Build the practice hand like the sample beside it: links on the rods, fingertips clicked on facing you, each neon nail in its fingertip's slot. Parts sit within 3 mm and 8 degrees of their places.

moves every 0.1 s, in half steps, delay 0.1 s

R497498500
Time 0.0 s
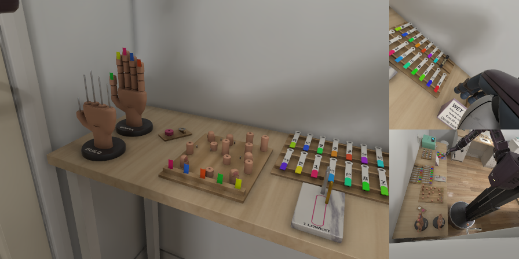C524 R591532328500600500550500587081t513490603i518589604m503590605r489590602l476588586e563438266

B500500504
B500500515
B500500531
B500500546
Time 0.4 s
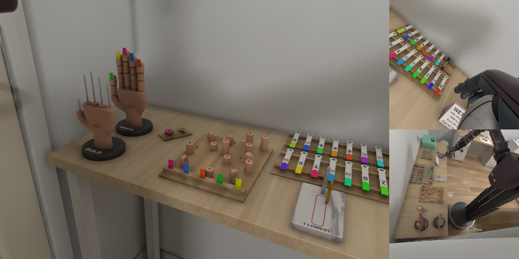C524 R589532331500600500547500588081t513490603i518589604m503590605r489590602l476588586e563438268

R499500504 B500500558
B500500567
B500500573
B500500575
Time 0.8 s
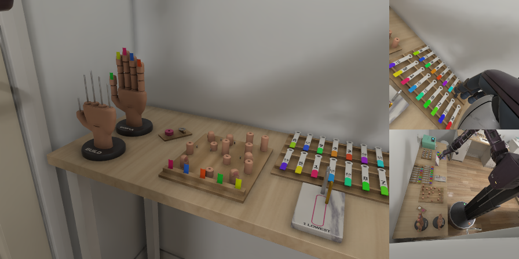C524 R579532356500600500531500595081t513490603i518589604m503590605r489590602l476588586e565438287

B500500573
B500500569
B500500561
B500500549
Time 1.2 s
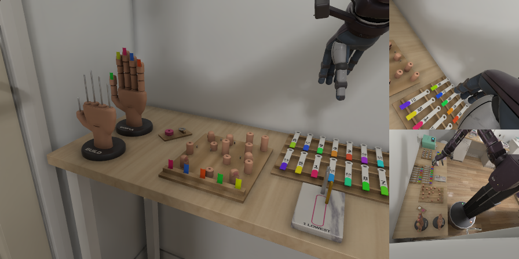C524 R562532382500600500511500599081t513490603i518589604m503590605r489590602l476588586e562438312

B500500536
B500500520
hold
hold
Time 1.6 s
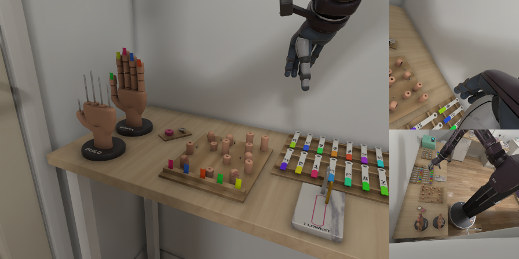C524 R553532392500600500502500600081t513490603i518589604m503590605r489590602l476588586e558438325

hold
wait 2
R497500500
R497508500e500510500
R499524499e500526500
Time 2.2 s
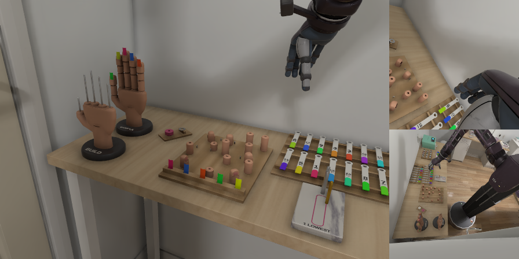C524 R553532391500600500502500600081t513490603i518589604m503590605r489590602l476588586e558438324

R499542499e500544500
R499552499e500554500
R497552500e500554500
R497542500e499544501
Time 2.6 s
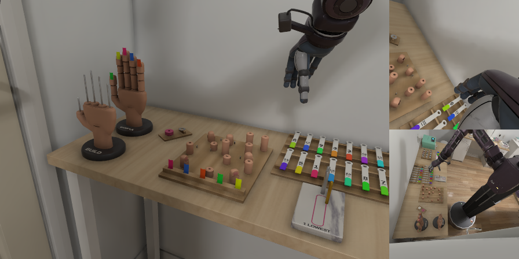C524 R553539391500600500502500600081t513490603i518589604m503590605r489590602l476588586e558445324

R497526500
hold
hold
hold
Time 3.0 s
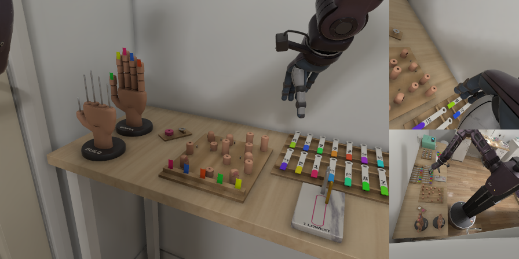C524 R553545392500600500502500600081t513490603i518589604m503590605r489590602l476588586e558451324

hold
hold
R499498499
R504496496500504500500
R510496493501506499500
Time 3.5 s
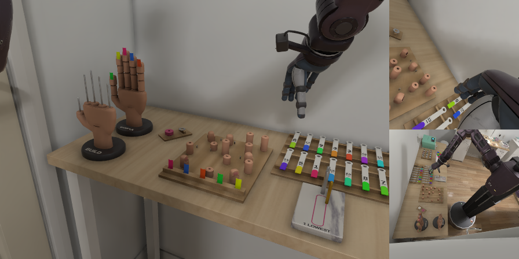C524 R553545391500600500502500600081t513490603i518589604m503590605r489590602l476588586e558451324

R516494488503510500500
R520494483503514500500
R523494481501518501500
R524494476503520503500
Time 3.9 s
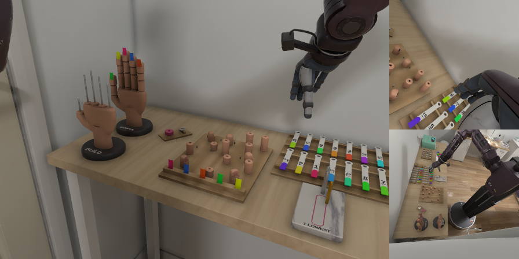C524 R557544389500600501510499600081t513490603i518589604m503590605r489590602l476588586e559451321

R523496475504522504500
R520500472504524504500
R517506472503526506500
R512510472503526509500e512530455
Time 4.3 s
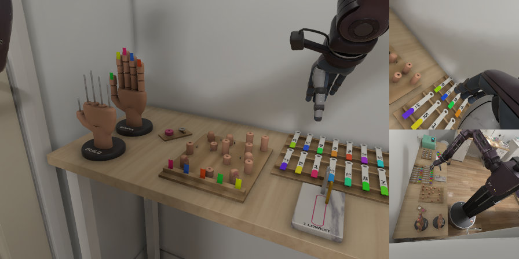C524 R561544384497600504525497597081t513490603i518589604m503590605r489590602l476588586e561453314

R502516473503526511500e512536455
R490520479504524513500e512544458
R480524483503522514500e510546465
R466528491503520517500e509552475
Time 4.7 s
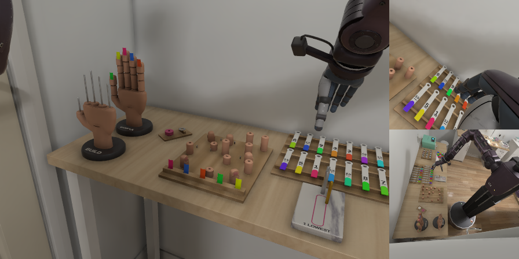C524 R562547380490599507541497591081t513490603i518589604m503590605r489590602l476588586e564459306

R456528498501518518500e507552482
R445526506501516518500e506554492
R436524515500512517500e506554506
R428520520500508514500e503550517
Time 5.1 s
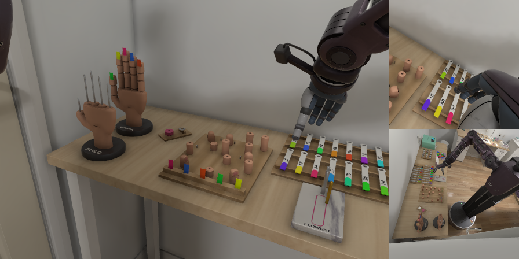C524 R553552380479597510551502586081t513490603i518589604m503590605r489590602l476588586e565469302

R423514527500504514500e498544524
R420508530501500513500e498542530
R420500533500498511500e498538535
R422494531498496507500e497532540
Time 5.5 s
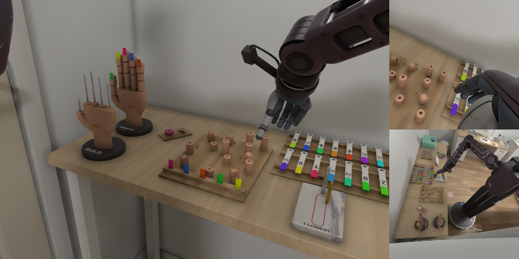C524 R538555384471595511553507585081t513490603i518589604m503590605r489590602l476588586e565478306

R427486531500494503500e495520547
R433482531500492500500e495502552
R442476529500492497500e494492551
R449474525500492494500e494488545
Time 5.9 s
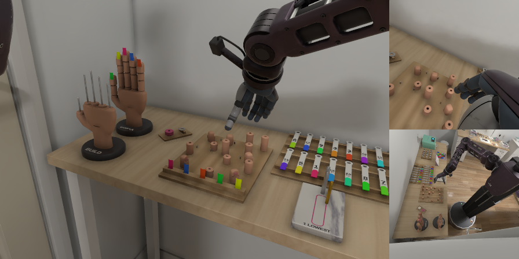C524 R525552390469595509549508587081t513490603i518589604m503590605r489590602l476588586e564482314

R456474521502494493500e492488541
R464474518500494492500e492484538
R473474515502494490500e491478537
R480474514502496490500e492478530
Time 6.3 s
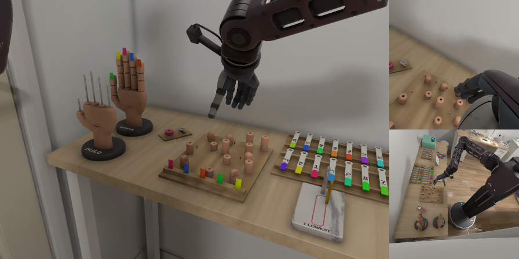C524 R517548394473596508546506589081t513490603i518589604m503590605r489590602l476588586e562480323

R486476511502498490500
R489478508500498492500e495482518
R491482506502498493500
R494486506503498494500
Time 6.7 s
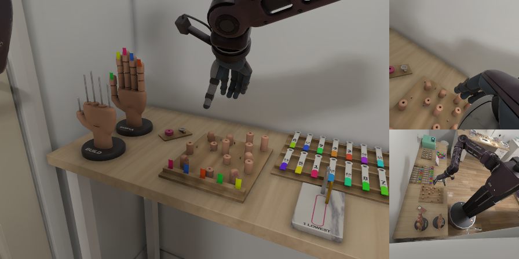C524 R515543396479597508544502590081t513490603i518589604m503590605r489590602l476588586e561476328

R496490504501498496500
hold
hold
R499500499
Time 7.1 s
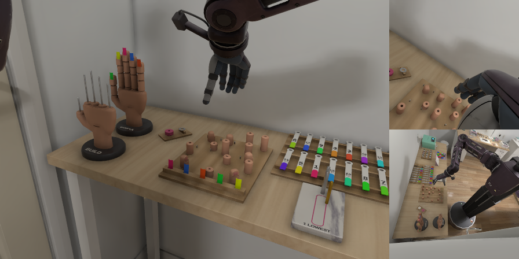C524 R515542397481598509544500590081t513490603i518589604m503590605r489590602l476588586e560475329

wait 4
R496498499
hold
hold
hold
R469502511503500506500t500509501i500491501m500491500r500491500l500493504
R436508526507500513500t500512501i500488501m500488500r500488500l500491504
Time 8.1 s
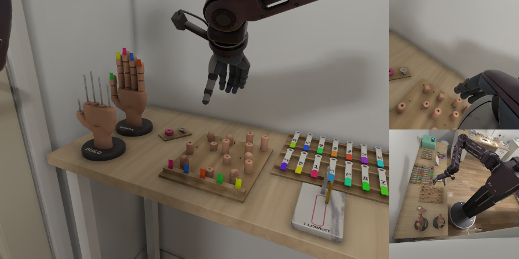C524 R515542397481598509544500590081t513490603i518589604m503590605r489590602l476588586e560475329

R395520544514498526500t500507501i500492501m500488500r500489500l501491504
R372530555519496537500t500504500i500496500m500495500r500496500l500498501e452524588
R358542557523494547500t500506500i500497500m500499500r500497500l500498501e448544584
R356546559525494551500t501524499i500488500m500496500e442570573
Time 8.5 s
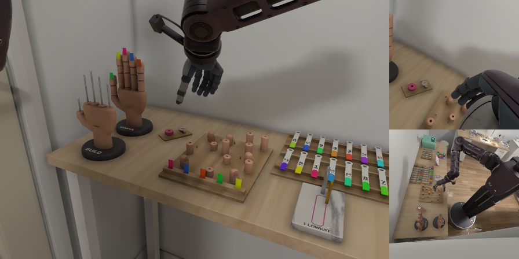C524 R498545404467593516543500590065t513500605i518578606m503577605r490578602l477579590e554478342

R358550554523496550500t500507500i500498500m500497500e435590563
R366546552519496543500t500495500i500502500m500499500e427594554
R390536542512498530500e433576543
R420522530508498517500e449550530
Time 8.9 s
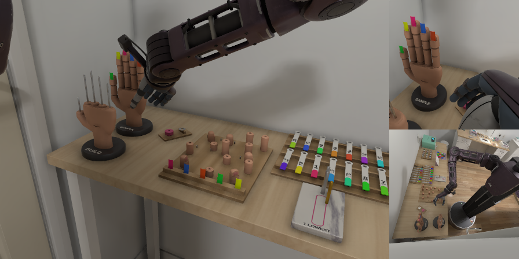C524 R470553415440575526540500592051t513510605i518573606m503574605r490576602l477577591e542493355

R459510515504500507500m500501500
hold
R497498500
R499498499
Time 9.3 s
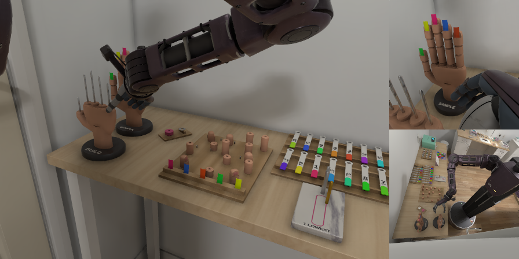C524 R460556419434570528539500592059t513503605i518575606m503575605r490576602l477577591e535499359

hold
hold
R486510503
R476520507e479532501
R462532512
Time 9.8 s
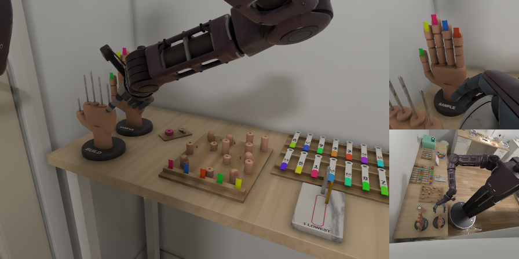C524 R459557419434570528539500592059t513503605i518575606m503576605r490576602l477577591e534499359

R454540516500502500500
R452542516
R456538515
R466528511e466534502
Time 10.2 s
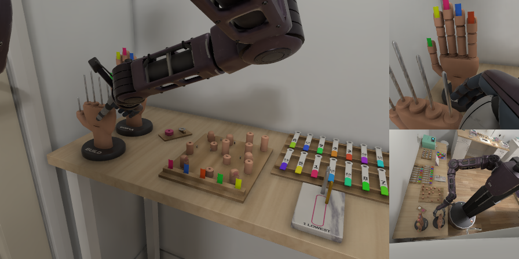C524 R452564422434570528540501592059t513503605i518575606m503576605r490576602l477577591e526507361

R476518507e477530497
Re487520496
R494502500
hold
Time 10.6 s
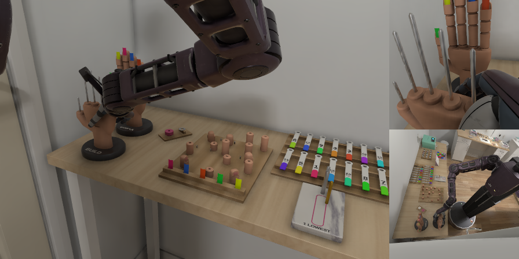C524 R447568424434570528540501592059t513503605i518575606m503576605r490576602l477577591e521513361

hold
R499500499
Rt500510500i500490500m500488500r500488500l500486501
hold
Rt500509500i500490500m500488500r500488500l500488500
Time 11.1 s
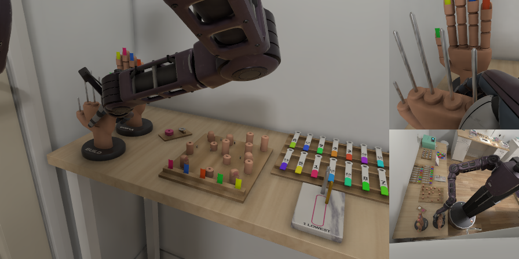C524 R447568424434569528540500592055t513505605i518573606m503573605r490573602l477573592e521513361

Rt500509500i500493500r500495500l500497500
Rt500508500i500494500m500495500r500495500l500497500
Rt500505499i500494499m500497499
Rt501519495i500487497m500492498r500492500l500493500
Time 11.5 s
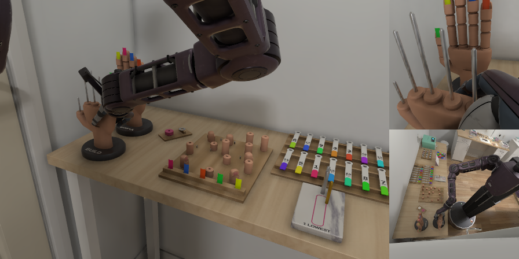C524 R447568424434569528540500592031t513517605i518561606m503561605r490561602l477562592e521513361

Rt503532487i499481494m500490497
Rt503528489i499484495
Rt502521493i500487496m500493498r500496499l500496500
Rt502514496i500491498m500495499
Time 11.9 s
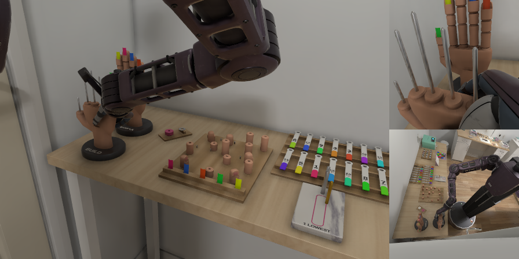C524 R446568424434570528540500592024t512520604i517556605m503557605r489555603l477556592e521513361

Rt501510498i500493499m500496500r500497499
Rt501507499i500495499m500498500r500499500
Rt501506499i500497499m500499500
Rt501505499
Rt501509498i500496499
Rt502524493i499488497m500495498r500497499
Rt505539482i499479492m501490496r501495498
Rt506546474i499475489m501487494r501494498
hold
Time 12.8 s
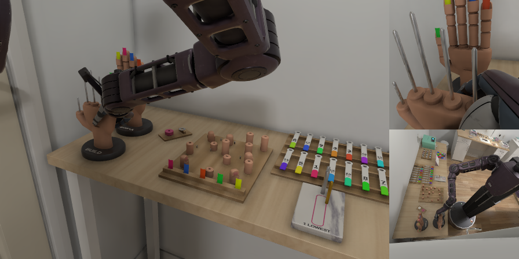C524 R447568424434570528540500592024t513519604i517555605m503555605r489554602l476553592e521513361

R500494500t506546473i499474488m500485493l500498500
R500490500t506544476i499475489m500485494
R504486499t505540479i499477490m500486494r500495498
R509482497t505536483i500479492m501487495r500496499
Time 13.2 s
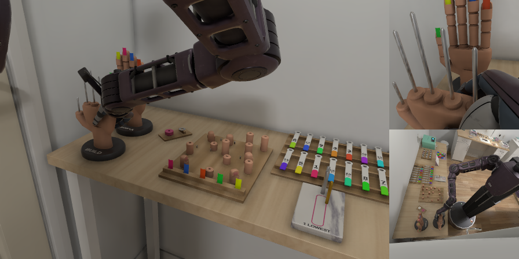C524 R447568424434570528540500592023t512520604i517555605m503556605r490554602l476551592e521513361

R518482493t505533487i502482494m501489496
R526484489t506530489i502484495m501490496r501497499
R527484488t505527491i499485495m500492497l501498499
R527488485t504523493i500487496
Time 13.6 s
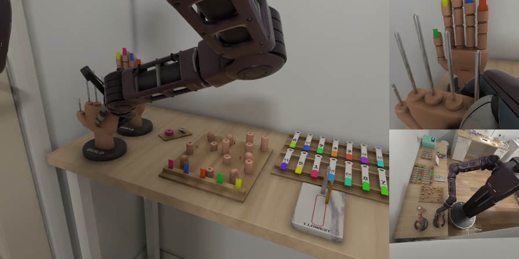C524 R449567423434570528540501592023t511520604i517555605m503555606r489554603l476551592e524512360

R523494486t504521494i500488496m500493497r500497499e520492492
R520498489t504520495i500489497r500498499e514494495
R510502493t504522494l500501500e507498496
R507504496t504525492i500487496e504502496
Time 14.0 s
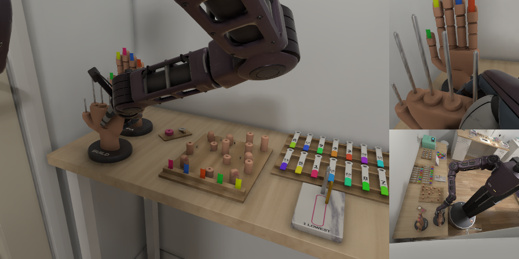C524 R452568421434570528540500592024t512518605i517555605m503555605r490554602l477550591e527512358

R506502497t504526491l500500501e501502499
R506502497500502500500t503528490i499486495m500493497e501500499
Rt504531489i499485495m500492497l500499500
Rt504532488i499484494
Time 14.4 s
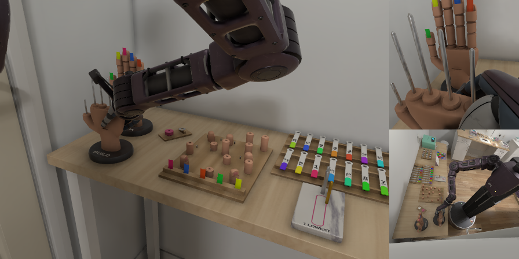C524 R453568421434569529540500592023t513519605i518555606m504554605r490554602l477550592e527512358

Rt504532487m500491497
Rt503531488m500492497
Rt503530489i500485495
R504500501t501516496i500492498m500496499r500499500
R503500500t500501500i499500500m500500501r500500501
Rt500498500i499502500m500502500r500502500l500502500
R500500500t500497500i500504500m500505500r500505500l500505500
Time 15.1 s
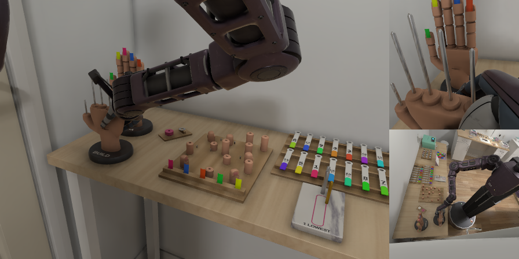C524 R453568421434569529540500592025t513517605i517555606m503554605r490553602l477550592e527512358

R501496499t500493499i500511500m500511500r500512500l499514500
R504490496t500491499i501512500m500512500r500513500l500517500
R513482490t500494499r500510500
R524470485t500499500m500504500l501507500
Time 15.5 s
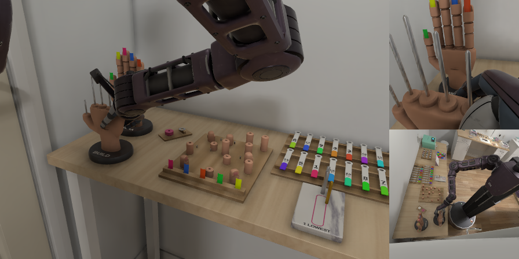C524 R454567421434569529540500591042t513510604i517565606m503564605r490564602l476563592e528512357

R534460481t500502500l500504500
R541454479
R541452479l500501500
R537456481e543462481
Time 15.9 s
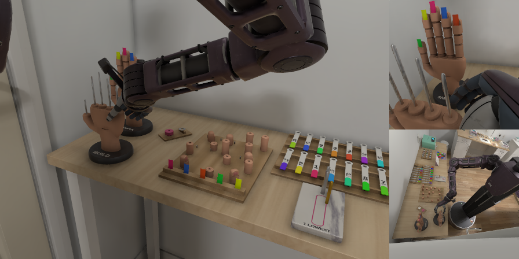C524 R460561418434569529540500591047t513509604i518569606m503568605r490569602l477571592e535507355

R526468486
R513484493
hold
R499500499
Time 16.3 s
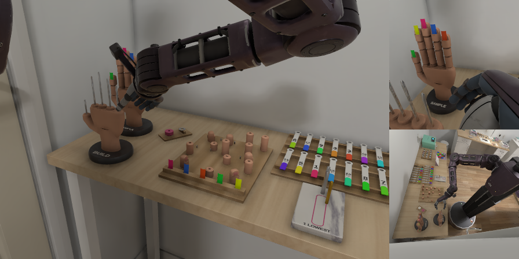C524 R466554415434569529540500591046t513510604i518569606m503568605r490569602l477571592e541502352

hold
R504500499500500497500t500506500i500495500m500495500r500495500l500496500
R527506502495498489500
R556516507488496473500i500495500m500495500r500495500l500496500
R586540511478494446500t499504500i500496500m500496500r500496500l500496500e504442521
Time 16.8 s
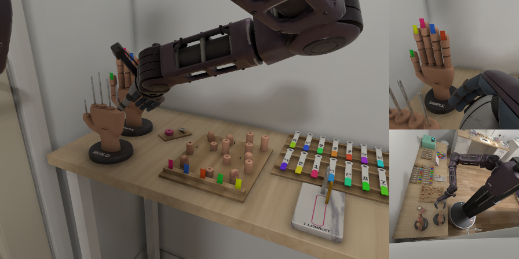C524 R468555415436571528540500592039t513514604i518565606m503565605r490565602l477568592e542501351

R603562514469490422500t500505500i500496500m500499500l500496500
R610574516465490412500t501522494i500488497m500494498
R606574514467490417500t500507499i500495499m500498500
R588558510478494440500t500495501i500503500m500500501e467490532
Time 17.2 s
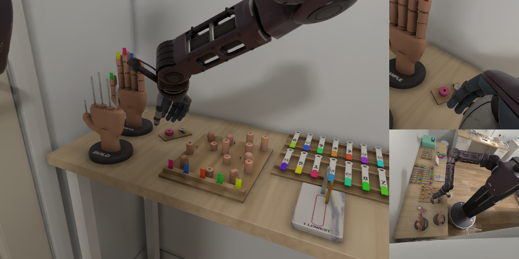C524 R487566417471595511535500594024t513523603i518558605m503561605r490562602l477563592e540491357

R564538505488496464500t499489503m500502501
R533516502i500504501
R513506499
hold
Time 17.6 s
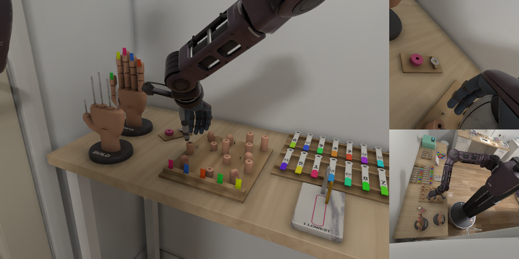C524 R502575419499600500532500595029t512519604i518561605m503560605r490562602l477563592e536490361

hold
R496498499
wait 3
R497506500
R499514501
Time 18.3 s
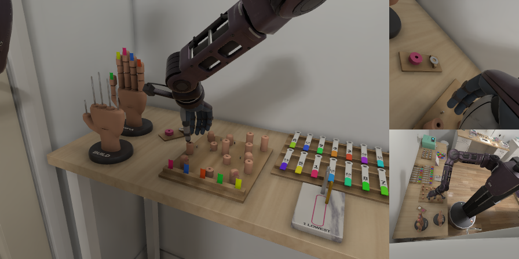C524 R502575419499600500532500595029t512519605i518561605m503560605r490562602l477563592e536490361

R499526501
R500532500
R499530499
R499522499
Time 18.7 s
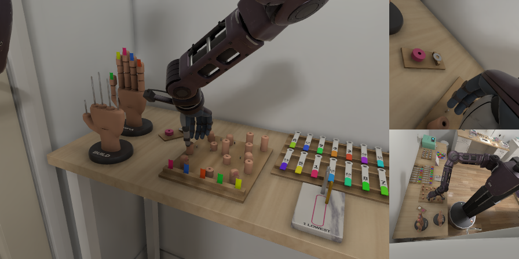C524 R502580419499600500532500595029t512519605i518561605m503560605r490562602l477563592e534493361

R497512497
hold
R499500499
R499498499499500499500
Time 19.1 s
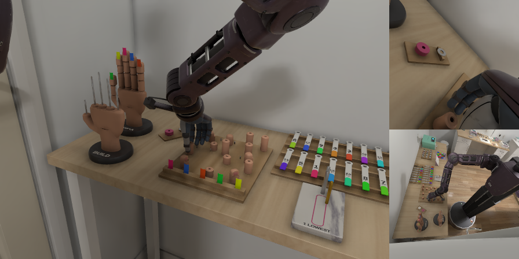C524 R502583419499600500532500595029t512519605i518561605m503560605r490562602l477563592e533495361

hold
R499498499
hold
Rt500506500i500495500m500495500r500495500l500490500
R499498499501498499500
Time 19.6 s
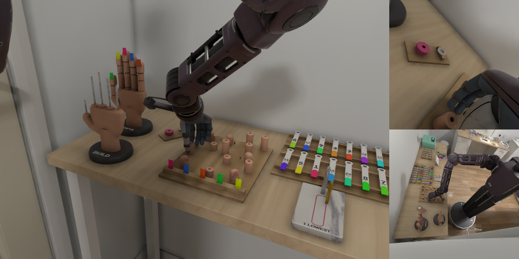C524 R502583419500600499532501595029t512519605i518561605m503560605r490562602l477563592e533495362

Rt500506500i500494500m500495500r500494500l500495500
R499500499500500500500t500505500i500494500m500495500r500494500l500498500
R499500499t500502500i500498500m500499500
R499498499500500500500t501507498i500496499m500498499r500494500l500496500
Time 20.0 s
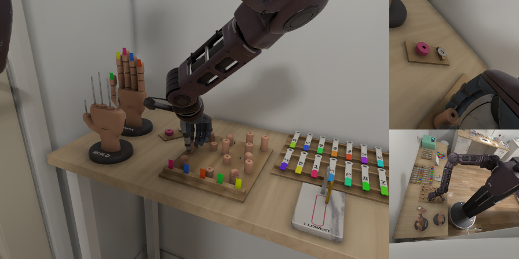C524 R502583419500600500531500595016t512525605i518554606m503554605r490555602l477555592e533495362

R499498499t501513496i500494498m500497499
Rt501514495i500492497
R496486499t501512496i499491497
R493460498t502509497m500497499r500498500l500498500e508472503
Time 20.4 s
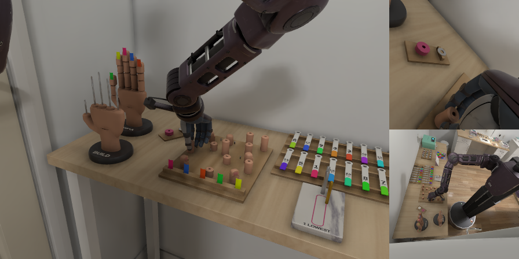C524 R502583419500600500531500595011t512529604i518554606m503552605r490549602l476551592e533495362

R477424500t502506498m500498499e513450504
R453394498500498500500e507438510
R429378499503494500500t501508498e496434515
R414374497503492500500t501510497e483430522
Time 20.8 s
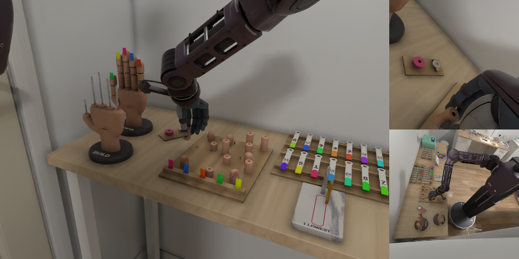C524 R499571419500600500531500595012t513528604i517553605m503551604r490547602l476549592e535487362

R402378497501492499500t501512496i500491497
R395384496501492499500t501513496i500490497
R388398497501492499500m500498500
R384418495500492500500e424442540
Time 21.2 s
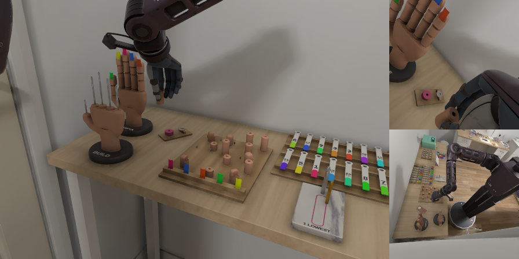C524 R481548419501600502526498597011t512529604i518553605m503551604r490547602l476549592e530475367

R394448497t502509497i499491497e415442538
R417478497500498500500t502507498m500499499e423456530
R448500498e447474518
R476504498i499492498
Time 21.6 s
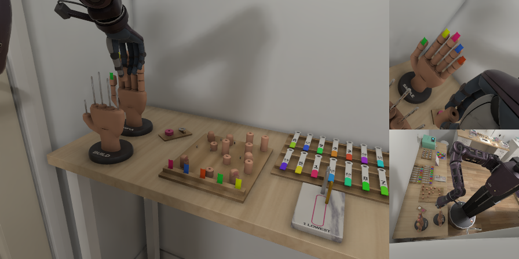C524 R462536418501600502523498597011t512528604i518553605m503550604r490547602l476549592e515465374

hold
hold
hold
hold
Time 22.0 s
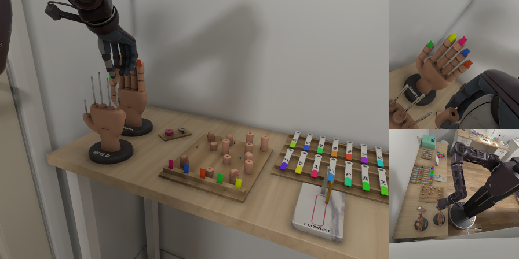C524 R459537418501600502523498597011t513528604i517553606m503550604r490547602l476549592e512464375

R499500496503500503500
R500502492504500504500
R502504487507500504500
R502504487507502504500
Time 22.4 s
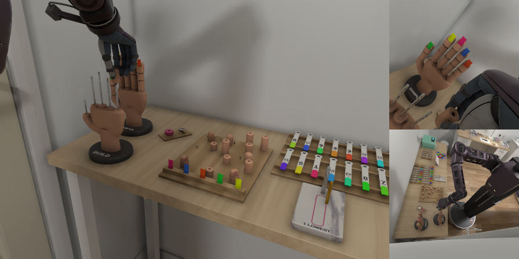C524 R459537418499600504523497597011t513528604i517553606m503550604r490547602l476549592e513464375

R502504490507502504500
hold
R499504496
R497508497
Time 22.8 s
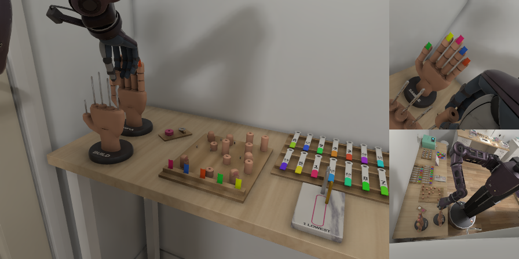C524 R460538416496600508524494597011t513528604i517553606m503550604r490547602l476549592e515466374

R497512497
R499512499
R499508499
R499504499
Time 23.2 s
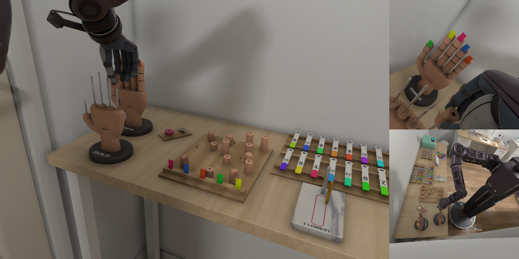C524 R460540416496600508524494597011t513528604i517553606m503550604r490547602l476549592e515467375

hold
hold
Rt500508498m501500500
R497512497
R497536497
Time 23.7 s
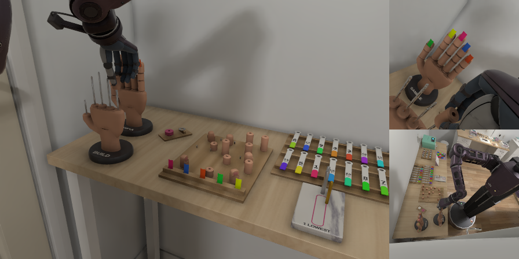C524 R460541416496600508524494597011t513528604i517553606m503550604r490547602l476549592e515468375

R499556499
R499564499e487542507
R499554499e487530507
R499534499e493522501
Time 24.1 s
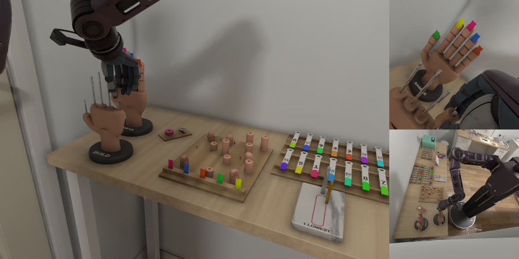C524 R460550416496600507524494597012t512528604i517553606m504551604r490547602l476549592e513474375

R499516499t501507498e500512500
hold
hold
Rt501510497i500491497
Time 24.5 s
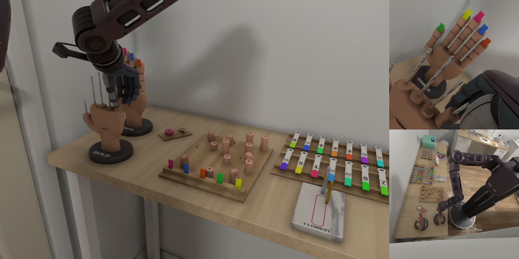C524 R460554416496600508524493597012t512528604i517553605m504551604r490547602l476549592e512476376

Rt502512496i500490497m500499500
Rt501509497i500493498
Rt501503499i499498499
R499502499500498500500t500498500i499501500m500501500r500501500l500501500
Rt500496500i499503500m500504500r500504500l500504500
R497496497500500500500t500495500i500505500m500506500r500506500l500506500
R497474497500502500500t501494500i500505500m500505500r500510500l500511500
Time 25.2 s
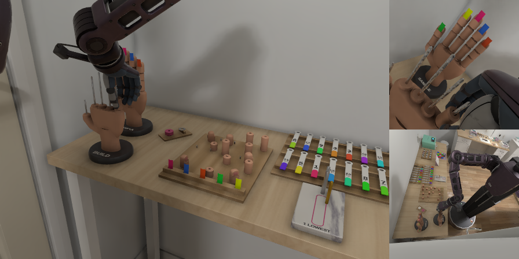C524 R460554416496600508523493597016t512525604i517555605m504553604r490549602l476551592e512477376

R496450499i500503500m500504501r500509500
R499436499
R504440499e513458493
R527472502499502499500e523470489
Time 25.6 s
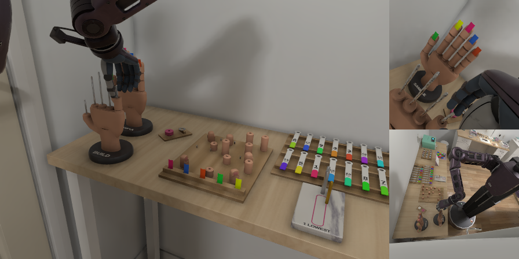C524 R460545416496600508524493597026t513520604i517559605m504558605r490559602l476561592e514472375

R554508507499504499500
R589542511496508499500
R612562514496512499500
R623574515494516497500
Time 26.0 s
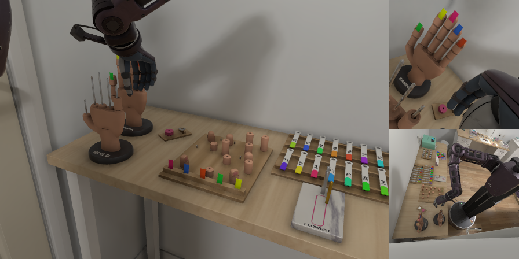C524 R472548418497600506527495596026t513520604i517559605m504558605r490559602l476561592e520470372

R626576515494518497500
R623576515494516497500e556556460
R623574515494516497500e550562457
R619570513496514499500e539554462
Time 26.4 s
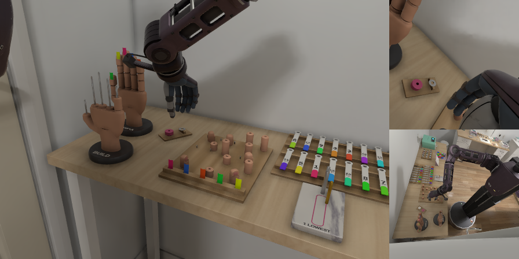C524 R496563421499600502537498593026t513520604i517559605m504558605r490559602l476561592e532480366

R612564512497512497500e526538472
R585548510e516522482
R558530508499504499500e509514489
R528514503500502500500e503506497
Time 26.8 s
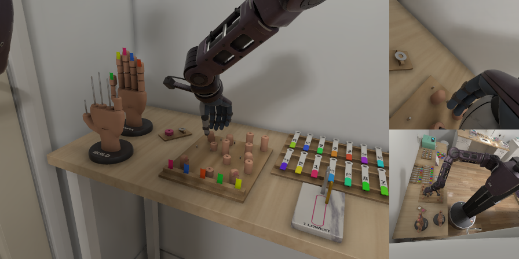C524 R516574424500600500543500590026t513520604i517559605m504558605r490559602l476561592e538488360

Re501502499
hold
hold
hold
R497508497
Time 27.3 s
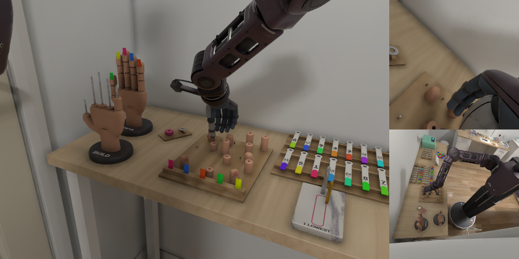C524 R518575424500600500544500590026t513520604i517559605m504558605r490559602l476561592e538488360

R496518496
R496532496
R496540499
R499538499
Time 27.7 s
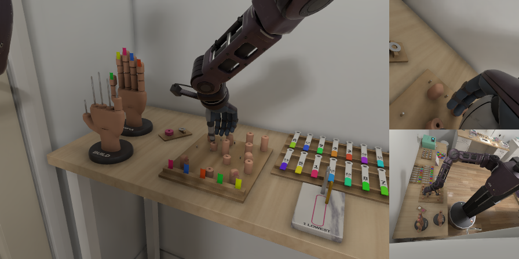C524 R518578424500600500544500590026t513520604i517559605m504558605r490559602l476561592e537491360

R499530499
R499516499
hold
hold
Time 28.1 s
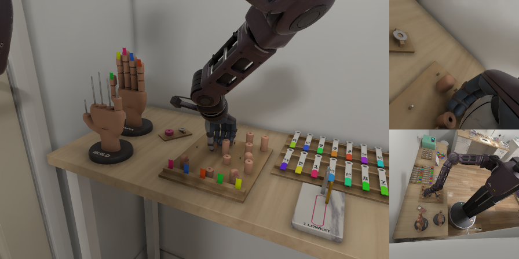C524 R518585424500600500544500590026t513520604i517559605m504558605r490559602l476561592e535495360

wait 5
Rt500504501i500495500m499495500r500494500l500495500
R499496499500498500500
Rt500504500i500494500m500495500r500494500l501494500
R499498499500500500500t500505500i500496500m500497500l501496500
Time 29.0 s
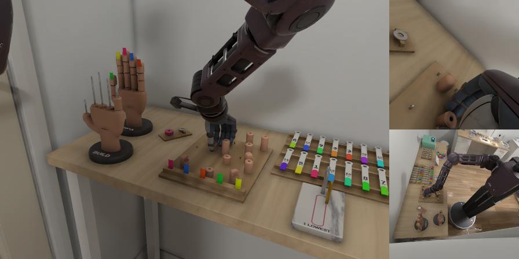C524 R518585424500600500543500590020t513522605i517555605m503555605r490555603l476557592e535495360

Rt500505498i500497499r500498500
Rt501510497i500495498m500497499r500497500l500497500
Rt501513496i500493498r500495500l500495500
R497494497t501511497m500498499
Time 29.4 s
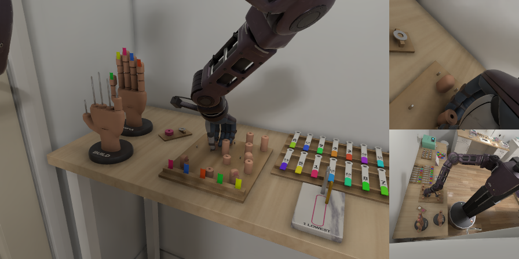C524 R518585424500600500543500590013t512527604i517553605m503551605r490551603l477553592e535495360

R494472497i500492497m500498499
R489442497t502510497i499490497m500497499r500498500l500498500e517460497
R462412495501496499500e518444499
R432394490501492499500e510434507
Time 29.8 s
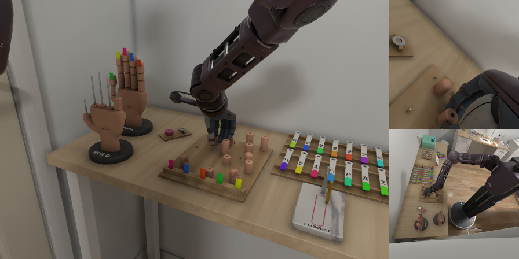C524 R517580424500600500543500590011t512528604i518553605m503550605r490547603l477549592e537492360

R403390489501488499500t502512496i500490497
R390396487501486499500
R379404487500484500500
R377412485500484500500t502511497e460454533
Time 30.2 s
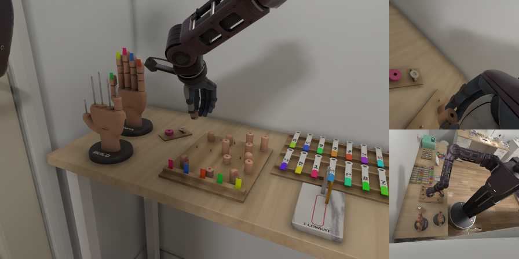C524 R502560422501600501537498593010t512528604i518553605m503550605r490546603l477548592e537481362

R372416485500486500500e446454539
R369422485501488499500t502509497i499492497e433458543
R374436485501488499500t502507498i499493498m500499499e422458543
R384452487500490500500t501506498i499494498e419454537
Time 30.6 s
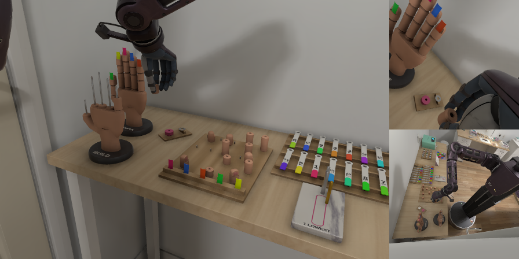C524 R478544419501600502529498596010t513528604i518553605m503550605r490546603l477548592e527472369

R412474490i500493498e432466527
R442496492t501508498i500492498e450480518
R470504495t501511497i500491497
Rt502512496i499490497m501498500
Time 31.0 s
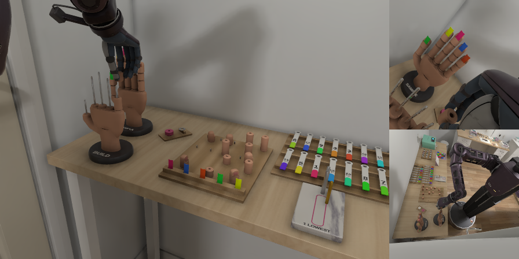C524 R461538417501600502525498597011t513527604i518552605m503549604r490546603l477548592e514466375

R497500497
Rt502511497
Rt501509497i500492497
Rt501508498i500493498
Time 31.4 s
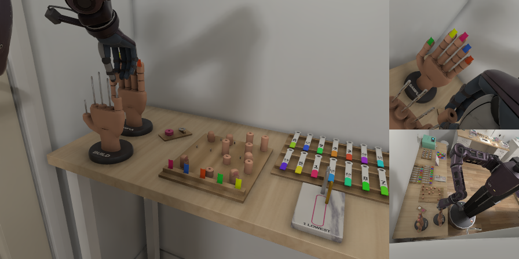C524 R459539417501600502525498597010t513528604i517553606m504550605r490546603l477548592e512466375

Rt501506498i500494498m500499499
Rt501505499
Rm500499500
R499500496503498500500t501508498i499492498
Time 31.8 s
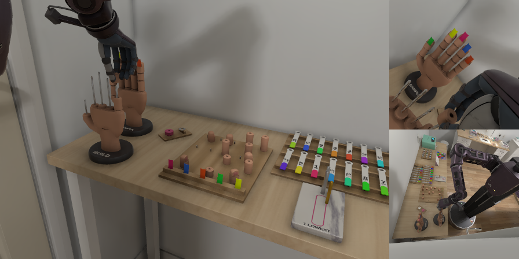C524 R459539417500600502524498597011t513527604i518552605m504549604r490546603l477548592e512466375

R500502494506498503500t501510498m500499500
R502504493t501509497i500493498
R502504493504500501500t501506498i500495498
R499504496t501504499
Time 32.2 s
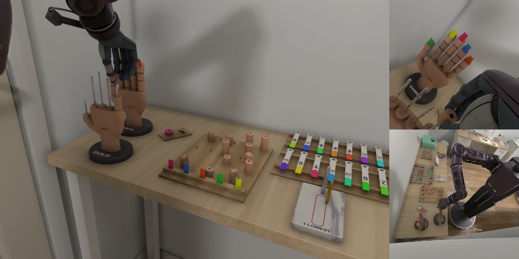C524 R460539417499600504524496597011t513527604i518552606m504549605r490546603l477548592e513466375

R497506497t501503500i499496499m500500499
R499510499t501505499i499495499
R499512499t501507498
R499510499t501505499m500500501
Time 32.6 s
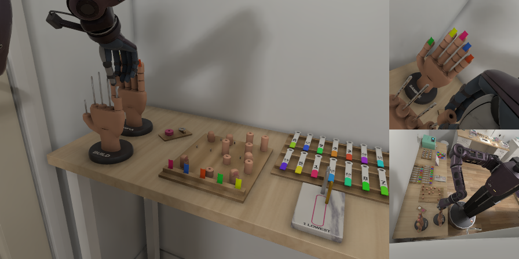C524 R460541416499600505524495597012t513526605i517552605m504550604r490546603l477548592e513468375

Rt501504499i500496499
R497502497t500503499
Rt500503499
Rt500502499i500497499
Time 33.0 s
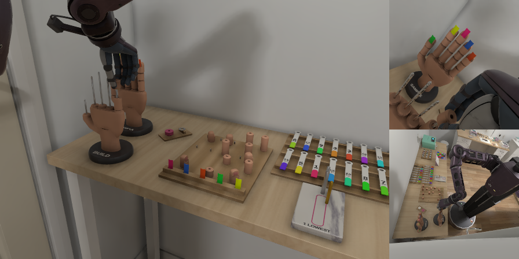C524 R460542416499600505524495597012t513526605i517552606m504550605r490546603l477548592e513469375

hold
hold
Rt500506499i500496499
Rt501510498i500494498m500499499
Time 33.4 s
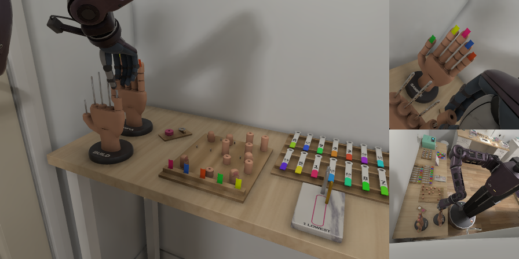C524 R460542416499600505524495597013t513525604i517552605m504550605r490546603l477548592e513469375

Rt501511497i500493498m500498499
Rt501509498r500499500l500499500
Rt501506499i500494499
Rt501504499i499495499m500499500
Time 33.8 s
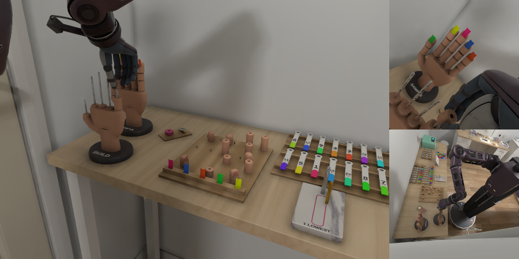C524 R460542416499600505524495597011t513527604i518552605m504549605r490546603l477548592e513469375

R497502497t501503499i499496499
R497518497m499500500
R497532497t500503499i500497499
R499532499m500501500
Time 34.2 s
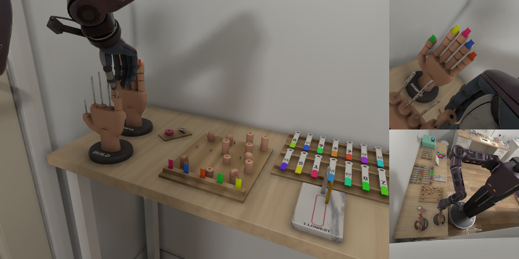C524 R460543416499600505524495597012t513526605i517552606m503549605r490545603l477547592e513469375

R499520499t500502500
hold
R497502497
hold
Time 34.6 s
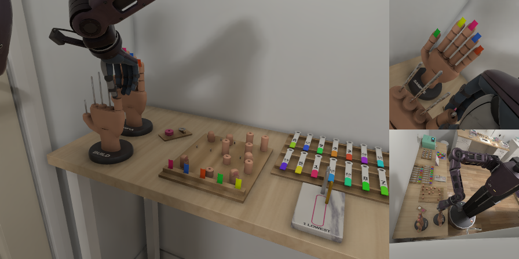C524 R460548416499600505524495597013t513526605i518552606m503550605r490545603l477547592e513473376

hold
Rt500501500i500499500
R497500497500498500500t500501500i500500501e500494500
Rt500498500i500502500m500502500r500502500l500502500e500494500
R499496499500500500500t500495500i500504499m500505500r500505500l500505500
R499476499t500491500i500509499m500510500r500511500l500513500
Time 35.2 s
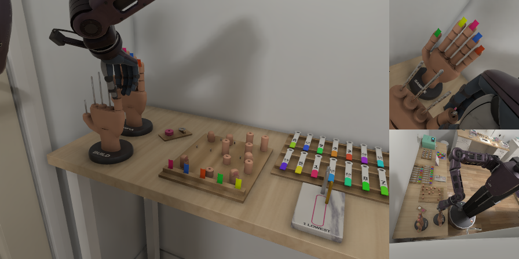C524 R460548416499600505523495597015t512525605i518554606m503551605r490546602l477548592e512472376

R501458499i500507499r500514500
R518466499t500496499l500508500
R545492498i500501500l500505499e540490484
R585528499i500499500e563506473
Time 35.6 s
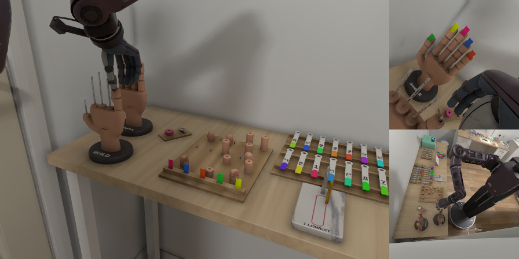C524 R462543416499600505523495597031t512517605i518561605m503560605r490560603l477560592e514469375

R619552499497498500500t500501500l500502500e587522458
R639570499496496499500
R643574498496496499500
R643576498496496499500e592566425
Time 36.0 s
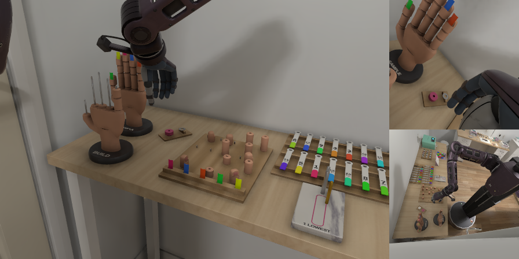C524 R484553417499600503522497598030t512518604i518560605m503561605r490561602l477563592e529472368

R640574498e579560426
R640574498497498500500e565554429
R629566498499496499500
R605550499
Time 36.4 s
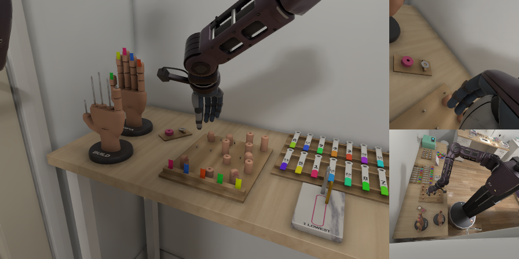C524 R511567417499600501520500598030t512518604i518560605m503561605r490561602l477563592e544483355

R571534498
R535516499
hold
R500498500
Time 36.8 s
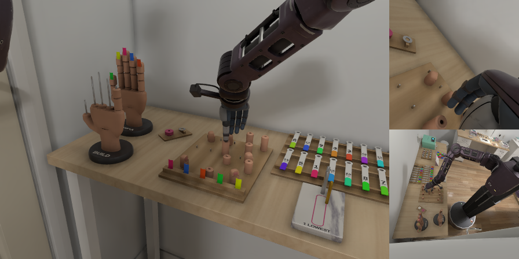C524 R524574417500600500519500598030t512518604i518560605m503561605r490561602l477563592e548487349

hold
hold
R497508500
R496518501
R496528501
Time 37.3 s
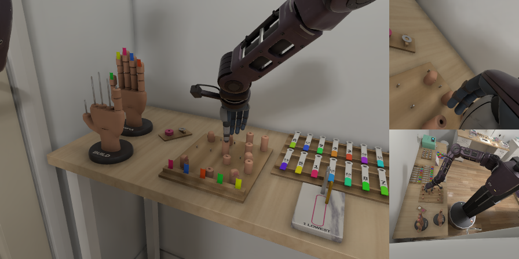C524 R524575417500600501519500598030t512518604i518560605m503561605r490561602l477563592e548487349

R497528500
R497520497
hold
hold
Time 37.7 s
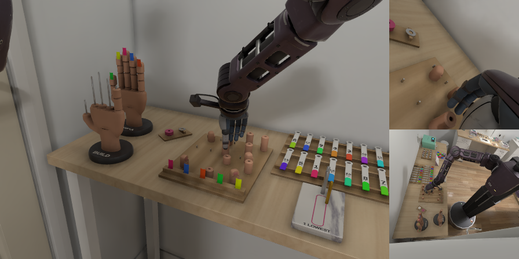C524 R524579417500600501519500598030t512518604i518560605m503561605r490561602l477563592e546491350

hold
R497500500t500505500i500495500m500495500r500494500l500495500
R497500500499498499500i500491500l500490500
Ri500496500m500495500r500494500l500496500
R499498499500500500500t500504500i500496500m500495500r500495500l500495500
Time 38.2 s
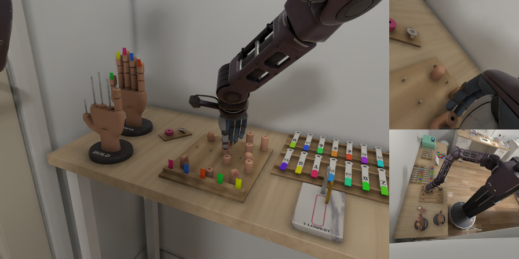C524 R524579417500600500518500598020t513522604i518554605m503556605r490556603l477556592e546491351

Ri500497500m500495500
Rt500504500
Ri500499500m500499500r500495500l500495500
R499494499t501508498i500496499m500499499
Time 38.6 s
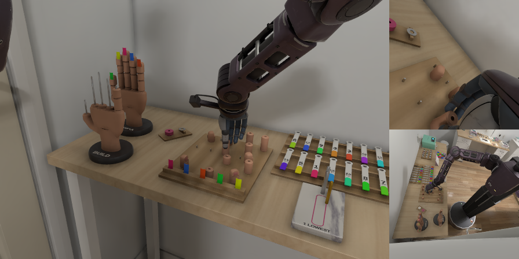C524 R524579417500600500519500598014t512525605i518552605m503551605r490552603l477553592e546491351

R499474499t501513496i499493498m500498499
R494450500i499493497
R476430501t501513496i499490497m500496499r500498500l500498500e513458496
R452420499500498500500e504452507
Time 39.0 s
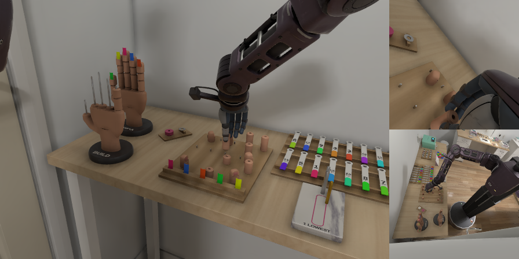C524 R524574417500600500519500598012t512528604i517553605m503551605r490548603l477549592e547488350

R418412502500496500500
R391408503500492500500t502512496
R375410504500490500500t502510497i500492498
R371414502501490499500t501508498i500493498m501497499e460462547
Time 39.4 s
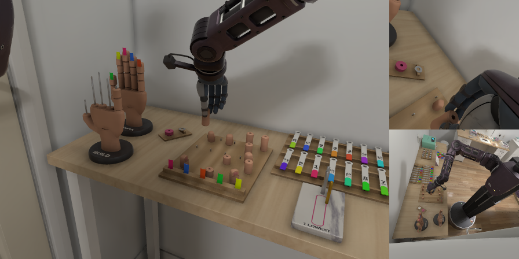C524 R508557418500600501515499599011t513528604i517552606m503550605r490546603l477547592e547480352

R370418504501490499500t501507498i500494498m501498499
R366418505501490499500t500505498i500495498m500499499e435458557
R364422504500490500500t500504499i500496499m500499500e427458557
R364426504501490501500e417458555
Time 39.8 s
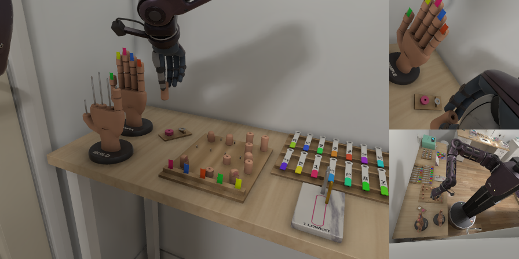C524 R483542419501600502509498600012t513527604i518552605m503551605r490546603l477547592e537473362

R368436502501492501500t501508498i499494498m500498499
R377448502501492501500t501511497i499492498m500497499
R407470501t501509498i499493498m500498499
R438492502m500498499r500499500
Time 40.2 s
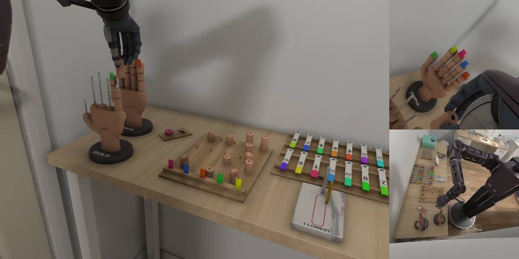C524 R459530419500600502503498600012t513527604i518552606m503550605r490546603l477547592e521466371

R470502501t501507498i500494498
R487502498t501505499i500495499m500498500
Rt500504499i500496499m500499500
Rt500503499
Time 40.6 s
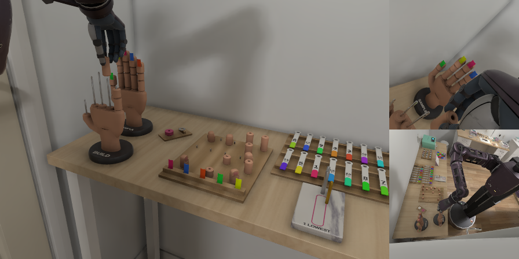C524 R453530419500600502503498600012t513526605i518552606m503550605r490545603l477547592e515466374

Ri499497499
Rt500503499
Rt500503500m501500500
Rt500502500
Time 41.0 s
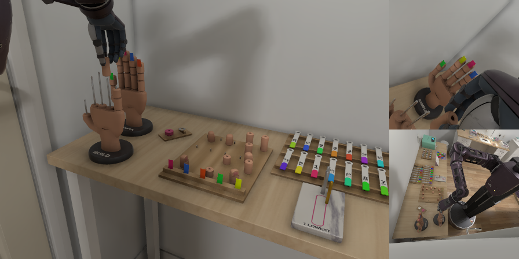C524 R453530419500600502503498600013t512525604i517552606m503550605r490545603l477547592e515466374

Ri500498499
R499500499
R500502497
R500506497m499500500
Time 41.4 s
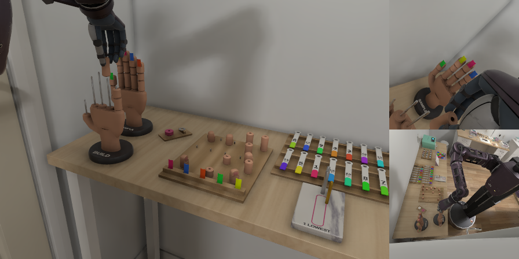C524 R454530419499600502503498600014t512525605i517552605m504551605r490545603l477547592e515466374

R500508497
R497510497
R496512499e494504503
R496510499e494502503
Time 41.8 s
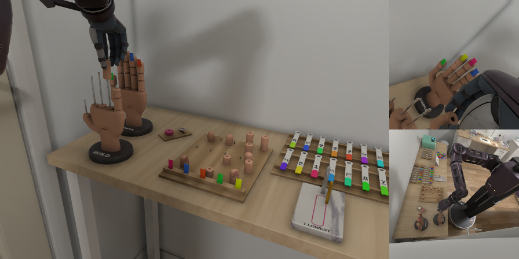C524 R454532419499600502503498600014t512525605i517552605m503551605r490545603l477547592e515467374

Re500498500
hold
hold
hold
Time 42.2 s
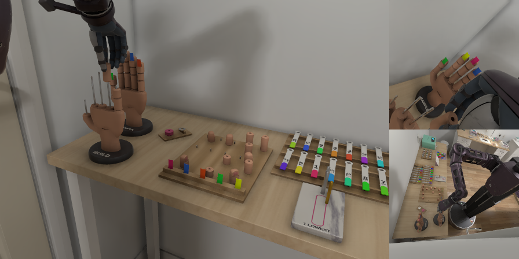C524 R454533419499600502503498600014t512525605i517552605m503551605r490545603l477547592e515467374

R499518499
R499538499
R497554497
R497552497
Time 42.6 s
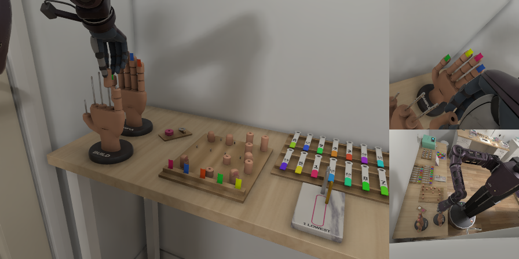C524 R454538419500600502503498600014t512525605i517552605m503551605r490545603l477547592e514470375

R497552497
R499550499e491530503
R499538499e491520503
R499522499
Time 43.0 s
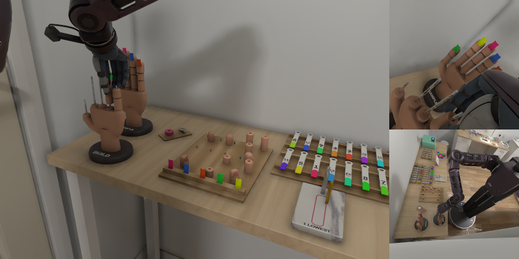C524 R454548419500600502503498600014t512525605i517552605m503551605r490545603l477547592e513476375

hold
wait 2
Rt500501500i500499500
R497500497500498500500t499500500i500499500
Rt500498500i500502500m500502500r500502500l500502500
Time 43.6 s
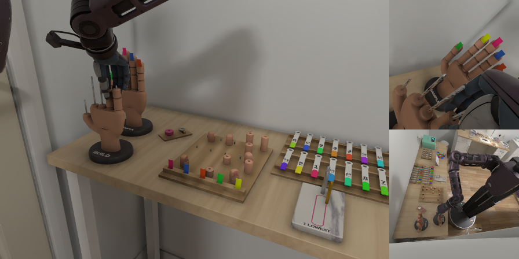C524 R454549419499600502503498600014t512525605i518552605m503551605r490545603l477547592e513478376

R499496499500500500500t500496500i500504500m500505500r500505500l500505500
R499470499t501492500i500510500m500510500r500511500l500515500
R499442499t501494500i500507500r500514500
R503436497l500508500
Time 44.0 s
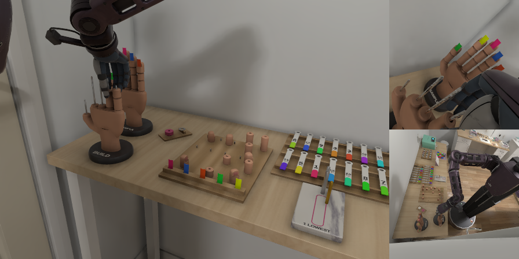C524 R454547419499600502503498600027t512519605i518559605m503558605r489553603l476557592e513477375

R514452495t500500499l500503499
R548494489e547484480
R585532482500498500500
R618564475499496499500
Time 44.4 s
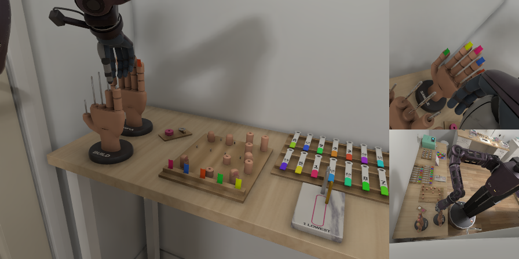C524 R460541418499600502503498600030t513518604i518560605m503561605r489561603l476562591e518471374

R632576472499494499500
R638584472499492499500e593538432
R636584471497492500500e585530429
R636584471497494500500e575526428
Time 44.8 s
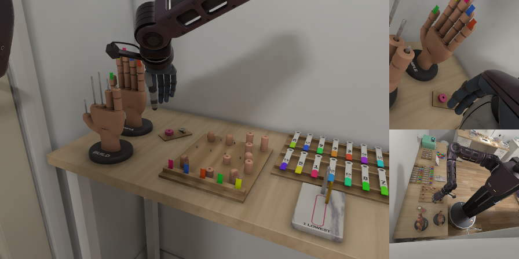C524 R485555414500600501498499600030t513518604i518560605m503561605r489561603l476563591e536478363

R636584471499494499500e571544418
R636576471499494499500e559540420
R629570472e545530431
R602552479500498500500e526518458
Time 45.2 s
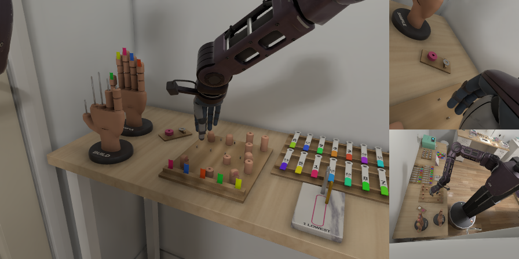C524 R511571409500600500494500600030t513518604i518560605m503561605r489561603l476563591e549485349

R571536484
R535516493
R513506496
hold
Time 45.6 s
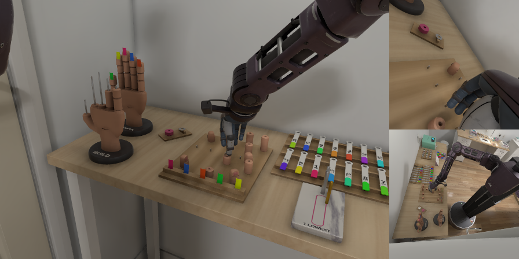C524 R524577406500600500493500600030t513518604i518560605m503561605r489561603l476563591e553487342

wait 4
R499498501
hold
hold
R497498500
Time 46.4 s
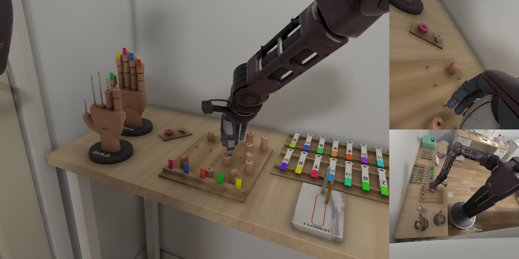C524 R524577407500600500494500600030t513518604i518560605m503561605r489561603l476563591e553487342

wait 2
R497510500
R496522499500498500500
R497536497
R499538499
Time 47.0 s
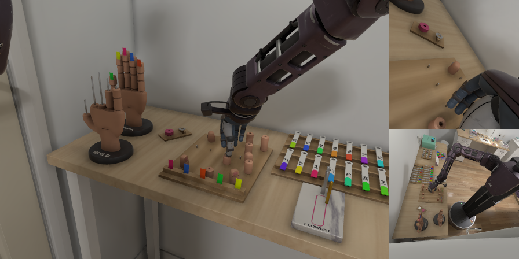C524 R524579407500600500493500600030t513518604i518560605m503561605r489561603l476563591e552489343

R499528499
hold
hold
hold
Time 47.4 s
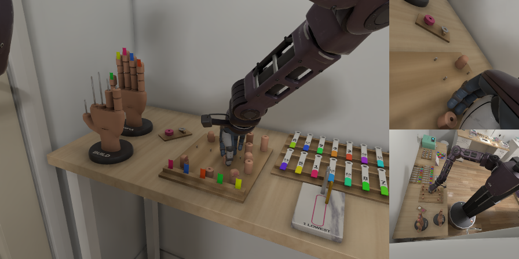C524 R524584407500600500493500600030t513518604i518560605m503561605r489561603l476563591e551493343

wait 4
R500498500
hold
hold
R499500499
Rt500505500i500495500m500495500r500494500l500494500
hold
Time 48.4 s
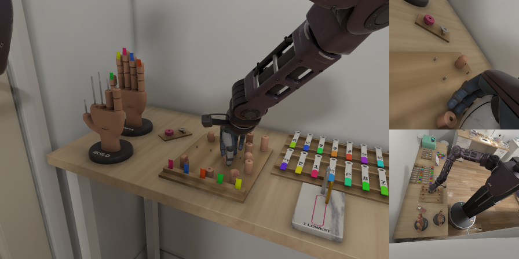C524 R524584407500600500493500600030t513518604i518560605m503561605r490561603l476562591e551493343

R499498499501498499500i500495500m500494500r500494500l501494500
Rt500504500i500495500m500494500r500495500l501495500
R499498499500500500500i500495500
Rt500503500l500498500
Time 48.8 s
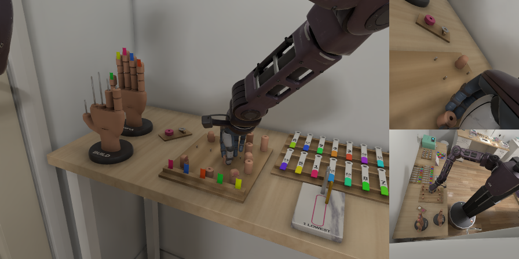C524 R524584407500600500492500600017t513524604i518553606m503553606r489553603l477554591e551493343

Rt500499500i500499500r500497499l500497500
Rt500504499i500497499m501499499r500494500l500495500
R497496500t501506498m501498499r500495500
R494482500500502500500i500497499
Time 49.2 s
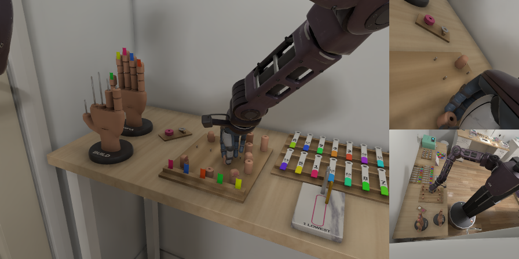C524 R524584407500600500492500600014t513525604i518552605m503551605r489548602l477550591e551493343

R486462500i500496499m500498500r500498500l500498500
R463436505501504499500t500506499i500495498m500497499
R435416510501506499500t500507498i499494498e500456514
R409402516500510500500t501509498e488450531
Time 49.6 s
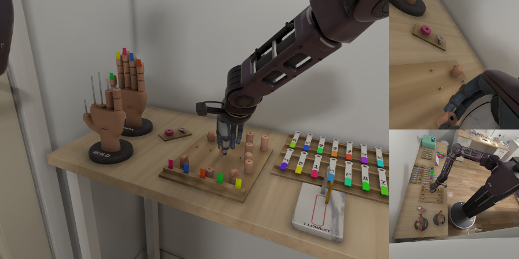C524 R520576407500600501494499600012t513526604i518551605m504550605r489546603l477548591e552489343

R398398518500512500500t501510497i499494498m500497499
R391400519500514500500t501512497i500493498
R387402521501514499500t501513496m500496498
R381406521501516499500i500492497
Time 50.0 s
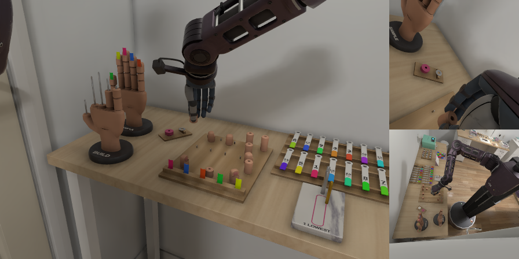C524 R501557411500600501503499600011t513527604i518551605m503550605r489545603l477547591e549481350

R378410521501516499500i499491497m500495498r500499500l500499500e430462574
R374418522501516501500e414458575
R368426522501514501500e396450576
R368446522500512500500e381442570
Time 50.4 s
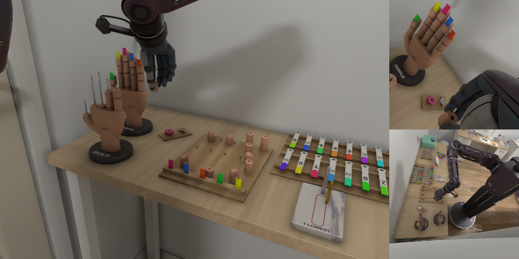C524 R478541415500600502513498599011t512527604i518551605m503550605r489545603l477547591e535474363

R375462521501508499500e376442559
R401484518e398466541
R432498510500502500500t502511497e429486524
R466504505t501509498i500492498m501496499e466496511
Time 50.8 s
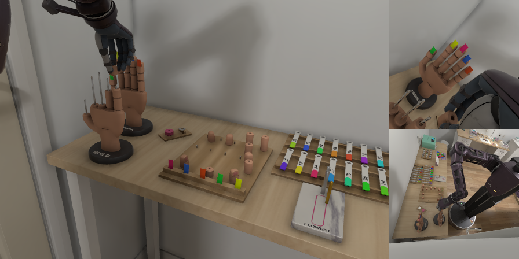C524 R456535419501600502518498598011t512527604i517551605m503550605r489544603l477546591e513464375

Rt501506498i500494498m501497499
Rt501506499i500495499
Rt501505499i499497499m500498499
Rt501505499
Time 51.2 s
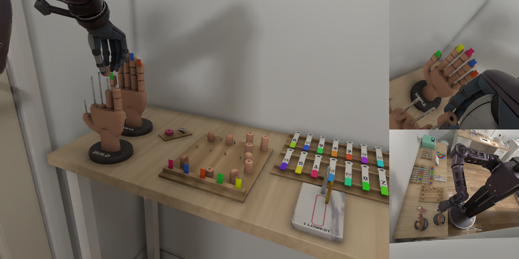C524 R454535419501600502518498598012t513525604i518551605m504550605r489544603l477546591e509464376

Rt500504499m500499500
Ri500497499
hold
hold
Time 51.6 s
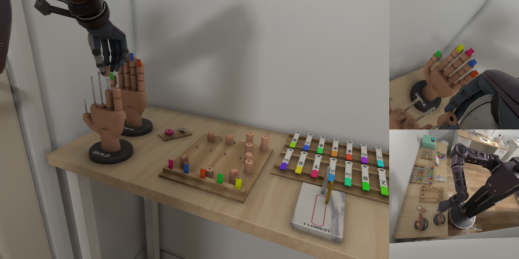C524 R454535419500600502518498598013t513525604i518551605m504550605r489544603l477546591e509464376

R499500499m500498499
R500502497499502499500t501503499
R501506499
R499508499t501504499
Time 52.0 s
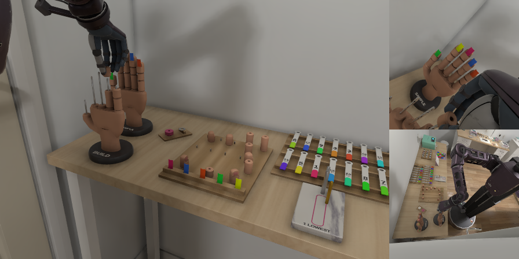C524 R454535419501600501519498598013t513525604i518551605m503550605r489544603l477546591e509464376

R499512499t500506498
R497512497t500508498i500496499m500498499
R497508497t500508498i500495499
Rt501509498m500497499
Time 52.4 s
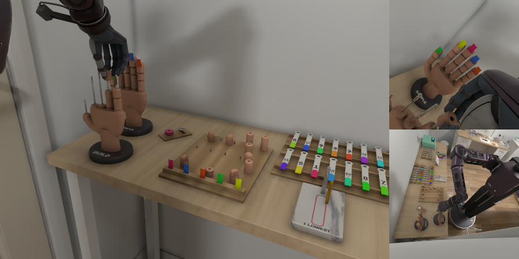C524 R454538419501600501519499598012t513526604i518551605m503550605r489544603l477546591e508466376

Rt501508498
Rt501507498i499495498
Rt501505499i499496499
R499510499t501503499i499497499m500498499
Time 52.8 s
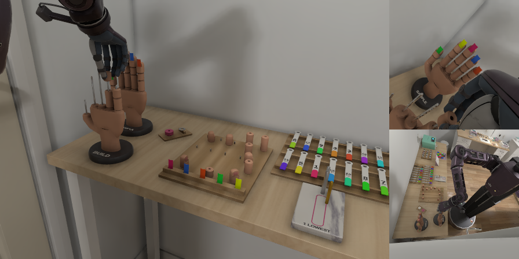C524 R454538419501600501519499598011t513526604i518551606m503549605r489544603l477546591e508466376

R499526499
R499534499t500503499
R499526499t500504499
R497514497t500506499
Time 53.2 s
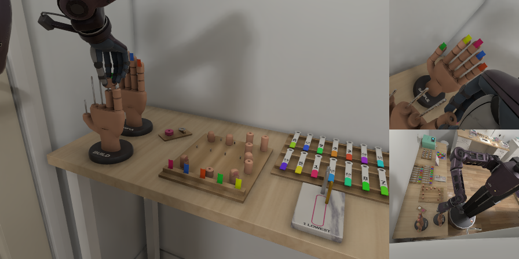C524 R454543419501600501519499598012t513525604i518551605m503549605r489544603l477546591e508469377

Rt500508499i500496499
hold
R499500499t500506498
Rt500504499i500497499
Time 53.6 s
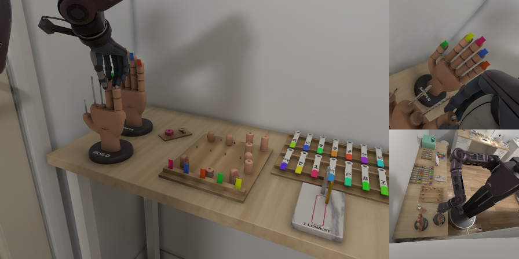C524 R454544419501600501519499598012t513526605i518551606m503549605r489544603l477546591e508470377

Rt500502499i500498499m500499499
Rt500501500i500499500m500499500
R499500499500498500500t500499500i500501500m500501500r500501500l500501500
Rt500498500i500504500m500504500r500504500l500504500
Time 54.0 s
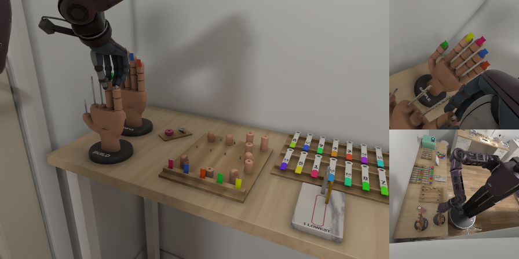C524 R454544419501600501519499598013t513525604i518551606m503549605r489545603l477546591e508470377

R499496499500500500500t500496500i500506500m500506500r500506500l500506500
R497478497t500492500i500510500m500510500r500513500l500513500e499480499
R500458497t500495500i500507500l500512500
R516458499r500510500l500509500
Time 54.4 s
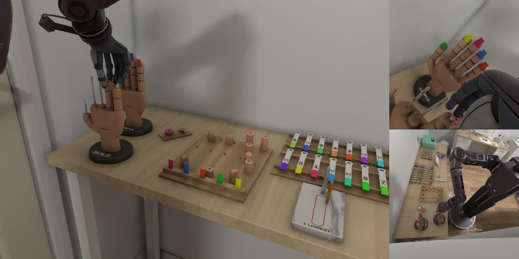C524 R454541419501600501519499598027t512519605i518559606m503558605r489554603l477556592e508469377

R541476502
R579508507500498500500
R613532510500496500500i500499500e588512465
R633552511500494500500e593522458
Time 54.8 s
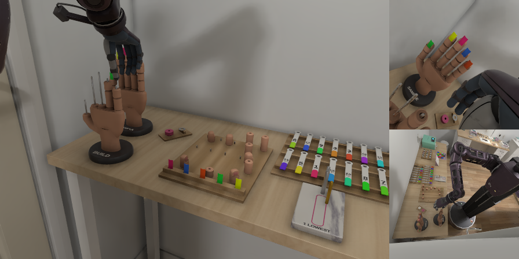C524 R464539421501600501518499598031t512518604i518561606m503561605r489561603l477562592e515466374

R637558509500494500500e596532449
R634562509500494500500
R636564511500492500500e580548445
R636566511500492500500e569548442
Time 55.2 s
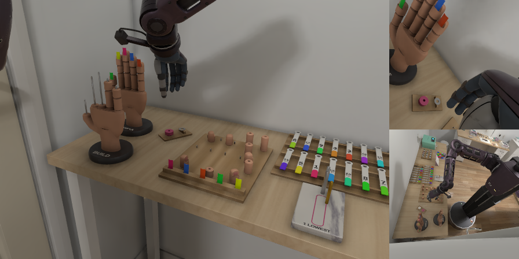C524 R490550423500600501514499599030t512518604i518560606m503561605r489561603l477562592e532471365

R637564509500492500500e557550447
R637562509500494500500
R636562511500494500500
R629556512500496500500e516534476
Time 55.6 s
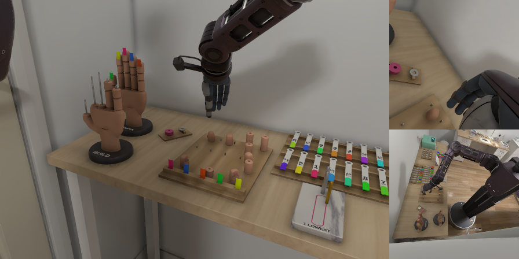C524 R517563425500600500509500600030t512518604i518560606m503561605r489561603l477562592e544480356

R619550510500496500500e507538485
R596538507e502532490
R566526505e497524497
R532510505e497514500
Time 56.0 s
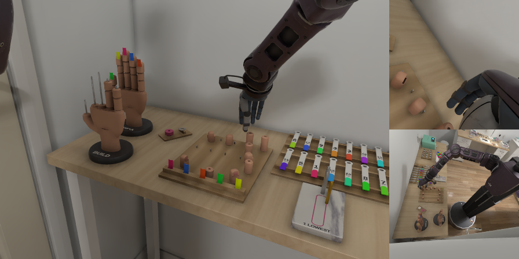C524 R538572428499600500506500600030t512518604i518560606m503561605r489561603l477562592e546486352

hold
R499498499
R497498497
hold
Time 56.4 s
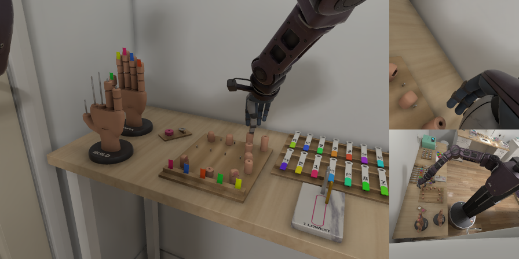C524 R541573428500600500506500600030t512518604i518560606m503561605r489561603l477562592e546488352

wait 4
R496498499
hold
hold
R497498497
hold
R497502497
R497512497
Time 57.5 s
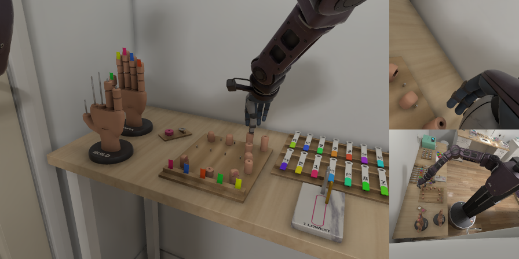C524 R541573428500600500506500600030t512518604i518560606m503561605r489561603l477562592e546488352

R497522497
R497530497
R499526499
R497516497
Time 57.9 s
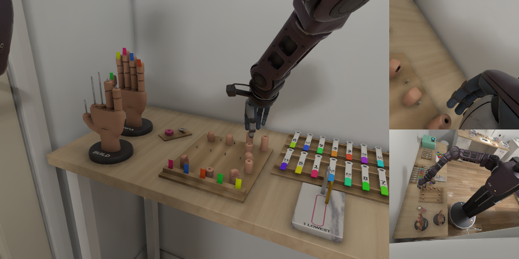C524 R541577428500600500506500600030t512518604i518560606m503561605r489561603l477562592e544491353

hold
hold
hold
hold
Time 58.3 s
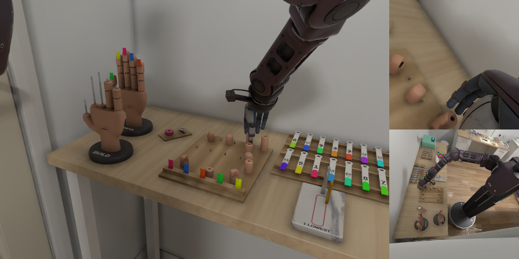C524 R541579428500600500506500600030t512518604i518560606m503561605r489561603l477562592e543492353

R499498499501498499500t500505500i500494500m501495501r500494500l500495500
Rm501491501
Rt500505500i500494500m500495500r500494500l500495500
Rt500504500i500495500m500495500r500494500l500495500e503508494
Rt500504500
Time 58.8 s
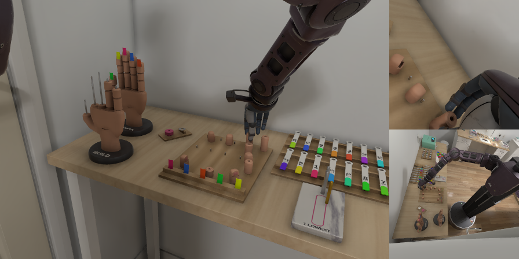C524 R541579428500600501505499600018t513523604i518554606m503554605r489555603l477557592e543492353

Rt500504500m500498500l500497500
Rt500503499i499496499m500498499r500495500l500495500
R497494497t501507498i499494498m500497499r500494500l500493500
R497474497500502500500t501509497i499493498m500497499
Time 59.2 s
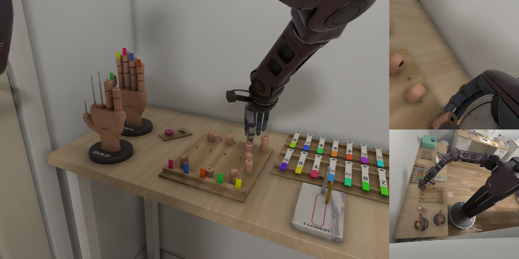C524 R541579428500600500505500600013t513525604i518551606m503551605r489549603l477551592e544493353

R493448498
R472430497t500509497
R444424493t500510498i500493498m500496499r500499499l500499500
R405420491500498500500t500509498
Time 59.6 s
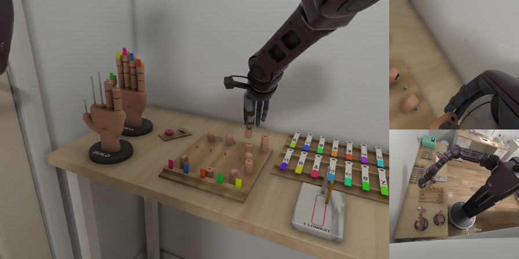C524 R538570428500600500506500600011t513527604i517551606m503551605r489546603l477547592e547489350

R378416492t501510497i500492497r500499500e504466501
R360414491t501508497i500494498m501497498e493464515
R356418489500498500500t501506498i499495498e480466531
R355422488t500504499i499497499m500498499
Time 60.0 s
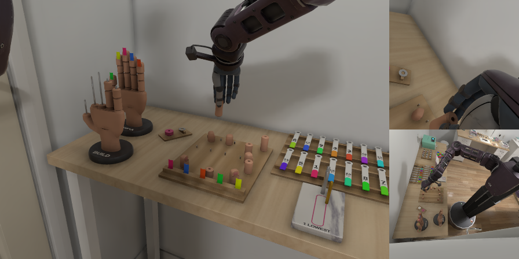C524 R516554426500600501506499600011t512526604i518550605m503551605r489544602l477546592e548482350

R353426489503498500500t500505499
R353428489t501509497i500495498m500497499
R352430491501498501500e433468563
R352432491500498500500t501509498
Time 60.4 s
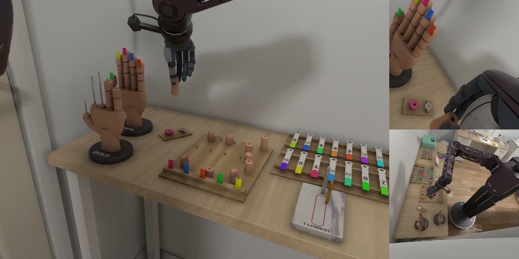C524 R488540424500600502505498600011t512526604i518550605m503551605r489544602l477546592e541478359

R350436489500498500500t501511497i499493498m500496498e408454564
R355446488500498500500t501513496i499492497e400454558
R364452489t501512497i499492498e392440549
R394472491500498500500t501510497m501496499e410452534
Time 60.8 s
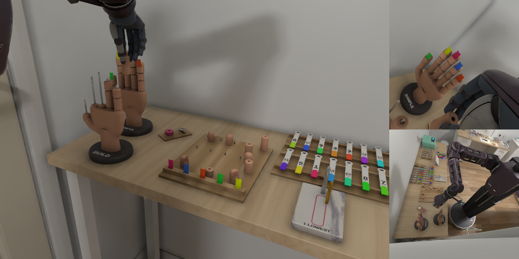C524 R460529422500600502504498600011t513527604i518550605m503550605r489544602l477546592e524470371

R427492493t501509497i500493498e432470522
R463502497t500507498i500494498m501497499e467488509
R486502497t500505499i500496499m500498499
Rt500504499i499497499
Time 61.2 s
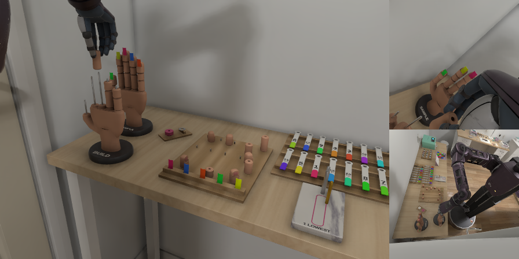C524 R448527421500600502503498600011t512526604i518550605m504551606r489544602l477546592e509463376

Rt500503499
Rt500503499i499498499
Rt500502500m500499500
Rt501505499
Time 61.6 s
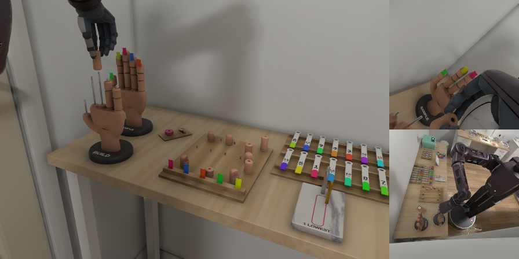C524 R448527421500600502503498600012t512525604i518550605m503551605r489544602l477546592e509463376

Rt501508498i500496499m500498499
Rt501507498
Rt501505499
Rt500504499i500497499
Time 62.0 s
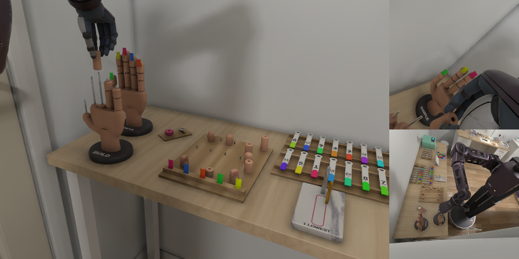C524 R448527421500600502503498600012t512526604i518550605m503551605r489544602l477546592e509463376

R499500499501502496500
R497500500500502492500t500503499e483486503
R497504500e480482503
R497506500t501505499e489482500
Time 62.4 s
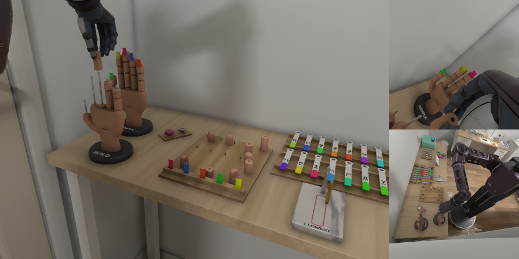C524 R448527421503600502504497600012t512525604i518550605m503551605r489544602l477546592e508463376

R499510499t501508498i499496499e494494500
R499512499t501510498i499495499
Rt501509498
R497504497t500507498m501497499
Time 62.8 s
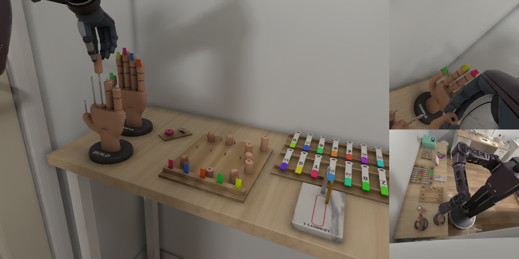C524 R448529422504600502504498600011t513527604i518550606m503551605r489544602l477546592e506461376

Rt500504499i500495498m501498499
Rt500503499i500496498
Rt500503499i500497499
Rt500503500i500498500m500499500
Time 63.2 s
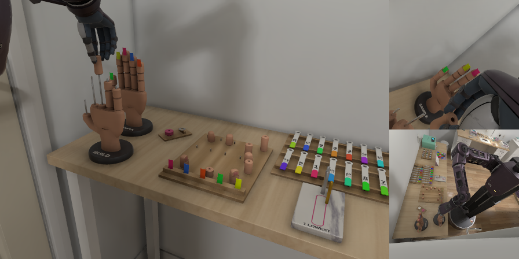C524 R448529422504600502504498600012t512525604i518549605m504551605r489544602l477546592e506461376

R499502499t501506499i500497500m500498500
R499522499i499496499
R499544499t501505499i499497499
R499558499t500503499m500498499
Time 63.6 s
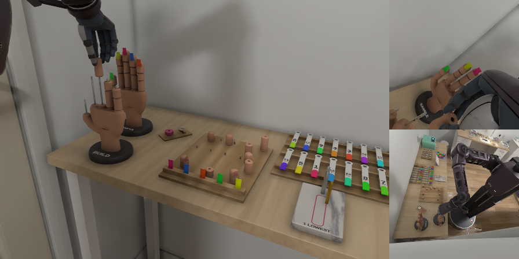C524 R448532422504600502504498600012t512526605i518550606m503551606r489544602l477546592e506462376

R499560499i500498499
R497560497t500502499m500499499e491538506
R497558497e486534505
R497542497
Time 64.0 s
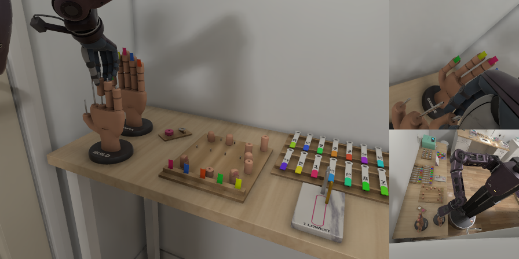C524 R448544422504600502504498600013t512525604i518550606m503551605r489544602l477546592e505470378

R497524497t500504499m500499500
Rt501507499i500497499
Rt501508498i500496499m500498499
hold
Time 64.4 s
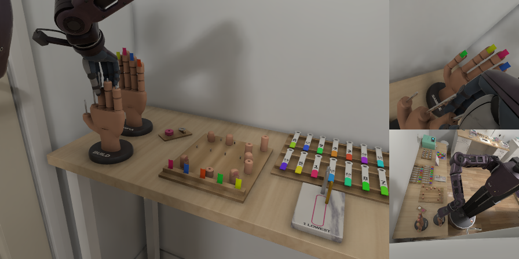C524 R448548422504600502504498600012t512526604i518550605m503551606r489544602l477546592e503473378

Rt500504499i499497499m500498499
Rt500503500
Rt500502500i500498500m500499500
R499500499500498500500t500501500i501500500m501500500
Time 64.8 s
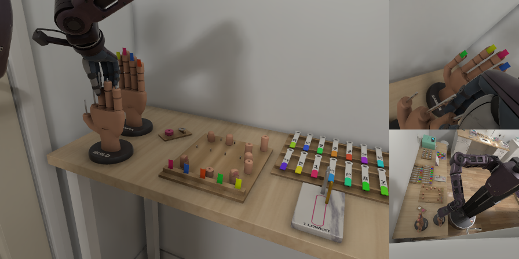C524 R448548422504600502504498600012t512525605i518550606m503551605r489544602l477546592e503473378

Rt500499499i501502500m500502500r500502500l500502500
R499500499500500500500t500496500i500504500m500505500r500505500l500505500
R499484499t500491500i500512500m500510500r500511500l500515500
R497456497t500493500i499510500m500508500r500515500
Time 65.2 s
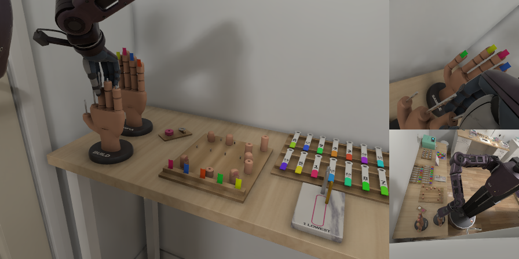C524 R448548422503600502503498600018t512523604i519553606m503555606r489548602l477550592e504473378

R499434499t500497500i499506500r500511500
R499428496m500501500r500506500l500504500
R514448492500504500500e517460492
R541484485500508500500
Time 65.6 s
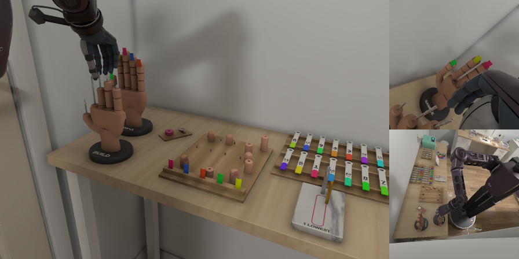C524 R448537422503600502503497600031t512518604i518561606m503561606r489561602l477562592e505468377

R577522476500516500500
R607548466499524501500
R625560462499532501500e584530469
R631566460499538501500e580536464
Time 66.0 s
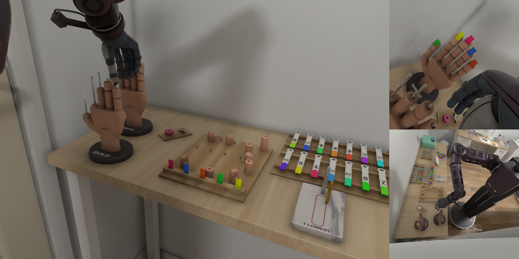C524 R464541417503600502515498599030t512518605i518561606m503561606r489561602l477563592e515467374

R629568458500542500500e574540462
R629568458499546501500e573540457
R631568460499546501500e570538452
R631566460499546501500e564540449
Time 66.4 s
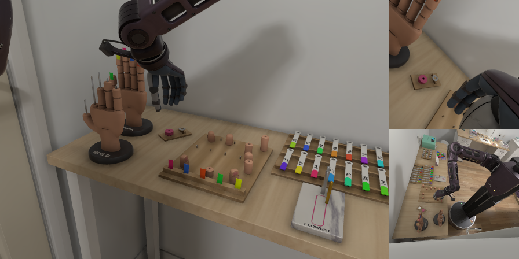C524 R489554410502600500542499591030t512518605i518561606m503561606r489561602l477563592e530474367

R632566458500544500500e565536443
R631564460501542501500e556534443
R628562460501536501500e555530439
R624556461500530500500e553534432
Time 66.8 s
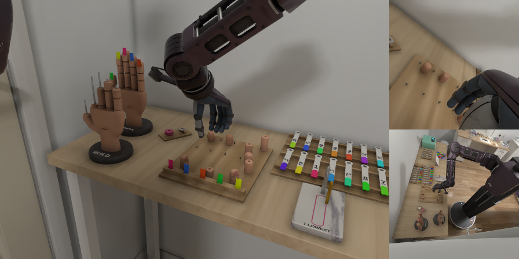C524 R515567403500600500566500575030t512518605i518561606m503561606r489561602l477563592e543481357

R605544468500520500500e543532438
R580530476500512500500e533522448
R547516485e522518462
R520506492e510508482
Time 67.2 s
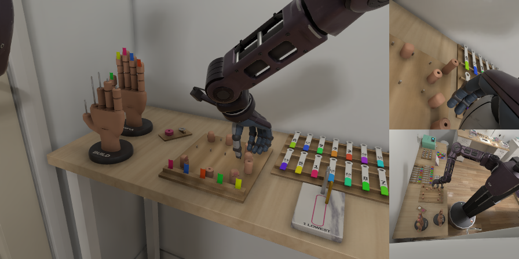C524 R534575397500600500575500566030t512518605i518561606m503561606r489561602l477563592e551487345

Re503502494
hold
hold
hold
hold
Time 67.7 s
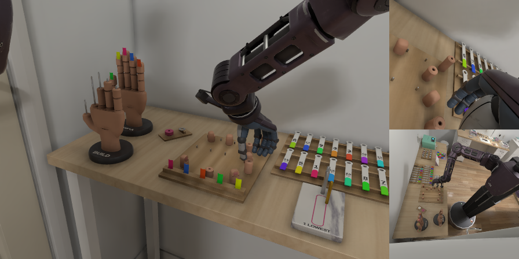C524 R535576397500600500575500566030t512518605i518561606m503561606r489561602l477563592e553488343

hold
R497508500
R497518500
R496530499
R496532499
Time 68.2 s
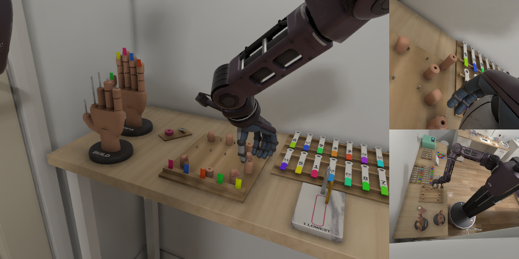C524 R535578397500600500575500566030t512518605i518561606m503561606r489561602l477563592e552488343

R497522500
hold
R499500499
hold
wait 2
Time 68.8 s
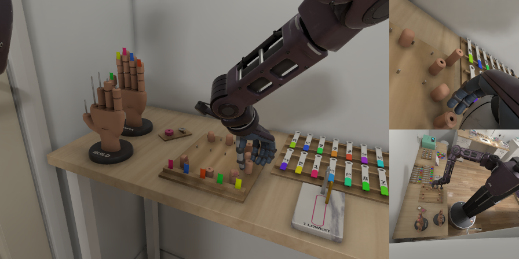C524 R535582397500600500575500566030t512518605i518561606m503561606r489561602l477563592e551491345

hold
R500500500
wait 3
Rt500506500i500493500m500494500r500494500l500495500
R497498500500498500500
Rt500506500i500492499m500494500r500494500l500495500
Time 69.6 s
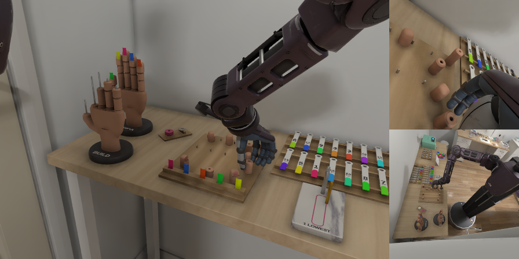C524 R535582397500600500575500566024t512521605i518558606m503558606r489558602l476560592e551491345

R499498499500500500500t500504500i500495499m500495500r500495500l500495500
R499500499t501500500i500498500m500499500
Rt501505498i500496499m500498499r500496500l500495500
Rt501510497i500493498m500498498r500495500l500494500
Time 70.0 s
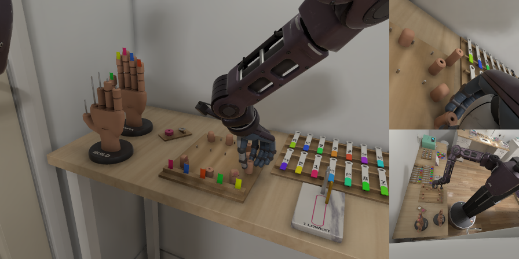C524 R535582397500600500575500567016t513525605i518552606m503553606r489552602l476554592e551491345

R497496500t500506498i500495498m500498499r500495500l501494500
R494478500i500495499
R486456503501498499500t501506499m500498500
R456434512501490499500t501508498
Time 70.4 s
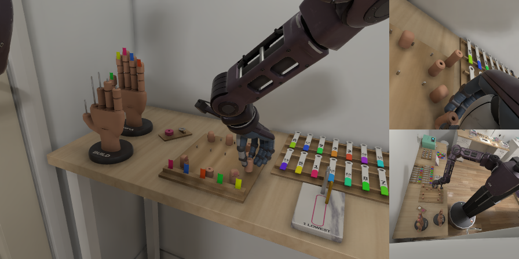C524 R535580397500600500575500566012t512527604i518551605m503552605r489547603l477548592e551491344

R423422521501484499500t501509498i499494498m500497499e494466520
R395416529500476500500i499493498r500499500e480464539
R381414535500470500500t501510498i499492498m501496499
R375418535500464500500t502511497
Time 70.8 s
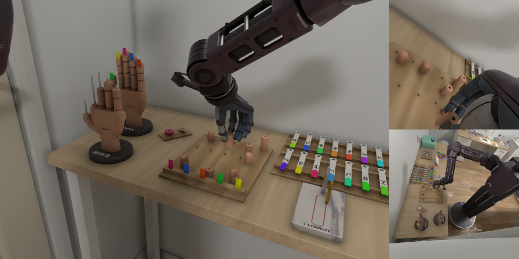C524 R520565401500600501566499575011t512527604i518551605m503552605r489546603l477548592e550485347

R372420535501462499500t502509497i499493498
R372422535501460499500t501505498i500495498m500498499e450460557
R369424538501460499500t500503499i500496499
R368426539500460500500t500503499i500497499m500499499
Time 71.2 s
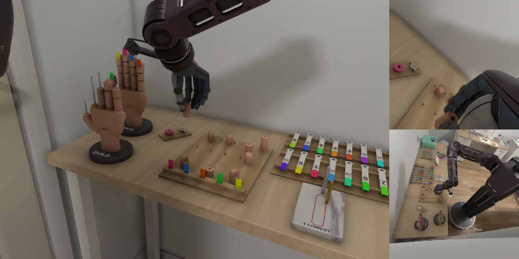C524 R496550408501600502546498589012t513526604i518550606m504552605r489546602l477548592e542479358

R366428537500460500500t500504499e420440558
R368430536501464501500t501505499e417438552
R368434536503466500500t501507499i500496499e410450548
R374444533500472500500t501508498i499495498m500498499e413470540
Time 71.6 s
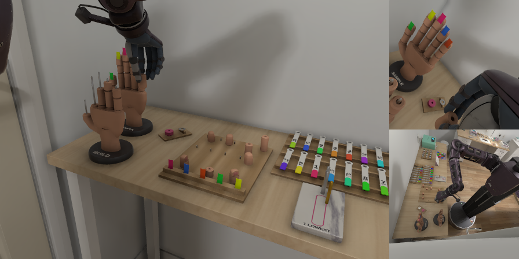C524 R471537415501600502522498598012t513526604i518550606m504552605r489546602l477548592e527468369

R384452532500478500500t501508498i499494498m500497499l500499500e417478533
R409472524501488501500t501506498i499495498r500499500e432490524
R439492515501494501500i500495499m500498500
R467502507t500505499i500496499
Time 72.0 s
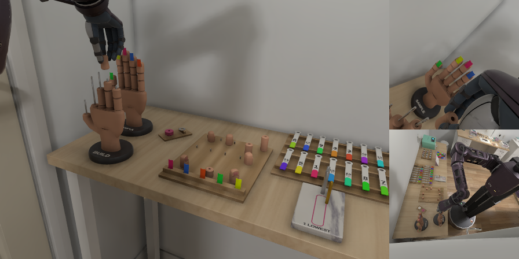C524 R451529421500600502509498600012t513526604i517550605m503552605r489545603l477547592e511464375

Rt500506499
Rt500505499
Rt500504499
hold
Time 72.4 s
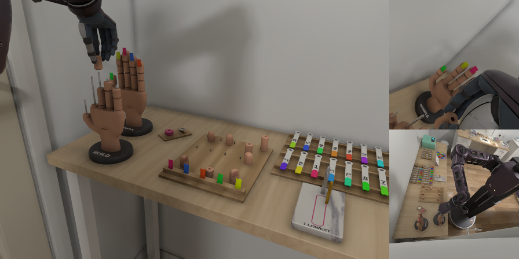C524 R448530422500600502509498600012t513526605i518550606m503552605r489545602l477547592e508465376

Ri500497499
Rt501503499
Ri500498499
Rt500502500m500499500
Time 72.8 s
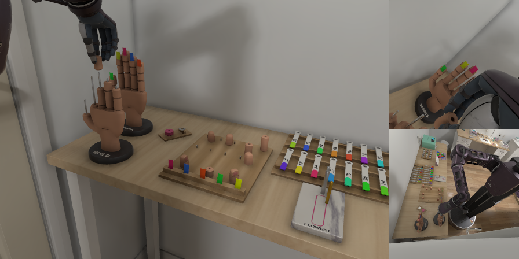C524 R448530422500600502509498600013t513526604i518550605m503551605r489545602l477547592e508465376

hold
R499500499499500501500t500506499i500497500
R499502499
R499506499t501505498m500498499l500499500
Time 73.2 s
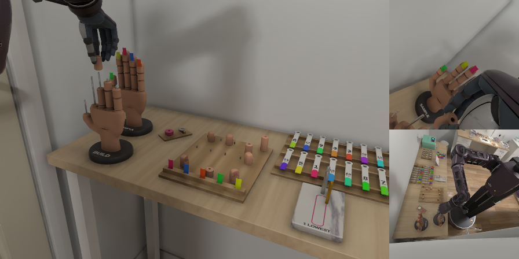C524 R448530422499600502509498600013t513526605i518550606m503552606r489545602l477547592e508465376

R497510497t500504499
R497512497t500503499
R497510497t500503500
R499506499t500503500m500499500
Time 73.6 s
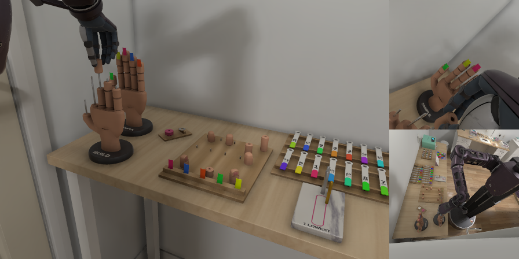C524 R448532422499600502509498600012t513526605i518550606m503551605r489545602l477546592e508466376

hold
hold
Ri499498499
R497500497t501503499
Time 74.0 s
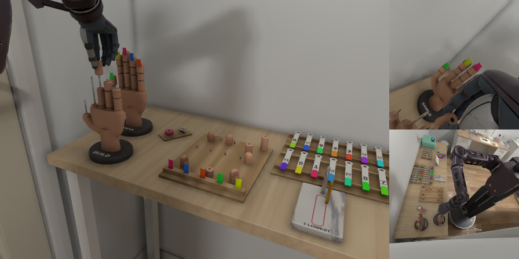C524 R448532422499600502509498600013t513525605i518550606m503551606r489545602l477546592e508467377

R497512497
R497526497t500503499
R499536499
R499536499
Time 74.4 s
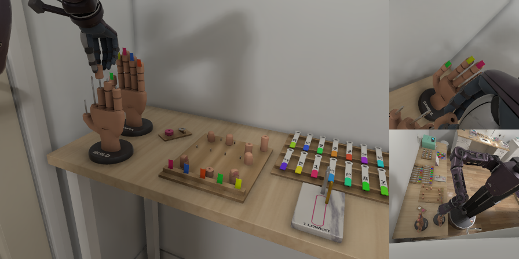C524 R448536422499600502509498600013t513525605i517550606m503551606r489545602l477546592e508468377

R497526497
R497516497
hold
R499502499
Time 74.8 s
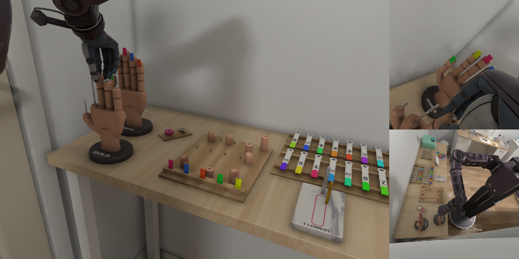C524 R448540422499600502509498600013t513525605i517550606m503551606r489545602l477546592e507472377

hold
hold
Rt500501500i500499500
Rt500499500i500500501m500500501
Rt500498500i500502500m500502500r500502500l500502500
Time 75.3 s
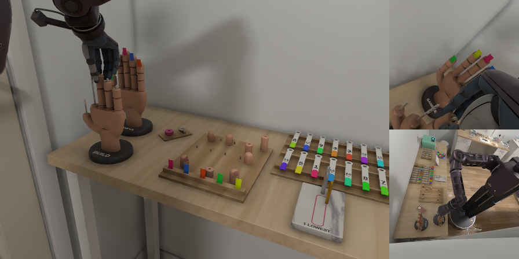C524 R448540422499600502509498600013t513525605i517550606m503551606r489545602l477546592e507472377

R497496497t500496500i500504500m500505500r500505500l500505500
R497478497t500492500i500511499m500510499r500511500l500512500e497482500
R501460499t500494499i500509499m500508499r500515500l500514500e503468497
R518460499r500511500
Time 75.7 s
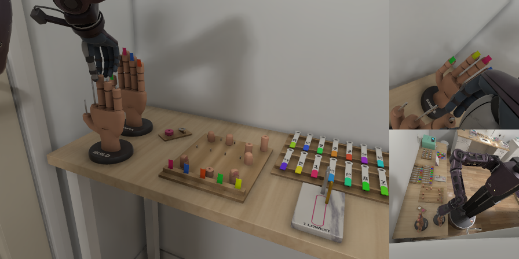C524 R448538422499600502509498600026t513519605i517558606m503558605r489552602l477554592e507471377

R542478498t500500499m500501500l500506500
R582506498
R615530498t500501500
R634548498e600518453
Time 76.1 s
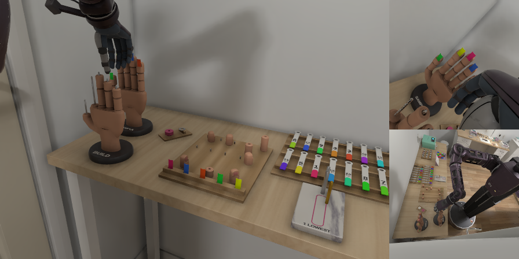C524 R459536422499600502509498600031t513518604i517561605m503561605r489561602l477562592e514468375

R639556499
R639558499499498499500
R639560499
R637560498e569522445
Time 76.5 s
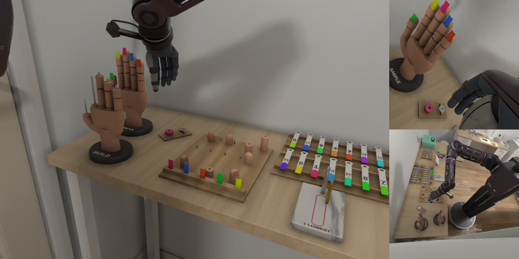C524 R486546422499600501508499600030t513518604i517561605m503561605r489561602l477563592e533472365

R636560499
R636558499500498500500
R637560501e543534450
R639558499499498499500e535536455
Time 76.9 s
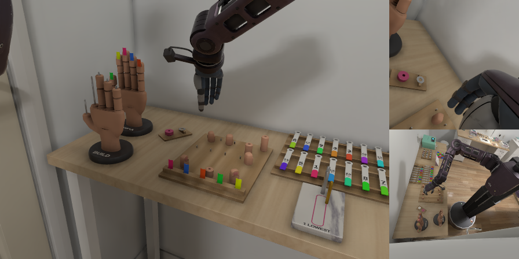C524 R512558423499600501507499600030t513518604i517561605m503561605r489561602l477563592e544477355

R637556501e523538466
R633552499e513532479
R620544500e504528487
R593532499e500524494
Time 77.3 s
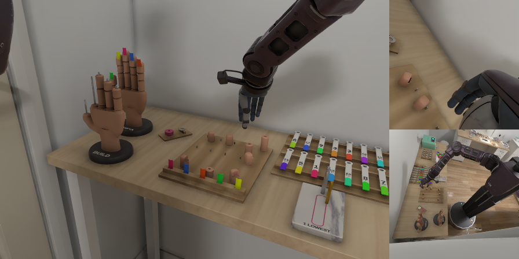C524 R538569423500600500506500600030t513518604i517561605m503561605r489561602l477563592e549484348

R565520501e497520497
R534508501e499514499
R511502500
hold
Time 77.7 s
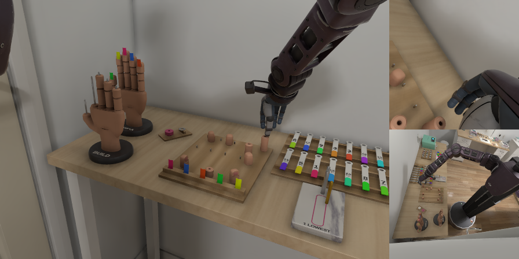C524 R550573423500600500506500600030t513518604i517561605m503561605r489561602l477563592e549487348

hold
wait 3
R496498496
hold
hold
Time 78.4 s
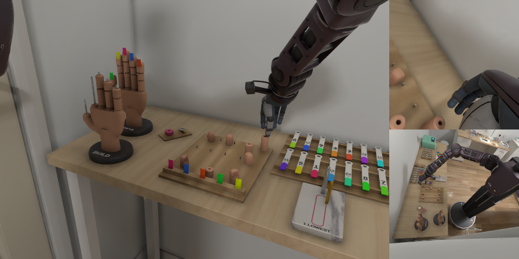C524 R550573423500600500506500600030t513518604i517561605m503561605r489561602l477563592e549488348

R496498499
hold
hold
R496508499
R496518499
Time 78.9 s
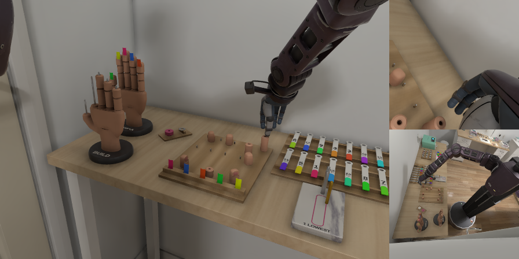C524 R550573423500600500506500600030t513518604i517561605m503561605r489561602l477563592e549488348

R496528499e491528503
R499530499
R500522497
hold
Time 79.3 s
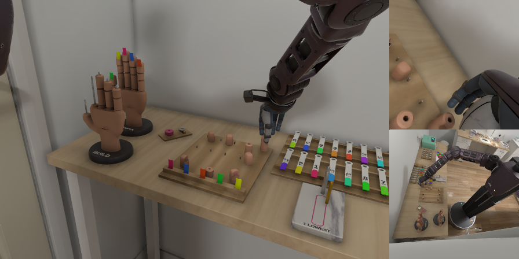C524 R550578423500600500506500600030t513518604i517561605m503561605r489561602l477563592e548492348

R496500499
hold
hold
hold
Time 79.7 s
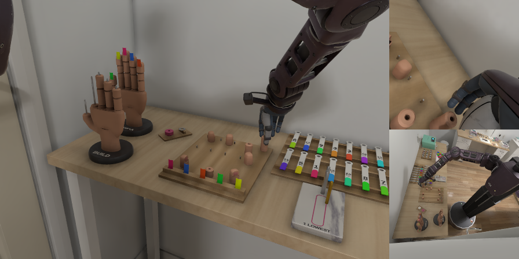C524 R550579423500600500506500600030t513518604i517561605m503561605r489561602l477563592e547493349

R497498497500498500500t500509500i500490500m500495500r500494500l500491500
hold
Rt500504500i500495500m500495500r500494500l500496500
Rt500502500i500497500m500495500r500495500l500497499
Rt500498500i500499500m500499500r500494500l500496500
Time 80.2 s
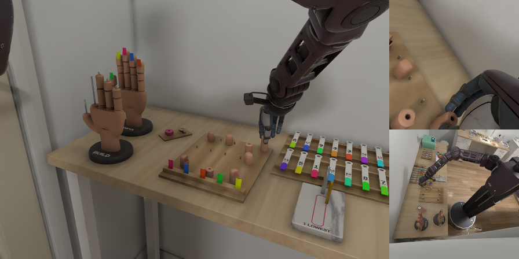C524 R550579423500600500506500600017t513525604i517553605m503556605r489555603l477555592e547493349

Rt500505499i500496499m500499499r500498500l500498500
Rt501510497i500494498m500499499r500497500l500497500
R499494499t501506499i500496499r500497500l500497500
R499476499
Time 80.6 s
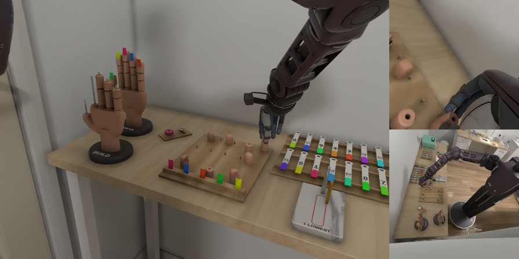C524 R550579423500600500506500600013t513527604i518551605m503554605r489551603l477552592e547493349

R493454498i500496499
R479442498t500504499
R458440497t500505499i500495499m500498500l500499500
R422434497t500506499r500499500
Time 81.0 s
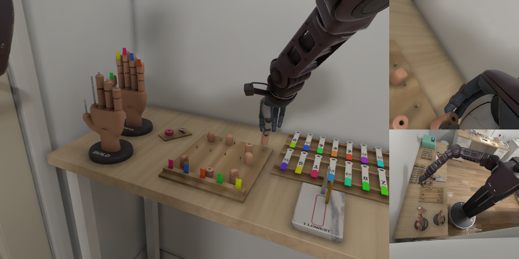C524 R549572424500600500506500600013t513527604i518551605m503554605r489548603l477549592e550489347

R391422500t501507498
R373414501t501509497i499494498m501498499
R370416501m501497499e493472515
R367420501501498501500t501510497i499493498e484472527
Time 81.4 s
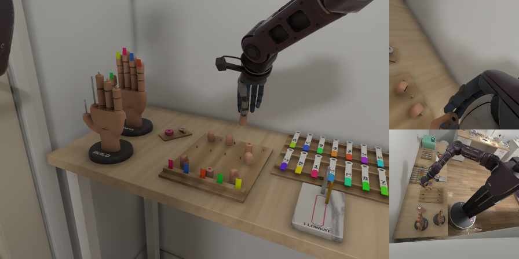C524 R531559423500600500506500600011t513528604i518550605m503553605r489547603l477548592e552483345

R366422502t502512496i499492497m500496498e475468538
R364424501
R363426499501500499500i500491497m500495498r500499500l500499500
R360428499i500491497m500496499
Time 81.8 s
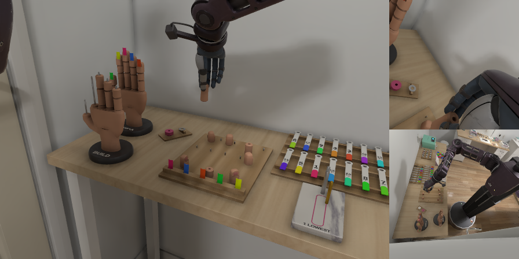C524 R506544424500600501505499600011t513528604i517550605m503553605r489547603l477548592e547478352

R360432499500498500500
R359436501500498500500e420464567
R356440501e408462566
R352448499e394452563
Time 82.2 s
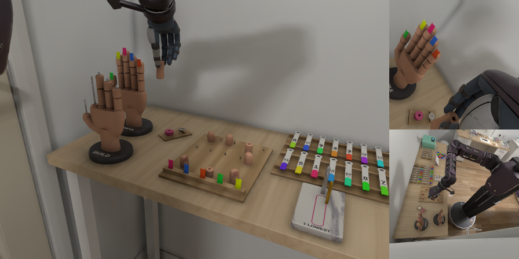C524 R480531424500600502505498600010t513528604i518550605m503553605r489546603l477548592e535473364

R353460498501498501500e383438555
R368486499e385456545
R391510500t501511497i499492498e396480534
R426534499t501509498i499493498e422498523
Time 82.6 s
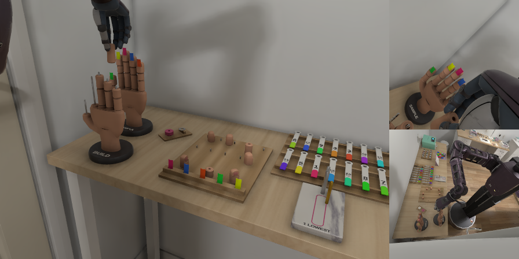C524 R453523424500600502504498600010t513528604i518550605m503553605r489546603l477547592e514463374

R460540499t500506498i499494498m500497499e456506512
R487530498t500505498i500496498m500498499
Rt500504499i500497499
Rm500499500
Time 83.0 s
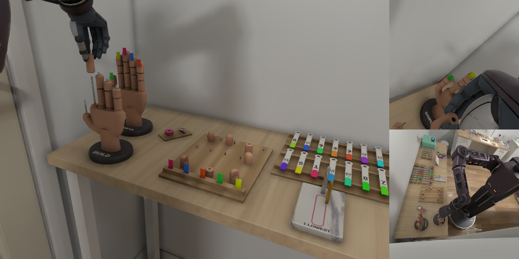C524 R443530424500600502504498600011t513527604i518550605m503552605r489546603l477547592e503464377

R497498497t501508498i499495498m500498499
Rt501509497
Rt501508498m501497499
R499498499
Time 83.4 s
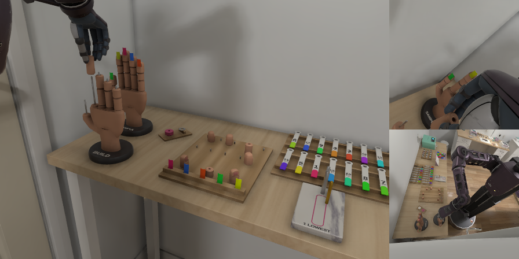C524 R443530424500600502504498600011t513527604i517550605m503552605r489546603l477547592e503464377

Rt501509497i500494498
hold
hold
Rt501509498m500496499
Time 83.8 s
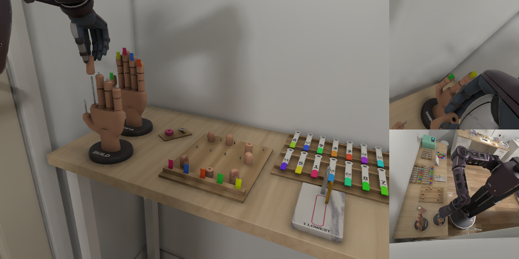C524 R443530424500600502504498600011t513528604i518550605m504553605r489546603l477547592e503464377

R499498499
hold
hold
Rt500507498i500495499m500497499
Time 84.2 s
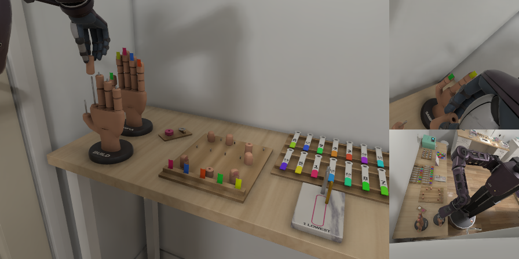C524 R443530424500600502504498600011t513528604i518550605m504552605r489546603l477547592e503464377

Rt500505499i500496500m500498499
Rt500504499i500497499
R499500499499500496500t500503499
R497500497499500490500
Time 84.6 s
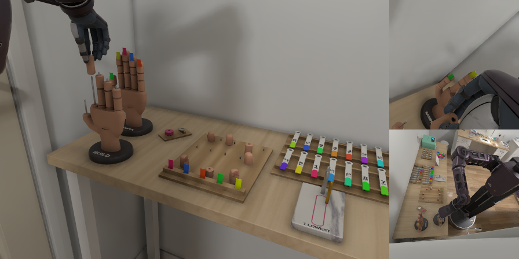C524 R443530424500600502504498600012t513527605i518550606m503552605r489546603l477547592e503464377

R496500499497500489500t500503499m500499499
R494500497499500490500t500505499
R497502497t500506499
R499506499t501508498i499497500m500498500
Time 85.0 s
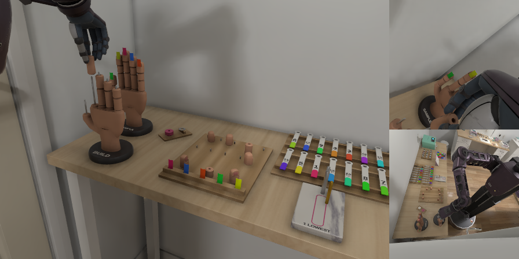C524 R443530424506600501504499600012t513526605i518549605m503552605r489546603l477547592e500464378

R499510499
R499514499i499495499m500497499r500499500l500499500
R497510497t500504499i500496499
R499508496t500503499
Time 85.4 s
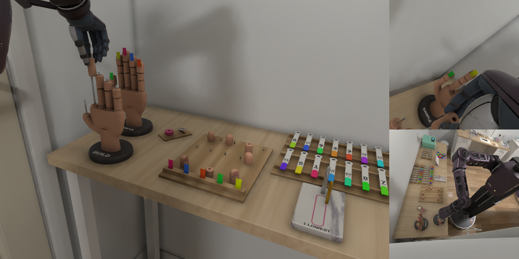C524 R443532424506600501504498600011t513528604i517550606m503553605r489546603l477547592e500465378

hold
Rt500503499i500498499m500498500
Rm500499500
Rt500502500i500499500
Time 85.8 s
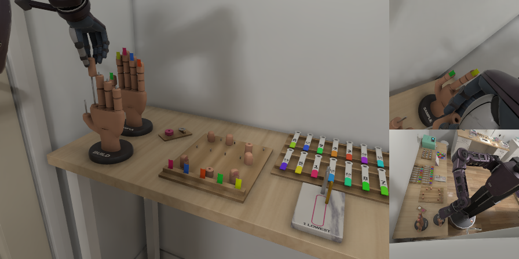C524 R443532424506600502504498600011t513527604i518549605m503552605r489545603l477547592e500465378

R499494499t500503500i500499500
R499488499t500505499m500498499
R499484499t500504499
R497486497t500503499
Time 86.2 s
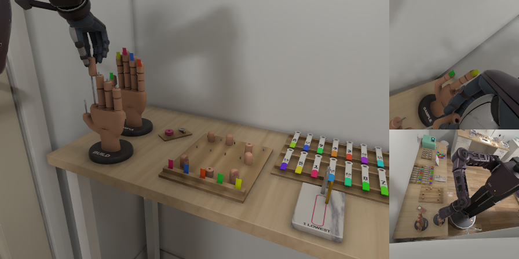C524 R443532424506600501504499600011t513527605i518549606m503553605r489545603l477547592e500465378

R497490497t500502500
Rm501499500
Rt500502499
Rt500502499
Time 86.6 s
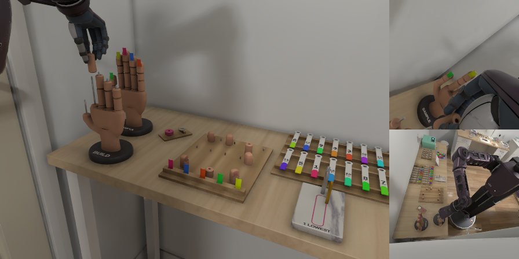C524 R443530424506600501504499600012t513526605i518549606m503553605r489545603l477547592e500464378

Ri500499500
hold
hold
R496504499500502500500
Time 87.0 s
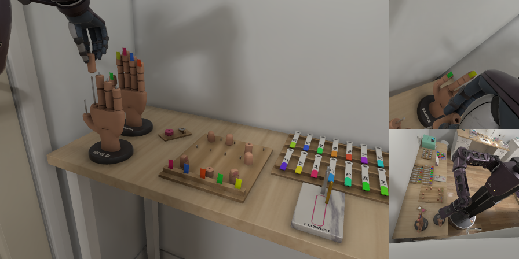C524 R443530424506600501504499600012t513526604i518549606m504553605r489545603l477547592e500464378

R494506500
R494506500
hold
hold
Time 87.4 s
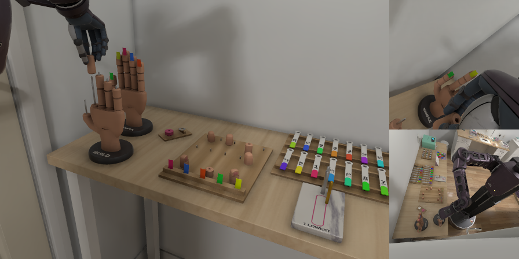C524 R442531424506600501505499600012t513526604i518549606m504553605r489545603l477547592e499464378

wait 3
R499500496501502501500
R499504496
R499508496
R499512499
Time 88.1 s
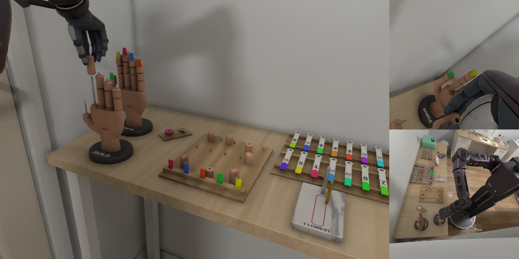C524 R442531424506600502505498600012t513526604i518549606m504553605r489545603l477547592e499465378

R499512499
R497508497
hold
R497500497
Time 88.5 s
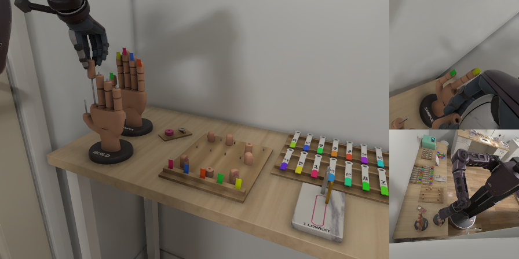C524 R442534424505600501505498600012t513526604i518549606m504553605r489545603l477547592e499466378

hold
hold
R499518499e496506501
R499538499e491516503
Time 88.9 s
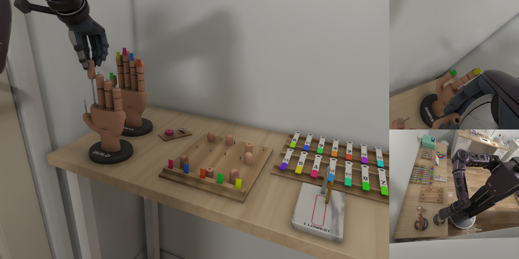C524 R442534424505600502505498600012t513526604i518549606m504553605r489545603l477547592e499466378

R499552499
R499552499
R499552499
R499550496
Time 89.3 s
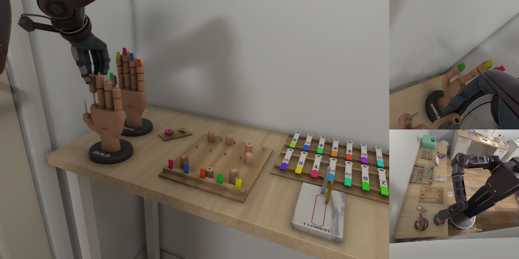C524 R442543424506600501505498600012t513526604i518549606m504553605r489545603l477547592e498471379

R499536499
R499522499
R499508499
hold
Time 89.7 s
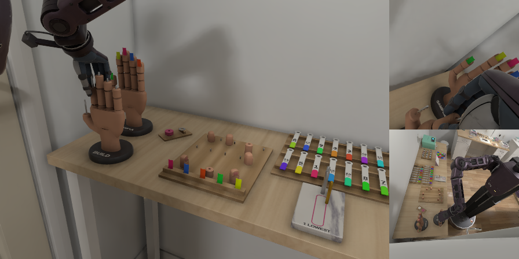C524 R442550424506600501505498600012t513526604i518549606m504553605r489545603l477547592e497476379

hold
R499498499501498499500t500501500
Ri500500499m500499500
Rt500499500i500501500m500501500r500501500l500501500
R500494497t500497500i500504500m500504500r500504500l500504500
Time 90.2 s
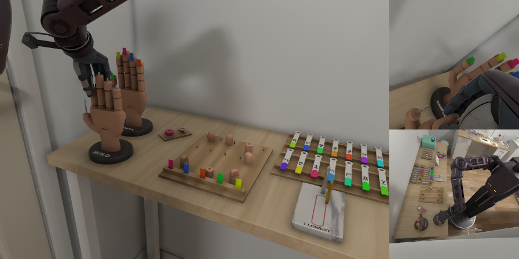C524 R442550424506600502504498600013t513526605i518549605m504553605r489545603l477547592e497476379

R500470497500502500500t500495500i500506501m500506500r500506500l500506500
R500438497t500492500i500511500m500507500r500513500l500512500e511456497
R503408494500496500500t500495500r500510500e521432493
R514398489499488501500i500505499r500509500l500509500
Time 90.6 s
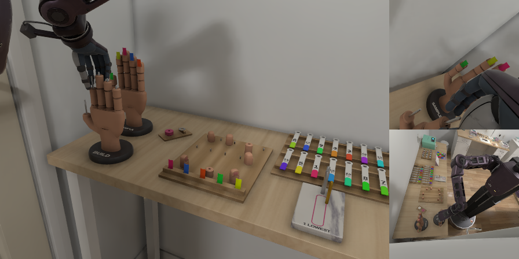C524 R443543424506600502505498600027t513519605i518558606m504559605r489555603l477556592e498473379

R541428477499480501500
R571472464499474501500
R600524453499464501500
R617560445499452501500e637522443
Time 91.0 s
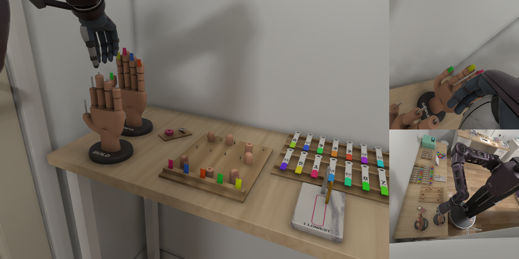C524 R452532420505600502491498600030t513518605i518561605m504561605r489561603l477562592e509463376

R620584440497444503500
R617594440497440503500
R613596441497438503500e610558415
R611598445496438501500e590554418
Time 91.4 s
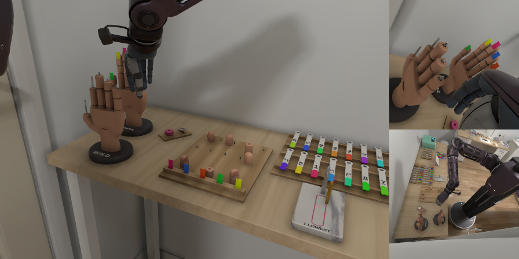C524 R475547409502600502456499590030t513518605i518561605m504561605r489561603l477562592e535469364

R605594448496444501500e565538432
R597588451497450503500e532508464
R577566459499462501500e506484494
R556546477501476499500e499488501
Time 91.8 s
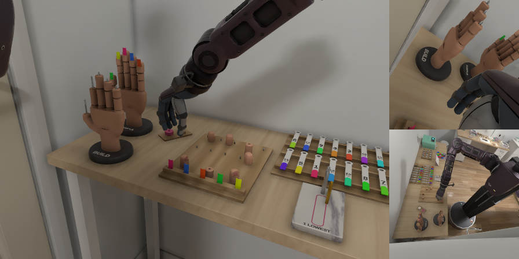C524 R495565399500600500427500569030t513518605i518561605m504561605r489561603l477562592e548477351

R537528486501486499500
R530522488500490500500e530550454
R530518485500488500500e543570433
R534522478497488503500
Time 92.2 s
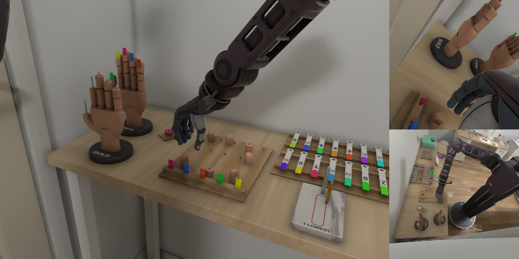C524 R502572397501600501422500562030t513518605i518561605m504561605r489561603l477562592e548476351

R534514481501488501500
R533522482500490500500
R537522481
R531518484
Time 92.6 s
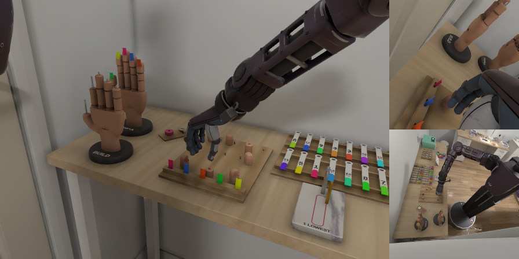C524 R509575393500600500417500556030t513518605i518561605m504561605r489561603l477562592e555487340

R517508489
hold
hold
hold
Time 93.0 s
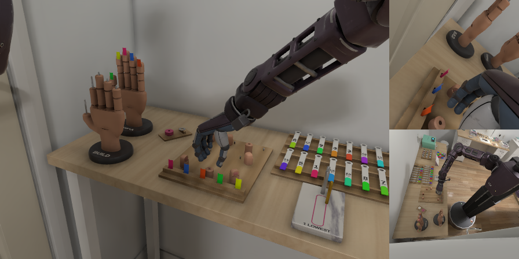C524 R513577391500600500417500556030t513518605i518561605m504561605r489561603l477562592e556490336

hold
hold
R497510500500498500500
R496522501
R497534500
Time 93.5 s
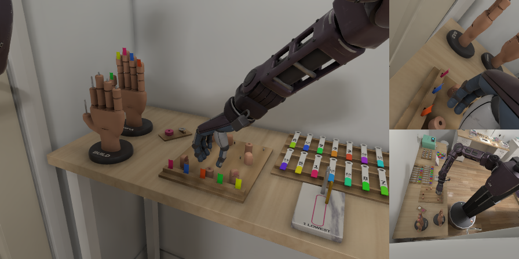C524 R513578392500600500417500555030t513518605i518561605m504561605r489561603l477562592e556490336

R497536500
R499526499
hold
R499502499
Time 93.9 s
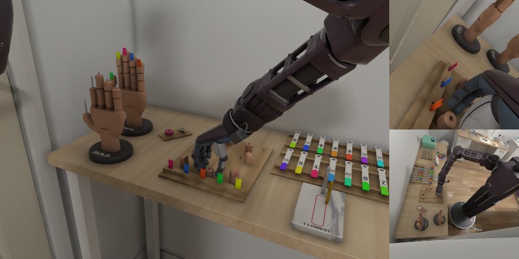C524 R513584392500600500417500555030t513518605i518561605m504561605r489561603l477562592e554495337

hold
hold
Rt500506500i500490500m500495500r500494500l500496500
R497498500500498500500
Rt500506500i500495500m500495500r500494500l500496500
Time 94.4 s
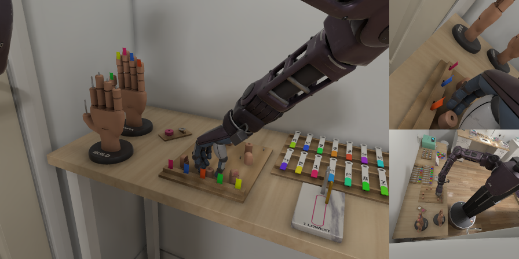C524 R513584392500600500417500555024t513521605i518556605m504558605r489558603l477560592e554495337

R497498500500500500500t500505500i500498500m500495500r500495500l500495500
Rt500501500m500499500l500495500
Rt500506498i500495499m500498499
Rt501511497i499492498m500497499r500494499l500493500
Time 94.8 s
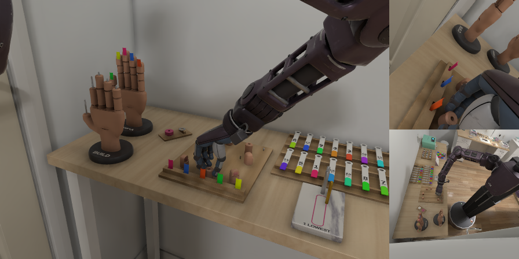C524 R513584392500600500416500555015t513525605i518552605m504554605r489552603l477555592e554495337

R499496499t500507498i499495499m500498499
R494482500500502500500t501505499
R487462504500504500500t501506498i500494498
R466440514500512500500t501508498i500493498m500498500e500438528
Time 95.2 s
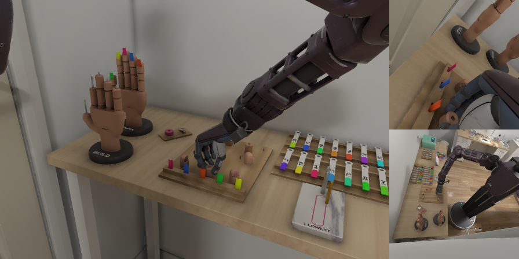C524 R512582392499600500417499555012t513527604i517551606m504553605r489547602l476548592e554495337

R443428525499520499500e484410558
R442434526500522497500t501510497m500497499
R450448518500518500500i499493498
R463462511499514501500t501511497i499492498m500496499r500499501l500499500e500488500
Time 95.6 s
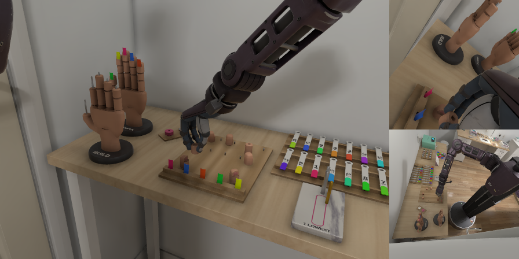C524 R503571396500600501423500564011t513528604i518550606m504553605r489546602l477548592e551480347

R469468508499514501500t501509497m500497499
R480472511503518497500t500505499i500494499m500498500r500499500
R474464514503516500500t500503499i500496498
R466468516500516500500
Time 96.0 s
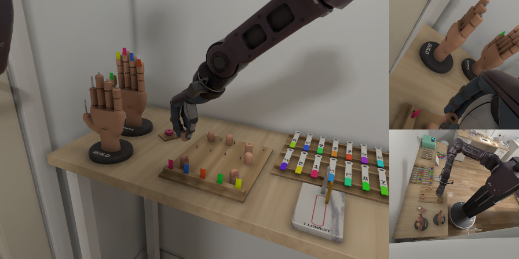C524 R498564398500600500429499571012t513527604i518550606m504553605r489545602l477547592e552479346

R443450525500526500500m500499499
R417424535500542500500t501504499i500497499
R399406545503554500500t501506499
R390404551501558501500t501509498i500495499m500498500
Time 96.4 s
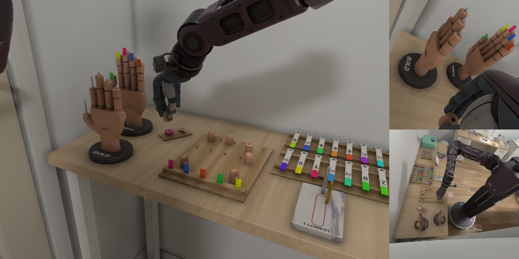C524 R486553404500600500445500584012t513526604i518550605m504552605r489545602l477547592e550482347

R386408552501558501500t501512497i499493498m500497499
R385412553501556501500t501510497e395468596
R382422553503552500500t501507498i500494498m500497499e378456593
R379432553501548499500t501505499i500495499m500498500
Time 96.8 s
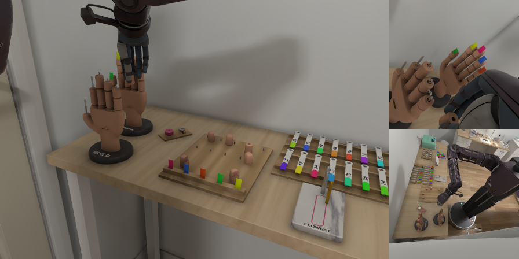C524 R465536414499600501480498598011t513527604i517550606m503552605r489545602l477547592e535480363

R389460546501538499500t500503499i500496499
R409494538500526500500t500503499m500499499
R442524526501516501500t500502499i500497499
R469538514
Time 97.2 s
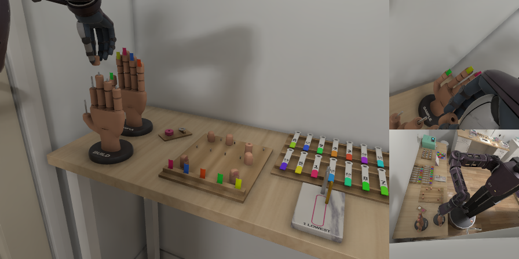C524 R445530423500600502503498600012t513526604i518550606m503552605r489545602l477547592e511476376

R489532503
R496518499501500499500t501506499
hold
hold
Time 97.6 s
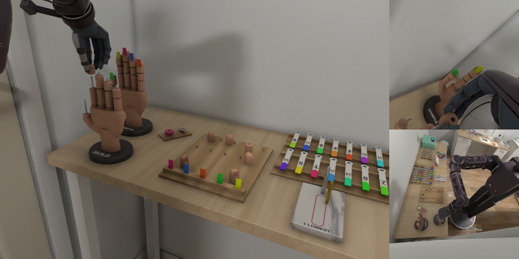C524 R443535424500600502505498600012t513526604i518550606m503552605r489545602l477547592e506480377

Rt500504499i499496499
hold
hold
R500498497500500503500
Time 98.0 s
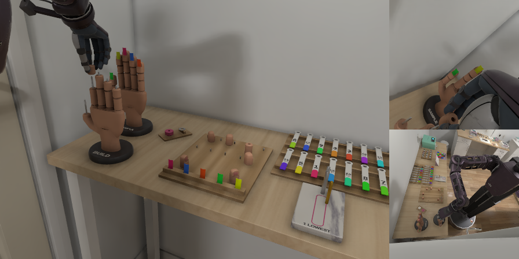C524 R443535424500600502505498600012t512526604i518550606m503552605r489545602l477547592e506480377

R500500497t501503499i500497499e503490500
R499504499500500503500e503484500
R497506497e494486503
R497510497t501505499e496494501
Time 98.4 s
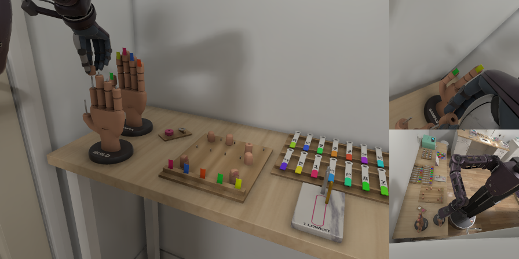C524 R443536424498600502505498600013t513526604i518550606m503552605r489545602l477547592e506479377

R497512497t501506499e496496501
Rt501507499i500496499e496492501
R499504499
Rt500504499
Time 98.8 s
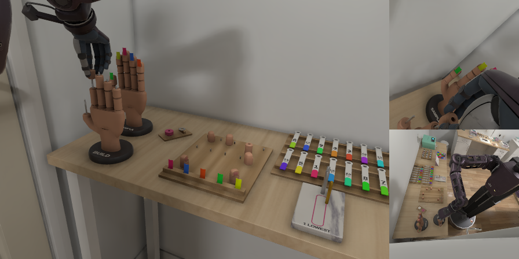C524 R443538424498600502505498600012t513527605i518550606m503552605r489545602l477547592e505478378

hold
hold
R499516499t500503499i499497499
R499532499i499498499
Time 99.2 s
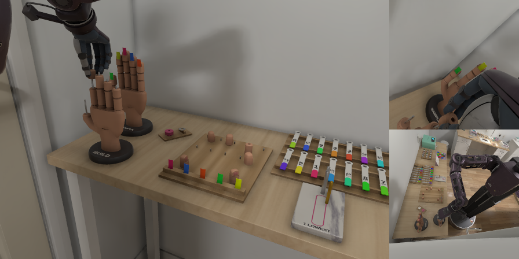C524 R443538424498600502505498600012t513526605i518549606m503552605r489545602l477547592e505477378

R499534499t500502499
R499522499
Rt500505499i500497499
Rt501509498i500496499m500499500
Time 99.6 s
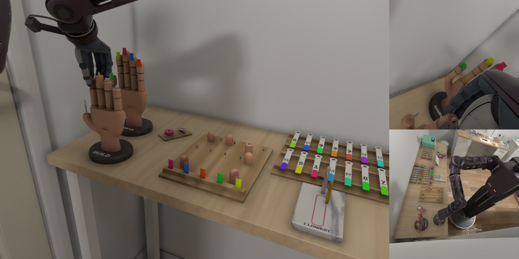C524 R443544424498600502505498600013t512525604i517550605m503552605r489545602l477547592e505481378

Rt501512497i500495498m500498500
Rt501510497
Rt501508498
Rt500504499i500497499m500499499
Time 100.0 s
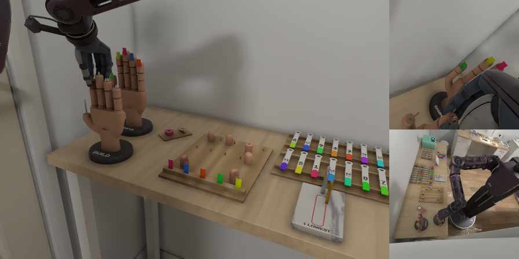C524 R443544424498600502505498600011t513527604i518550605m503552605r489545602l477547592e505481378

R499500499500498500500t499500500i500500501m500500499
Rt500498500i500502500m500503500r500502500l500502500
R499500499500500500500t500496500i500504500m500505501r500505500l500505500
R499484499t500492500i500511500m500508501r500511500l500513500
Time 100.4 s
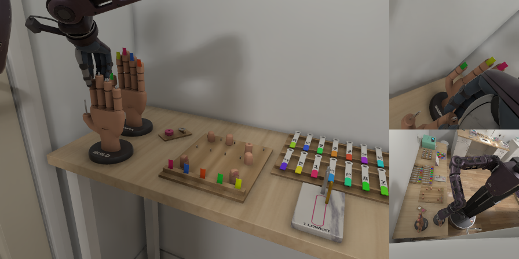C524 R443544424498600502504498600015t513525605i518551606m503554605r489546602l477548592e505481378

R497458497i500510500m500506500r500510500l500511500e501460501
R503440497t500496500i500506500r500510500l500508500
R511442495l500505499
R541462494r500504500e537462489
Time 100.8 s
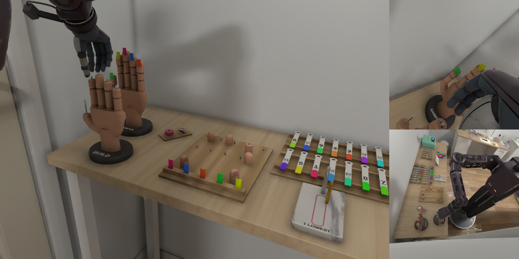C524 R443536424498600502505498600030t513518605i518561606m503560605r489559602l476561592e505476378

R582484493500498500500e575470474
R619508491
R639526488497496500500
R646538487499494499500
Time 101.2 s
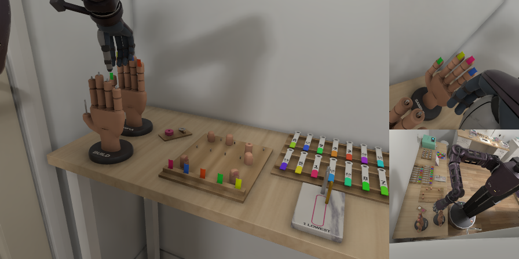C524 R460534423498600502504498600030t513518605i518561606m503560605r489561602l476563591e518471374

R646548487499494499500
R643554487499494499500
R639558488499494499500
R637562489499494499500e566522430
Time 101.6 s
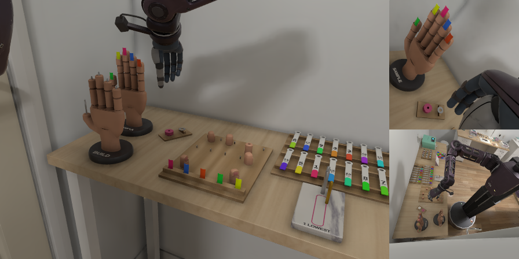C524 R488544421498600501499499600030t513518605i518561606m503560605r489561602l476563591e538476361

R636568488499494499500e555520436
R632572489499494499500e542516446
R629580489e529524458
R625580491500496497500e517522472
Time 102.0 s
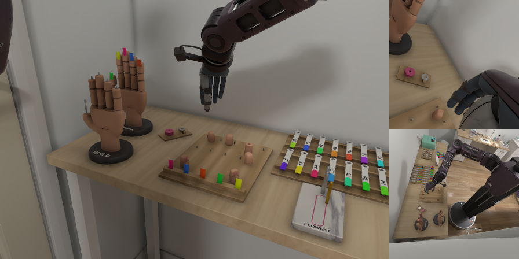C524 R514557419499600500495500600030t513518605i518561606m503560605r489561602l476563591e549480349

R616584491
R595572492
R567558494500498500500
R538534496
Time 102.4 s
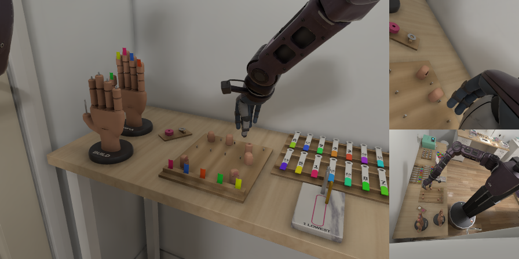C524 R535572418500600500493500600030t513518605i518561606m503560605r489561602l476563591e551485345

R516516499
hold
hold
hold
hold
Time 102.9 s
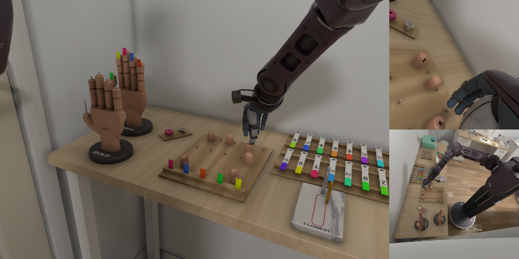C524 R539576418500600500493500600030t513518605i518561606m503560605r489561602l476563591e550486347

R496508499
R496518499501502499500
R496528499
R499530499
R499522499
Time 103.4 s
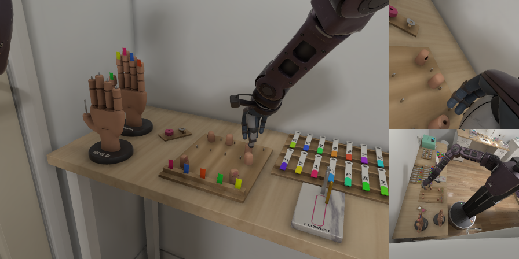C524 R539579418500600500493500600030t513518605i518561606m503560605r489561602l476563591e550489347

hold
hold
hold
R497498497500498500500t500506500i500494500m500495500r500495500l501494500
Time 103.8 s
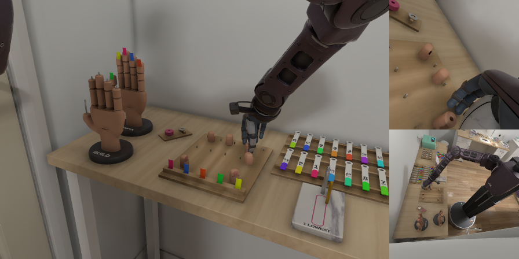C524 R539582418500600500493500600030t513518605i518561606m503560605r489561602l476563591e549491347

hold
Rt500505500i500493500m500495500r500495500l500495500
Rt500504500i500494500m500495500r500495500l500495500
Rt500504500m500495500r500495500
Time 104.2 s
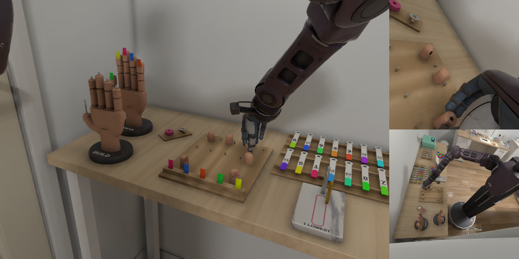C524 R539582418500600500493500600018t513524605i518554606m503555605r489556602l477557591e549491347

Rt500502499i500497499m500499500
Rt500507498i499495498m500500499r500494500l500494500
R497494500t501508498i499494498m500500499
R496470499
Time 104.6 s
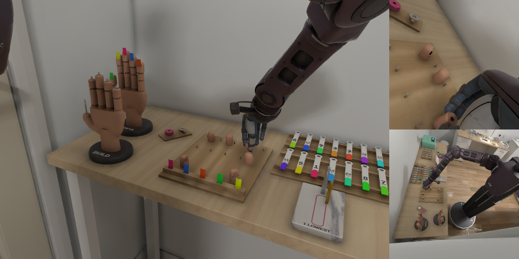C524 R539582418500600500493500600013t512526604i518551605m503553605r489549602l477551591e549491347

R493440498t501507498m500498500r500498500
R480402500t501508497i500494498e529448472
R460378502500498500500e529442467
R436364503t501509498i500492498m501497499r500499500l500499500
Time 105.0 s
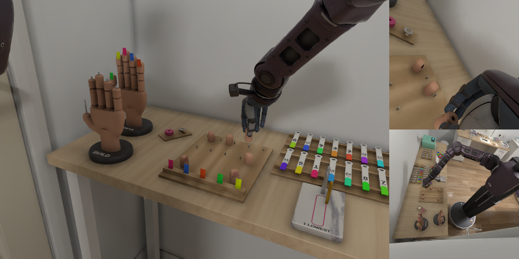C524 R537569418500600500493500600012t513528604i518551605m503552605r489547602l477549591e552485345

R418368504500496500500t501510497m501496498
R404378507500494500500t501512496i499491497
R392388510t501512496
R384398512500494500500m500496499l500499500e475458538
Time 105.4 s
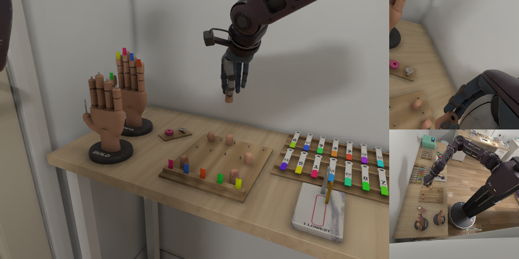C524 R521544419500600501490499599011t513528604i518550605m504552605r489546602l477548591e555475341

R377408511500494500500i499491497m500495499e465454548
R370416512501494501500e454458559
R364426512501494501500e445460561
R360434513t501510497i500492497m500496498
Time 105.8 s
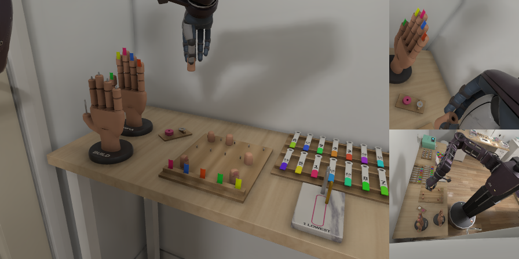C524 R498527421500600501487499599011t513528604i518550605m503552605r489546602l477547591e549467350

R357446513500494500500t501508498i500493498m500497498
R353460512500494500500t501507498i500494498
R348478513501494501500t501505499i499496499m501498499e396480570
R350504512501496501500t501504499i499497499m501499500
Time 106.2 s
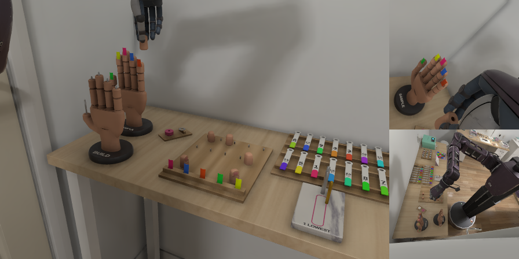C524 R471518424500600501483499599011t513527604i518550605m503551604r489546602l477547591e534461363

R356528512503496500500
R370564509500496500500
R392592510501496501500i500496499m500498499e403560541
R424610504501496501500t500506499i500495499e426566527
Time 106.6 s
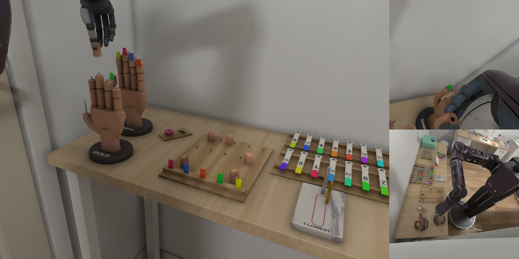C524 R444525426500600501480499598012t513526604i518550606m504552605r489546602l477547591e512463375

R453612501t500508498m500497499
R477596500
R493570498t501506498m500498499
R499538499t501503499i500497499m500499499
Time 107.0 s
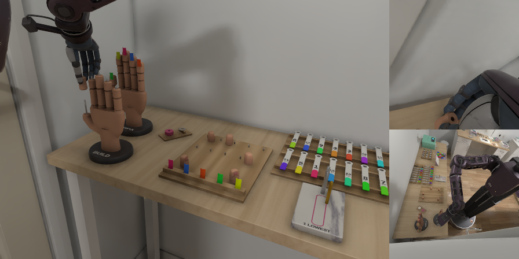C524 R436545427499600502479498598012t513527604i518550606m503552605r489546602l477547591e500476379

hold
Rt500503500m500499500
Rt500504499i499497499
Rt501506499m500498500
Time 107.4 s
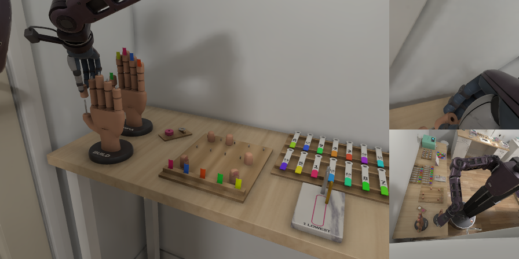C524 R436548427499600502479498598013t513526605i518550606m503552605r489546602l477547591e500480379

Rt501505499
Rt501504499m500499499
Rt500503499
Ri500498499
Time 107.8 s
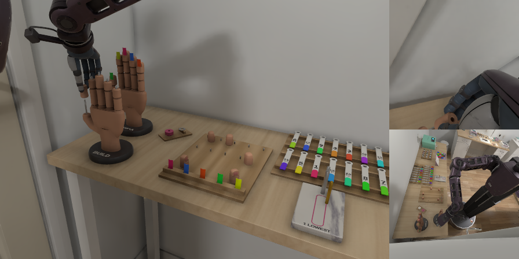C524 R436548427499600502479498598012t513526605i518550606m503552605r489546602l477547591e500480379

R499500499t500502499
R500500500500500503500t500505499i500497499m500499500
R500504500t500507498i500496499
R500506500t501512497i499494498m500497499
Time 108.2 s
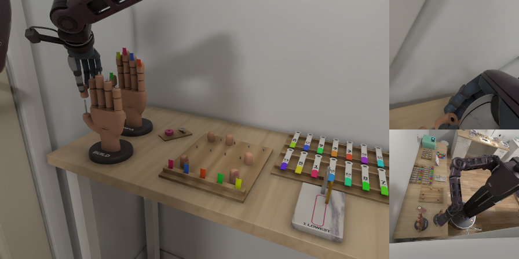C524 R436548427498600502479498598012t513526604i518550605m503552605r489546602l477547591e500480379

R499510499t501511497
R497512497t501509498r500499500
R497510497t500507498i500494498
Rt500506498
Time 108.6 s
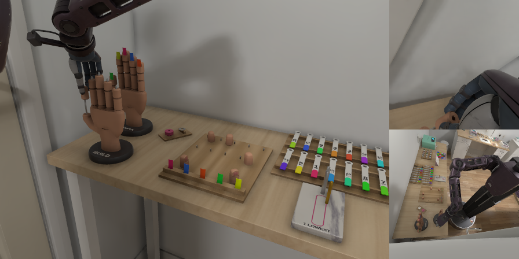C524 R436550427498600502479497598011t513528604i517550605m503552604r489545602l477547591e500481378

hold
hold
R499506499t501509497i499494498
Rt501513496i499492498m501496499
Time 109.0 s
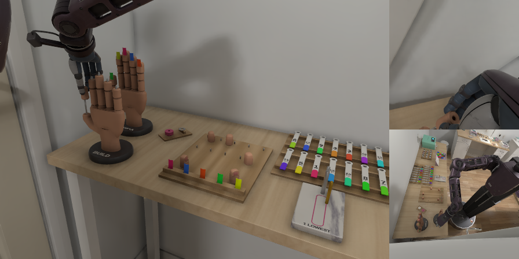C524 R436550427498600502479497598011t513527604i518550605m503551604r489545602l477547591e500482378

R500498497
R500492497i499491497
R500488497t501511497
R499486499t500505499i500495498m500497499
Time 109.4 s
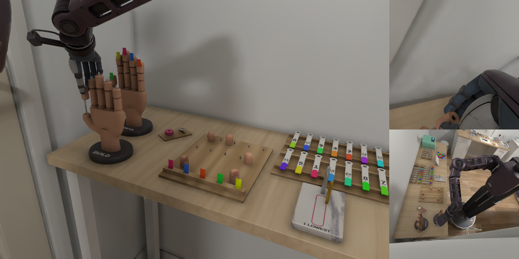C524 R436549427498600502479498598010t513528604i518550606m503552605r489545602l477547591e500481378

Rt500503499i500496499
Rt500503499i500497499m500498499
Ri500498499
hold
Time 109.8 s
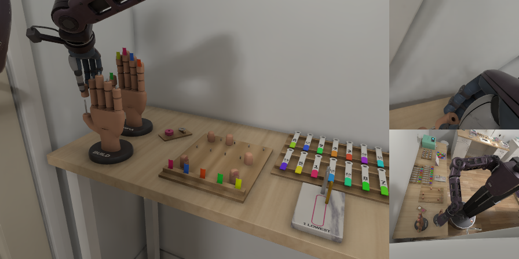C524 R436548427498600502479498598012t512526604i518550605m503551605r489545602l477547591e501480378

hold
R497490497499498501500t501507498i499496499
R497484497500498503500t501509498i499495499m501497499
R497494497500498503500t501509498e503492500
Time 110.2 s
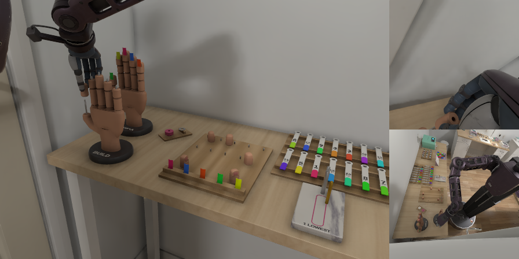C524 R436547427497600502478498598012t513527604i518550605m503552605r489545602l477547591e501480378

R499512496500498503500
R497516497t500507498m500497499
Rt500505499i500496499
Rt500503499i500497499m500498499
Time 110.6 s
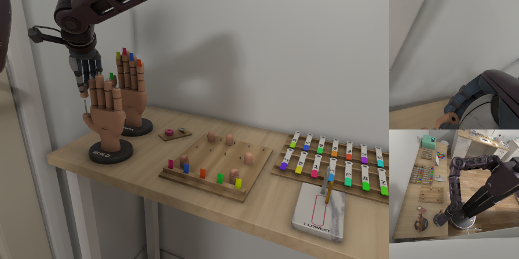C524 R436549427496600501477498597011t513527604i518550606m503552605r489545602l477547591e501480378

hold
hold
R500500497t500503500i500499500m500499500
R500500497501502501500t501505499i500498499
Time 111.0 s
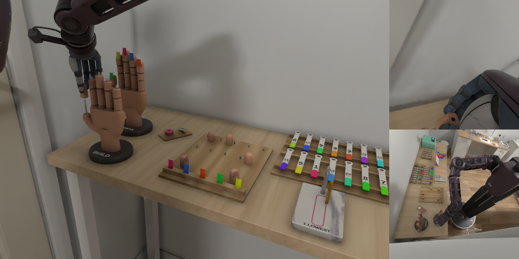C524 R436549427496600501477498597012t513526604i518550606m503551605r489545602l477547591e501480378

R500504497
R499508499t501504499m500498499
R499512499t500503499
R497512497t500502499
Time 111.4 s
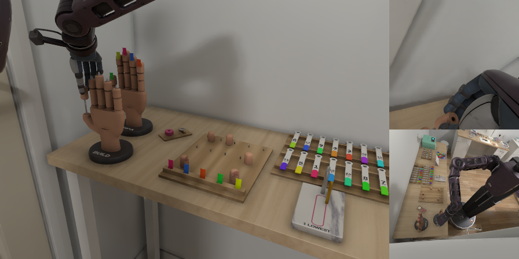C524 R436550427495600502478497598012t513526604i518550605m503552605r489545602l477547591e502481378

R497508497t500503499
R499504499t500505499
Rt501508498i499496499m501498499
Rt501509498m501497499
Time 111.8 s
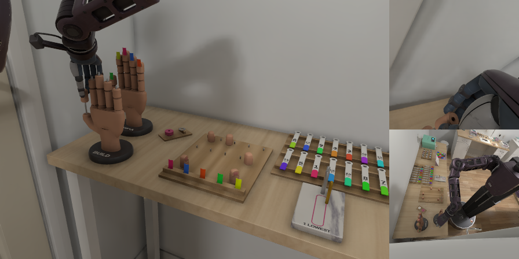C524 R436551427495600502478497598012t513526604i518550605m503552605r489545602l477547591e501483378

hold
R499506499t500507498m500497499
R499518499t500505499
R499532499t500504499i500497499m500498499
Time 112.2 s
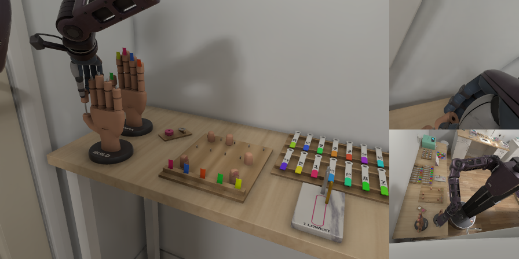C524 R436552427495600502478497598011t513527604i518550606m503552605r489545602l477547591e501483378

R499536499t499503499
R499532499
R499522499
R499512499t500505499i499498500
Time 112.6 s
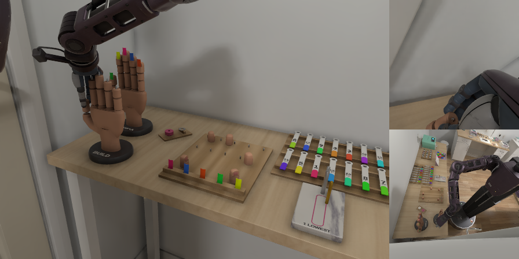C524 R436558427495600502478497598012t513526604i518550605m503551604r489545602l477547591e500487378

Rt500507499
Rt500508498i500497499
Rt500507498
R499502499t500506499i500497499
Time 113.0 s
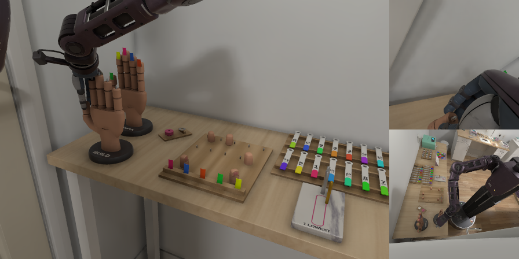C524 R436559427495600502478497598012t513526605i518550606m503551604r489545602l477547591e500488378

Rt500503499i499498500
R499502499501498501500t500501500i500499500m500499500
Rt500499500i500501500m500501500r500501500l500501500
Rt500497500i500503500m500503500r500504500l500504500
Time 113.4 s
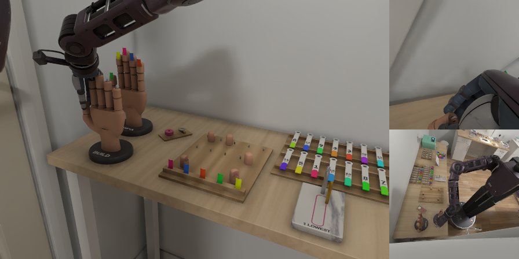C524 R436559427495600502477497597013t513525605i518550606m503552605r489545602l477547591e500488378

R500496497500502500500t500495500i500506500m500506500r500506500l500506500
R500470497t500494499i500509499m500507500r500512500l501509500e506474503
R499436499t500497500i500506500m500504501r500511500l500509500e514452503
R501394496l500508500e523430503
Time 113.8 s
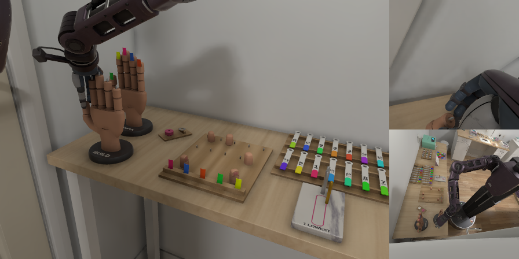C524 R436556427495600502478497598025t513520604i518557605m503558605r489554602l477555591e500487378

R510374493500498500500
R540386478e561418485
R574416464499496499500e585436473
R613462447499494499500e615460455
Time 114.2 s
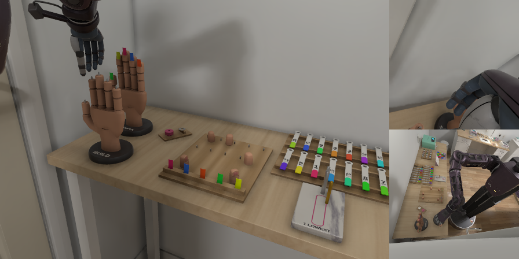C524 R441535425495600502477497597027t513520605i518559606m503559606r489559602l476561591e506473377

R635498438499492499500e633488438
R645530432500492497500e637508423
R644548430497492497500e627520413
R638562433497492497500e615530406
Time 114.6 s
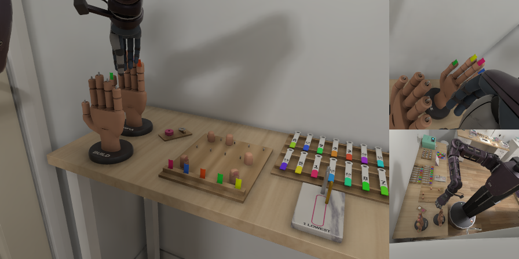C524 R466536414496600502473497596026t513520605i518559606m503559606r489559602l476561591e530469367

R634568437497492497500e596530401
R631576437499492496500
R627582438499492496500
R625586440500492497500
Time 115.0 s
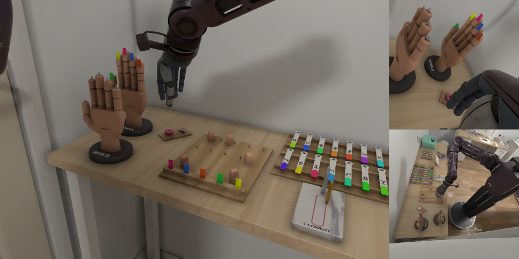C524 R492549402498600501467499595026t513520605i518559606m503559606r489559602l476561591e550475349

R623592443500492497500
R615594447500494497500
R605592451497496497500
R581576460499498499500
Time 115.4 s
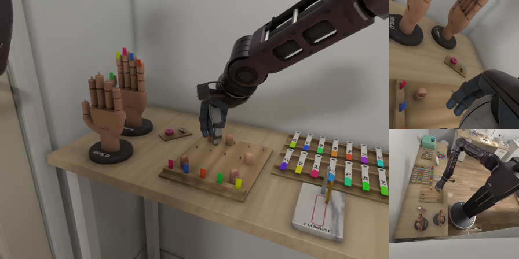C524 R516566392499600501463499593026t513520605i518559606m503559606r489559602l476561591e559481332

R557556473499498499500
R529530486
hold
hold
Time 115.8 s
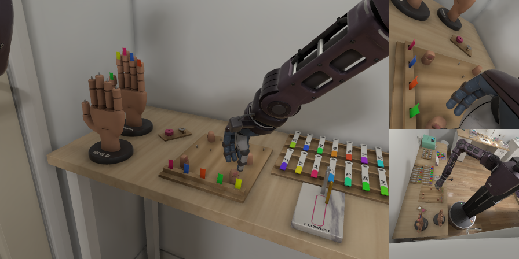C524 R526576387500600500461500592026t513520605i518559606m503559606r489559602l476561591e561485327

hold
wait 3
R496500501
hold
hold
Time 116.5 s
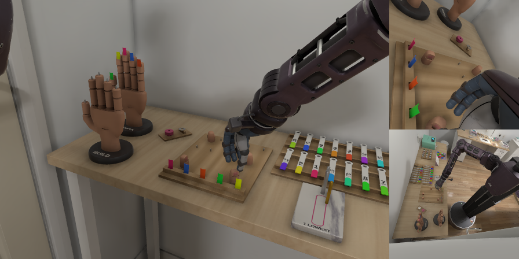C524 R526576387500600500462500592026t513520605i518559606m503559606r489559602l476561591e561485327

hold
Rt499498500i499501500m500501500r500507500l500507500
Rr500520500l503508500
Rr500523500l502510499
Rl501509499
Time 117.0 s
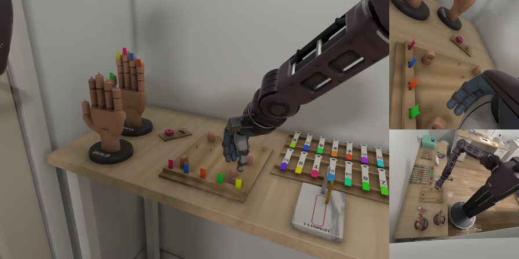C524 R526576388500600500462500592029t512518605i517560606m503559606r489573603l478568592e561485327

Rl500507499
Rl499506499
Rl499505499
Rl499505499
Rl499505499
hold
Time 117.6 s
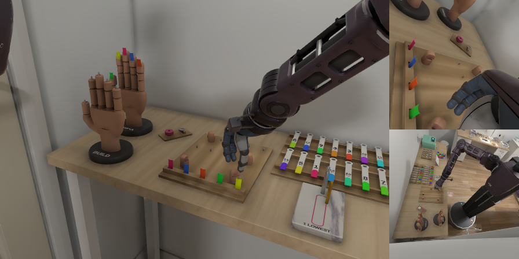C524 R526576388500600500462500592029t512518605i517560606m503560606r489584602l477581589e561485327

hold
R499508501l500502499
R499518501500502500500
R497530500
R497532500
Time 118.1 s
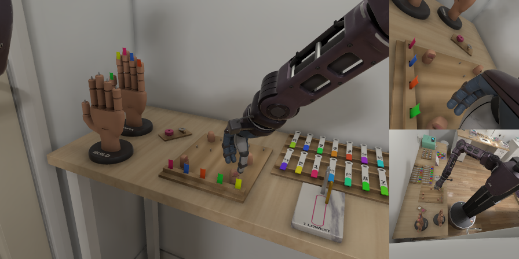C524 R526578388500600500462500592029t512518605i517560606m503560606r489584602l477582589e560486328

R497522500
hold
hold
hold
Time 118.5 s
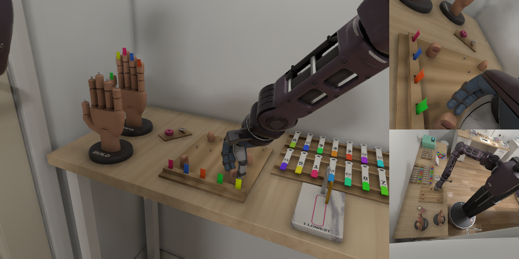C524 R526582388500600500462500593029t512518605i517560606m503560606r489584602l477582589e559490328

hold
Rt501503500i500495500m500496500
R499500499t500508500i502497500
Rt500509500i501497500m500496500
Rt501509500i501496500m500496500
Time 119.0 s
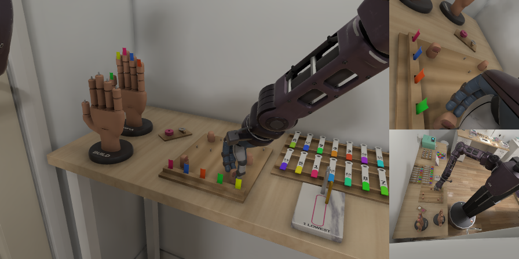C524 R526582388500600500462500593021t512522605i518557606m503556606r489584602l477582589e559490328

Rt501510499m500496499
Rt502510498i500496500m500495499
Rt502512497i499495499m500495499
Rt501512497
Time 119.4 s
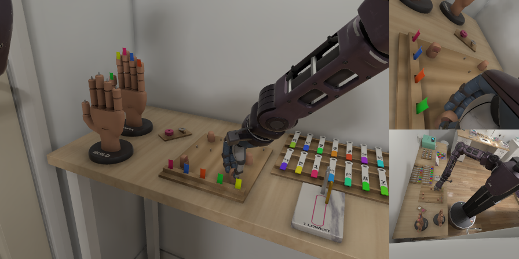C524 R526582388500600500463500593011t513530605i519554606m503553606r489584602l477582589e559490328

Rt501512496m500494498
Rt500512496
Rt500512496
Rt499512496
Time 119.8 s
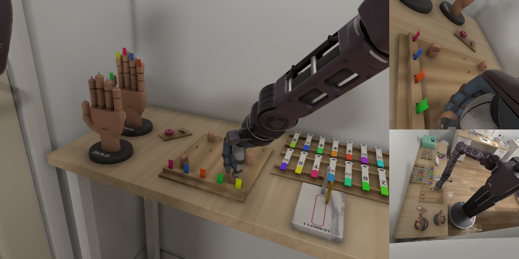C524 R526582388500600500463500593008t513533604i518554606m502553606r489584602l477582589e559490328

hold
R499486501
R499458501
R497416503501502499500
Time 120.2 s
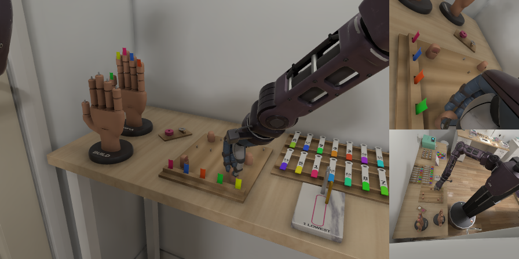C524 R526581388500600500462500593008t513533604i518554606m502553606r489584602l477582589e560489328

R491378506501506499500e521446452
R476358507500510500500
R455356513499514501500
R433362526497518500500
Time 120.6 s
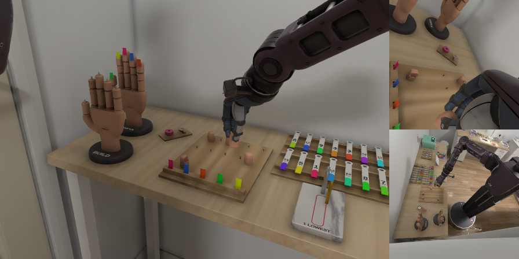C524 R523558389500600500467500594008t513533604i518554606m502553606r489584602l477582589e563480321

R417372538497522500500
R405386545497526500500
R393396548497528500500e462456604
R383408552497530500500e440446625
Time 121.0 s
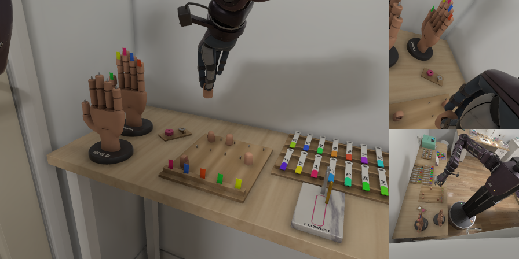C524 R508534396500600499482501598008t513533604i518554606m502553606r489584602l477582589e561475326

R376418556499530499500e422438632
R370432559499530499500e399440631
R365442559497530500500e376428623
R360460560497530500500e353414609
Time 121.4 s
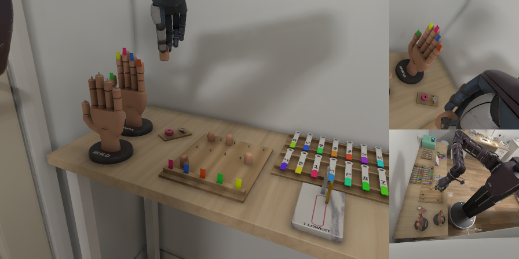C524 R484519406500600497501503600008t513533604i518554606m502553606r489584602l477582589e547464351

R356476561499530501500e333416592
R356498561500530500500e329446577
R360524560500528500500e335502568
R375558555500524500500
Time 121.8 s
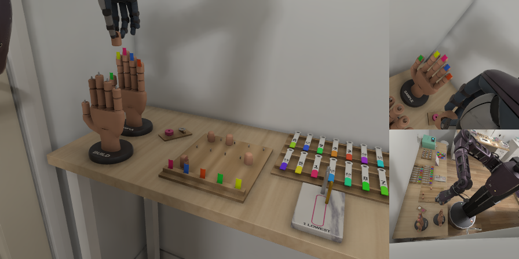C524 R458516418499600495521505598008t513533604i518554606m502553606r489584602l477582589e517449369

R392592546499522501500
R417614533500520500500
R445622520501516501500
R470610509501510501500e448578509
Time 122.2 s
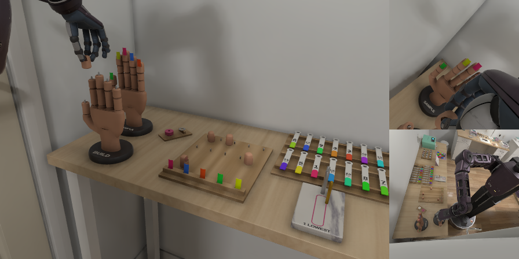C524 R438533427499600494536506593008t513533604i518554606m502553606r489584602l477582589e491461378

R489588503
R497556500
R499528499
hold
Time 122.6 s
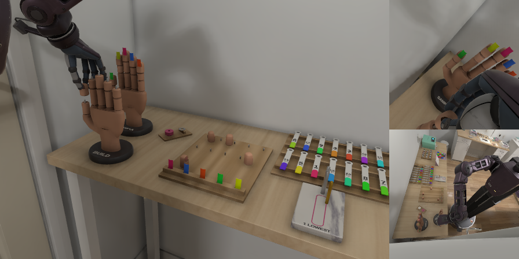C524 R436548428498600495539506592008t513533604i518554606m502553606r489584602l477582589e483474380

hold
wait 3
R500498497
R501498496
hold
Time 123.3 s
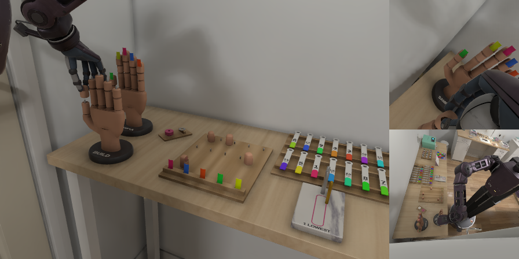C524 R436549428498600495538506592008t513533604i518554606m502553606r489584602l477582589e483475380

hold
hold
R497500494501496501500
R496502493504494501500
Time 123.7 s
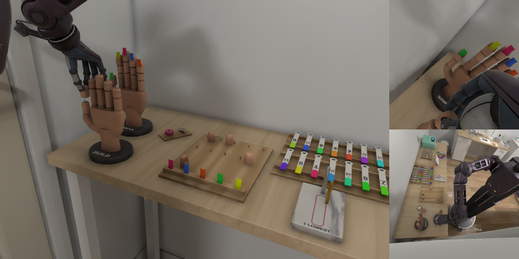C524 R436549427498600495538506592008t513533604i518554606m502553606r489584602l477582589e483474380

R497504494501494501500
R499506499499498501500
R500510500
R500512500
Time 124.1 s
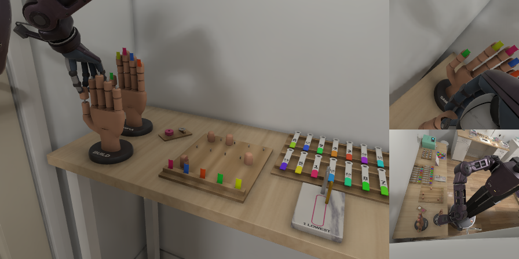C524 R436550427497600495536506593008t513533604i518554606m502553606r489584602l477582589e484475380

R501512499
R501514499
R503514500
hold
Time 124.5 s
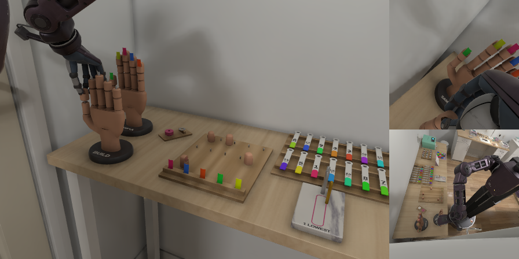C524 R436551427496600495536506593008t513533604i518554606m502553606r489584602l477582589e484476380

hold
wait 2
R501518501t500507498
R501522501
R501528501
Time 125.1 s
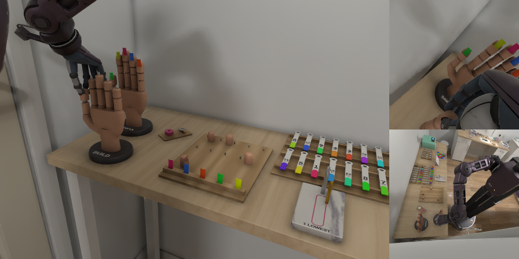C524 R436551427496600495536506593008t513533604i518554606m502553606r489584602l477582589e484476380

R501532501
hold
R503524500
R500514500500498497500
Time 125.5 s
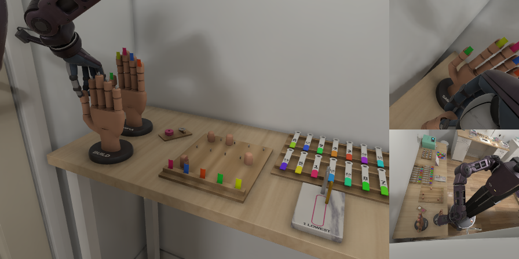C524 R436552427496600496536506593008t514532605i518553606m502551605r489584602l477582589e484477380

R499502499501498499500
R499500499501500499500
hold
hold
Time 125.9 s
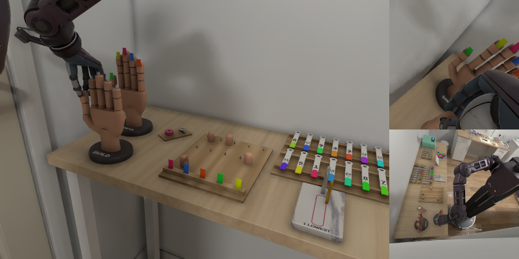C524 R436552427496600496535505594008t514532605i518553606m502552606r489584602l477582589e484477380

hold
R499500499501498499500t499504499i500498500m500497499l500501500
Rt500499500i500499500m500499500l500501500
Rt500498500i500502500m500502500r500502500l500502499
R500498497500502500500t500496500i500504500m500504500r500505500l500503498
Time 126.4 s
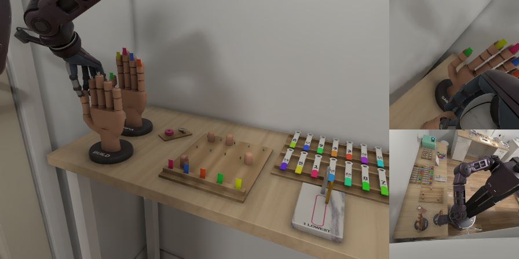C524 R436552427497600497535504594009t514531605i518554606m502552606r489584602l477583588e484477380

R499482496t499489500i500509499m500509499r500506500l500505497e499482501
R499460499t499488499i500504499m501507499l500503499
R499436499t499492499m501502499r500498500l499500500
R499428499t499498500m501499500r500494500l499497502
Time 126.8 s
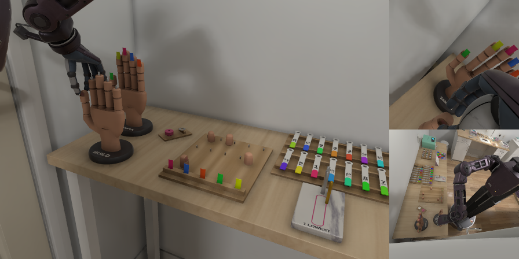C524 R436549427497600497535504593025t513522605i518560606m502560605r489590602l477585587e484474380

R500444497i499499500r500492500l500494503
R497468497r500492500l500493503
R499486499i500499500r500491500l501492503
Rr500491500l500494502
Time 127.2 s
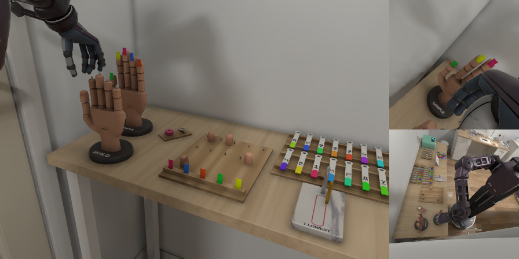C524 R436538427497600497535504593026t512520605i517559605m503559605r489581602l477580590e486468379

Rr500491500l500491501
Rr500491500l500490500
Rr500491500l500492500
Rt500499500i500502500
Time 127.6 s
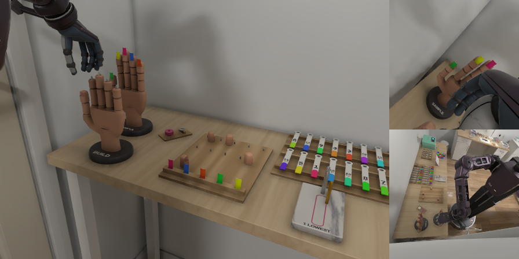C524 R436537427497600497535504593026t512520605i518559605m503559605r489570602l477568592e487467379

Rt500493501i500509502m500505501r500492498l500498500
Rt500482501i501520501m501515502r501482489l502487497
Rt500475499i502525499m501524501r502470470l505471484
Rt500477497i502520497m502525499r502476463l505471469
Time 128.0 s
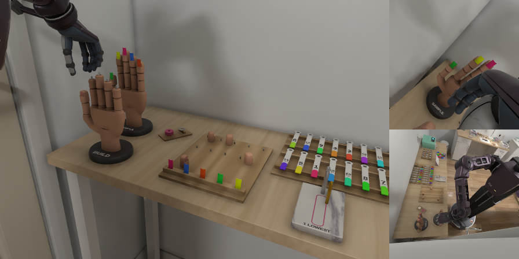C524 R436538427497600497535504593042t512513606i518569607m503565606r489556599l477561591e487467379

Rr501489470l504483465
hold
hold
Ri500503499r500500498
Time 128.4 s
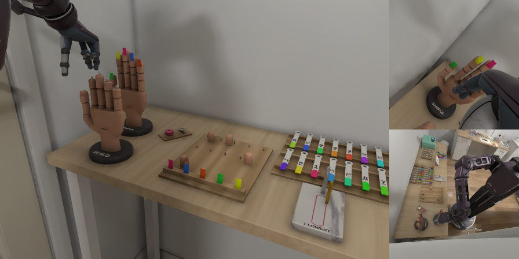C524 R436538427497600497535504593081t512491603i520586605m505589606r491533560l482532555e487467379

Rr500500498l501500498
hold
Rr500500498
Rl500501499
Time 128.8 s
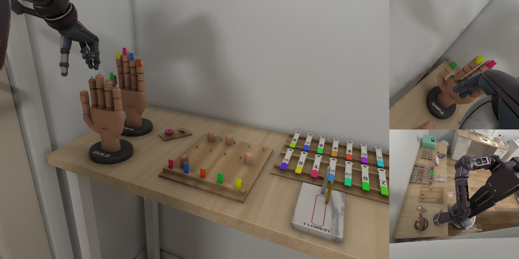C524 R436538427497600497535504593081t512490603i520589604m505590605r491533557l483532551e487467379

hold
Rr500501499
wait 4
R521484488500490500500t500503501i500498501m500498500
R550470477500478500500t500517502i500488501m500488500e569460491
R591468462501458499500e623450478
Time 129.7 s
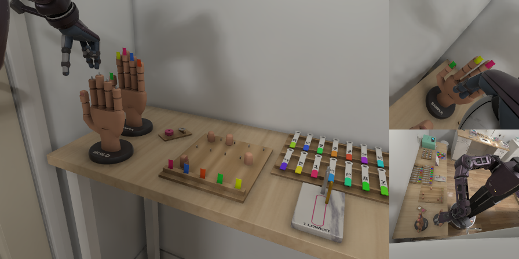C524 R438536426497600496532504595081t512492604i520587605m505588605r491534556l482533550e488467379

R621486450501442499500t500513501i500489500m500489500e653466463
R634520443501426499500t500509500i500490500m500488500e675490445
R630552441500414500500t500510500i500489500m500488500e672526431
R618580444500408500500t500511500i500490500m500488500e654562423
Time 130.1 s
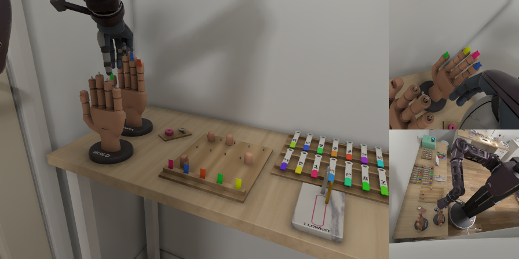C524 R461536418499600497492503600049t512509605i520571606m505572606r491534556l482533550e515460373

R610592449503408500500t500506500i500492500m500492500e629576420
R593594458503418500500t501514497i499493499m500492498r500500499l500500499e587566435
R576588466503430500500t500503500i500495500m500496500r500500499
R560578470501442501500t502518495i499490498m500491498
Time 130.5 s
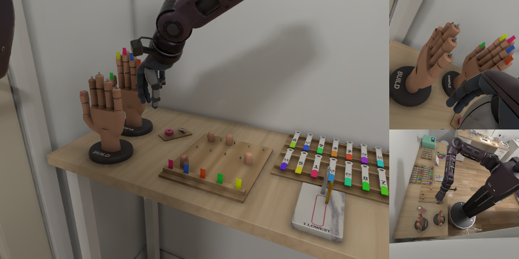C524 R481553409500600498440502580025t513522604i519560605m505560605r491534555l482533550e540472359

R548562481503458500500t501500500i500499500m500499500
R537546489504472499500t500495500m500501500r500500501l500500501e514530489
R527540491503480500500t499490502i501504501m500503501e539570462
R529540483499478501500e547590448
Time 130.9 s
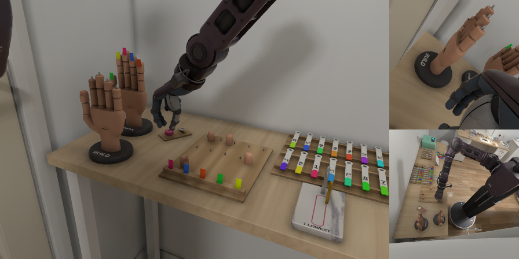C524 R489565406501600500421501562022t513523604i519558605m505558604r492533555l482533550e539471360

R530538485501478501500e527572462
R526542486501482501500
R526542486503488500500
R520534489
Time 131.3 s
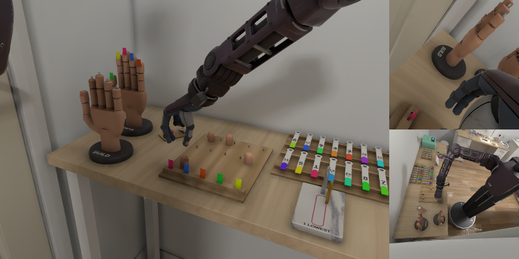C524 R496573403499600500414500552026t512520604i520559606m505558605r492533556l482533550e546486352

hold
R501504499
hold
hold
hold
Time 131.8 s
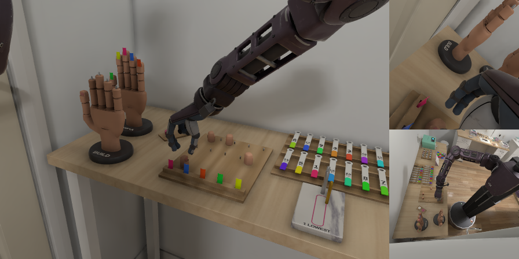C524 R498576402500600500414500550026t512520604i520559606m505558605r492533556l482533550e547491349

hold
hold
R496498499
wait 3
R499508499499498499500
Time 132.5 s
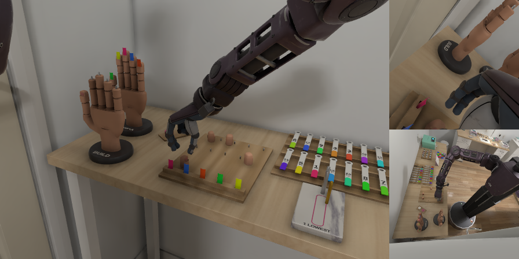C524 R498576402500600500414500550026t512520604i520559606m505558605r492533556l482533550e547491349

R499518499
R499528499
R497530500
R499522499
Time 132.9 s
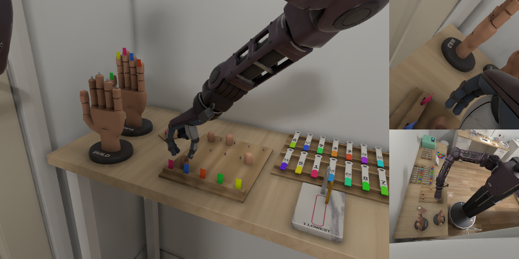C524 R498580402500600500413500550026t512520604i520559606m505558605r492533556l482533550e546493350

hold
hold
hold
Rt500506500i500494500m500496500
hold
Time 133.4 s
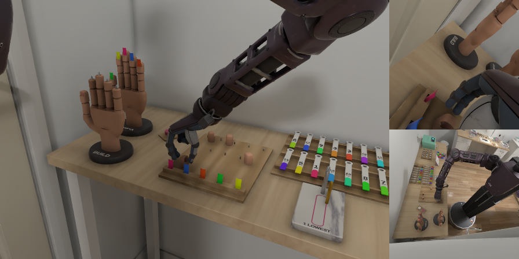C524 R498582402500600500413500550026t512520604i520558606m505558605r492533556l482533550e545495350

Rt500506500i500494500m500495500
Rt500505500i500494500m500495500
Rt500504500i500494500m500495500
Rt500501500m500495500
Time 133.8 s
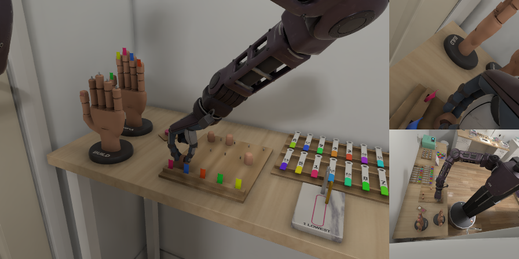C524 R498582402500600500413500550012t513527605i520550606m505552605r492533556l482533550e545495350

Rt500504498i499497498m500499499r500500499l500500499
Rt501510497i499496498m500497498r500500498l501500498
R499502499t502516494i499495497m499496497r500500497
Rt501514496i499494498m499495498l501500498
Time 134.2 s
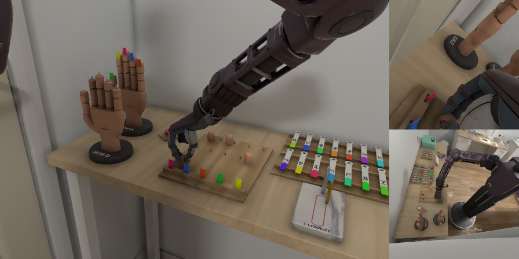C524 R498582402500600500413500550008t513528604i520548605m505551605r492533555l482533549e545495350

R494486500500504500500t501513496i499493498m500494498r500500497l501500498
R490458501500508500500t501512496
R487444504500514500500t501512496m500493497r500500498l500500498e505438514
R484448504499518499500r500500498l500500498
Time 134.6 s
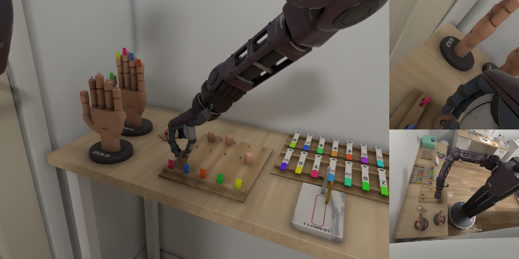C524 R497578403500600500415500553007t513530604i520548605m506551605r492533552l483533547e546493350

R482460504499520499500
R482466504499520499500r500500498l500500498e477434536
R482466504497520500500
R480468503497520500500
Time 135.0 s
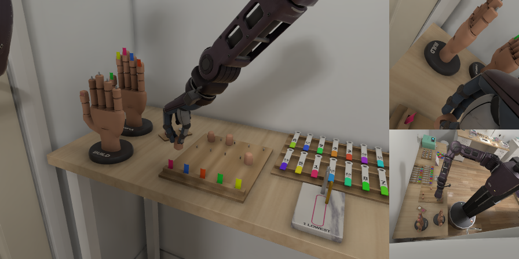C524 R494570404501600499422501563007t513529604i520547605m505550605r492533549l482533544e543479356

R479466504499522499500
R483468505500522497500r500501499l500501499
R479460507499528499500
R456436515497554497500
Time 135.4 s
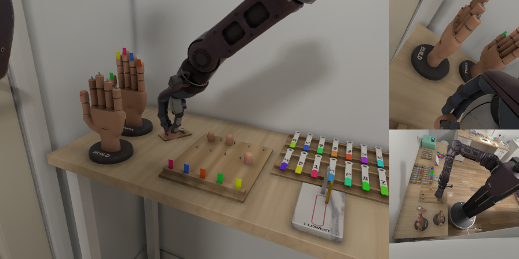C524 R491564405501600498432503573007t513529604i520547605m505550605r492534548l482533543e545479354

R435408527496584496500e483504520
R416390537497602497500r500501499l500501500
R407392540496604499500e411464583
R396410539494592500500
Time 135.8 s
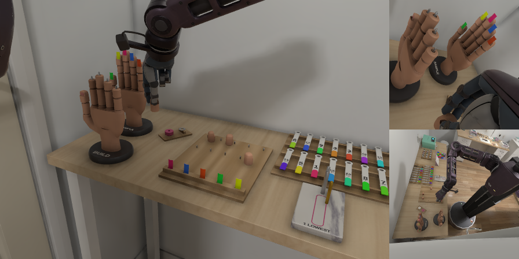C524 R479547410501600494478506597007t513529604i520547605m505550605r492534548l482534543e542480357

R396430539494576500500
R412464530496550499500r499501500
R439490520499526499500
R469502511500510500500
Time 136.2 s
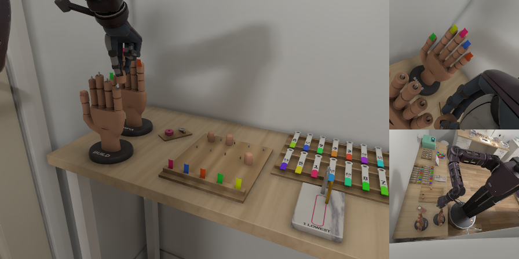C524 R461536416498600491522509597007t513529604i520547605m505550605r491535547l482535543e521475372

R489502503
hold
hold
hold
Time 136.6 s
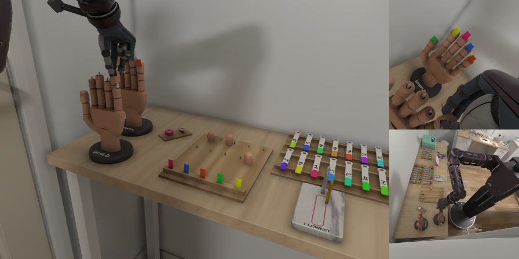C524 R459536417497600491524509597007t513529604i520547605m505550605r491535547l482535543e516476374

hold
R499500499501504499500
R499502499501508499500e493492504
R497504497500508500500e493488504
R496506499497504503500
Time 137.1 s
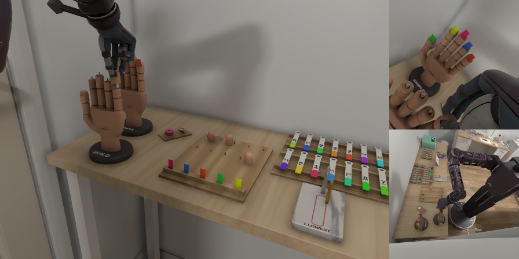C524 R459537417497600492527508596007t513529604i520547605m505550605r491536547l482535543e516475374

R499510499
R500512500
R500512500
R500514500
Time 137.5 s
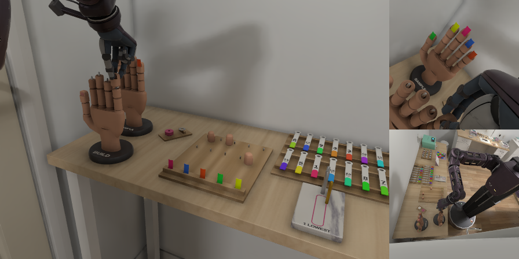C524 R459538418496599491528510595007t513529604i520547605m505550605r491536547l482535543e516475375

hold
hold
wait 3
R501514499499498499500
R503520500499496499500
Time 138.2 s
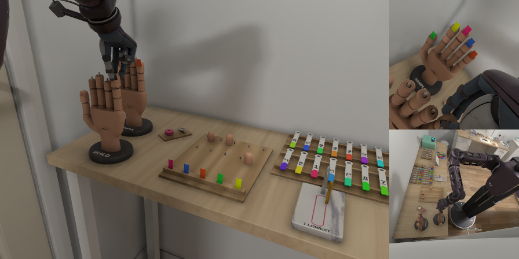C524 R459539418496600491528510595007t513529604i520547605m505550604r491536547l482535543e515476375

R503526500
R503530500
R501526499t501514495m500495498r500501499
R501522499
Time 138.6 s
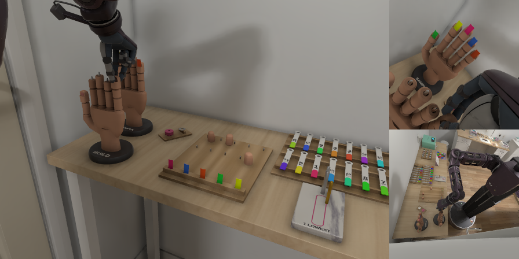C524 R459540418496600491526510596007t513529604i520547605m505549604r491536547l482535543e516476374

R499512499501500499500
R497500497
R497498497503500497500
R497498497
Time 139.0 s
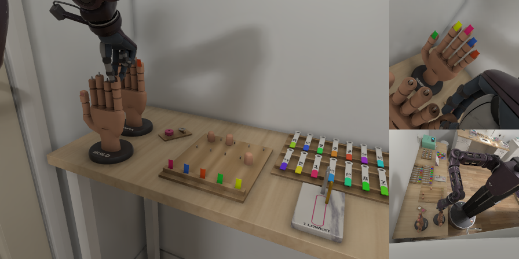C524 R459540417496600492527509596007t513529604i520547605m505550604r491536547l482535543e516477374

hold
hold
hold
R497500497500498500500t501510497i498495498m500495498
Rt500503499i499498499m500498499e499488501
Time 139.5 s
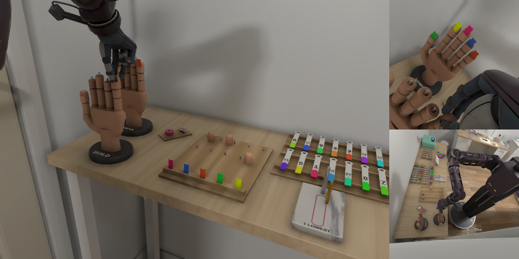C524 R459540417497600492527508596007t513529604i520547605m505550604r491536547l482535543e516476374

Rt500499500i500501500m500501500
R497496497t500497500i501503500m500503500
R499480499t500495500i500505500m500505500e493468501
R503466497t500490500i500512499m500510500r500499503l500500501e503456497
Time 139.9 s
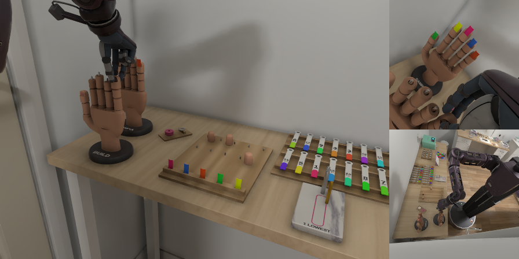C524 R459539417497600492526508596012t513527604i521550605m506553605r491536547l482535543e516475375

R527480493500496500500t500492501i500510500m500507501l501498504e527472488
R558512488501490499500i500506500r500498506l500499503e558500474
R598546483501482499500r500500503e588520456
R623568481504472499500r500500503l501499502e607532438
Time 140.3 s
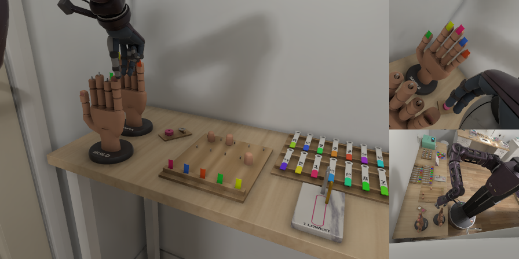C524 R466538416498600493522508597029t513518605i521560605m506561605r491534552l482534546e520470373

R635580478504466499500r500500502l501499503
R636580477506462500500
R635580475506460500500r500500502e588526415
R636580477506458500500l500500501
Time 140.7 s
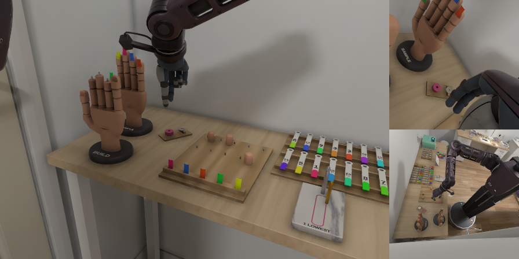C524 R492553413499600495500505600030t513518605i520560605m506561605r491534554l482533549e540476360

R636578477506458500500r500499501e558526425
R636576477506462500500e545526434
R633572477504466501500e526514458
R623564481504474501500
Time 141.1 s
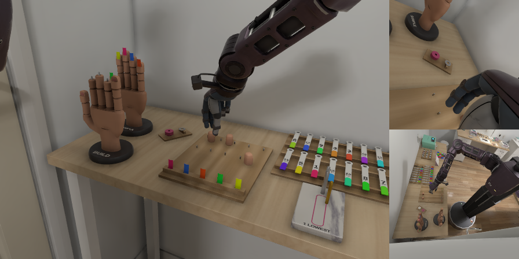C524 R518568409500600498474502596029t513518605i520560605m506561605r491534555l482533550e552481345

R598546489504484499500
R569526494504492499500e488494520
R535512496e496502507
R514506495e500506500
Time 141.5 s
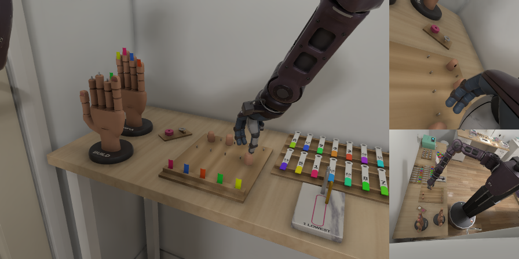C524 R536576407500600500464500593029t513518605i520560605m506561605r491534555l482533550e552480346

Re500504500
hold
hold
R494510500
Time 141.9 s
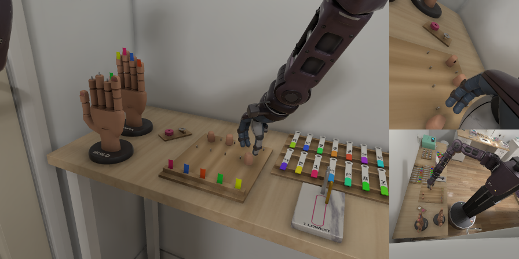C524 R537577407500600500464500593029t513518605i520560605m506561605r491534555l482533550e552480346

R494522500499498499500
R497532500
R497536500
R499526499
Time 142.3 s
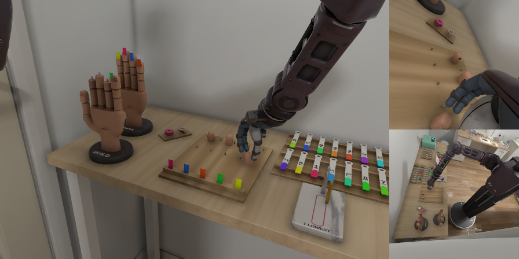C524 R537582407500600499463501593029t513518605i520560605m506561605r491534555l482533550e550483347

hold
R499500499
hold
hold
Rt500506500i499496501m500494500
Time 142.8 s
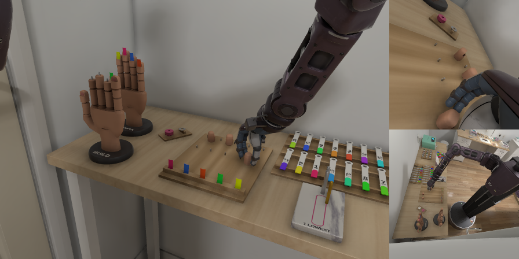C524 R537584407500600500463500593029t513518605i520560605m506561605r491534555l482533550e550486347

hold
Rt500506500i500495500m500494500
Rt500505500i500494500m500495500
Rt500504499i500495499m500497499
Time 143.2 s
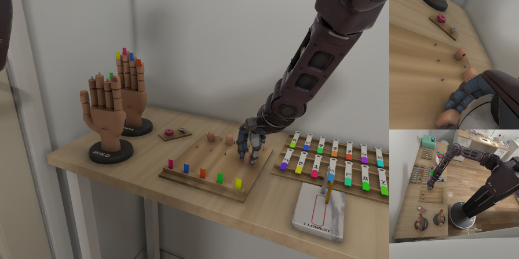C524 R537584407500600500463500593018t513524605i520555606m506554606r491534555l482533550e550486347

Rt500509497i499494498m499495498r500500498l500501499
Rt501513496i499494498m499494497l501500498
R497496500r500500497l501500498
R494482500500504500500t501513496i499494498m500493497l501500498
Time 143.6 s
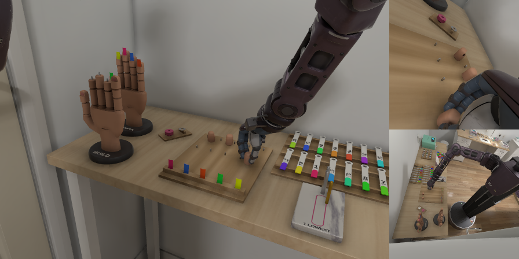C524 R537584407500600500463500593013t513526604i520552605m505553605r492534554l482533548e550486347

R486470503500512500500r500500498l501500498
R463470511500534500500r500500498l500500498e520510466
R442480517500556500500r500500498l500500498e513538468
R429486524500580500500t501514495i499493498r500500498l500500498e496554487
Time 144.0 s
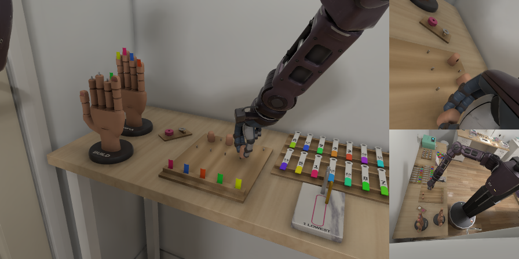C524 R532580408500600499476501597013t513527604i520552605m505553605r492533551l482533546e552485344

R423490530501598499500r500500498e471558519
R422496531501610499500m500493497r500501498l500501499e447558549
R419500531501612499500e422554572
R417504530501606499500e404550582
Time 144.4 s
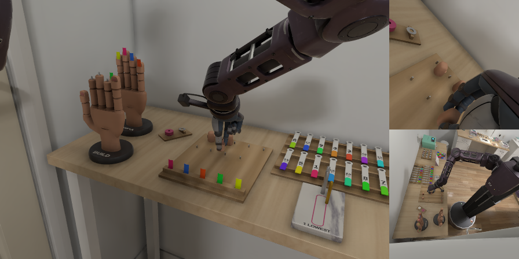C524 R518579413499600499539501592013t513527604i520552605m505553605r492534549l482534544e548496346

R418510527499594499500e391538583
R433518520499566499500t500513496r500501499l500501499e403522569
R455524513500536497500e429508547
R480522505e461498526
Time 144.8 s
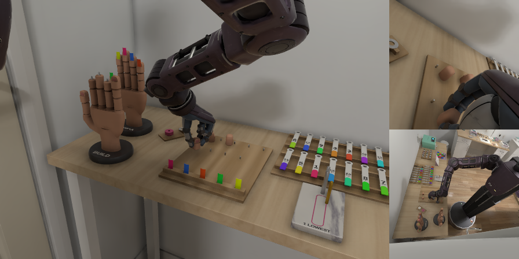C524 R504581418499600500581501559013t513527604i520552605m505553605r492535548l482535543e529503361

R493514501e481494515
R497506500500500500500e493494507
R499502499
Rr500501499
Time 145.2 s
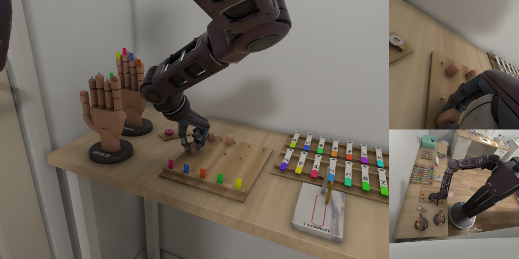C524 R503584419500600500583500556013t513527604i520551605m505553605r492535548l482535543e523503365

R499498499
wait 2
R499498499500498500500t501512496i499494498
Rt500506498i500497499m500497499
Rt500499500i500501500m500501500
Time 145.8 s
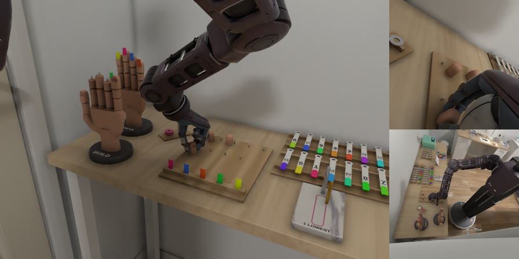C524 R503584419500600500582500557013t513527604i520551605m505553605r492536547l482535543e523503365

Rt500498500i500503500m500503500
Rt500496500i500505500m500505500
Rt500496500
Ri500504500r500500501l500500501
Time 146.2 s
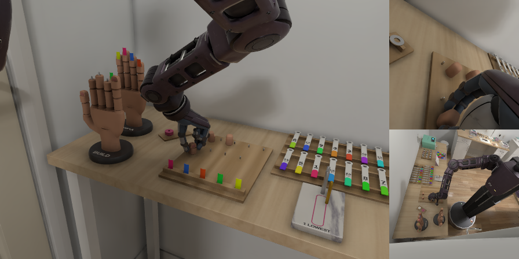C524 R503584419500600500582500557020t513523604i520555605m506557605r492536547l482535543e524503365

R499494499500502500500t500498500r500499503l500500503
R499476499r500498504l500499503e506478506
R499458499500498500500r500500504l501498504e514458509
R499460499500478500500r500499502l500499503e524458502
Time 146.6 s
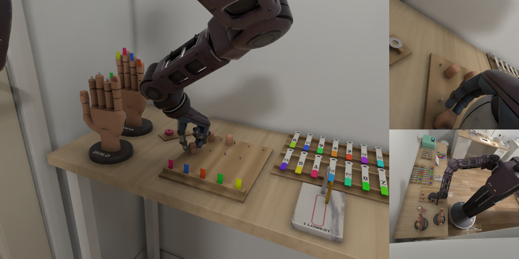C524 R503581419500600500583500556025t512521604i520558605m506558605r492534550l482534546e524502365

R499476499500456500500r500500502l500500502e534468489
R497488497500430500500l500500501e547482474
R497492497500414500500r500500502l500500501e554482467
R497492497500404500500e554474467
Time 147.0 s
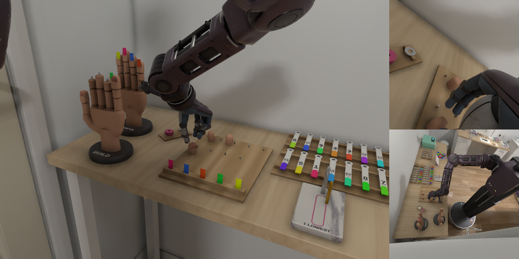C524 R503577419500600500560500580025t512521604i520558605m506558605r492534553l482533548e530495364

R499492499500402500500r500500502l500500501e547470471
R497492500501400501500l501499501e537464478
R497494500501400501500e524464488
R497496500500406500500
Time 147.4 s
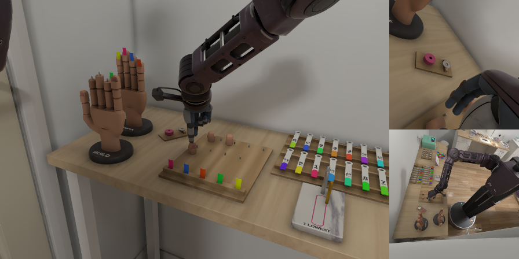C524 R503576419500600500500500600025t512521604i520558605m506558605r492534555l482533550e539490359

R494500500500414500500
R494500503501434501500
R496500501501454501500
R497500500500476500500
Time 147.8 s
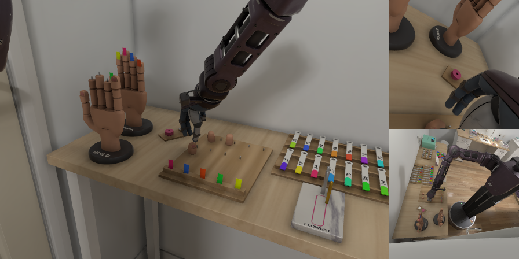C524 R502576419500600500450500587025t512521604i520558605m506558605r492534555l482532550e537483361

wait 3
R497498497500500500500
hold
R499498499
hold
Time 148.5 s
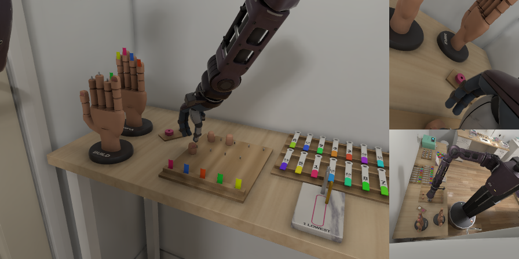C524 R502576419500600500444500583025t512521604i520558605m506558605r492534555l482532550e535481363

hold
R499508499
R499518499500502500500
R497528497
R499530496
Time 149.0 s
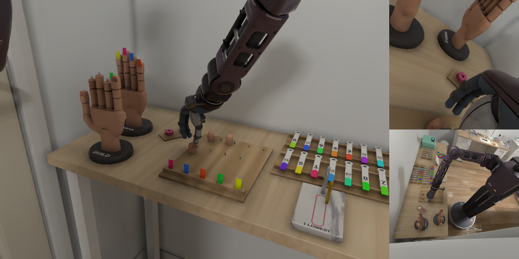C524 R502578419500600500445500583025t512521604i520558605m506558605r492534555l482532550e535482363

R499522499
hold
R499500499
hold
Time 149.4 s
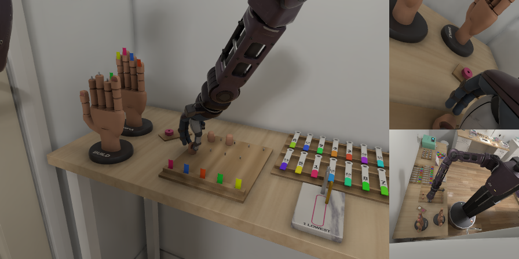C524 R502582419500600500445500583025t512521604i520558605m506558605r492534555l482532550e534487363

hold
hold
Rt500504500i500496500m500495500
hold
Rt500504500i500496500m500495500
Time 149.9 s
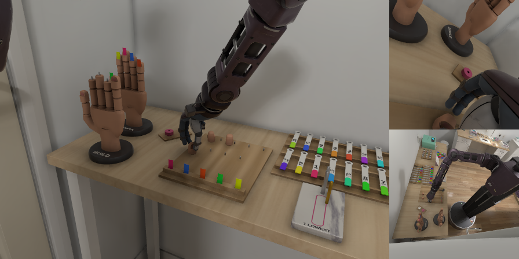C524 R503582419500600500445500583023t512521604i520558605m506557605r492534555l482532550e534486363

Rt500504500i500496500m500495500
Ri500496500m500495500
Rt500504500i500495500m500495500
Rt500498500i500495500m500501500
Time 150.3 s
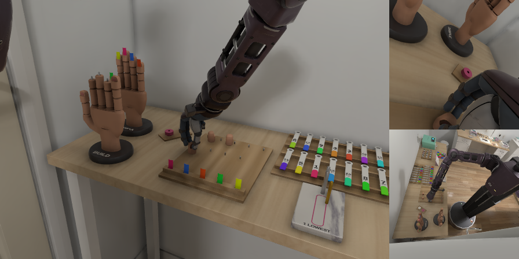C524 R503582419500600500445500583013t513526604i520552605m506551606r492534555l482532550e534486363

Rt500505498i499499499m499497498
Rt501510496i499498498m499495497r500500498l500500498
Rt501513496i499497498m500494497
R497494500t500508498i499497499m500495498r500500498l501500498
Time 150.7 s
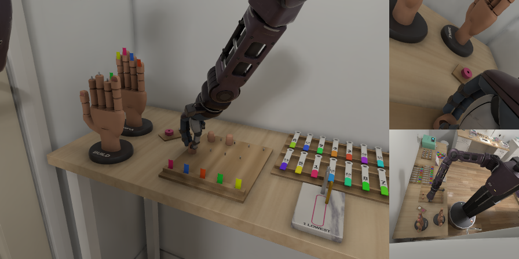C524 R503582419500600500445500583009t513528604i520549604m505550605r492534554l482532549e534486363

R494470500500502500500r500500498l501500498
R486440500500508500500r500500498
R465406501497518500500r499500498l500500498
R441382505497528500500
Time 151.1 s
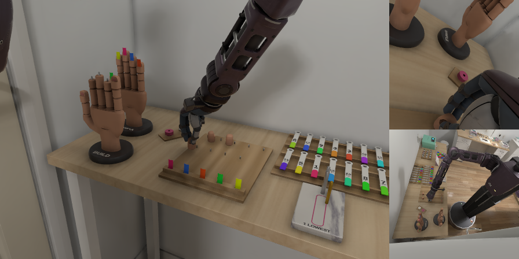C524 R502577420500600500446500584008t513528604i519549604m505549605r492534552l483532547e535482363

R418372507496538499500t500510497i500497499m500494498r500500498l500500498e503440497
R404376507494544497500t500511497i500496499r500500498e504476496
R398384504493548498500t500512496m500493497r500501498l500501498e486488511
R395386510494550497500t500512496i499495498m499492496r500501498e450468535
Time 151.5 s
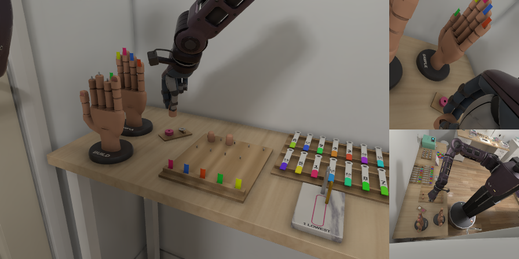C524 R488555421500600498467502594008t513528604i519549604m505549605r492534549l482533545e536471363

R388396511494552497500e416454551
R378400512496552499500m499492497r500501499l500501499e396450554
R375414512494546500500e380448549
R377432511496540501500e375456540
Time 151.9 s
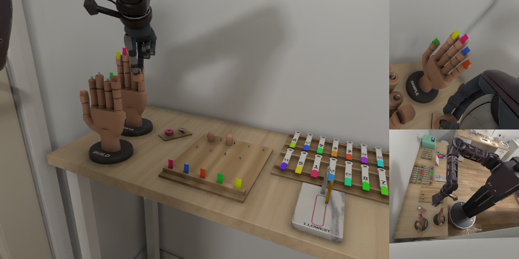C524 R467534423500600494500506600007t513528604i519548604m505549605r492535548l482534543e523463371

R392470510497532500500e385478531
R414506506499522499500
R448536503500512500500
R473544501
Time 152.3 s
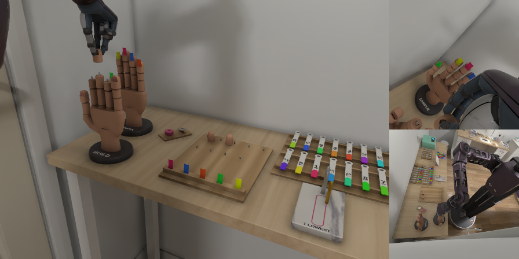C524 R446527424498600491522509597007t513528604i519548604m505549605r492536547l482534543e501459377

R492534500500502500500t499508498i500498500m500494498r500501499l500501500
hold
hold
Rt498509497
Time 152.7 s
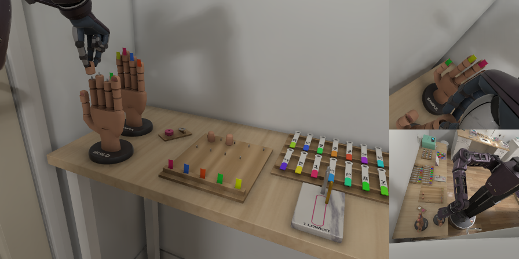C524 R443533425498600491525509596008t513528604i520548605m505549605r492536547l482535543e496463378

hold
hold
hold
hold
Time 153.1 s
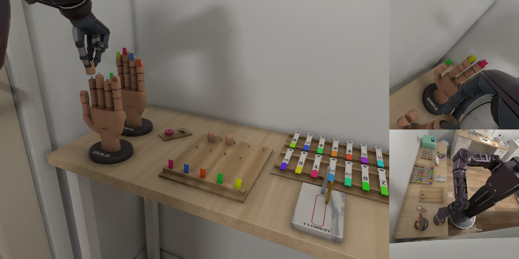C524 R443533425498600491525509596008t512528604i520548605m505549606r492536547l482535543e496463378

R500498497
hold
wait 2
R499500499501496501500
R499502499503492503500
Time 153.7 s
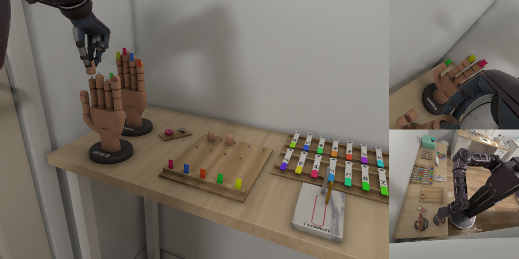C524 R443533425498600491525509596008t512528604i520548605m505549606r492536547l482535543e496463378

R499504499
R499506499499498501500
R499510499
R499512499
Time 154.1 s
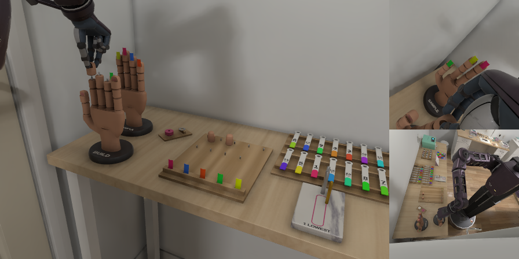C524 R443534425497600492521509597008t512528604i520548605m505549606r492536547l482535543e498464378

R500514500
R503514500t500510497m500493496
Rt500511496
Rt501513496i500498499m500492496
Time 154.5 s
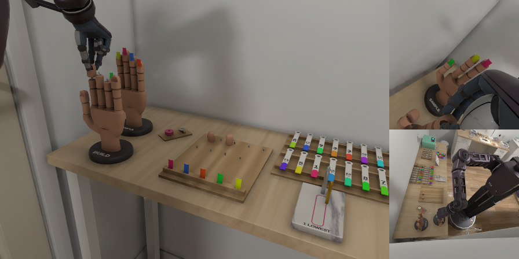C524 R443535425496600491521509597008t512528604i520548605m505549605r492536547l482535543e498465379

R500512500t500514495i499497499
hold
hold
R499512501
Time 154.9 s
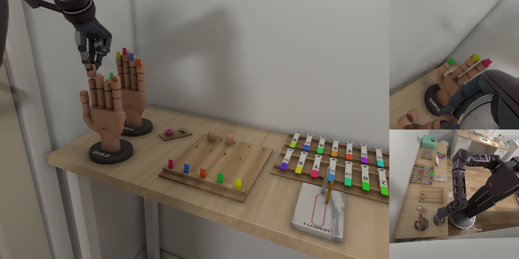C524 R443535425496600491521509597007t512528604i519547604m505549605r492536547l482535543e498465378

R497512503
R497516503
R500520503
R501526501
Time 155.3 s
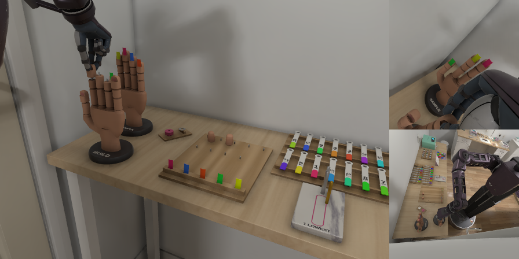C524 R443535425496600491521509597008t512528604i519547604m505548605r492536547l482535543e497466379

R501532501
R501530501t502514496i500497499m499494498
hold
R500510500
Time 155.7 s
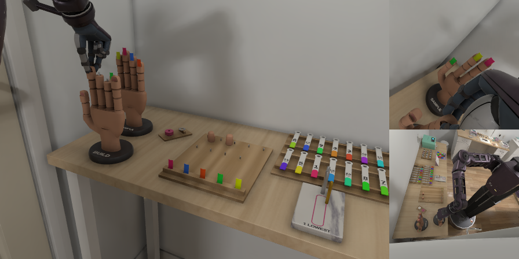C524 R443537425496600492521509597007t512527604i519547604m505548604r492536547l482535543e497467379

R499498499501500499500e499486499
R499496499503500497500e499488499
Re499490499
hold
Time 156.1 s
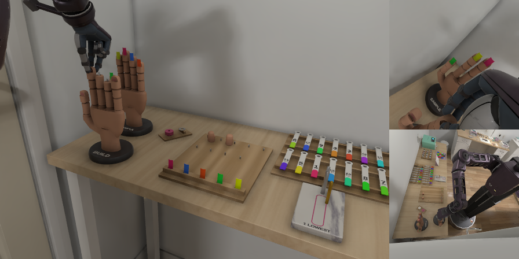C524 R443536425497600492521509597007t512528604i520547604m504549605r492536547l482535543e497465379

hold
Rt501509497i499498499m501494497
hold
hold
R499498499500498500500t500505499i500499500m499497499
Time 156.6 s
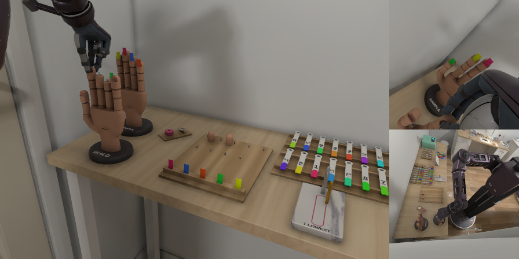C524 R443536425497600493521508597008t512528604i519547604m506549605r492536547l482535543e497465379

Rt500501500i501500500m499500500
Rt500498500i500502500m499502500
R499496499500502500500t500496500i500504500m500504500
R499478499t500490500i500511501m500512500r500500501l500500501
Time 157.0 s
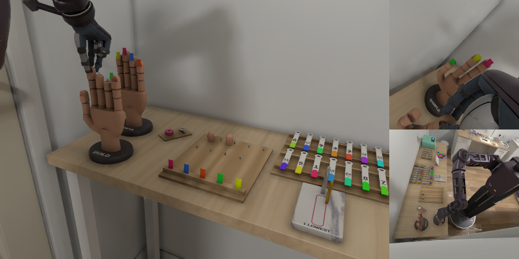C524 R443536425497600492521508598011t512526604i520549605m505550605r492536547l482535543e497465379

R504462499i500511501r500497503l501497503
R530464502501502499500t500495500m500507500r500499504l500499503
R564486505501506499500r500498504l501498503
R604518513501510499500r500499505l500500504
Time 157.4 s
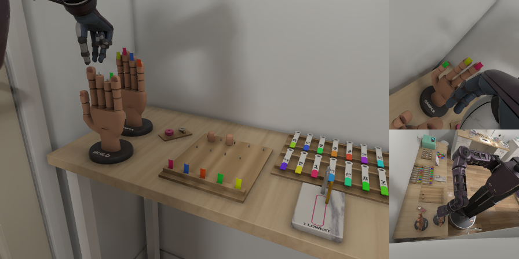C524 R446531426497600493522508597031t512517604i520560606m505561605r492535550l482533545e499462378

R631544518503514500500e584518480
R641564519504518499500i500501500r500500503
R640574518506520497500l500500501
R634582518506520497500l500500501
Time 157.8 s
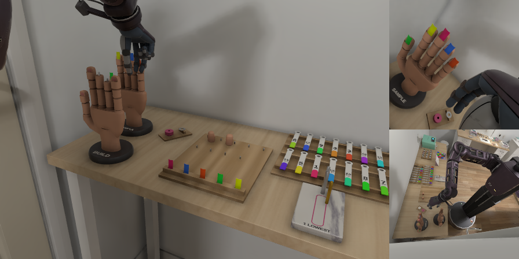C524 R471540429497600495532506595031t512517604i520561606m505561605r492533555l482533549e514465374

R631588515504520496500e553550477
R627592516504520496500
R621596516504520496500e534576478
R614602515503518497500e524584479
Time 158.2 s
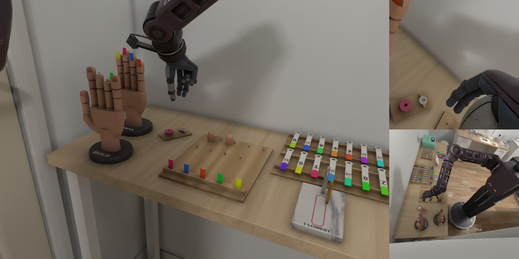C524 R496557433498600498544502590031t512517604i520561606m505561605r492534555l482533550e525475370

R600600511504514499500e510578485
R575580508504508499500e497556491
R549558505
R523530503
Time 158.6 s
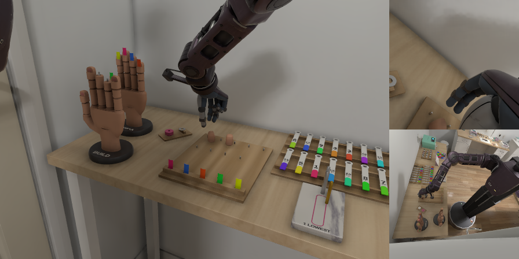C524 R514574436499600500551501586031t512517604i520561606m505561605r492534555l482533550e528489367

hold
hold
hold
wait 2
R497508497
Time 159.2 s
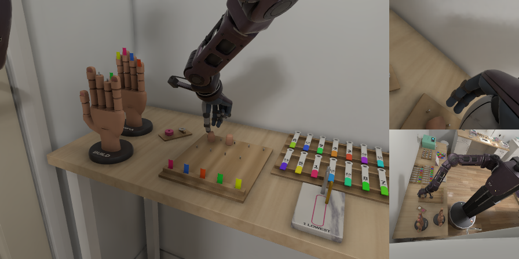C524 R516577436499600500551500586031t512517604i520561606m505561605r492534555l482533550e527492367

R497520497
R497534497499502499500
R499536499
R496526499
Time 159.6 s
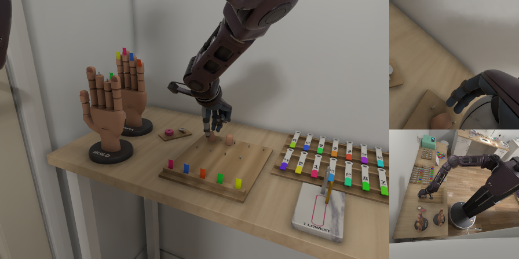C524 R516582436500600500552500586031t512517604i520561606m505561605r492534555l482533550e525494367

R499510499
hold
hold
hold
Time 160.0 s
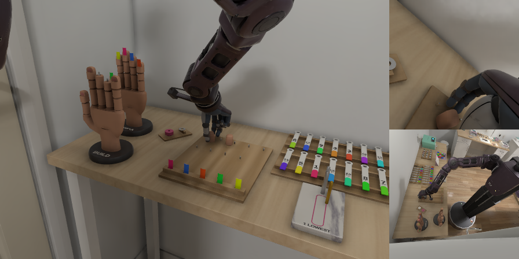C524 R516584436500600500552500586031t512517604i520561606m505561605r492534555l482533550e524497367

R499498499500498500500t500510500i500494500m500495500
hold
Rt500505500i500494500m500495500
Rt500503500i500494500m500495500
Rt500499500i500499500m500499500
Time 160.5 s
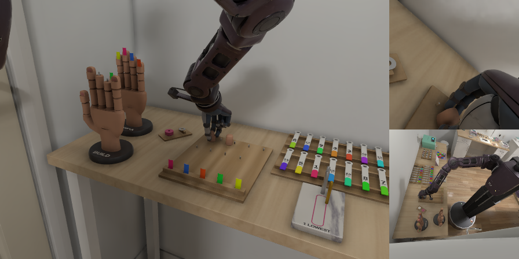C524 R516584436500600499551501586018t512525604i520556606m505556605r492534555l482533550e524497367

Rt501506499i500497499m500498499
Rt501509497i500497498m500498498r500500497l501500498
R497496497501502499500t501507498m500498499
R496482496501506499500t501507498i499495499m500497499
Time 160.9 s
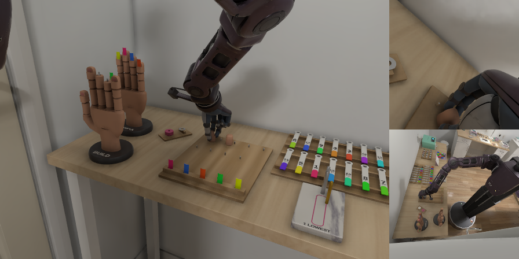C524 R516584436500600499551501586015t513527604i520554605m505554605r492534555l482533549e524497367

R494470491500514500500t500507498i499494499m500496499r500500498l500500498
R492468477500536500500t501509498i499493499r500500498
R486478460500562500500r500500498l500500498e494488508
R482488450500584500500t501510497i499494498m500496499r500500498l500501498e479498512
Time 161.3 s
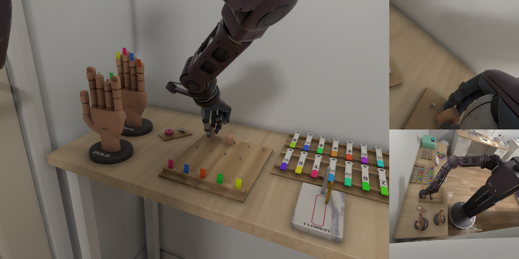C524 R516580435500600500560500580013t512527604i520553605m505553605r492534551l482533547e525495367

R481494446500594500500t501511496m500495498r500500498e466508516
R481498446500600500500t501513496i498493498r500501498l500501498e453508520
R481502446499600499500i498492498m500494498e443500525
R482506447499590499500e444496526
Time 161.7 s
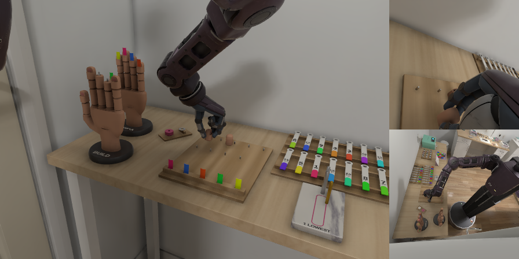C524 R513578425499600501594500534013t512528604i520553605m505553605r492534549l482534544e520495370

R484510452499576499500t502513496r499501499l500501499e454498519
R488518464500550500500i499492497e466502511
R492524477500526500500
R496522490t501511496i499493497m500496498r500501499
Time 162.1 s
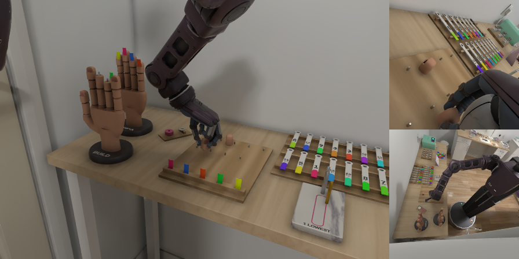C524 R510581417500600500599500485013t513528604i520553606m505553605r492535548l482535543e511494373

R497514494t501509497i499494498m500497498
Rm500497499
R497500497500500500500
hold
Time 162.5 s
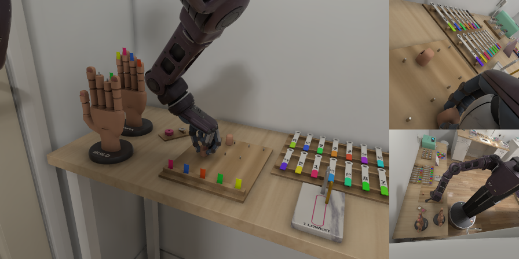C524 R510584415500600500598500481013t513527604i520553605m505553604r492536547l482535543e509497373

hold
Rt500504499i499497499m500498499
Rt500499500i500499500m500500499
Rt500498500i500502500m500502500
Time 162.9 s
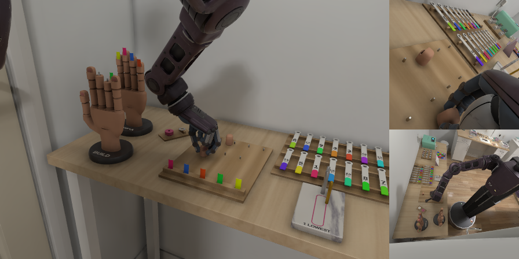C524 R510584415500600500598500481014t512527604i520554605m505553605r492536547l482535543e509497373

Rt500496500i500504500m500505500
Ri500504500
Rt500497500r500500501l500500501
Rt500497500r500500503l500498502
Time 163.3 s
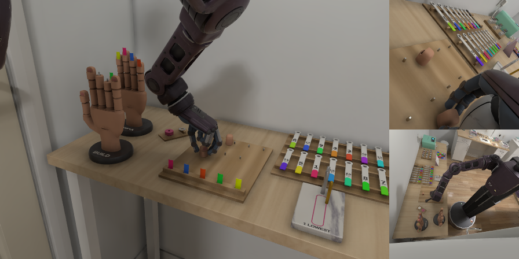C524 R510584415500600500598500481022t512523604i520557605m505557605r492536547l482535543e509497373

R499496499m500501501r500499503l501497503
R499476499r500498505l500499503
R499456499500496500500r500499503l500500502
R499458499500474500500r500500503l500500501
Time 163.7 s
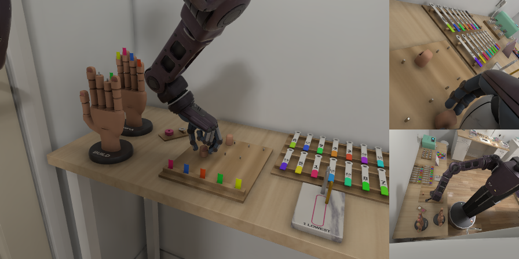C524 R510581415500600500598500481025t512521604i520558605m505559605r492534552l482533546e510496373

R499476499500446500500r500500502l500500501
R499490499500422500500l500500501e538460494
R499494499500408500500r500500502l500500501e550466485
R499496496500402500500l500500501e570486469
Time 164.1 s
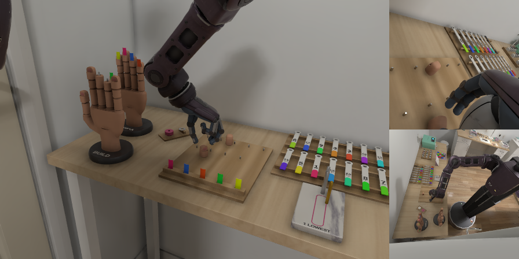C524 R510577416500600500598500518025t512521604i520558605m505559606r492534554l481533548e517488373

R497496497500398500500r500500501l501500501e586510450
R499496499500398500500l501499502e590520438
R500494500500396500500l500500501e586520431
R499494499501396501500l500500501e575510436
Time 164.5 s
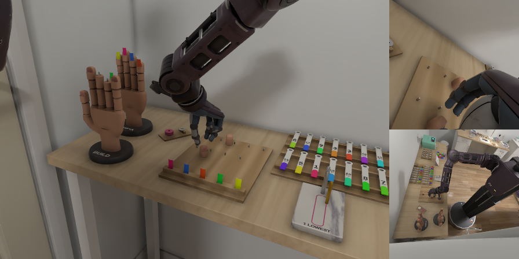C524 R510577415500600499566501575025t512520604i520558605m505559606r492534555l482533549e531488365

R499494499503396500500
R497496500501396501500e544488460
R499496501500398500500
R499498501500402500500e513478490
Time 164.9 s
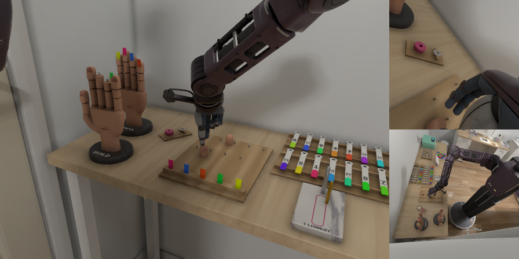C524 R510576415500600499503501600025t512520604i520558605m505559606r492534555l482533550e543488355

R499500501501410501500
R497500503501428501500
R497500503501450501500
R497500500500474500500
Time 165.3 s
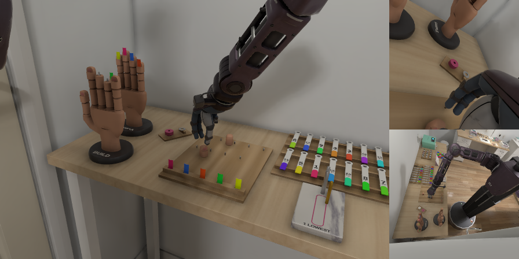C524 R509576416500600500450500587025t512520604i520558605m505559606r492534555l482533550e542482357

hold
hold
R499498499
hold
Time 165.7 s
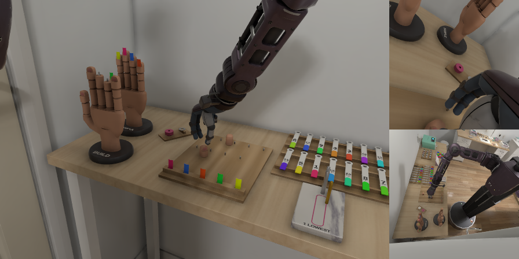C524 R510576416500600500444500583025t512520604i520558605m505559606r492534555l482533550e539480360

hold
R499508499500502500500
R500518497500504500500
R500528497
R499530499
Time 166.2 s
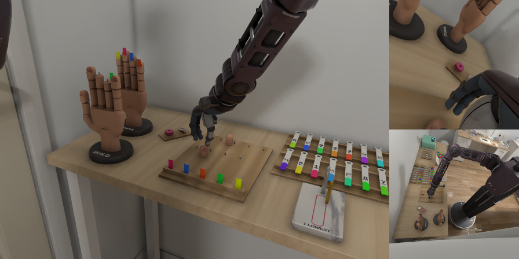C524 R510578416500600500445500584025t512520604i520558605m505559606r492534555l482533550e539482360

R497522497
hold
hold
R499498499
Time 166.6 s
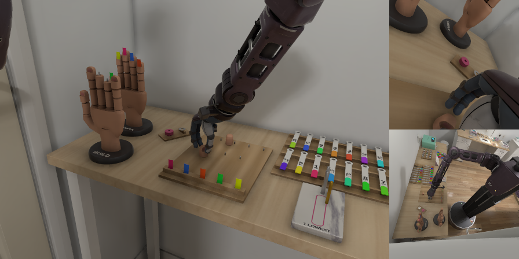C524 R510582416500600500446500584025t512520604i520558605m505559606r492534555l482533550e539486359

hold
Rt500504500i500495500m500494500
hold
Rt500504500i500495500m500494500
Rt500504500i500495500m500494500
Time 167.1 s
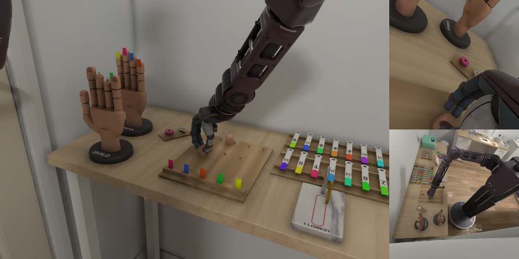C524 R510582416500600500446500584017t512524604i520554605m505554606r492534555l482533550e539486359

Ri500495500m501494500
Rt500501500i500495500m500499499
Rt501504499i499498499m500498498
Rt501509497i499498498m500496497r500500498l500500498
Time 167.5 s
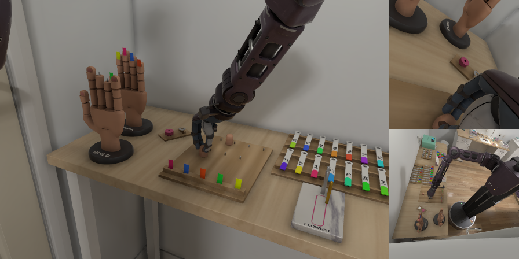C524 R510582416500600500446500584011t512525604i520549606m505550605r492534555l482533550e539486359

R496490499t501509497i499498498m500495498l501500498
R492470500500502500500t501509498i499496499m500494499r500500497
R475440502500508500500t500508498i499495499l501500498
R450414503499518499500m499495498r500500498
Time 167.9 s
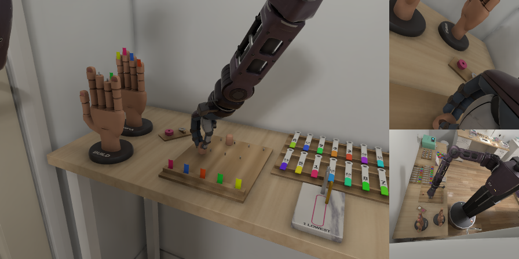C524 R509579416500600500446500584009t513528604i520549605m506549605r492534553l483533548e539484359

R426394504497530497500t500509497m499495497r500500498l500500498
R409384507496540499500t500511496m500494497r500500498l500500498e507460496
R401380507496548499500t500512496i499495498m500494497r500500498e499482501
R399382505493552498500t500513496i499494498r500500498l500500498e484486515
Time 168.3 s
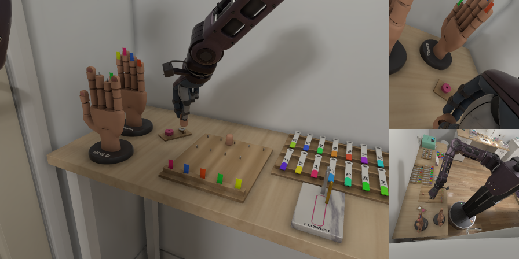C524 R495559417500600498465502594008t513528604i519548605m505548605r492534550l482533545e541474359

R398384507493554498500r500500498l500501498e451470539
R394388508493554498500t499513496i499495498r500501498e427452554
R388398508494550497500e404440559
R385404508496546499500e394438555
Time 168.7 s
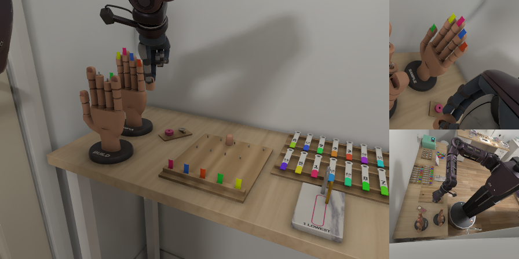C524 R475537418499600494500506600008t513528604i519548605m505548605r492534548l482534543e533469365

R395436507496536499500e392450546
R411472506497526500500e400462535
R436510503499516501500m500493497r499501499l500501500e426486524
R465536501500510500500
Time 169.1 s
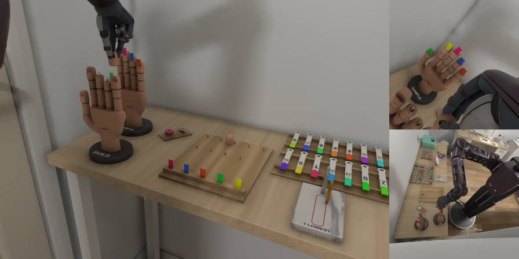C524 R457527420498600492522509597007t512528604i519547604m505549605r492535548l482534543e513459374

R486538500500504500500t500507498i500498500m500495498
R496524499r500501500
Rm499494497
hold
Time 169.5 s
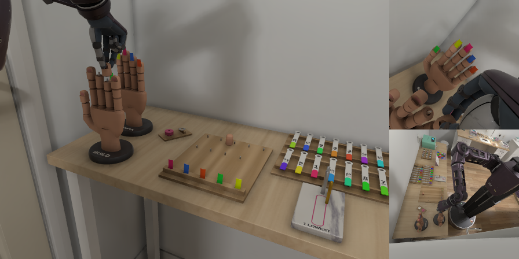C524 R454533420498600491525509597008t512528604i520547605m506549605r491536547l482535543e507461376

hold
hold
R499498499500496503500
R497498500500490506500
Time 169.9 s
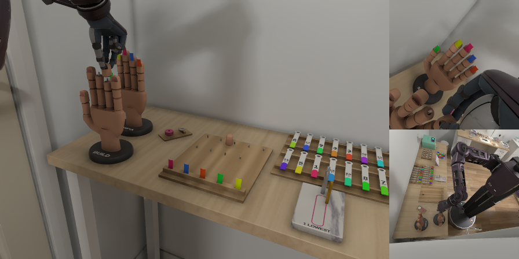C524 R454533420498600491524509597007t512528604i520547605m505549605r491536547l482535543e507461376

R497498500501490504500
R500500500500492503500
R497502500
R497506500497500503500
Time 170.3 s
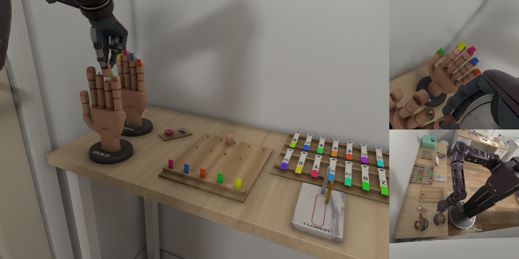C524 R454533420495599491518510598007t512528604i520547605m505549605r491536547l482535543e509462376

R497510500
R499512499
R500512500
R501514499t499509497
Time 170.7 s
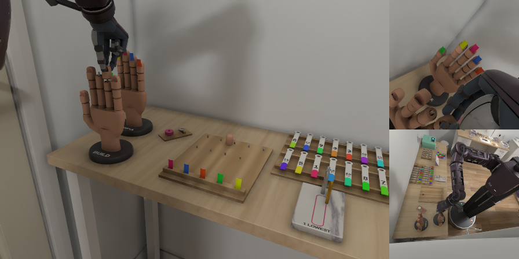C524 R454535420494599490519511598007t512528604i520547605m505548605r491536547l482535543e510463376

Rt500511497i500498499
Rt500513496i500497499m500494498
R500510500
Rm500493497
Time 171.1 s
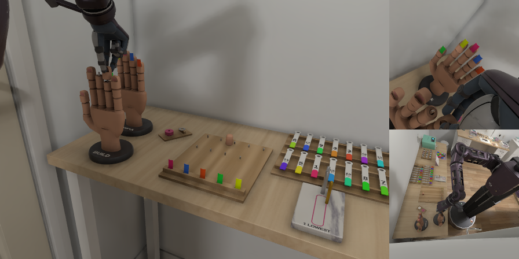C524 R454535420494599490519511598007t512528604i520547605m505548605r491536547l482535543e510464376

hold
Ri499498499
hold
hold
R500514500
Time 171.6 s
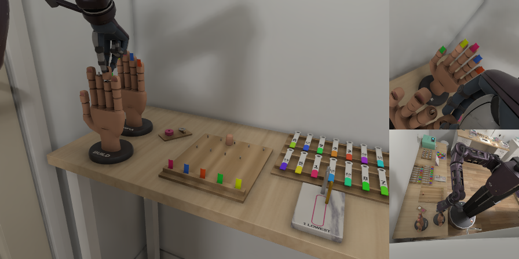C524 R454535420494599490519511598007t512527604i520547605m505548605r491536547l482535543e510464376

R497520500
R497526500
R500530500
Rt502514496i499496499m499494498
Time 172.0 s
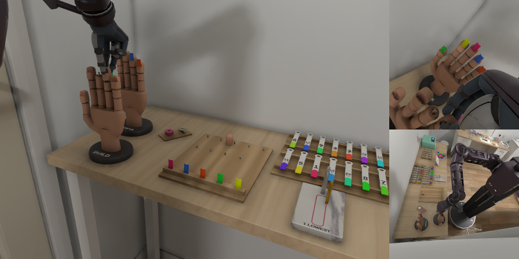C524 R453536420494599490519510598007t512527604i520547604m505548604r491536547l482535543e509464376

R500520500
R499510499500500497500
R499498499501500496500e494488500
R499496499
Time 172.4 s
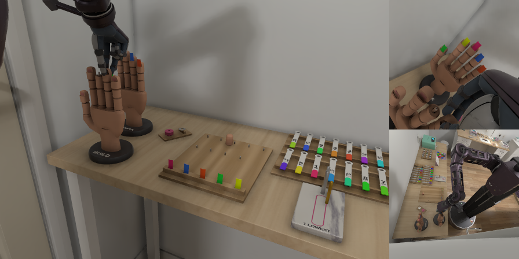C524 R454536420494599491519510598007t512528604i519546605m504548605r491536547l482535543e510465376

hold
hold
R499498499t501510497i499497499m500495498
R499498499500498500500t500503499i500499499m500498499
R499498499500500500500t500499500i500501500m500501500
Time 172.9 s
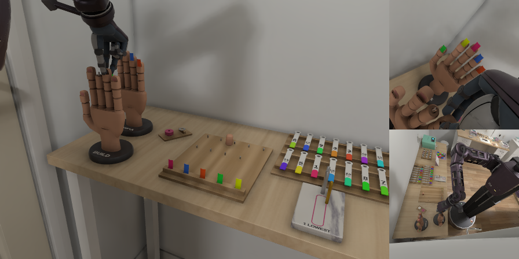C524 R454536420495600491519510598007t513528604i519547605m505549605r491536547l482535543e509463376

R499496499t500497500i500503500m500503500
R499478499t500495500i500505500m500505500
R501462499t500490500i500512500m500510500r500498502l500499501
R527470502t500494500r500499503l500498504
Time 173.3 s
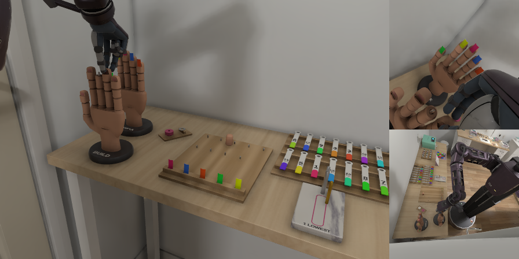C524 R454534420495599491519510598016t512523604i520551605m505553605r491536547l482535543e509463376

R558496505503500500500r500499506l500499503
R597532511504502499500m501502500r500499504e568514476
R621558516r500500503l500500501e577530470
R634578518504502496500r500500502l500500501e578542466
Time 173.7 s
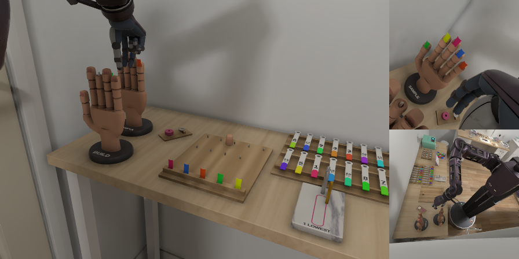C524 R466535422496600493519508598029t512518604i520560605m505560605r492534553l482534546e517462373

R634584518506500497500l500500501e576552463
R633588516506500497500l500500501
R633590516506502497500r500500501l500500501
R631592518507502496500l501500501e549568461
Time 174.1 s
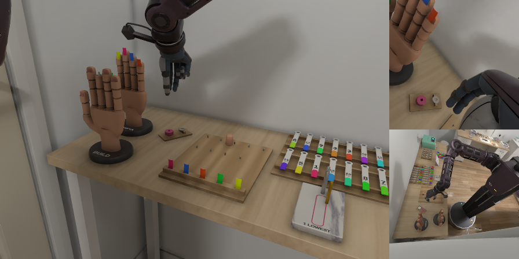C524 R492551426497600496520505598029t512518604i520560605m506560605r492534554l481534548e531470366

R630592516507502496500l501500501e534566469
R624590516l500500501e520560478
R613582516504500496500l500500501e510564482
R590566513e503556486
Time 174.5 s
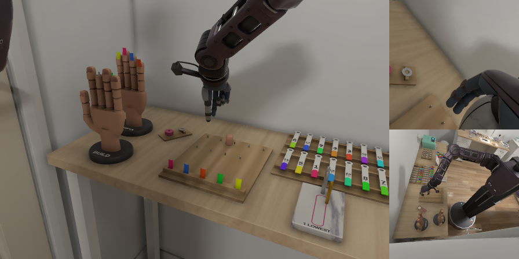C524 R517568430499600499521502598029t512518604i520560605m506560605r492534555l482533549e538482360

R562546507
R531522503
hold
R500500500
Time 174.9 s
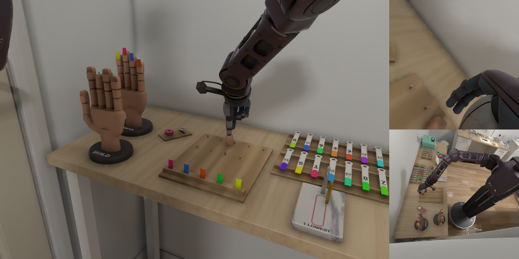C524 R528577432500600500520500598029t512518604i520560605m506560605r492534555l482533549e538490359

hold
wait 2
R497510497500502500500
R497522497
R497534497
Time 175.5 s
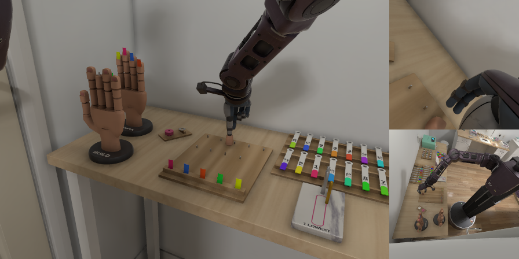C524 R528577432500600500521500598029t512518604i520560605m506560605r492534555l482533549e538491359

R496536499
R497526497
hold
hold
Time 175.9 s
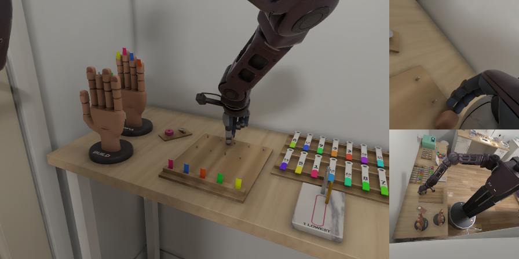C524 R528584432500600499521501598029t512518604i520560605m506560605r492534555l482533549e535496359

R499498499
hold
Rt500505500i500491500m500495500l500499501
R499498499500498500500
Ri500496500m500495500
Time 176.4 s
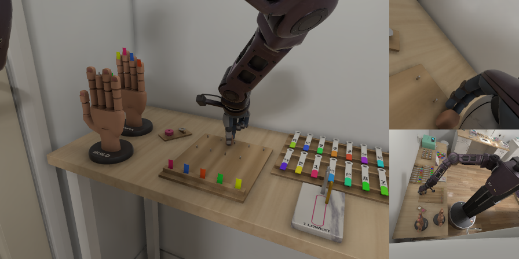C524 R528584432500600500521500598023t512521604i520556605m506558605r492534555l482533550e535496359

R499498499500500500500t500504500i500497500m500495500
Rt500504500
Rt500504500
Rt501504499m500498499
Rt501510497i499496499m499496498r500500498l501501498
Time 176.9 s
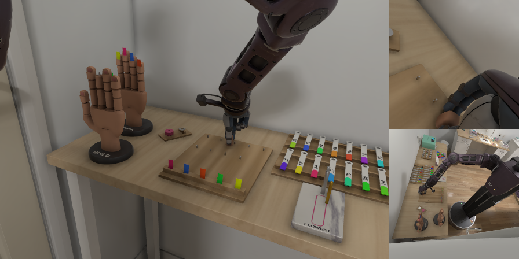C524 R528584432500600500521501598016t512524605i520552605m506553606r492534555l482532550e535496359

R497486497t502515495i499493498m499493497
R497464497t501514495i499493497r500500498
R497452491500510500500t501514496i499492497m500492497r500500498l501500498
R496458479500526500500r500500498
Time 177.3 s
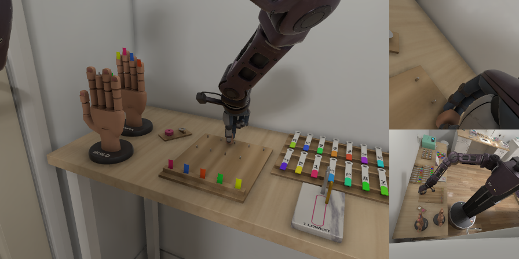C524 R528582432500600500521500598014t513526604i520552605m505552605r492534553l482533548e537494359

R491474462500550500500r500500498l500500498e522490482
R491488448500576500500r500500498l500500498e509502492
R490498440500596500500e493512504
R488502442501604499500i499493498r500500498l500500498e479516515
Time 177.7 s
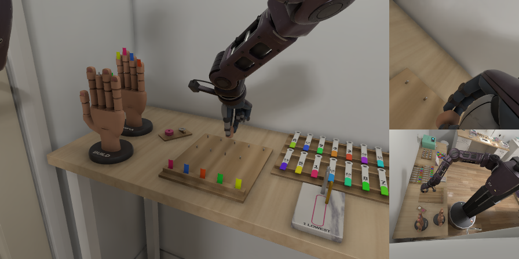C524 R527576426499600500548501587013t513525604i520551605m505552605r492534551l482533546e541492356

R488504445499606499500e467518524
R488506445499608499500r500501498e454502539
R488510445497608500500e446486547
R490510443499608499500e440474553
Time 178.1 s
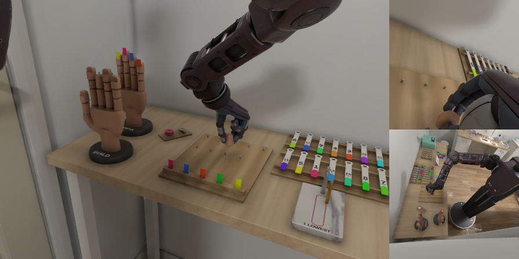C524 R526577415499600500593501537014t513525604i520551605m505552605r492534549l482533544e535494360

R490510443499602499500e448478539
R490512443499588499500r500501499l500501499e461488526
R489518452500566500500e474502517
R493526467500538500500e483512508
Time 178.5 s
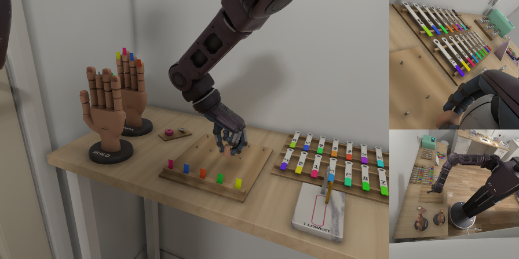C524 R524579405500600501596500472014t513525604i520551605m505552605r492535548l482534544e526490368

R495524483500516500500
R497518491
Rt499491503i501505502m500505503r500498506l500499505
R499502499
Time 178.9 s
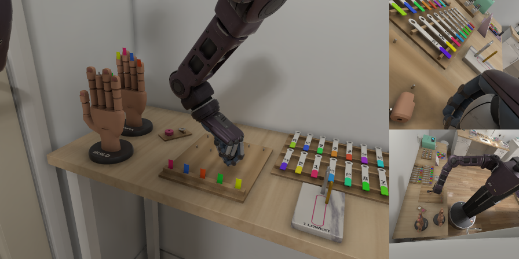C524 R523583400500600501590500456000t514537601i519546603m505545602r492536547l482534543e524492368

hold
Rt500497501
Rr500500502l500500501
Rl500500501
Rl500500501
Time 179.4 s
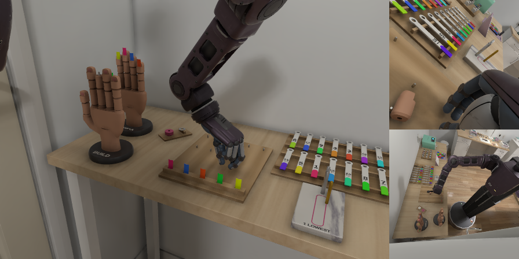C524 R523584400500600500590500456010t513528605i520551605m505551606r492534554l482533548e524493368

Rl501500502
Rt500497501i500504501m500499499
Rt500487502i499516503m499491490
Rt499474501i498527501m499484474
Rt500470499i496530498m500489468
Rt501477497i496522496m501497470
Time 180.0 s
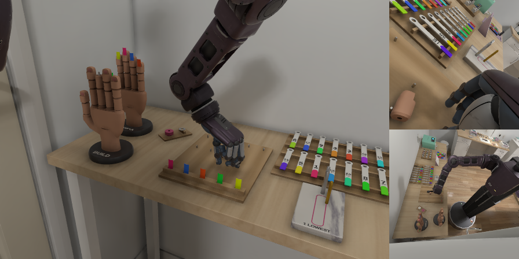C524 R523584400500600500590500456026t512515607i519566608m504540593r492534555l482533550e524493368

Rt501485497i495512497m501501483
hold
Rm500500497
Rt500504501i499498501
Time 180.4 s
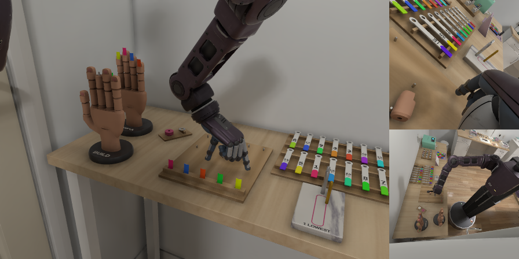C524 R523584400500600500590500456059t513490604i514588604m505537564r492534555l482533550e524493368

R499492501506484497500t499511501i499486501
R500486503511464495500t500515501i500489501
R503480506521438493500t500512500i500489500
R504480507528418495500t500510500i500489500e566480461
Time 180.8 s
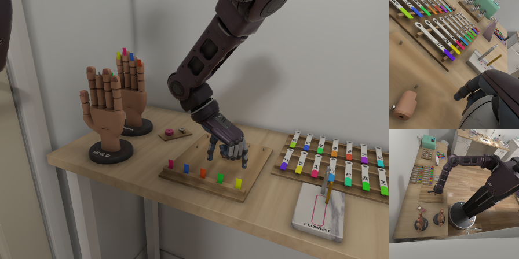C524 R523583401501600504594500466044t513500605i513577606m505537562r492534555l482533550e525491368

R503482511534404501500t500512500i500488500e594506428
R503484514537398506500t500511500i500489500e611528396
R508488517537398512500t501512499i501490499l500500499e607534377
R511492520535398516500t500498500i500498500e590528377
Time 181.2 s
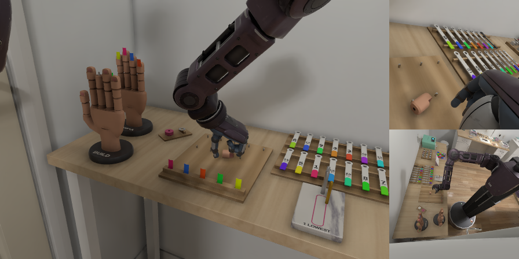C524 R524580404493597523597501523024t513514605i513564605m505537562r492534555l482533550e540490357

R514496523532400519500t500504499i500493499e568518392
R512498524529400522500t499499500i499501500
R512502524521406524500l500500501
R511506523512416524500
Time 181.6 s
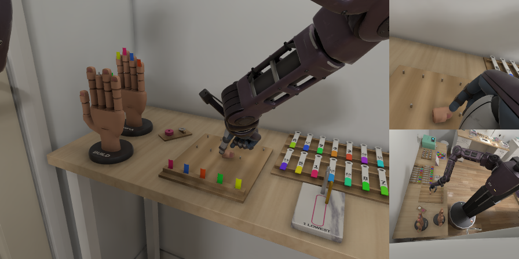C524 R525578409464589529563500578016t513518604i513558605m505537562r492534555l482533550e554494338

R512508521507430521500e486564477
R514508520505448517500e476560495
R510502516504468513500e477540508
hold
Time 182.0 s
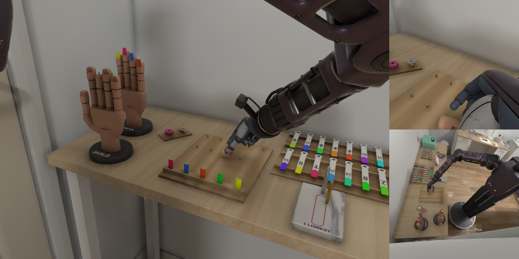C524 R526580412442581511519501598019t512517604i513561605m505537562r492534555l482533550e553503333

hold
hold
hold
hold
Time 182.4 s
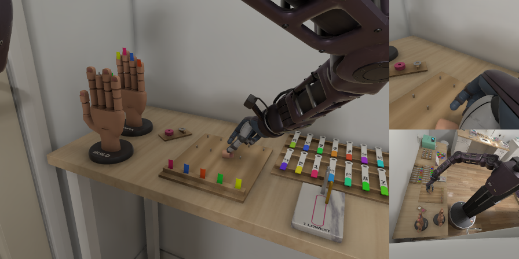C524 R527579414439579508513500599019t512517604i513561605m505537562r492534555l482533550e551505335

R499508499
R499518499500502500500
R497530500
R499532501
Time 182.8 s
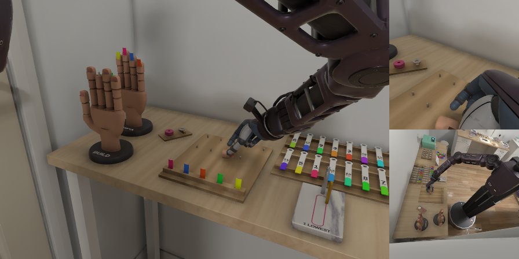C524 R527582414439579508513500599019t512517604i513561605m505537562r492534555l482533550e550507335

R497524500
hold
R499500499501500499500
hold
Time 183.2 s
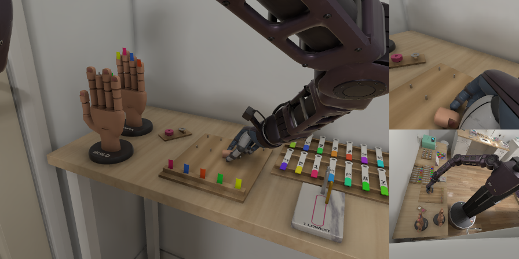C524 R527586414439579508514501599019t512517604i513561605m505537562r492534555l482533550e548511335

hold
hold
Rt500511500i500490500
Rt500504500i500497500l500500499
Rt500503500i500497500
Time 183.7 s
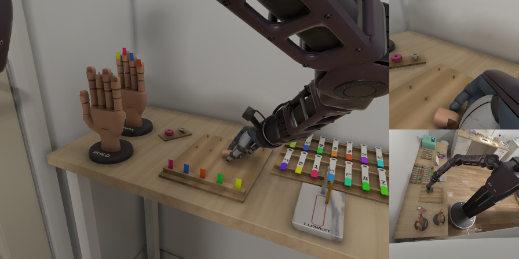C524 R527586414439579508514500599012t512522605i512557605m505537562r492534555l482533550e548511335

Rt500504500i500495500
Rt500504500i500495500
Rt500504500i500495500
Rt501503499i501496499
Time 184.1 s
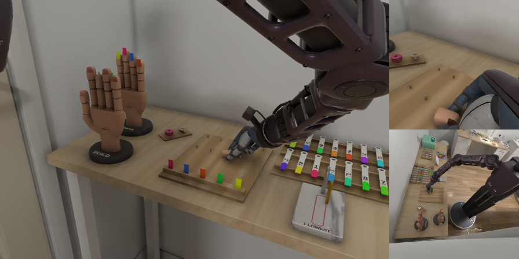C524 R527586414439579508514500599008t512525605i513554606m505537562r492534555l482533550e548511335

Rt501508497i501492497m500500498r500500498l500500499
R497492500t501509497i502491497m500500497l500500498
R497478500500498494500t500510497i501491497r500500497l501500498
R496472499499492482500m500500497l501500498
R493474498496482465500t501509498r500500498l501500498
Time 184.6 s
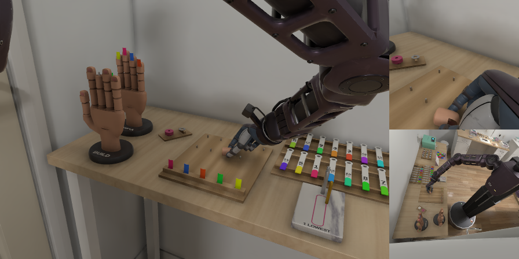C524 R527583414441580508513500599006t512526604i513552605m505537559r492534552l482533548e549509335

R492482497495476452500m500500497r500500498l500500498
R493486496498478452500
R494490494501482458500m500500497r500500498l500500498
R493494493501482463500
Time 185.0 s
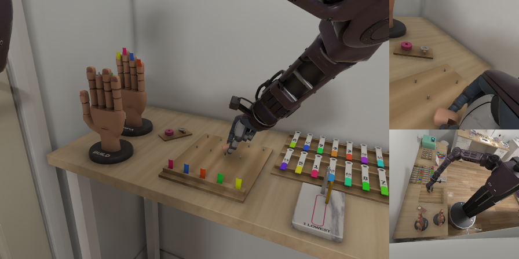C524 R526581413465594501499499600006t513525604i513552605m505537556r492534550l482533546e551496341

R494496494501482463500
R497496494502484465500m500501498r499501498l500501499e472444549
R499496493503484460500e480464534
R496498490505480453500e488478517
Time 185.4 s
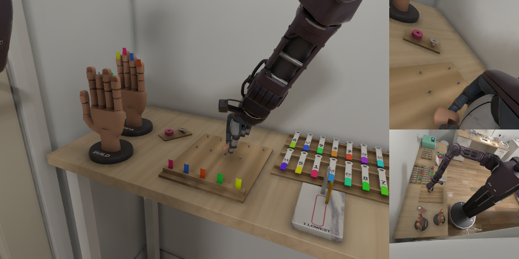C524 R526580413488599500488499599007t513525604i513552605m505538553r492534548l482534544e547484351

R495500486507476446500e491488511
R493500484511472442500e491500511
R490502481518466432500r500501499l500501499e497520500
R490504479527462421500e502542490
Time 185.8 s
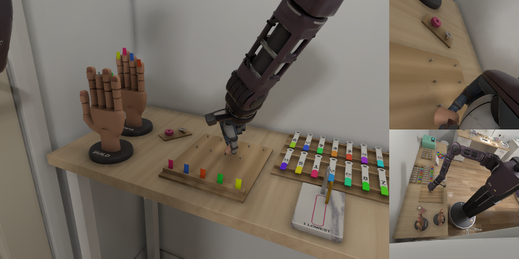C524 R527580411522597507472499596007t513526604i513552605m505538553r491534548l482534544e545481354

R492506477534462420500e506564477
R495506477535464427500e508578468
R497504480529472444500e508564468
R499502484522480462500e505548473
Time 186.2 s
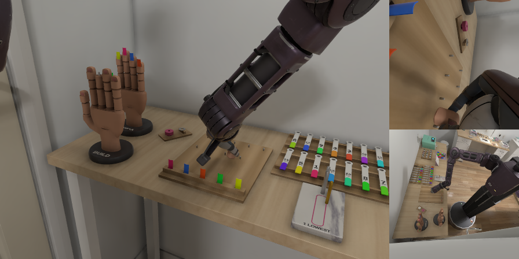C524 R527580408560572535449500586007t513526604i513552605m505538553r491535547l482535543e546492351

R499500490
R499500496504496493500
hold
hold
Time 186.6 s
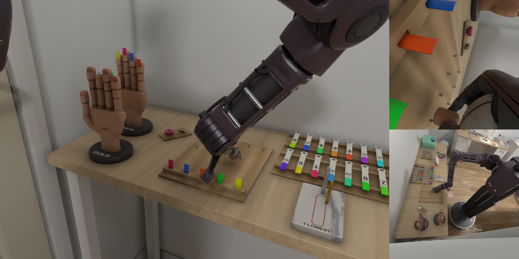C524 R527580406565561544444500583007t513526604i513552605m505538553r491535547l482535543e546498347

hold
R499496499500500503500
R499494499501500504500e509504486
R499506499501500504500e507516482
R500524497501500504500e500528483
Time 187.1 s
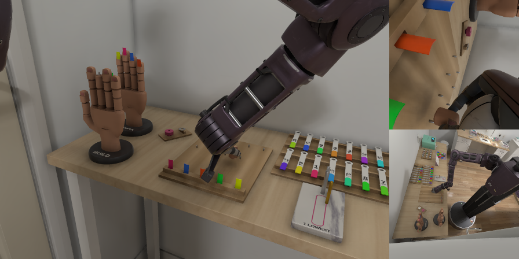C524 R527580406564562545444499583007t513526604i513552605m505538553r491535547l482535543e547498347

R501526499e497526489
R500516500e499518490
hold
hold
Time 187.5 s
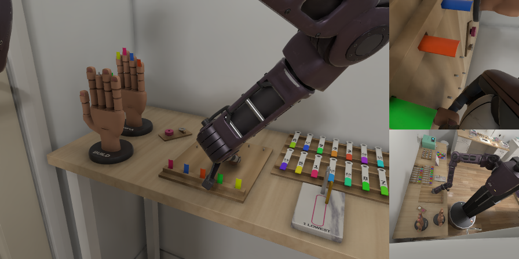C524 R527584406563563545444498583007t513526604i513552605m505538553r491535547l482535543e547502344

hold
Rt501505499i501496499
Rt499500500i500499500
Rt500498500i500502500
Rt500496500i500504500
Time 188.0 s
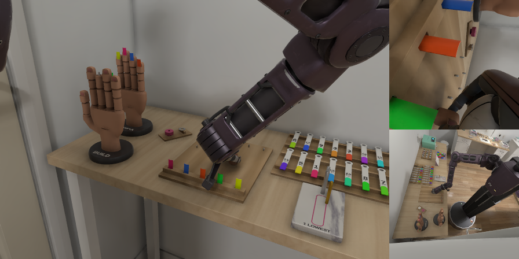C524 R527584406563563545444498583008t512525605i513553605m505538553r491535547l482535543e547502344

Rt501493500i500508500m500500502r500500501l500500501
Rm500499505r500499505l501497503
Rt500496500i500504500m500498506r500499504l500499503
R497496500m500499506l500499505
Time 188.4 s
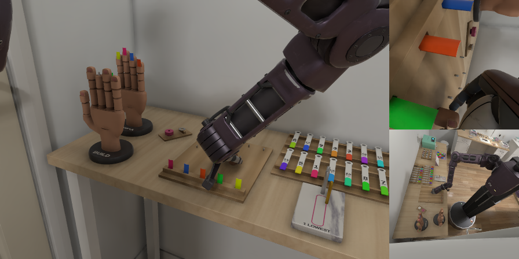C524 R527584406563563545444498583017t513519605i513560605m505537555r492535548l482534544e547502344

R497480500m500500504r500500502
R499460499m500500503l501499503
R499454499m500500502r500500502l501499502
R499460499r500500502
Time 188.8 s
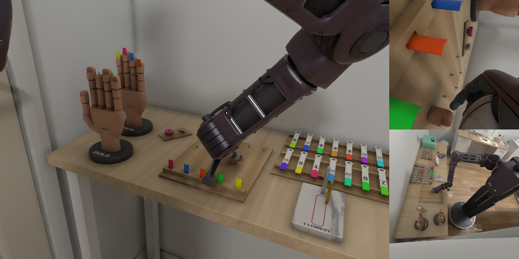C524 R527581406563563545444498583019t513517605i513561605m505536561r492534552l482533549e548500343

R497476500l500500501
Rr500500502
hold
hold
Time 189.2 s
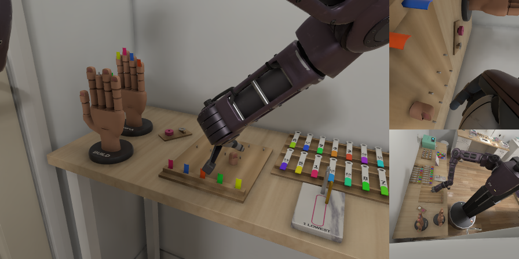C524 R527575406563563545444498583019t513517605i513561605m505536562r492534554l482533550e550497342

Ri500501500m500500501
Rt500494501i501508501m499501510
Rt500484501i502517501m499511528
Rt500477499i505523499m498537539
Rt500479498i504518498m500549531
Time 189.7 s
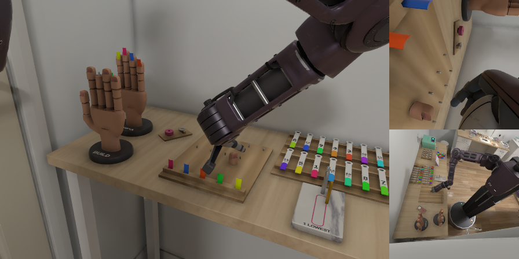C524 R527576406563563545444498583030t513511606i514570607m504537575r492534555l482533550e550497342

Ri505511498m501538513
Rm502522501
hold
hold
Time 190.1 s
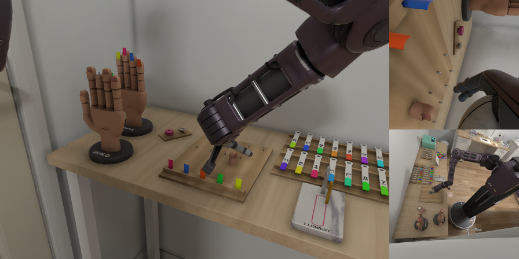C524 R527576406563563545444498583081t513490604i520589604m505585606r492534555l482533550e550497342

Rt500499500m500501500
R500496500496502507500t500515501i500488501m500488500
R500492503484502521500t500511501
R504490507471502542500t500511501i500488500m500488500
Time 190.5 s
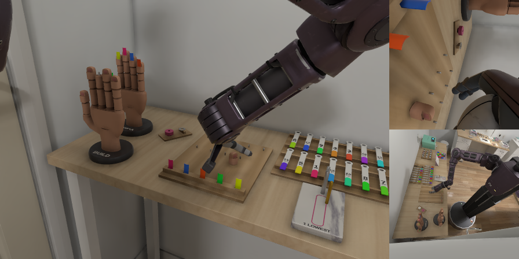C524 R527575406562566543444498583074t512496604i520582606m506583605r492534555l482533550e551497342

R507490510457502562500i500489500m500488500e521442490
R507494510449504574500t500503499i500488500m500488500e513434504
R503498509449504577500t500503498i500488500m500488500e494434531
R503500509458504569500t500507499i500490500m500489500
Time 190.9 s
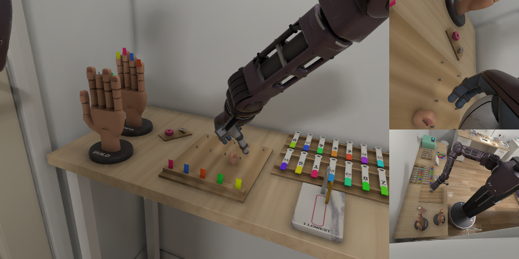C524 R528576407530593519446500584050t512504605i520567606m505568605r492534555l482533550e554488340

R503498511472504552500t500510500i500495500m500495500
R503498506481504532500t500511500i500497500m500496500e480486531
Rt500504499i499496499m500497499
Rt502522495i498487497m499487496r500500499l500500498
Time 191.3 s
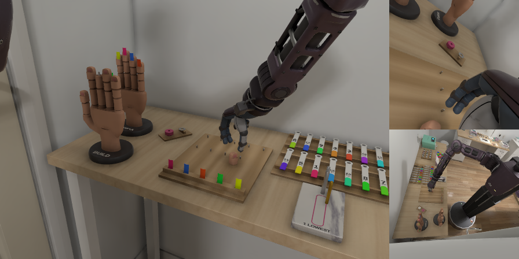C524 R527576408500600501448499585032t512515605i520560605m505560605r492534555l482533550e550480349

Rt500503500i500499500m500499500r500500501l501500500
Rt501519495i500493498m500493498r500500499l500500499
Rt499494502i501507501m500506502r500500501l500500501
hold
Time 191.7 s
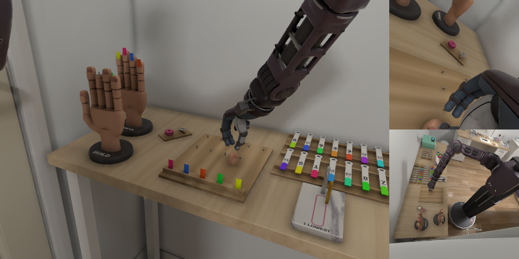C524 R527576408500600500448500586010t513530602i519552604m505552603r492534555l482533549e549480349

hold
hold
R496504496500496500500
R496510493500492500500
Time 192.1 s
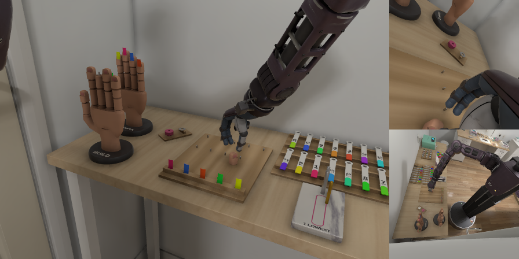C524 R527576408500600500448500586025t512520605i520559605m505558605r492534556l482533550e549480349

R496518493
R499522496500496500500
R499524499
R497522500
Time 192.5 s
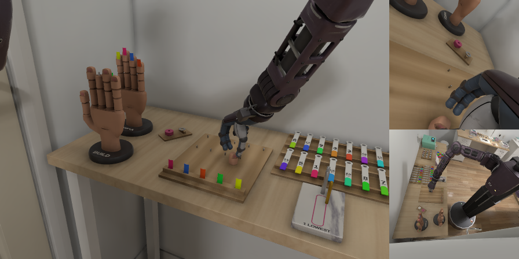C524 R527580407500600500445500584026t512520605i520559605m505558605r492534556l482533550e549483349

hold
hold
R499498499
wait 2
Rt500507500i500496500m500495500
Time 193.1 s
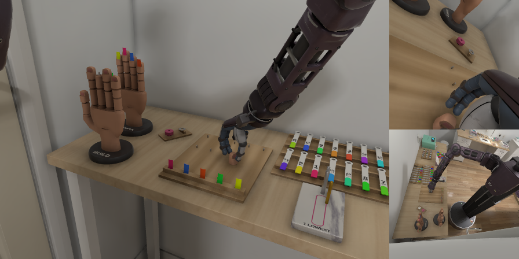C524 R527582407500600500445500583026t512520605i520559605m505558605r492534556l482533550e549486349

hold
Ri500496500m500495500
Rt500505500i500496500m500495500
Rt500501500m501500500
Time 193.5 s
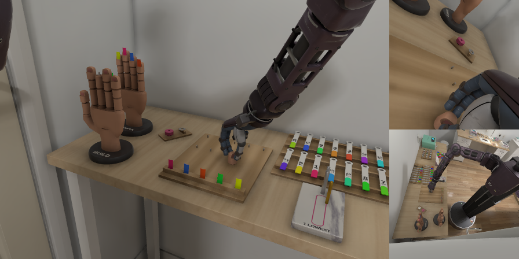C524 R527582407500600500445500583015t512526605i520555605m505554605r492534556l482533550e549486349

Ri500496500
Rt500500499i500496500
Ri500496500
Rt501505499i499500500m499498499
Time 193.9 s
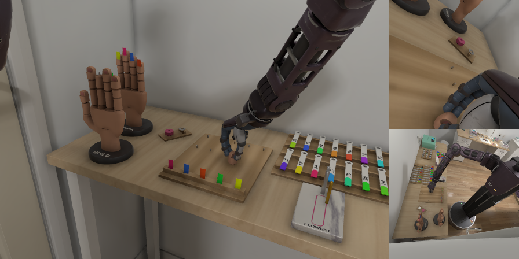C524 R527582407500600500445500583014t512526605i520551605m506554605r492534556l482533550e549486349

Rt501510498i499499499m499496499r500500498l500500498
R496490499500502500500t501509498l501500498
R492472500500506500500i500498499m500497499r500500497
R470446507499524499500t500507498i500497499m500496498l501501498
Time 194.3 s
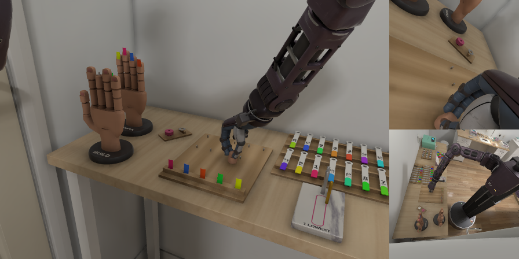C524 R527581407500600500446500584009t513530604i519551605m505552605r492534554l482533549e549486349

R442422515497552497500t500508498i500496499m500495498r500500498l501500498e497432514
R413404520494570497500t500509497i499496499r500500498l500500498e494440511
R395396518490574498500t500510497i499495499m500494498r500500498l500500498e494464508
R387392518490564498500t501511495i499495498r500500498l500500498e488492517
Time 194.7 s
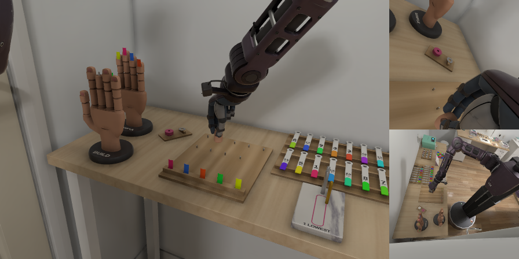C524 R515566410500600498476502597008t513531604i520550605m505552605r492534551l482533546e549475350

R384396518492552500500t501513495i499494498m500492497r500500498e467492538
R381396521493540498500i499494498r500500498l500501498
R378400524496532499500r500501498
R377402525499524499500
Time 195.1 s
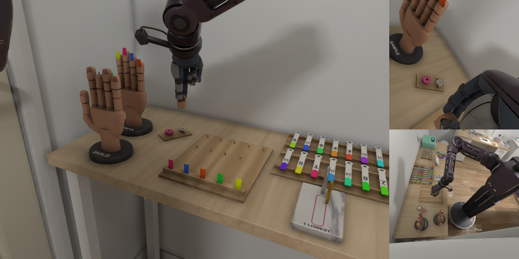C524 R493546414499600493509507599007t513531604i520549605m506551605r492534549l482534544e543472357

R374406525500518500500e407440562
R371412525499514501500e394438558
R367420526497510500500r499501499l500501499e383442552
R372446523499508499500e382454542
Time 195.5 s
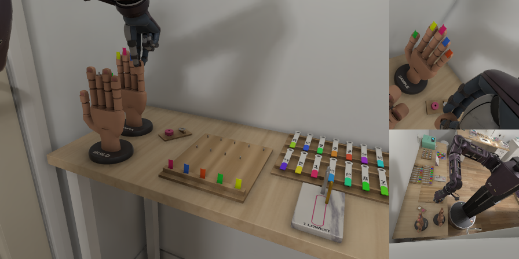C524 R469529418497600492521508597007t513531604i520549605m506551605r492535548l482534543e525461369

R387476521e388472534
R418510513500504500500
R452532508501502501500
R480536503
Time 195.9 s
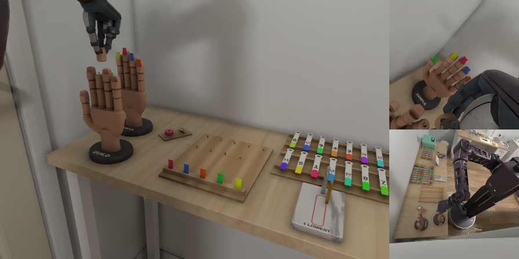C524 R450526422498600491525509596007t513531604i520549605m506551605r491535547l482535543e504456375

R494522500
hold
hold
hold
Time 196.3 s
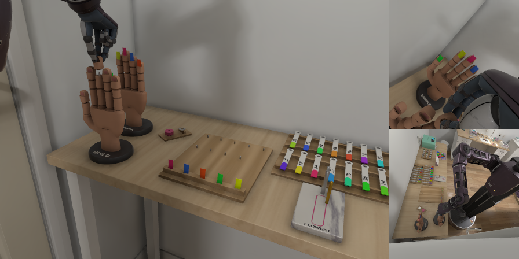C524 R448530422497600492525509597007t513531604i520549605m506551605r491535547l482535543e502459377

hold
R497500497500498500500
R497502494499494499500
R497504497
R499506499497498500500
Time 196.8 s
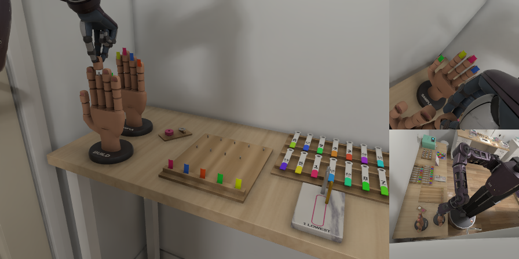C524 R448530422498600491523509597007t513531604i520549605m506551605r491535547l482535543e502459377

R499510499
R499512499
R500512500
R500514500
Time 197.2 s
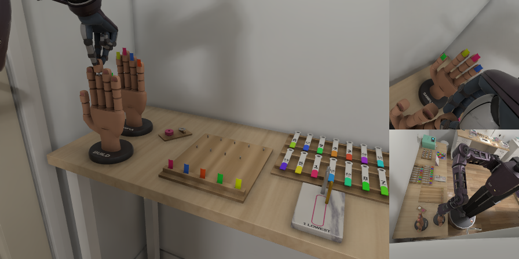C524 R448532422498599490522510597007t513531604i519549605m506551605r491535547l482535543e502460377

hold
hold
hold
hold
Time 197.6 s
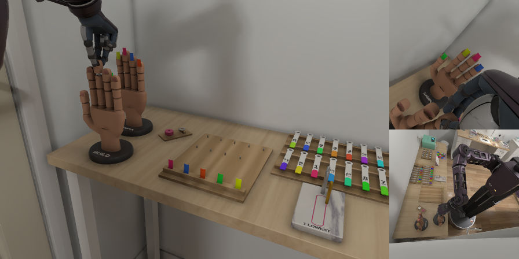C524 R448532422498599490522510597007t513530604i519549605m506551605r491535547l482535543e502461377

hold
R503516500500498500500
R503520500
R503526500
R501530501i500496499r500501499
R501528501
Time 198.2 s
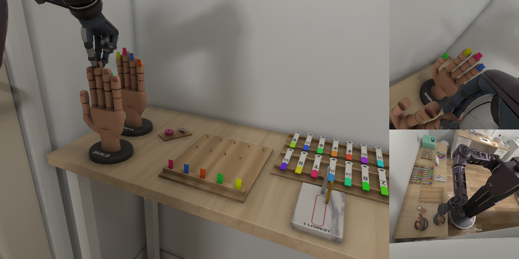C524 R448533422497600491521510597007t513530604i519549605m506550604r491535547l482535543e502462377

R501524501i499495498m499494498
R500512500500500497500
R499500499e496488499
R499498499
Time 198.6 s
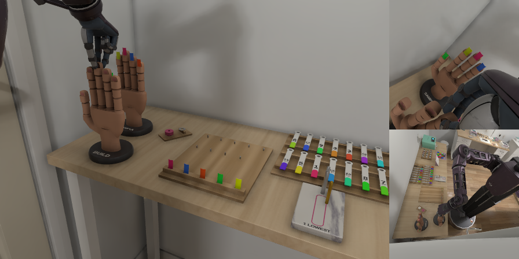C524 R448533422498600491521509597007t513530604i520549605m505551605r491536547l482535542e502462377

R499498499501500499500
hold
hold
R499500499500498500500t501511497i499496499m500495498
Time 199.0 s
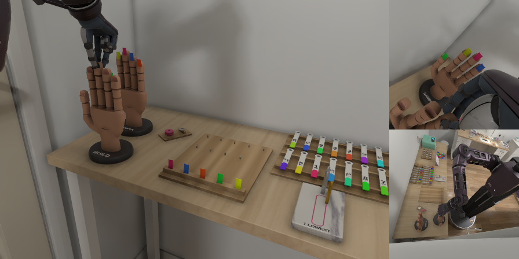C524 R448533422498600491521509597007t513530604i520549604m505551605r491536547l482535542e502461377

Rt500504499i500499499m500498499
Rt500499500i500501500m500501500
R499496499t500497500i500503500m500503500
R499470499t500495500i500505500m500505500
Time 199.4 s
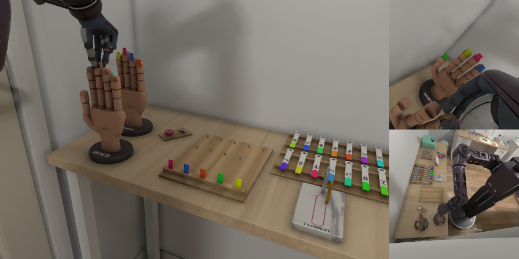C524 R448533422498600491520509598009t513529604i520550605m505552605r491536547l482535542e502461377

R497446497t500491500i500508500m500507500r500499503l500499503
R497444497m500505500
R497462497t499496500r500498505l500498505
R499482499r500499503l500499502
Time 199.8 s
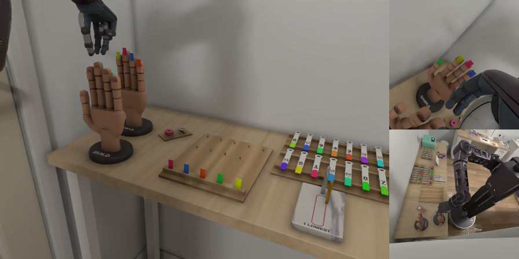C524 R448525422498600491520509598025t513521604i520558605m505559605r491535549l482534545e503457376

Rl500500501
Rr500500502l501500501
hold
hold
Rt505510501i498498501m499513501r500497507l502498506
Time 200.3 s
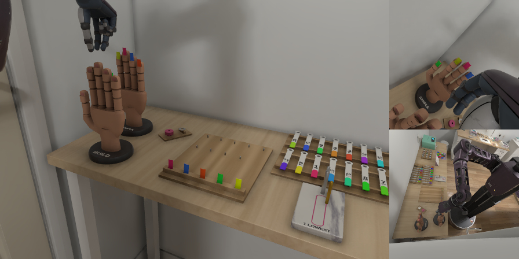C524 R448524422498600491520509598026t512520604i520559605m505559605r491534553l482533548e503455376

Rm499520501r500501511l500501510
Rt504508500m499517500r499504513l499502512
Rr499506514l498504512
Rr499508513l498507512
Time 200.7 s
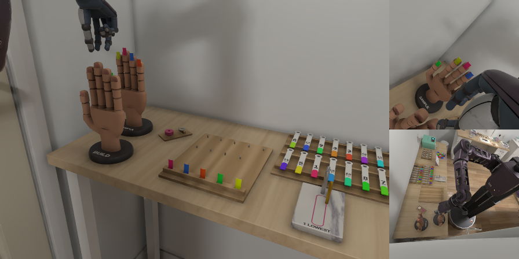C524 R448524422498600491520509597025t517530605i518557606m504577606r491535566l482533559e503456376

Rr499510513l499509511
Rr500513512l499510510
Rr500515511l500508508
Rr500515509l500506506
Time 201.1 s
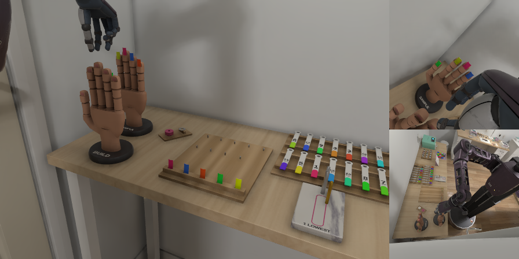C524 R448524422498600491520509598025t517530605i518557606m504579605r490548583l480544574e503456376

Rr500512507l501504505
Rr500509506l501504505
Rr500507505l500504505
Rr500506505l500504504
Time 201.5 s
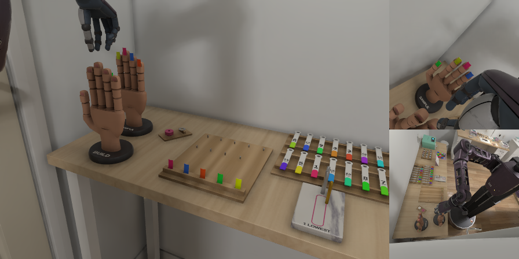C524 R448524422498600491520509598025t517530605i518557606m504579605r490564593l481550581e503456376

R510500490501502499500r500506504l500505504
R533504476501504499500r500507504l500505504
R564518460501506499500r500507503l500505503e558494483
R590536443501508499500r500507503l500506503e581502474
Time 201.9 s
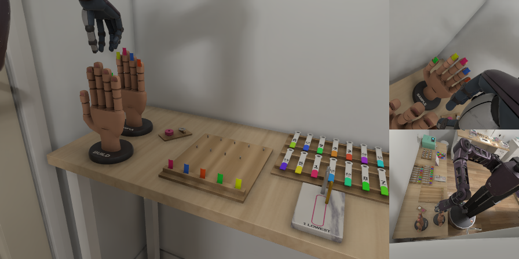C524 R452524420499600492522508597025t517530605i518557606m504579605r490572599l481557587e506455375

R607558432503510497500r499507502l499506503e591520470
R610574430503512497500r499507502l499506502e591534467
R606584434503514497500r500505501l499506502e583544467
R601590435503516497500l499507501e576552466
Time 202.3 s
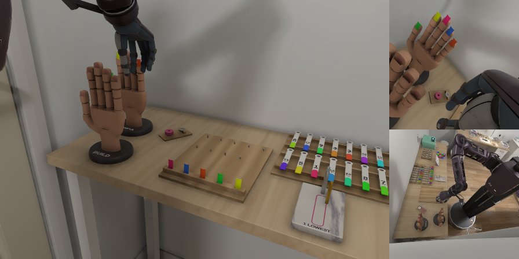C524 R473536408499600494529506596025t517530605i518557606m504579605r489582602l480564590e522458370

R599592438504516496500r500501500l499507501e568560464
R599594438504516496500l499507500e564562460
R599594438504516496500l499507499
R600592437503514497500l499507498
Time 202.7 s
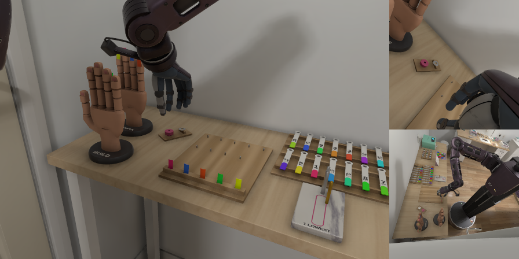C524 R492554397500600497538503592025t517530605i518557606m504579605r490583602l478574591e535469363

R600586437503512497500l499507498e578584414
R597578439501510499500e578588394
R587562446503508497500l499504499e564568399
R564540460e544536421
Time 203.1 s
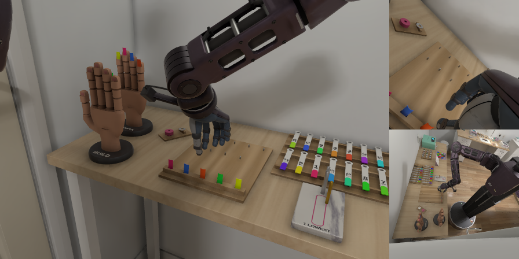C524 R511570385501600498546501589025t517530605i518557606m504579605r489583602l477582589e549484348

R539520477501502499500e525520448
R516508490
hold
hold
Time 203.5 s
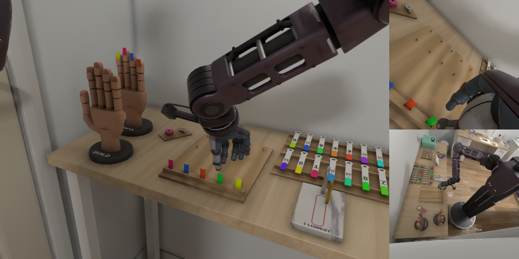C524 R518574381502600499547500588025t517530605i518557606m504579605r489583602l477583589e555489337

R499500499
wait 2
R497510500500498500500t500501500
R497522500500496500500
R497534500
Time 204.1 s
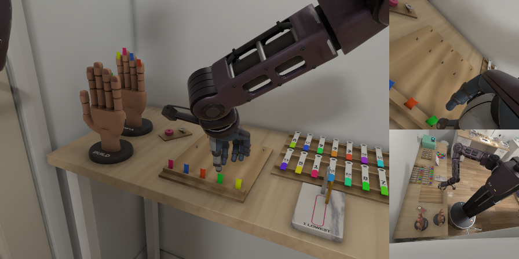C524 R519575381502600499546500589024t517531605i518557606m504579605r489583602l477583589e555489337

R497536500
R497526500
R499512499
hold
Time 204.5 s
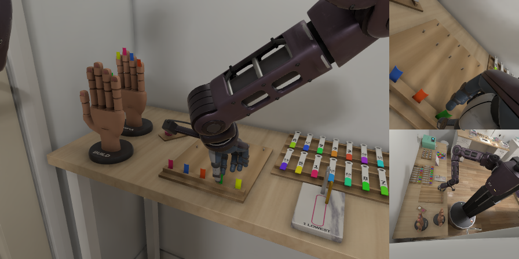C524 R518581381502600499545500589024t517531605i518557606m504579605r489583602l477583589e554493339

hold
Rt500503499i500498500
Ri501496500
hold
Ri500496499
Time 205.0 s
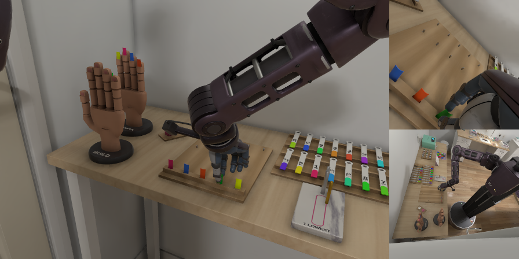C524 R519581381502600499545500589020t517533604i518554606m504579605r489583602l477583589e554493339

Ri499495499
hold
Ri500496499
Ri500496499
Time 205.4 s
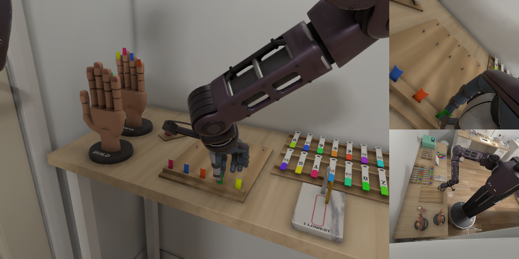C524 R519581381502600499545500589017t517534604i518549605m504579605r489583602l477583589e554493339

Ri500496499
Ri500496499
Rt500501500i500496498
Rt501503499i499495498
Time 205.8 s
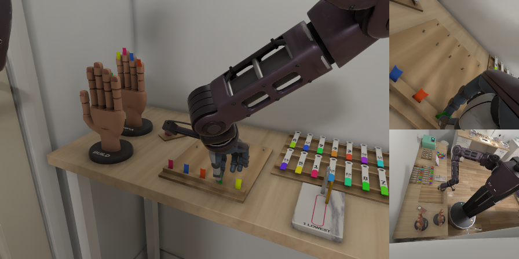C524 R519581381502600499545500589016t517534604i518545604m504579605r489583602l477583589e554493339

Rt501504499i499495498
R497484500t501505499
R496460501t501505498
R481428510i500495498e510462499
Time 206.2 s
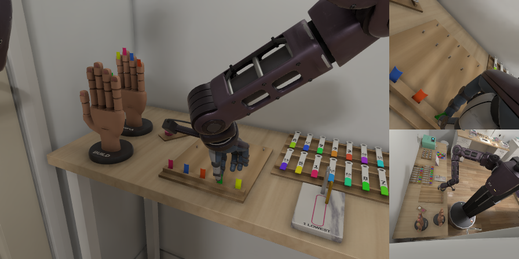C524 R518580381502600499545500589015t518534604i517544603m504579605r489583602l477583589e554493339

R457400522497500500500t501503499
R433386534
R414382544496502501500e472454558
R406388547e451430584
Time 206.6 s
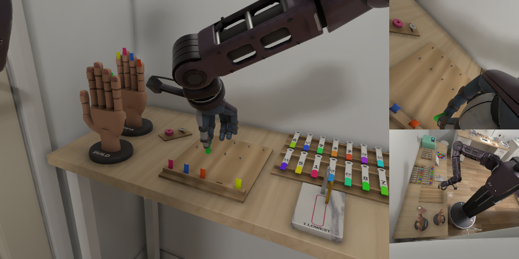C524 R510561386502600498545501589015t518533604i518543603m504579605r489583602l477583589e554485341

R400392552496500501500
R397398552497500500500e408384598
R394402555496502501500e391372586
R392406555496502501500e374362569
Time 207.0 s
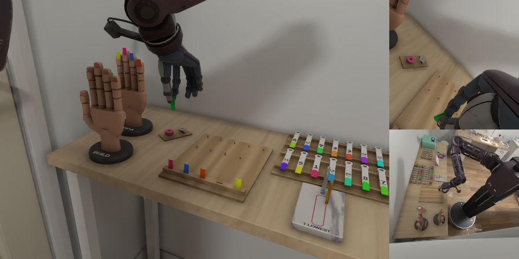C524 R491541395501600496546503589015t518533604i518543603m504579605r489583602l477583589e542470358

R386412558496502501500e366372549
R382420559496502501500e368404536
R379428562e374434528
R376446562497502503500e377464525
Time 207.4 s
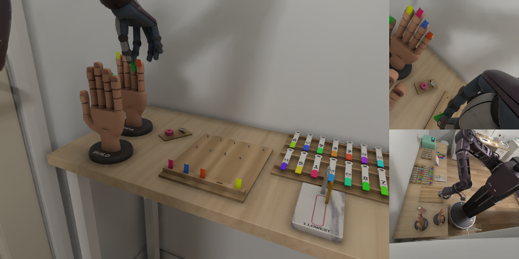C524 R470525407500600493547506588015t518533604i518543603m504579605r489583602l477583589e517446368

R372466566e375492526
R375498563497500503500e381526529
R387538556e392558529
R414574541499500501500e415584530
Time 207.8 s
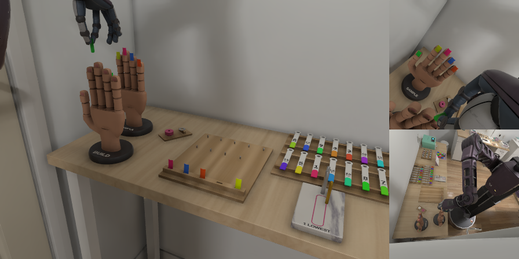C524 R446520419499600491548509587015t518533604i518543603m504579605r489583602l477583589e493444373

R443604527e442606529
R469606514e474606522
R489588505e493592515
R497556500501500501500e503562509
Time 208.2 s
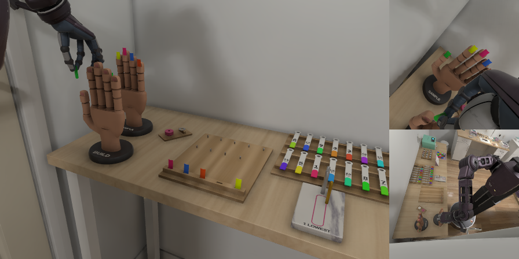C524 R435538424498599490548510587015t518533604i518543603m504579605r489583602l477583589e480461378

R501526499e504532504
hold
hold
hold
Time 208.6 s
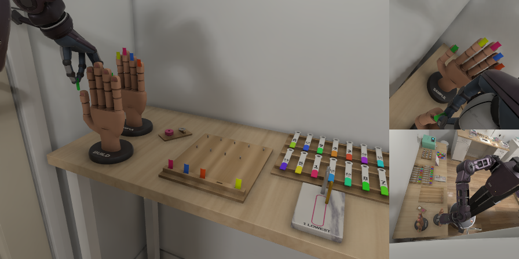C524 R435543424498599490548510587015t518533604i518543603m504579605r489583602l477583589e481469379

hold
R500500497507498496500e503504500
R500502497511496492500
R499504496516494490500e499516501
R499504496516492490500
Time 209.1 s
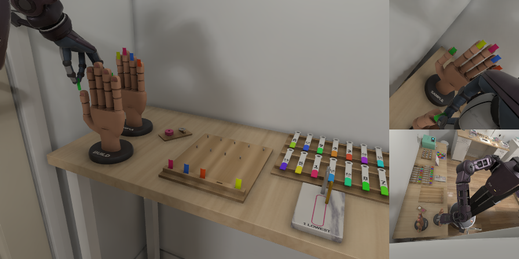C524 R436543424501600495547504588015t518533604i518543603m504579605r489583602l477583589e481470379

R499502496513494493500e501514501
R500500497509496494500
R500506497
R501510499
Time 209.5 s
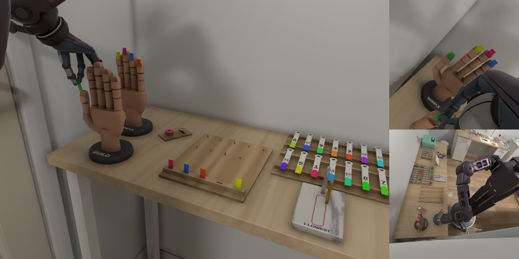C524 R436544424505600503543495590015t518533604i518543603m504579605r489583602l477583589e481472379

R501512501
R503510503
R501510501
R501510501497500503500
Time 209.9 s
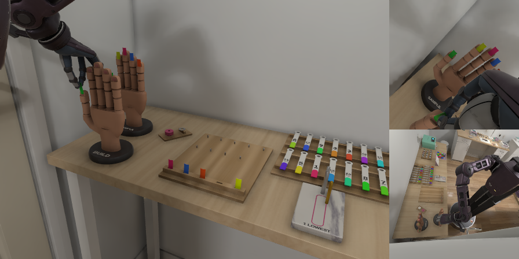C524 R436546425506600503543495590015t518533604i518543603m504579605r489583602l477583589e481473379

R501510501491500506500
R500506503487500507500
R500504500490500507500
hold
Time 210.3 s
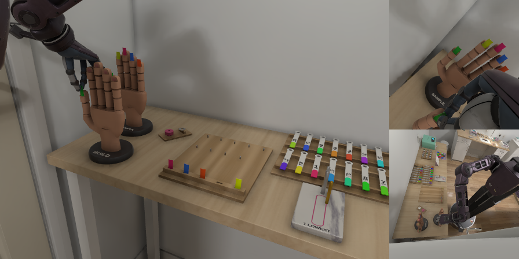C524 R437548425502600497543502590015t518533604i518543603m504579605r489583602l477583589e482475379

hold
hold
R501502501491500506500
R501504504481500510500
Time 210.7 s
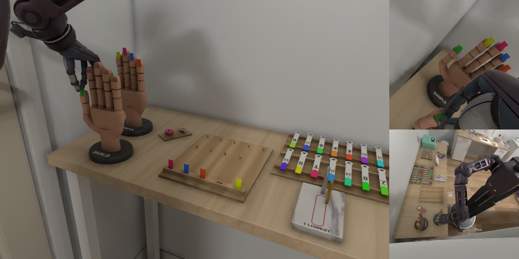C524 R437548425501600496543504590015t518533604i518543603m504579605r489583602l477583589e483475380

R501504504484500510500
R500500500491500506500
hold
R499500499500500500500
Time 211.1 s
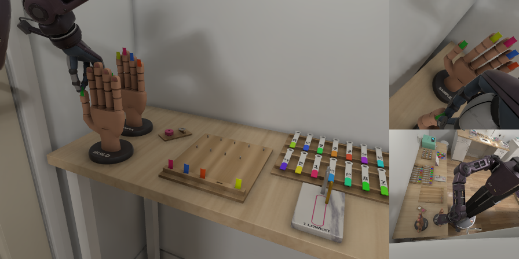C524 R437549426496599487543514589015t518533604i518542603m504579605r489583602l477583589e484477380

hold
Rt502496500i500502500
Rt503496499
Rt503497499
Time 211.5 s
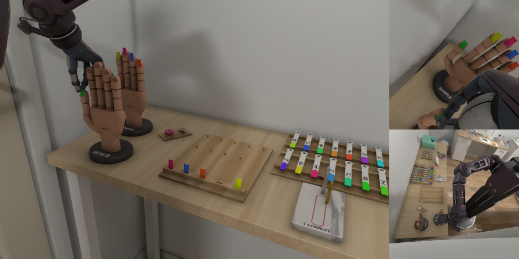C524 R437549426496599487543514589017t519531604i517543602m504579605r489583602l477583589e484477380

Rt501499500i499503500
Rt499500501
Rt498501501
Ri500502500
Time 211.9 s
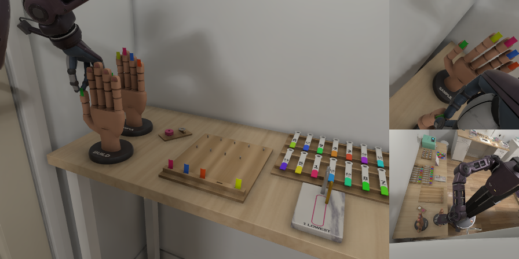C524 R437549426496599487543514589020t521529604i517544602m504579605r489583602l477583589e484477380

Rt499501500i501502500
Ri501502500
Ri501503500
Ri501503501
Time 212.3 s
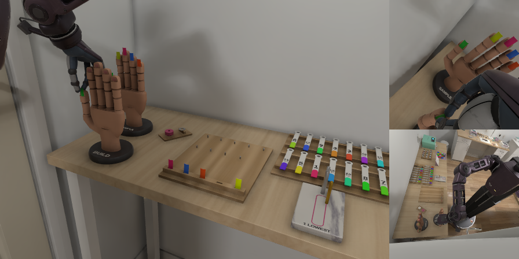C524 R437549426496599487543514589020t519530605i517546602m504579605r489583602l477583589e484477380

Ri501504502
Ri500505502
Ri499505502
Ri499505502
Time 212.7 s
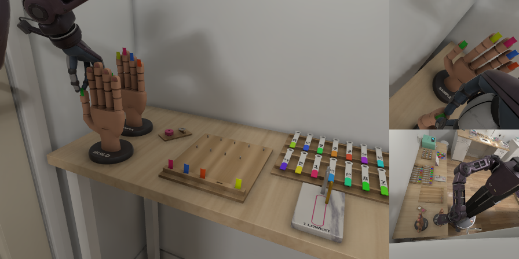C524 R437549426496599487543514589021t519530605i518548603m504579605r489583602l477583589e484477380

Ri499505502
hold
R503502500i500504501
R503502503
R504502504i501503500
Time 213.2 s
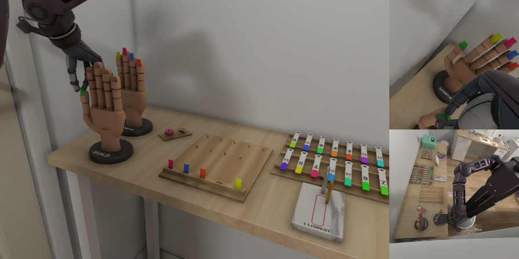C524 R437548426496599487543514589021t519530605i517549603m504579605r489583602l477583589e484477380

hold
R499500499i501503501
R497494494i501505501
R496474493t499501500i500504501
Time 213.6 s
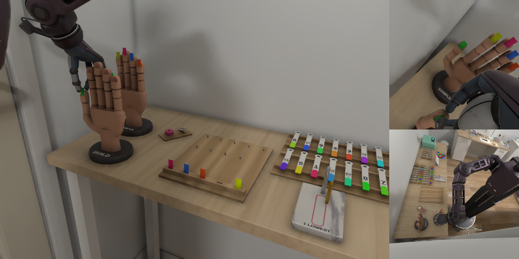C524 R437549427496599487543514589023t519530605i518552603m504579605r489583602l477583589e485477380

R497446494
R504412493e509422497
R519386488501500499500t499500500e517386489
R544392474503502497500t499500500i500500501e541384482
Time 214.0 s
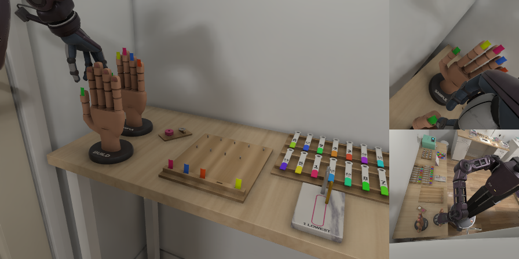C524 R437540426496599487543514589024t518531605i518556604m504579605r489583602l477583589e486470380

R573428454503502497500e574418479
R599482441504502499500e592440475
R618530433504502499500i500501501e597464473
R626566428506502497500i500501500
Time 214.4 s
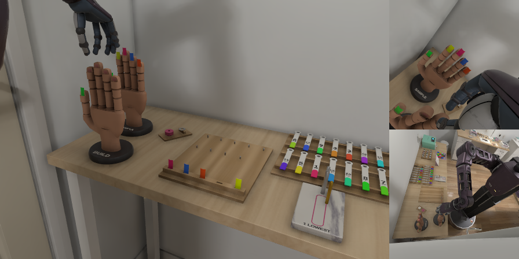C524 R449526419497599490544510589024t518531605i518556605m504579605r489583602l477583589e498453376

R624586427506502497500
R616596430506502497500
R611600431506502497500
R610602432506502497500
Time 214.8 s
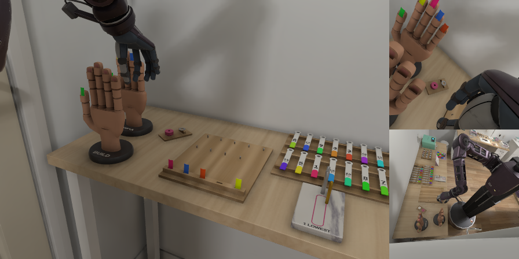C524 R473540406498600494545506589024t518531605i518557605m504579605r489583602l477583589e516455372

R609604434506502497500e598596455
R607604435506500497500
R604602438506500497500e608622410
R590586446e595610400
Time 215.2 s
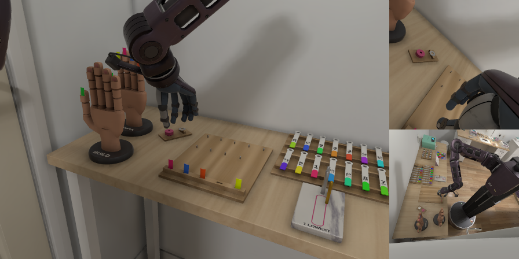C524 R494560394499600498546502589025t518531605i518557605m504579605r489583602l477583589e534472364

R571562459503502497500e572580411
R543534475e536536448
R517514489
hold
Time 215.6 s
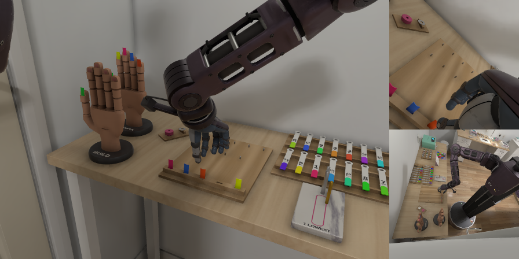C524 R509573386500600500546500589025t518531605i518557605m504579605r489583602l477583589e548487349

R497500500
hold
hold
hold
hold
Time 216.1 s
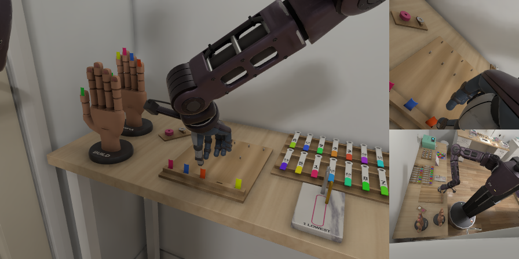C524 R510574386500600500546500589025t518531605i518557605m504579605r489583602l477583589e549488348

R496500501
hold
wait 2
R499510499500498500500
R500522497e502518493
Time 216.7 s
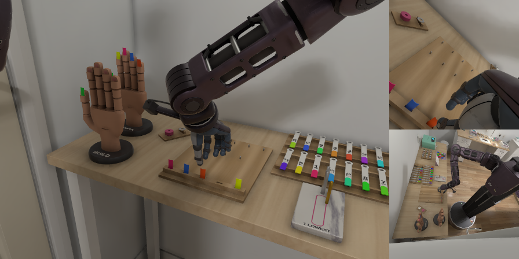C524 R509574386500600500546500589025t518531605i518557605m504579605r489583602l477583589e549488348

R501534499e499532490
R500536500
R497524500
R497510500
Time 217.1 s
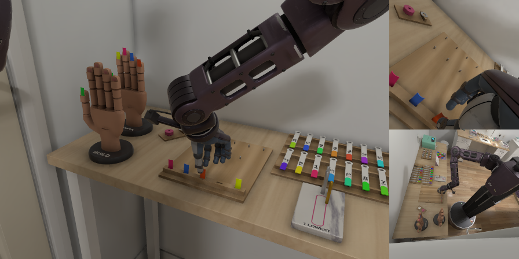C524 R510580386500600500546500589025t518531605i518557605m504579605r489583602l477583589e548492347

hold
R499500499
hold
hold
Rt500503499i500498500
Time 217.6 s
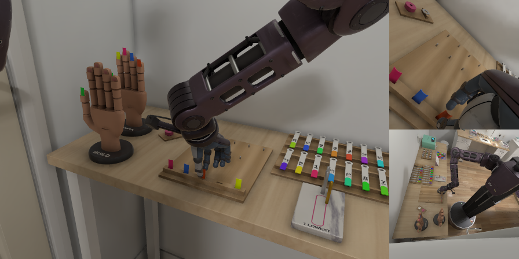C524 R510581386500600500545500589024t518531604i518557605m504579605r489583602l477583589e548493348

hold
Ri501497501
Rt500502500i501497500
Ri500497500
Ri499495499
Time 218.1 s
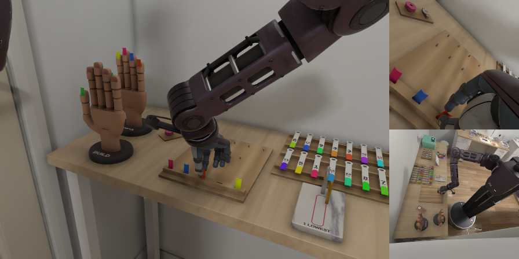C524 R510581386500600500545500589020t518534604i519553605m504579605r489583602l477583589e548493348

hold
Ri500496499
Ri500496499
Ri500496499
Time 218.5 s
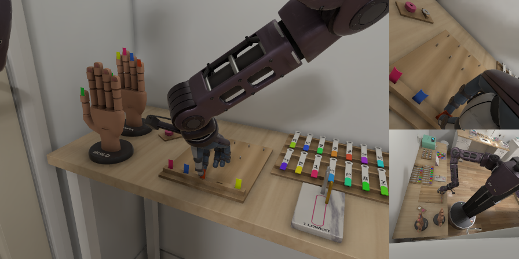C524 R510581386500600500545500589017t518534604i518548604m504579605r489583602l477583589e548493348

Ri500496499
Ri499496499
Ri499495498
R497484500t500499500i499495498
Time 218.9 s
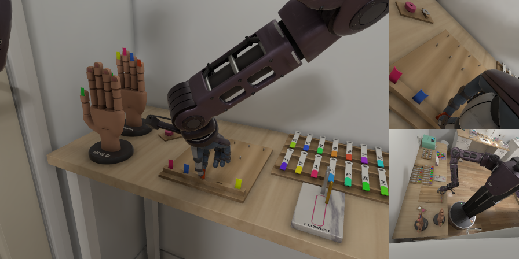C524 R510581386500600500545500589016t518534604i518545604m504579605r489583602l477583589e548493348

R496458501t500498500i500495498
R481424510499498501500i500495498
R457398522t501501500i500495498e501448516
R430384537496498501500t501504499i500495498e481442541
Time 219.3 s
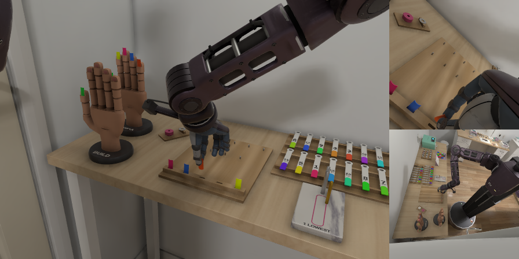C524 R508572387499600499545501589017t517530605i517541602m504579605r489583602l477583589e549490347

R412384550493496501500e462440559
R402392554491496503500e439420575
R396400556493496504500
R393406559494498503500e400384578
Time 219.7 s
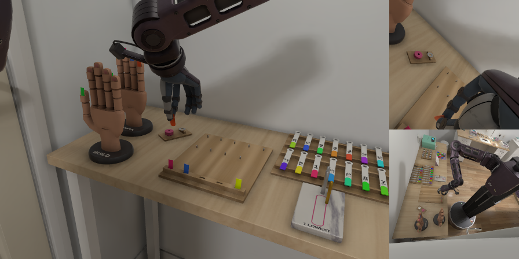C524 R491550396498600495543505590016t518530605i518540602m504579605r489583602l477583589e543478357

R389412560494496503500t499507498i499499499e384384567
R392418561494498503500t499509498e386400552
R393432556494498503500t500510497e393430537
R410454545t502509497i500496498e409458527
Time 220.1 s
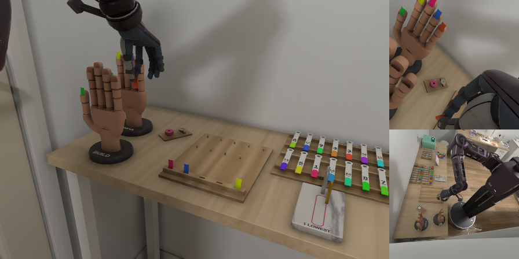C524 R471534407496600491541509591015t517533604i517542603m504579605r489583602l477583589e522458370

R433480534499498501500t501507498e433484520
R462500518t501506498
R483504508
hold
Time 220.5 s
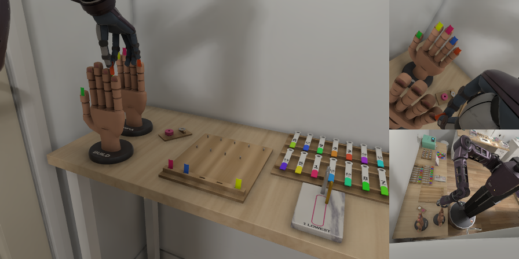C524 R459531414495599490540511591014t518534604i518543603m504579605r489583602l477583589e509453374

hold
hold
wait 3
R499498496
hold
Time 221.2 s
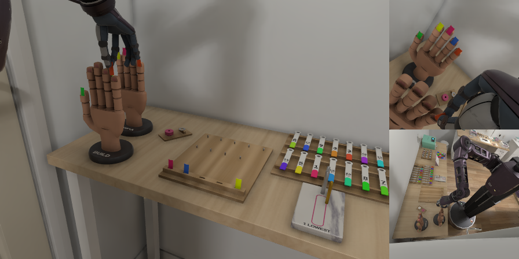C524 R459531414495599490540511591014t518534604i518543603m504579605r489583602l477583589e508454374

R500498497
hold
hold
R497500497
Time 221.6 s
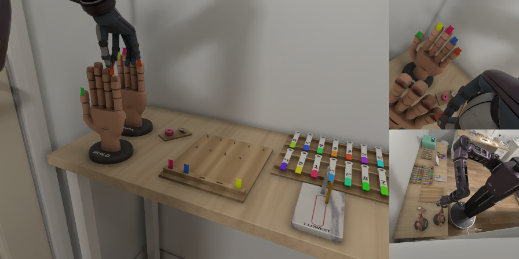C524 R459531413495599490540511591014t518534604i518543603m504579605r489583602l477583589e509454374

R497500497506500497500
R496502496513500493500
R496502496517500492500
R496502496514500495500
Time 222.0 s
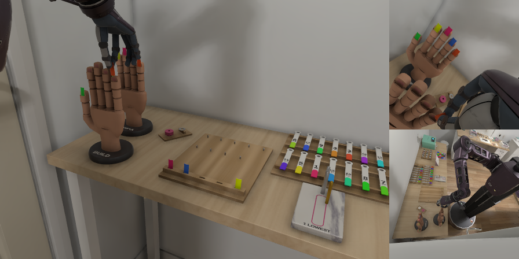C524 R459531413498600495541505591014t518534604i518543603m504579605r489583602l477583589e508454374

R497504497509498497500
R499508499
R499512501501500499500
R500512503
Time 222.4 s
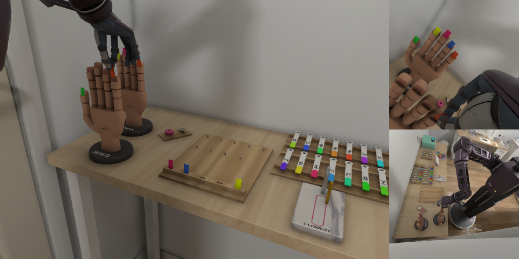C524 R459532413499600500540500592014t518534604i518543603m504579605r489583602l477583589e507454375

R500510503
R500510503496500501500
R500510503493500504500
R500508503487500507500
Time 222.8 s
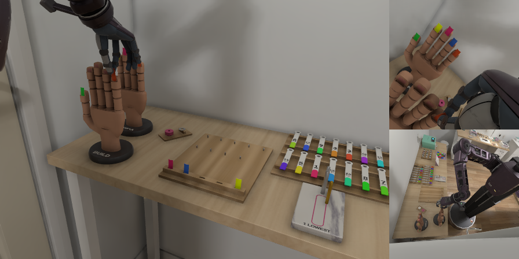C524 R460535414499600499540501591015t518534604i518543603m504579605r489583602l477583589e506456375

R500504500489500505500
R499502499491500503500
hold
hold
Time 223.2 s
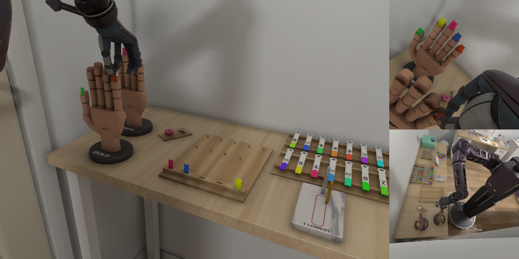C524 R460536415496600492540509591015t518534604i518543603m504579605r489583602l477583589e508457375

hold
hold
R500502503491500506500
R501504504481500510500e510506499
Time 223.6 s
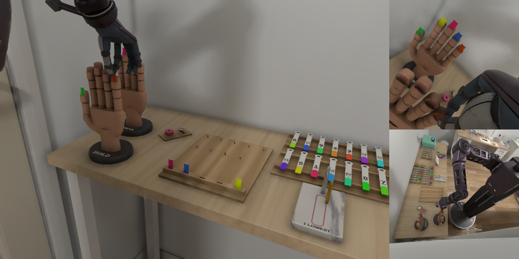C524 R460536415496600492540509591015t518534604i518543603m504579605r489583602l477583589e508457375

R501504504483500508500
R499500501
R496498499499500501500
R497498497
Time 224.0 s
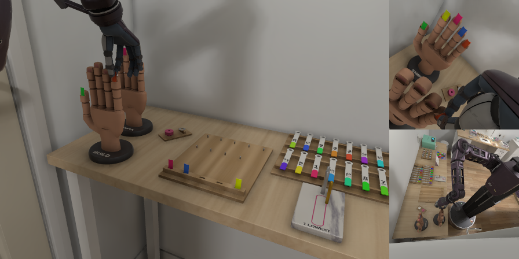C524 R460537415492598483540519590015t518533604i518543603m504579605r489583602l477583589e509458375

hold
Rt502492501i500502500
Rt503492501
Rt504491501
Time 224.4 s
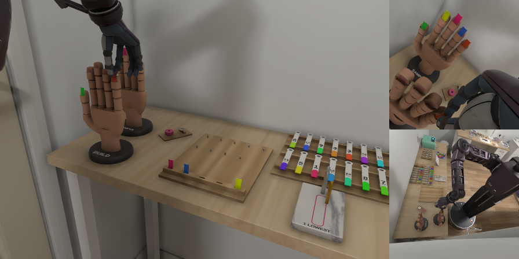C524 R460537415491598483540519590018t519530605i518543603m504579605r489583602l477583589e510458375

Rt500497501i499503500
Rt497502500
Rt497504499i500504501
Rt498504499i500505502
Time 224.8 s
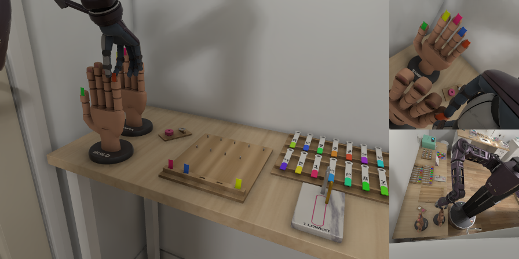C524 R460536415491598483540519590023t519526606i517546602m504579605r489583602l477583589e510458375

Ri501505502
Ri501505502
Ri501505502
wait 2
R500502503i500504501
R501502507i499504501
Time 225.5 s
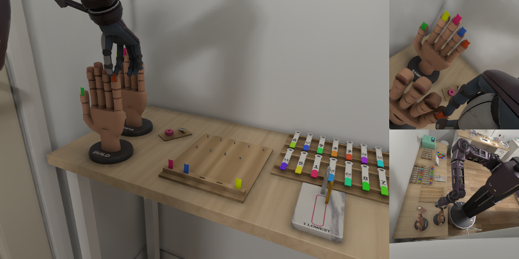C524 R460536415491598483540519590021t518529605i518548604m504579605r489583602l477583589e510458375

hold
Ri499504501
R497498497
R496494493i500504501
R499480493i501504501
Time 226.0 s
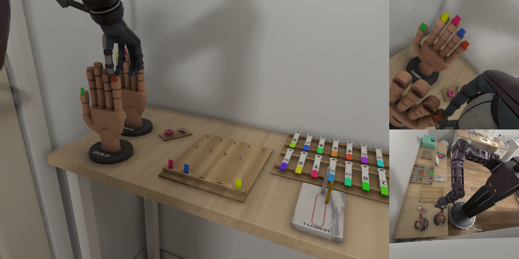C524 R460536416491598483540519590022t518529605i517549604m504579605r489583602l477583589e510458375

R506472489t500501500i501504501
R530496476503500497500i501504501
R557534458506502497500i500504501e546506484
R584572443509504494500t499501500
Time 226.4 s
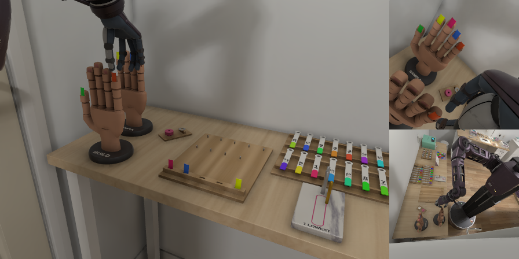C524 R462533414492598484540518590024t518530605i518554605m504579605r489583602l477583589e512456373

R599594435513504493500i500501500
R604608430514506492500
R600612431514506492500
R593612435514506492500
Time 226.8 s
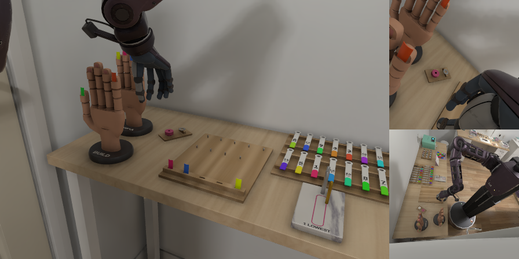C524 R481550403495600491543510590024t517531605i518556605m504579605r489583602l477583589e525464369

R586608439513504493500e573608446
R566584453509502494500e563600442
R549560467e547572448
R524532485e523534472
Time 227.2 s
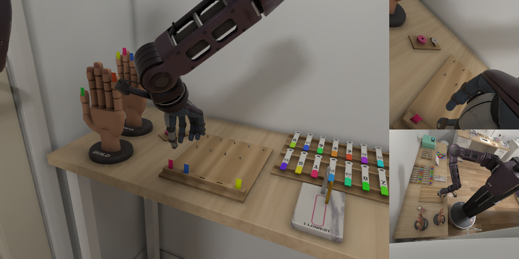C524 R497570392499600499546501589024t517531605i518556605m504579605r489583602l477583589e538483360

R507512493
hold
hold
hold
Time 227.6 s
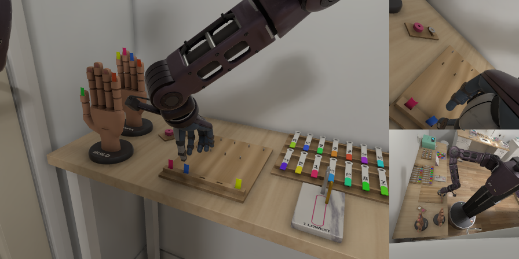C524 R501574390500600500546500589024t517531605i518556605m504579605r489583602l477583589e541487357

hold
hold
R497500500
R496500501
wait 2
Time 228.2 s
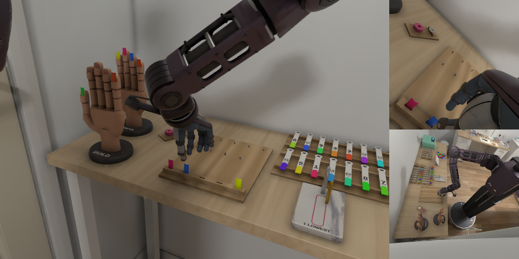C524 R501574390500600500546500589024t517531605i518556605m504579605r489583602l477583589e541487357

hold
R500510500
R501522499e503522492
R500534500e502538487
R499538499e499536490
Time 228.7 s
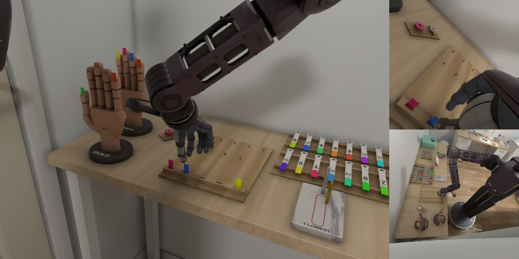C524 R501576391500600500546500589024t517531605i518556605m504579605r489583602l477583589e541489357

R499526499e496524496
Re499508499
R499500499
hold
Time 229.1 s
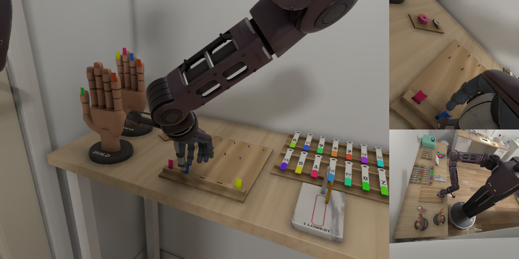C524 R501581391500600500546500589024t517531605i518556605m504579605r489583602l477583589e540494356

R499500499
Rt500503499i501497500
hold
Ri501497500
Ri500496500
Ri500496499
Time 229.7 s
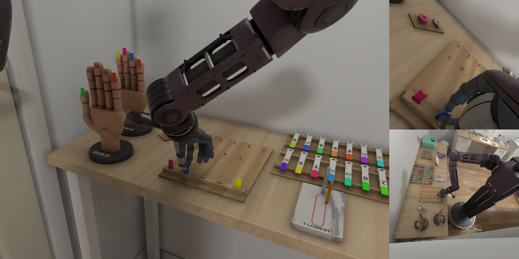C524 R501581391500600500546500589020t517533604i519554605m504579605r489583602l477583589e540494356

Ri499496499
Ri499495499
hold
Ri500496499
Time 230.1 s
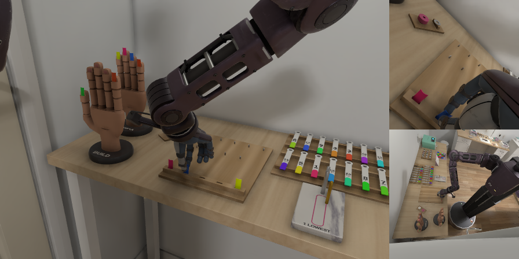C524 R501581391500600500546500589017t517534604i518548605m504579605r489583602l477583589e540494356

Ri500495498
Ri500495498
Rt501502499i499495498
Rt501504499
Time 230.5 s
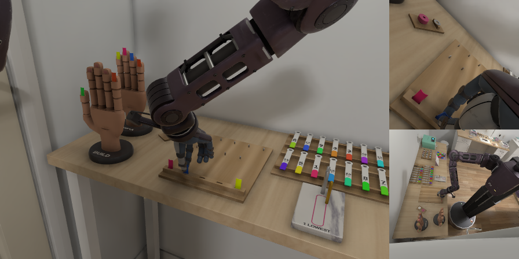C524 R501581391500600500546500589016t517533604i518544603m504579605r489583602l477583589e540494356

R499494499i499496498
R496472501500498500500t501506498i500495498
R490442504e511464500
R473408515499498501500e508442509
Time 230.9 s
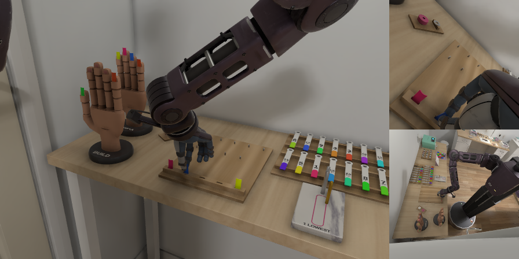C524 R501579391500600500545500589015t518533604i517543603m504579605r489583602l477583589e541493356

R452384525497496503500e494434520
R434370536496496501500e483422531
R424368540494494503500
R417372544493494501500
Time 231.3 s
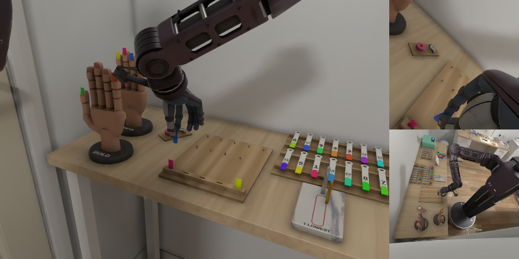C524 R493559395499600498543502590015t518534604i518543603m504579605r489583602l477583589e540481359

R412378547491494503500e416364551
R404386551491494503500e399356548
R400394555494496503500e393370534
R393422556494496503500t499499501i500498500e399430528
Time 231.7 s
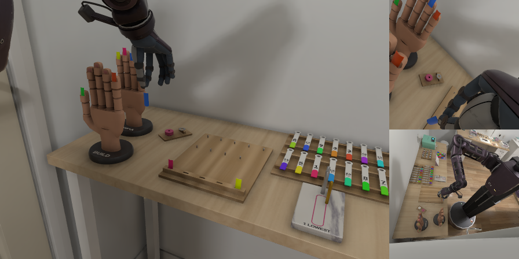C524 R477536404497600493540507592013t518535603i518542603m504579605r489583602l477583589e526459368

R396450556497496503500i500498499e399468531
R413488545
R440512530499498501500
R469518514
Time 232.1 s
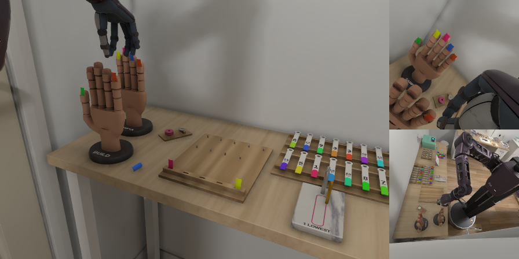C524 R458525414496599490537510592016t518532605i518542603m504579605r489583602l477583589e508450373

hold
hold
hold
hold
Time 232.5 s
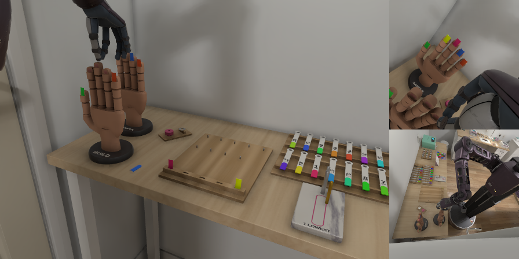C524 R454528416496599490537511592016t518532605i518542603m504579605r489583602l477583589e504453375

hold
Rt499500500i499500500m500499500
Rt498491502i500512504m500489498r500494500l500499500
Rt497476502i500529505m500472486r500471494l502483504
Rt496464499i497540501m501463468r501455475l505459495
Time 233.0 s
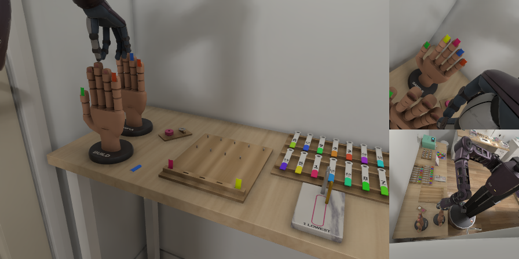C524 R454528416496599490537511592018t517530605i517545604m504576605r489582602l477582589e505453375

Rt497467496i496534497m501473464r502460461l506454472
Rt498479496i496519496m501487476r502481462l503471460
Rr501496478l500493468
Rm501499494l500501487
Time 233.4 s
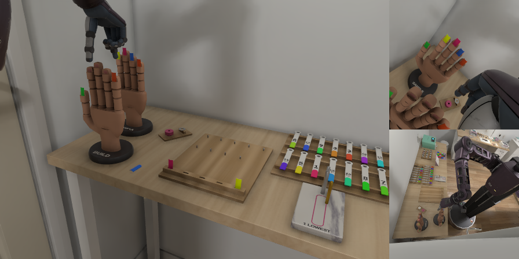C524 R454528416496599490537511592057t513493604i514587605m505538568r491534564l483531566e505453375

Rr500500498l500502496
Rm500500497r500500499l500501498
Rl500500498
Rl500500499
hold
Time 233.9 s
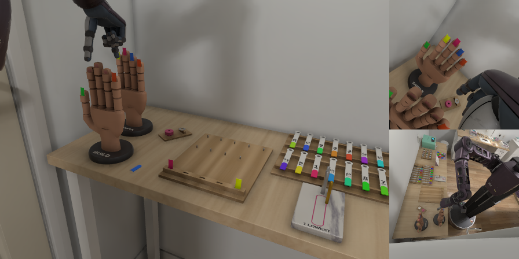C524 R454528416496599490537511592060t513490603i513589604m505537562r492534556l482533551e505453375

Rl500500499
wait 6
R514502483501506499500t500506501i499493501
R529512467501514499500t500512498i499485494
R543548453504530499500t500515492i500485489e507500499
R547586448506544497500t500513487i501489487e487522510
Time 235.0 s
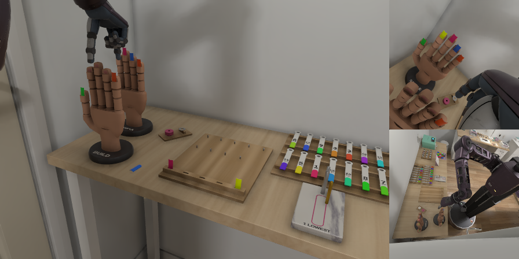C524 R457529413496599491540510591050t513496604i512580604m505537562r492534556l482533550e507453374

R543620453506556494500t500510489i501491492e473556521
R536634460506564494500t500510494i501490497e464592526
R529642467504568493500t500509498i500495500e454614525
R525642471506568492500t500505499i500496500
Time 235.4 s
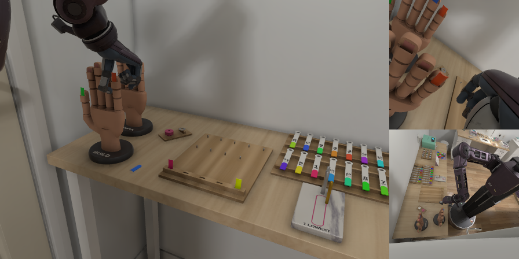C524 R465549405496600496568506573026t513512591i513565591m505537562r492534556l482533550e503462377

R520638475504560493500
R514626478504546493500e465610495
R510598485503530497500t501501500
R506568489501516499500
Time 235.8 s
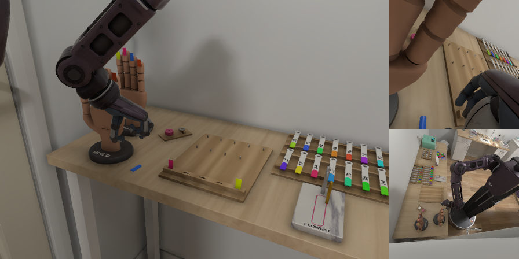C524 R470575401499600499591501541019t513517590i514561591m505537562r492534556l482533550e495485379

R503532494t500499500
R501512496t500501500
R499500499t500501500
Rt500501500
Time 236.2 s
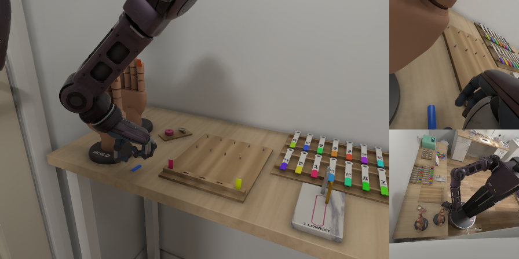C524 R471584399500600500594500534019t514517590i514561591m505537562r492534556l482533550e493492377

hold
hold
R498508513
R498520524
R497528523
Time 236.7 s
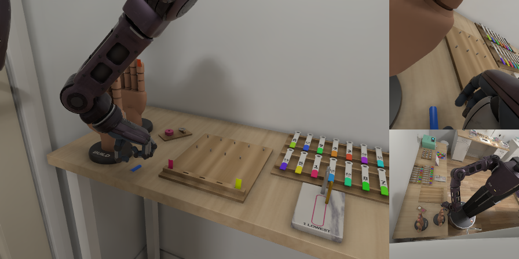C524 R471585401500600500594500534018t514518590i514561591m505537562r492534556l482533550e493493377

R496528513
R496522504
R497516500
R499510499
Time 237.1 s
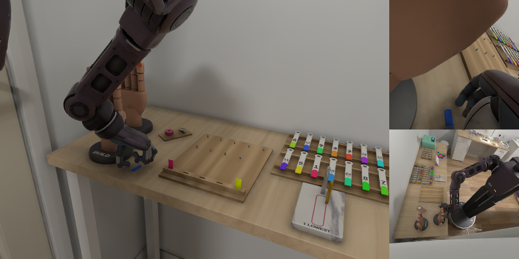C524 R471590403500600500594500534018t514518590i514561591m505537562r492534556l482533550e490498376

R500508497
R503504497
R504500496
R507500493
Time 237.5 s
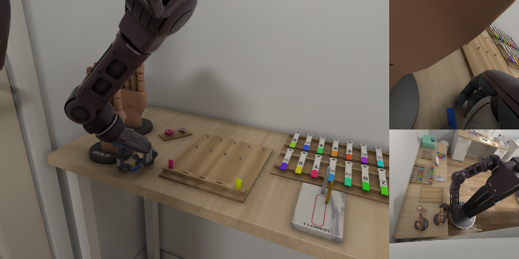C524 R471592403500600500594500534017t514518590i514560591m505537562r492534556l482533550e490499376

R509500492
R509500492i500501501
R507500493
hold
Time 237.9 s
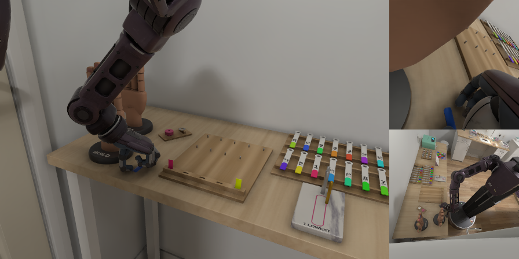C524 R473592402500600500594500534017t514518590i514560591m505537562r492534556l482533550e492499376

hold
Ri499502501
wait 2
R496500496t500501500i500499500
R492500494t500503500i500497500m500500498r500500498l501500499
Rm500500497l501500498
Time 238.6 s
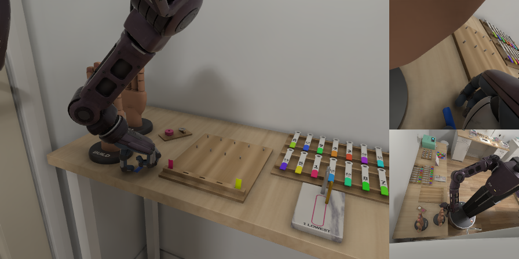C524 R473591402500600500594500534017t514519590i514560591m505537562r492534556l482533550e492498376

R494500497500496500500r500500497
R496498499500484500500t500502500i500498500m500500497l500500498
R497498500500470500500r500500498e520502497
R500500500501460499500t500502499r500501498l500501499e531506495
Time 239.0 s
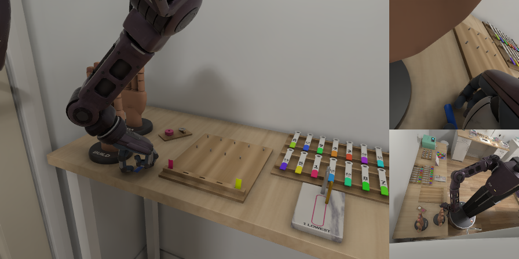C524 R472591401500600500592500540012t514522590i514557591m505537558r492534553l482533547e492498376

R501500499500456500500i500498499l500501499e540512492
R499500499500456500500t500499500i500500501m500500505r500500502l500500501e543514489
R499498499500456500500i500501501r500500502
R499498499501458501500l500500502
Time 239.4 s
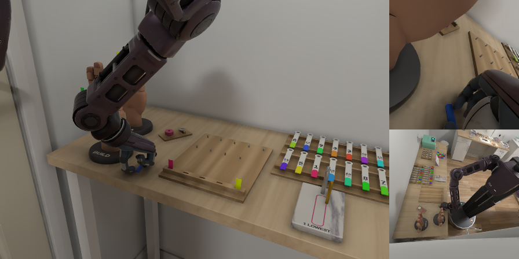C524 R472592402500600500577500564011t514523590i514556591m505537560r492534552l482533547e499500374

R500500500501458501500r500500502
R499500499500456500500l500500501e534500492
R500500500500456500500l500500501
R499500499500458500500r500500501e541510485
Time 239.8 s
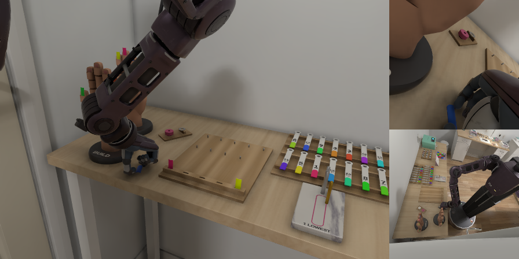C524 R472591402500600500555500583012t514522590i515557592m505537562r492534555l482533549e505499374

R497500500500456500500e546512481
R499500499500456500500e551518475
R499500499500458500500l501499501e550516474
R500500500501458501500e549516472
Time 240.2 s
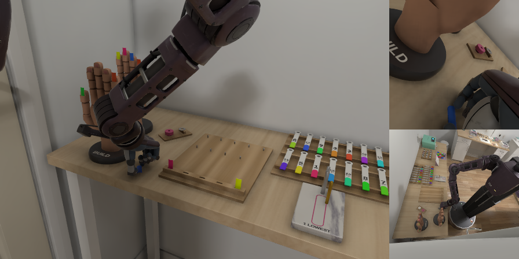C524 R472591402500600500530500596012t514522590i515557592m505537562r492534555l482534549e513501370

R497500500501456501500e544518471
R497500500500456500500i499500500e541512474
R497500500500458500500
R499500501500458500500
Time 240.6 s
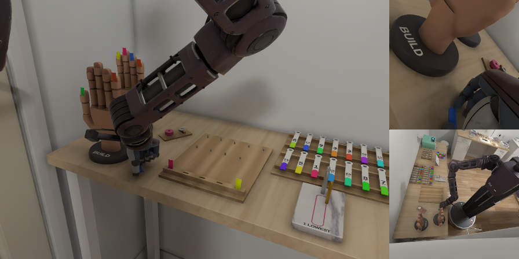C524 R472591402500600500502500600012t514522590i514557592m505537562r492534555l482533550e522504365

R499500501500456500500
R499500499500456500500e523492489
R499500499500458500500
R499500499501458501500
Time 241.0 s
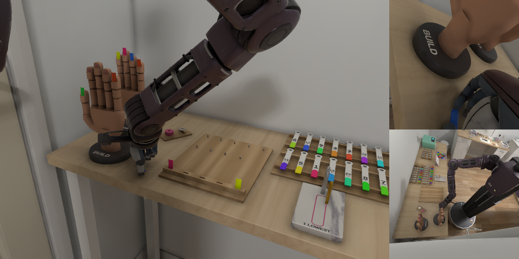C524 R472591402500600500473500596012t514522590i514557591m505537562r492534555l482533550e526502364

R497500500500458500500
R497500500500456500500
R497500500500456500500
R497498500500456500500
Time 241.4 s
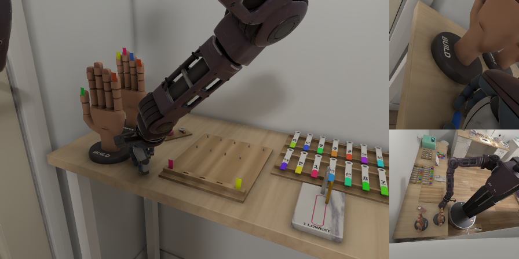C524 R472591402500600500447500585012t514522590i514557591m505537562r492534555l482533550e527500364

R499498499500460500500
R499500499500474500500
R499500499
hold
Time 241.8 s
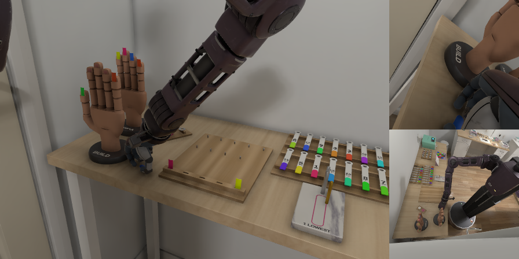C524 R472591402500600500429499571012t514522590i514557592m505537562r492534555l482533550e527497365

R499500499500500500500
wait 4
Ri500499500
hold
hold
R497500500t500494500i499507500
R496500501i499508500
Ri499508500
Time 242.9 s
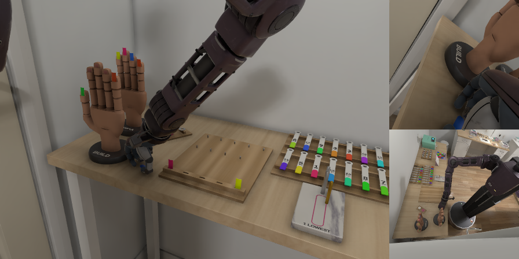C524 R472592402500600500429499571016t514519590i514559591m505537562r492534555l482533550e527497365

Ri499506500
R501500501500494500500
R506500503500490500500
R507500504500488500500i500500501
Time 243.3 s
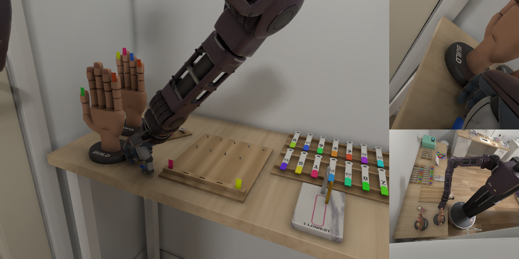C524 R472592403499600500428499569023t514516590i513566591m505537562r492534555l482533550e527497365

R507500504499488499500
R507500504499486499500i500498501
R507500507500486500500
R507500507500486500500i500498500
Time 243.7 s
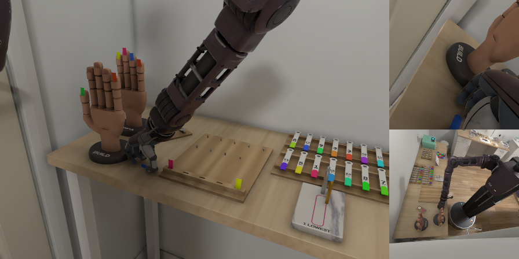C524 R474591404500600500422500563022t514516590i513565591m505537562r492534555l482533550e526496366

R506500509500488500500i500498500
R503500509501488499500
R503500509501488499500
R501500510500486500500
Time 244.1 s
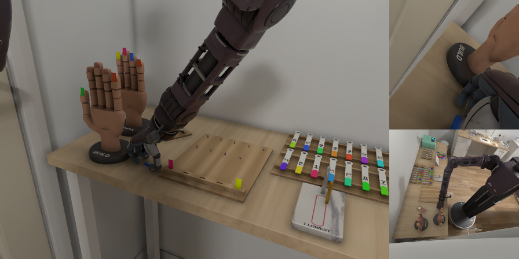C524 R475591406500600500417500556021t514516590i514563591m505537562r492534555l482533550e525495367

R501500510500488500500
R500500506500492500500
R499500501
hold
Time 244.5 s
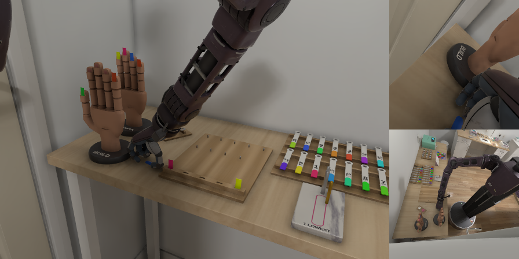C524 R475592407499600500414499550021t514516590i514562591m505537562r492534555l482533550e524495368

hold
R499500499500488500500i500500501
R499500499500476500500
R501500499500464500500
R503500497499460499500
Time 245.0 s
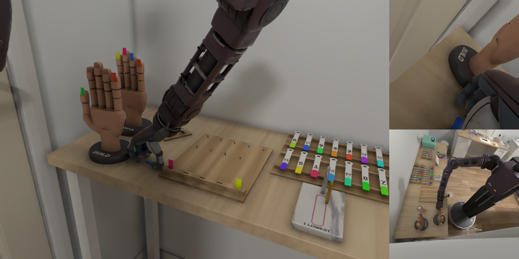C524 R475591407499600500410499544021t514516590i514562592m505537562r492534555l482533550e523495368

R503500497499458499500i500501500e486512503
R503500497500458500500
R501502499500458500500e487520496
R501500499501458499500
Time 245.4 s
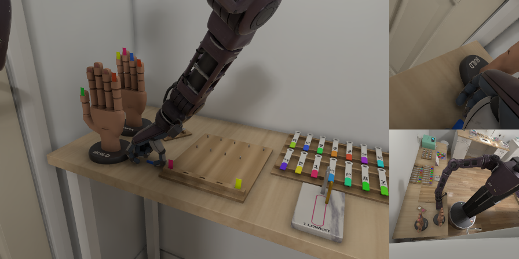C524 R476591407499600500402499519021t514516590i514563592m505537562r492534555l482533550e520497369

R501500499501458499500e482524501
R501500499500462500500
R501500499500474500500
Ri500499500
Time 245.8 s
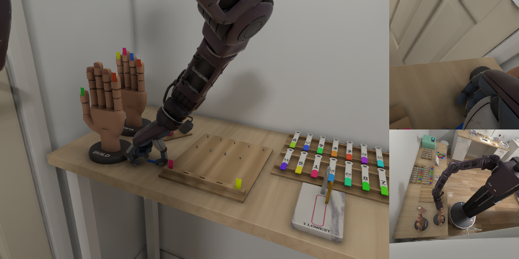C524 R477591407499600500400499491021t514516590i513563591m505537562r492534555l482533550e517501369

hold
hold
R497500503t500505500i500495500
R497500506
R496500507i500495500
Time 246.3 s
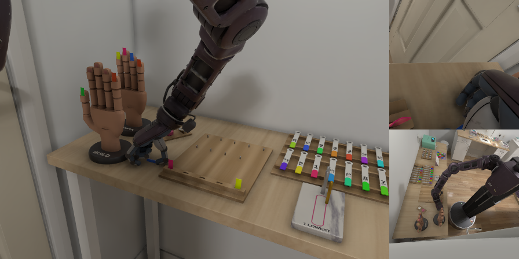C524 R477592407499600500401499486020t514517590i514562591m505537562r492534555l482533550e515502369

R496500507i500497500
R494500508t500501500
R494500508t500499500i500500501
R496500507t500500499i500497500m500500499r500500499l500500499
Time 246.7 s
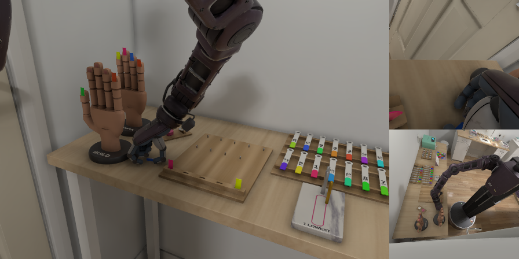C524 R476592409499600500401499486013t514521590i514557591m505537562r492534555l482533550e514503370

R496500507t500501500m500500497r500500497l500500498
hold
Ri500502501m500500501r500500501l500500501
hold
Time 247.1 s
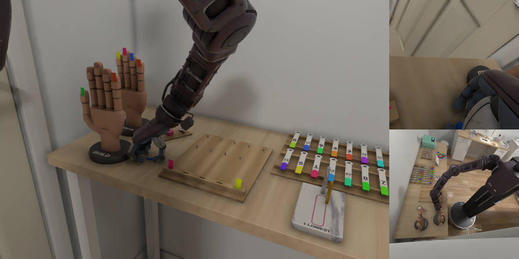C524 R476592411499600500401499486011t514522590i515554591m505537560r492534553l482533549e512504370

Ri500503501
Ri499503501m500500501
hold
Ri499503501
R497498497
R497498494
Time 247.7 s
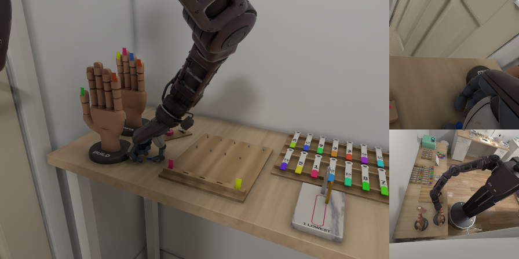C524 R476592411499600500401499486012t514522590i514556591m505537562r492534555l482533550e512503370

R497496491
R499490493500506500500
R499482496500514500500i500500501
R499476499500526500500i500498499
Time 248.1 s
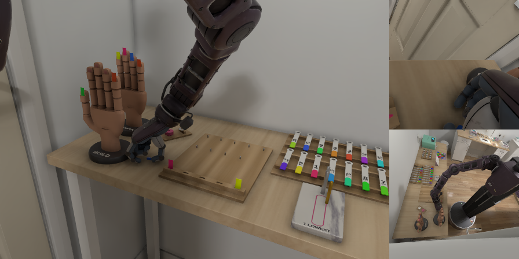C524 R476591410499600500401499488013t514522590i514558592m505537562r492534555l482533550e513502370

R499478499500538500500i500498499
R501482501500548500500
R503486503500556500500
R503488503500558500500
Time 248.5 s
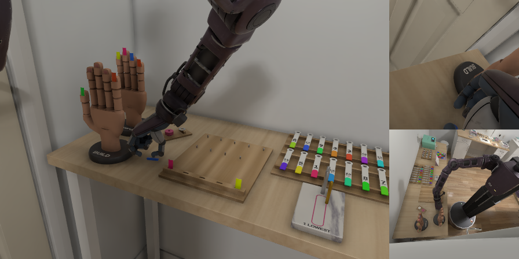C524 R476587410499600500401499514012t514522590i514557591m505537562r492534555l482533550e520496369

R501488504500560500500
R504488504500560500500
R503488506500558500500
R503490506501558499500
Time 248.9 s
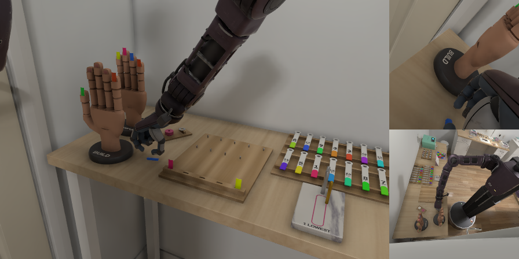C524 R477585411499600500414499551012t514522590i514557591m505537562r492534555l482533550e525491368

R503492503499558504500
R506496503494554514500
R507500504490552524500
R508504503490550527500
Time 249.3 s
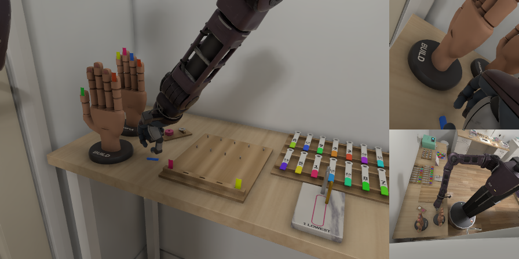C524 R478584412493600498439497579012t514522590i514557591m505537562r492534555l482533550e526488368

R507504504491550528500e530534471
R506504503491550528500
R506504503491550528500
R506504503491550528500
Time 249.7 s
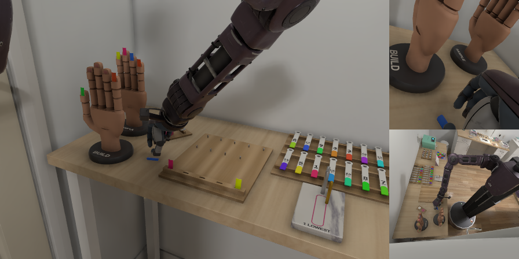C524 R478585413474597497469495595012t514522590i514557591m505537562r492534555l482533550e532494363

R506504503493546527500
R504502501494536523500
R503502500494530517500
R500502500496526515500
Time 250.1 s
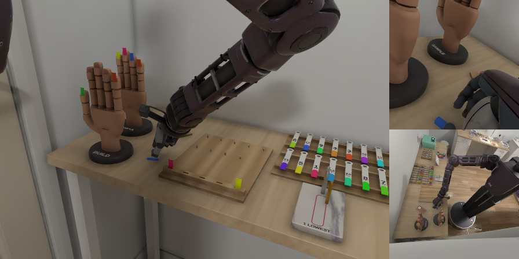C524 R479585414458591501497498600012t514522590i514557591m505537562r492534555l482533550e536501357

R500502500497520511500
hold
R499498499
hold
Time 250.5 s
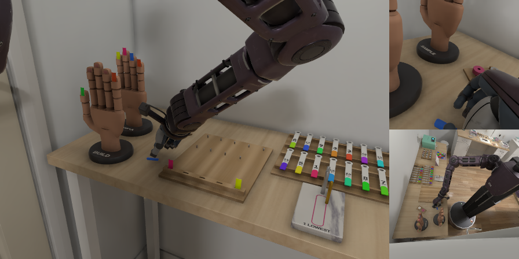C524 R479585414453588504509500600012t514522590i514557591m505537562r492534555l482533550e537505354

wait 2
R500508497500506500500
R501516496500510500500
R500522497500510500500
R499520499
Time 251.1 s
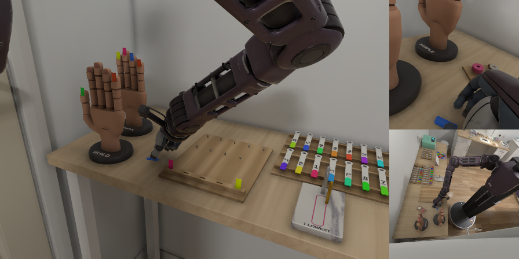C524 R480587414453588506512500599012t514522590i514557591m505537562r492534555l482533550e537506353

R497518500
R499516499
R499512499e491504503
R499508499e493500504
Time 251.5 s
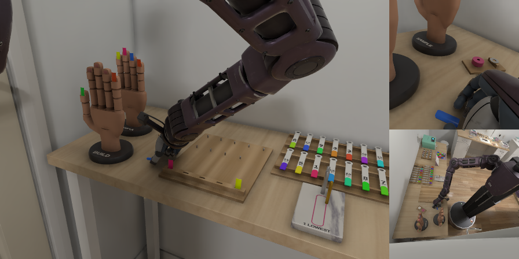C524 R480591414453588507514500599012t514522590i514557591m505537562r492534555l482533550e535510353

Re496500504
hold
Rt500501500
hold
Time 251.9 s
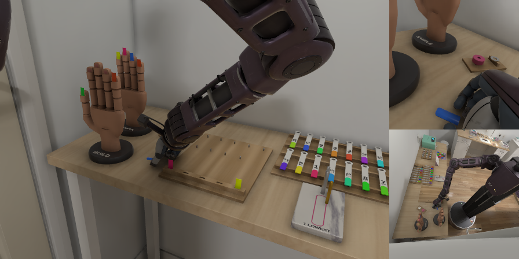C524 R480591414453588507514500599012t514522590i514557591m505537562r492534555l482533550e534509353

hold
Rt500504501i500496501
R499502499
Ri500495500
Rt500502500i501495500
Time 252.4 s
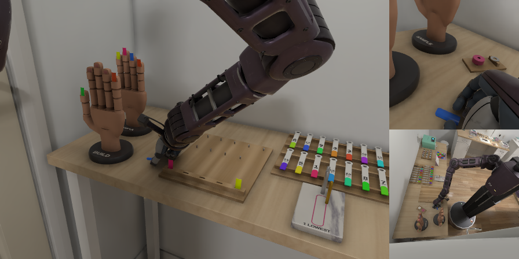C524 R480591414453588507514500599007t515525590i515553592m505537562r492534555l482533550e534509353

Rt500502500i501495500
Rt500497500i501495500
Ri500495500
Ri500495500
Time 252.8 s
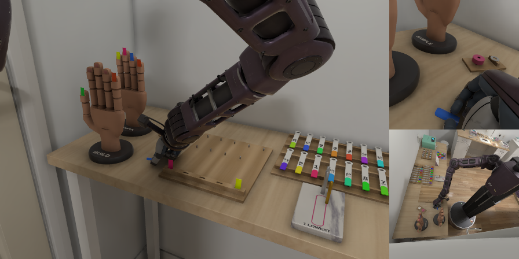C524 R480592414453588507514500599004t515526590i516548592m505537562r492534555l482533550e534510353

R497502497i500495500
Rt499501500i500499499l500500499
Rt499502500m500500498r500500499
Rt499503500r500500498l500500498
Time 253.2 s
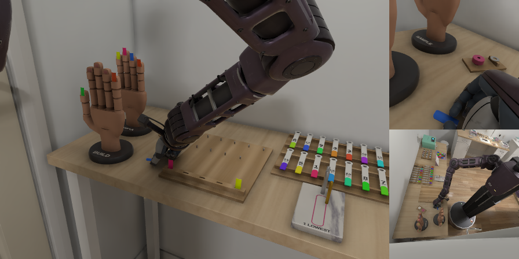C524 R480592414453588507514500599004t515524590i516545591m505537562r492534555l482533550e534510353

Ri500499500m500500498
hold
hold
hold
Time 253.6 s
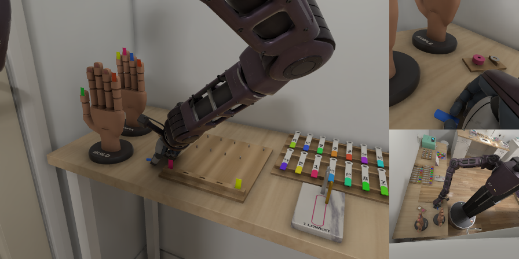C524 R480591413453588507514500599003t515526590i516546592m505537560r492534553l482533548e534510353

R497500500
R497496500
R497492500
R500488500
R499484499
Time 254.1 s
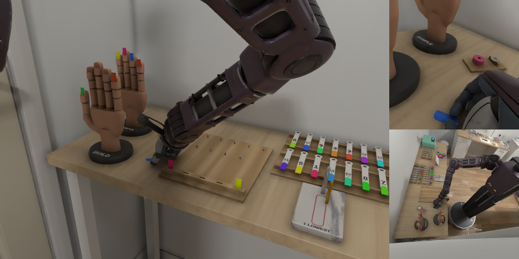C524 R480591413453588507514500599003t514526591i516546592m505537560r492534553l482533548e535509353

R499482499
R499480499
R499478499
R499478499
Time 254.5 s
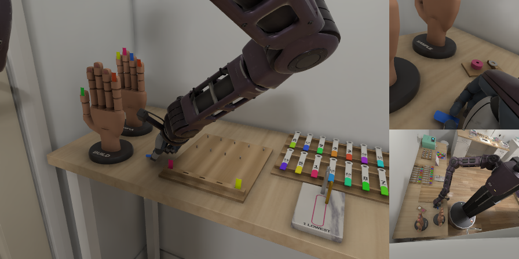C524 R480588413453588507514500599003t514526591i516546592m505537560r492534553l482533548e536507354

R499480499
R497484500
R497488500
hold
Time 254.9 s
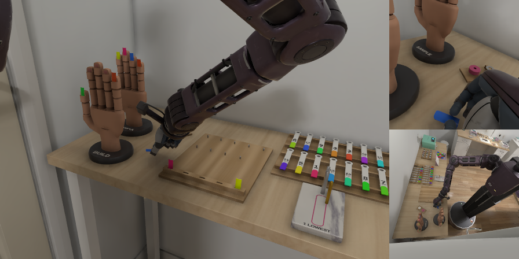C524 R480584414453588507514500599003t514526591i516546592m505537560r492534553l482533548e537504354

hold
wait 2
Rt501501499m500500499r500500499l500501499
hold
hold
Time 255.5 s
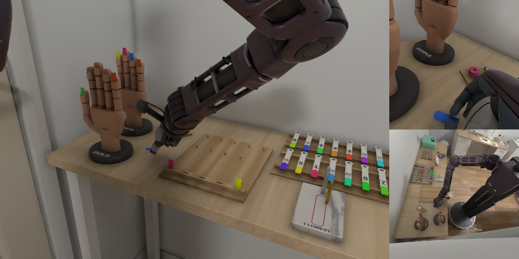C524 R480584414453588507514500599003t514526591i516546592m505537560r492534553l482533548e538504354

R497484500499494493500
R497466500499490487500
R493450501497484480500
R494446500498480475500
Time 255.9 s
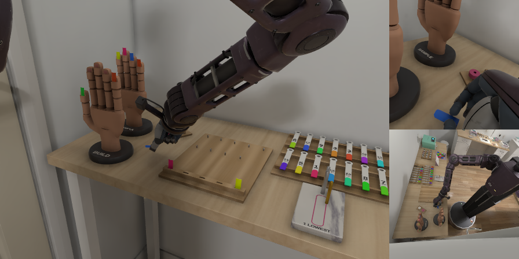C524 R480581414456590505511500599003t515526590i516546592m505537559r492534552l482534547e538500356

R493444501499476470500
R493446501500474469500
R492448500502474467500e484440524
R492450500502474467500e490448515
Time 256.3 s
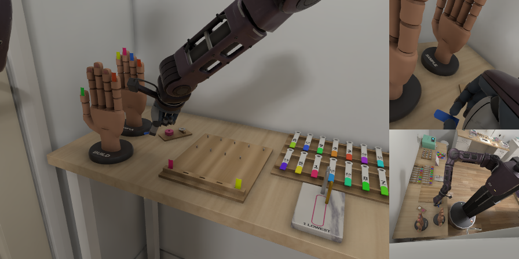C524 R479571414473596499496499600003t515526590i516546592m505537559r492534552l482534547e536486362

R492454497502476467500e490456513
R492456497505476468500e486464514
R490456498506474469500e491466508
R490458498509474469500e493474507
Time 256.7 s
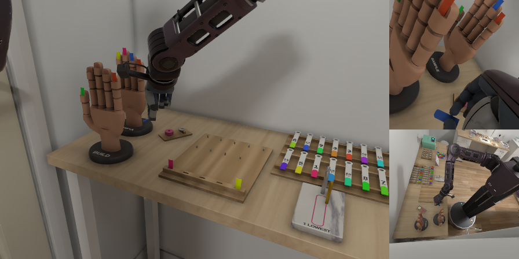C524 R479562414494600499480500598003t515526590i516546592m505537559r492534552l482534547e533478365

R489460497509474469500e491482506
R489462497510474470500e491486506
R487462498510474470500e493492504
R487462498513474471500e493492504
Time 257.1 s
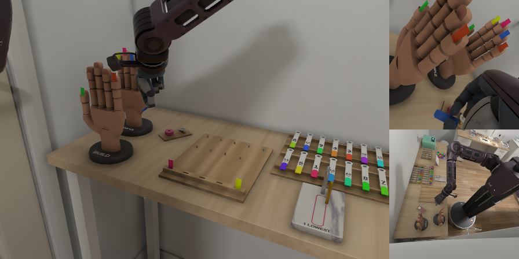C524 R478555414514599506463500593003t515526590i516546592m505537559r492534552l482534547e532474366

R487462496515474472500
R489462497516476473500
R486464497517476472500e491486506
R486466497517474472500e493496504
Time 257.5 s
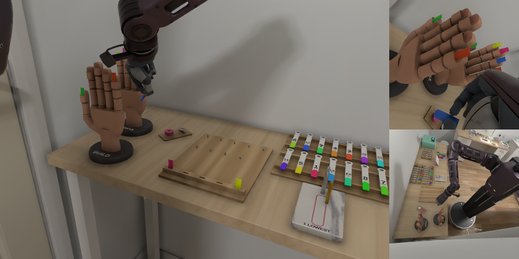C524 R476547414529594518448500585003t515526590i516546592m505537559r492534552l482534547e530471367

R483464497519474473500
R486464497520474475500
R483464497522474476500
R482464498523474478500
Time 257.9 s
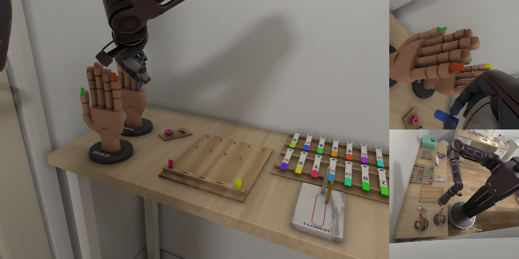C524 R474541414541584536434500575003t515526590i516546592m505537559r492534552l482534547e529469368

R479466498523476478500
R476466498524476479500
R472468500524474479500
R466470499524474482500
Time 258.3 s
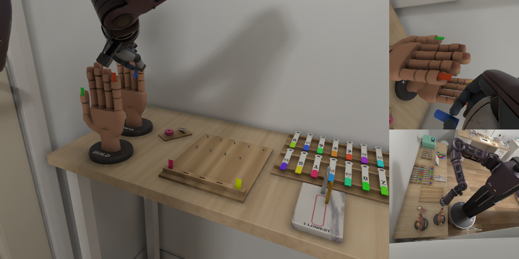C524 R471534415545571555423500563003t515526590i516546592m505537559r492534552l482534547e527466369

R459474501526474483500
R453480504527476485500
R448492506527476485500e474530517
R445504506526478486500e474548517
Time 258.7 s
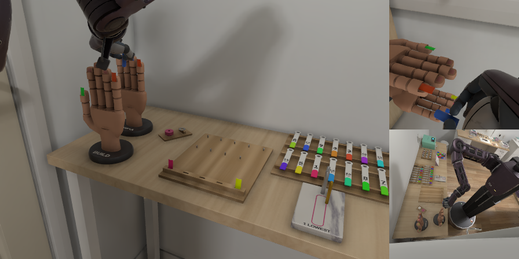C524 R464528416541555573413499549003t515526590i516546592m505537559r492534552l482534547e522465371

R446512505519484490500e479556515
R455514505511490495500
R470510504
hold
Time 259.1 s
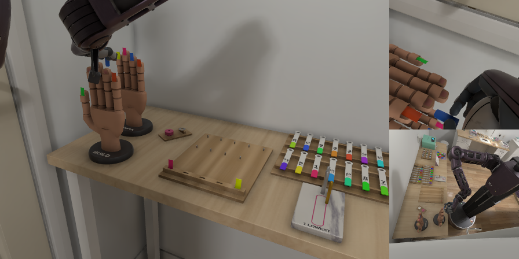C524 R454529418535543583408500539003t515526590i516546592m505537559r492534552l482534547e518474374

hold
R497498497
hold
hold
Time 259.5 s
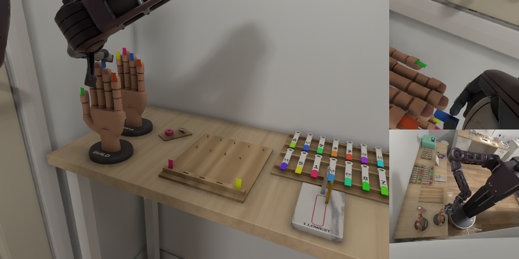C524 R453530418535542584408500539003t515526590i516546592m505537559r492534552l482534547e516475374

hold
R497490497501496496500
R499482496500494492500
R499492496500494489500
R499508499500496492500
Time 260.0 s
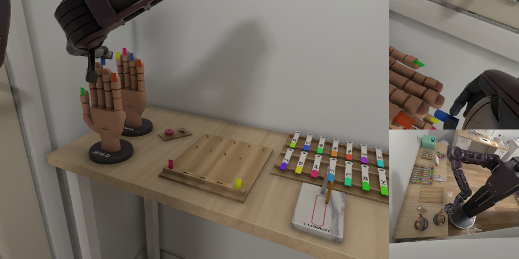C524 R453528418534540585407503536003t515526590i516546592m505537559r492534552l482534547e516473374

R497516500500498494500
R497508500
hold
hold
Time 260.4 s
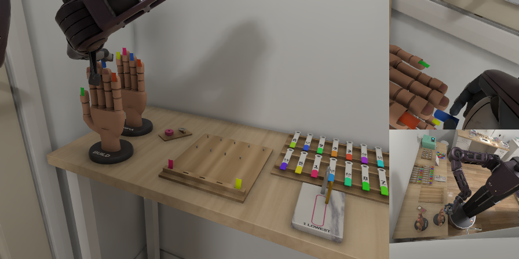C524 R453530418534539585407506535003t515526590i516546592m505537559r492534552l482534547e516473374

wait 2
R499500499496500499500
R499504499494500497500
R499508499494500497500
R497512500
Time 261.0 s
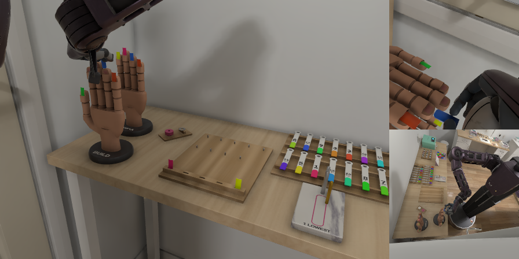C524 R453530418535541584407508535003t515526590i516546592m505537559r492534552l482534547e516473374

R499512501
R500510503
R500510503
R499510501
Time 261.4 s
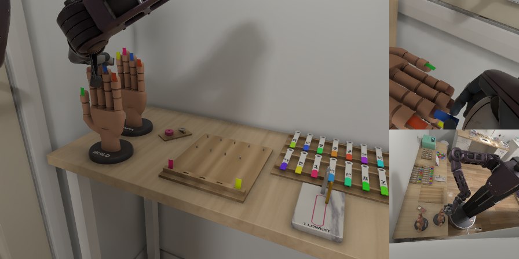C524 R453532418535542584407508535003t515526590i516546592m505537559r492534552l482534547e516474375

R497510497
R496508496
hold
hold
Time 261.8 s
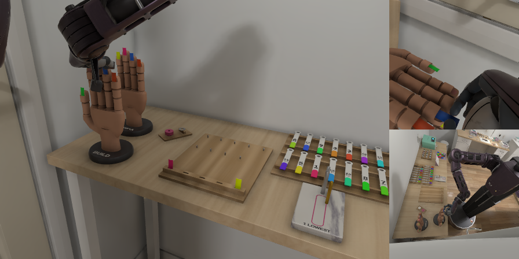C524 R453534418535542584407508535003t515526590i516546592m505537559r492534552l482534547e515476375

hold
R497502497
R497504497
hold
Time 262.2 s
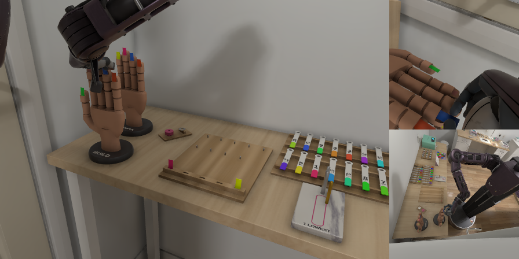C524 R453535418535542584407508535003t515526590i516546592m505537559r492534552l482534547e515476375

hold
hold
Rt499500500
Rt499500500i500499500
Rt500499500i500501500
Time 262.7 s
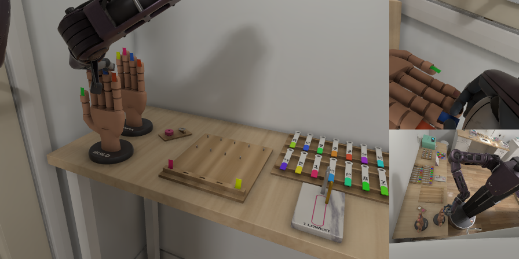C524 R453535418535542584407508535003t515526590i516546592m505537559r492534552l482534547e515477375

Rt500497500i499504500
Ri499507500
Rt500501500i499507500m500500502r500500502l500500501
Ri500504500
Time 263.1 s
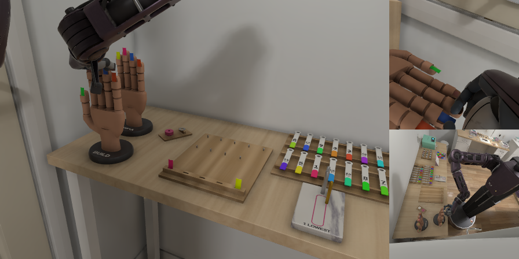C524 R453535418535542584407508535007t515523591i515549592m505537559r492534552l482534547e515477375

Rl500500501
Rm500500501r500500501l500500501
Rm500500501
Rl501499501
hold
R499500496
R499500493
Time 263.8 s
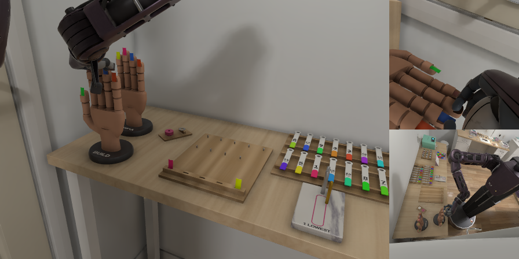C524 R453535418535542584407508535007t515525590i515553592m505537562r492534555l482533549e515476375

R497498489
R496494484r500500501
R495478486m500500501
R494452491l500500501
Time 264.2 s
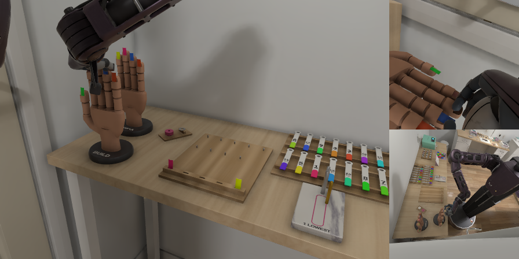C524 R453535416535542584407508535007t515525590i515553592m505537562r492534555l482533549e515477375

R496446496
R497466497
hold
hold
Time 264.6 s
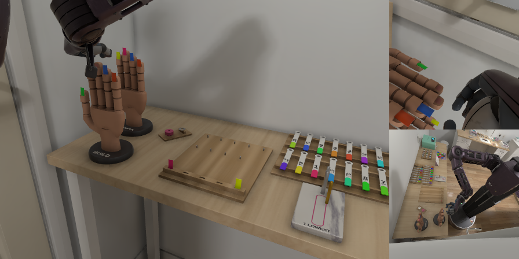C524 R452527415535542584407508535007t515525590i515553592m505536562r492534556l482533550e517472374

hold
Rt504505509i502490503m500496506r500497507l501498506
Rt504513507i502490502m499502511r499502511l500502510
Rt503511506i502494503m499507514r498505514l498504512
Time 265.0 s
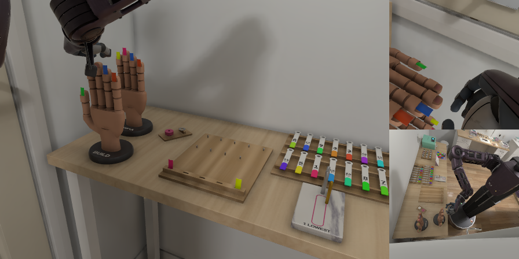C524 R452527415535542584407508535001t517528596i516549595m505534566r492532560l483531554e517472374

Rt501505505i501501505m499510515r499507514l498506512
Rt499499505i500504505m500512513r499510513l499508511
Rt499497504i500505505m500514512r500512512l499510510
Rt499496503i500506505m500516511r500514511l500509509
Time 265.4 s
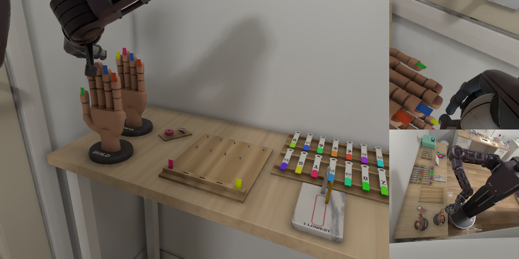C524 R452527415535542584407508535001t518534603i517548600m504547585r490542578l480539569e517472374

Ri500506504m499516509r500516510l500506507
Ri500505503m499513507r500514508l500504506
Rt500499500m500510506r500511506l500504505
Rm500507505r500508505l500505505
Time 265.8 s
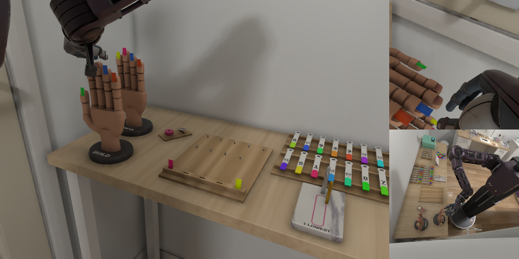C524 R452527415535542584407508535017t517531605i518556605m503566597r490560591l480548579e517472374

Rm500506505r500506505l500505505
Rm500506504r500506505l500505504
R511494492496508501500m500507504r500506504l500505504
R536488479487524507500r499507504l500505503
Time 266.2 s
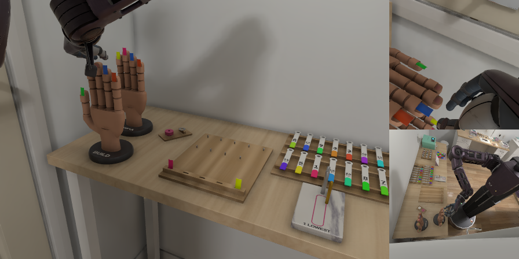C524 R452527415535542584407508535022t517530605i518557606m504574603r490569597l480554585e517472374

R560498467474546517500r499507503l500506503e519478490
R577524459463568528500r499507502l500506503e487438498
R581550460458586538500m500501500r500508502l500506502e466430505
R574562467461596546500l499506502e483460503
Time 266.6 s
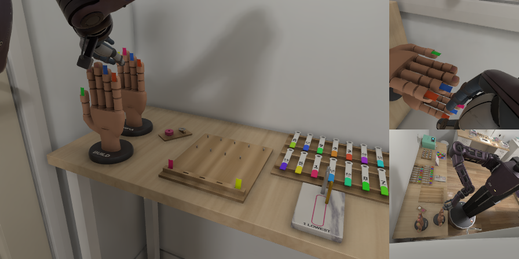C524 R465530409552561560422506562025t517530605i518557606m504578605r489578601l480562590e519467373

R563572473468598553500l499507501e500500500
R560578475476598559500l499507501e523520495
R558582477486596563500l499507500e543544487
R557590475495596564500l499507499e561570477
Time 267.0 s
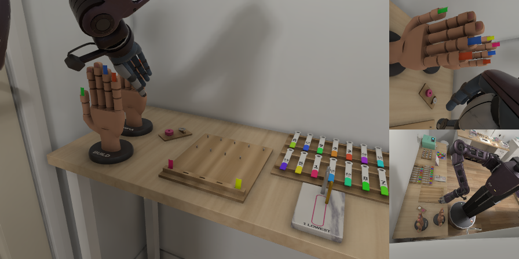C524 R478545402547588511473503596025t517530605i518557606m504579605r490583602l479571591e518463373

R557598473505594562500l499507499
R558608471515590558500l499506499
R553604471516574546500l499506498
R540584475514548529500
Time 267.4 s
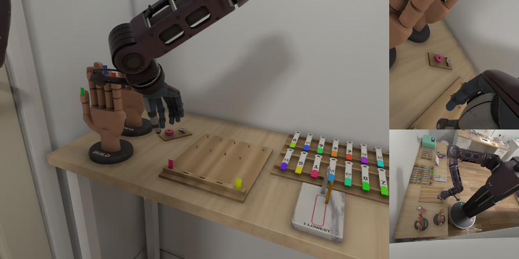C524 R488564397510599496532500595025t517530605i518557606m504579605r490583602l477580590e530480367

R521554485508524514500
R509526492
hold
hold
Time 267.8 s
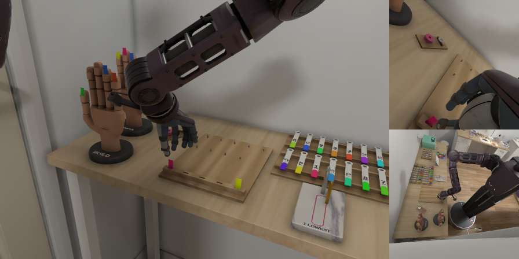C524 R492574395500600500547500588025t517530605i518557606m504579605r490583602l477583588e535491361

hold
hold
hold
R497498500
R496498501
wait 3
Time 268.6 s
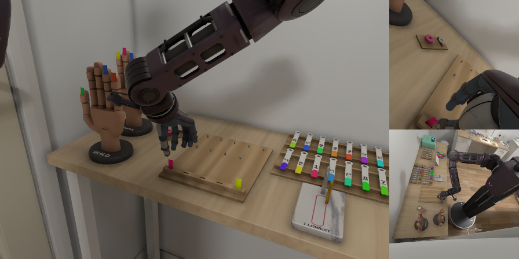C524 R492574395500600500546500589025t517530605i518557606m504579605r490583602l477583588e535491362

R499510499t500501500
R500522500500498500500
R499536499
R499538499
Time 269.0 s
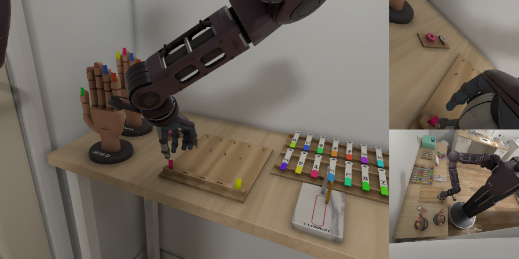C524 R492576395500600500546500589024t517531605i518557606m504579605r490583602l477583588e534492361

R499528499
hold
hold
hold
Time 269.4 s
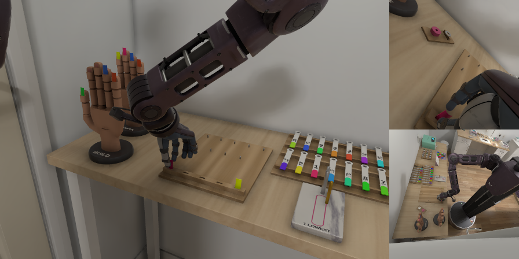C524 R492581395500600500545500589024t517531605i518557606m504579605r490583602l477583588e533495361

Rt500503499i500498500
Ri501497500
Ri501496500
Ri500496500
Ri500496499
Ri499495499
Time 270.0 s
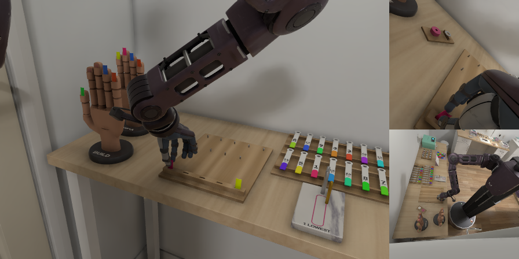C524 R492581395500600500546500589019t517534604i518552606m504579605r490583602l477583588e533495361

Ri500495498
Ri500496499
Ri500496499
hold
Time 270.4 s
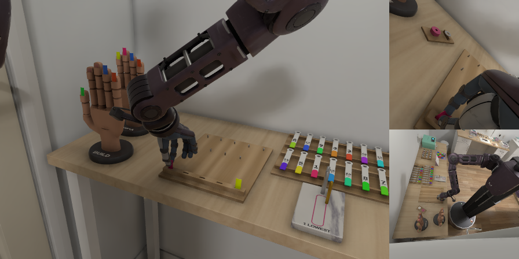C524 R492581395500600500546500589016t517534604i518547604m504579605r490583602l477583588e533495361

Ri499496499
Rt501502499i500495498
Rt501504499i500495498
R496484499i500495498
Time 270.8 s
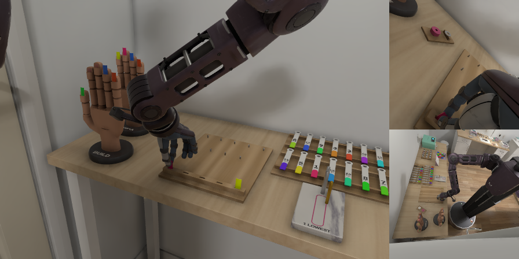C524 R492581395500600500546500589016t517533604i518544603m504579605r490583602l477583588e533495361

R494458500t501506498i499495498
R483422508499498501500e507450510
R466390519e501430518
R447370529496496501500e483408531
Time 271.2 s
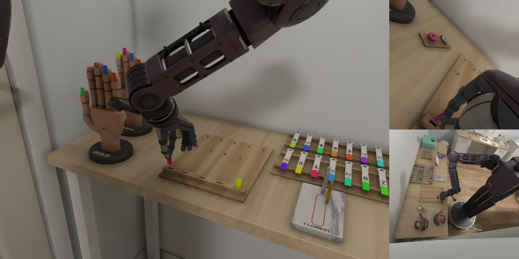C524 R491574396499600500545500589015t518534604i517543603m504579605r490583602l477583588e534491362

R433362534493494501500
R426364538491494503500
R423370541491494503500e427358534
R419374545493494504500e408340528
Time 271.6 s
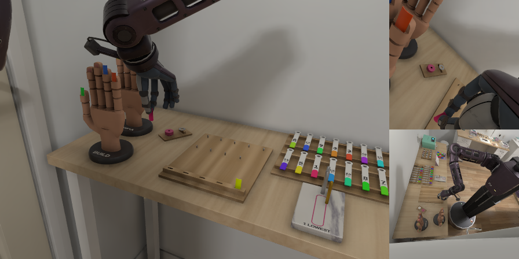C524 R480549402498600496542504590015t518534604i517543603m504579605r490583602l477583588e530475367

R410378551494494503500e404364518
R402398551494496503500e418428513
R400428552494496503500e413460517
R412466547e416486520
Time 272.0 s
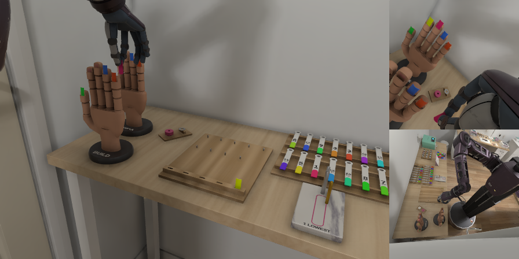C524 R463527411496600492539509592015t518534604i517543603m504579605r490583602l477583588e513451371

R429498536499498501500e430506520
R456514521
R480512508
hold
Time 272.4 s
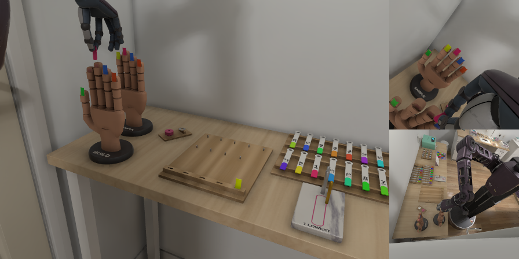C524 R449524418496599490538511592015t518534604i517543603m504579605r490583602l477583588e500450375

R500500497
hold
hold
hold
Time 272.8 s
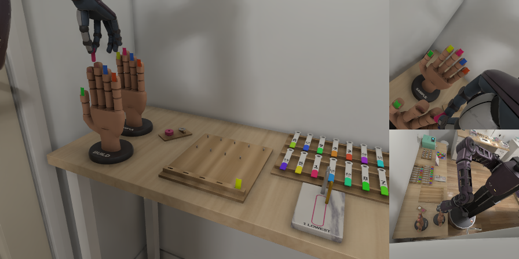C524 R449524418495599490538511592015t518534604i517543603m504579605r490583602l477583588e499451375

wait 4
R499500496507498496500
R499500496517496492500
R497500494523496489500
R497500494521496490500
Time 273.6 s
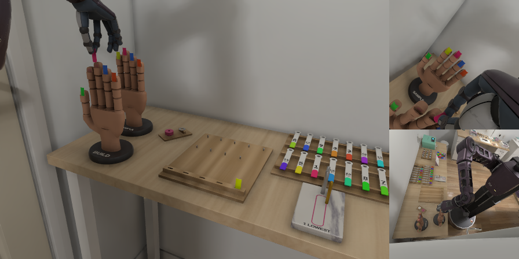C524 R449525418499600497536504593015t518534604i517543603m504579605r490583602l477583588e499450375

R496500496516496493500
R499502499511498495500
R499506499
R500510500
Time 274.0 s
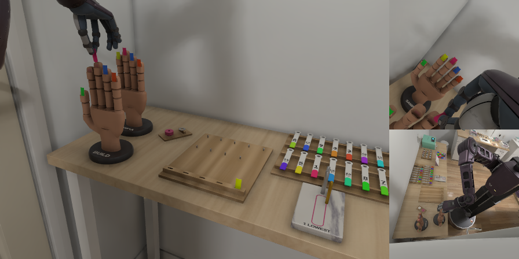C524 R449525419503600507535492594015t518534604i517543603m504579605r490583602l477583588e496449375

R500512500
R500510503
R500510503497500500500
R500510503496500501500
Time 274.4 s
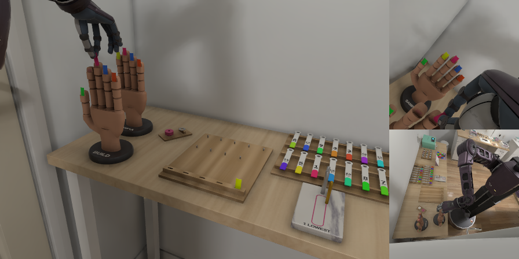C524 R449527419503600507535492594015t518534604i517543603m504579605r490583602l477583588e496451376

R501510501490500504500
R501508501487500507500
R500504500489500505500
hold
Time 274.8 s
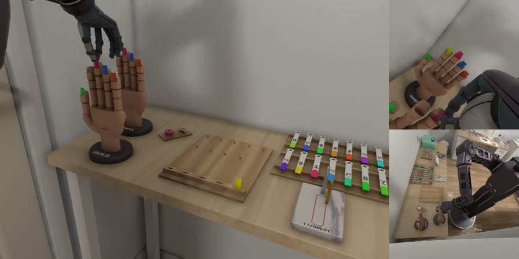C524 R450529420500600500535500594015t518534604i517543603m504579605r490583602l477583588e497453376

hold
hold
hold
R500502503490500504500e504500499
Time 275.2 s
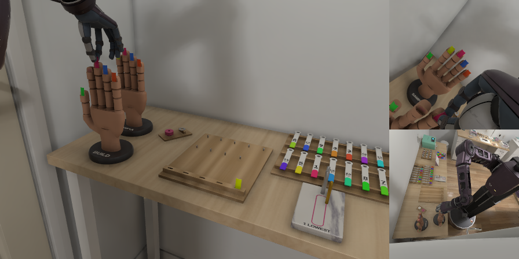C524 R450529419500600499535501594015t518534604i517543603m504579605r490583602l477583588e498453376

R501504504481500510500
R501504504483500508500
hold
hold
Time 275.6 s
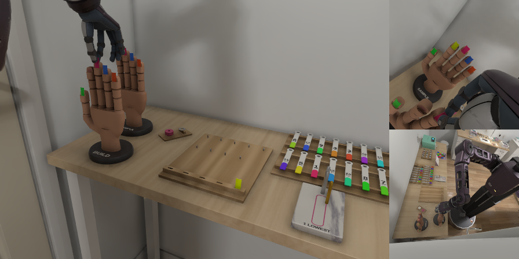C524 R450530420496599490534511593015t518534604i517543603m504579605r490583602l477583588e499454376

R497498497
hold
Rt502496500i499502500
Rt504496499
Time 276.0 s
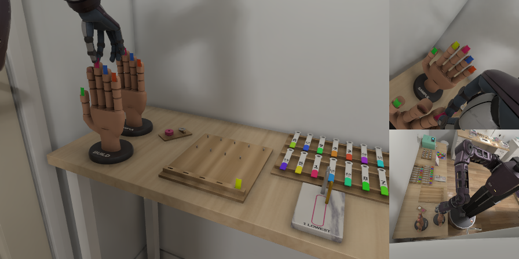C524 R450530420496599489534511593015t518533604i517543603m504579605r490583602l477583588e500454376

Rt504496499i499502500
Rt501498500i500502500
Rt498500501i501502500
Rt497502501i501503501
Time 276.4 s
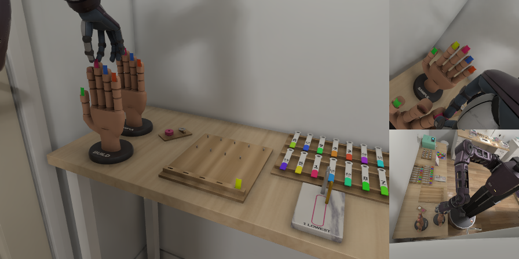C524 R450530420496599490534511593020t521529603i516546603m504579605r490583602l477583588e500454376

Rt497502500i501504501
Rt498501500i500504501
Ri500504501
Ri500505501
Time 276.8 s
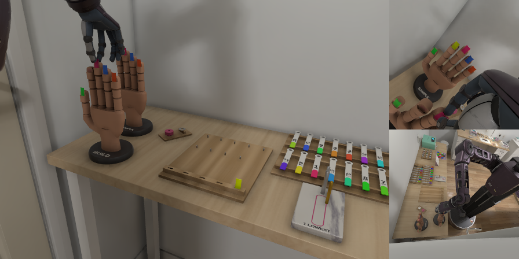C524 R450530420496599490534511593020t518531604i517548604m504579605r490583602l477583588e500454376

Ri500505501
Ri500505501
Ri500505501
Ri501505501
Ri501505501
R499500501t500501500i501504501
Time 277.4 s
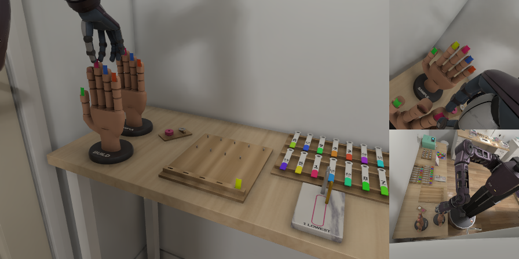C524 R450530420496599490534511593023t518531604i518555605m504579605r490583602l477583588e500454376

R500500503
Ri500501500
Rt499502500
R499496496t499503499i499499500
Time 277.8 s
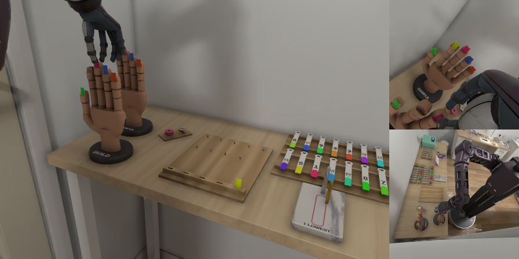C524 R450530421496599490534511593025t518531604i518557605m504579605r490583602l477583588e500454376

R497490494t500502499
R497478494t501501499
R504470493
R527486479
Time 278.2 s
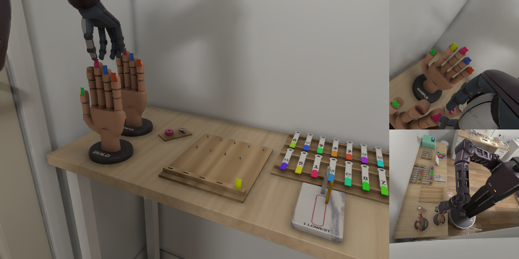C524 R450528420496599490534511593023t518532603i517557605m504579605r490583602l477583588e500453376

R559512463501500499500e554490484
R590542446501502499500t499500501e580502479
R610558435504504499500e590516475
R617568431504504499500e598528469
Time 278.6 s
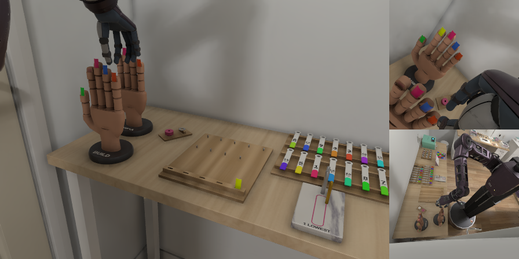C524 R462531413496599491535510593023t518532604i517556605m504579605r490583602l477583588e509451373

R617572428506504497500t500499500e598538463
R616574430504504496500e605560454
R613576430504504496500e608574442
R614576431504504496500e614586423
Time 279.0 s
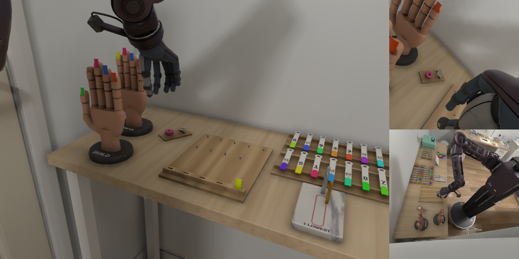C524 R485545400497600494537506593024t517531604i517556605m504579605r490583602l477583588e528459366

R613576432506504497500e610592404
R614578431506506497500e604598380
R613578432506506497500e590588368
R610576435e569574367
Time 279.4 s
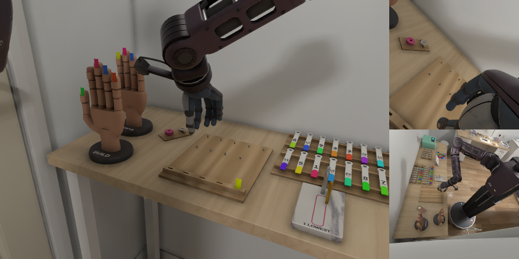C524 R507560388498600498540503591024t517531604i517556605m504579605r490583602l477583588e549476349

R601570441504502496500e550544385
R580556453e530524418
R553538468e518510447
R526520483
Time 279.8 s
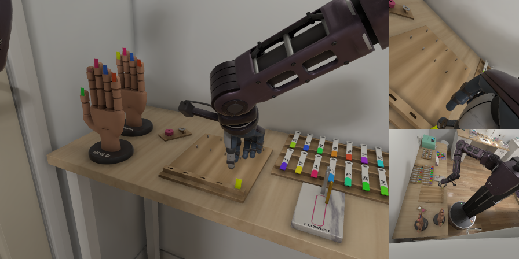C524 R526572378500600500541500591024t517531604i517556605m504579605r490583602l477583588e560486328

hold
hold
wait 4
R497500503
hold
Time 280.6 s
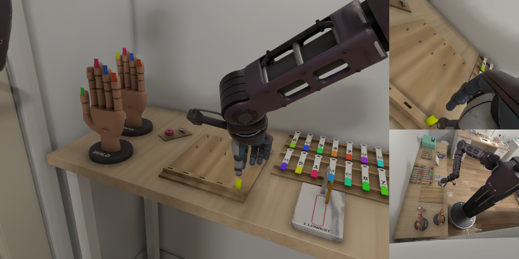C524 R528574376500600500542500591024t517531604i517556605m504579605r490583602l477583588e561487325

hold
hold
R497510500500502500500
R497522500
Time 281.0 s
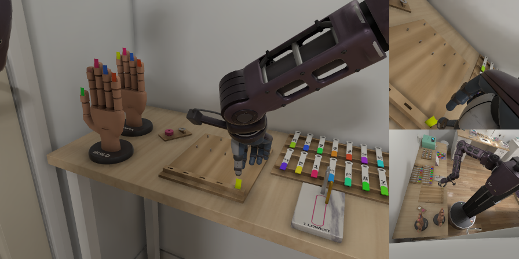C524 R528574377500600500542500591024t517531604i517556605m504579605r490583602l477583588e561487325

R497534500
R497538500
R497528500
hold
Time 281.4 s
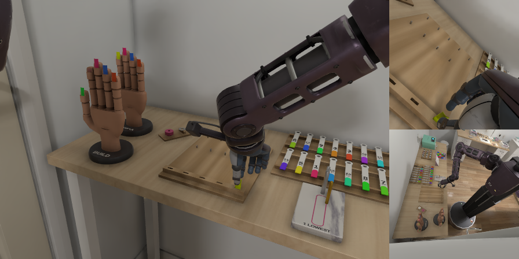C524 R527580377500600500542500591024t517531604i517556605m504579605r490583602l477583588e559490327

hold
hold
Rt500503499i501497500
Rt500503500
Rt500503500i501497500
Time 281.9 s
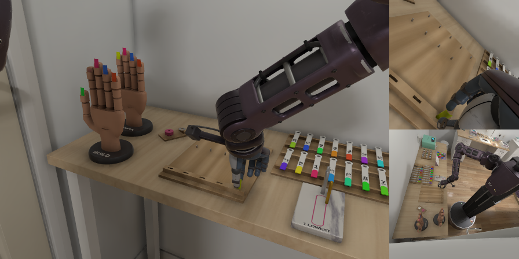C524 R527581377500600500542500591023t517532604i518556605m504579605r490583602l477583588e559491328

Ri500496499
Ri500496499
Ri500496499
Ri500497499
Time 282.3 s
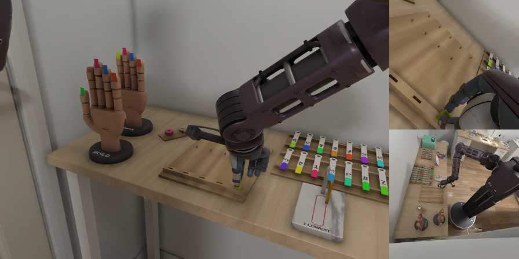C524 R527581377500600500542500591018t518534604i518551605m504579605r490583602l477583588e559491328

Ri500497499
Ri500497500
hold
Ri499497499
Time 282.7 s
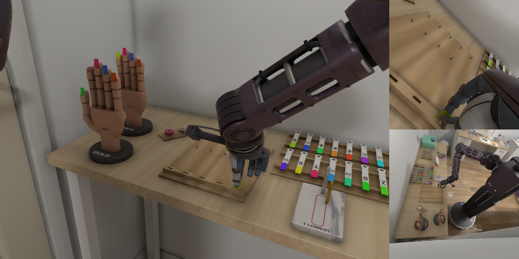C524 R527581377500600500542500591016t518534604i518547604m504579605r490583602l477583588e559491328

Ri499496498
Ri499495498
R499486499t500499500
R499462499t500498500
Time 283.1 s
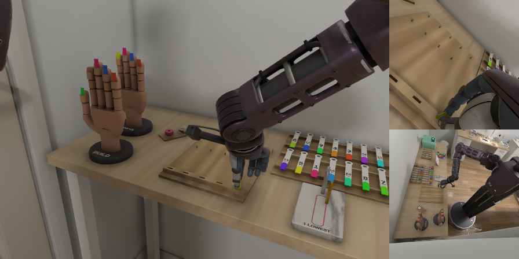C524 R527581377500600500542500591016t517534604i518545603m504579605r490583602l477583588e559491328

R493442504
R480436511
R456428523499500501500t501503499i500497500
R429414536e489478541
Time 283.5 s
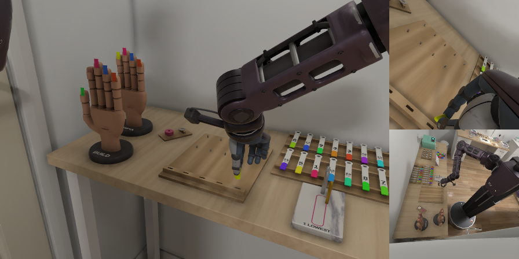C524 R526572378500600500542500591017t517531604i517542603m504579605r490583602l477583588e561487325

R407402548497500503500
R399398554496498501500
R393400556496498501500e452464600
R390400556496498501500e435428616
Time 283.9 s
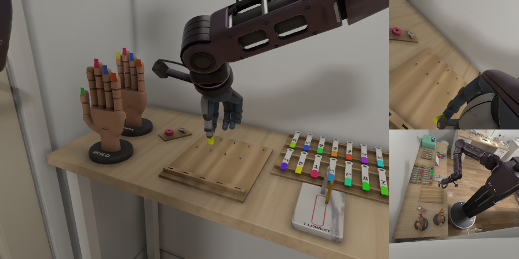C524 R511555385499600499542502591016t518531604i517542604m504579605r490583602l477583588e557483336

R389402558496500501500
R389404558496500501500e402376603
R386410558494498503500e385362586
R387412559e372358566
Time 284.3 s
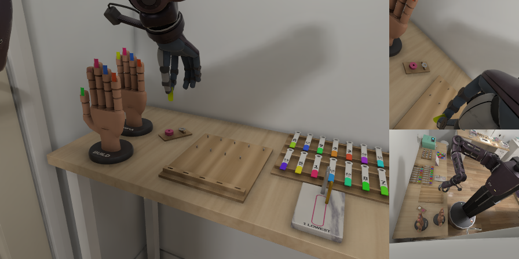C524 R490536396498600496542505591016t518531604i517542604m504579605r490583602l477583588e542468357

R385418559496500501500e366384546
R379422562496500501500e368414536
R376438562e379456533
R373458564497498503500e382492536
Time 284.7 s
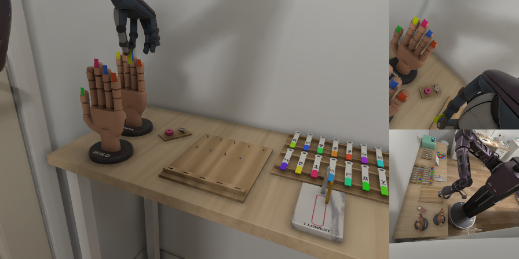C524 R469521408497600493541508591016t518531604i517542604m504579605r490583602l477583588e517445367

R387494556e395520535
R410534545499500501500
R443560527499500501500
R470564512
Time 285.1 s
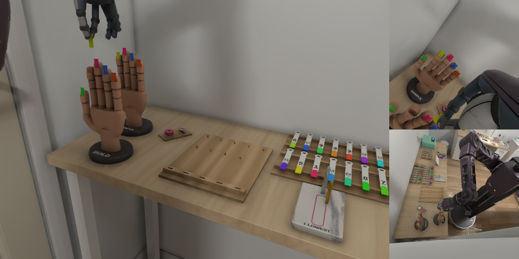C524 R447518419496599491541510591016t518531604i517542604m504579605r490583602l477583588e496446374

R491548503
R499526499
R500508497
hold
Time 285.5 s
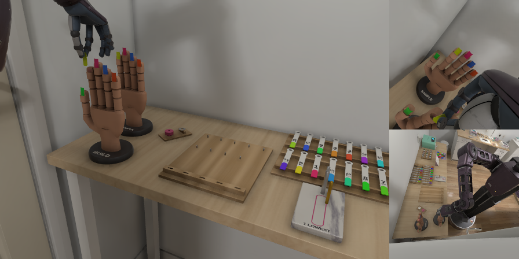C524 R443527421496599490541511591016t518531604i517542604m504579605r490583602l477583588e492453377

hold
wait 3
R500498494
hold
hold
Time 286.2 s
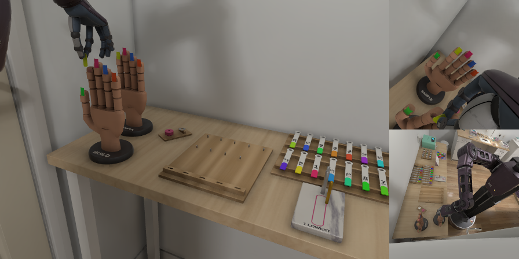C524 R443528420495599490541511591016t518531604i517542604m504579605r490583602l477583588e492453377

hold
R499500499509496494500
R497500500516494490500
R497500500520492489500
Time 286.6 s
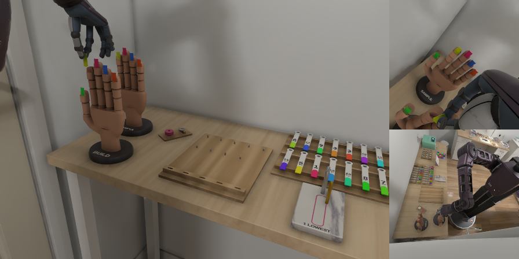C524 R444528420496600492540509591016t518531604i517542604m504579605r490583602l477583588e492453376

R499500499519492490500
R499502499516494493500e487490498
R499502499511496495500
R500506500
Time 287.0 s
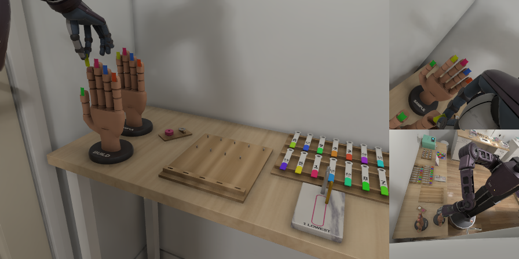C524 R444528421503600504536496593016t518531604i517542604m504579605r490583602l477583588e490452376

R500510500
R501512501
R500512503
R500510503497500500500
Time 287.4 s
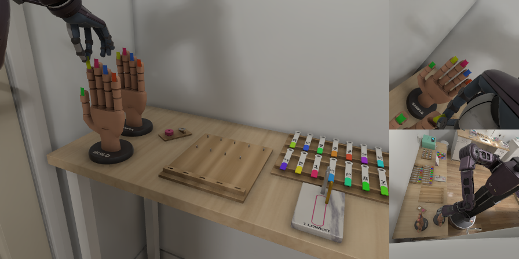C524 R444530422504600506535493593016t518531604i517542604m504579605r490583602l477583588e489452376

R499510501496500501500
R500508503490500504500
R501508501486500505500
R501504501489500505500
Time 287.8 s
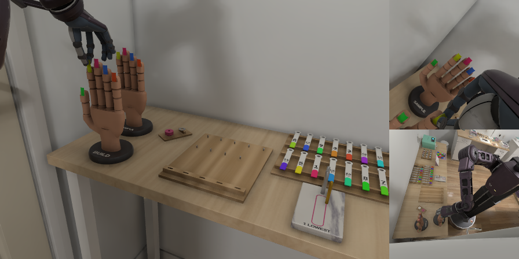C524 R444532422503600503535496594016t518531604i517542604m504579605r490583602l477583588e489454377

hold
hold
hold
hold
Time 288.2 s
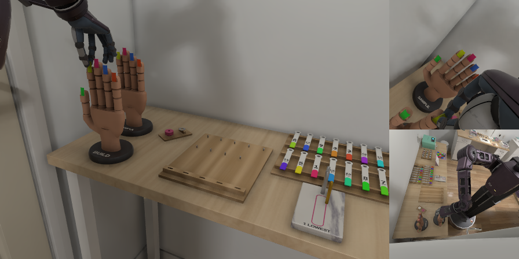C524 R445532423501600498535502594016t518531604i517542604m504579605r490583602l477583588e491455377

R499502501490500504500
R500504503480500508500
R500504503483500508500
hold
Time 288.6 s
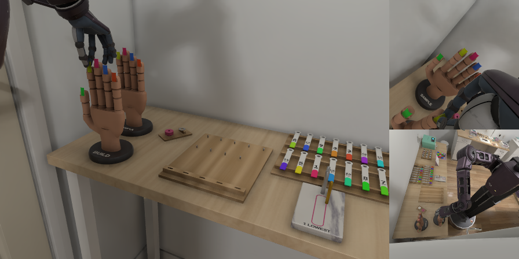C524 R444533423498600492535508593016t518531604i517542604m504579605r490583602l477583588e492456377

R499500499
Rt500506499i500500499
Rt500509498i500501500
Rt500504499i499502500
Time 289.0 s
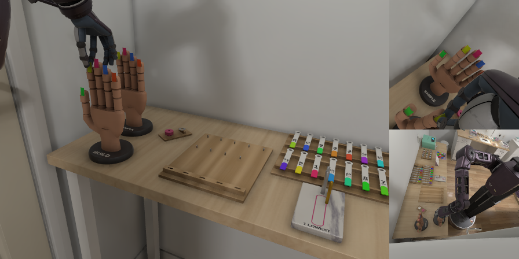C524 R444533423496599488535512593016t518532604i517542603m504579605r490583602l477583588e493457378

Rt500499500i499502500
Rt500495500i499502500
Rt500495500i500502500
Rt500495500
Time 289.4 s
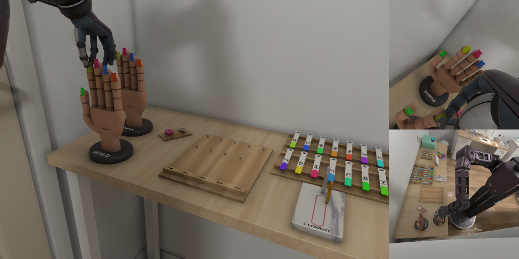C524 R444533423496599489535512593018t518531605i517544603m504579605r490583602l477583588e493457378

Rt500501500i501502500
Rt500503500i501502500
Ri501502500
Ri501504501
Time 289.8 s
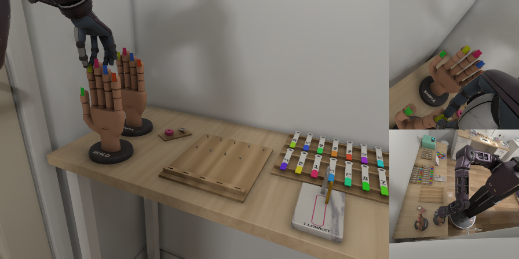C524 R445533423496599489535512593020t518529605i517545603m504579605r490583602l477583588e493457378

Ri500505502
Ri499505502
Ri499505502
Ri499505502
Ri500505501
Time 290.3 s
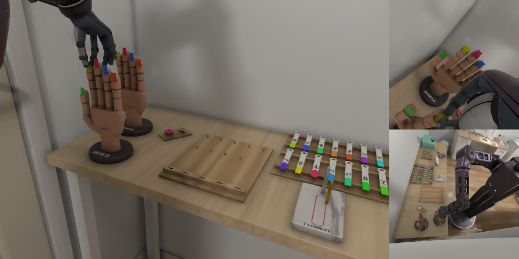C524 R444533423496599489535512593020t518531605i517548604m504579605r490583602l477583588e493457378

R501502501i500504501
R501502501499500499500i501503501
R501502501i502504501
Ri501503500
R497496497t499501499i500503500
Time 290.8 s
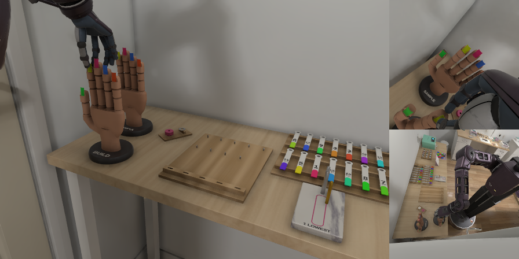C524 R445533423497599488535512593023t518530605i518552605m504579605r490583602l477583588e492457378

R496488493t500500499
R497468491
R500446489503502500500t501502499
R508418465509506497500t500502500i500501500
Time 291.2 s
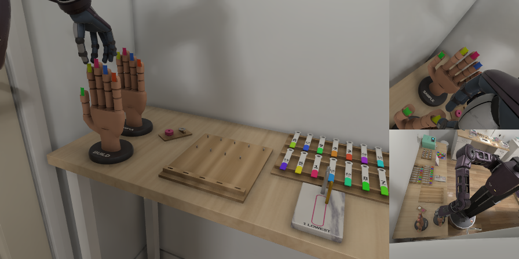C524 R445530423497599488535512593024t517530604i518554605m504579605r490583602l477583588e493456377

R512406444513508496500i500502500
R512428449
R505468473
hold
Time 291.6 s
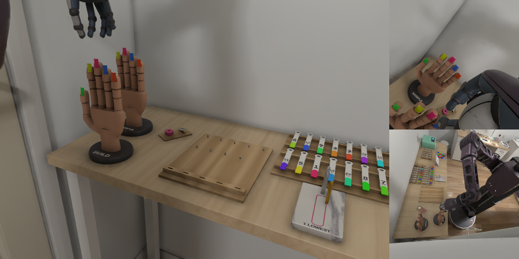C524 R447515415498600495538506592023t518532604i518556605m504579605r490583602l477583588e497444373

hold
hold
hold
hold
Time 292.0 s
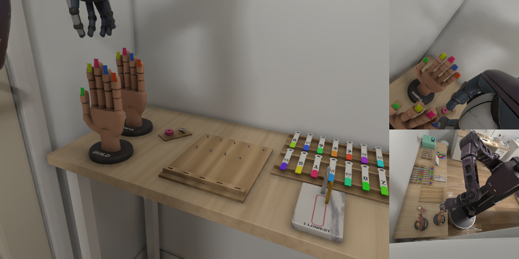C524 R447515415498600494538506592023t518532604i518556605m504579605r490583602l477583588e498444373

R497498497
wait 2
R506474460506506497500t498484499i496517494m500465481r501463488l503472503e498454477
R515452427510508496500t497480493i495519493m502458457r502450460l506452487e496416456
R520452417510508496500t496479488i496514493m503469460r502461454l505455463e495410449
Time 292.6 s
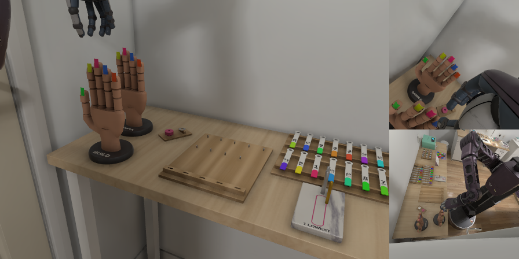C524 R447514413498600495539505592022t517529604i517560604m502568602r490572602l478576591e497442372

R515472435506506497500t497487490i498503493l505480459e498442463
R509490466i499498494
R503498489t499499500i500496499r500500497
Rt500509499i501489498m500500498r500500498l500500498
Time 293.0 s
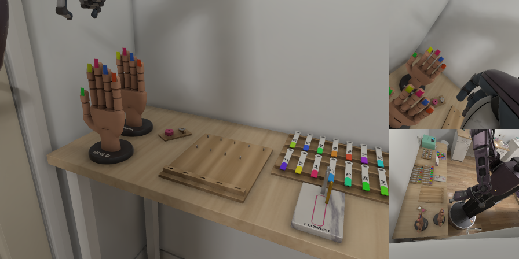C524 R450508401500600500543500590033t513509593i513572594m505537563r492533556l482532551e497429365

Rt500500499i500500499m500499500r500501500
R497498497t500497499
Rm500500501r500500501
Rl500500501
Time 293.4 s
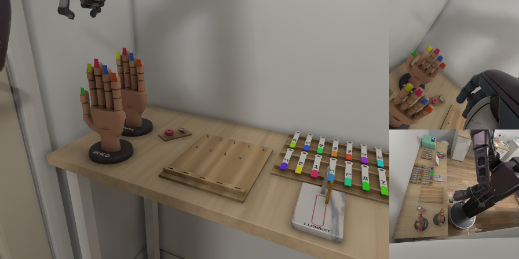C524 R451508401500600500543500590029t513510592i513569593m505536562r492534555l482532550e497429364

hold
hold
hold
hold
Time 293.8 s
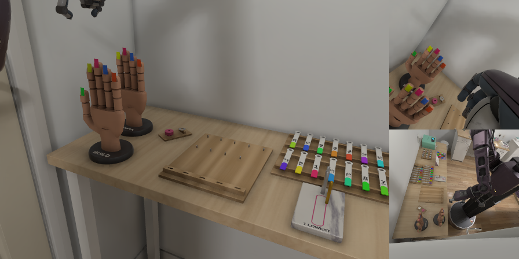C524 R451508401500600500543500590033t513508592i513571592m505537563r492534556l482532550e497429364

hold
hold
hold
hold
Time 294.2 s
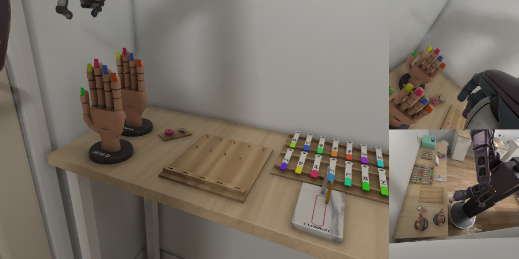C524 R451508401500600500543500590033t513508592i513571592m505537563r492534556l482532550e497429364

done
